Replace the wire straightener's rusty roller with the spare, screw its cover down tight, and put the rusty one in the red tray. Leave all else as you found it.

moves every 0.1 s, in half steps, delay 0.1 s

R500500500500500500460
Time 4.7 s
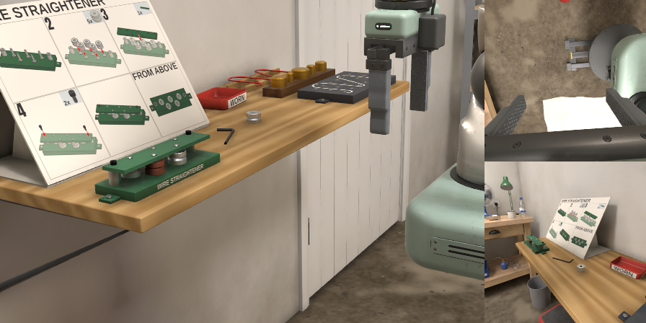C518 R546558467500600500554500584110e597467535

R490502513500510500460
R473506533500524500460
R456512554500538500460
R443516571500550500460
R436518578500558500481
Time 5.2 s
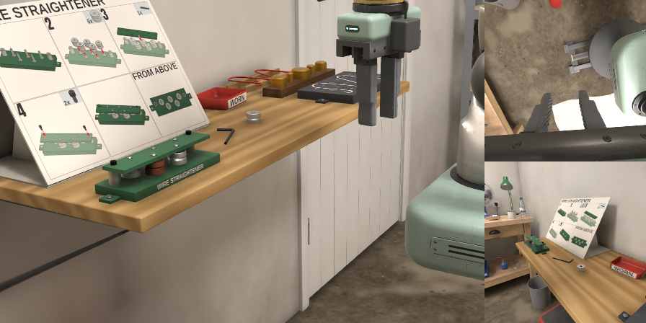C518 R537560478500600500575500567026e597467536

R436518580500558500500
R436518580500558500500
R434516579500558500500
R434516579502558502500
R436518580502558502500
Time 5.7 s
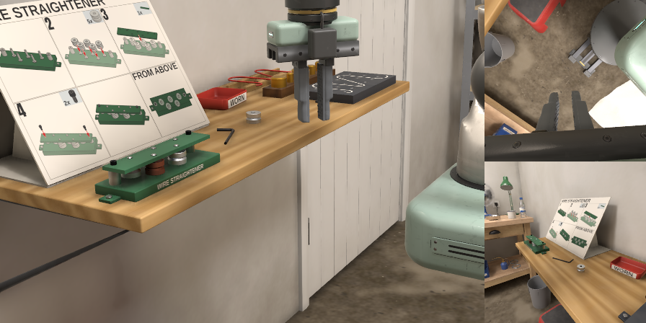C518 R519565500500600500599500517017e592467537

R436518580500558500500
R434518579500558500500
R436518580502556500500
R436516580502556500500
R436516580500558502500
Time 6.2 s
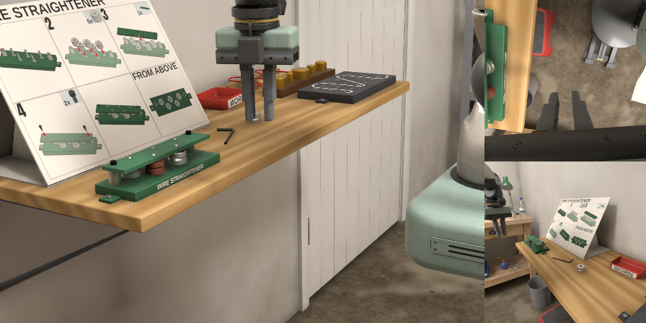C518 R501570522501600500593499462017e580470536

R436518580500558502500
R436518580502558500500
R434518579502558500500
R436518578500556500500e438526497
R438518578500556502500
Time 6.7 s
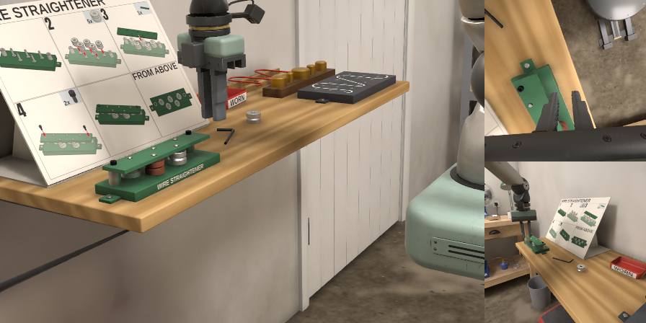C518 R483575544501600500558499419017e563475536

R449518563502546502500
R464518543500532500500
R480514523500518500500
R493506509
hold
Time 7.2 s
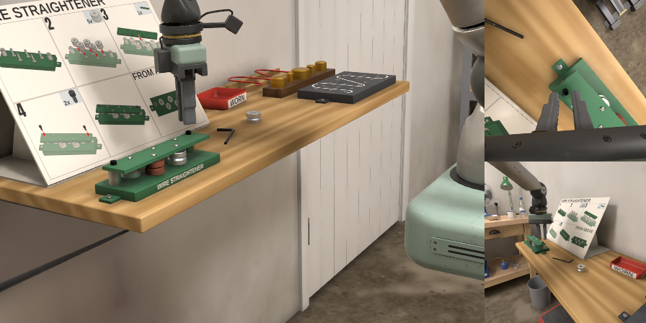C518 R475579555501600500535500406017e554480537

hold
R500502500
R500510498
R500520498
R502524498
R502522498
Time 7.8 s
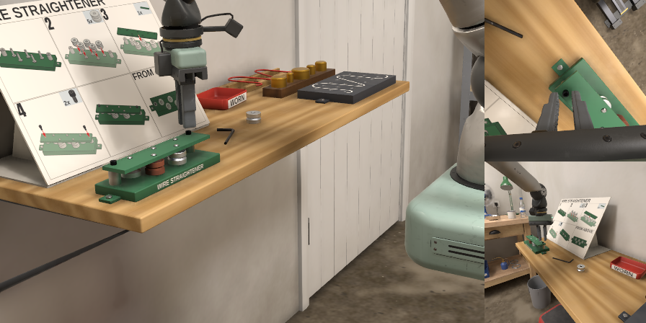C518 R475581554500600500535500406017e553481537

hold
R500504500
R500500500500500500483
hold
hold
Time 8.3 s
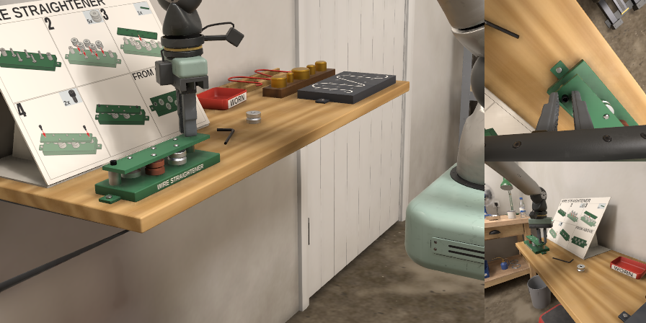C518 R475584554500600500535500406009e552481537

hold
R500500500500492500500
R500500500500454500500
R500500500500412500500
R500500500500394500500
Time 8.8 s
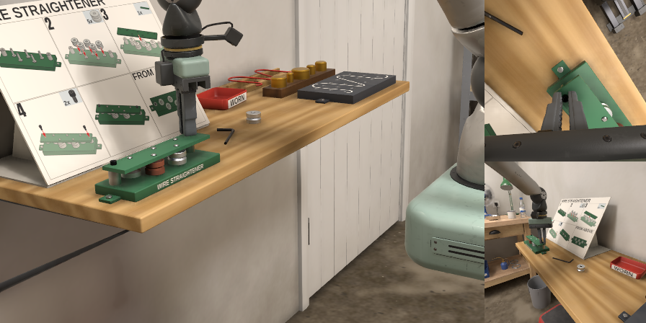C518 R475584554500600500557500418009e552481539

R500500500500390500500
R500500500500390500500
R500500500500390500500
R500500500500390500500
R500500500500390500500
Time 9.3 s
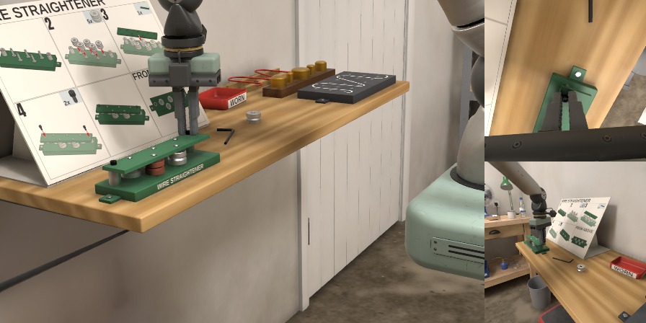C518 R475584554500600501600500508009e553480545

R498500500500392500500
R498500500500392498500
R498500500500390500500
R498500500500390500500
R498500500500390500500
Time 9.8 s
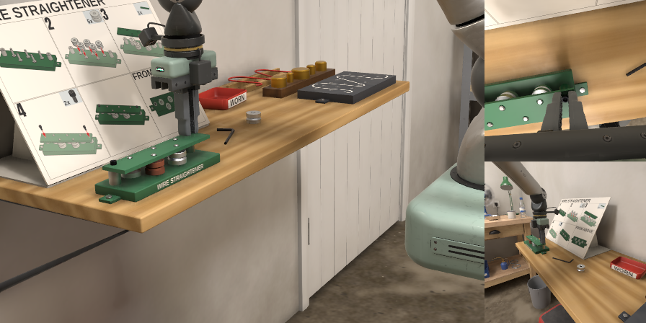C518 R475584554500600500553500585009e554481550

R498500500500390500500
R498500500500390500500
R498500500500390500500
R498500500500390500500
R498500500498390500500
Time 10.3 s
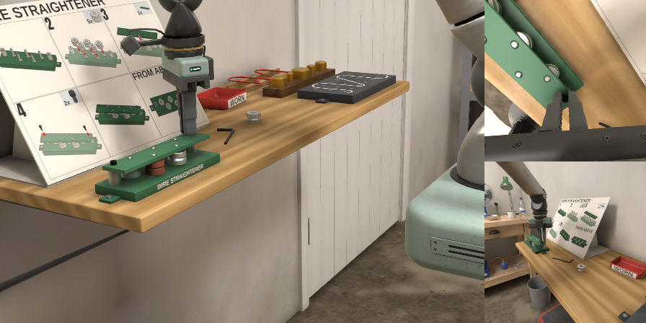C518 R475584554500600500444500583009e554482558

R498500500498390500500
R498500500500390500500
R498500498500390502500
R498500498500390502500
R498500500500390500500
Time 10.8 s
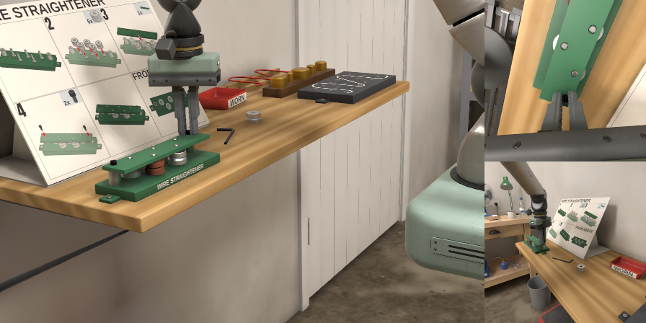C518 R475584554500600500400500492009e554483566

R500500500500390500500
R500500500500392500500
R500500500500398500500
R500500500498436500500
R500500500498478500500
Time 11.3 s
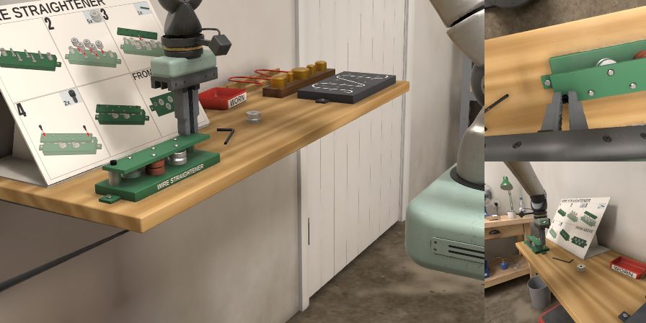C518 R475584554500600500451500413009e554486574

hold
hold
R500500500500500500510
R500500500500500500507
hold
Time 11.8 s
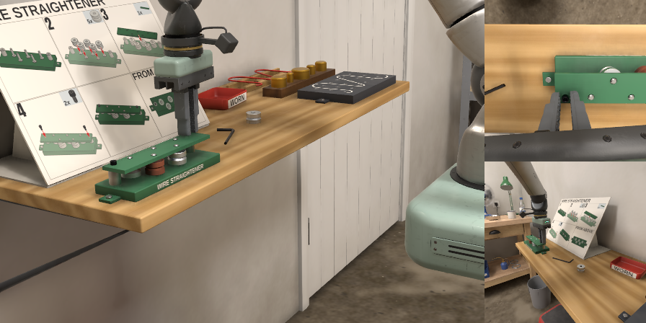C518 R475584554500600500454500411016e554486574

hold
R500500500500508500500
R500500500500548500500
R500500498500588500500
R500500498500606500500
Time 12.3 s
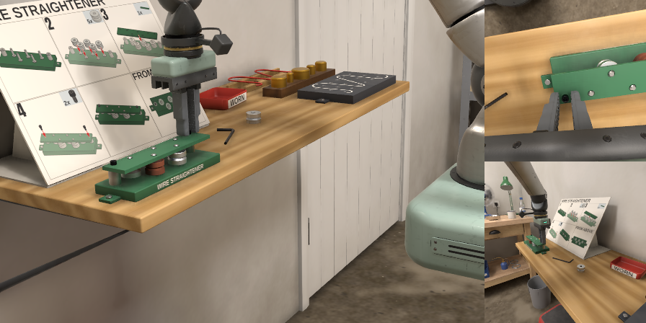C518 R475584554500600500427500432016e554485571

R500500500500610500500
R500498502500610500500
R500498500500610500500
R500500500500610500500
R500500500500608500500
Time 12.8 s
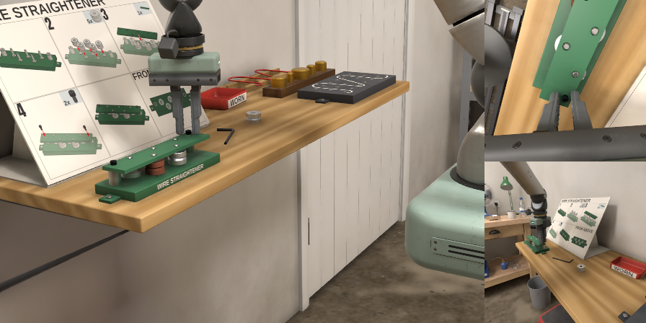C518 R475583554500600500405500530016e555482562

R500500500500608498500
R500500500500610498500
R500500500500610500500
R500500500500610500500
R500500500500610500500
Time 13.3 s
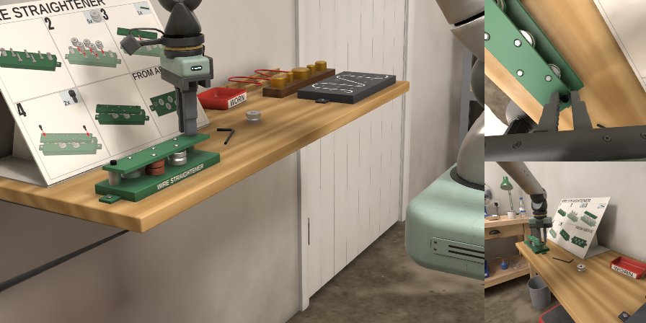C518 R475583554500600500478500598016e554481555

R500500500500610500500
R500500500500610500500
R500500500500610500500
R500500500500608500500
R500500500500608500500
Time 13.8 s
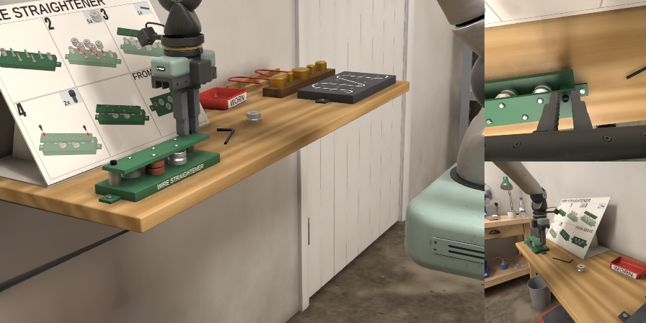C518 R475583554500600500573500568016e554481548

R500500500500610500500
R500500500500610500500
R500500500500610500500
R500500500500610500500
R500500500500610500500
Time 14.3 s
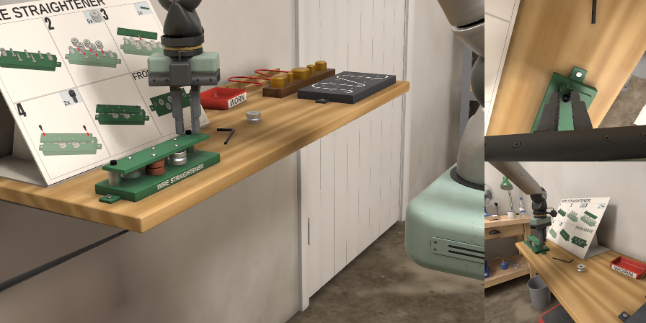C518 R475583554500600500596500470016e553481542

R500500500500602500500
R500500500500564500500
R500502498500522500500
R500502500
R500500500500500500485
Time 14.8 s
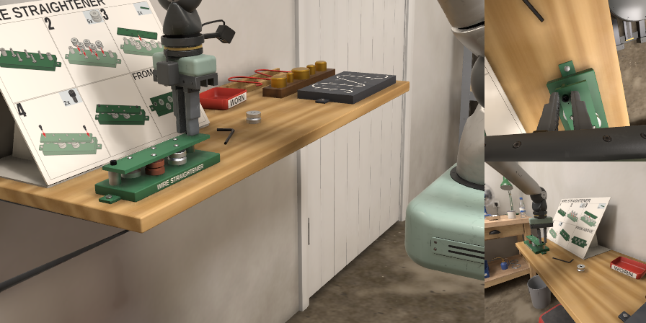C518 R475584554500600500570500428016e552481539

hold
hold
hold
R500500500500492500500
R500500500502452500500
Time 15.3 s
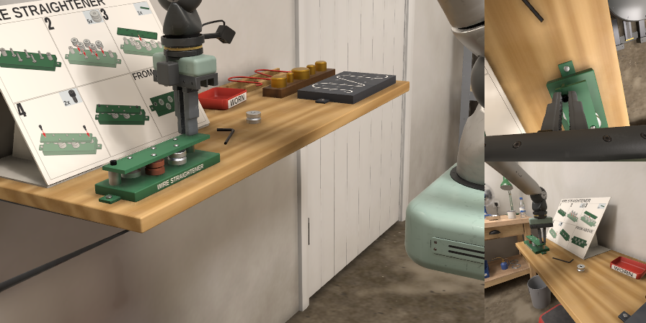C518 R475584554500600500571500430009e552481539

R500500500502410500500
R500500500500394500500
R500500500498392500500
R500500500500390500500
R500500500500390500500
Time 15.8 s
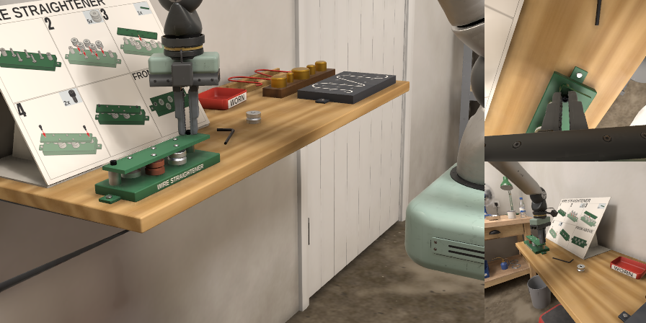C518 R475584554500600500598500518009e553480545

R500500500500390500500
R498500500500390500500
R498500500500390500500
R498500500500390500500
R498500500500390500500
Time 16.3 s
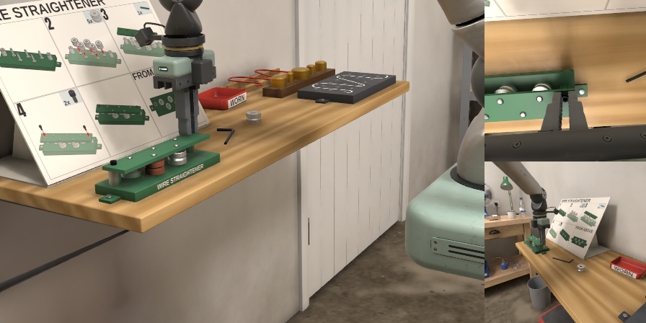C518 R475583554500600500534500594009e554481551

R498500500500390500500
R498500500500390500500
R498500500500390500500
R498500500500390500500
R498500500500390500500
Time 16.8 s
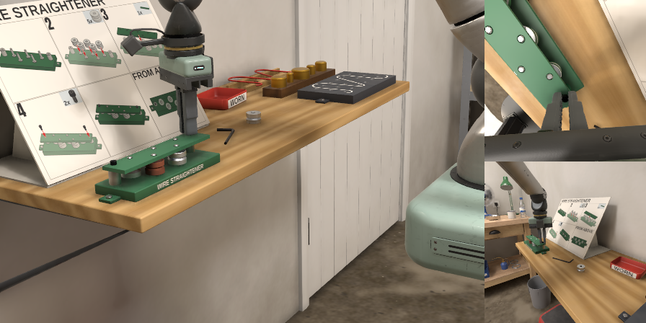C518 R475583554500600500435500576009e554481558

R498500498500390500500
R498500498500392500500
R498500498498390500500
R498500498498390500500e501510538
R498500498500390500500
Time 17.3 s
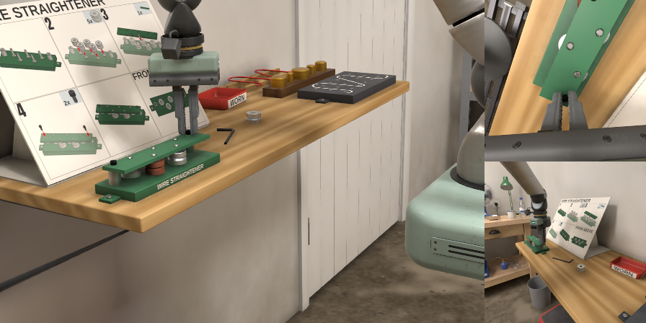C518 R475583554501600500402501482009e554483566

R500500498500390500500
R500500498498390500500
R500500498498398500500
R500500498498438500500
R500500500498478500500
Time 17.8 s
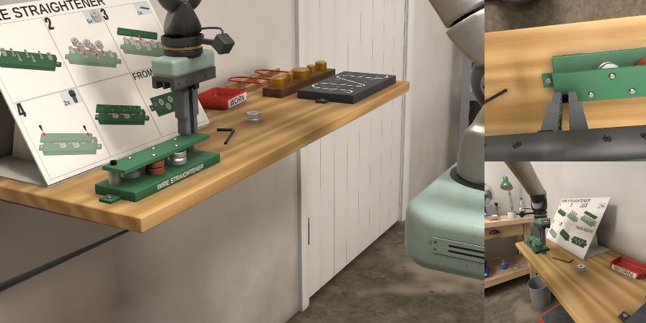C518 R475583554500600500450500413009e554486573

hold
R500500500500500500500
R500500500500500500510
R500500500500500500507
hold
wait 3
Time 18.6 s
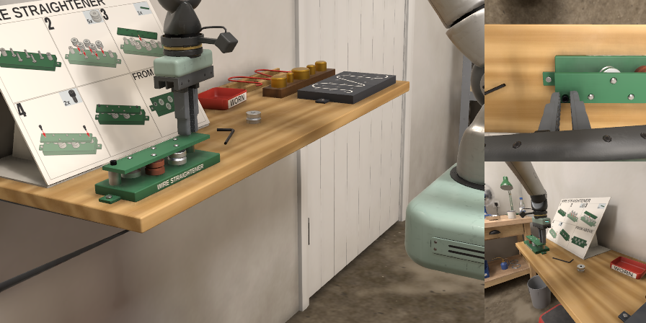C518 R475583554500600500454500411016e554486574

R500500500500508500500
R500500500500548500500
R500500498500588500500
R500500498500606500500
R500500500500608500500
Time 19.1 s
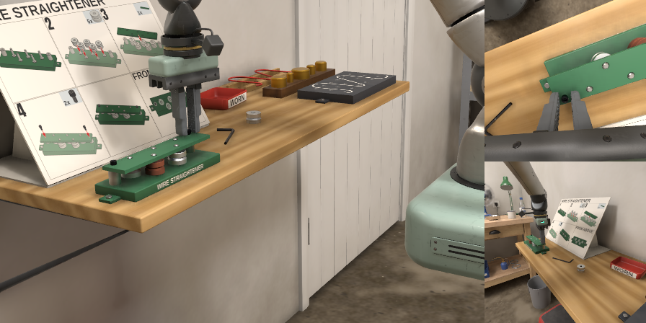C518 R475583554500600500414500449016e554484569

R500500500500610500500
R500498500500610500500
R500498500500610500500
R500500500500610500500
R500500500500610500500
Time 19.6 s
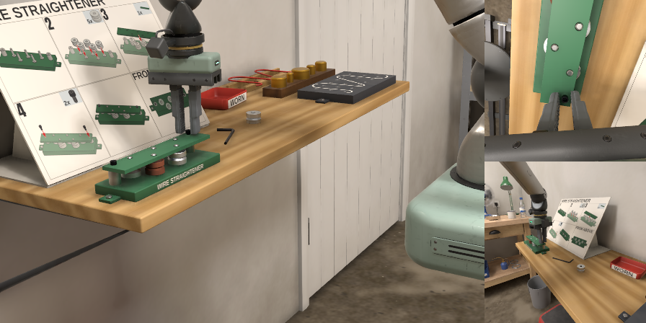C518 R475583554500600500413500549016e554482561

R500500500500610500500
R500500500500610500500
R500500500500610500500
R500500500500610500500
R500500500500608500500
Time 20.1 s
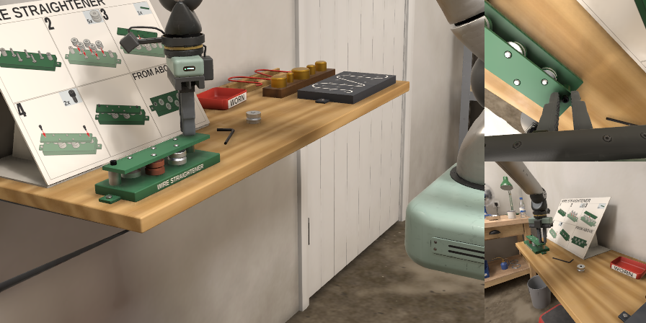C518 R475583554500600500499500600016e554481554

R500500500500610500500
R500500500500610500500
R500500500498610500500
R500500500498610500500
R500500500500610500500
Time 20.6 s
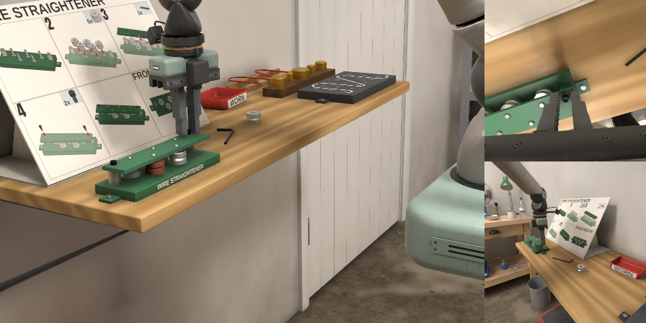C518 R475583554500600500586500551016e554480547

R500500500500608500500
R500500500500608500500
R500500500500610500500
R500500500500610500500
R500500500500602500500
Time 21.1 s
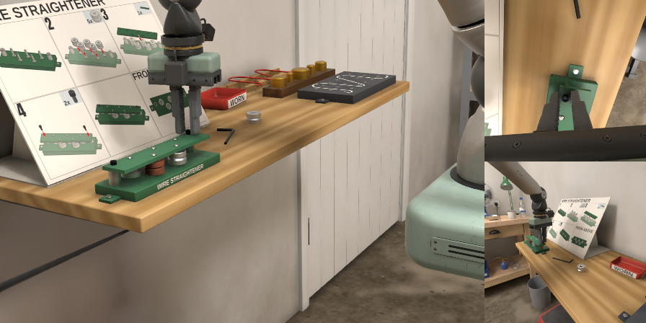C518 R475583554500600500587500451016e553481541

R500500500500564500500
hold
hold
R500500500500500500485
hold
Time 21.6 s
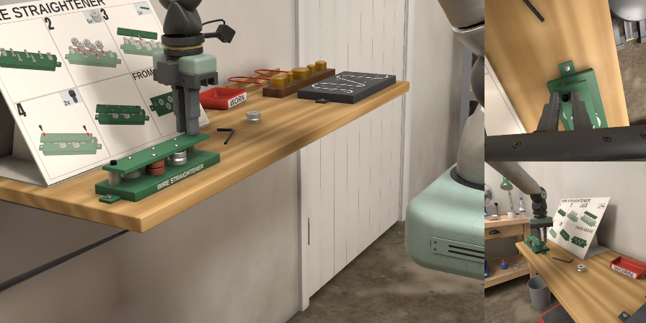C518 R475583554500600500570500428014e553481539

hold
hold
R500500500500492500500
R500500500500452500500
R500500500500412500500
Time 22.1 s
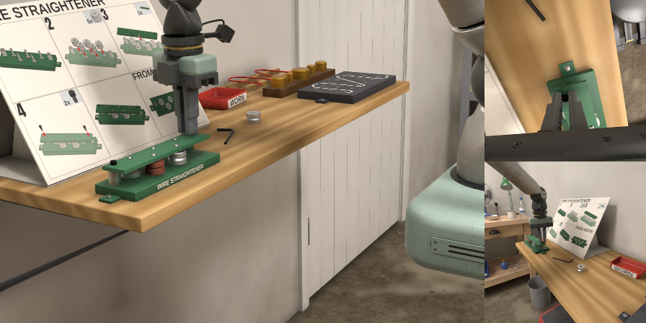C518 R475583554500600500580500440009e553481540

R500500500500394500500
R500500500500390500500
R500500500500390500500
R500500500500390500500
R498500500500390500500
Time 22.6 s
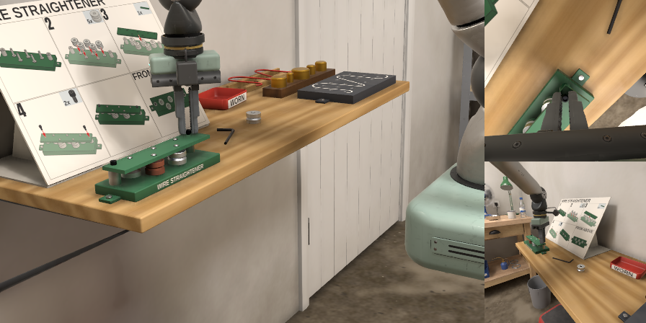C518 R475583554500600500593500538009e554480546

R498500500500390500500
R498500500500390500500
R498500500500390502500
R498500500500390502500
R498500500500390500500
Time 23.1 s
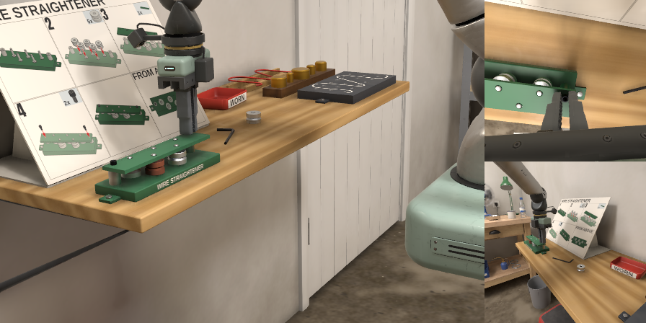C518 R475583554500600500513500599009e554481553

R498500500500392500500
R498500500500392500500
R498500500500390500500
R498500500500390500500
R498500498500390502500
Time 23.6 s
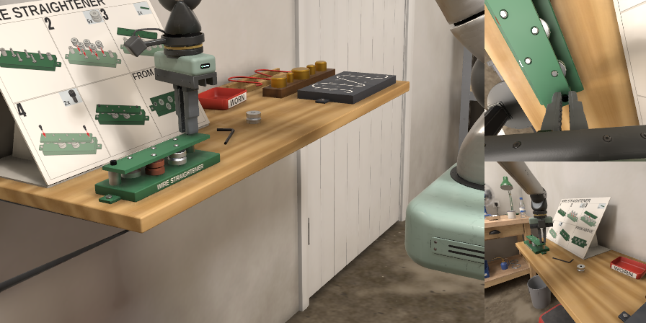C518 R475583554501600500421500561009e554482559

R498500498500390500500
R498500498500390500500
R498500498498390500500
R498500498498390500500
R500500498500390500500
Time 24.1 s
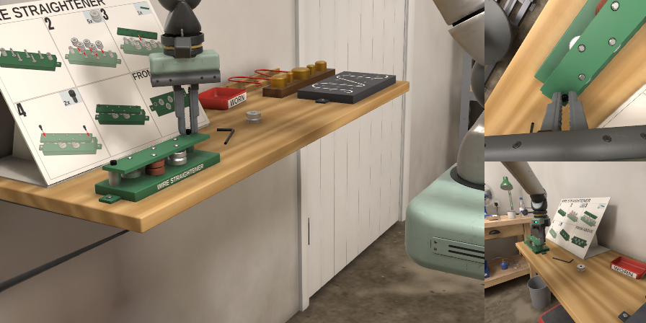C518 R475583554501600500407501462009e554484567

R500500498500390500500
R500500498498398500500e500514540
R500500498498436500500
hold
hold
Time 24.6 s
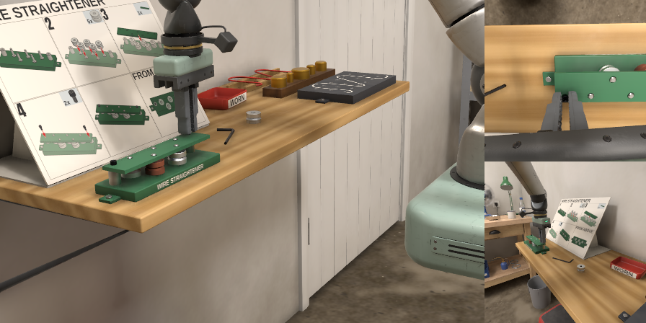C518 R475583554500600500454500411009e554486574

R500500500500500500500
hold
R500500500500500500510
R500500500500500500507
hold
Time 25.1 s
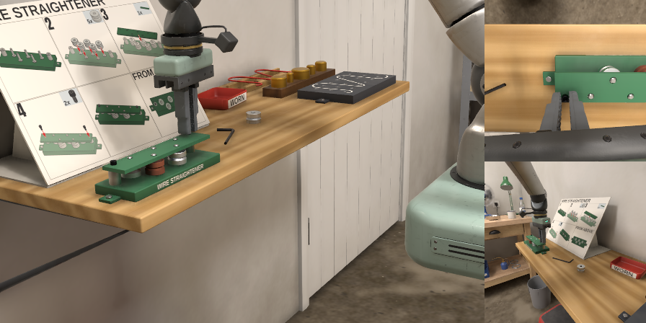C518 R475583554500600500454500411018e554486574

hold
R500500500500508500500
R500500500500548500500
R500500498500588500500
R500500500500606500500
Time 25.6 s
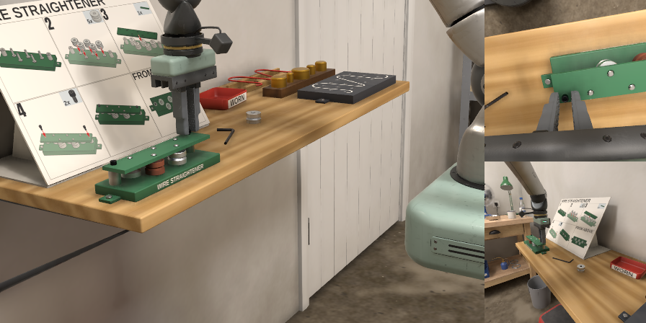C518 R475583554500600500426500432016e554485571

R500500500500610500500
R500500500500610500500
R500500500500610500500
R500500500500610500500
R500498500500610500500
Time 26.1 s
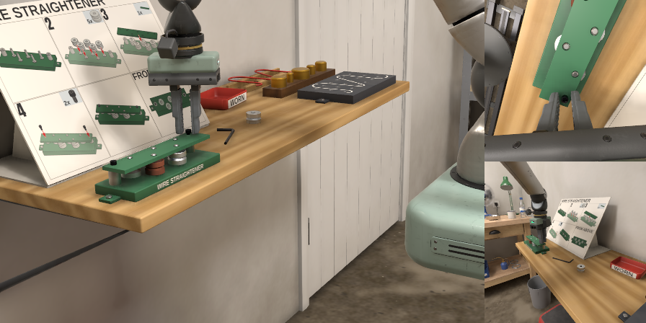C518 R475583554500600500405500530016e554482562

R500500500500610500500
R500500500500610500500
R500500500500608500500
R500500500500608500500
R500500500500610500500
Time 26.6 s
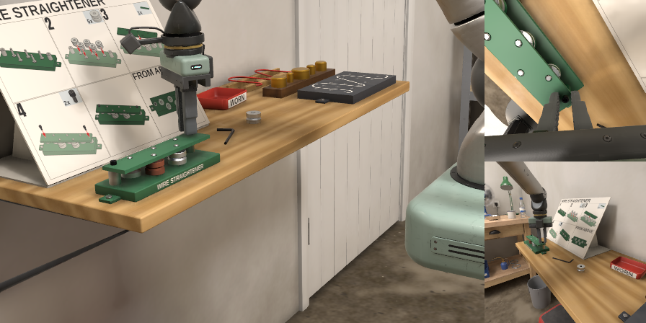C518 R475583554500600500478500598016e554481555

R500500500500610500500
R500500500500610500500
R500500500500610500500
R500500500500610500500
R500500500500610500500
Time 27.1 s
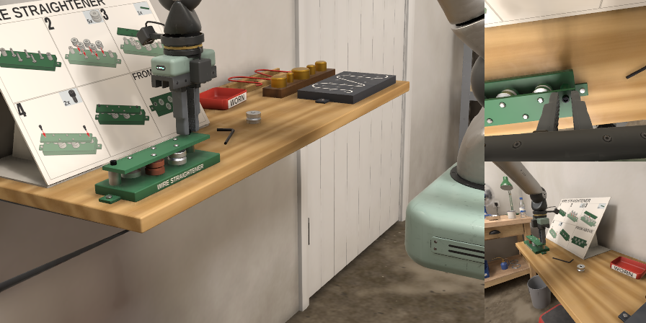C518 R475583554500600500574500568016e554480548

R500500500500610500500
R500500500500610500500
R500500500500608500500
R500500500500610500500
R500500500500610500500
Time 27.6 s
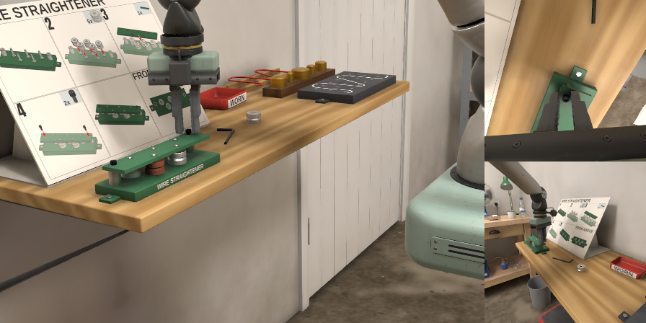C518 R475583554500600500595500470016e553481542

R500500500500602500500
R500500500500564500500
hold
hold
R502500500500500500484
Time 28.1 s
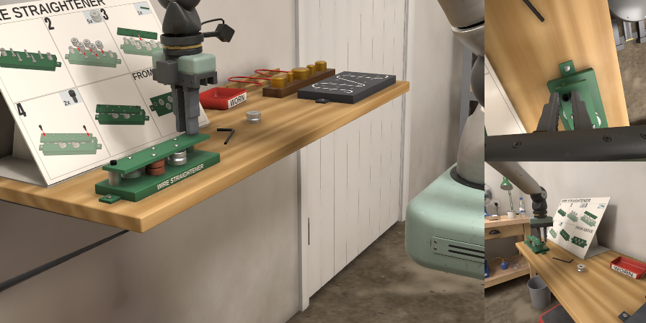C518 R475583554500600500570500428016e552481539

hold
R500500500
hold
hold
hold
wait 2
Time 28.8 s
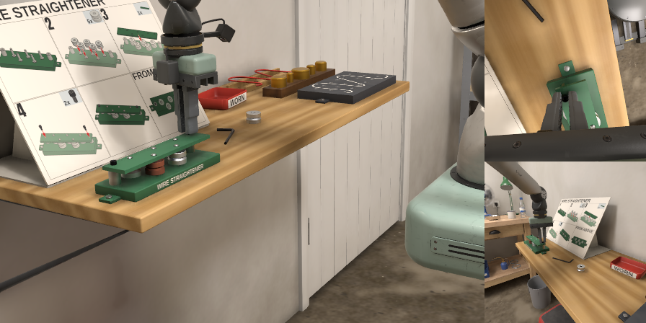C518 R475583554500600500570500428009e553481539

R500500500500492500500
R500500500500452500500
R500500500500412500500
R500500500500394500500
R500500500500390500500
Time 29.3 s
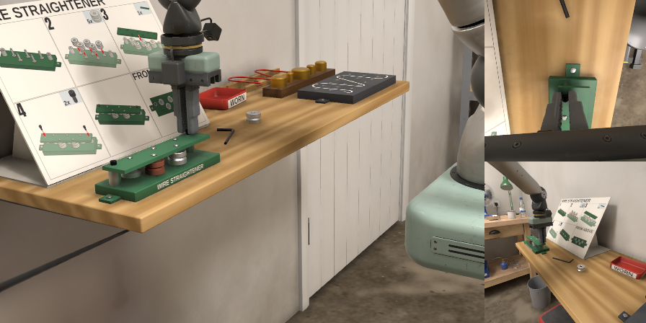C518 R475583554500600500597500476009e553480543

R500500500500390500500
R500500500500390502500
R498500500500390500500
R498500500500392500500
R498500500500390500500
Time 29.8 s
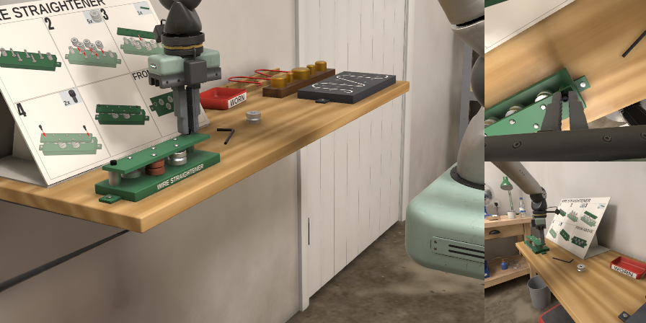C518 R475583554500600500569500572009e554480549

R498500500500390500500
R498500500500390500500
R498500500500390500500
R498500500500390500500
R498500500500390500500
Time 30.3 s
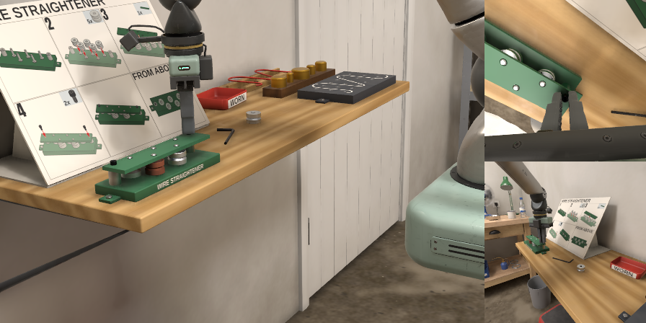C518 R475583554500600500472500596009e554481555

R498500500498390500500
R498500500498390500500
R498500500500392502500
R498500498500392502500
R498500498500390500500
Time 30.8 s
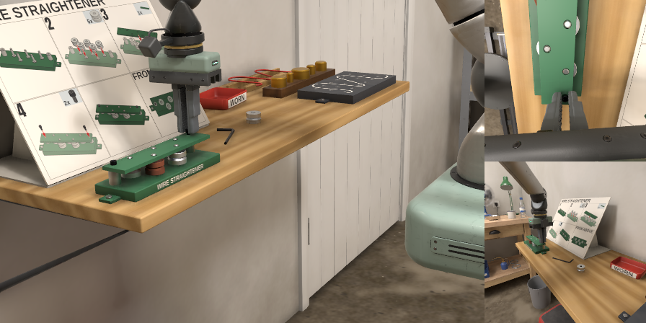C518 R475583554500600500406500534009e554482561

R498500498500390500500
R498500498500390500500
R500500498500390500500
R500500498498390500500
R500500500498398500500
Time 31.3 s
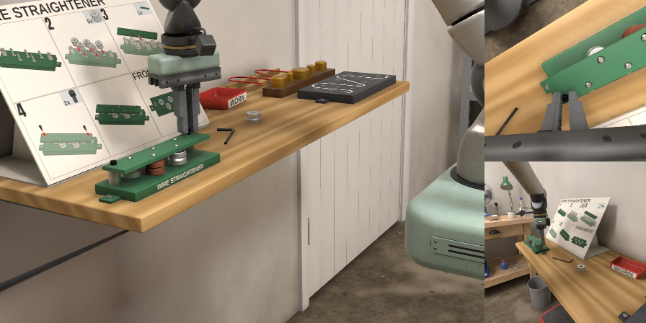C518 R475583554500600500431500428009e555484570

R500500500500436500500
R500500500500478500500
hold
hold
R500500500500500500510
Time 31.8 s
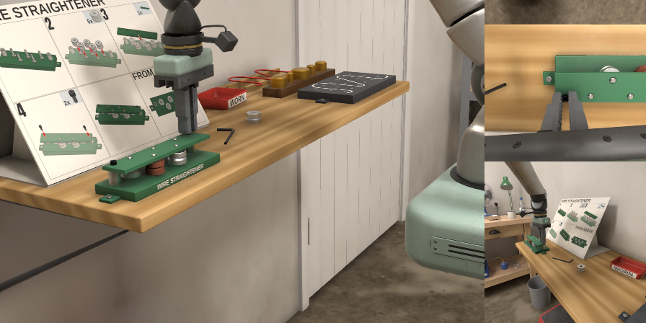C518 R475583554500600500454500411009e554485573

R500500500500500500507
hold
hold
R500500500500508500500
R500500500500546500500
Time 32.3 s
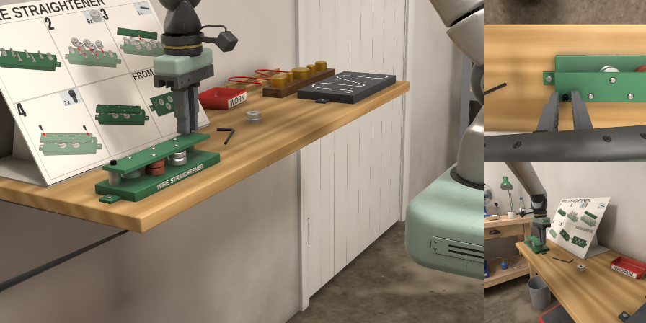C518 R475583554500600500452500412016e554485573

R500500498500588500500
R500500498500606500500
R500500500500610500500
R500500500500610500500
R500500500500610500500
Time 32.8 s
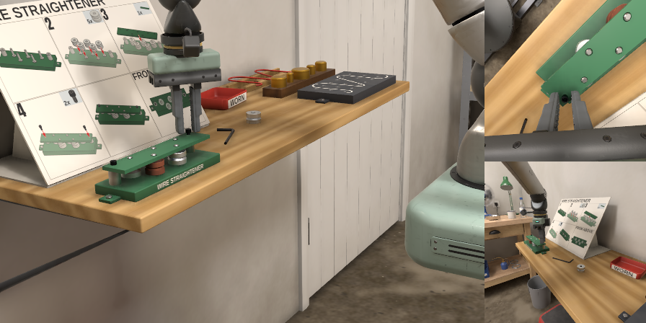C518 R475583554500600500401500488016e554483565

R500500500500610500500
R500500500500610500500
R500500500500610500500
R500500500500610500500
R500500500500610500500
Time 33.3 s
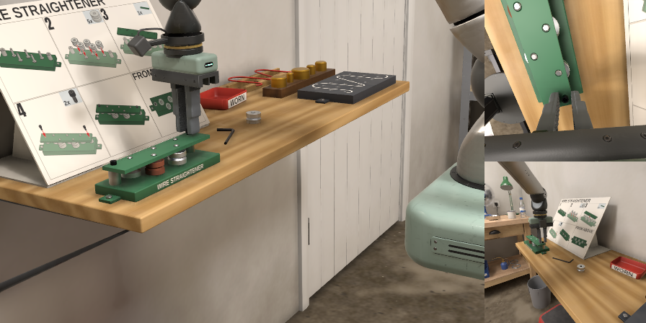C518 R475583554500600500441500580016e554481557

R500500500500608500500
R500500500500608500500
R500500500500610500500
R500500500500610500500
R500500500500610500500
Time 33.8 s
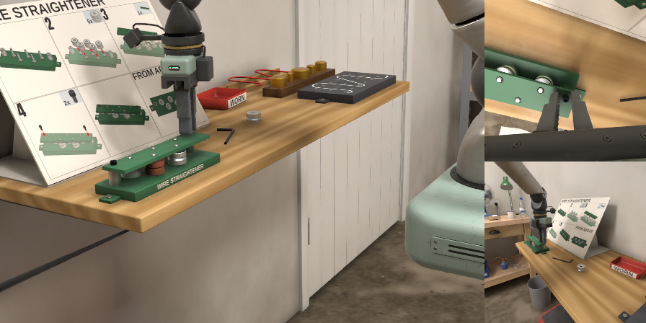C518 R475583554500600500530500595016e554480552

R500500500500610500500
R500500500500610500500
R500500500500610500500
R500500500500608500500
R500500500500610500500
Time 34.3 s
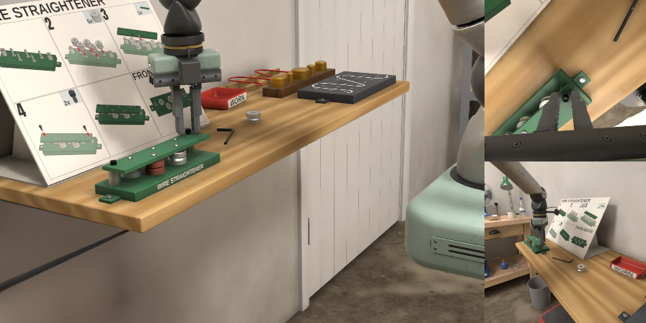C518 R475583554500600500599500512016e553480544

R500500500500610500500
R500500500500610500500
R500500500500610500500
R500500500500608500500
R500500500500602500500
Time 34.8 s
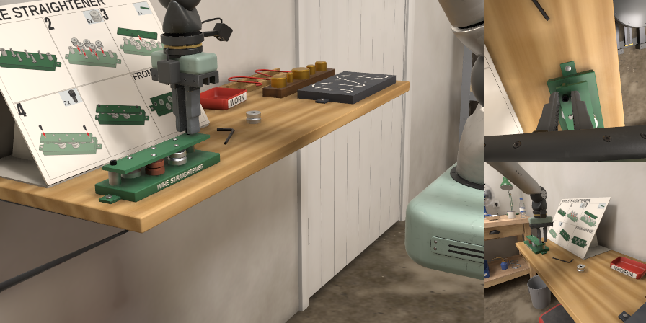C518 R475583554500600500560500420016e552481538

R500500500500564500500
hold
hold
R500500500500500500484
hold
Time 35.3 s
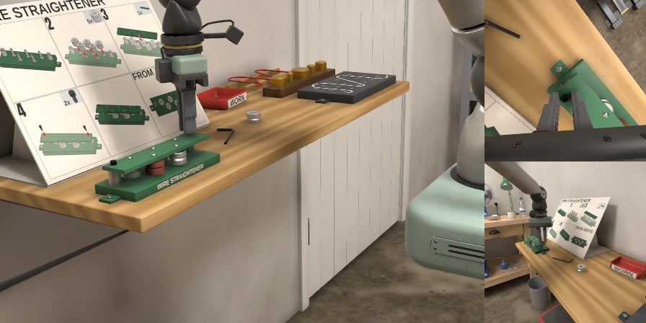C518 R475583554500600500535500406009e552481536

hold
hold
R500500500500492500500
R500500500500454500500
R500500500500412500500
R500500500500394500500
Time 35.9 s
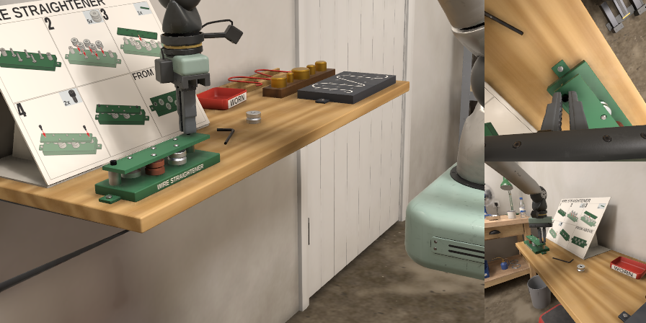C518 R475583554500600500556500417009e552481538

R500500500500390500500
R500500500500390500500
R500500500500390500500
R500500500500390500500
R500500500500390500500
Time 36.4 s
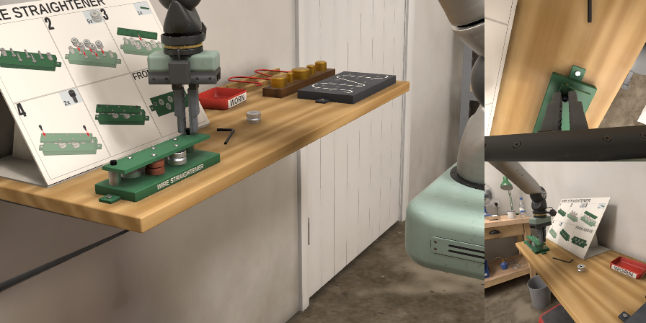C518 R475583554500600500600500508009e553480544

R498500500500390500500
R498500500500390500500
R498500500500392500500
R498500500500392500500
R498500500500390500500
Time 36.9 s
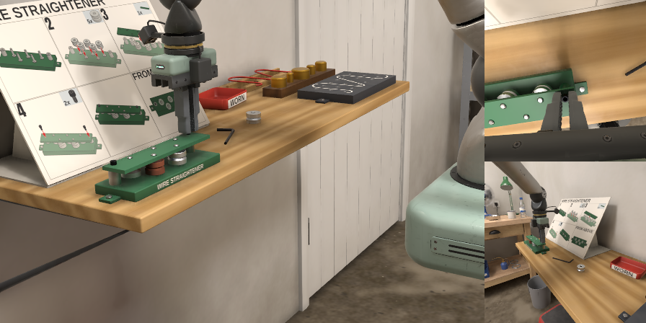C518 R475583554500600500544500590009e554480551

R498500500500390500500
R498500500500390500500
R498500500500390500500
R498500500500390500500
R498500500500390500500
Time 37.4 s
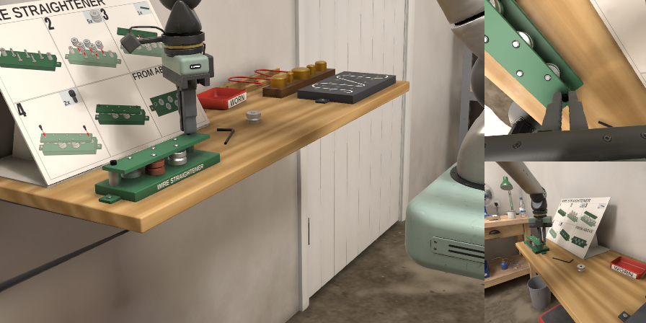C518 R475583554500600500444500583009e554481557

R498500498498390500500e501508535
R498500498498390500500
R498500498500390500500
R498500498500390500500
R498500498500392500500
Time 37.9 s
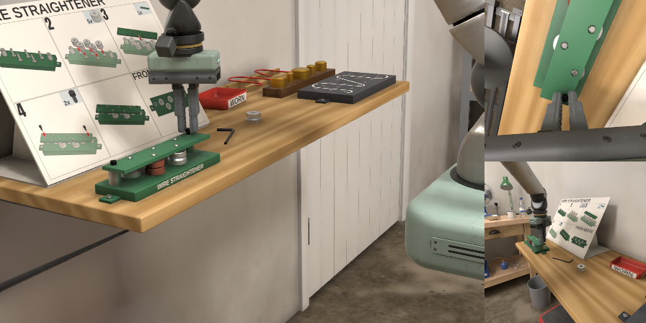C518 R475583554500600501400501492009e555483566

R500500498498390500500
R500502500498390500500
R500500500500398500500
R500498500500436500500
R500496500
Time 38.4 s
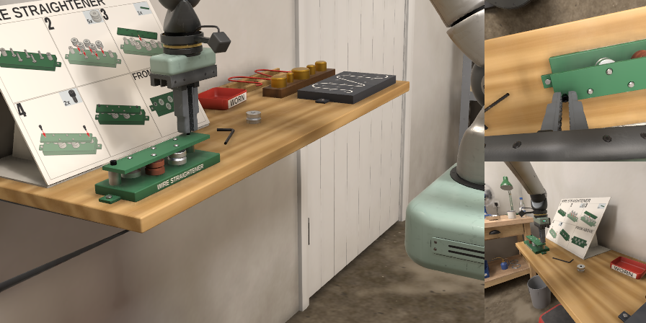C518 R475582554500600500451501413009e555486573

hold
R500500500500500500500
R500500500
hold
R500500500500500500510
R500500500500500500508
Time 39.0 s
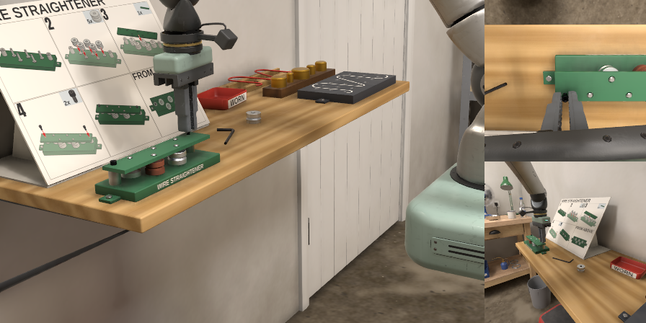C518 R475582554500600500454500411010e555486573

hold
hold
R500498500500502500500
R499480496500514500500
R495464491500530500500
R490472484500556500500
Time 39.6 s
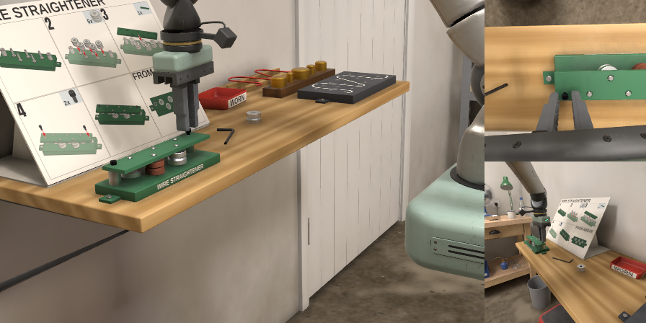C518 R474579554500600500447500415017e556484571

R487492480500580500500
R485500476500590500500
R485498478500590500500
R485500478500590500500
R485500476500592500500
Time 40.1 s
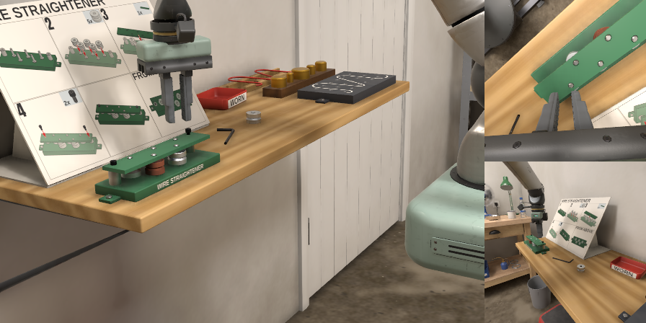C518 R471577548500600500403500475017e553484563

R483500475500592500500
R485500476500590500500
R485500476500590500500
R485500476500592500500
R485502478500592500500
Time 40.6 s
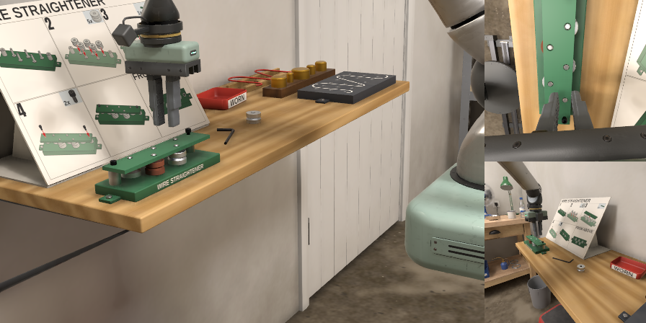C518 R467577541500600500419500558017e549484554

R485500478500590500500
R485500476500590500500
R483500475500592500500
R485500476500592500500
R485500476500592500500
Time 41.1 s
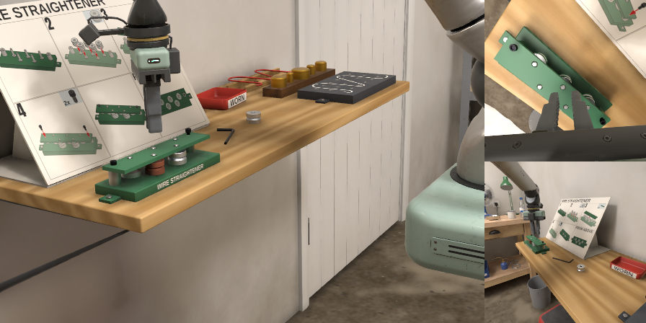C518 R462577535500600500493500600017e546486546

R485500478500590500500
R483500477500590500500
R485500476500592500500
R485500476500592500500
R485500476500592500500
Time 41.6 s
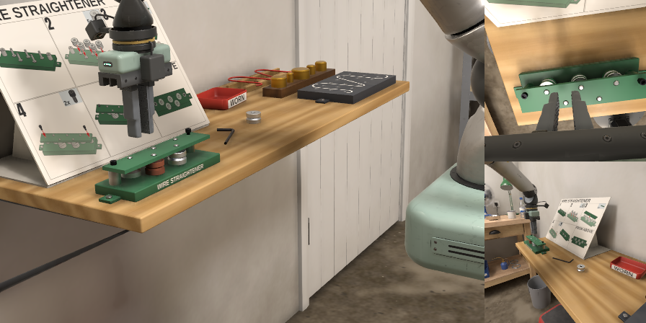C518 R458577528500600500571500570017e543488538

R485500476500590500500
R485500478500590500500
R485500478500592502500
R485502476500592500500
R485500476500590500500
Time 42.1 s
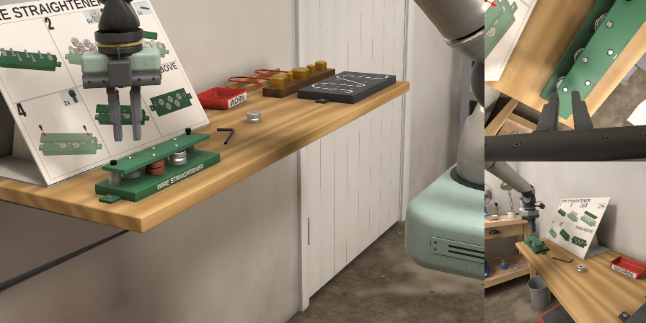C518 R454577522500600500600500490017e540491529

R483500477500590500500
R487500476500588500500
R489506480500572500500
R492512487502552500500
R495508495502528500500
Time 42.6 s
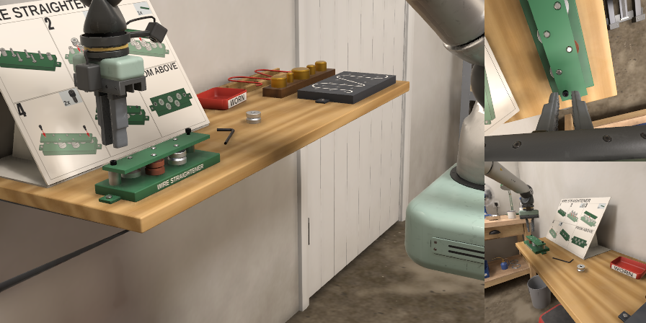C518 R451578516500600500565500424017e537496522

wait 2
R500500500500500500500
hold
R500502500
R500512500
R500522500
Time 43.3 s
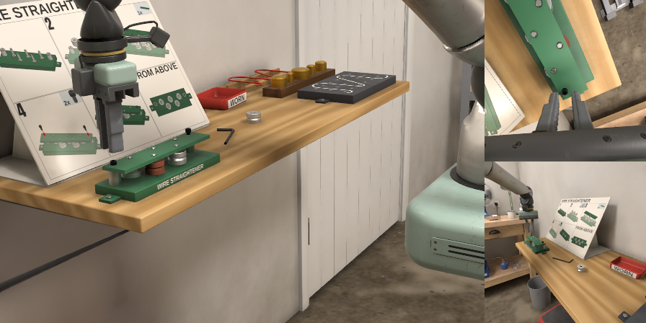C518 R450579515500600500559500419017e537496521

R500526500
R500522500
R498512500
hold
hold
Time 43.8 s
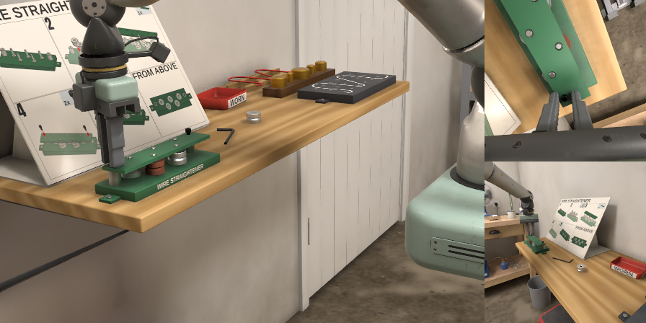C518 R450584515500600500559500419017e536497521

R500500500500500500483
hold
hold
hold
R502500500500492500500
R502500500500454500500
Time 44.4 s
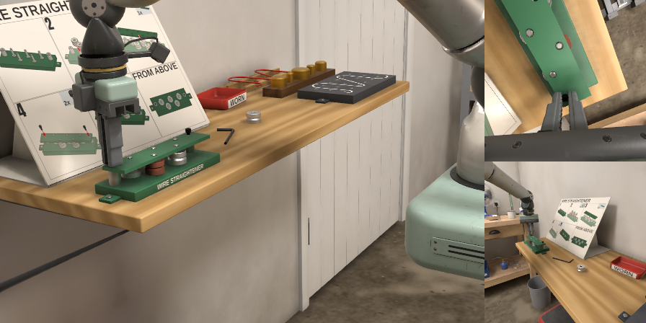C518 R450584515500600501559500420009e536497521

R500500500500412500500
R500500500498394500500
R500500500498390500500
R500500500500390500500
R500500500500390500500
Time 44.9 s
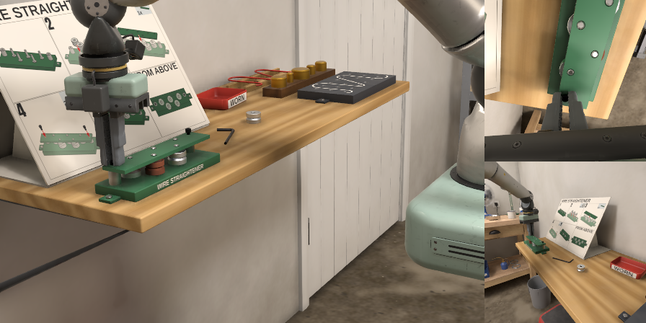C518 R450584515500600500600500493009e535496528

R500500500500390500500
R500500502500390500500
R498500500500392500500
R498500500500392500500
R498500500500390500500
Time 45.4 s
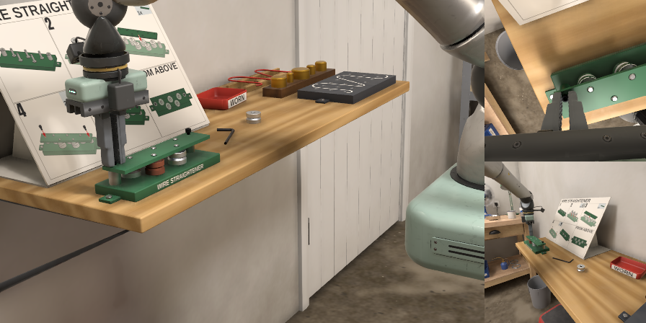C518 R450584515500600500557500583009e534496535

R498500500500390500500
R498500500500390500500
R498500500500390500500
R498500500500390500500
R498500498498390500500e491508533
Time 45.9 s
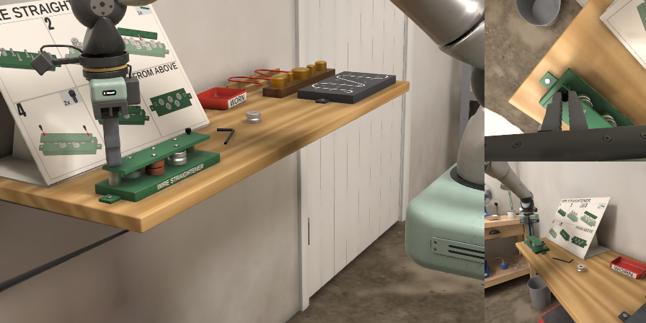C518 R450584516500600501457500590009e532498542

R498500498498390500500
R498500498498390502500
R498500498500390502500
R498500498500390500500
R498500498500390500500
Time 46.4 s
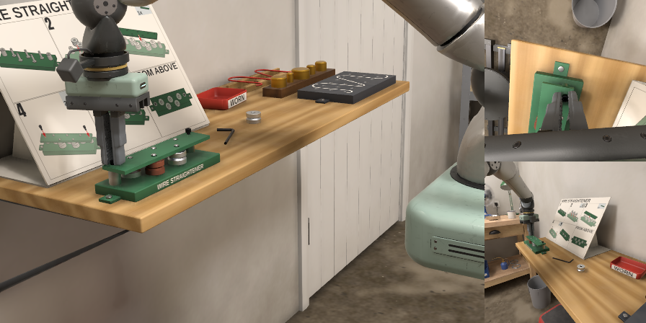C518 R450584516500600500400500508009e530500550

R498500498498390500500
R500500498498390500500
R500500498500390500500
R500500498500390500500
R500500498500398500500
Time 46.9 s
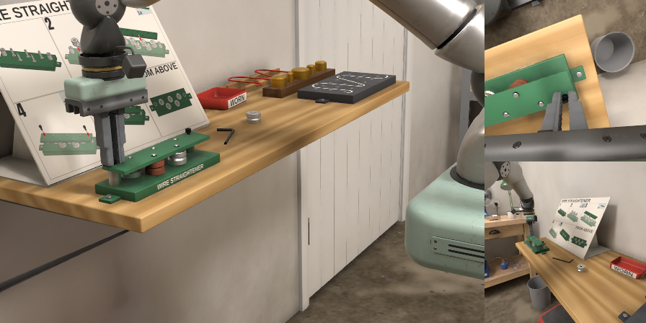C518 R450584516500600501444501417009e528504556

R500500498498438500500e495514520
R500500498498478500500
hold
R500500500500500500500
R500500500500500500510
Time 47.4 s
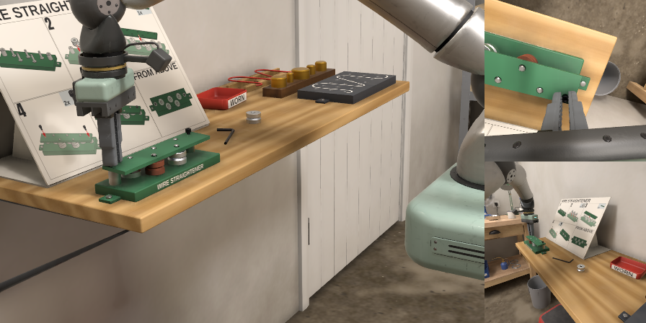C518 R450583515500600500479500402009e527506559

R500500500500500500507
hold
hold
R500500500500508500500
R500500500500548500500
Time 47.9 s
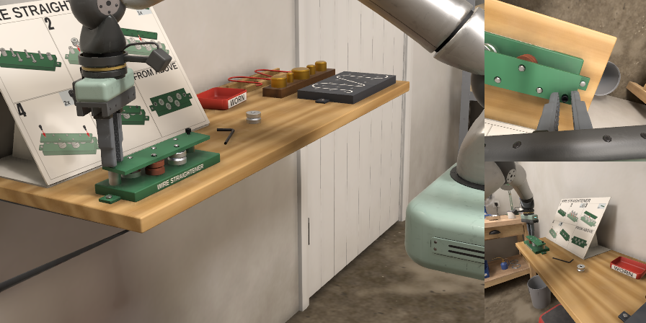C518 R450583515500600500479500402016e527506558

R500500500500588500500
R500500500500606500500
R500500500500610500500
R500500500500610500500
R500500500500610500500
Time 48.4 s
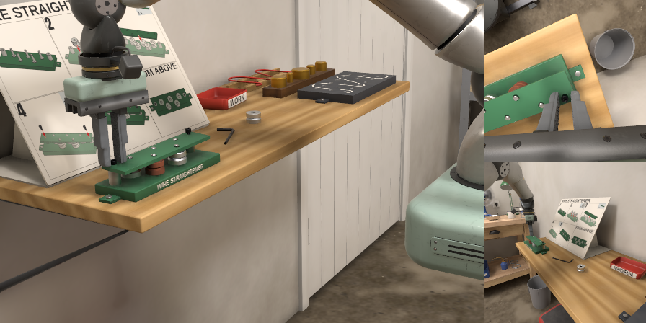C518 R450584515500600500412500453016e529502552

R502500500500610500500
R500500498500610500500
R500498500500610500500
R500500500500608500500
R500500500500608500500
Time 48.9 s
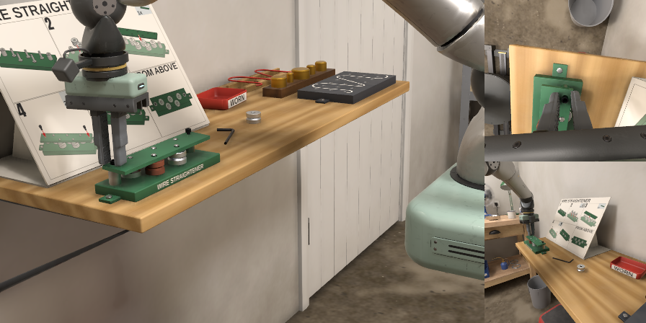C518 R450583515500600500415500553016e532498545

R500500500500610500500
R500500500500610500500
R500500500500610500500
R500500500500610500500
R500500500500610500500e505496482
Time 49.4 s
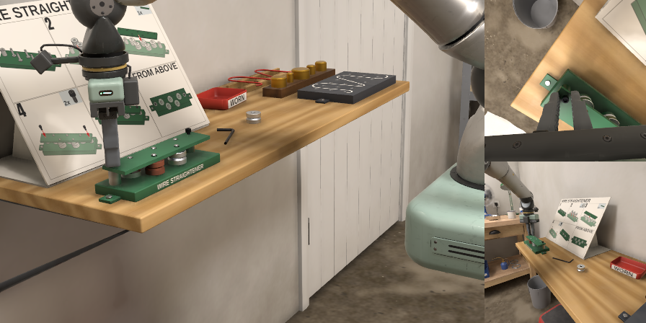C518 R450584515500600500493500600016e533497539

R500500500500610500500
R500500500500610500500
R500500498500608500500
R500500500500608500500
R500500500500610500500
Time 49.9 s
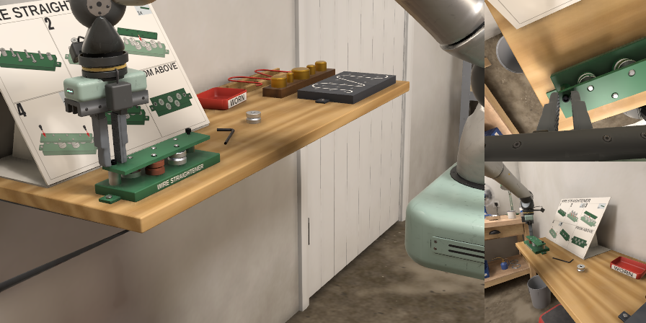C518 R450584515500600500588500548016e534496531

R500500500500610502500
R500500500500610502500
R500500500500602500500
R500500500500562500500
R500500500500522500500
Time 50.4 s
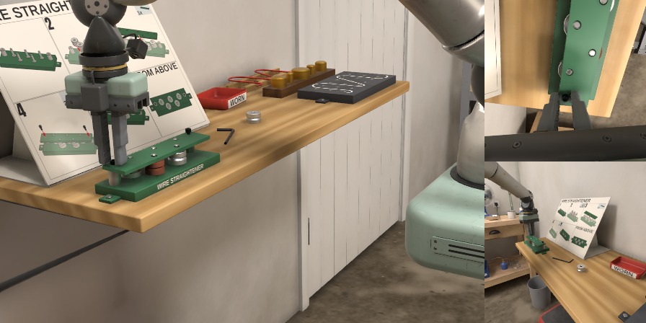C518 R450584515500600500589500453016e536496525

hold
R500502500500500500485
hold
hold
hold
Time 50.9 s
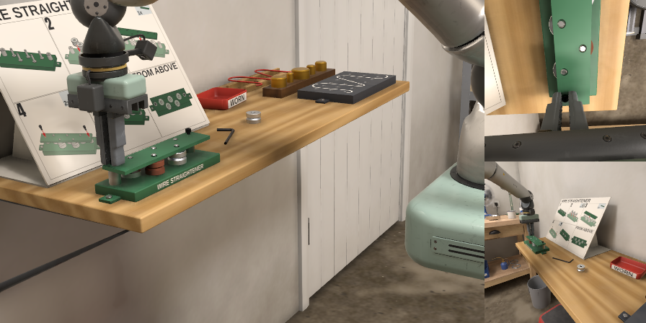C518 R450584515500600500586500450009e536496524

R500500500500492500500
R500500500500454500500
R500500500500412500500
R500500500500392500500
R500500500500390500500
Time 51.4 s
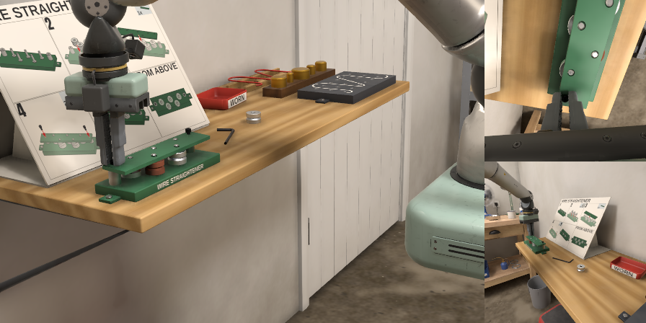C518 R450584515500600500600500493009e535496528

R500500500500390500500
R500500500500390500500
R498500500500390500500
R498500500500390500500
R498500500500390500500
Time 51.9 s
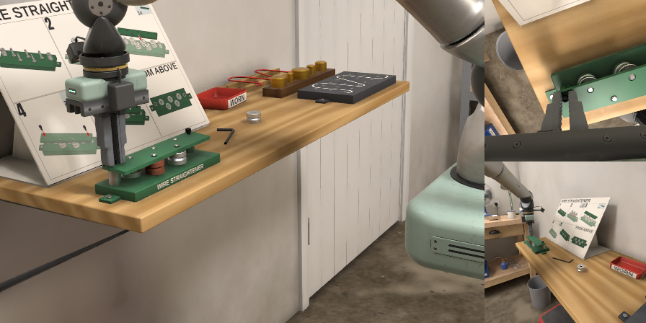C518 R450584515500600500556500583009e534496535

R498500500500392500500
R498500500500390500500
R498500500500390500500
R498500500500390500500
R498500500500390500500
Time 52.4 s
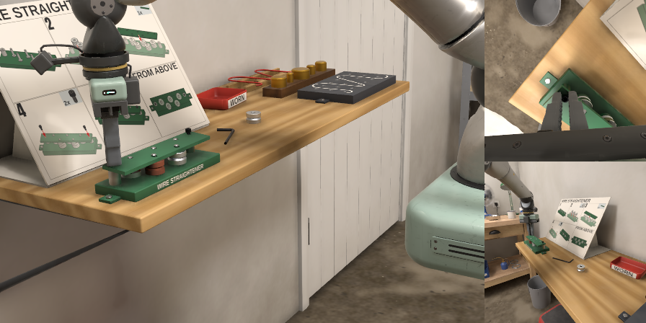C518 R450583516500600500457500590009e532498542

R498500498500390500500
R498500498498390500500
R498500498498390500500
R498500498500390500500
R498500498500390500500
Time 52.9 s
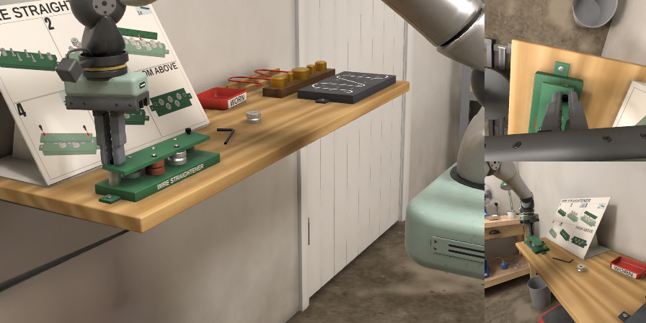C518 R450583516501600500400500507009e530500549

R498500498498390500500e491518533
R500500498498390500500
R500500498498392500500
R500500498500392500500
R500500498500398500500
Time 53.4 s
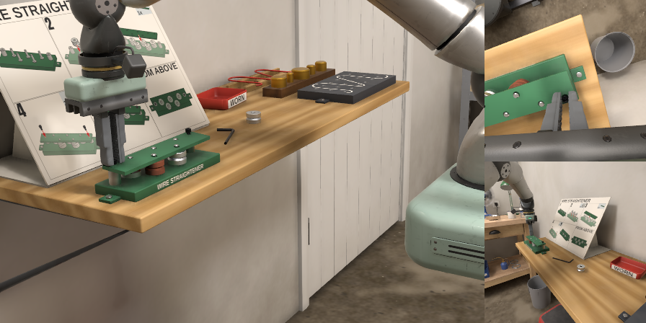C518 R450583516500600500443501418009e528505557

R500500500498436500500
R500500500498478500500
hold
R500500500500500500500
R500500500500500500510
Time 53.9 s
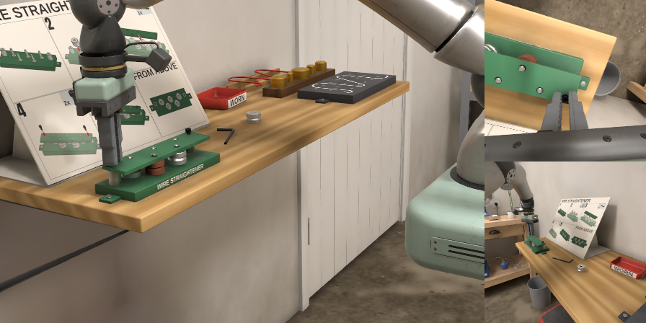C518 R450583515500600500479500402009e527506559

R500500500500500500507
R500500500500508500500
R500500500500546500500
R500500500500588500500
R500500498500606500500
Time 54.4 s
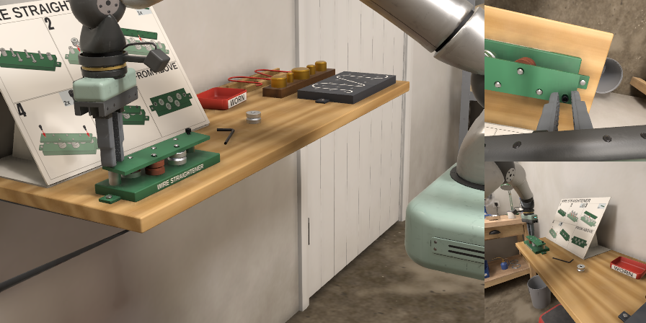C518 R450583516500600500456500410016e528504556

R500500500500610500500
R500500500500610500500
R500498500500610500500
R500498500500610500500
R500500500500610500500
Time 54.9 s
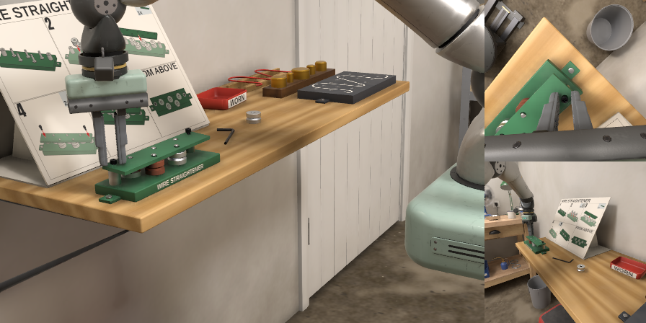C518 R450583515500600500400500493016e530500549

R500500500500608500500
R500500500500610500500
R500500500500610500500
R500500498500608500500e505496480
R500500500500610500500
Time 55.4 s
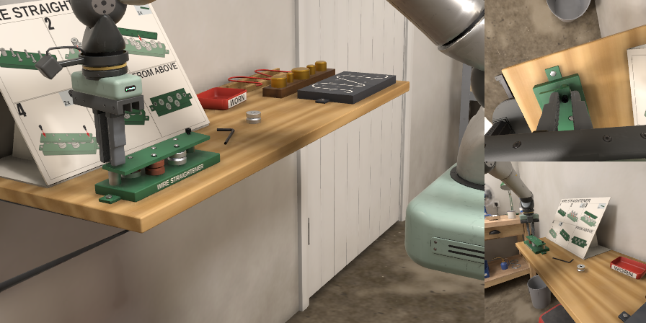C518 R450583515500600500444500583016e532498542

R500500502500610500500
R500500498500610500500
R500500500500610500500
R500500500498610500500
R500500500498610500500
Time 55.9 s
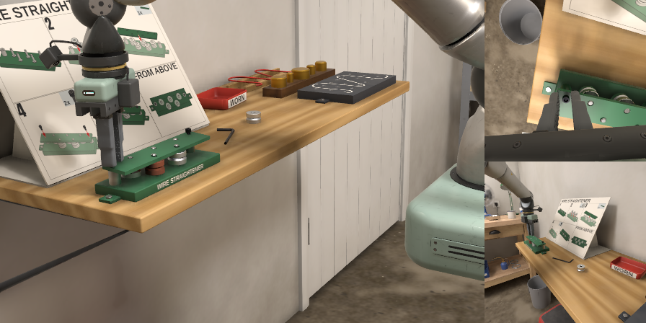C518 R450583515500600500544500590016e534496535

R500500500500608500500
R500500500500610500500
R500500500500610500500
R500500500500610500500
R500500498500610500500
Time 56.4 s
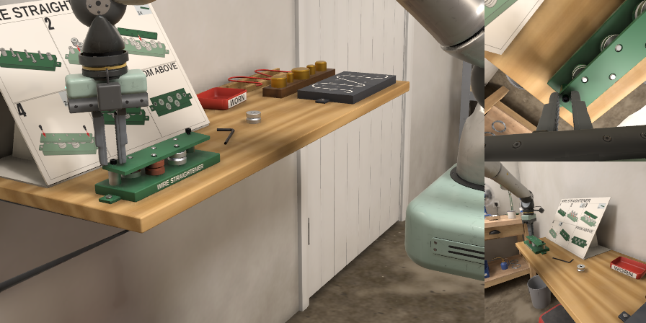C518 R450583515500600500600500507016e535496528

R500500500500602500500
R500500500500562500500
R500500500500522500500
hold
R500500500500500500484
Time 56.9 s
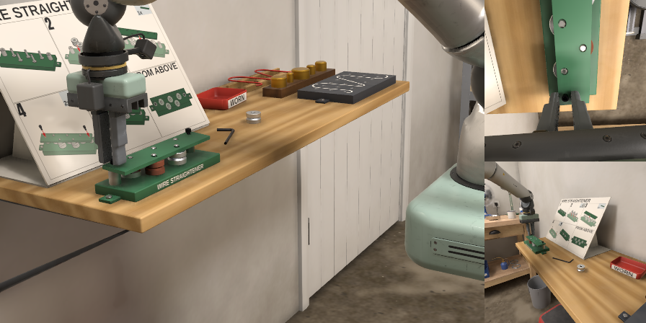C518 R450583515500600500586500450016e536497524

hold
hold
hold
R500500500500492500500
R500500500500452500500
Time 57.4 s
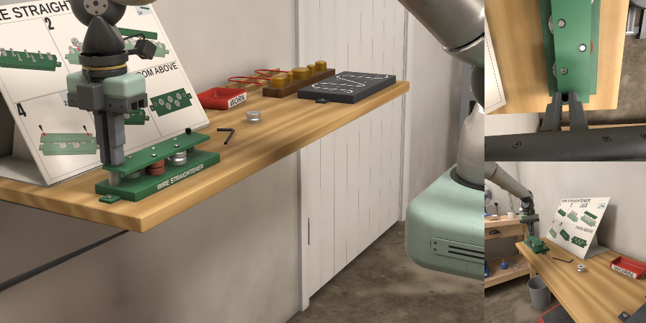C518 R450583515500600500586500450009e536497524

R500500500500410500500
R500500502500394500500
R500500502500392500500
R500500502500390500500
R498500502500390500500
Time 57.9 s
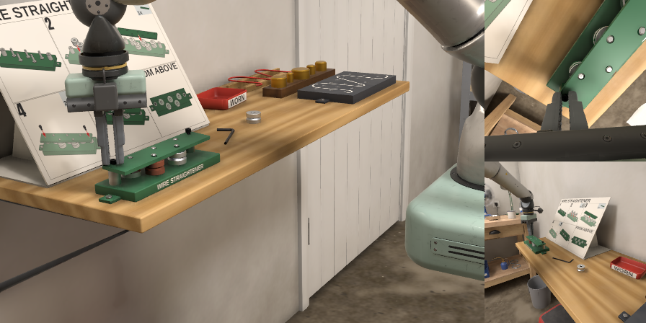C518 R450583515500600500594500534009e535496531

R498500502500390500500
R498500502500390502500
R498500500500390502500
R498500500500390500500
R496500499500390500500
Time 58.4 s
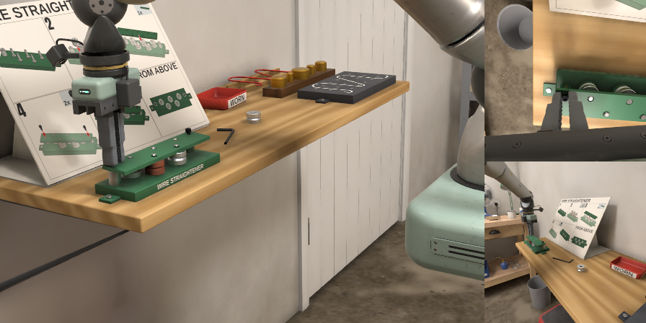C518 R450583515500600500518500598009e533497538

R496500499500390502500
R496500499500390502500
R496500497500392502500
R496500497500392500500
R498500498500390500500
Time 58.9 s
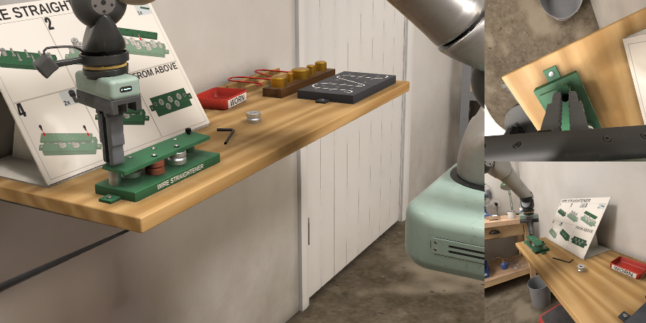C518 R450583516500600500424500565009e531499545

R498500498498390502500e491510533
R498500498498390502500
R498500498498390500500
R498500498500390500500
R500500498500390500500
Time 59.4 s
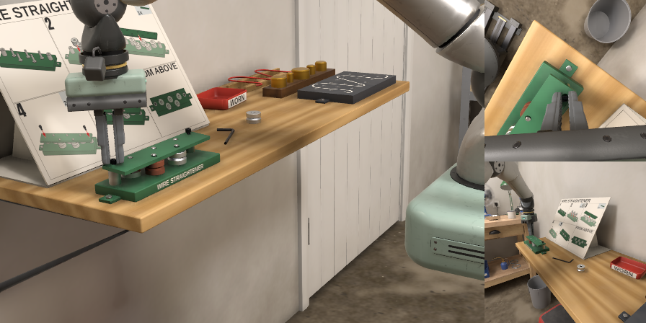C518 R450583516500600500406500466009e529502553

R500500498500390500500
R500500498500390500500
R500500498500398500500
R500500498498436500500
hold
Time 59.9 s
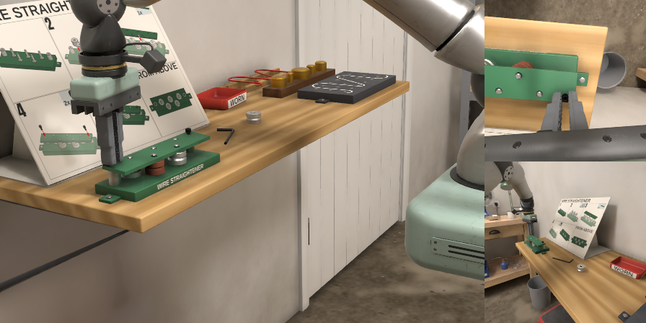C518 R450583515500600500475500403009e528505558

hold
R502500498500500500500
hold
R502500500500500498510
R502500500500500498507
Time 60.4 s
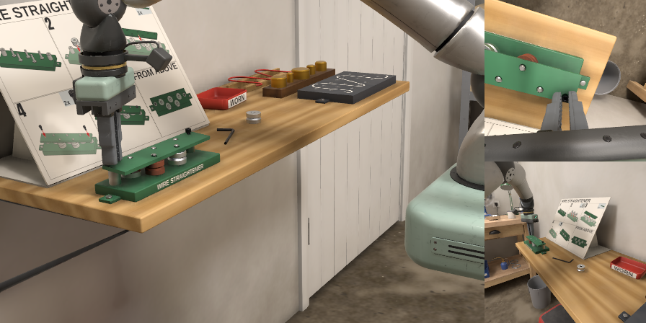C518 R450583515500600500479500402010e527505558

R500500500
hold
R500502500500508500500
R500500500500546500500
R500500500500588500500
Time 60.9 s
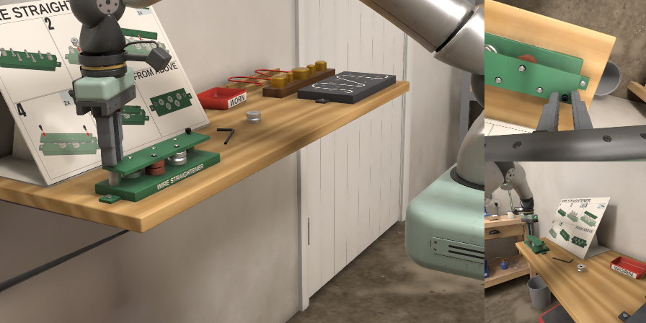C518 R450583515500600500472500404016e528505557

R500500500500606500500
R500500500500610500500e507488483
R500498500500610500500
R500500500500610500500
R500500498500610502500
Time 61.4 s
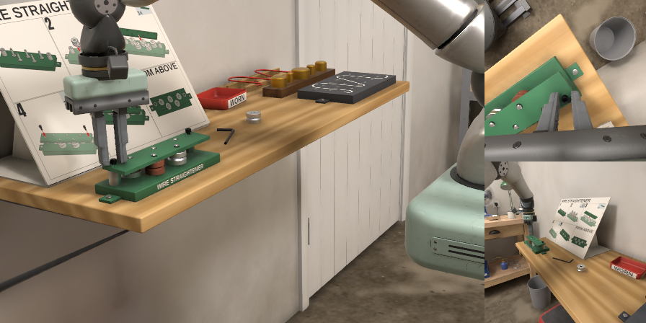C518 R450583516500600500404500472016e530501551

R500500500500610500500
R500498502500610500500
R500500500500610500500
R500500500500610500500
R500500500500610500500
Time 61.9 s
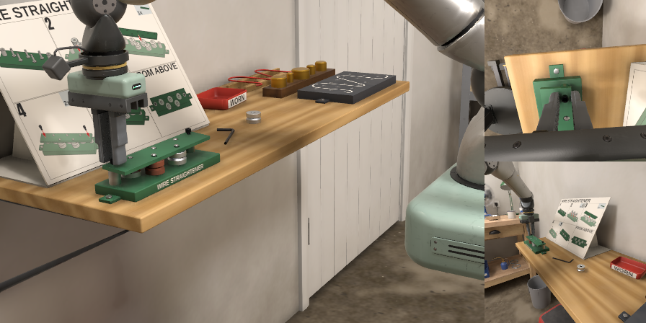C518 R450583515500600500428500569016e532498544

R500500500500610500500
R500500498500610500500
R500500500500610500500
R500500500500608500500
R500500500500608500500
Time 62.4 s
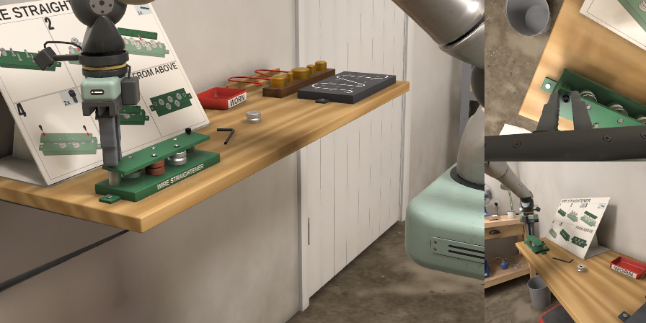C518 R450583515500600500514500599016e533497538

R500500500500610500500
R500500500500610500500
R500500500500610500500
R500500500500610500500
R500500500500610500500
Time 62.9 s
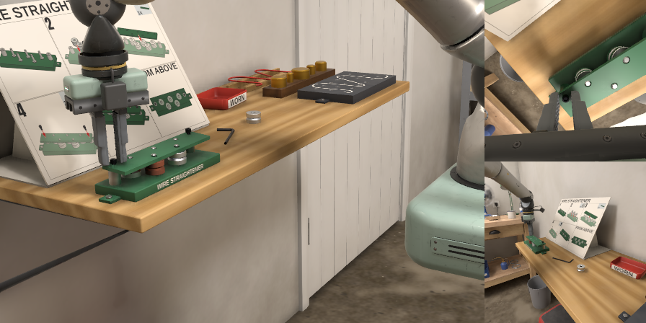C518 R450583515500600500596500528016e535496529

R500500500500608500500
R500500500500602502500
R500500500500564502500
R500500500500522500500
hold
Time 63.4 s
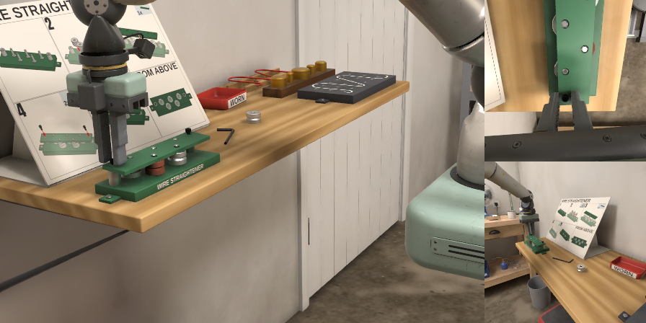C518 R450583515500600500587500450016e536496524

R500500500500498500484
hold
R500500500500500500500
hold
R500500500500492500500
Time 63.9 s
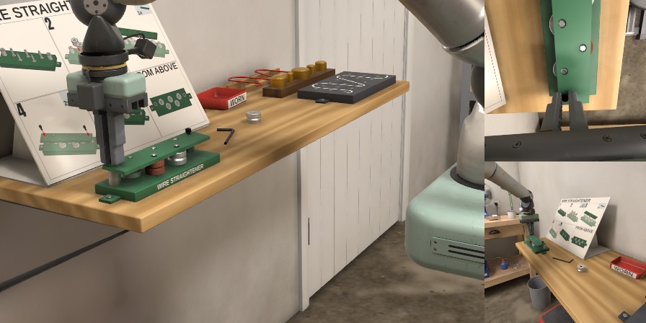C518 R450583515500600500587500450009e536496524

R500500500500454500500
R500500500500412500500
R500500500500394500500
R500500502500390500500
R500500502500390500500
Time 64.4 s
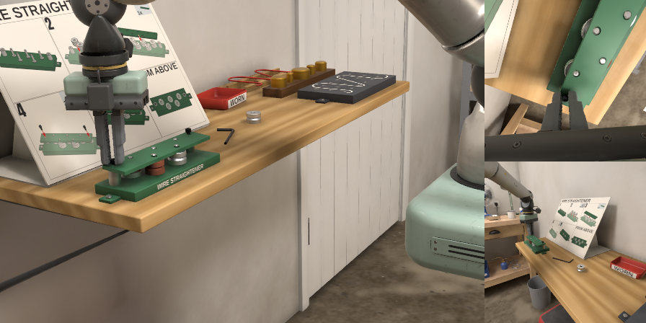C518 R450583515500600500599500513009e535496529

R498500502500390500500
R498500500500390500500
R498500500500390500500
R498500500500390500500
R498500500500392500500
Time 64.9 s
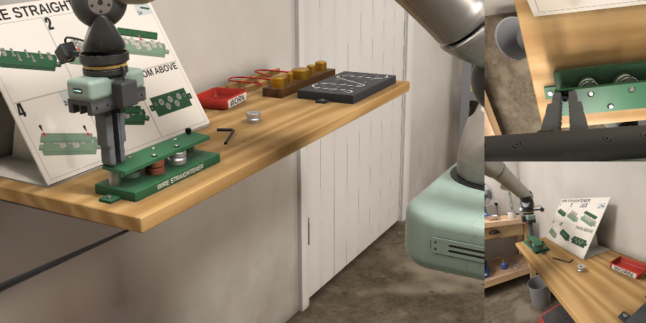C518 R450583515500600500538500593009e534496536

R498500500500392502500e493506533
R498500500500390502500
R498500500500390500500
R498500498500390500500
R498500498498390500500
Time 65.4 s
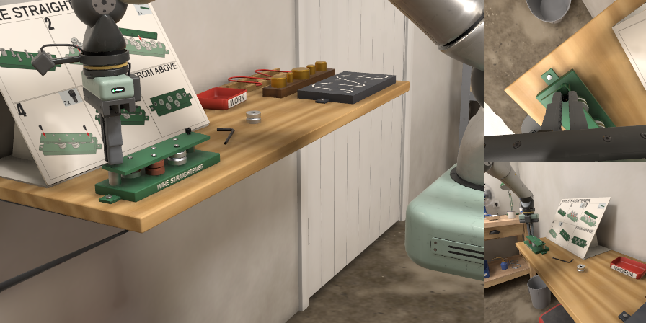C518 R450583516500600500439500579009e532498544

R498500498498390500500
R498500498500390500500
R498500498500390500500
R498500498500390500500
R498500498498390500500
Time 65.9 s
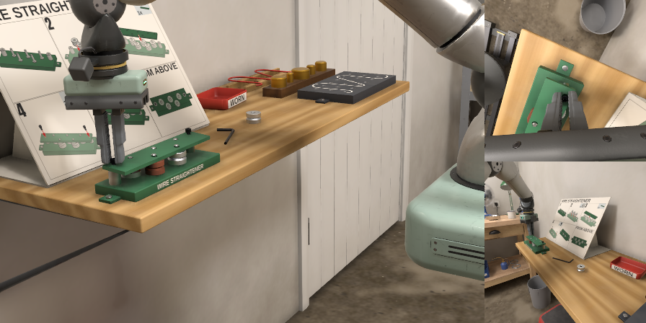C518 R450583516501600501400501497009e530501550

R500500498498390500500
R500500498498390500500
R500500498500390500500
R500500498500398500500
R500500498498436500500
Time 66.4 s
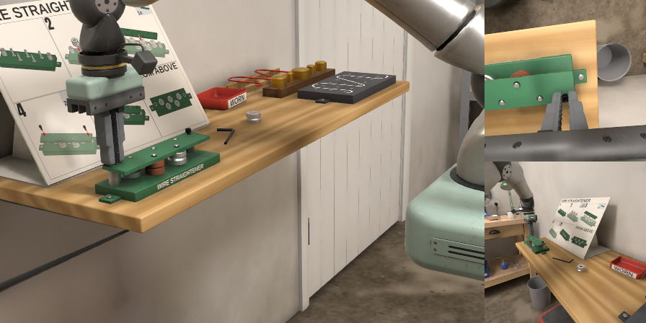C518 R450583516500600501461501408009e528505557

R500500500498478500500
hold
hold
R500500500500500500510
R500500500500500500507
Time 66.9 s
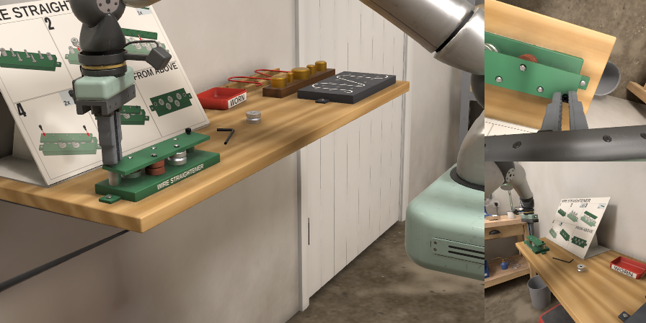C518 R450583515500600500479500402009e528506558

hold
hold
R500500500500526500500
R500500500500570500500
R500500498500598500500e507486483
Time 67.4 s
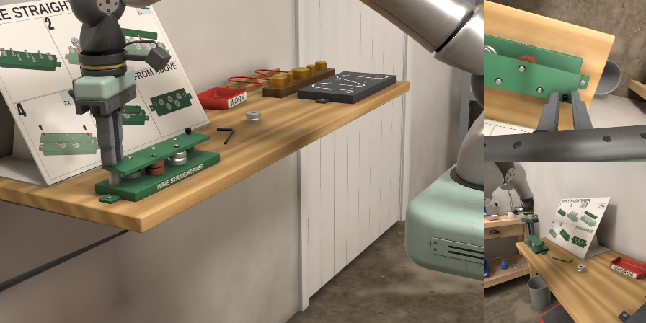C518 R450583516500600500472500404016e528505558

R500500498500608500500
R500500500500610500500
R500500500500610500500
R500498500500610500500
R500500500500610500500
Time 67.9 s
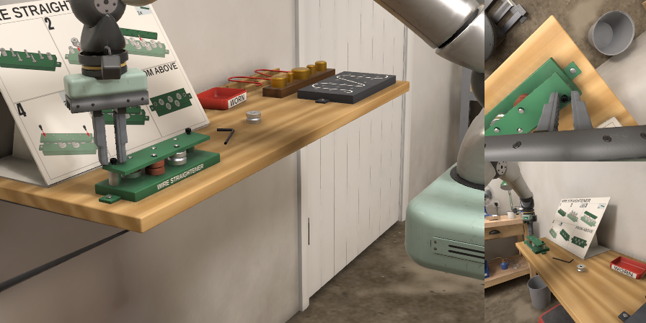C518 R450583515500600500404500472016e530501551

R500500500500610500500
R500500500500610500500
R500500500500610500500
R500500500500610500500
R500500500500610500500
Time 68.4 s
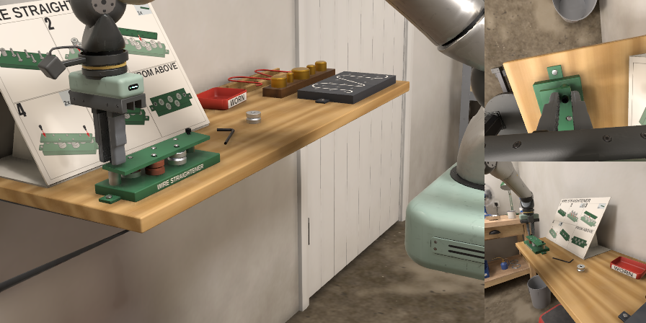C518 R450583515500600500436500577016e532498543

R500500500500610500500
R500500500500610500500
R500500500500610500500
R500500498500610500500
R500498500500610500500
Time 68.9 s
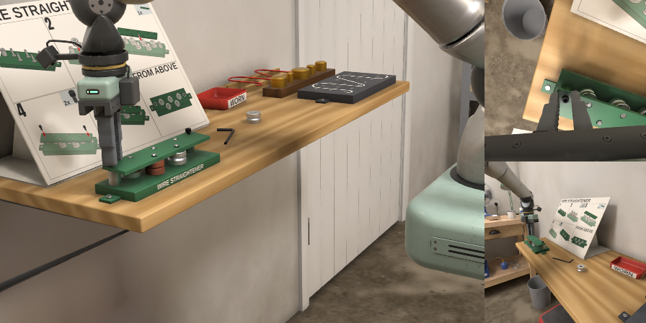C518 R450583515500600500534500594016e534496535

R500500500500608500500
R500500500500610500500
R500500500500610500500
R500500500500610500500
R500502500500610500500e505500482
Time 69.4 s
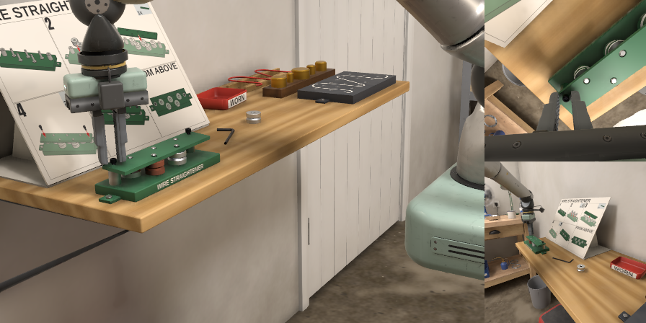C518 R450583515500600500598500518016e535496528

R500500500500608502500
R502500500500610500500
R502500498500610500500
R500500500500584500500
R500500500500540500500
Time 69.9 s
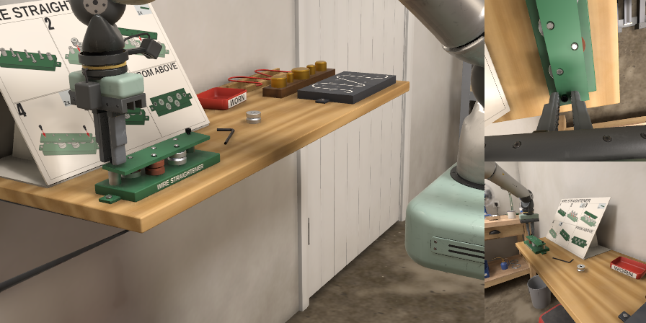C518 R450583515500600500566500425016e536497522

hold
hold
R500498500500500500484
hold
hold
hold
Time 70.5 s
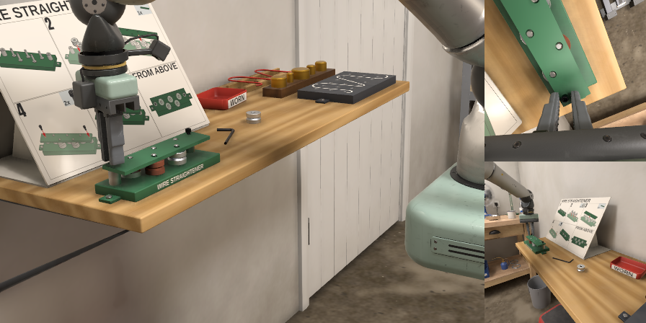C518 R450583515500600500558500419016e536497522

hold
hold
hold
hold
R500500500500474500500
R500500500500430500500
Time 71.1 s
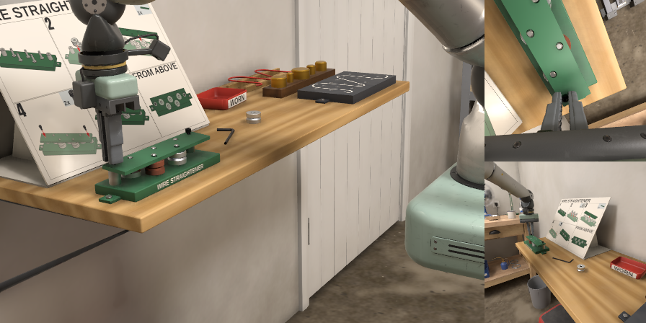C518 R450583515500600500565500424009e536497522

R500500500500400500500
R500500500500392500500
R500500500500390500500
R500500500500390500500
R500500500498390500500
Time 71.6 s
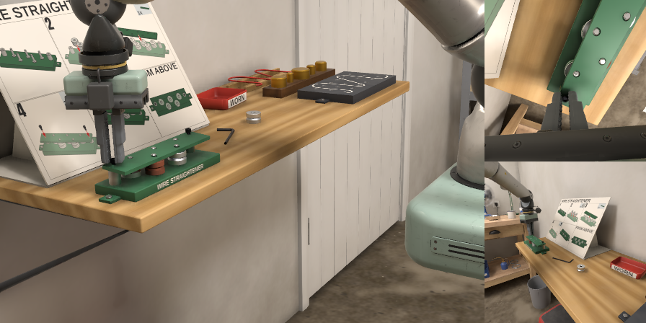C518 R450583515500600501599500513009e535496529

R500500500498390500500
R500500500500390500500
R498500500500392500500
R498500500500392500500
R498500500500390500500
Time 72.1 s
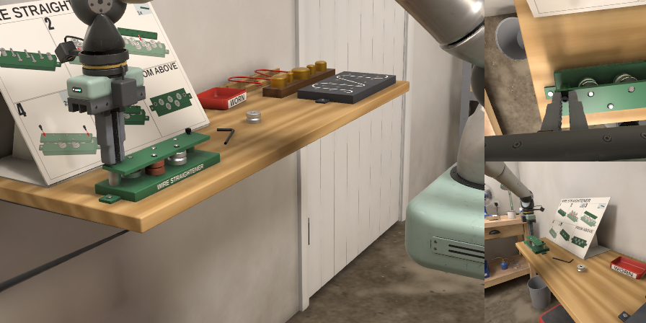C518 R450583515500600500538500592009e534496536

R498500500500390500500
R498500500500390500500
R498500500500390500500
R498500500500390500500
R500500500500390502500
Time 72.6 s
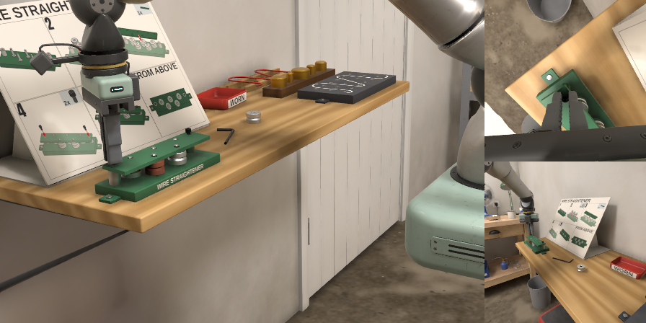C518 R450583515501600500439500579009e532498543

R500500500498390502500
R500500500500390500500
R500500500500392500500
R500500500500392500500
R500500500500390500500e490518531
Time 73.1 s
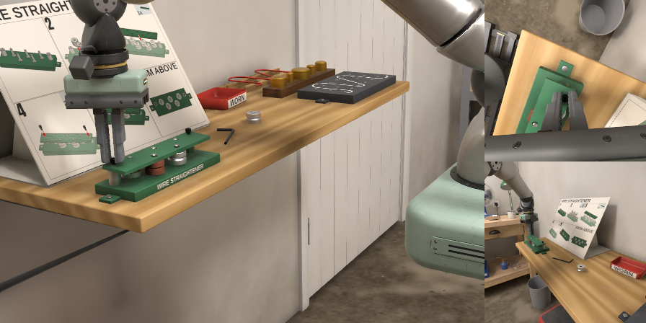C518 R450583515500600500401500487009e530500550

R500500500500390500500
R500500500500390500500
R500500500500390500500
R500500500500390500500
R498500500500416500500
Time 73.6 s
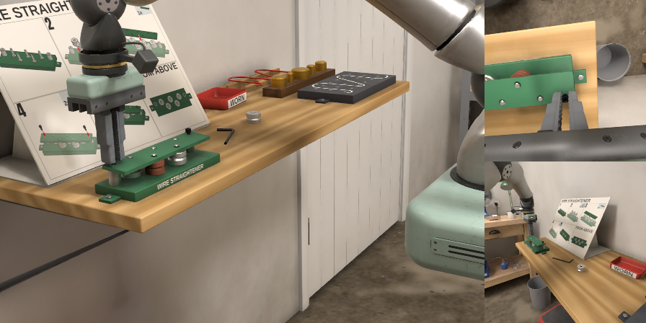C518 R450583515500600500462500407009e528505557

R500498500500460500500
R500496500
hold
hold
hold
R500500500500500500510
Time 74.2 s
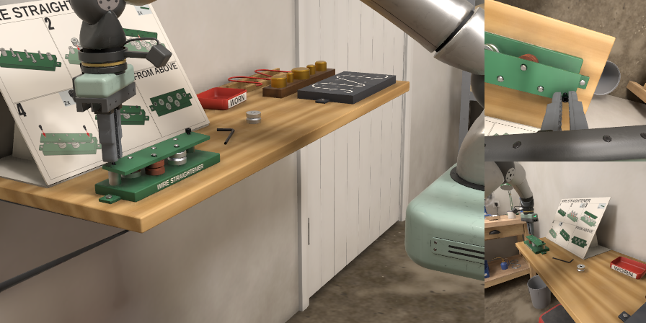C518 R450582515500600500479500402009e528505558

R500500500500500500508
hold
hold
R502490502500506500540
R505470505500518500540
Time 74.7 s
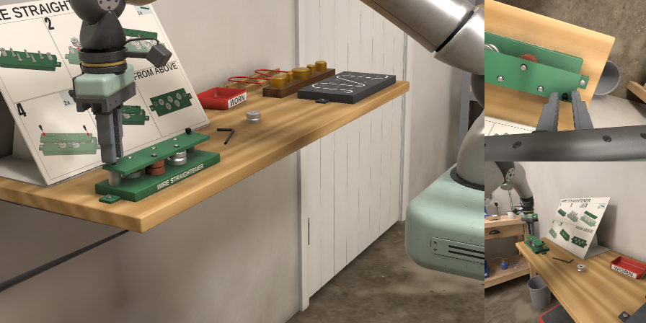C518 R450581516500600500477500403037e528505558

R510466514500540500521
R517482523500566500500
R522496527500582500500
R525500526500588500500
R524500528500588500500
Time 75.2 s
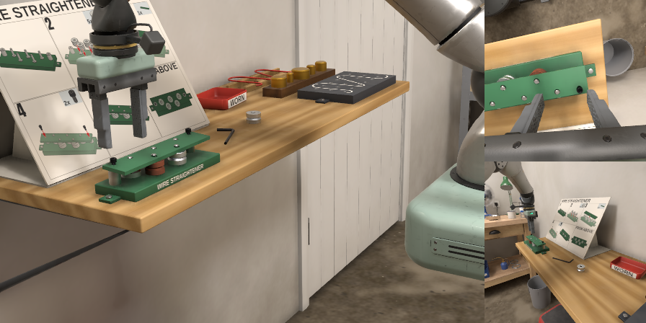C518 R455577521500600500425500434058e535497558

R524500528500588500500
R524500528500588500500
R524500528500588500500
R524500528498588500500
R522498527498588500500
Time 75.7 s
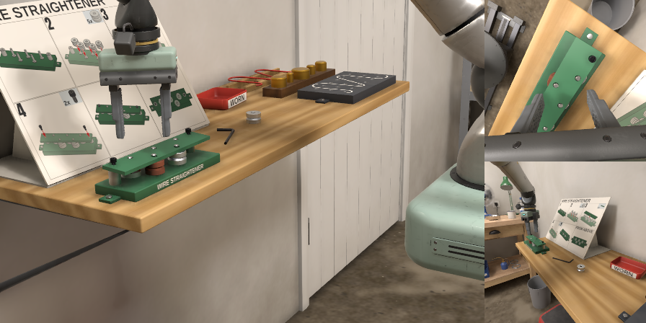C518 R462577529500600500401500512058e543489556

R519504525500574498500
R516514516500554498500
R509516509500532500500
R503508505500512500500
R500502502500502500500
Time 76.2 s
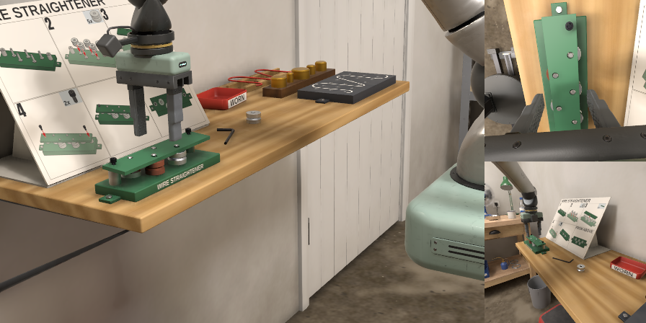C518 R465579533500600500416500554058e546486555

hold
R500500500
R500508498502500502500
R500520500505500505500
R500528500505500507500
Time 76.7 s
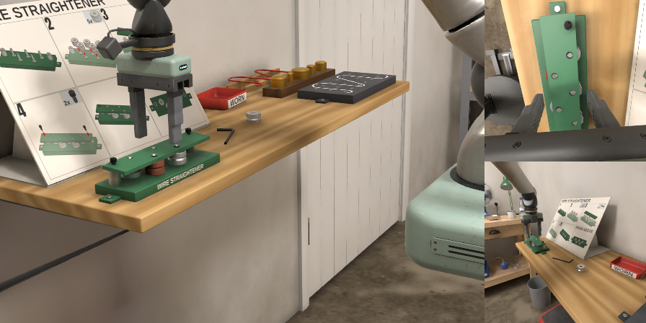C518 R465581533498600501416498554058e546486554

R500528500505500509500
R500522502505500509500
hold
R500502500
hold
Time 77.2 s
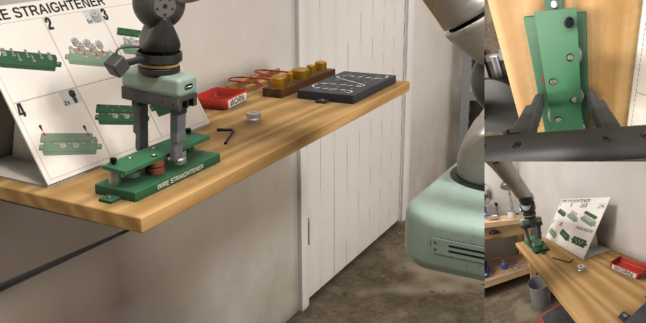C518 R465586533493600504416492554058e546486553

R500500500500500500460
R500500500500500500460
R500500500500500500460
R500500500500500500490
R500496500500500500490
R500490500500500500490
R500484500
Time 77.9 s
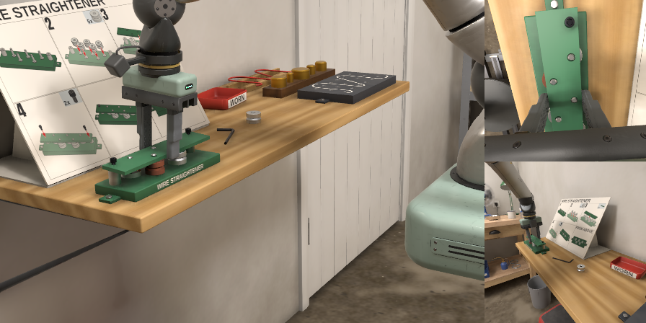C518 R465586533493600504416492554044e547486553

R500480500
R500484500
R500488500
hold
hold
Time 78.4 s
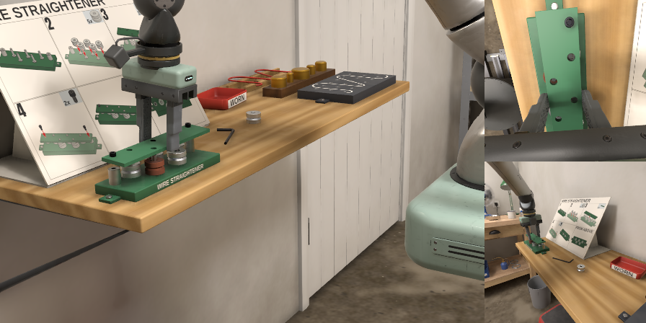C518 R465582533493600504416492554044e548485553

hold
R506476503495500491500
R516458512492500487500
R538468542493500491500
R559486567e550472531
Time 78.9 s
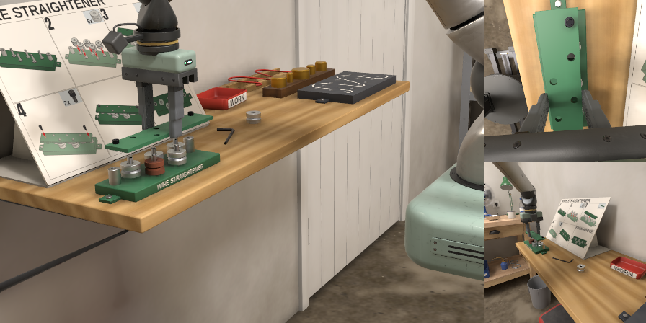C518 R469577537499600500416499554044e551483555

R568496578e559470529
R569498583500500498500e560470517
R569498581
R569496583
R569496581
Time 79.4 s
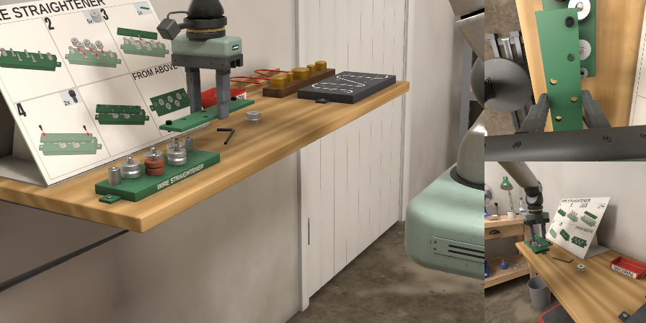C518 R486577557500600500416500554044e564476560

R567498580
R565504580
R562516576
R543546551
R521572525
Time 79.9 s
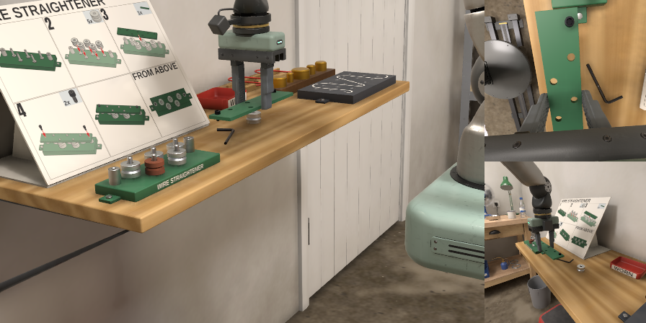C518 R504582579500600500416500554044e577472562

R507566509
R502544500
R500528498
R500522500500500500512
R500512500
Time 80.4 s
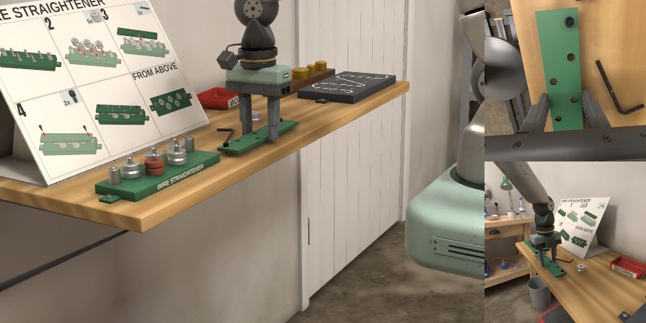C518 R505595580500600500416500554056e571476567

hold
hold
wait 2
R500474500
R500444500500500500484
R499422496
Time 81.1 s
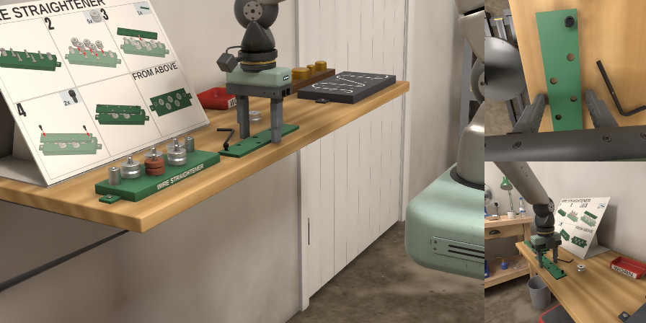C518 R505591580500600500416500554054e574474565

R492418487
R471442462
R451474436
R442494425
R441498421
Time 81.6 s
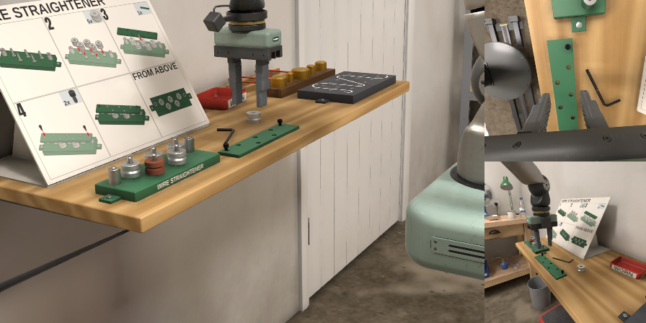C518 R497577570500600500416500554040e574473560

R440502423
R440502423
R441500421
R441500421
R442500423
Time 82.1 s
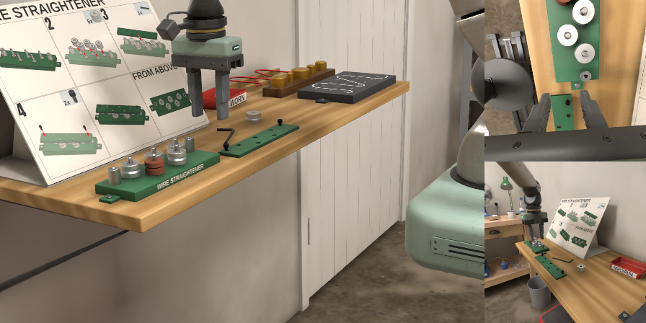C518 R481577549501600500416501554040e560478558

R442500423
R440500423
R444502427
R461514448
R478522471
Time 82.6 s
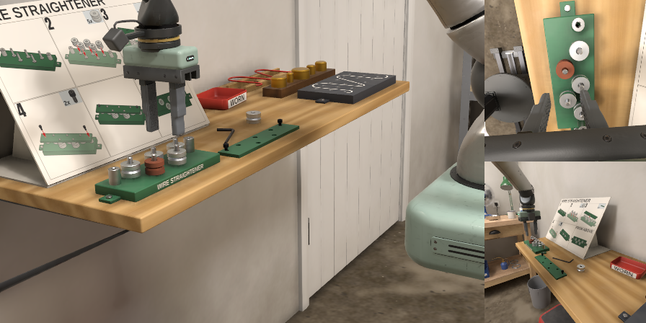C518 R466577528501600500416501554040e545486553

R490516488
R497506495
hold
hold
R500512500
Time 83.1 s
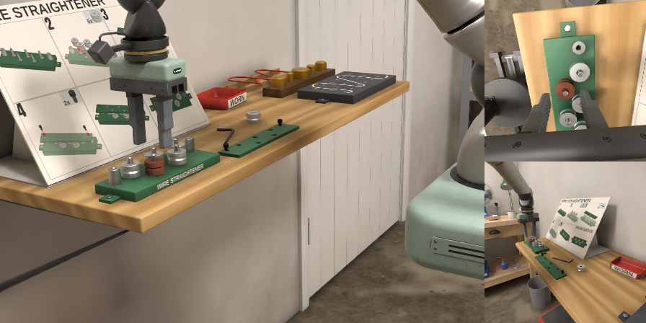C518 R464580526500600500416500554040e543488552

R500526500
R500532500
R500532500
R500532500
R500526500
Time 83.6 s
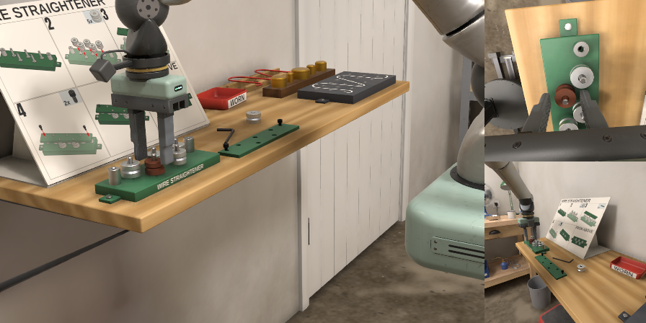C518 R464588526500600500416500554040e541490552

R502514500
hold
hold
R500500500500500500460
hold
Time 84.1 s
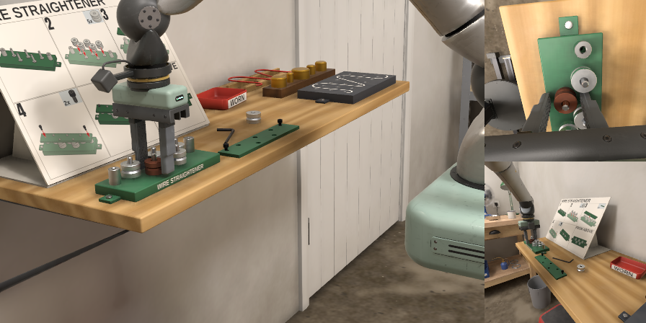C518 R464590526500600500416500554029e540491552

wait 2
R500496500
R500482500
R500464500
R500456500
R500460500
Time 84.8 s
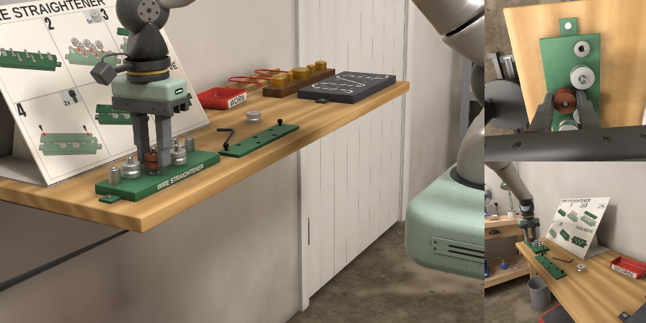C518 R464586526500600500416500554029e542489552

R500476500
R500490500
R500498500
hold
R501498504
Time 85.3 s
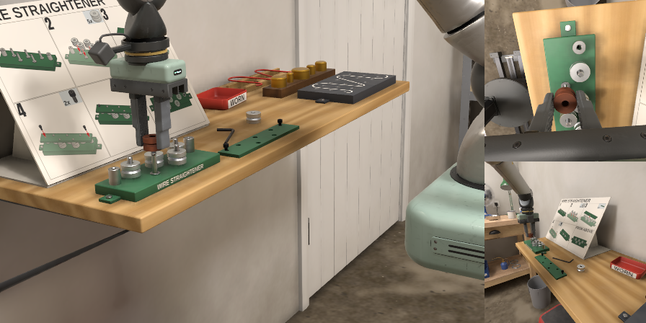C518 R464580526500600500416500554029e543488552

R505486519
R512474540
R521480566
R528492589
R532500602
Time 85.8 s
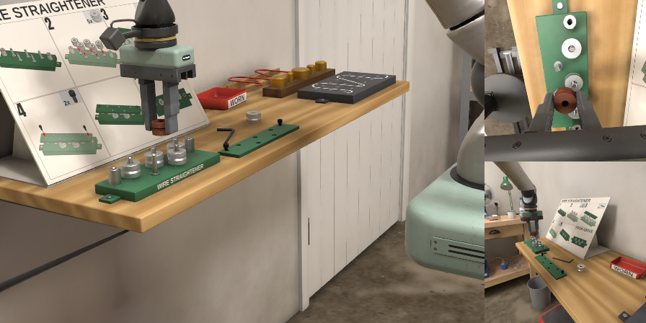C518 R468577540500600500416500554029e550484557

R532500602
R530500599
R530498599
R530498599
R530498599
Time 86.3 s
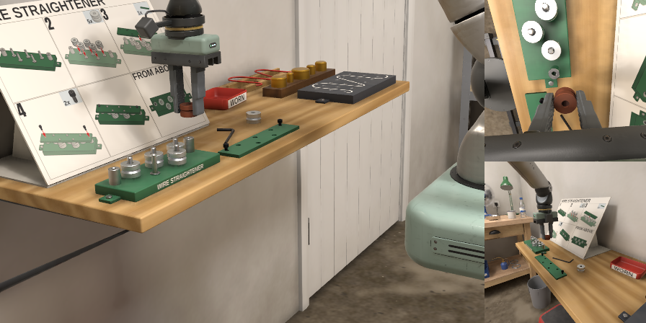C518 R477577567500600500416500554029e559480566

R532500600
R532500602
R530500601e521504537
R530500601
R528500601
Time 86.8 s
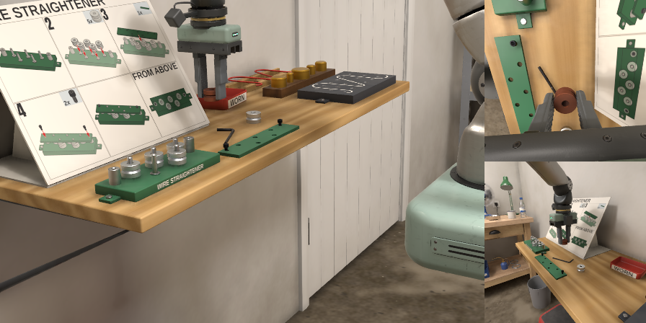C518 R485577595500600500416500554029e565481575

R524500598
R518500602
R511500605
R501500603
R495500604
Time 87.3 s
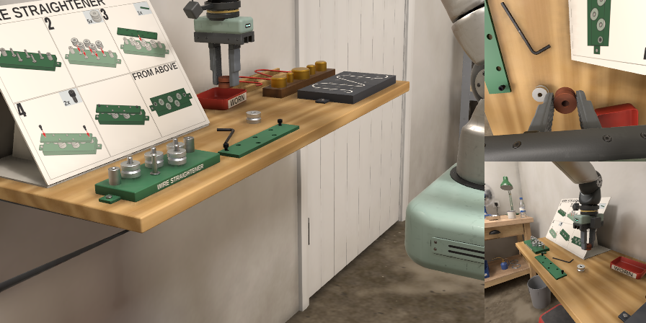C518 R489577620500600500416501554029e566484584

R487500603
R481500602
R479500602
R480504596
R486520567
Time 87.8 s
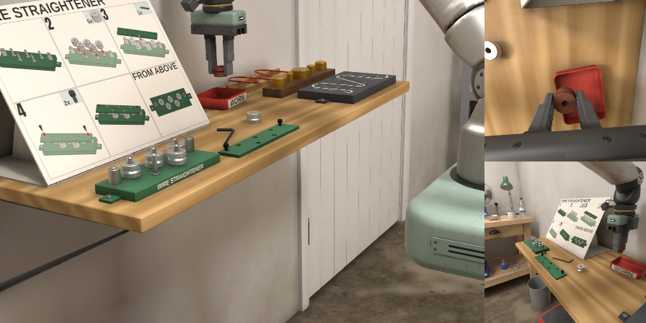C518 R484577651500600499416501554029e557502601

R491532535
R496524514
hold
hold
hold
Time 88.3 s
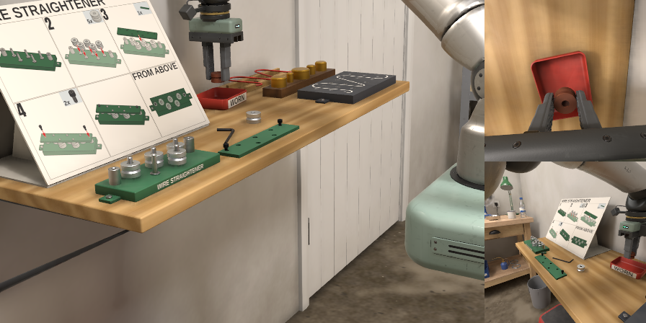C518 R483582656500600500416500554029e555506603

R500522500
R500542500
R500546500
R500536498
R500528500
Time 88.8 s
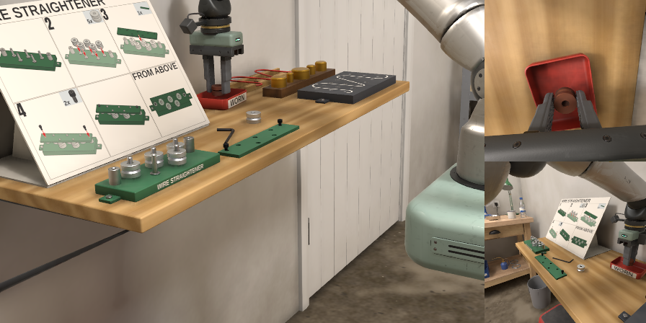C518 R483590656500600500416500554029e554508605

R500520500500500500513
R500510500
hold
hold
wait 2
R500470500
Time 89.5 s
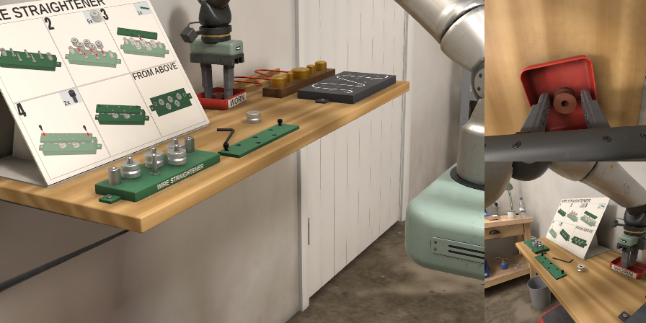C518 R483593656500600500416500554042e554510605

R503442494500500500497
R512432471
R524442445
R535466422
R541488411
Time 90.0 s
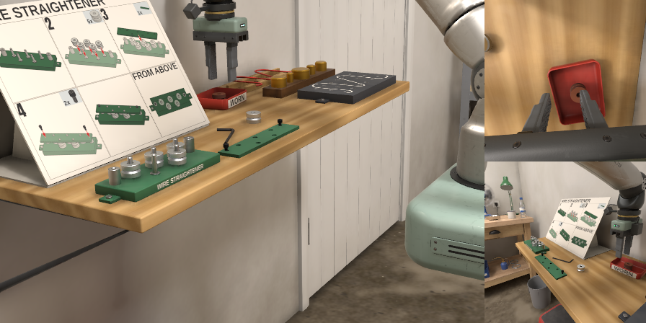C518 R488579645500600500416500554039e561496597

R542498405
R542500403
R544500405
R541504411
R527520437
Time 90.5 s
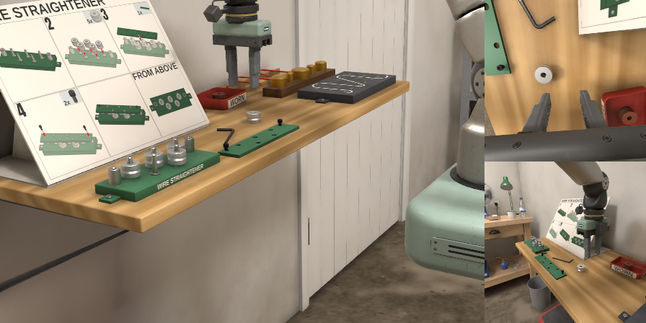C518 R500580619500600500416500554039e572481581

R513532467
R506524489
R503508496
hold
hold
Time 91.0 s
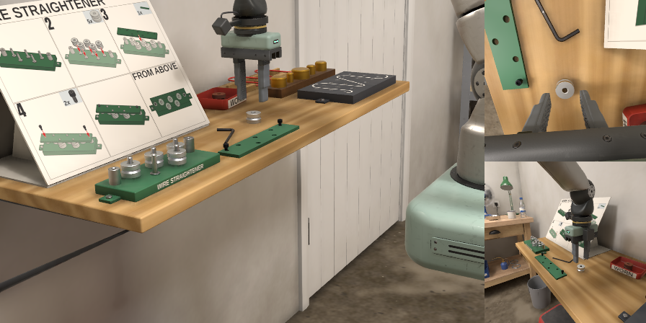C518 R502584615500600500416500554039e572480580

R500514500
R502530500
R502536500
R500532500
R500528498
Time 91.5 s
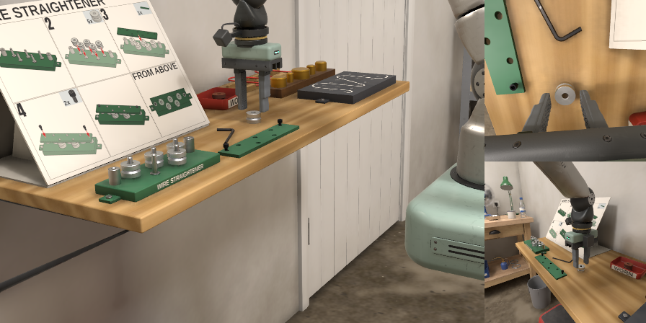C518 R502591615500600500416500554039e570482583

R500524500
R500514500
hold
R500500500
R500500502500500500461
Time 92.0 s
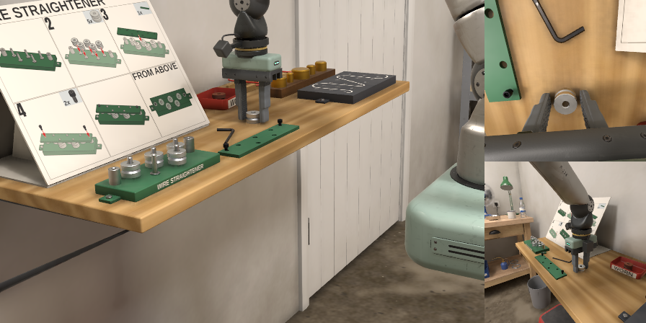C518 R502594615500600500416500554039e569483584

hold
hold
hold
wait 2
R500470500
R500438498
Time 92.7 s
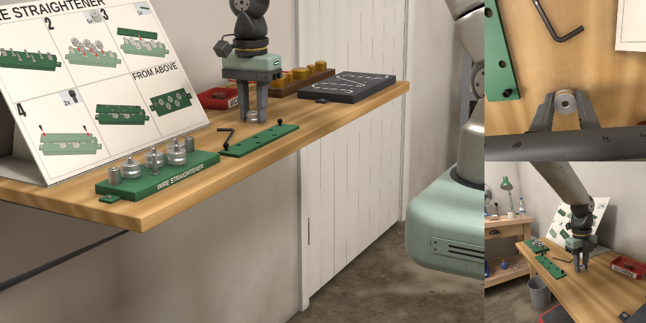C518 R502592615500600500416500554029e570482583

R499416492
R493416481
R477444448500500500500
R463480418
R459498405
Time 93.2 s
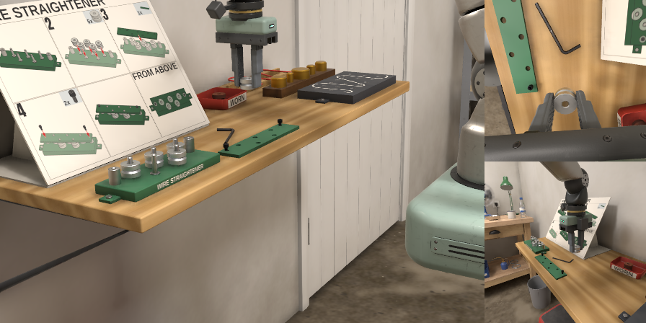C518 R497576604500600500416500554029e573477574

R459500405
R459500405
R457500403
R457500403
R459500405
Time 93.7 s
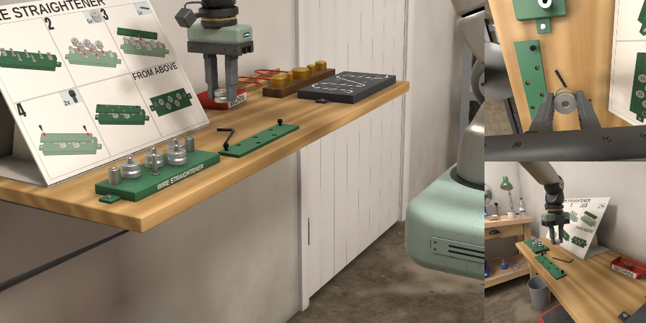C518 R486576578500600500416500554029e567477567

R459500405
R459498403
R459498405
R459500405
R457500403e458520482
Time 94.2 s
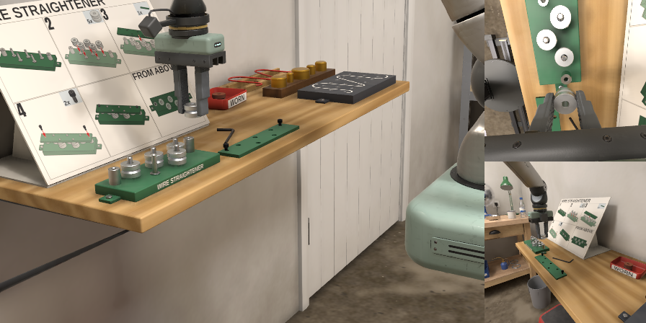C518 R475576551500600500416500554029e557480561

R459500403
R459500405
R460502409
R471516435
R485526464
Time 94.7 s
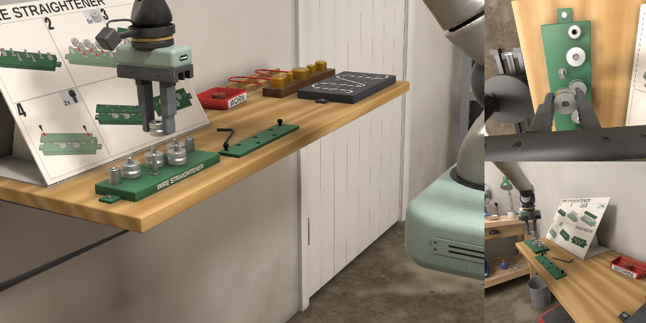C518 R465577527501600500416500554029e545487554

R494520485
hold
hold
hold
R500508500
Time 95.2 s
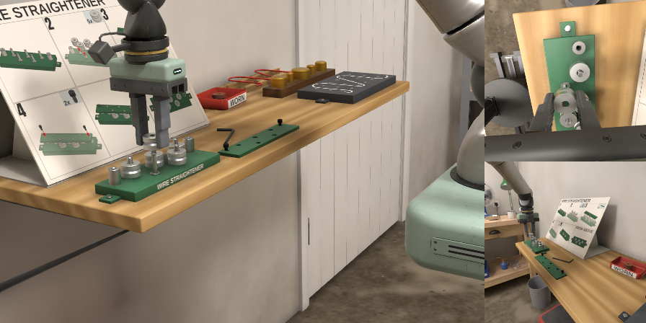C518 R464580525500600500416500554029e543488553

R500516500
R500518500
R500516500
R500524500
R500530500
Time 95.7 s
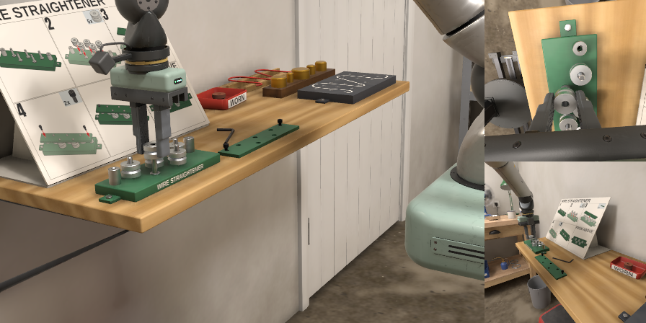C518 R464585526500600500416500554029e541490553

R500528500
R500522500
R500512500
hold
hold
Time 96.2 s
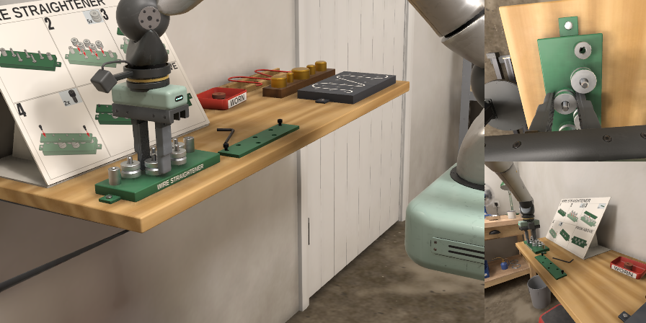C518 R464590526500600500416500554029e540491554

R500500500500500500511
hold
hold
hold
R500484500
R500454500
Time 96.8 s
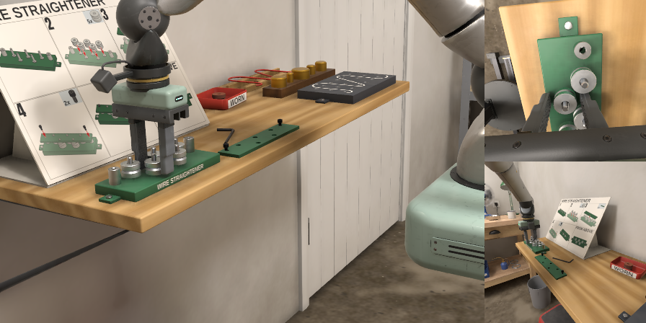C518 R464590526500600500416500554040e540491554

R512436514500500500518
R531442541
R549462566
R559482579
R565496584
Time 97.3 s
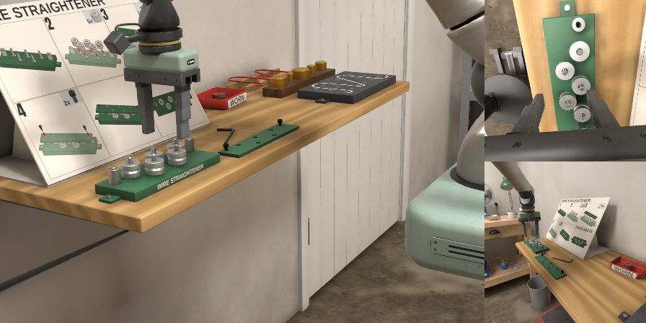C518 R472577536500600500416500554058e554481557

R564500586
R564500586
R564500586
R566500586
R566500586
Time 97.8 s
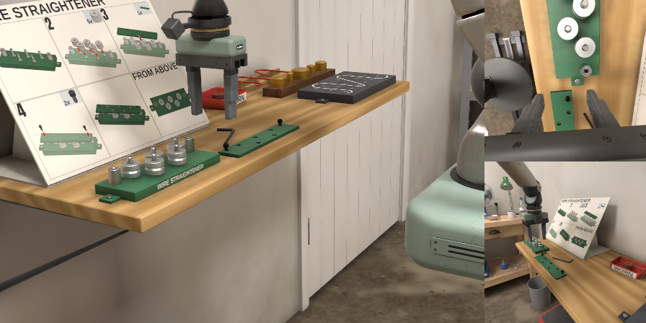C518 R488577557500600500416500554058e567475560

R564506586
R563514584
R549528564
R524544532
R507542511
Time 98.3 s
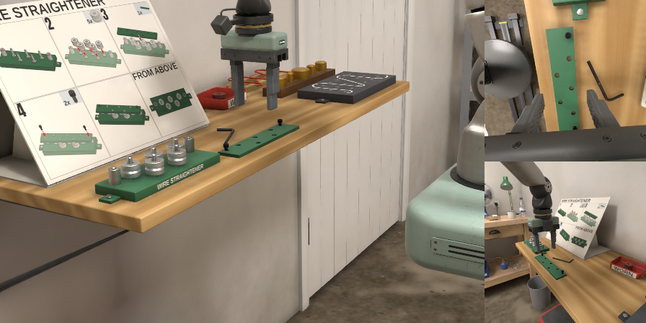C518 R505581580500600500416500554058e577473563

R502520502
hold
hold
R500516498
R500532498
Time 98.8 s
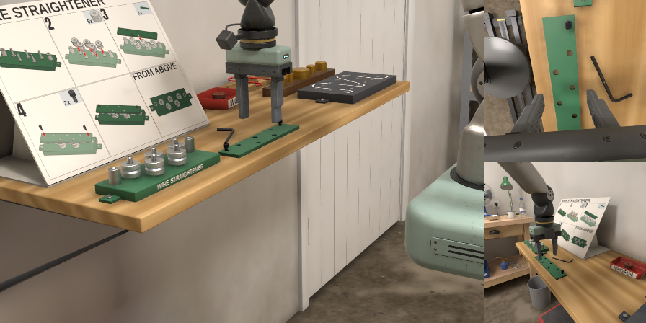C518 R505586580500600500416500554058e576473564

R498536500
R500532500
R500526500
R500520500
R500512500
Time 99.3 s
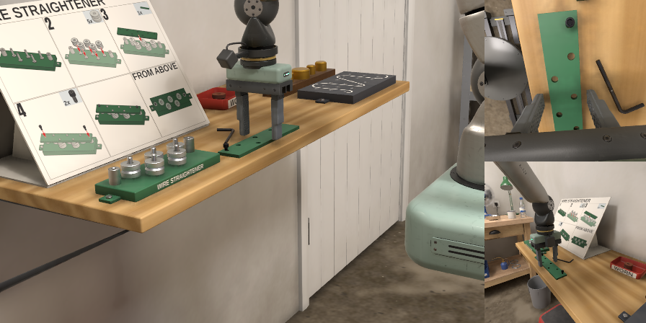C518 R505594580500600500416500554058e571476568

hold
hold
R500500500500498500460
R500500500500498500460
R500500500500500500460
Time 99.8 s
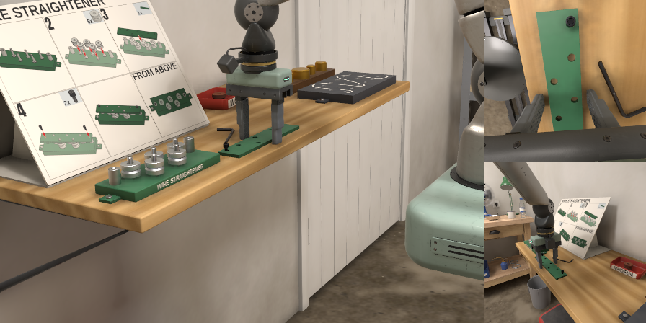C518 R505595580500600500415500553044e571476568

R500500500500500500490
R500500500500500500490
R500500500500500500490
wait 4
R500470500
R500436500
R497412495
R490408488
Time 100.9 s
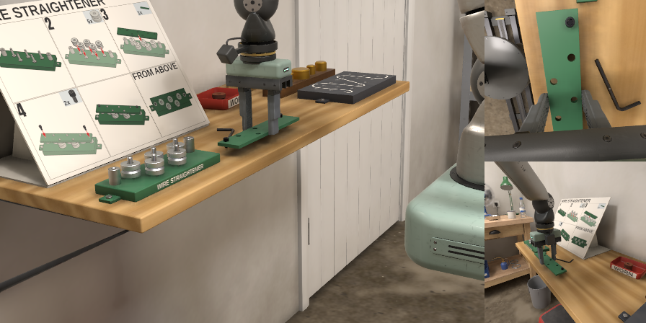C518 R505586580500600500415500553044e577473563

R467436461
R443474433
R430496421500500500500
R431498419
R432498422
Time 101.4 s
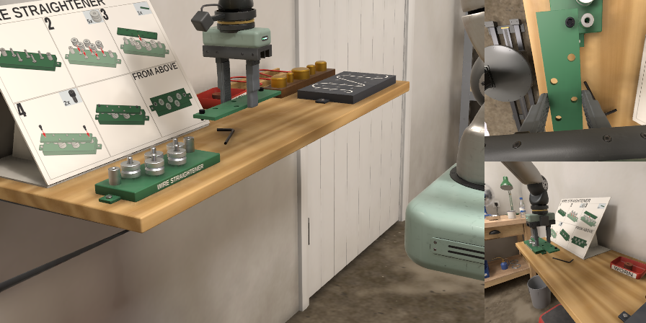C518 R493576565500600500415500553044e570474561

R432498422
R433498420
R431498419
R432498422
R436500426
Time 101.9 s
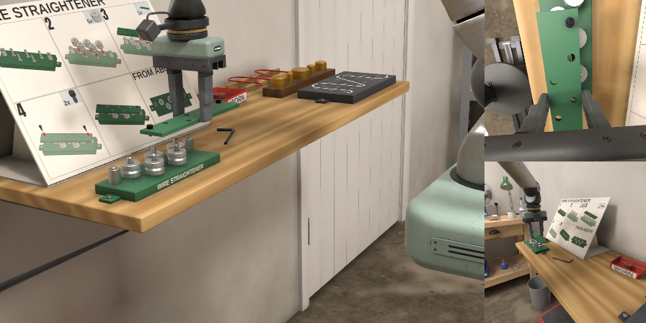C518 R474576543500600500415500553044e553482558

R455514447
R474526470e466524499
R490520488
hold
hold
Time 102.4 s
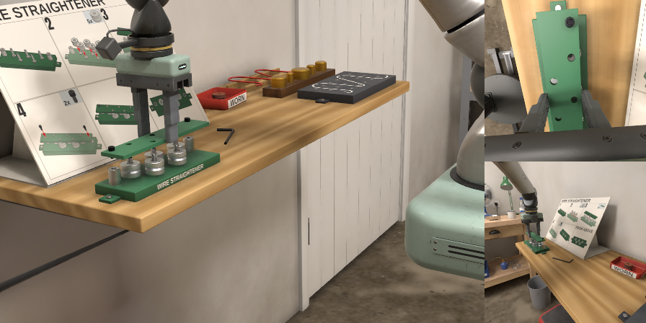C518 R465580533500600500415500553044e545487557

R500496500500502500500
hold
R502498500500500500500
hold
hold
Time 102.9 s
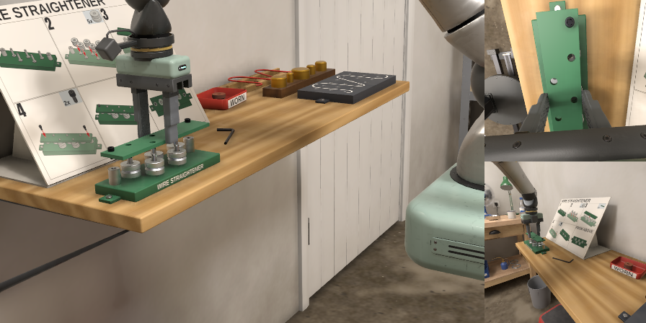C518 R465580533500600500416500554044e545487557

hold
R498506500
R498516498
R500518498
R502512500
R500508500
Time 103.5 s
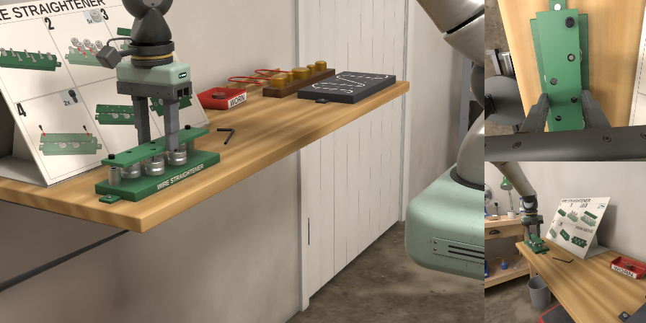C518 R465583533500600500416500554044e544488557

R500508500
R500504500
hold
hold
R500502500500500500512
hold
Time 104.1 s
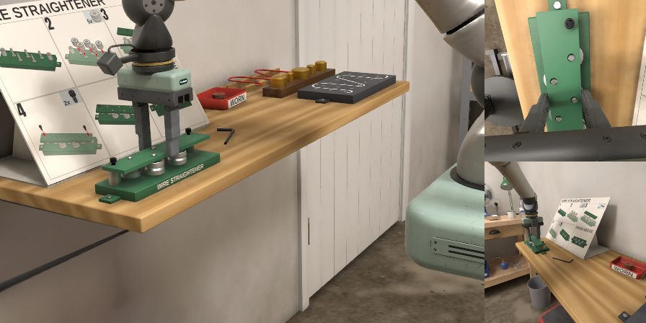C518 R465585533500600500416500554044e543489557

hold
hold
R500484500
R500454500500496500500
R493446493500476500461
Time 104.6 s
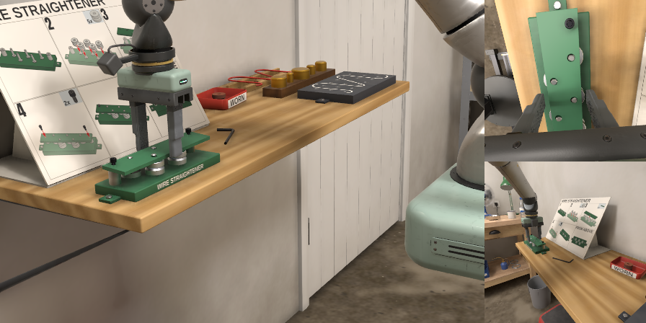C518 R465583533500600500415500553056e545487557

R484468482500444500500
R477492475500420500500
R476498472500412500500
R476500470500412500500
R476500470500412500500
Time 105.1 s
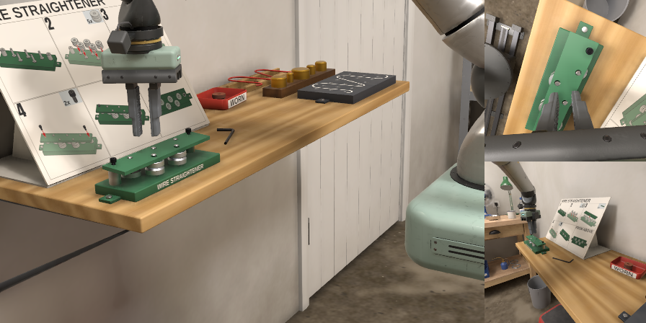C518 R460577527500600500400500494017e540492559

R476500470500410500500
R476500472500410500500
R476500472500412500500
R476500472500412500500
R477502475500420500500
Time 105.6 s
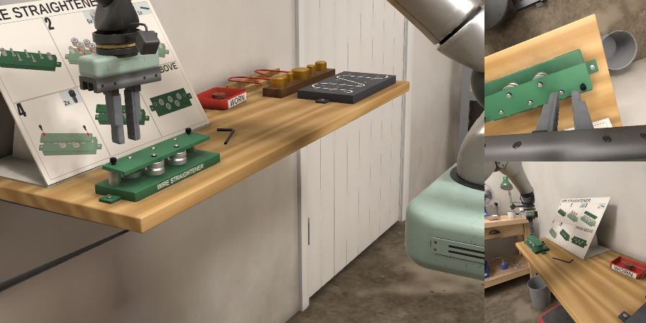C518 R453577519501600500439500421017e531501559

R483506479500438502500
R490506486500460502500
R497502493500482500500
hold
R500500500
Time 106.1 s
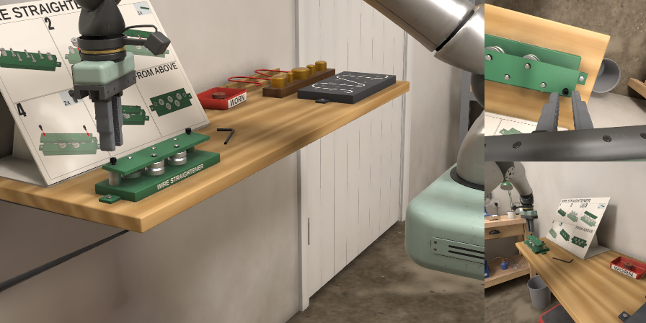C518 R450577515500600500476500403017e528505559

hold
R500506500
R500516500
R500522500
R500524500
R500518500
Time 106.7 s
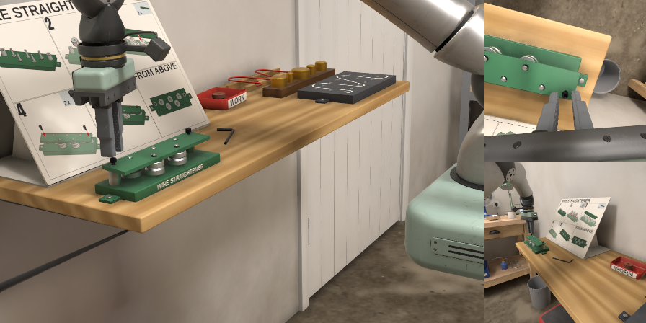C518 R450581515500600500476500403017e527506559

hold
hold
R500500500500500500483
hold
hold
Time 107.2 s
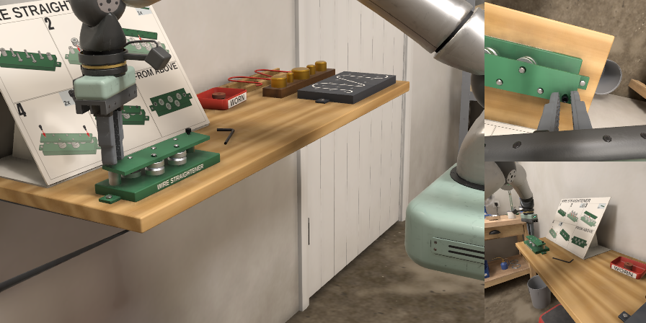C518 R450583515500600500476500403009e527506559

hold
R500500500500508500500
R500500500500546500500
R500500500500588500500e506488489
R500500500500606500500
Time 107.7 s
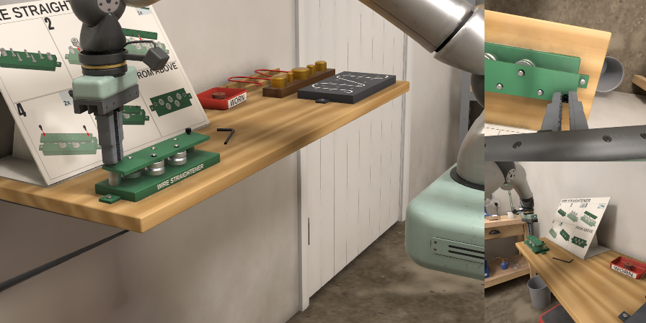C518 R450583515500600500453500412009e528505557

R500500500500610500500
R500500500500610500500
R500500500500610500500
R500500500500610500500
R500500500500610500500
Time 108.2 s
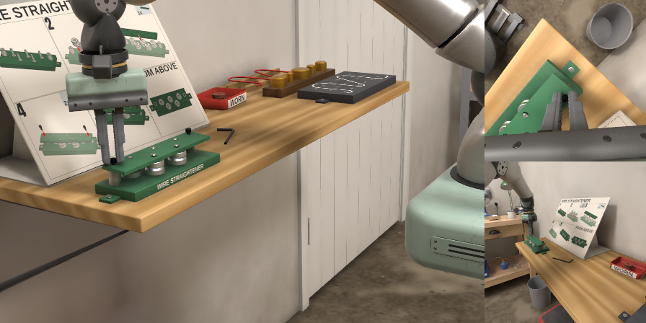C518 R450583515500600499400500496009e530500551

R500500500500610500500
R500500500500610500500
R500500500500610500500
R500500500500608500500
R500500500500608500500
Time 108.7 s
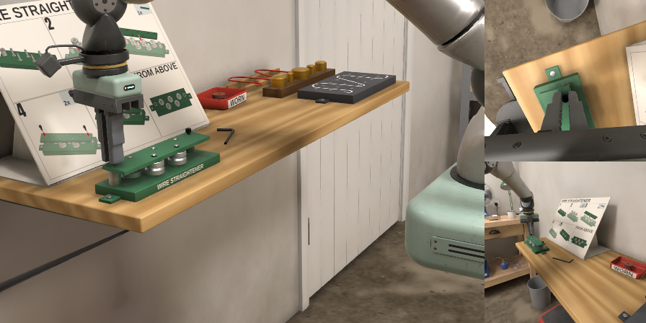C518 R450583515500600500447500585009e532497543

R500500500500610498500
R500500500500610498500
R500500500500610500500
R500500498500610502500
R500500498500610500500
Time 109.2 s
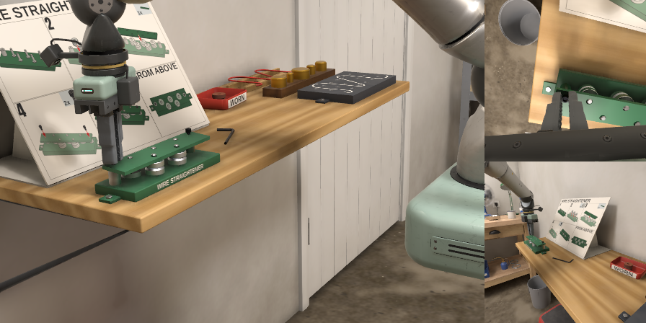C518 R450583516500600500537500593009e533496537

R500500498500610500500e505500480
R500500498500610500500
R500500498500610500500
R500500498500608500500
R500500498500608500500
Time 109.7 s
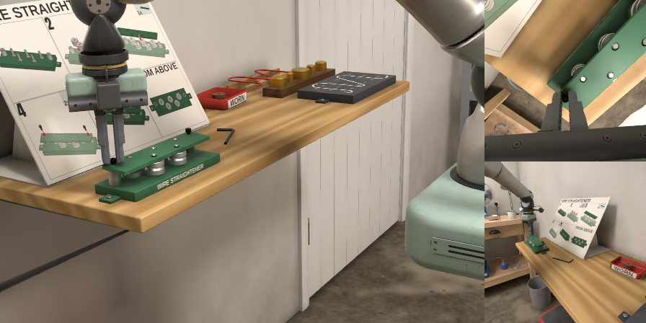C518 R450583516500600500600500504009e535496529

R500500498500610500500
R500500498500610500500
R500500498500602500500
R500500498500562502500
R500500498500522502500
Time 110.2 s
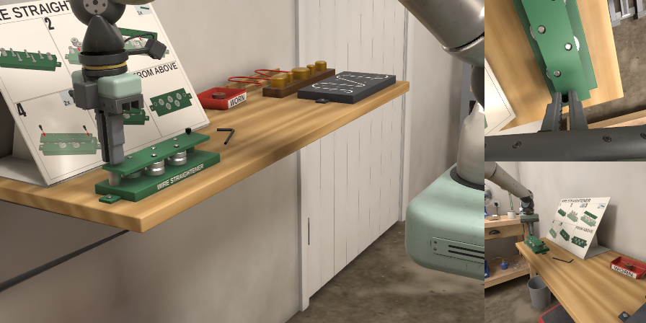C518 R450583516500600500559500419009e536496523

hold
hold
R500500498500498500510
R500500498500498500507
hold
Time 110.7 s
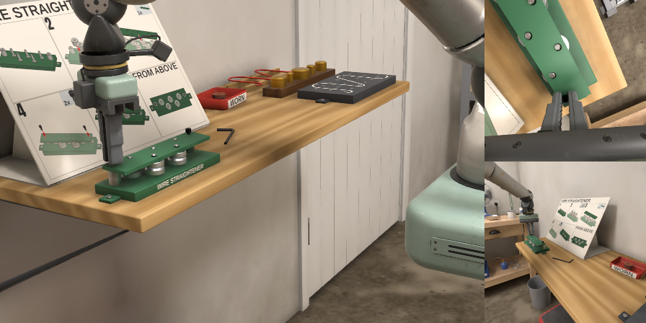C518 R450583515500600500555500417017e536496523

hold
R500500502500492500500
R500500502500454500500
R500500502500412500500
R500500500500394498500
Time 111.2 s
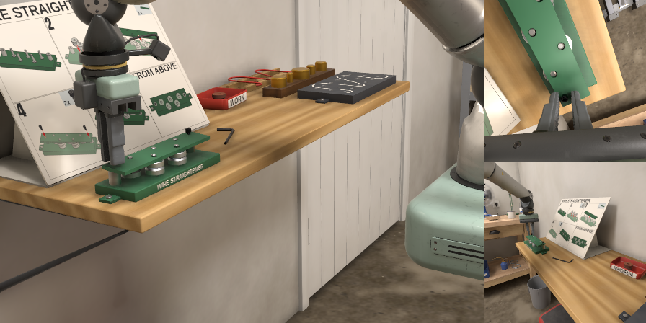C518 R450583515500600500574500433016e536496525

R500500500500390498500
R500500500500390500500
R500500500500390500500
R500500500500390500500
R500500500500390500500
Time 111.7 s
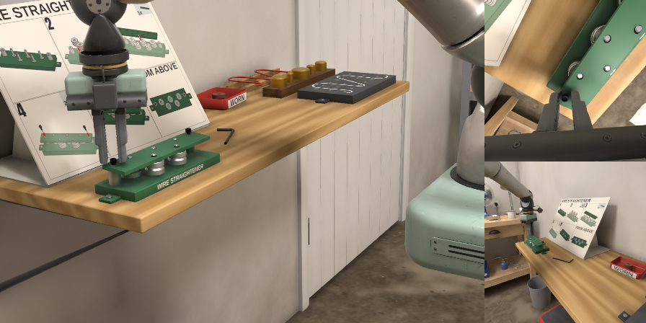C518 R450583515500600500595500531016e535496532

R500500500500390500500
R500502500500390500500
R500500500500390500500
R500500500500390500500
R500500500500390498500
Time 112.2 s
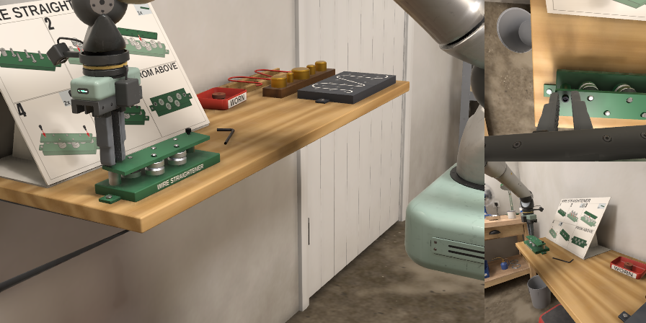C518 R450583515499600500531500595016e534496538

R500500500500390498500
R500500500500390500500
R500500500500392500500e493508533
R500500500500392500500
R500500502500390500500
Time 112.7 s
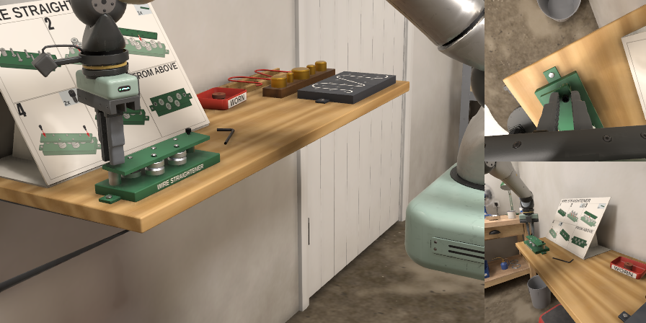C518 R450583515500600500426500567016e531499547

R500500500500390500500
R500500500500390500500
R500500500500390500500
R500500500500390500500
R498502500500390500500
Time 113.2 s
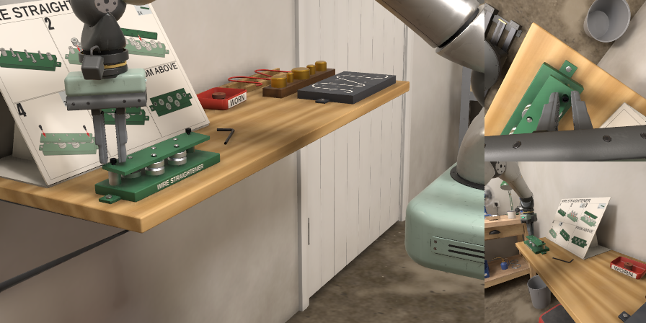C518 R450583515500600500405500469016e529502554

R500500500500398500500
R500500500500438500500
R500500500500478500500
hold
R500500500500502500484
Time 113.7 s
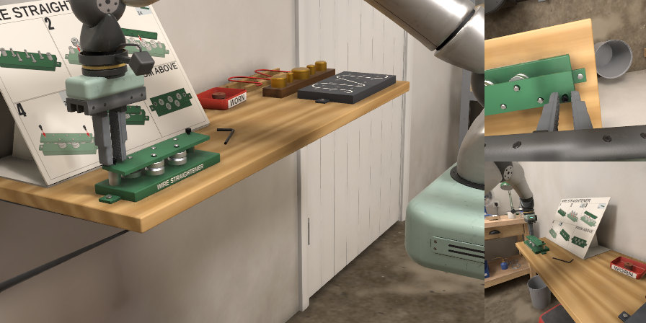C518 R450583515500600500439500421016e528504557

hold
hold
hold
R500500500500508500500
R500500500500546500500
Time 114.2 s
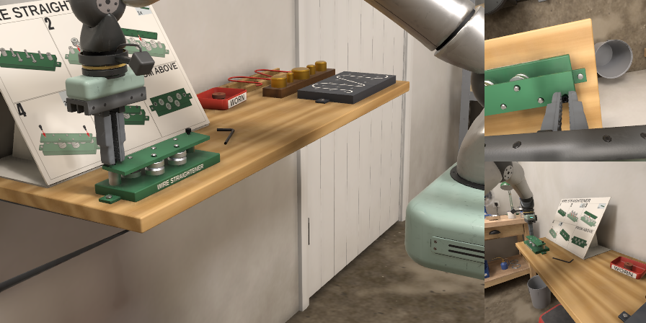C518 R450583515500600500436500423009e528504557

R500500500500586500500
R500500500500606500500
R500500500500610500500
R500500500500610500500e507490481
R500500500500610500500
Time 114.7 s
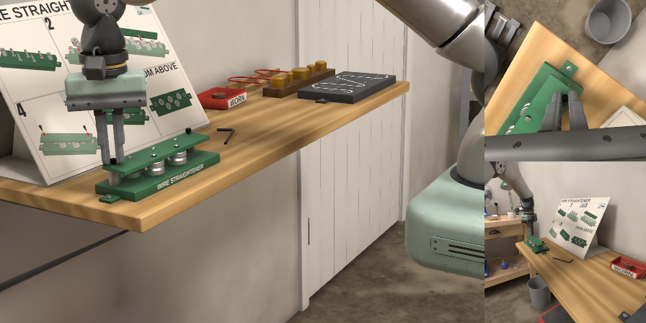C518 R450583515500600500400500496009e530501552

R500500498500610500500
R500500498500610500500
R500500500500610500500
R500500500500610500500
R500500500500610500500
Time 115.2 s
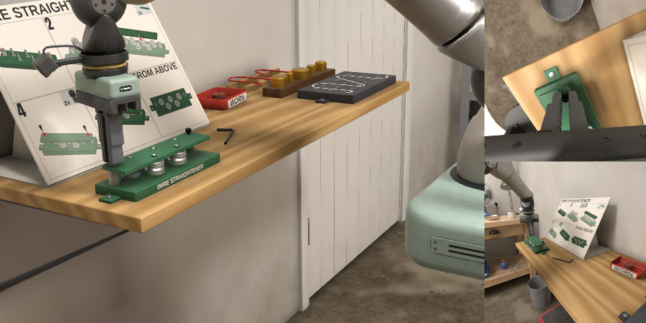C518 R450583515500600500456500590009e532498544

R500500500500610500500
R500500500500610500500
R500500500500608500500
R500500500500608500500
R500500500500610500500
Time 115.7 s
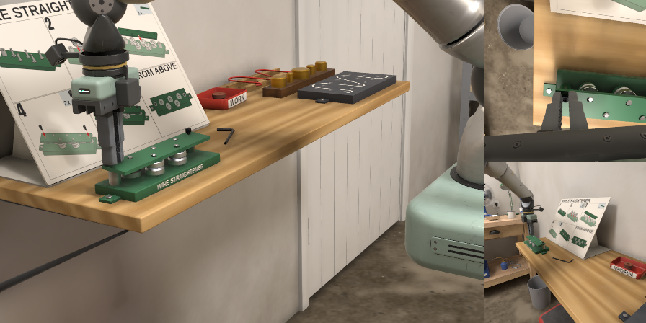C518 R450583515500600500555500583009e534496536

R500500500500610500500
R500500500500610500500
R500500500500610500500
R500500500500610500500
R500500500500610500500
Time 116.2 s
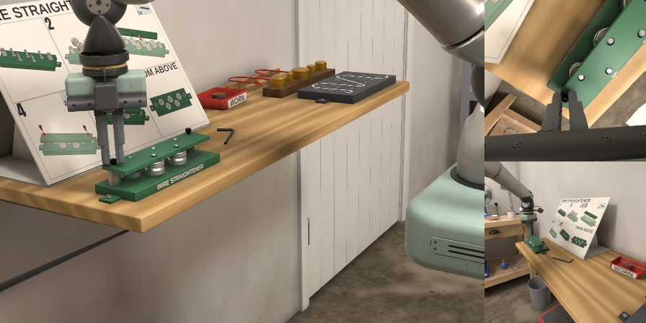C518 R450583515500600500600500493009e535496529

R500500500500610500500
R500500498500610500500
R500500498500602500500
R500500498500562500500
R500500500500522500500
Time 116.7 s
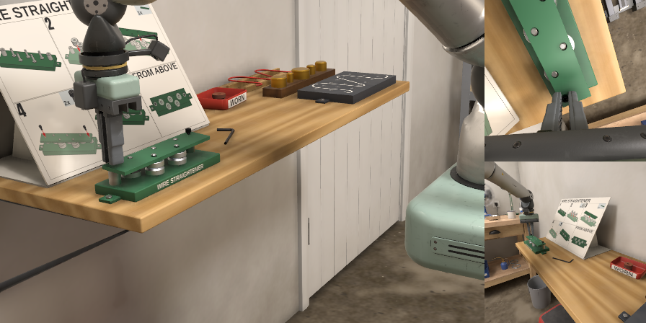C518 R450583516500600500557500418009e536497522

hold
hold
R500500498500498500510
R500500498500498500507
R500500500
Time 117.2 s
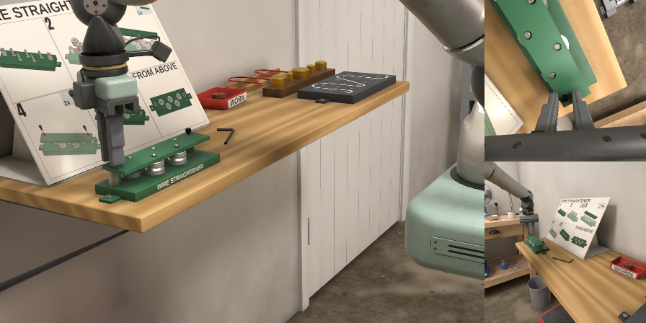C518 R450583515500600500556500417018e536497522

hold
R500500500500492500500
R500500500500454500500
R500500502500414500500e496498530
R500500502500394500500
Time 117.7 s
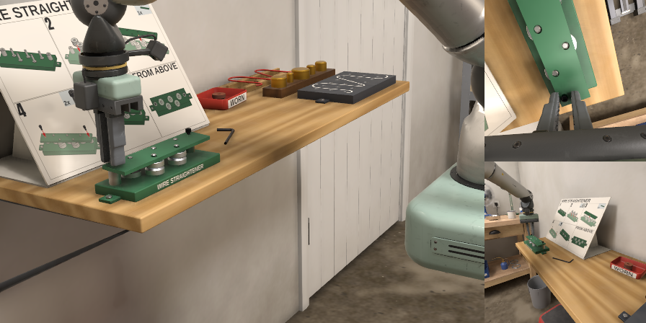C518 R450583515500600500581500441016e536496525

R500500500500390500500
R500500498500390500500
R500500500500390500500
R500500500500390500500
R500500500500390500500
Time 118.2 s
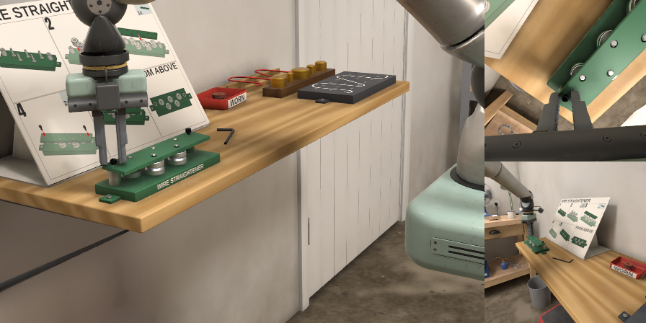C518 R450583515500600500591500540016e535496533

R500500502500390500500
R500500500500390500500
R500500500500390500500
R500500500502392500500
R500500500502392500500
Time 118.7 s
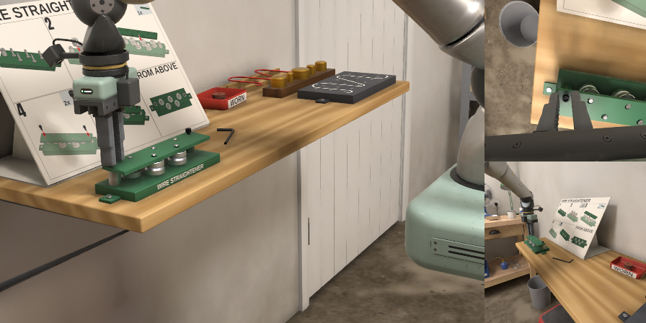C518 R450583515500600500511500599016e533497539

R500500500500390500500
R500500502500390500500
R500500500500390500500
R500502498500390500500
R500500500500390500500
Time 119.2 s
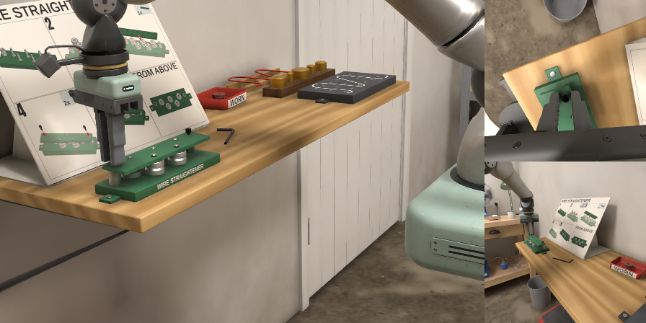C518 R450583515500600499419500559016e531499547

R500500502502390500500e490512531
R500500500502390500500
R500502500500390500500
R500500500500390500500
R500500502500390500500
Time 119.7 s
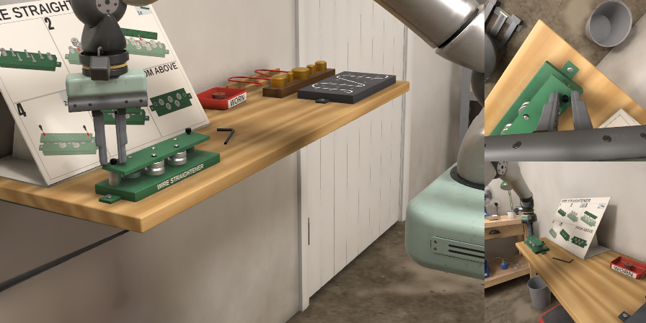C518 R450583515500600500405500469016e529502553

R500500500500398500500
R500500500500438500500
R500500500500480500500
hold
R500500500500500500484
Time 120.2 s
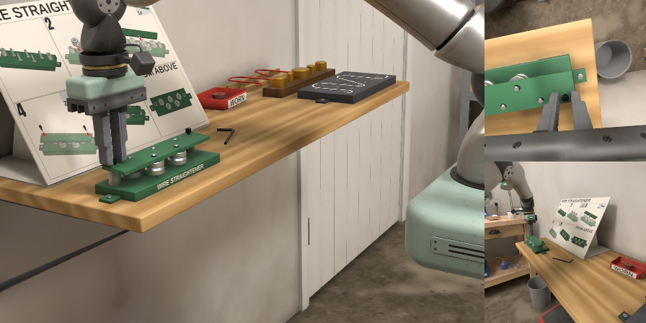C518 R450583515500600500438500421016e528504557

R500500500
hold
hold
R500500500500508500500
R500500500500546500500
R500500500500588500500
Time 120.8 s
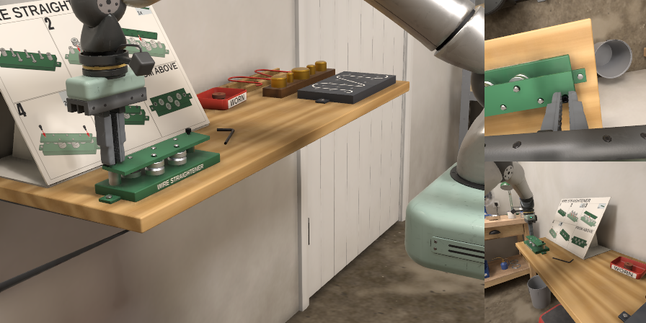C518 R450583515500600500433500426009e528504556

R500500500500606500500
R500500500500610500500
R500500500500610500500
R500500500500610500500
R500500500500610500500e505492479
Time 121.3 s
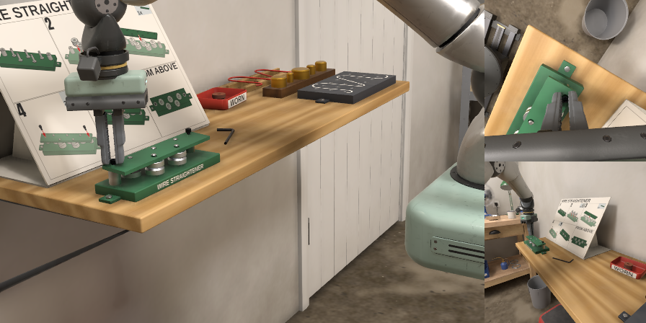C518 R450583515500600500401500517009e531500549

R500500500500610500500
R500500500500610500500
R500500500500610500500
R500500500500610500500
R500500500500608500500
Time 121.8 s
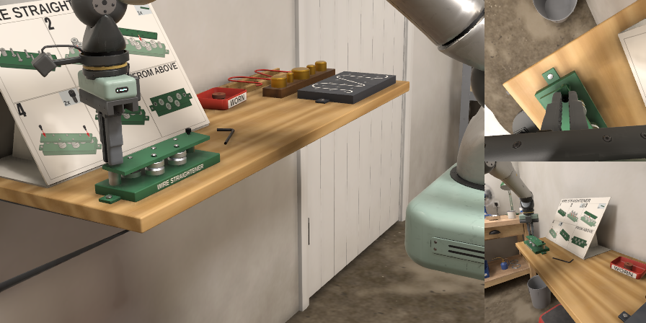C518 R450583515500600500466500594009e532497542

R500500500500610500500
R500500500500610500500
R500500498500610500500
R500500498500610500500
R500500498500610500500
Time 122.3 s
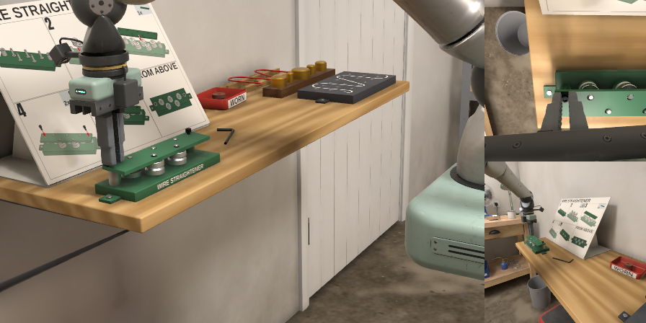C518 R450583516500600500564500577009e534496534

R500500498500608500500
R500500498500608500500
R500500498500610500500
R500500500500610502500
R500500500500610502500
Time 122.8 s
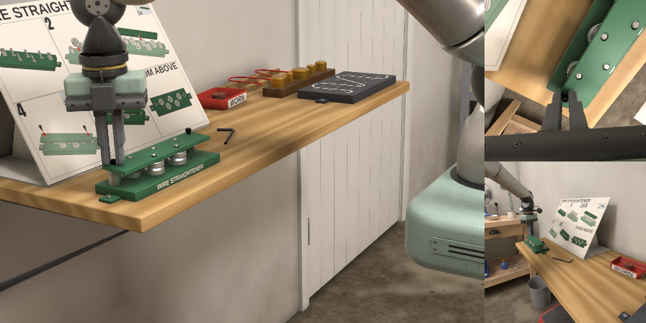C518 R450583516500600500599500483009e535496527

R500500498500610500500
R500500498500602500500
R500500498500562500500
R500500500500522500500
hold
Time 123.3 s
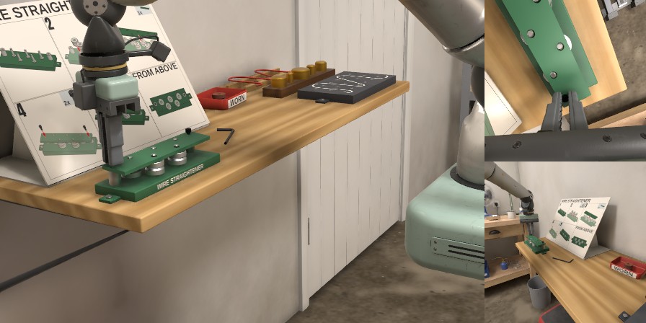C518 R450583516500600500556500417009e536497522

hold
R500500498500500500510
R500500498500500500507
hold
hold
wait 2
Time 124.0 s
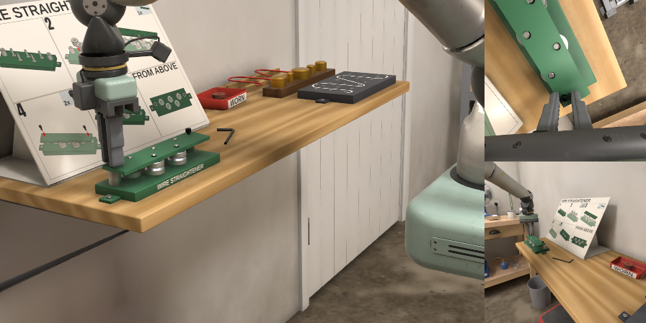C518 R450583515500600500556500417016e536497522

R500500502500492500500
R500500502500452500500
R500500502500412500500
R500500500500394500500
R500500500500390500500
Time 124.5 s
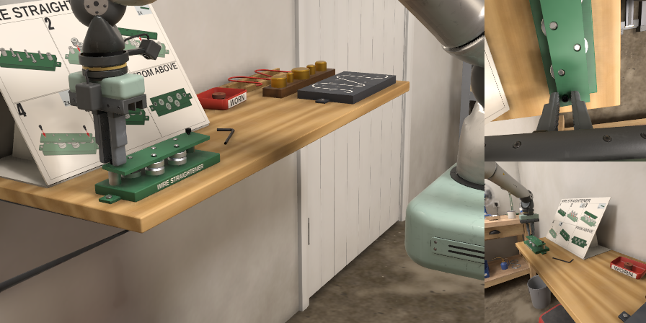C518 R450583515500600501591500459016e536496526

R500500500500390500500e495498536
R500500500500392500500
R500500500500392500500
R500500498500390498500
R500500500500390498500
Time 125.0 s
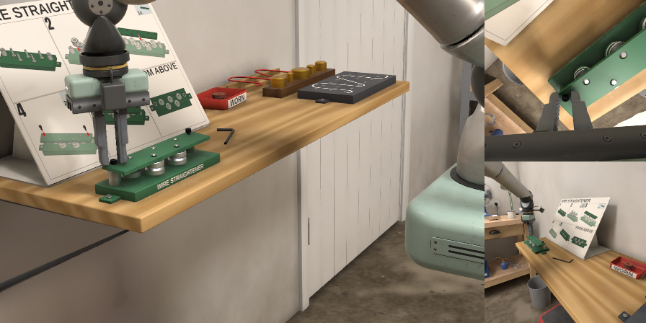C518 R450583515500600500581500558016e534496534

R500502500500390500500
R500500500500390500500
R500500500500390500500
R500500502500390500500
R500500500500390500500
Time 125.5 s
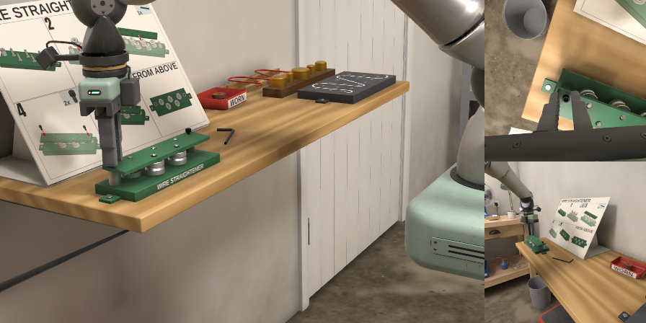C518 R450583515499600500490500599016e533497541

R500500500500390498500
R500500500500390498500
R500500500500390500500
R500500500500390500500
R500500500500392500500
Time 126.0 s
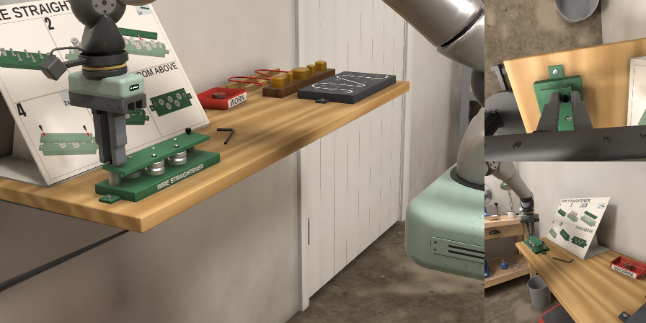C518 R450583515500600500409500541016e531500548

R500502500500392500500
R500500500500390500500
R500500500500390500500e492516531
R500500500500390500500
R500500502500398500500
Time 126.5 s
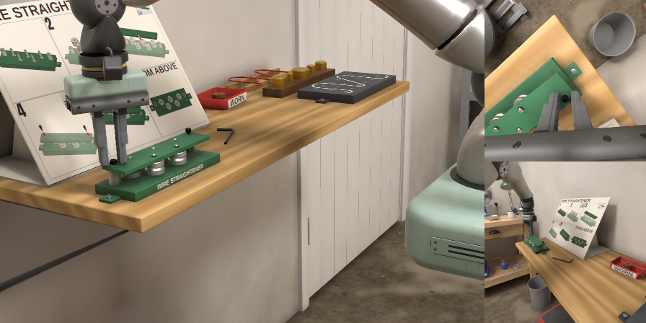C518 R450583515500600500419500442016e528504555

R500500500500436500500
hold
hold
R500502500500500500484
hold
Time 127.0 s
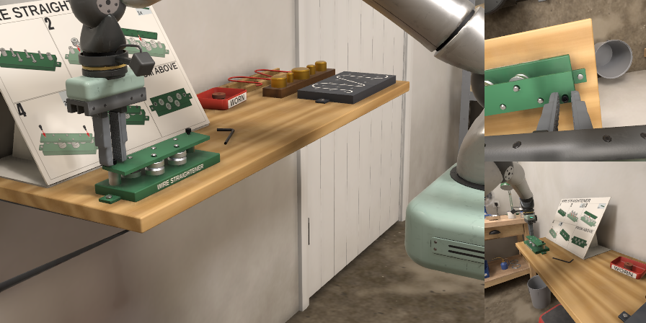C518 R450583515500600500439500421016e528505557

hold
hold
R500500500500508500500
R500500500500548500500
R500500500500588500500
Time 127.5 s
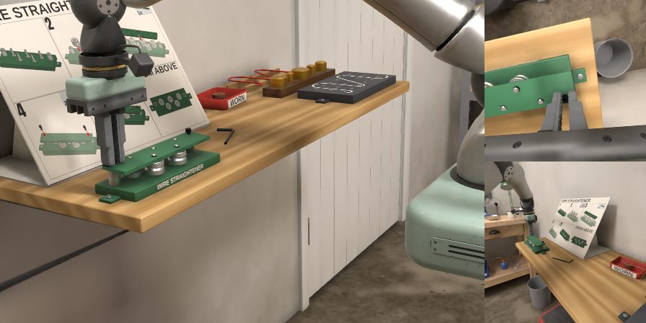C518 R450583515500600500427500431009e528504556

R500500500500606500500
R500500500500610500500
R500500500500610500500
R500500500500610500500
R500500500500610500500
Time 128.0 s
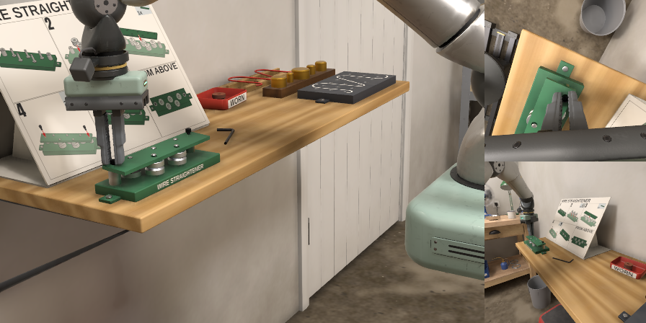C518 R450583515500600500404500527009e530500549

R500500500500610500500
R500500500500610500500
R500500500500610500500
R500500500500608500500
R500500500500608500500e503496478
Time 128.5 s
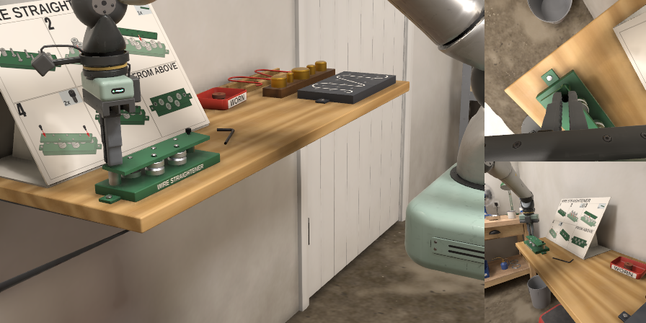C518 R450583515500600500476500597009e533497542

R500500500500610500500
R500500500500610500500
R500500500500610500500
R500500500500610500500
R500500500500610500500
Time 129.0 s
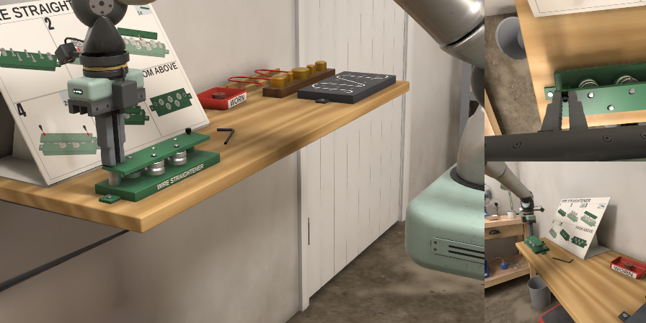C518 R450583515500600500572500570009e534496535

R500500500500610500500
R500500500500610500500
R500500500500610500500
R500500500500610500500
R500500498500610500500
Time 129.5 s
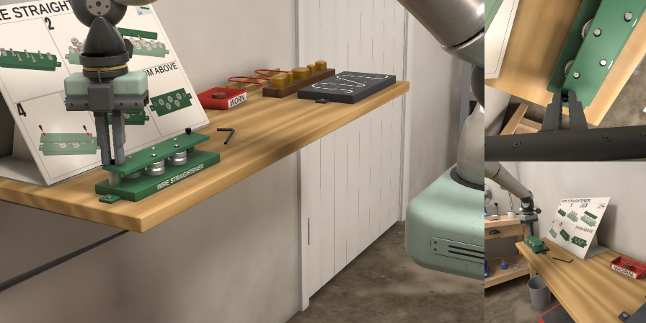C518 R450583516500600500596500473009e535496527

R500500498500610500500
R500500498500602500500
R500500500500562500500
R500500498500520500500
hold
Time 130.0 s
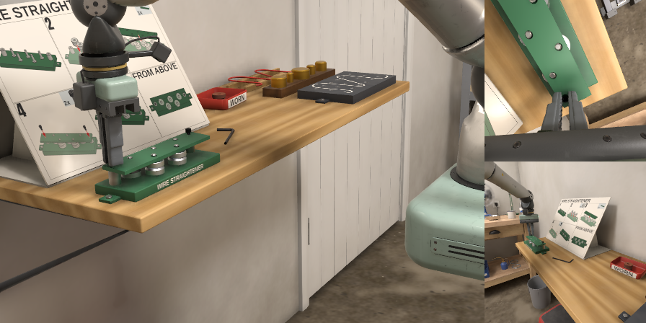C518 R450583516500600500556500417009e536497522

R500500498500500500500
hold
R500500498500500500510
R500500498500498500507
hold
R500500502
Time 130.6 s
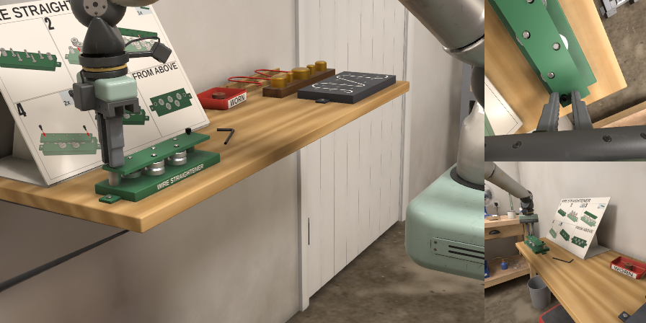C518 R450583515500600500556500417016e536497522

R500500502500492500500
R500500500500454500500
R500500500500412500500
R500500502500394500500
R500500500500390500500
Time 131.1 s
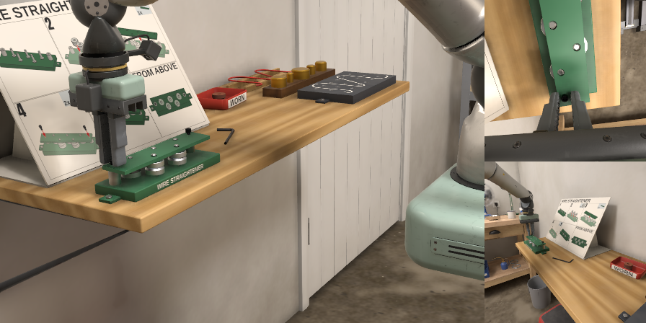C518 R450583515500600500591500459016e536496526

R500500500500390500500
R500500500500390500500
R500500500500390498500
R500500500500390498500e491502533
R500500500500390500500
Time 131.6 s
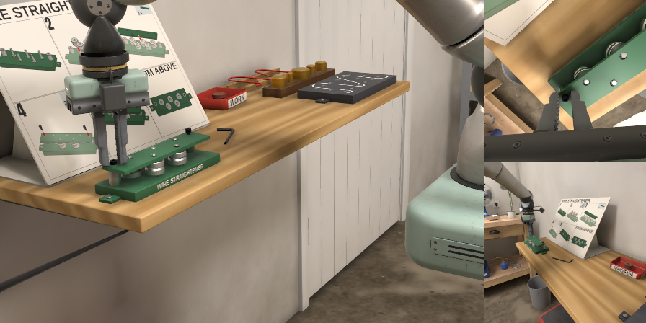C518 R450583515500600500581500559016e534496534

R500500500500392500500
R500500498500392500500
R500502500500390500500
R500500502500390500500
R500500500500390498500
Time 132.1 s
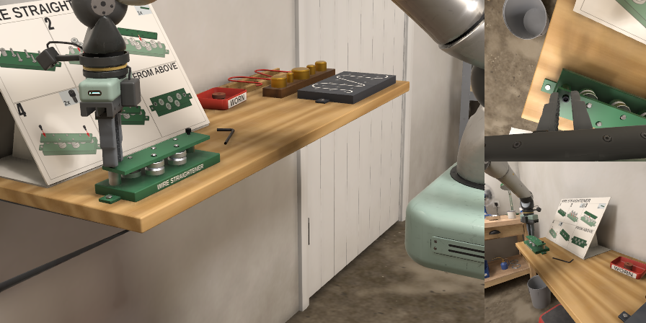C518 R450584515500600500490500600016e533497541

R500500500500390500500
R500500500500390500500
R500500500500390500500
R500500500500390500500
R500500500500390500500
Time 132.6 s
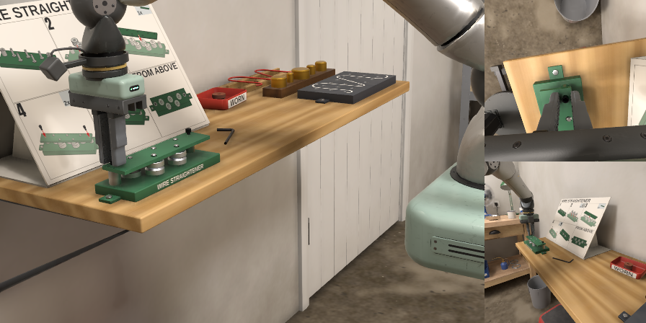C518 R450583515500600500409500541016e531499548

R500502500500390500500
R500500500500390500500e492516529
R500500500500390500500
R500500502500392500500
R500500500500398500500
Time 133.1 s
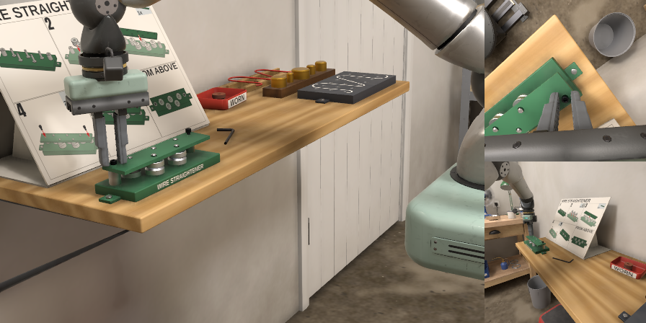C518 R450583515500600500419500441016e528504555

R500500500500436500500
hold
hold
R500500500500500500485
hold
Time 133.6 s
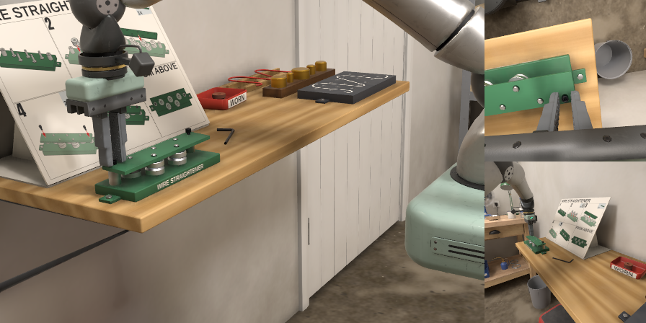C518 R450583515500600500439500421011e528505557

hold
hold
R500500500500508500500
R500500498500548500500
R500500498500588500500
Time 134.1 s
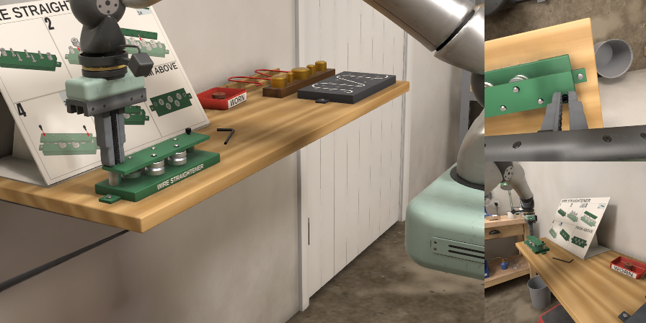C518 R450583515500600500427500431009e528504556

R500500498500606500500
R500500498500610500500
R500500498500610500500
R500500498500608500500e507490481
R500500498500610500500
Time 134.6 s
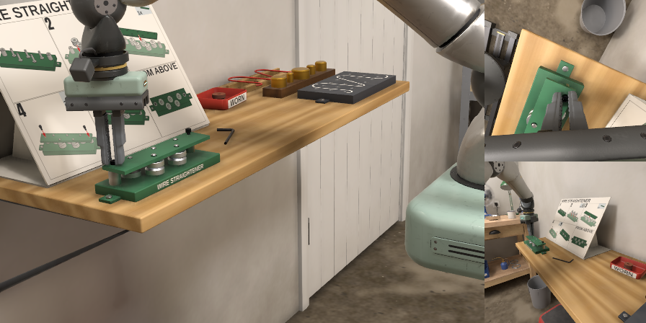C518 R450583516500600500404500527009e530500549

R500500498500610500500
R500500498500610500500
R500500498500610500500
R500500498500610500500
R500500498500610500500
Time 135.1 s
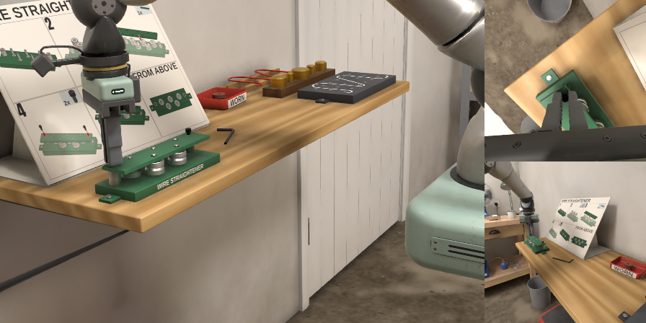C518 R450583515500600500476500597009e532498542

R500500498500610500500
R500500500500610500500
R500500500500608500500
R500500500500608500500
R500500500500610500500
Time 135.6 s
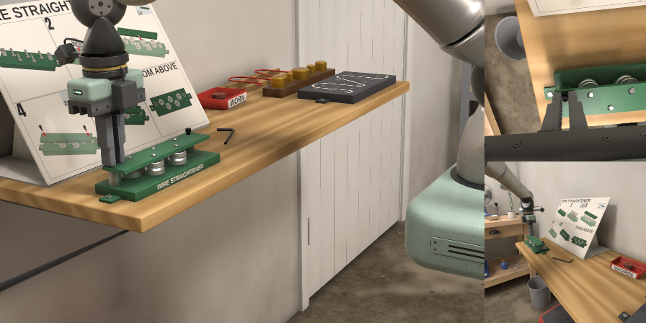C518 R450584515500600500571500570009e534496535

R500500500500610500500
R500502500500610500500
R500502500500610500500
R500502500500610500500
R500502500502610500500
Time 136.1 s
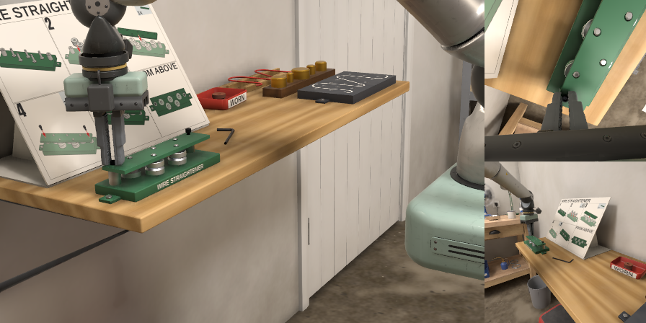C518 R450584515500600499596500473009e535496527

R500502500502610500500
R500502500500602500500
R500500500500562500500
R500500500500522500500
hold
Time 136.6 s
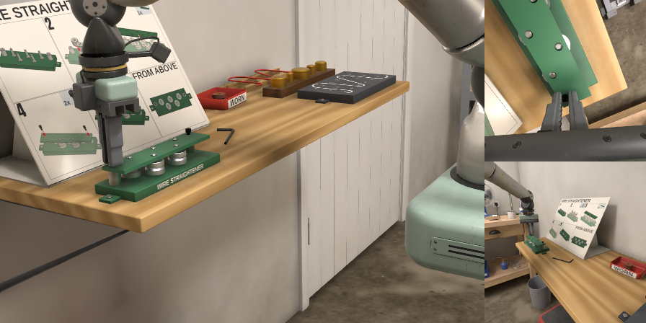C518 R450584515500600500556500417009e536497522

hold
R500500500500500500510
R500500500500500500508
hold
hold
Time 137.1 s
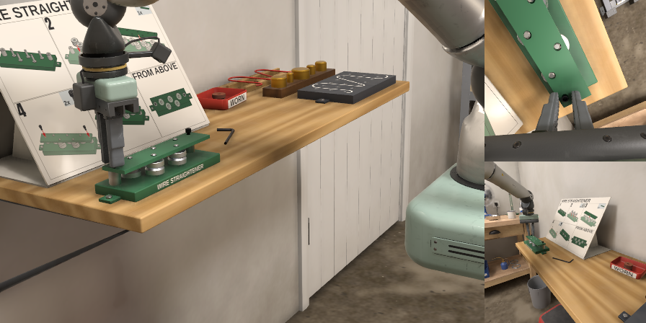C518 R450584515500600500556500417017e536497522

R502486500500496500500
R502462502500490500500
R505456509500472500500
R510476516500440500500
R513494520500420500500
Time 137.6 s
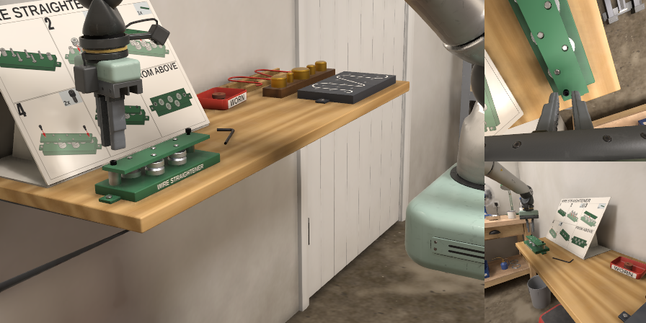C518 R451577517500600500575500433017e538494525

R513500522500414500500
R515502522500414500500
R515500522500414500500
R515500522500414500500
R515500522500414500500e509488536
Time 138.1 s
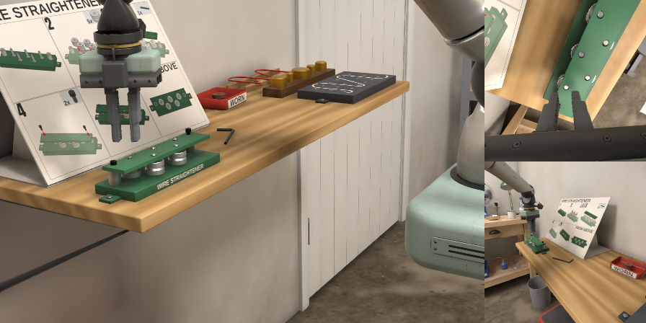C518 R455577523500600500600500509017e541490533

R513500522500414500500e507490535
R513500522500414500500e508492531
R515500522500414500500e510492530
R515500524500414500500e510492530
R515500522502414500500e508492529
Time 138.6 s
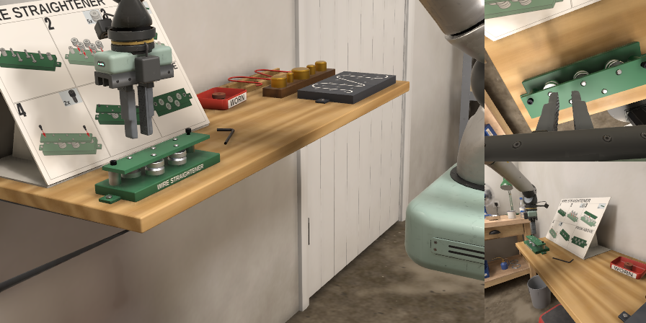C518 R459577530500600500561501579017e544487542

R515500522502414500500e508494527
R513498522500414498500
R513500522500414498500
R515500522500414500500
R515500522500414500500
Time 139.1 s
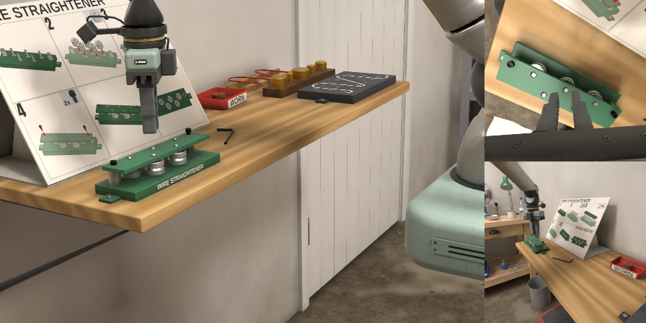C518 R463577536500600500483500599017e547485550

R513500522500414500500
R515500522500414500500
R515500522500414500500
R515500522500414500500
R513500522500414500500
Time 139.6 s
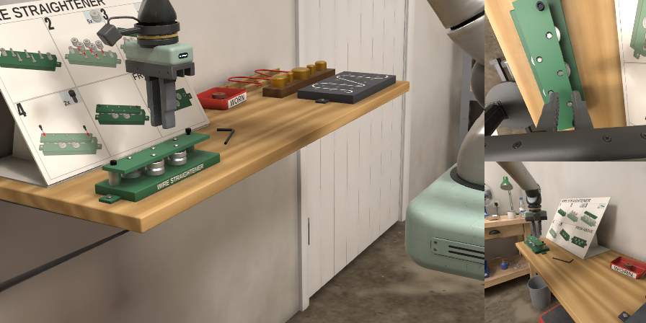C518 R467577542500600500416500555017e550484558

R515500522500414500500
R515502522502414498500
R513500522502414500500
R513500522500412500500
R515500524500412500500
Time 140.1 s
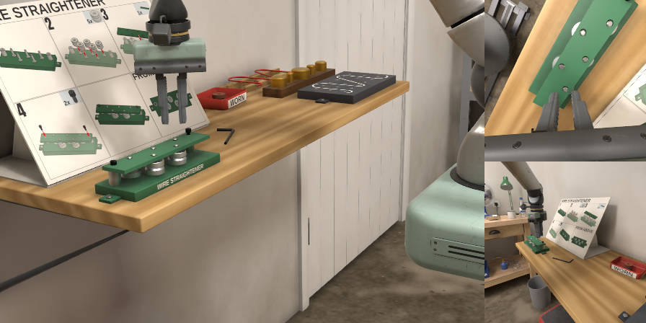C518 R471577548500600500403500475017e553484565

R515500522500414500500
R515500522500414500500
R513502520500424498500
R510504518500440498500
R507504509500460500500
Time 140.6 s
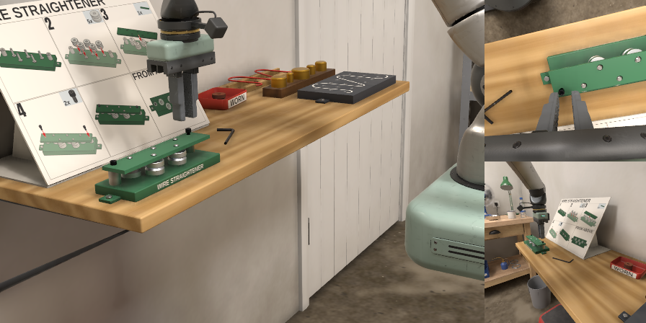C518 R474577553500600500440500420017e556485572

hold
R500500500
R498500500500500500500
hold
R500500500
R500506500
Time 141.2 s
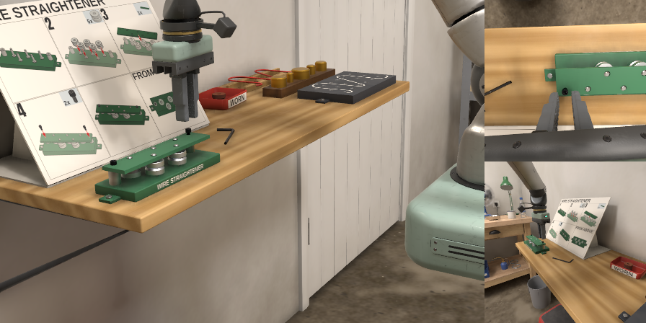C518 R475577554500600500451500413017e556485574

R500516500
R500524500
R500524500
R500516500
R500508500
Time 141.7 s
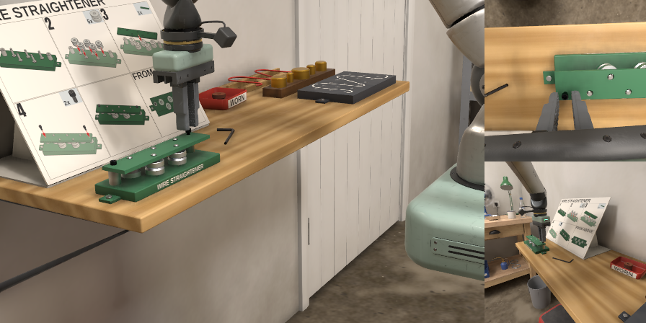C518 R475582554500600500451500413017e555486574

hold
hold
R502500500500500500483
hold
hold
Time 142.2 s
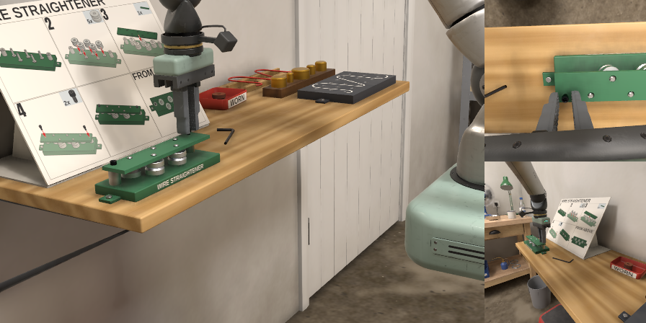C518 R475583554500600500451500413009e555486575

hold
R500500500500526500500
R500500500500570500500
R500500500500600500500
R500500500500608500500
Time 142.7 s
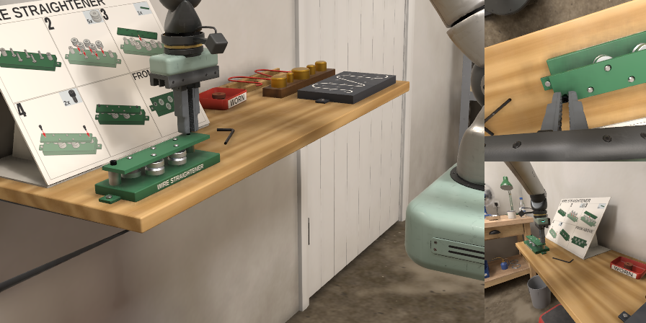C518 R475583554500600500418500443009e555485571

R500500500500608500500
R500500500500610500500
R500500500500610500500
R500500500500610500500
R500500500500610500500
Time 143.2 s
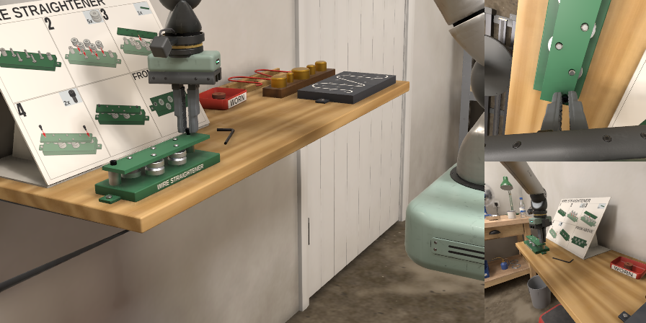C518 R475583554500600500409500542009e555482562

R500500500500610500500
R500500500500610500500
R500500500500610500500
R500500500500610500500
R500500500500610500500
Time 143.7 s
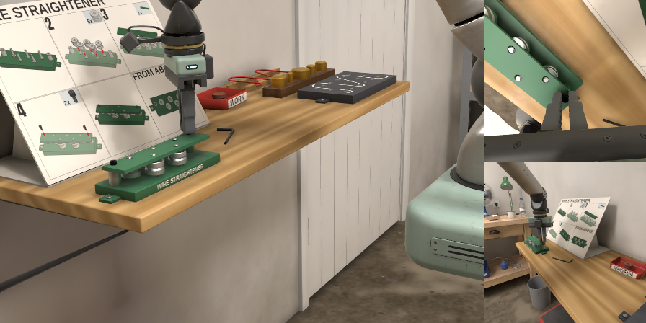C518 R475583554500600500492500600009e554481555

R500500500500608500500
R500500500500608500500
R500500500500610500500
R500500500500610500500
R500500500500610500500
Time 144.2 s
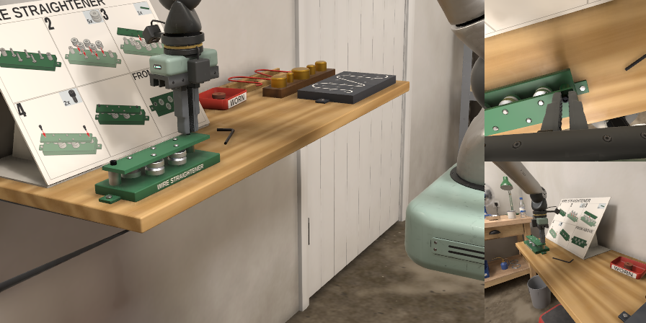C518 R475583554500600500576500565009e554480550

R500500500500610500500
R500500500500610500500
R500500500500610500500
R500500500500610500500
R500500500500608500500
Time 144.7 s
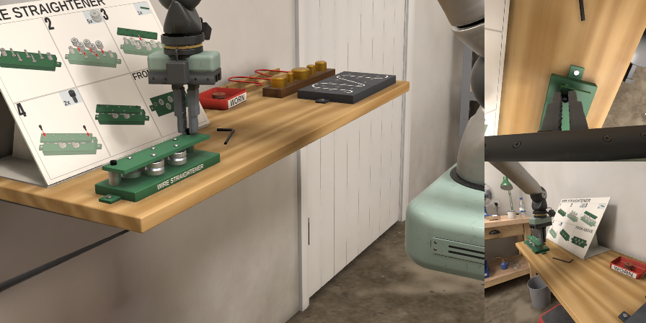C518 R475583554500600500590500457009e553481542

R500500500500608500500
R500500500502610500500
R498500500502586500500e498500488
R498500500500540500500
hold
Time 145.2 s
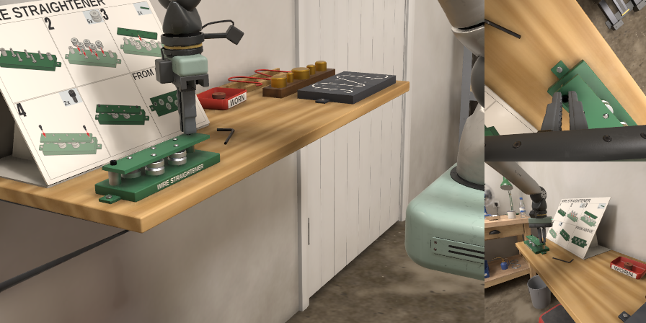C518 R475583554501600500532500405009e552481538

hold
R500500500500500502510
R500500500500500502507
hold
hold
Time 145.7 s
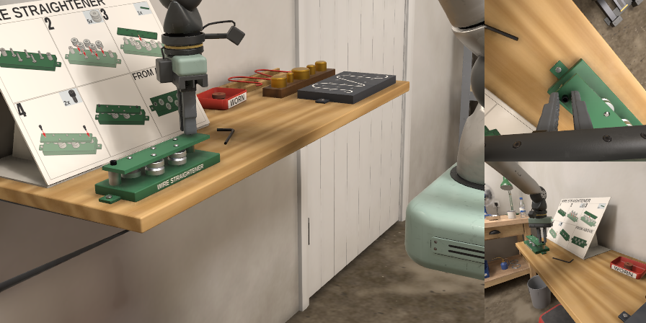C518 R475583554500600500532500405016e553481538

R500500500500492500500
R500500500500452500500
R500500500500412500500
R500500500500394500500
R498500500500390500500
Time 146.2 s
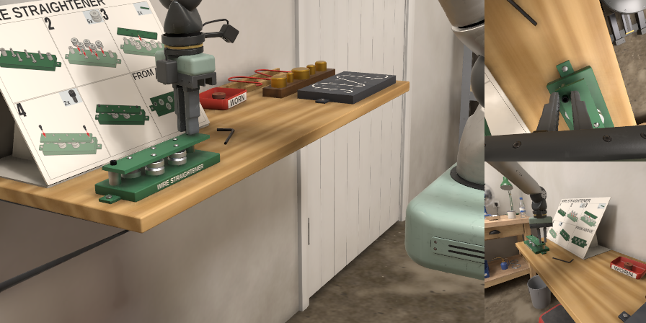C518 R475583554500600500577500436016e553480542

R498498500500390500500
R500498500500390500500
R502500500500390500500
R500502500500390500500
R500500500500390500500
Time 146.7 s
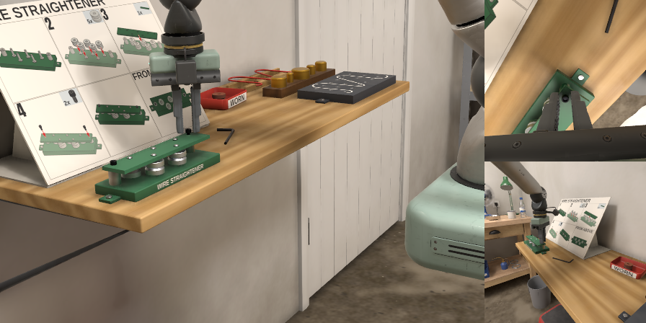C518 R475583554500600500594500535016e554480548

R500500500500390500500
R500500500500390500500
R500500500500390500500
R500500500500390500500
R500500500500390500500
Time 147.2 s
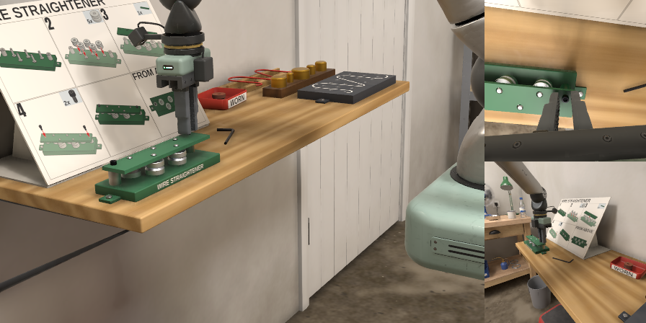C518 R475583554500600500517500599016e554481554

R500500500500390500500
R500500500500390500500
R500500500500390500500
R500500500502392500500
R500500500502390500500
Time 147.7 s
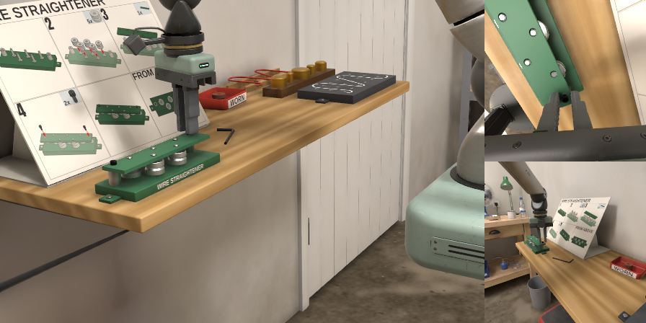C518 R475583554500600500430500571016e554481560

R500500500500390500500
R500500502500390500500
R500500500500390500500
R500502500500390500500
R500502500500398500500
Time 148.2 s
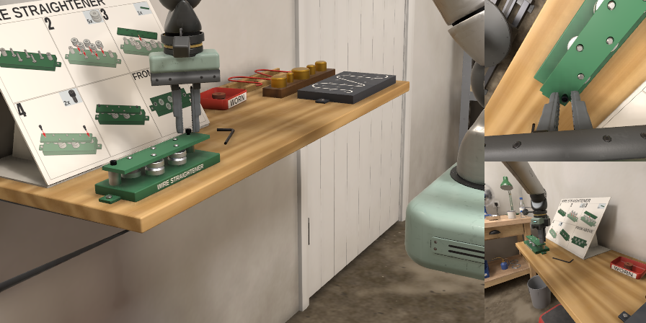C518 R475583554500600500406500465016e555484569

R500500500500438500500
R500500500500480500500
R500500500
R500500500500500500485
hold
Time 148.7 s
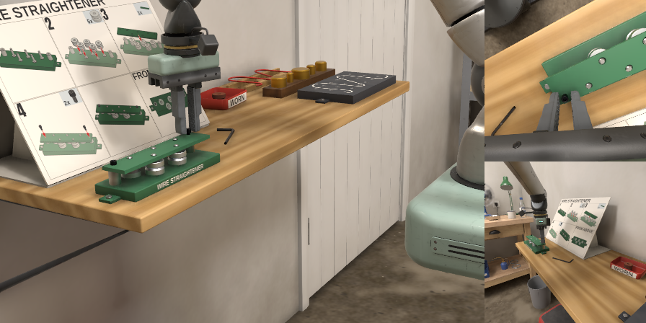C518 R475583554500600500420500440009e555485571

hold
hold
R500500500500508500500
R500500500500546500500
R500500500500588500500
R500500500500606500500
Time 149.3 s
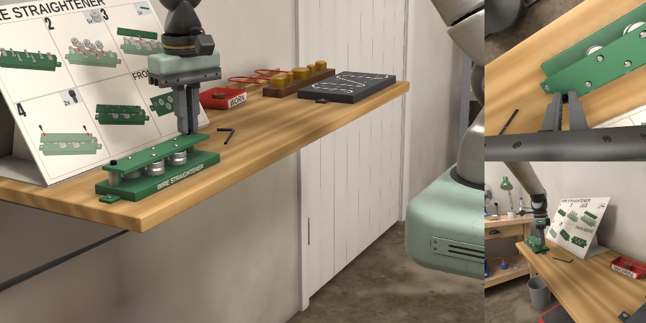C518 R475583554500600500408500461009e555484568

R500500500500608500500
R500500500500610500500
R500500500500610500500
R498500500500610500500
R498500500500610500500
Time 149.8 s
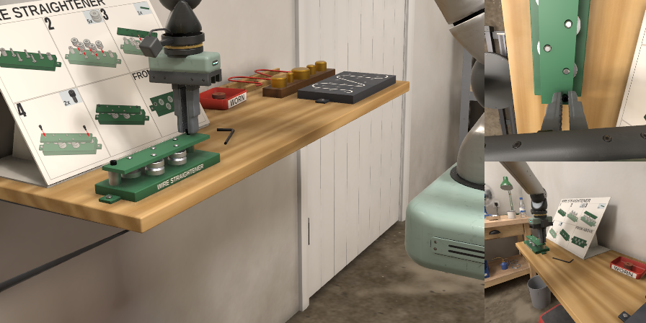C518 R475583554500600500420500560009e554482560

R498500500500610500500
R498500500500610500500
R498500500500610500500
R498500500500610500500
R498500500500610500500
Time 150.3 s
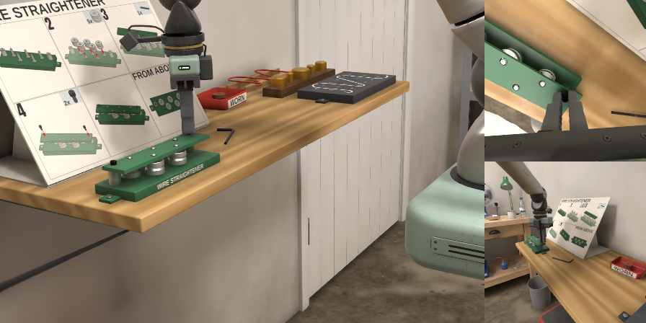C518 R475583554500600500513500599009e554481553

R498500500500610500500
R498500500502610502500
R498500500502608502500
R498500500500608500500
R500500500500610500500
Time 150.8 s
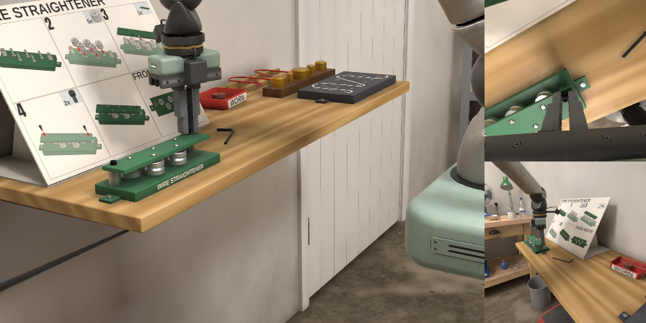C518 R475583554500600500592500539009e553480546

R500500500500610500500
R500500500500610500500
R500500500500610500500
R500500500500610500500
R500500500500610500500e498502484
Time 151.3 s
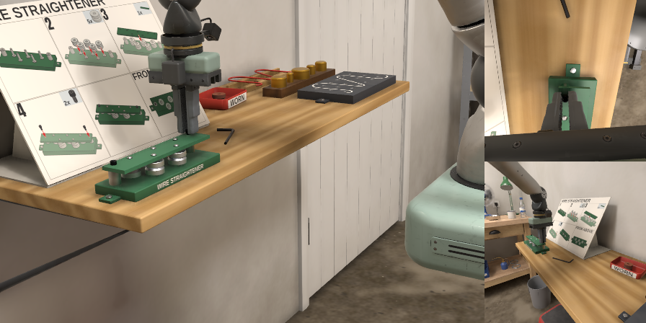C518 R475583554500600500580500440009e553481540

R500500500500602500500
R500500500500564500500
hold
hold
hold
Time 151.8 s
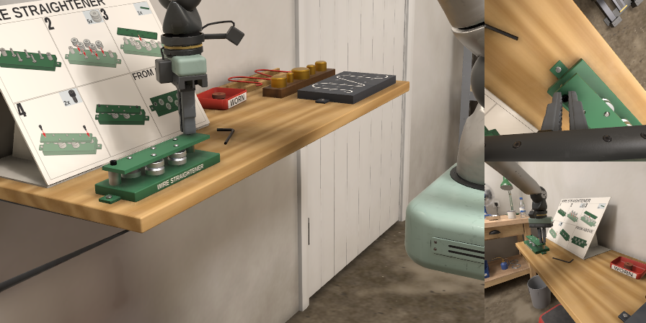C518 R475583554500600500532500405009e553481538

R500500500502500500510
R500500500502500500507
R500500500500500500500
hold
R500500500500474500500
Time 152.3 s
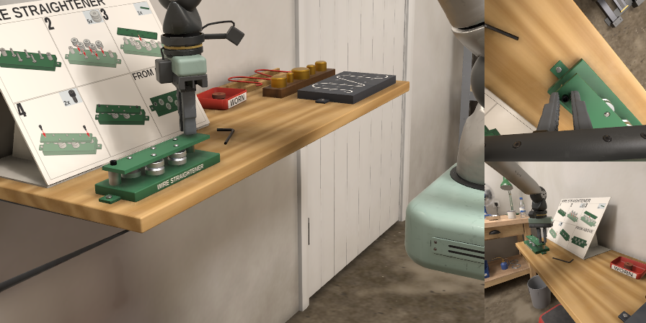C518 R475583554500600500532500405016e553481538

R500500500500430500500
R500500500500400500500
R500500500500392500500
R500500500500392500500
R500500500500390500500
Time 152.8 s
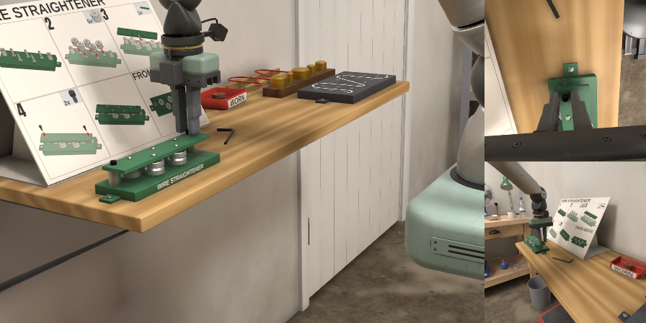C518 R475583554500600500593500463016e553480543

R500500500500390500500
R500500500500390500500
R500500500500390500500
R500500500500390500500
R500500500500390500500
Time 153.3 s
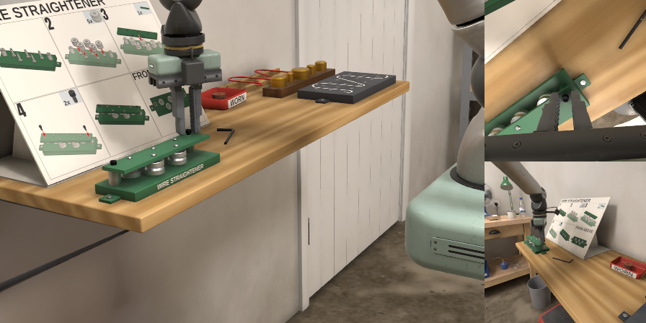C518 R475583554500600500578500562016e554480549

R500500500500390500500
R500500500500390500500
R500500500500390498500
R500500500500390498500
R500500500500390500500
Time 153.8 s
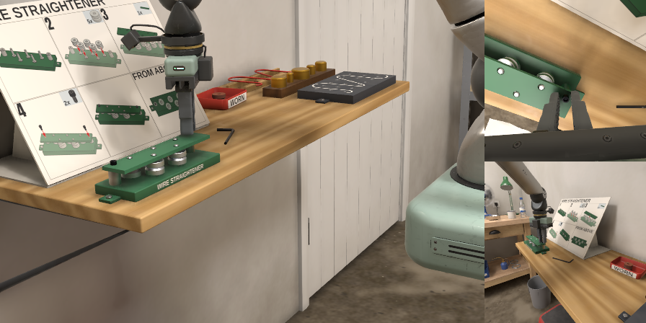C518 R475583554500600500485500599016e554481556

R500500500500390500500
R500500500500390500500
R500500502500390500500
R500500500500392500500
R500500500500392500500
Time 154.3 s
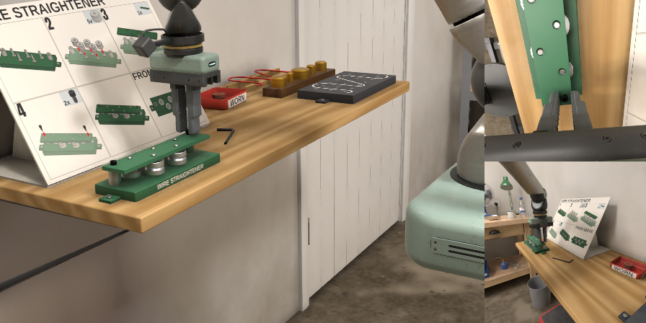C518 R475583554500600500407500537016e554482563

R500500500500390500500
R500500500500390500500e501512536
R500502500500390500500
R500500500500416500500
R500500500500460500500
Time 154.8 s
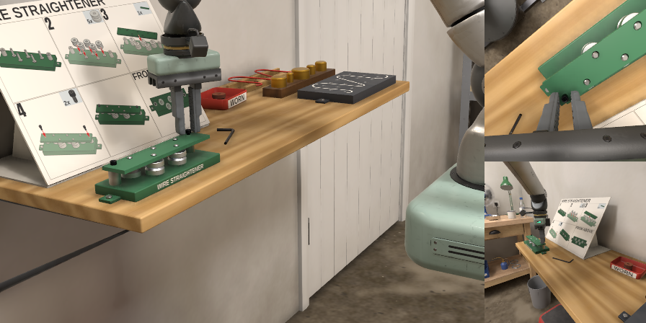C518 R475583554500600500417500444016e554485571

hold
hold
R500500498500500500485
hold
hold
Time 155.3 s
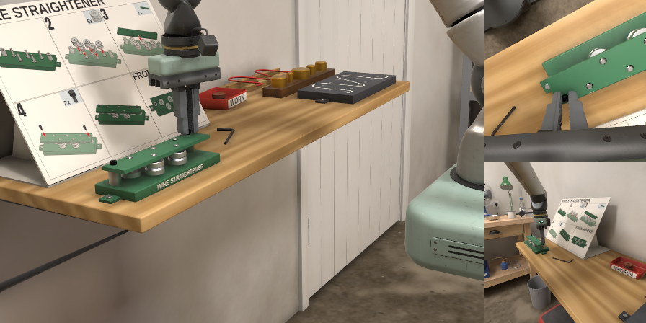C518 R475583554500600500420500440009e554485572

hold
R500500500500526500500
R500500500500570500500
R500500500500600500500
R500500498500608500500
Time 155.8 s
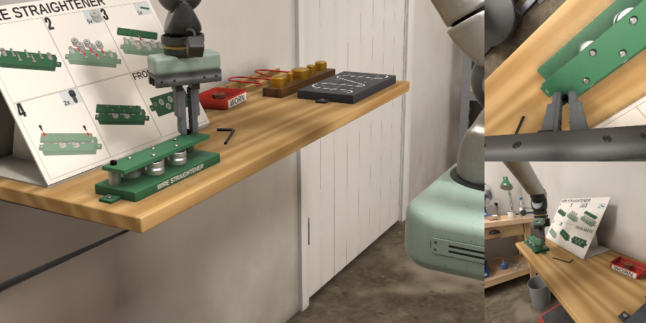C518 R475583554500600500404500471009e554484569

R500500498500610500500
R500500498500610500500
R498500500500610500500
R498500500500610500500
R498500500500610502500
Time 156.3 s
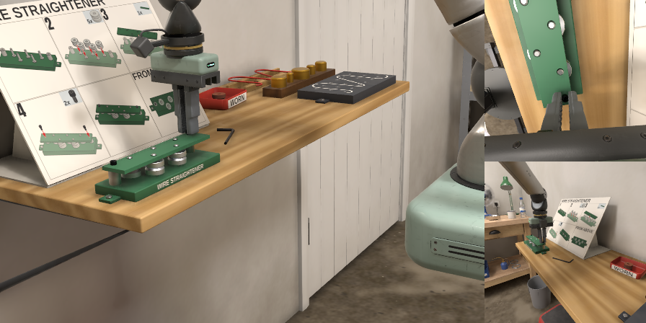C518 R475583554501600500435500576009e554482560

R498500500500610502500
R498500500500610500500
R498500500500610500500
R498500500500610500500
R498500500500610500500
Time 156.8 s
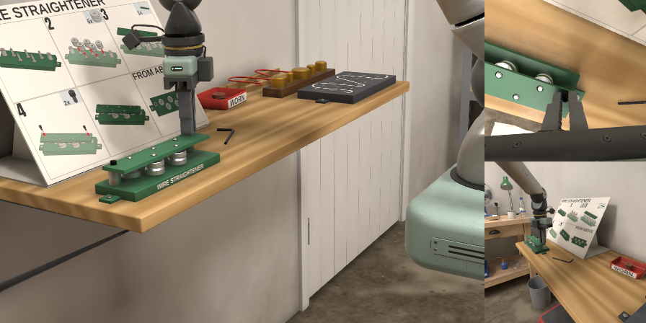C518 R475583554500600500533500594009e554481553

R498500500500610500500
R498500500502610502500
R498500500502610502500
R498500500500608500500
R500500500498610500500
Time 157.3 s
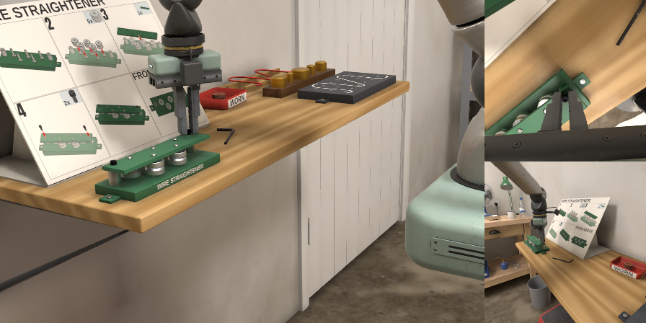C518 R475583554500600500596500529009e554480547

R500500500500610500500
R500500500500610500500
R500500500500610500500
R500500500500608500500
R500500500502608500500
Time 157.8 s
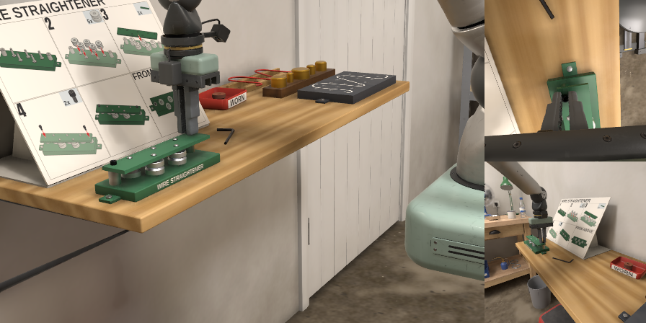C518 R475583554500600500566500424009e553481540

R500500500502586500500
R500500500500542500500
hold
hold
R500500500500500500510
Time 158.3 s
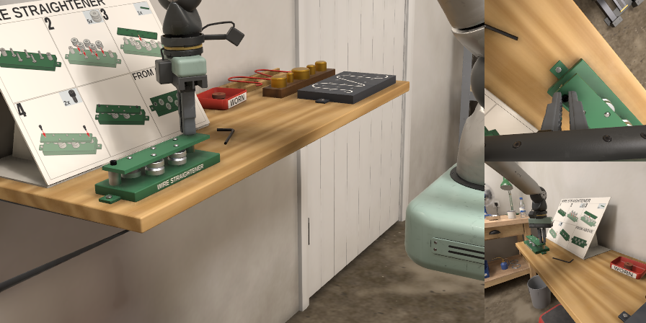C518 R475583554500600500532500405009e552481537

R500500500500500500507
hold
hold
R500500500500492500500
R500500500500452500500
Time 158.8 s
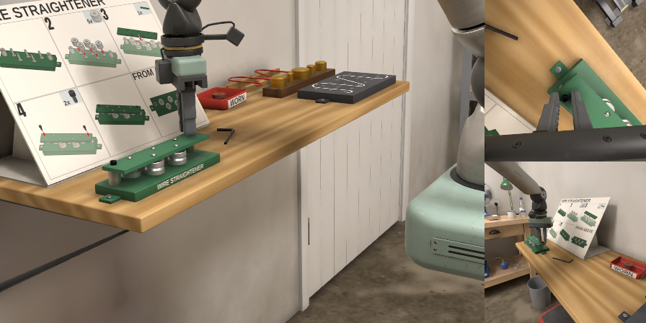C518 R475583554500600500534500406016e552481537

R500500500500412500500
R500500500500394500500
R500500500500390500500
R500500500500390500500
R500500500500390500500
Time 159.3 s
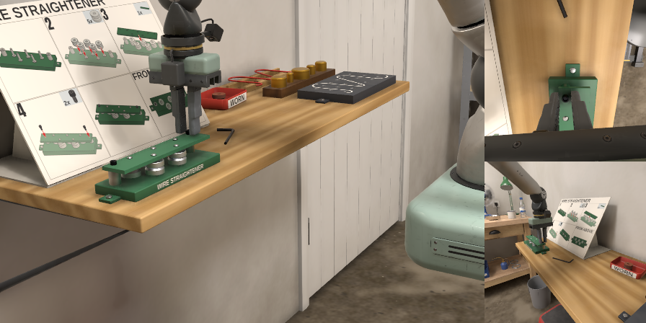C518 R475583554500600500596500473016e553481543

R500500500500390500500
R500500500500390500500
R500500500500390500500
R500498500500390500500
R500500500500390500500
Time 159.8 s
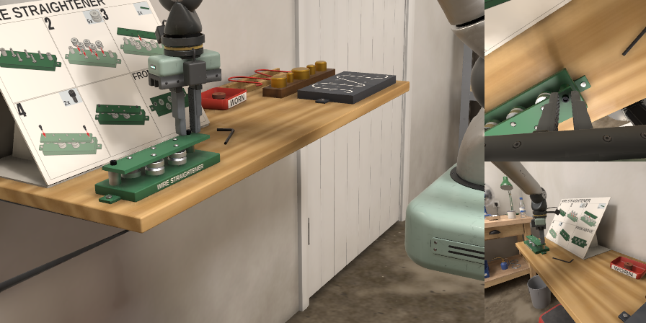C518 R475583554500600500571500570016e554480549

R500500500500392500500
R500500500500392500500
R500500500500390500500
R500500500500390498500
R500500500500390500500e499504532
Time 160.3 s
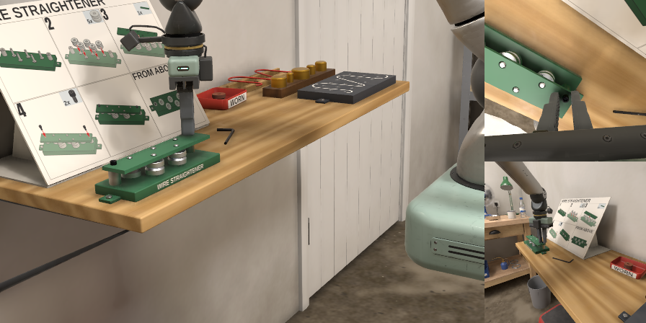C518 R475583554500600500485500599016e554481555

R500500500500390500500
R500500502500390500500
R500500498500390500500
R500502500500390500500
R500502500500390500500
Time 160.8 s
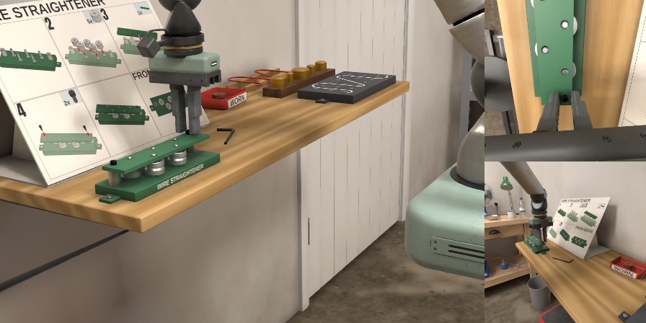C518 R475583554500600500404500527016e554483564

R500500500500390500500
R502500500500392500500
R500500500500398500500
R500500500500436500500
R500500500
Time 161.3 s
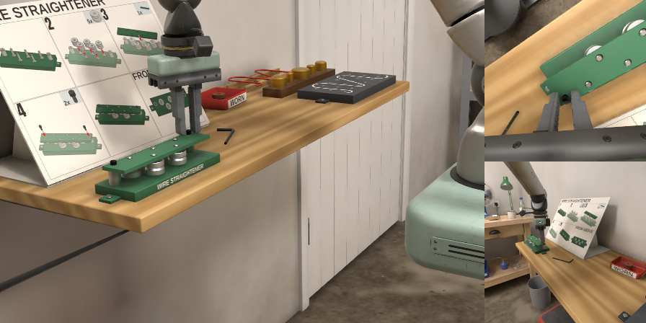C518 R475583554500600500419500441016e554485571

R500500500500498500500
R500500500500500500484
hold
hold
hold
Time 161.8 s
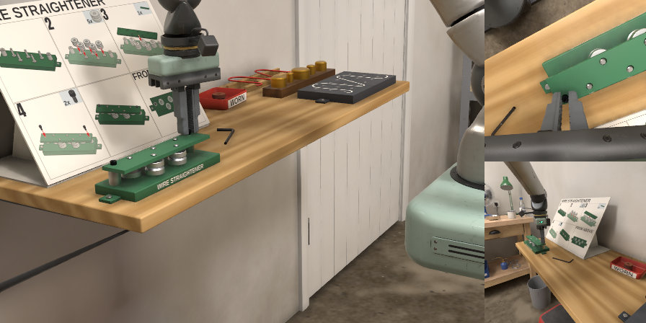C518 R475583554501600500420500440009e554485571

R500500500500508500500
R500500500500546500500
R500500500500588502500
R500500500500608500500
R500500500500610500500
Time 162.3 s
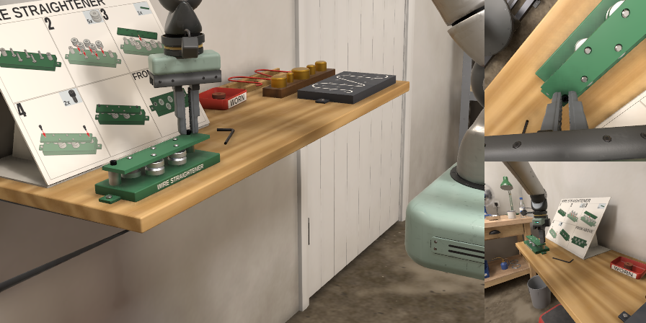C518 R475583554500600500400500492009e554483567

R500500500500610500500
R500500500500610500500
R500500500500608500500
R498500500500608500500
R498500500500610500500
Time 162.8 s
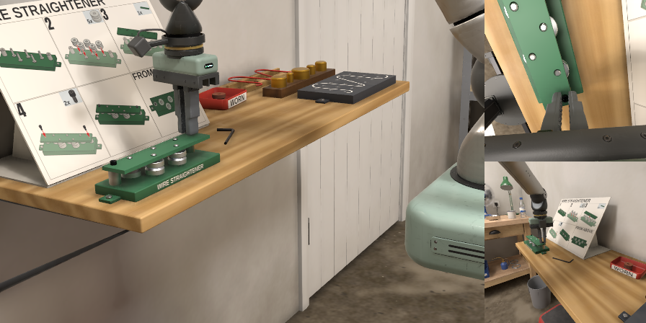C518 R475583554500600500443500582009e554481559

R498500500500610500500
R498500500500610500500
R498500500500610500500
R498500500500610500500
R498500500500610500500
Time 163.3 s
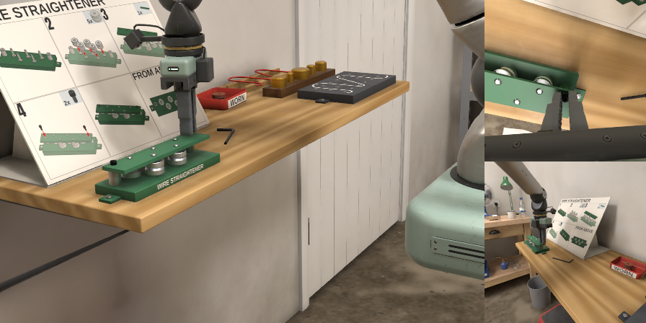C518 R475583554500600500543500590009e554481552

R498500500500610500500
R498500500500610500500
R500500500502610500500
R500500500502608500500
R500500500500610502500
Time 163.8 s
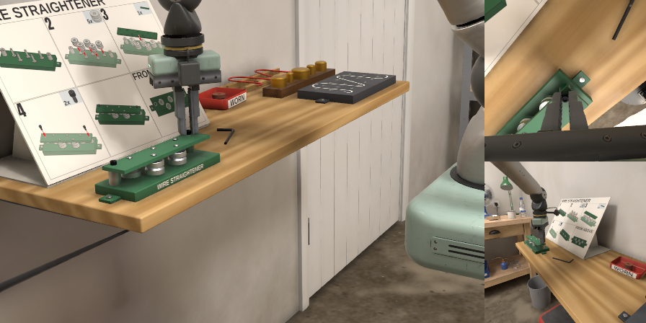C518 R475583554500600500600500509009e553480545

R500500500500610502500
R500500500500610500500
R500500500500610500500
R500500500500610500500
R500500500500602500500
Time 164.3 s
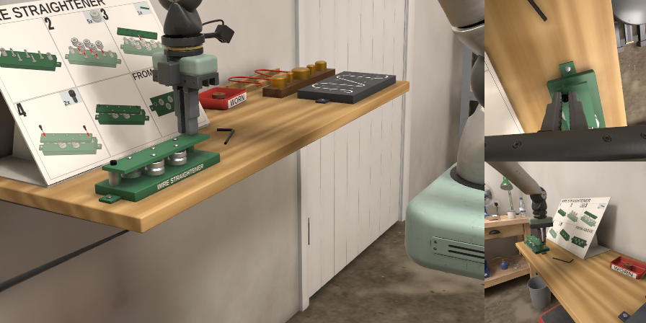C518 R475583554500600500557500418009e553481539

R500500500500562500500
R500500500500522500500
hold
hold
R500500500500498500510
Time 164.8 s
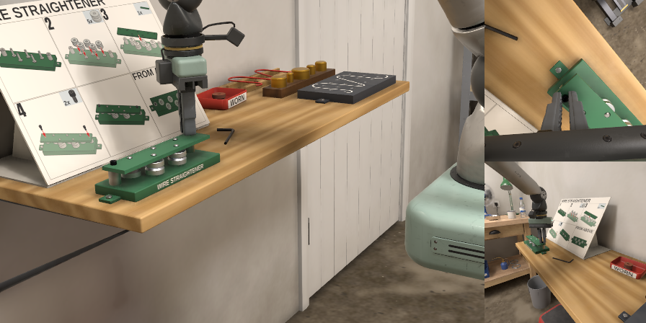C518 R475583554500600500532500405009e552481537

R500500500500500500507
R500500500500500500500
hold
R500500500500492500500
R500500500500454500500
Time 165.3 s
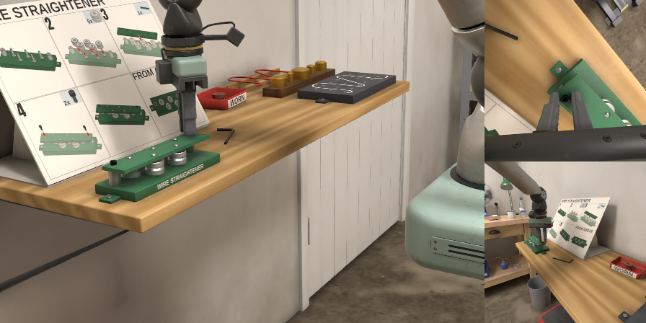C518 R475583554500600500534500406016e552481537

R500500500500412500500
R500500500500394500500
R500500500500390500500
R500500500500390500500
R500500500500390500500
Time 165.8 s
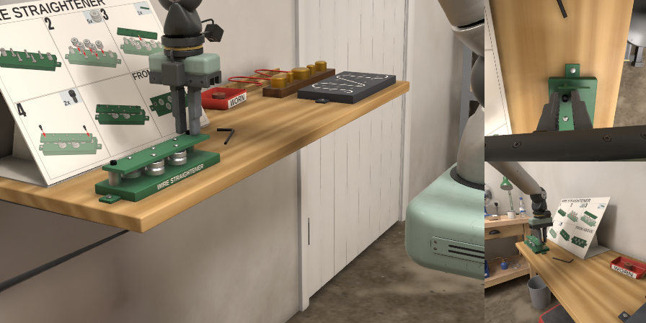C518 R475583554500600500596500473016e553480543

R500500500500390500500
R500500500500390500500
R500500500500390500500
R500500500500390500500
R500500500500390500500
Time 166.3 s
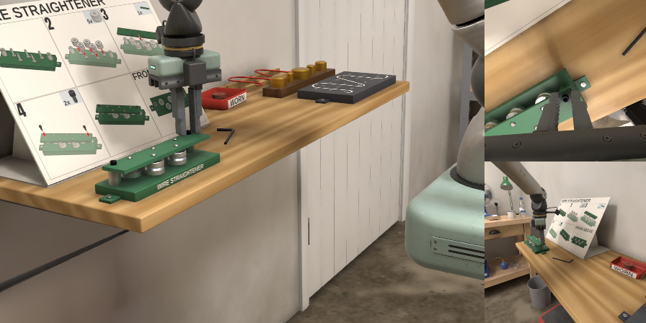C518 R475583554500600500571500570016e554480549

R500500500500390500500
R500500500500392500500e502504531
R500500500500392500500
R500500502500390500500
R500500500500390500500
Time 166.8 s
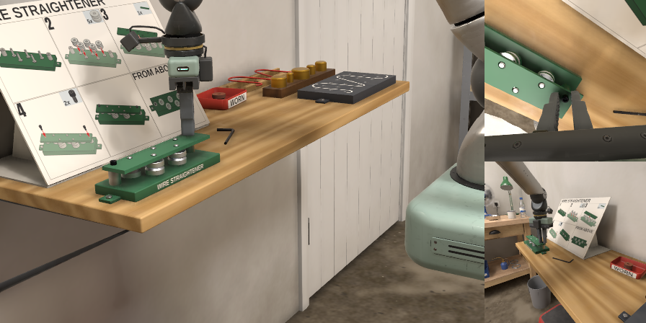C518 R475583554500600500475500597016e554481557

R500500500500390500500
R500500500502390500500
R500500500502390500500
R500500500500390500500
R500500500500390500500
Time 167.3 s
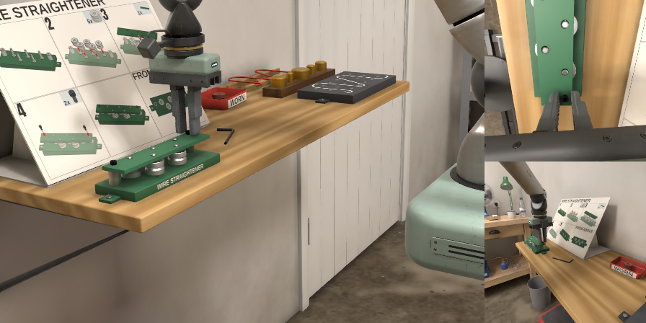C518 R475583554500600500404500527016e555483564

R500500500500390500500
R500500500500390500500
R500502500500398500500
R500500500500438500500
R500500500500480500500
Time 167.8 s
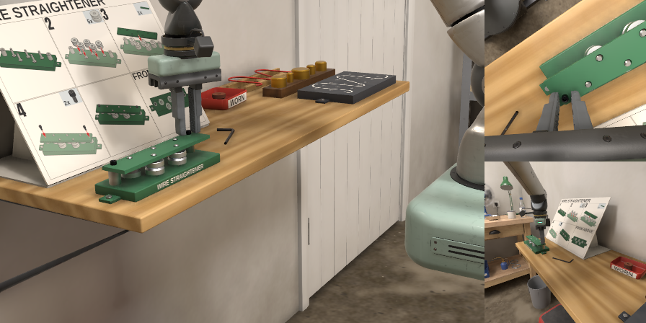C518 R475583554500600500419500441016e554485571

hold
R500500500500500500484
R500500500
hold
hold
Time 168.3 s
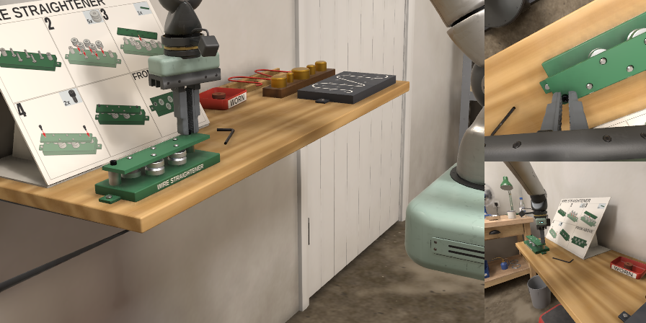C518 R475583554500600500420500440009e554485571

R500500500500508500500
R500500500500546500500
R500500500500588500500
R500500498500606500500
R500500498500610500500
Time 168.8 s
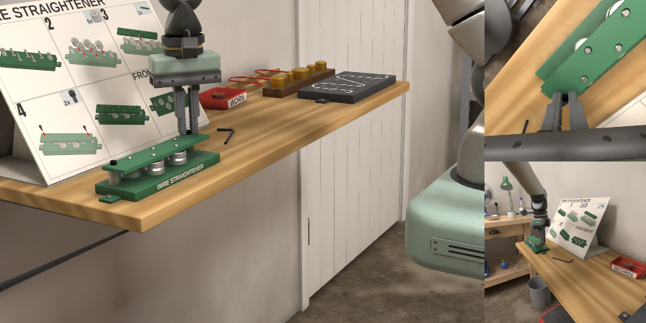C518 R475583554500600500400500491009e555483566

R500500498500610500500
R500500500500610500500
R498500500500610500500
R498500500500610500500
R498500500500610500500
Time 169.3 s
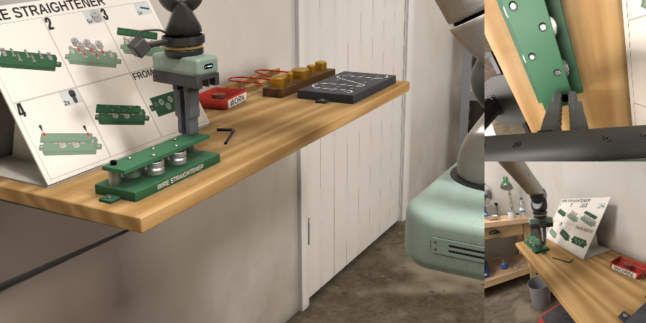C518 R475583554500600500443500582009e554481558

R498500500500610500500
R498500500500610502500
R498500500500608502500
R498500500500608500500
R498500500500610500500
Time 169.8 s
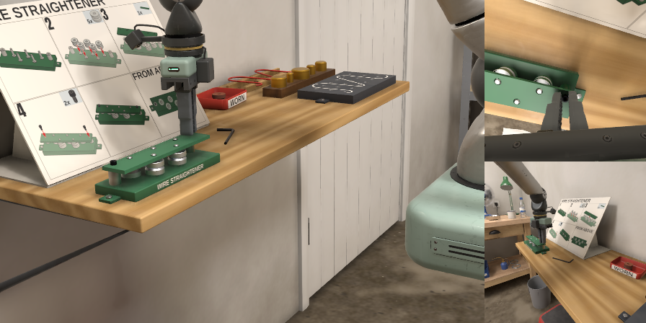C518 R475583554500600500542500591009e554481552

R498500500500610500500
R498500500500610502500
R498500500500610502500
R498502500500610500500
R500502500500610500500
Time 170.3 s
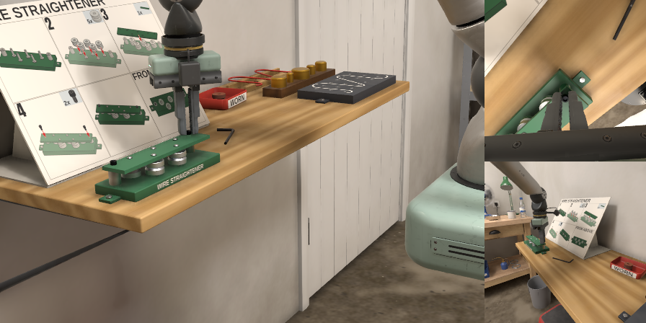C518 R475584554500600500600500508009e553481545

R500502500500610500500
R500502500500610500500
R500500500500610500500
R500502500500610500500
R500502500500602500500
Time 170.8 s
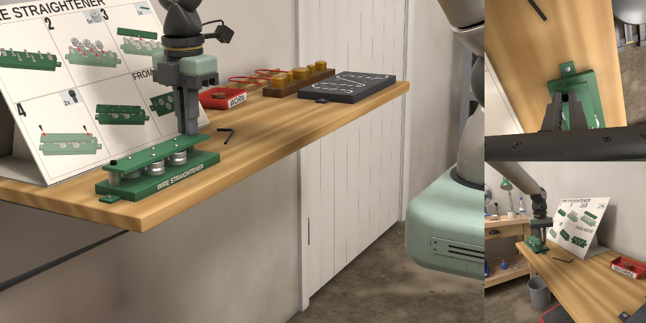C518 R475584554500600500557500418009e553481539

R500500500500562500500
R500500500500522500500
hold
hold
R500500500500500500510
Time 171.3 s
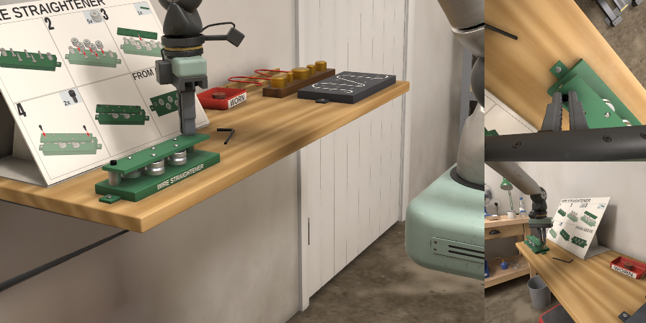C518 R475584554500600500532500405009e552481537

R500500500500500500509
R500496500500498500500
R502474502500490500500
R503454507500476500500
R508466515502450500500
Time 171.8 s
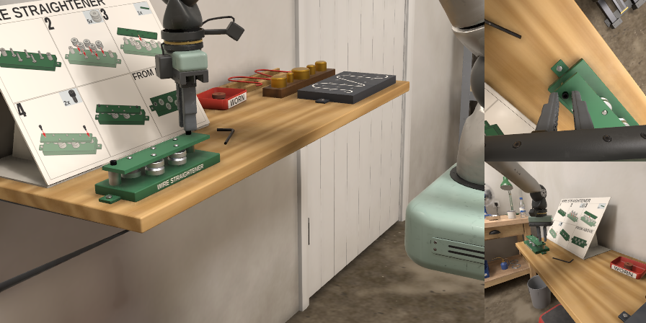C518 R475578555500600500540500408018e555480538

R509488520502424500500
R511498524500412498500
R511500524500410498500
R511500524500410500500
R513500524500410500500
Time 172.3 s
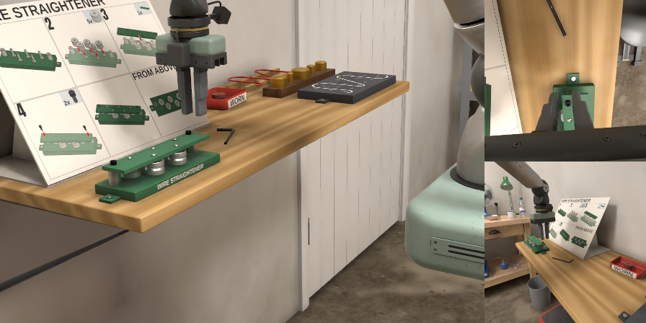C518 R478577561500600500594500465018e558478544

R513500524500410500500
R511500524500410500500
R511500524500410500500
R513500524500410498500
R513500524500410498500
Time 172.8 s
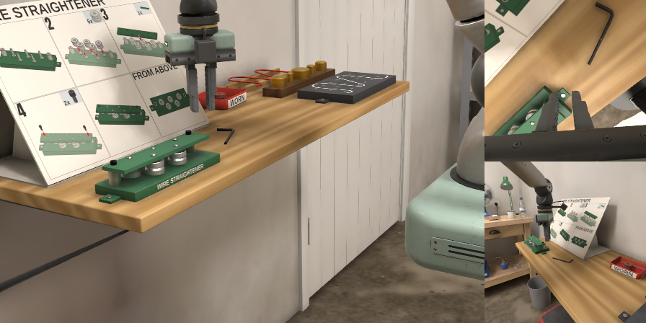C518 R481577567500600500588500548018e560477550

R511500524500410500500
R511500524500410500500
R511500524500410500500
R511500522500410500500
R513500522500410500500
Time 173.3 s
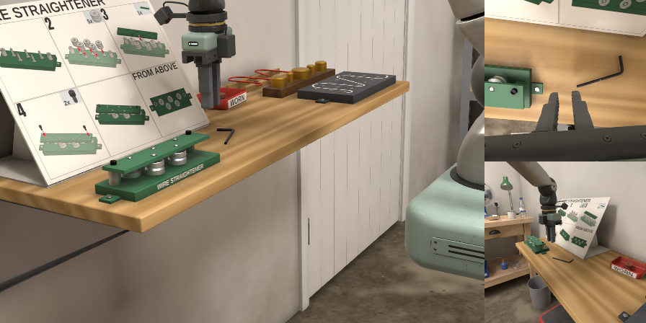C518 R484577574500600500521500598018e563476556

R513500524500410500500
R511500524500412500500
R511500524500410500500
R511500524500410500500
R511500524500410500500
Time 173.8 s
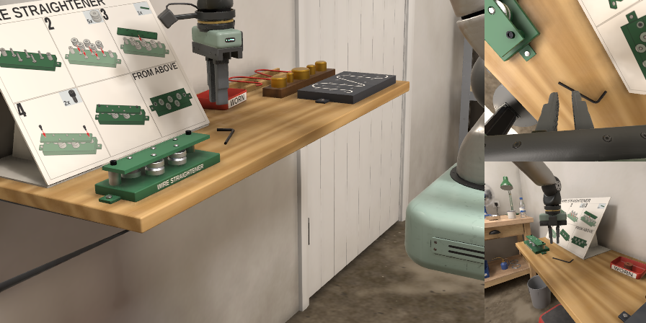C518 R487577580500600499440500580018e566476561

R511502524502410500500
R513506524502412500500
R511514522500418500500
R508530515500444500500
R503544505500474500500
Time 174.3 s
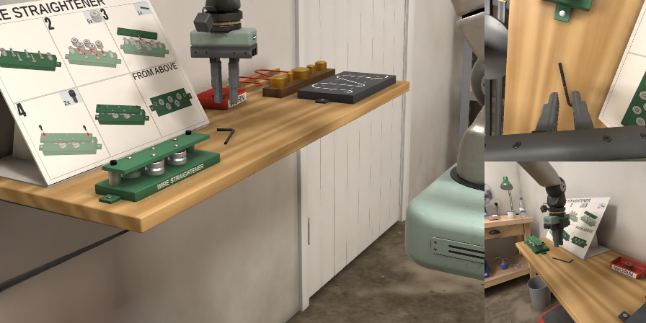C518 R490580586500600500402500518018e567477567

R500530500
R500510500
hold
hold
R499520494
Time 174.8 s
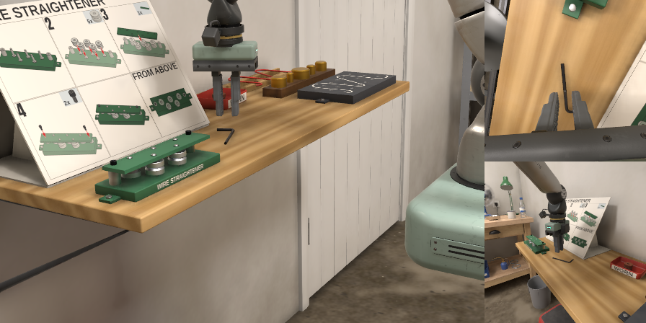C518 R490584586500600500401500515018e566478568

R500538486
R500542486
R499534490
R499530494
R500522498
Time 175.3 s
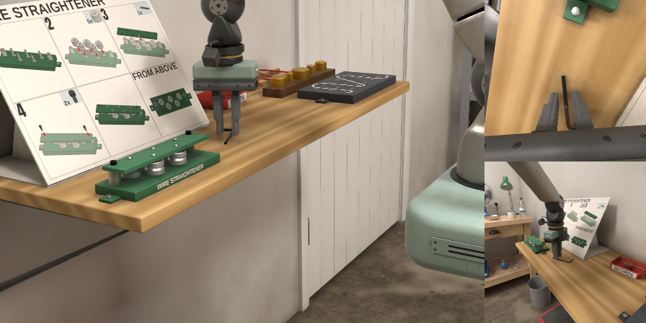C518 R490594583500600500401500515018e561481569

R500512500
hold
hold
R500500500500500500483
hold
hold
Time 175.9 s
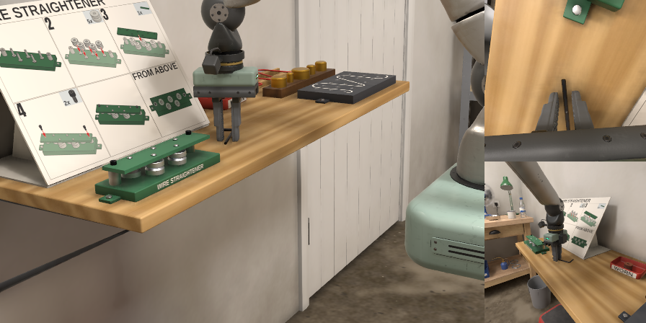C518 R490595583500600500401500515005e561481570

hold
R500490500
R500470500
R500456500
R500454500
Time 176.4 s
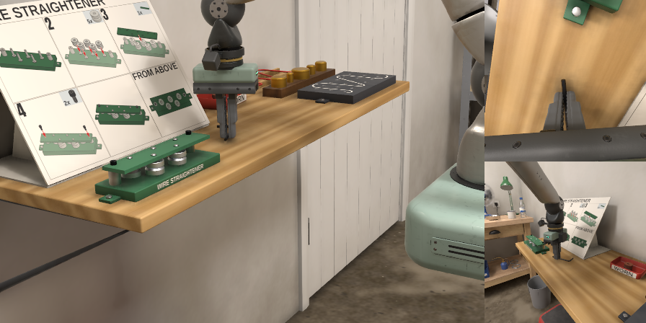C518 R490591583500600500401500515005e563479568

R500466500
hold
hold
hold
hold
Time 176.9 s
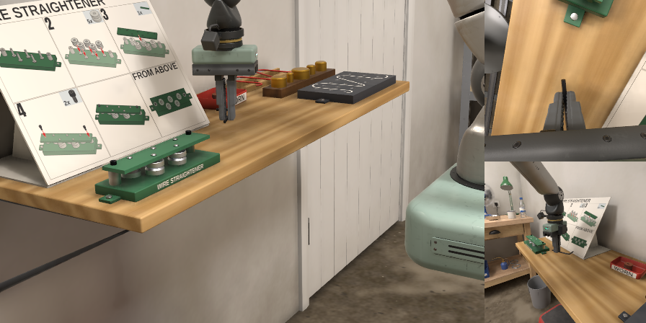C518 R490585583500600500401500515005e565478567

R499470496500498500500
R494444485500492500500
R481454451500478500500
R467480419500462498500
R459494403500454498500
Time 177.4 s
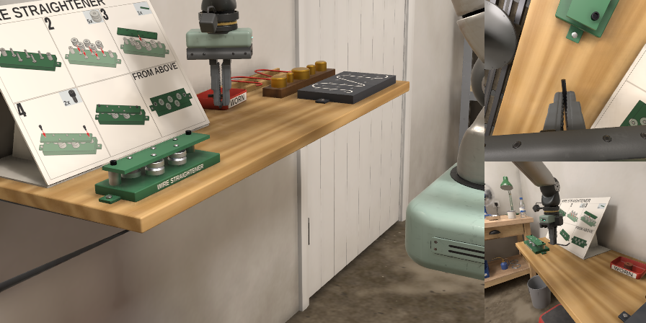C518 R486577573500600500400500498005e566477563

R460500401500454500500
R460500399500454502500
R462500400500452502500
R460500401500452500500
R460502399498454500500
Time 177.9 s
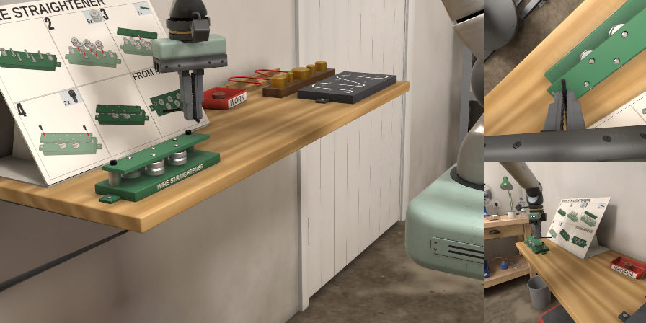C518 R475577546500600500411500455005e556481560

R460500399498454500500
R462498402500454500500
R460500401500454502500
R461504406500456502500
R472518429500466500500
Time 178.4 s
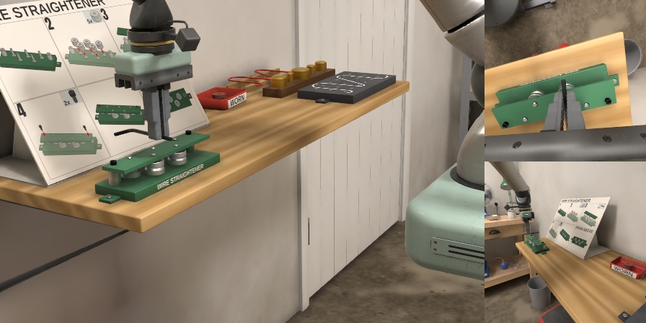C518 R464577519500600500439500421005e543489553

R484530457500480500500
R492532483
R499526496500498502510
R500516500500500500504
R500504500500500500500
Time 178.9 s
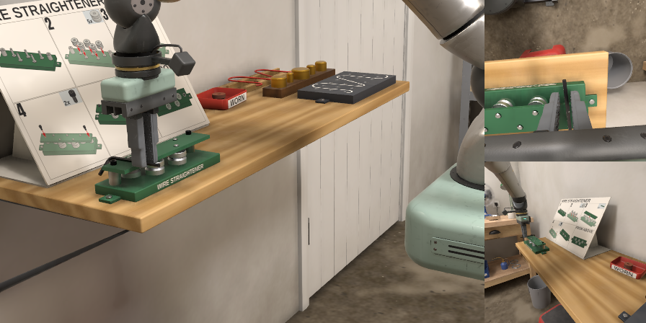C518 R462584513500600500446500416007e537493551

hold
hold
R500502500
R500504500
R500506500
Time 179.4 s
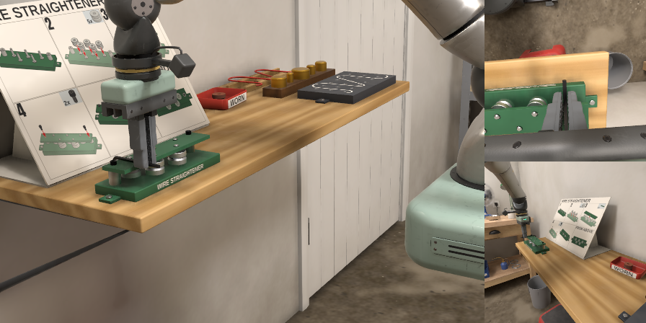C518 R462584513500600500446500416007e537493552

hold
R500504500
R500504500500500500493
hold
hold
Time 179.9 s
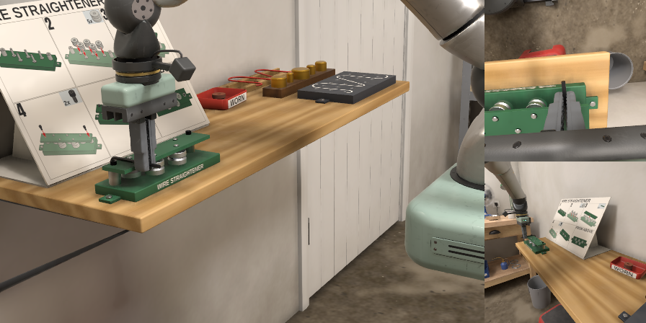C518 R462585513500600500446500416004e537493551

hold
R500498502
R500474502
R500448500
R502440498
R500450500
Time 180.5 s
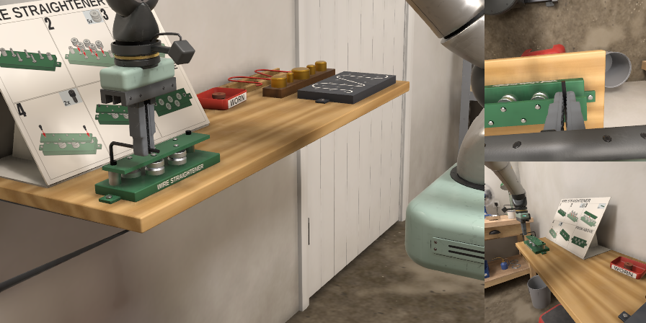C518 R462576513500600500446500416004e540491551

R500470500
R500490500
hold
hold
R496502487500522500500
R492504473500544500500
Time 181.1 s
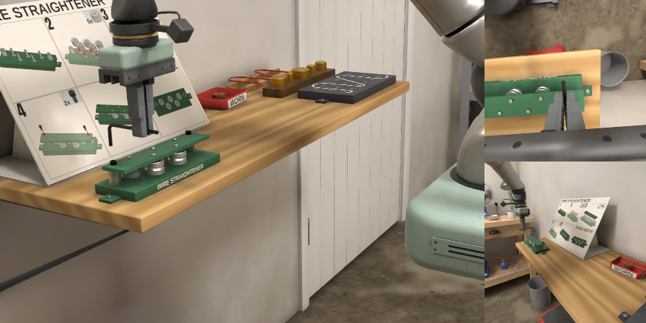C518 R462572513500600500445500417004e540490550

R490504460500556500500
R490504458500562500500
R491502462500556500500
R492502471500544500500
R494500483500526502500
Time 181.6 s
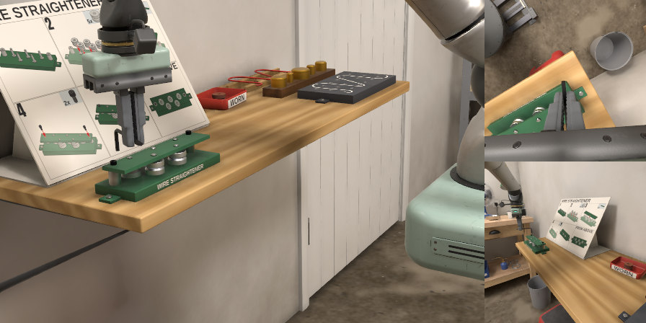C518 R460573503501600500411501455004e537493542

hold
R498500500
hold
hold
hold
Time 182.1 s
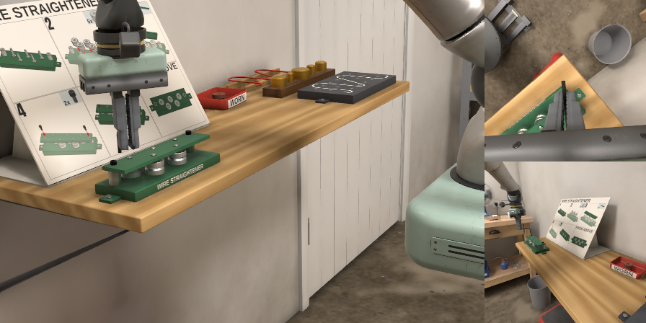C518 R459574501500600500408500462004e537493541

R492504497
R487510494
R489512494
R492508497
R496506499
R498508500
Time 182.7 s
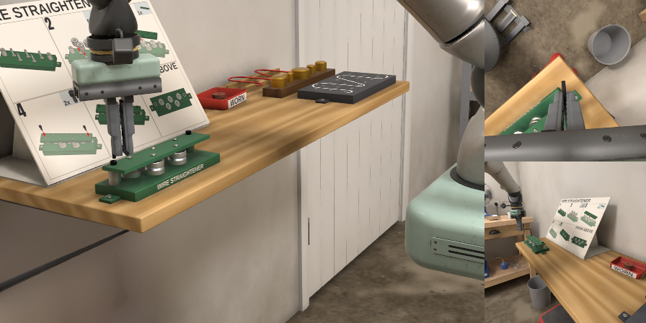C518 R456576500500600500408500462004e535495540

R500506500
R500506500
hold
hold
hold
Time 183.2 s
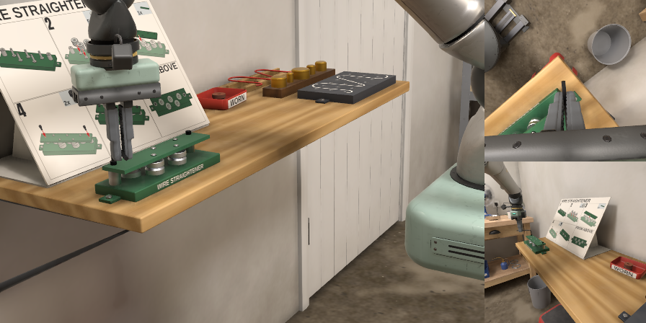C518 R456577500500600500408500462004e534495540

R492500497500516500500
R483500493500532500500
R479500495500536500500
R478500497498538500500
R476500497498538500500
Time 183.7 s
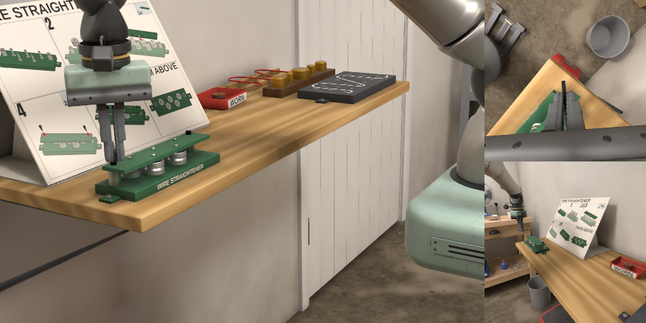C518 R453577499500600500401500483004e532498537

R476500499500538500500
R476500501500538502500
R475500503500536502500
R475500505500536502500
R475500507502538502500
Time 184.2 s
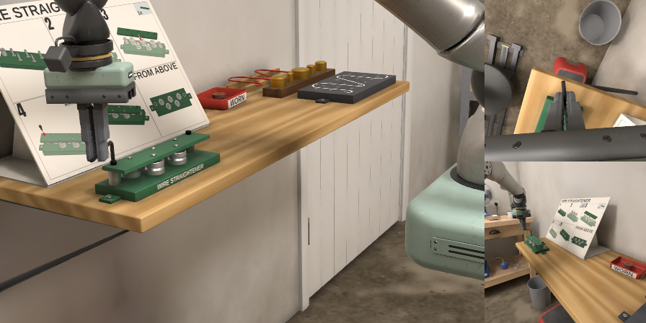C518 R447577499501600499402501519004e528503534

R475500508502538502500
R476500511500538502500
R476500513500536502500
R476502515502538502500
R475502517502538502500
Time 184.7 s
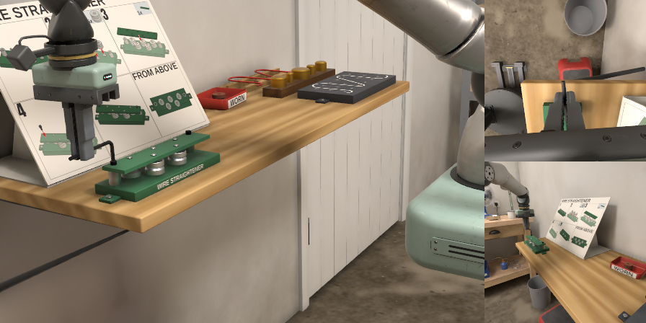C518 R442577501501600499413501549004e526506532

R477502519500538502500
R479502521500538502500
R479502523502538502500
R480502525502538502500
R482502528502540502500
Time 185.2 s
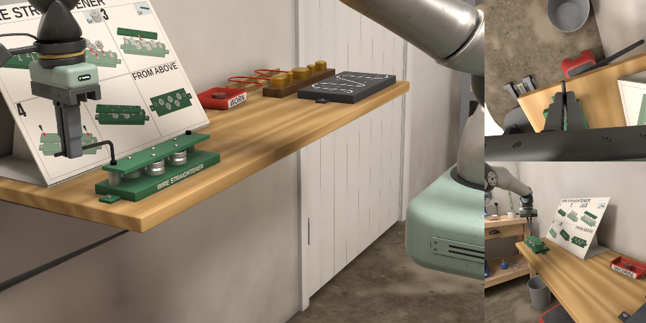C518 R437577505501600499438501578004e523511531

R484502530502540502500
R486502530502540502500
R487502533504540503500
R489502535504540501500
R491502535502540500500
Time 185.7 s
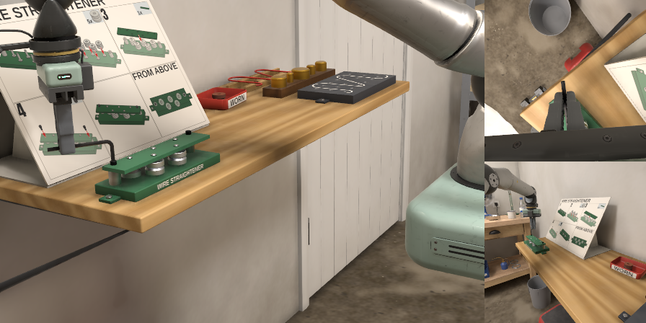C518 R435577510500600499469501595004e522512532

R495502538502540500500
R497502538504540501500
R499502538504540501500
R502502541504542499500
R504502541504542499500
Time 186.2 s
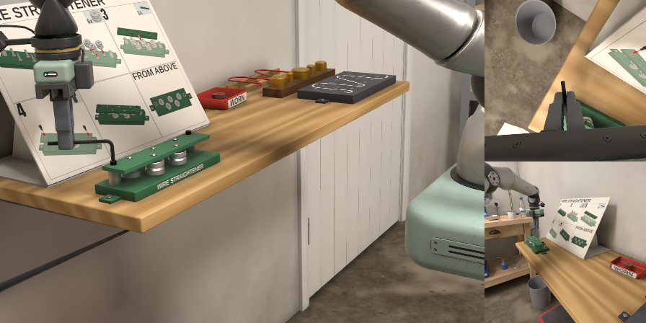C518 R434577516499600498504502600004e523510534

R508502540504540499500
R510502540504540499500
R514502540505542497500
R517502539505542497500
R521504537503540496500
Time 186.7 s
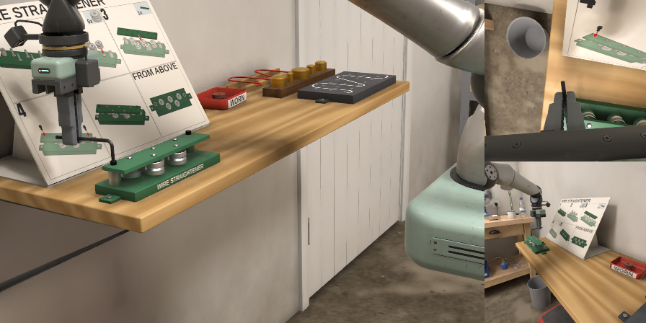C518 R435577522498600498539502592004e526506535

R523504536503540496500
R527504536505542495500
R530504533505540495500
R532504531503540494500
R534504529503540492500
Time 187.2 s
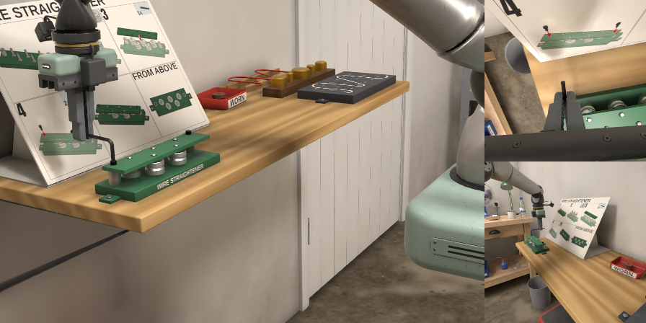C518 R438577527497600499569503572004e530501535

R536504527503540492500
R537504523501540492500
R539504522501540492500
R542504518501540492500
R544504516501540492500
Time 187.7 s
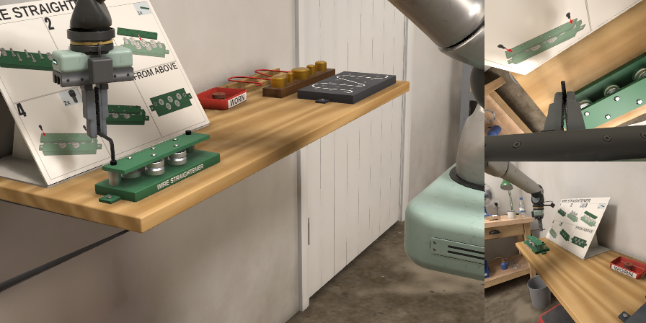C518 R443577530496600499590504543004e534496534

R543504512501536492500
R535504509501522490500
R527504506501508490500
R525504506
hold
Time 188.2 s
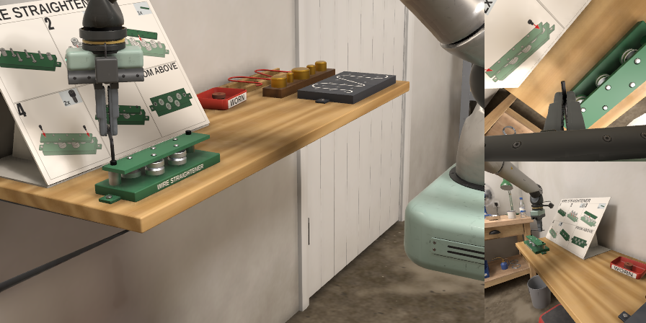C518 R446577531496600500597504524004e536494533

R521504505501498492500
R506504501501488492500
R490504499501478492500
R488502498501480494500
R494500501
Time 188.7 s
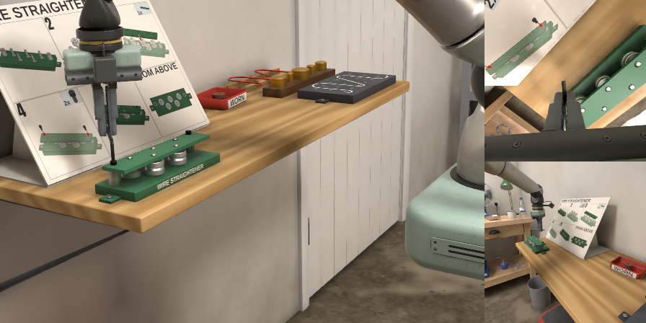C518 R445577531500600500594500533004e533498534

R500494502
R502492502500498502500
R504482503500486500500
R508476503500472500500
R515484506500454500500
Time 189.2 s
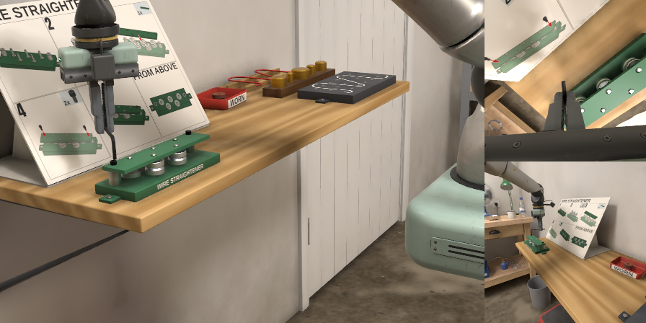C518 R445574531500600500591500542004e534496535

R521496507500438500500
R521500509500430500500
R521500509500430500500
R523500507500430500500
R523500507500430498500
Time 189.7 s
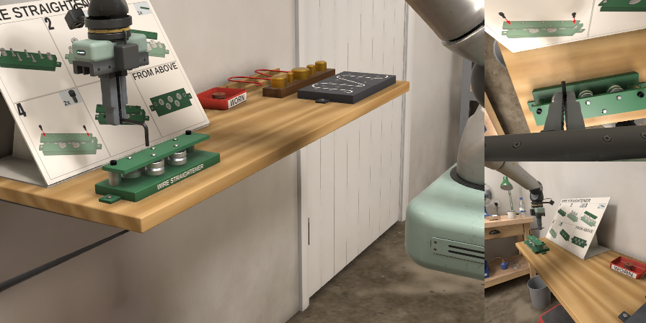C518 R451573533500600500551500586004e539491540

R521502509500430498500
R521502509500430500500
R523500509500430500500
R523500509500432500500
R521500507500430500500
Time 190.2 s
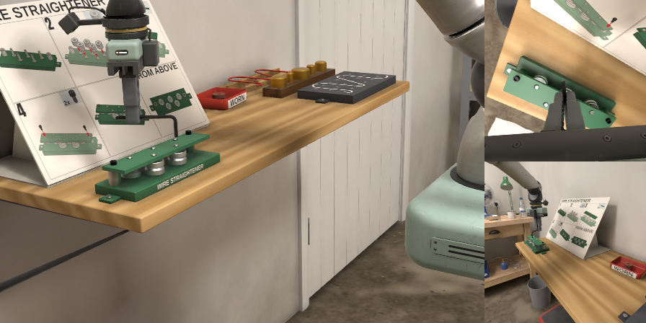C518 R457573536500600500487500599004e543487545

R521500507500430500500
R523500509500430500500
R523502509500430500500
R521500509500430500500
R521500509500432500500
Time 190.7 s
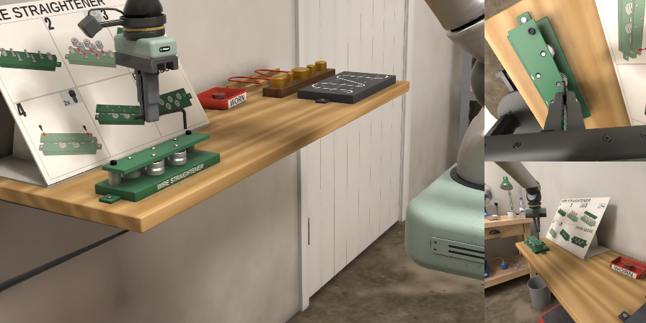C518 R463573538500600500428500569004e548484550

R521500507500438498500
R516500504500450498500
R510500503500472500500
hold
R502500500500498500500
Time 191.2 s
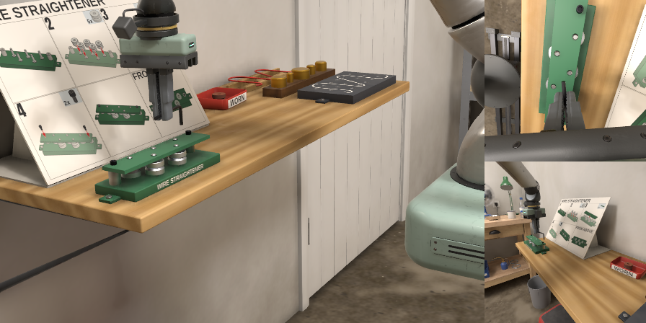C518 R467573540500600500405500532004e551483553

hold
hold
R507504497500498500500
R513506496500494500500
R517506496500494500500
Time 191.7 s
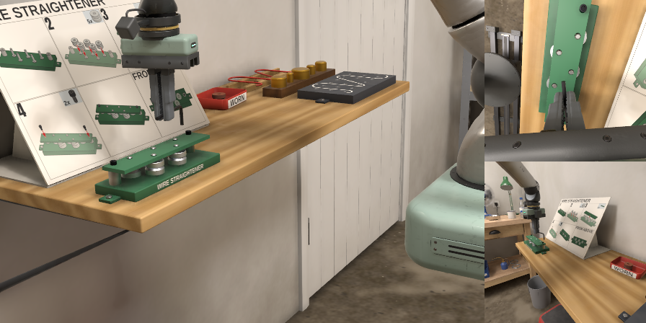C518 R468574539500600500405500531004e551483553

R515508496500494500500
R509508495
R502506498
R500506500
R500506500
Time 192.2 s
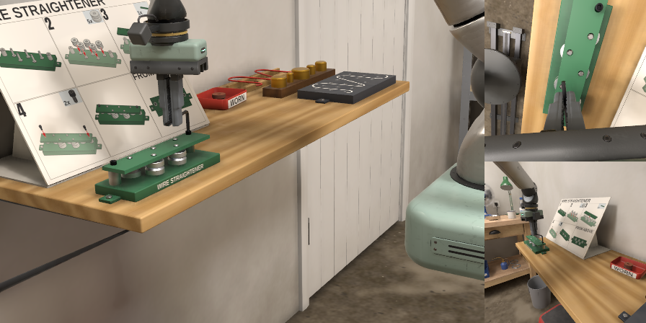C518 R470576538500600500404500527004e552482553

R500506500
hold
R500504500
hold
hold
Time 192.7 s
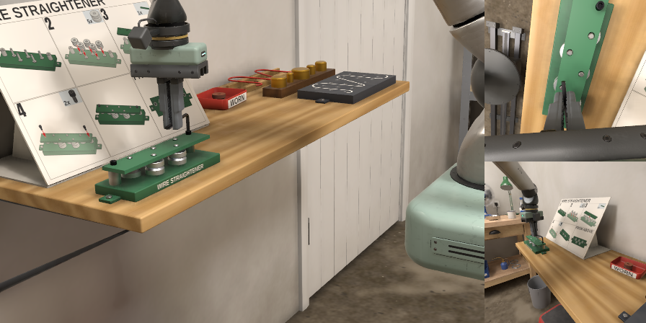C518 R470577539500600500404500527004e552482553

R492500503500516500500
R483500506500532500500
R479500509500538500500
R480500511500538502500
R480500511500536502500
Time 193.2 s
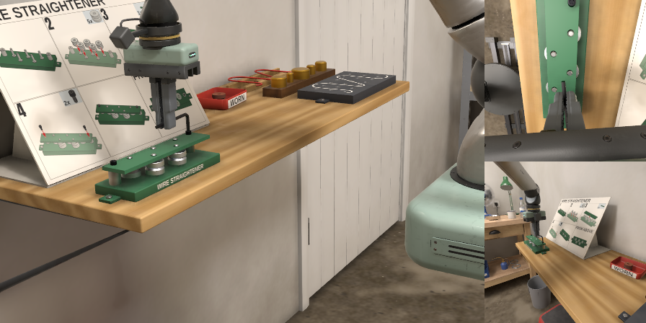C518 R467577540500600500414500551004e549484552

R480500513500536500500
R482500516500538500500
R483500518500538502500
R483500518500536502500
R485500520502536502500
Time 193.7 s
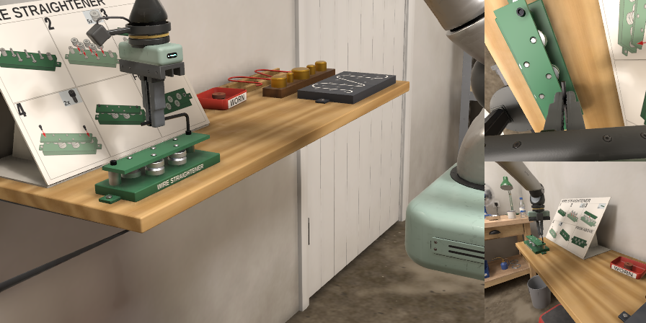C518 R462577544501600499437501578004e546486552

R485500522502538502500
R486500524500538502500
R488500525500538500500
R490500525502538500500
R492500527502536502500
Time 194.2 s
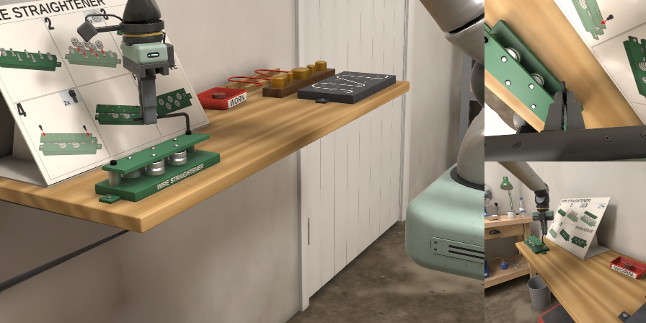C518 R460577549501600499465501594004e544487552

R494500529502538502500
R496500530502538500500
R498500530502538500500
R501500533502538500500
R503500533502540500500
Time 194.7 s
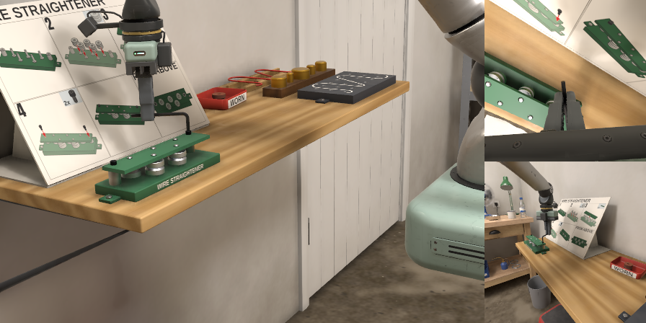C518 R459577555500600498503502600004e544488551

R505500533502540500500
R508500531504538499500
R510502532504538499500
R514502532502540498500
R516502533502540498500
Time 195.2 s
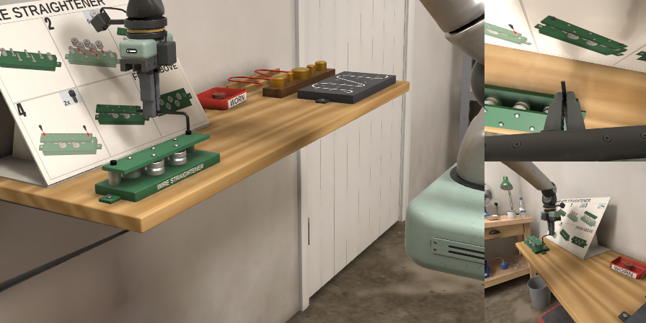C518 R460577560499600499535501594004e544487551

R518502531502538498500
R520502529502538498500
R524502530503540496500
R526500528503540496500
R529500526503540496500
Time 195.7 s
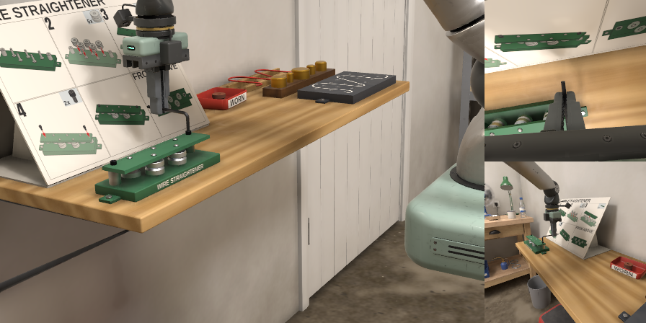C518 R463577565498600499568502573004e547485551

R531502525503540496500
R533502523503538496500
R534502519501538494500
R536502517501540494500
R538502516501540494500
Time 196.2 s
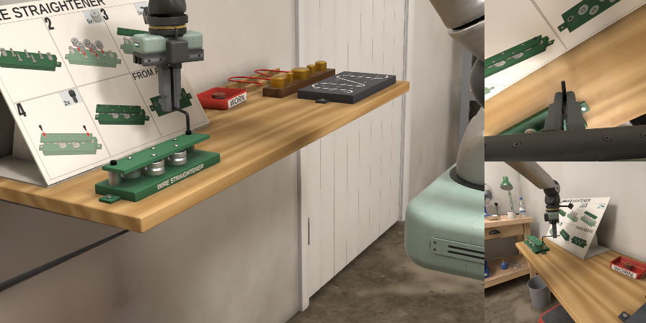C518 R468577569497600499589503545004e550483549

R539502512501538494500
R541502510501538494500
R542502506499540494500
R542502504499540494500
R542502500499538492500
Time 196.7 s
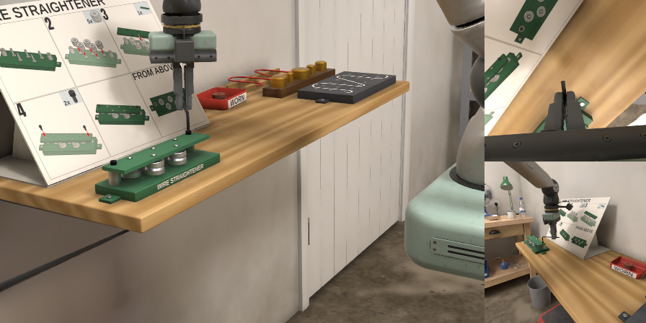C518 R473577570496600500599503510004e554480547

R543502498499538492500
R543502494499538494500
R544502492497538493500
R544502488497538492500
R542502486497538492500
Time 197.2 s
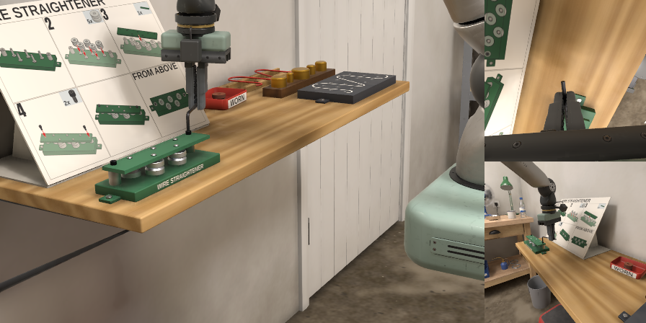C518 R479577570497600501597504475004e559477545

R541502484497536492500
R535502485497522493500
R526502488497508493500
hold
hold
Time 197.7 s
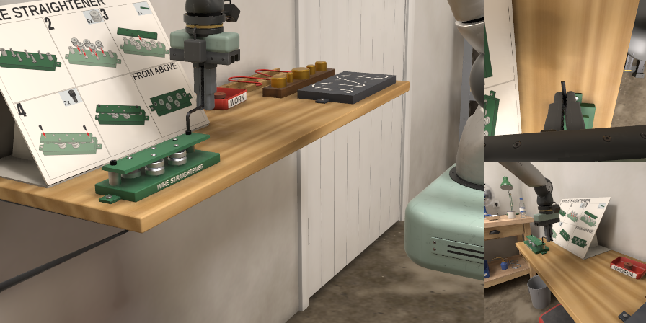C518 R482577569497600502591504459004e561476543

R507502497497488492500
R491502505497476492500
R489500505499480496500
R495498503
R500494500
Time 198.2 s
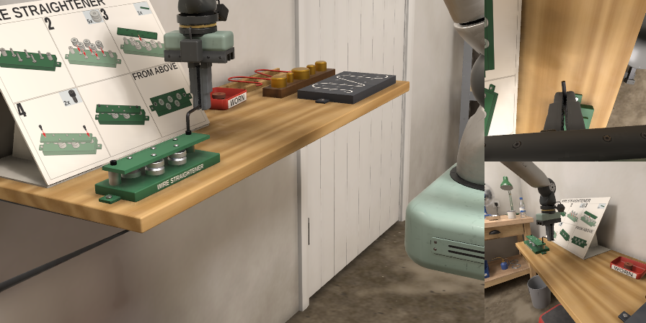C518 R480577570500600500595500469004e558478545

R500490500500498500500
R502480502498490498500
R504472503498480498500
R505480505496460497500
R509492505497440495500
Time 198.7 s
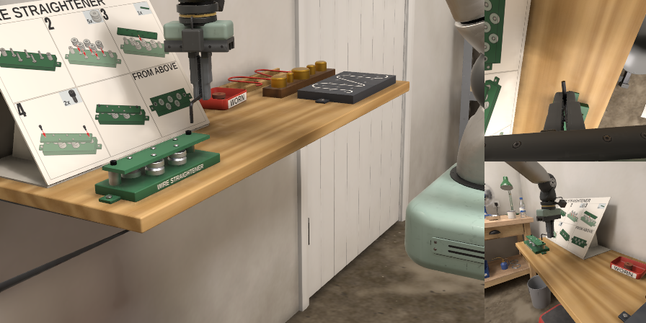C518 R481572570501600499599499486004e559477546

R511498510497434493500
R511498510497432493500
R509500509497432492500
R511502510499432492500
R511502510499432492500
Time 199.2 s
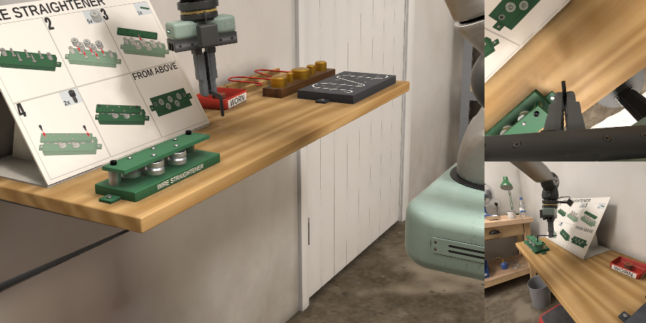C518 R484572573509600500587493549004e559478549

R510500512501434492500
R508500511501434492500
R510498512503432492500
R508500511503432494500
R508500511503432494500
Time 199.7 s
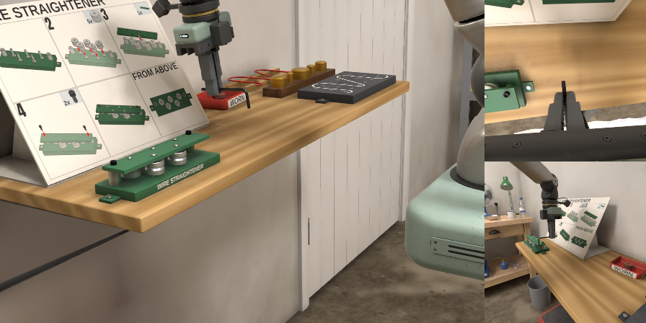C518 R486572576513599509539487591004e559478551

R508500513505432495500
R508498513507432495500
R507498511507432495500
R507500511507432497500
R504500513506432499500
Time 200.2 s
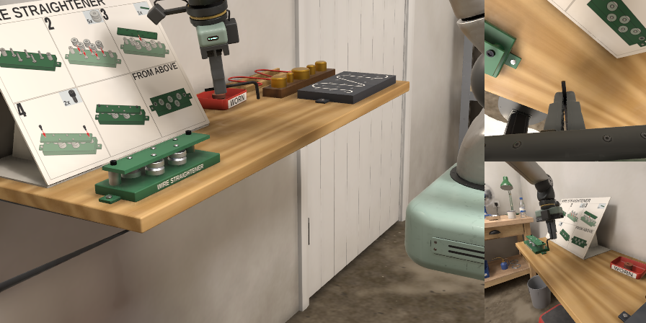C518 R488572579508597521475481595004e564475551

R504498513508432499500
R503498510508432499500
R505498509508432499500
R505500511508432501500
R503500508506432503500
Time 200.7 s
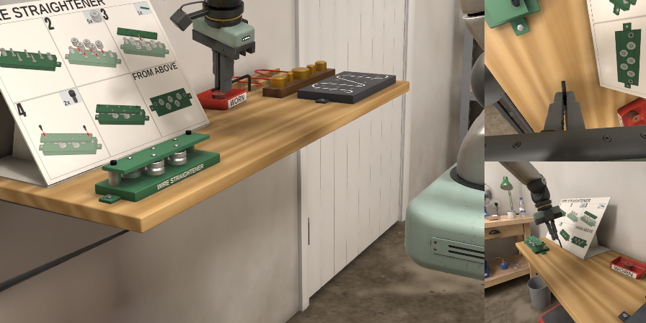C518 R489571582491596528423476559004e573472551

R503498508506432503500
R503500507508432503500
R503506505505432505500
R503516505503434505500
R503546507503452505500
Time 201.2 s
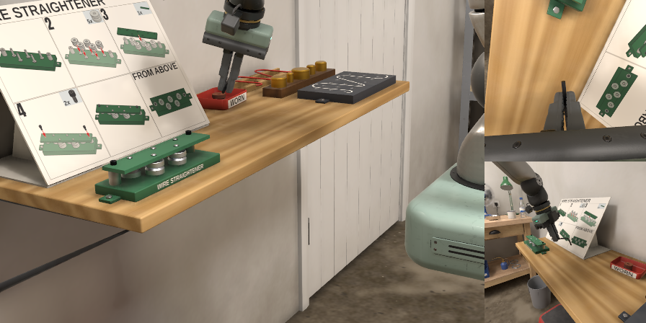C518 R490573584471594521404471500004e581470552

R502576502502470502500
R500578500500486502500
R500562500
R500542500
R500530500500500498510
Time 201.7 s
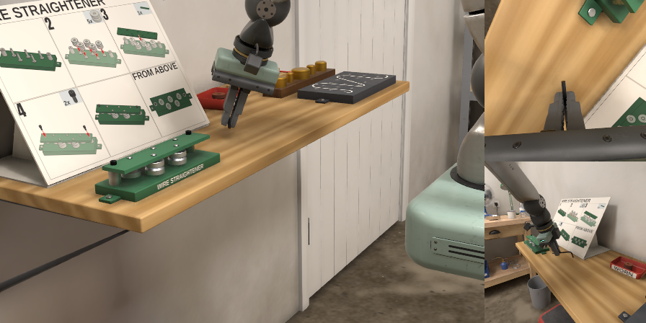C518 R490590585467593517406469487004e572473557

R500514498500498500508
R500504500
hold
hold
hold
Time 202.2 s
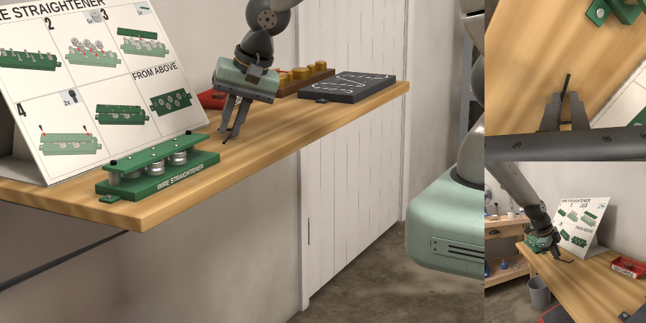C518 R490592584467593517406469486012e571473557

R500472500500502498500
R502442500499502496538
R504424499492502485500
R506420499486504472500
R507420495480504467500
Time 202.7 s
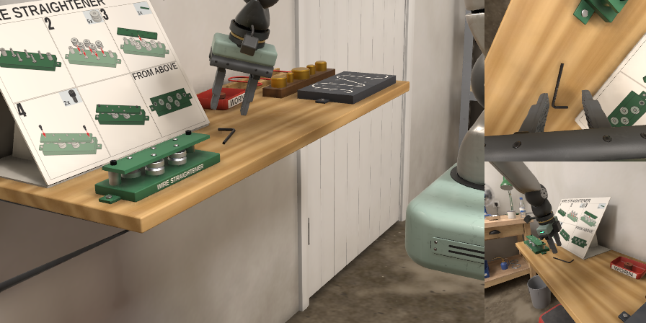C518 R491577584478597512403479489050e577471556

R509424493480504467500
R507440495484502471500
R505460497489500478500
R504480499493500489500
hold
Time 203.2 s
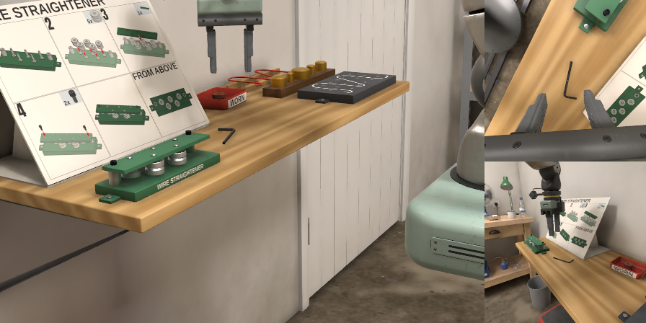C518 R493563583500600500400500492050e574473559

hold
hold
hold
hold
hold
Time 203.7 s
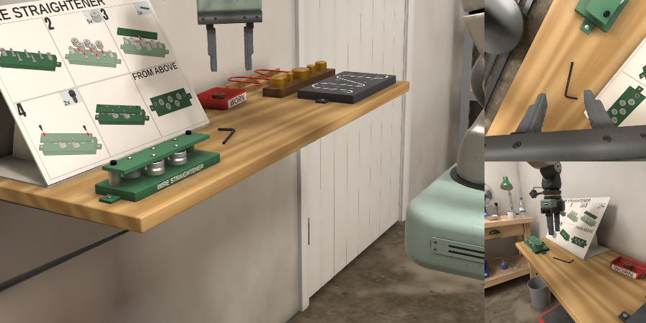C518 R493563583500600500400500492050e574473559

hold
hold
hold
hold
hold
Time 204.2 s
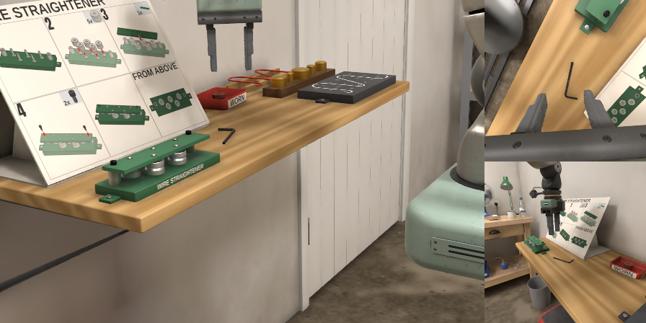C518 R493563583500600500400500492050e574473559

done
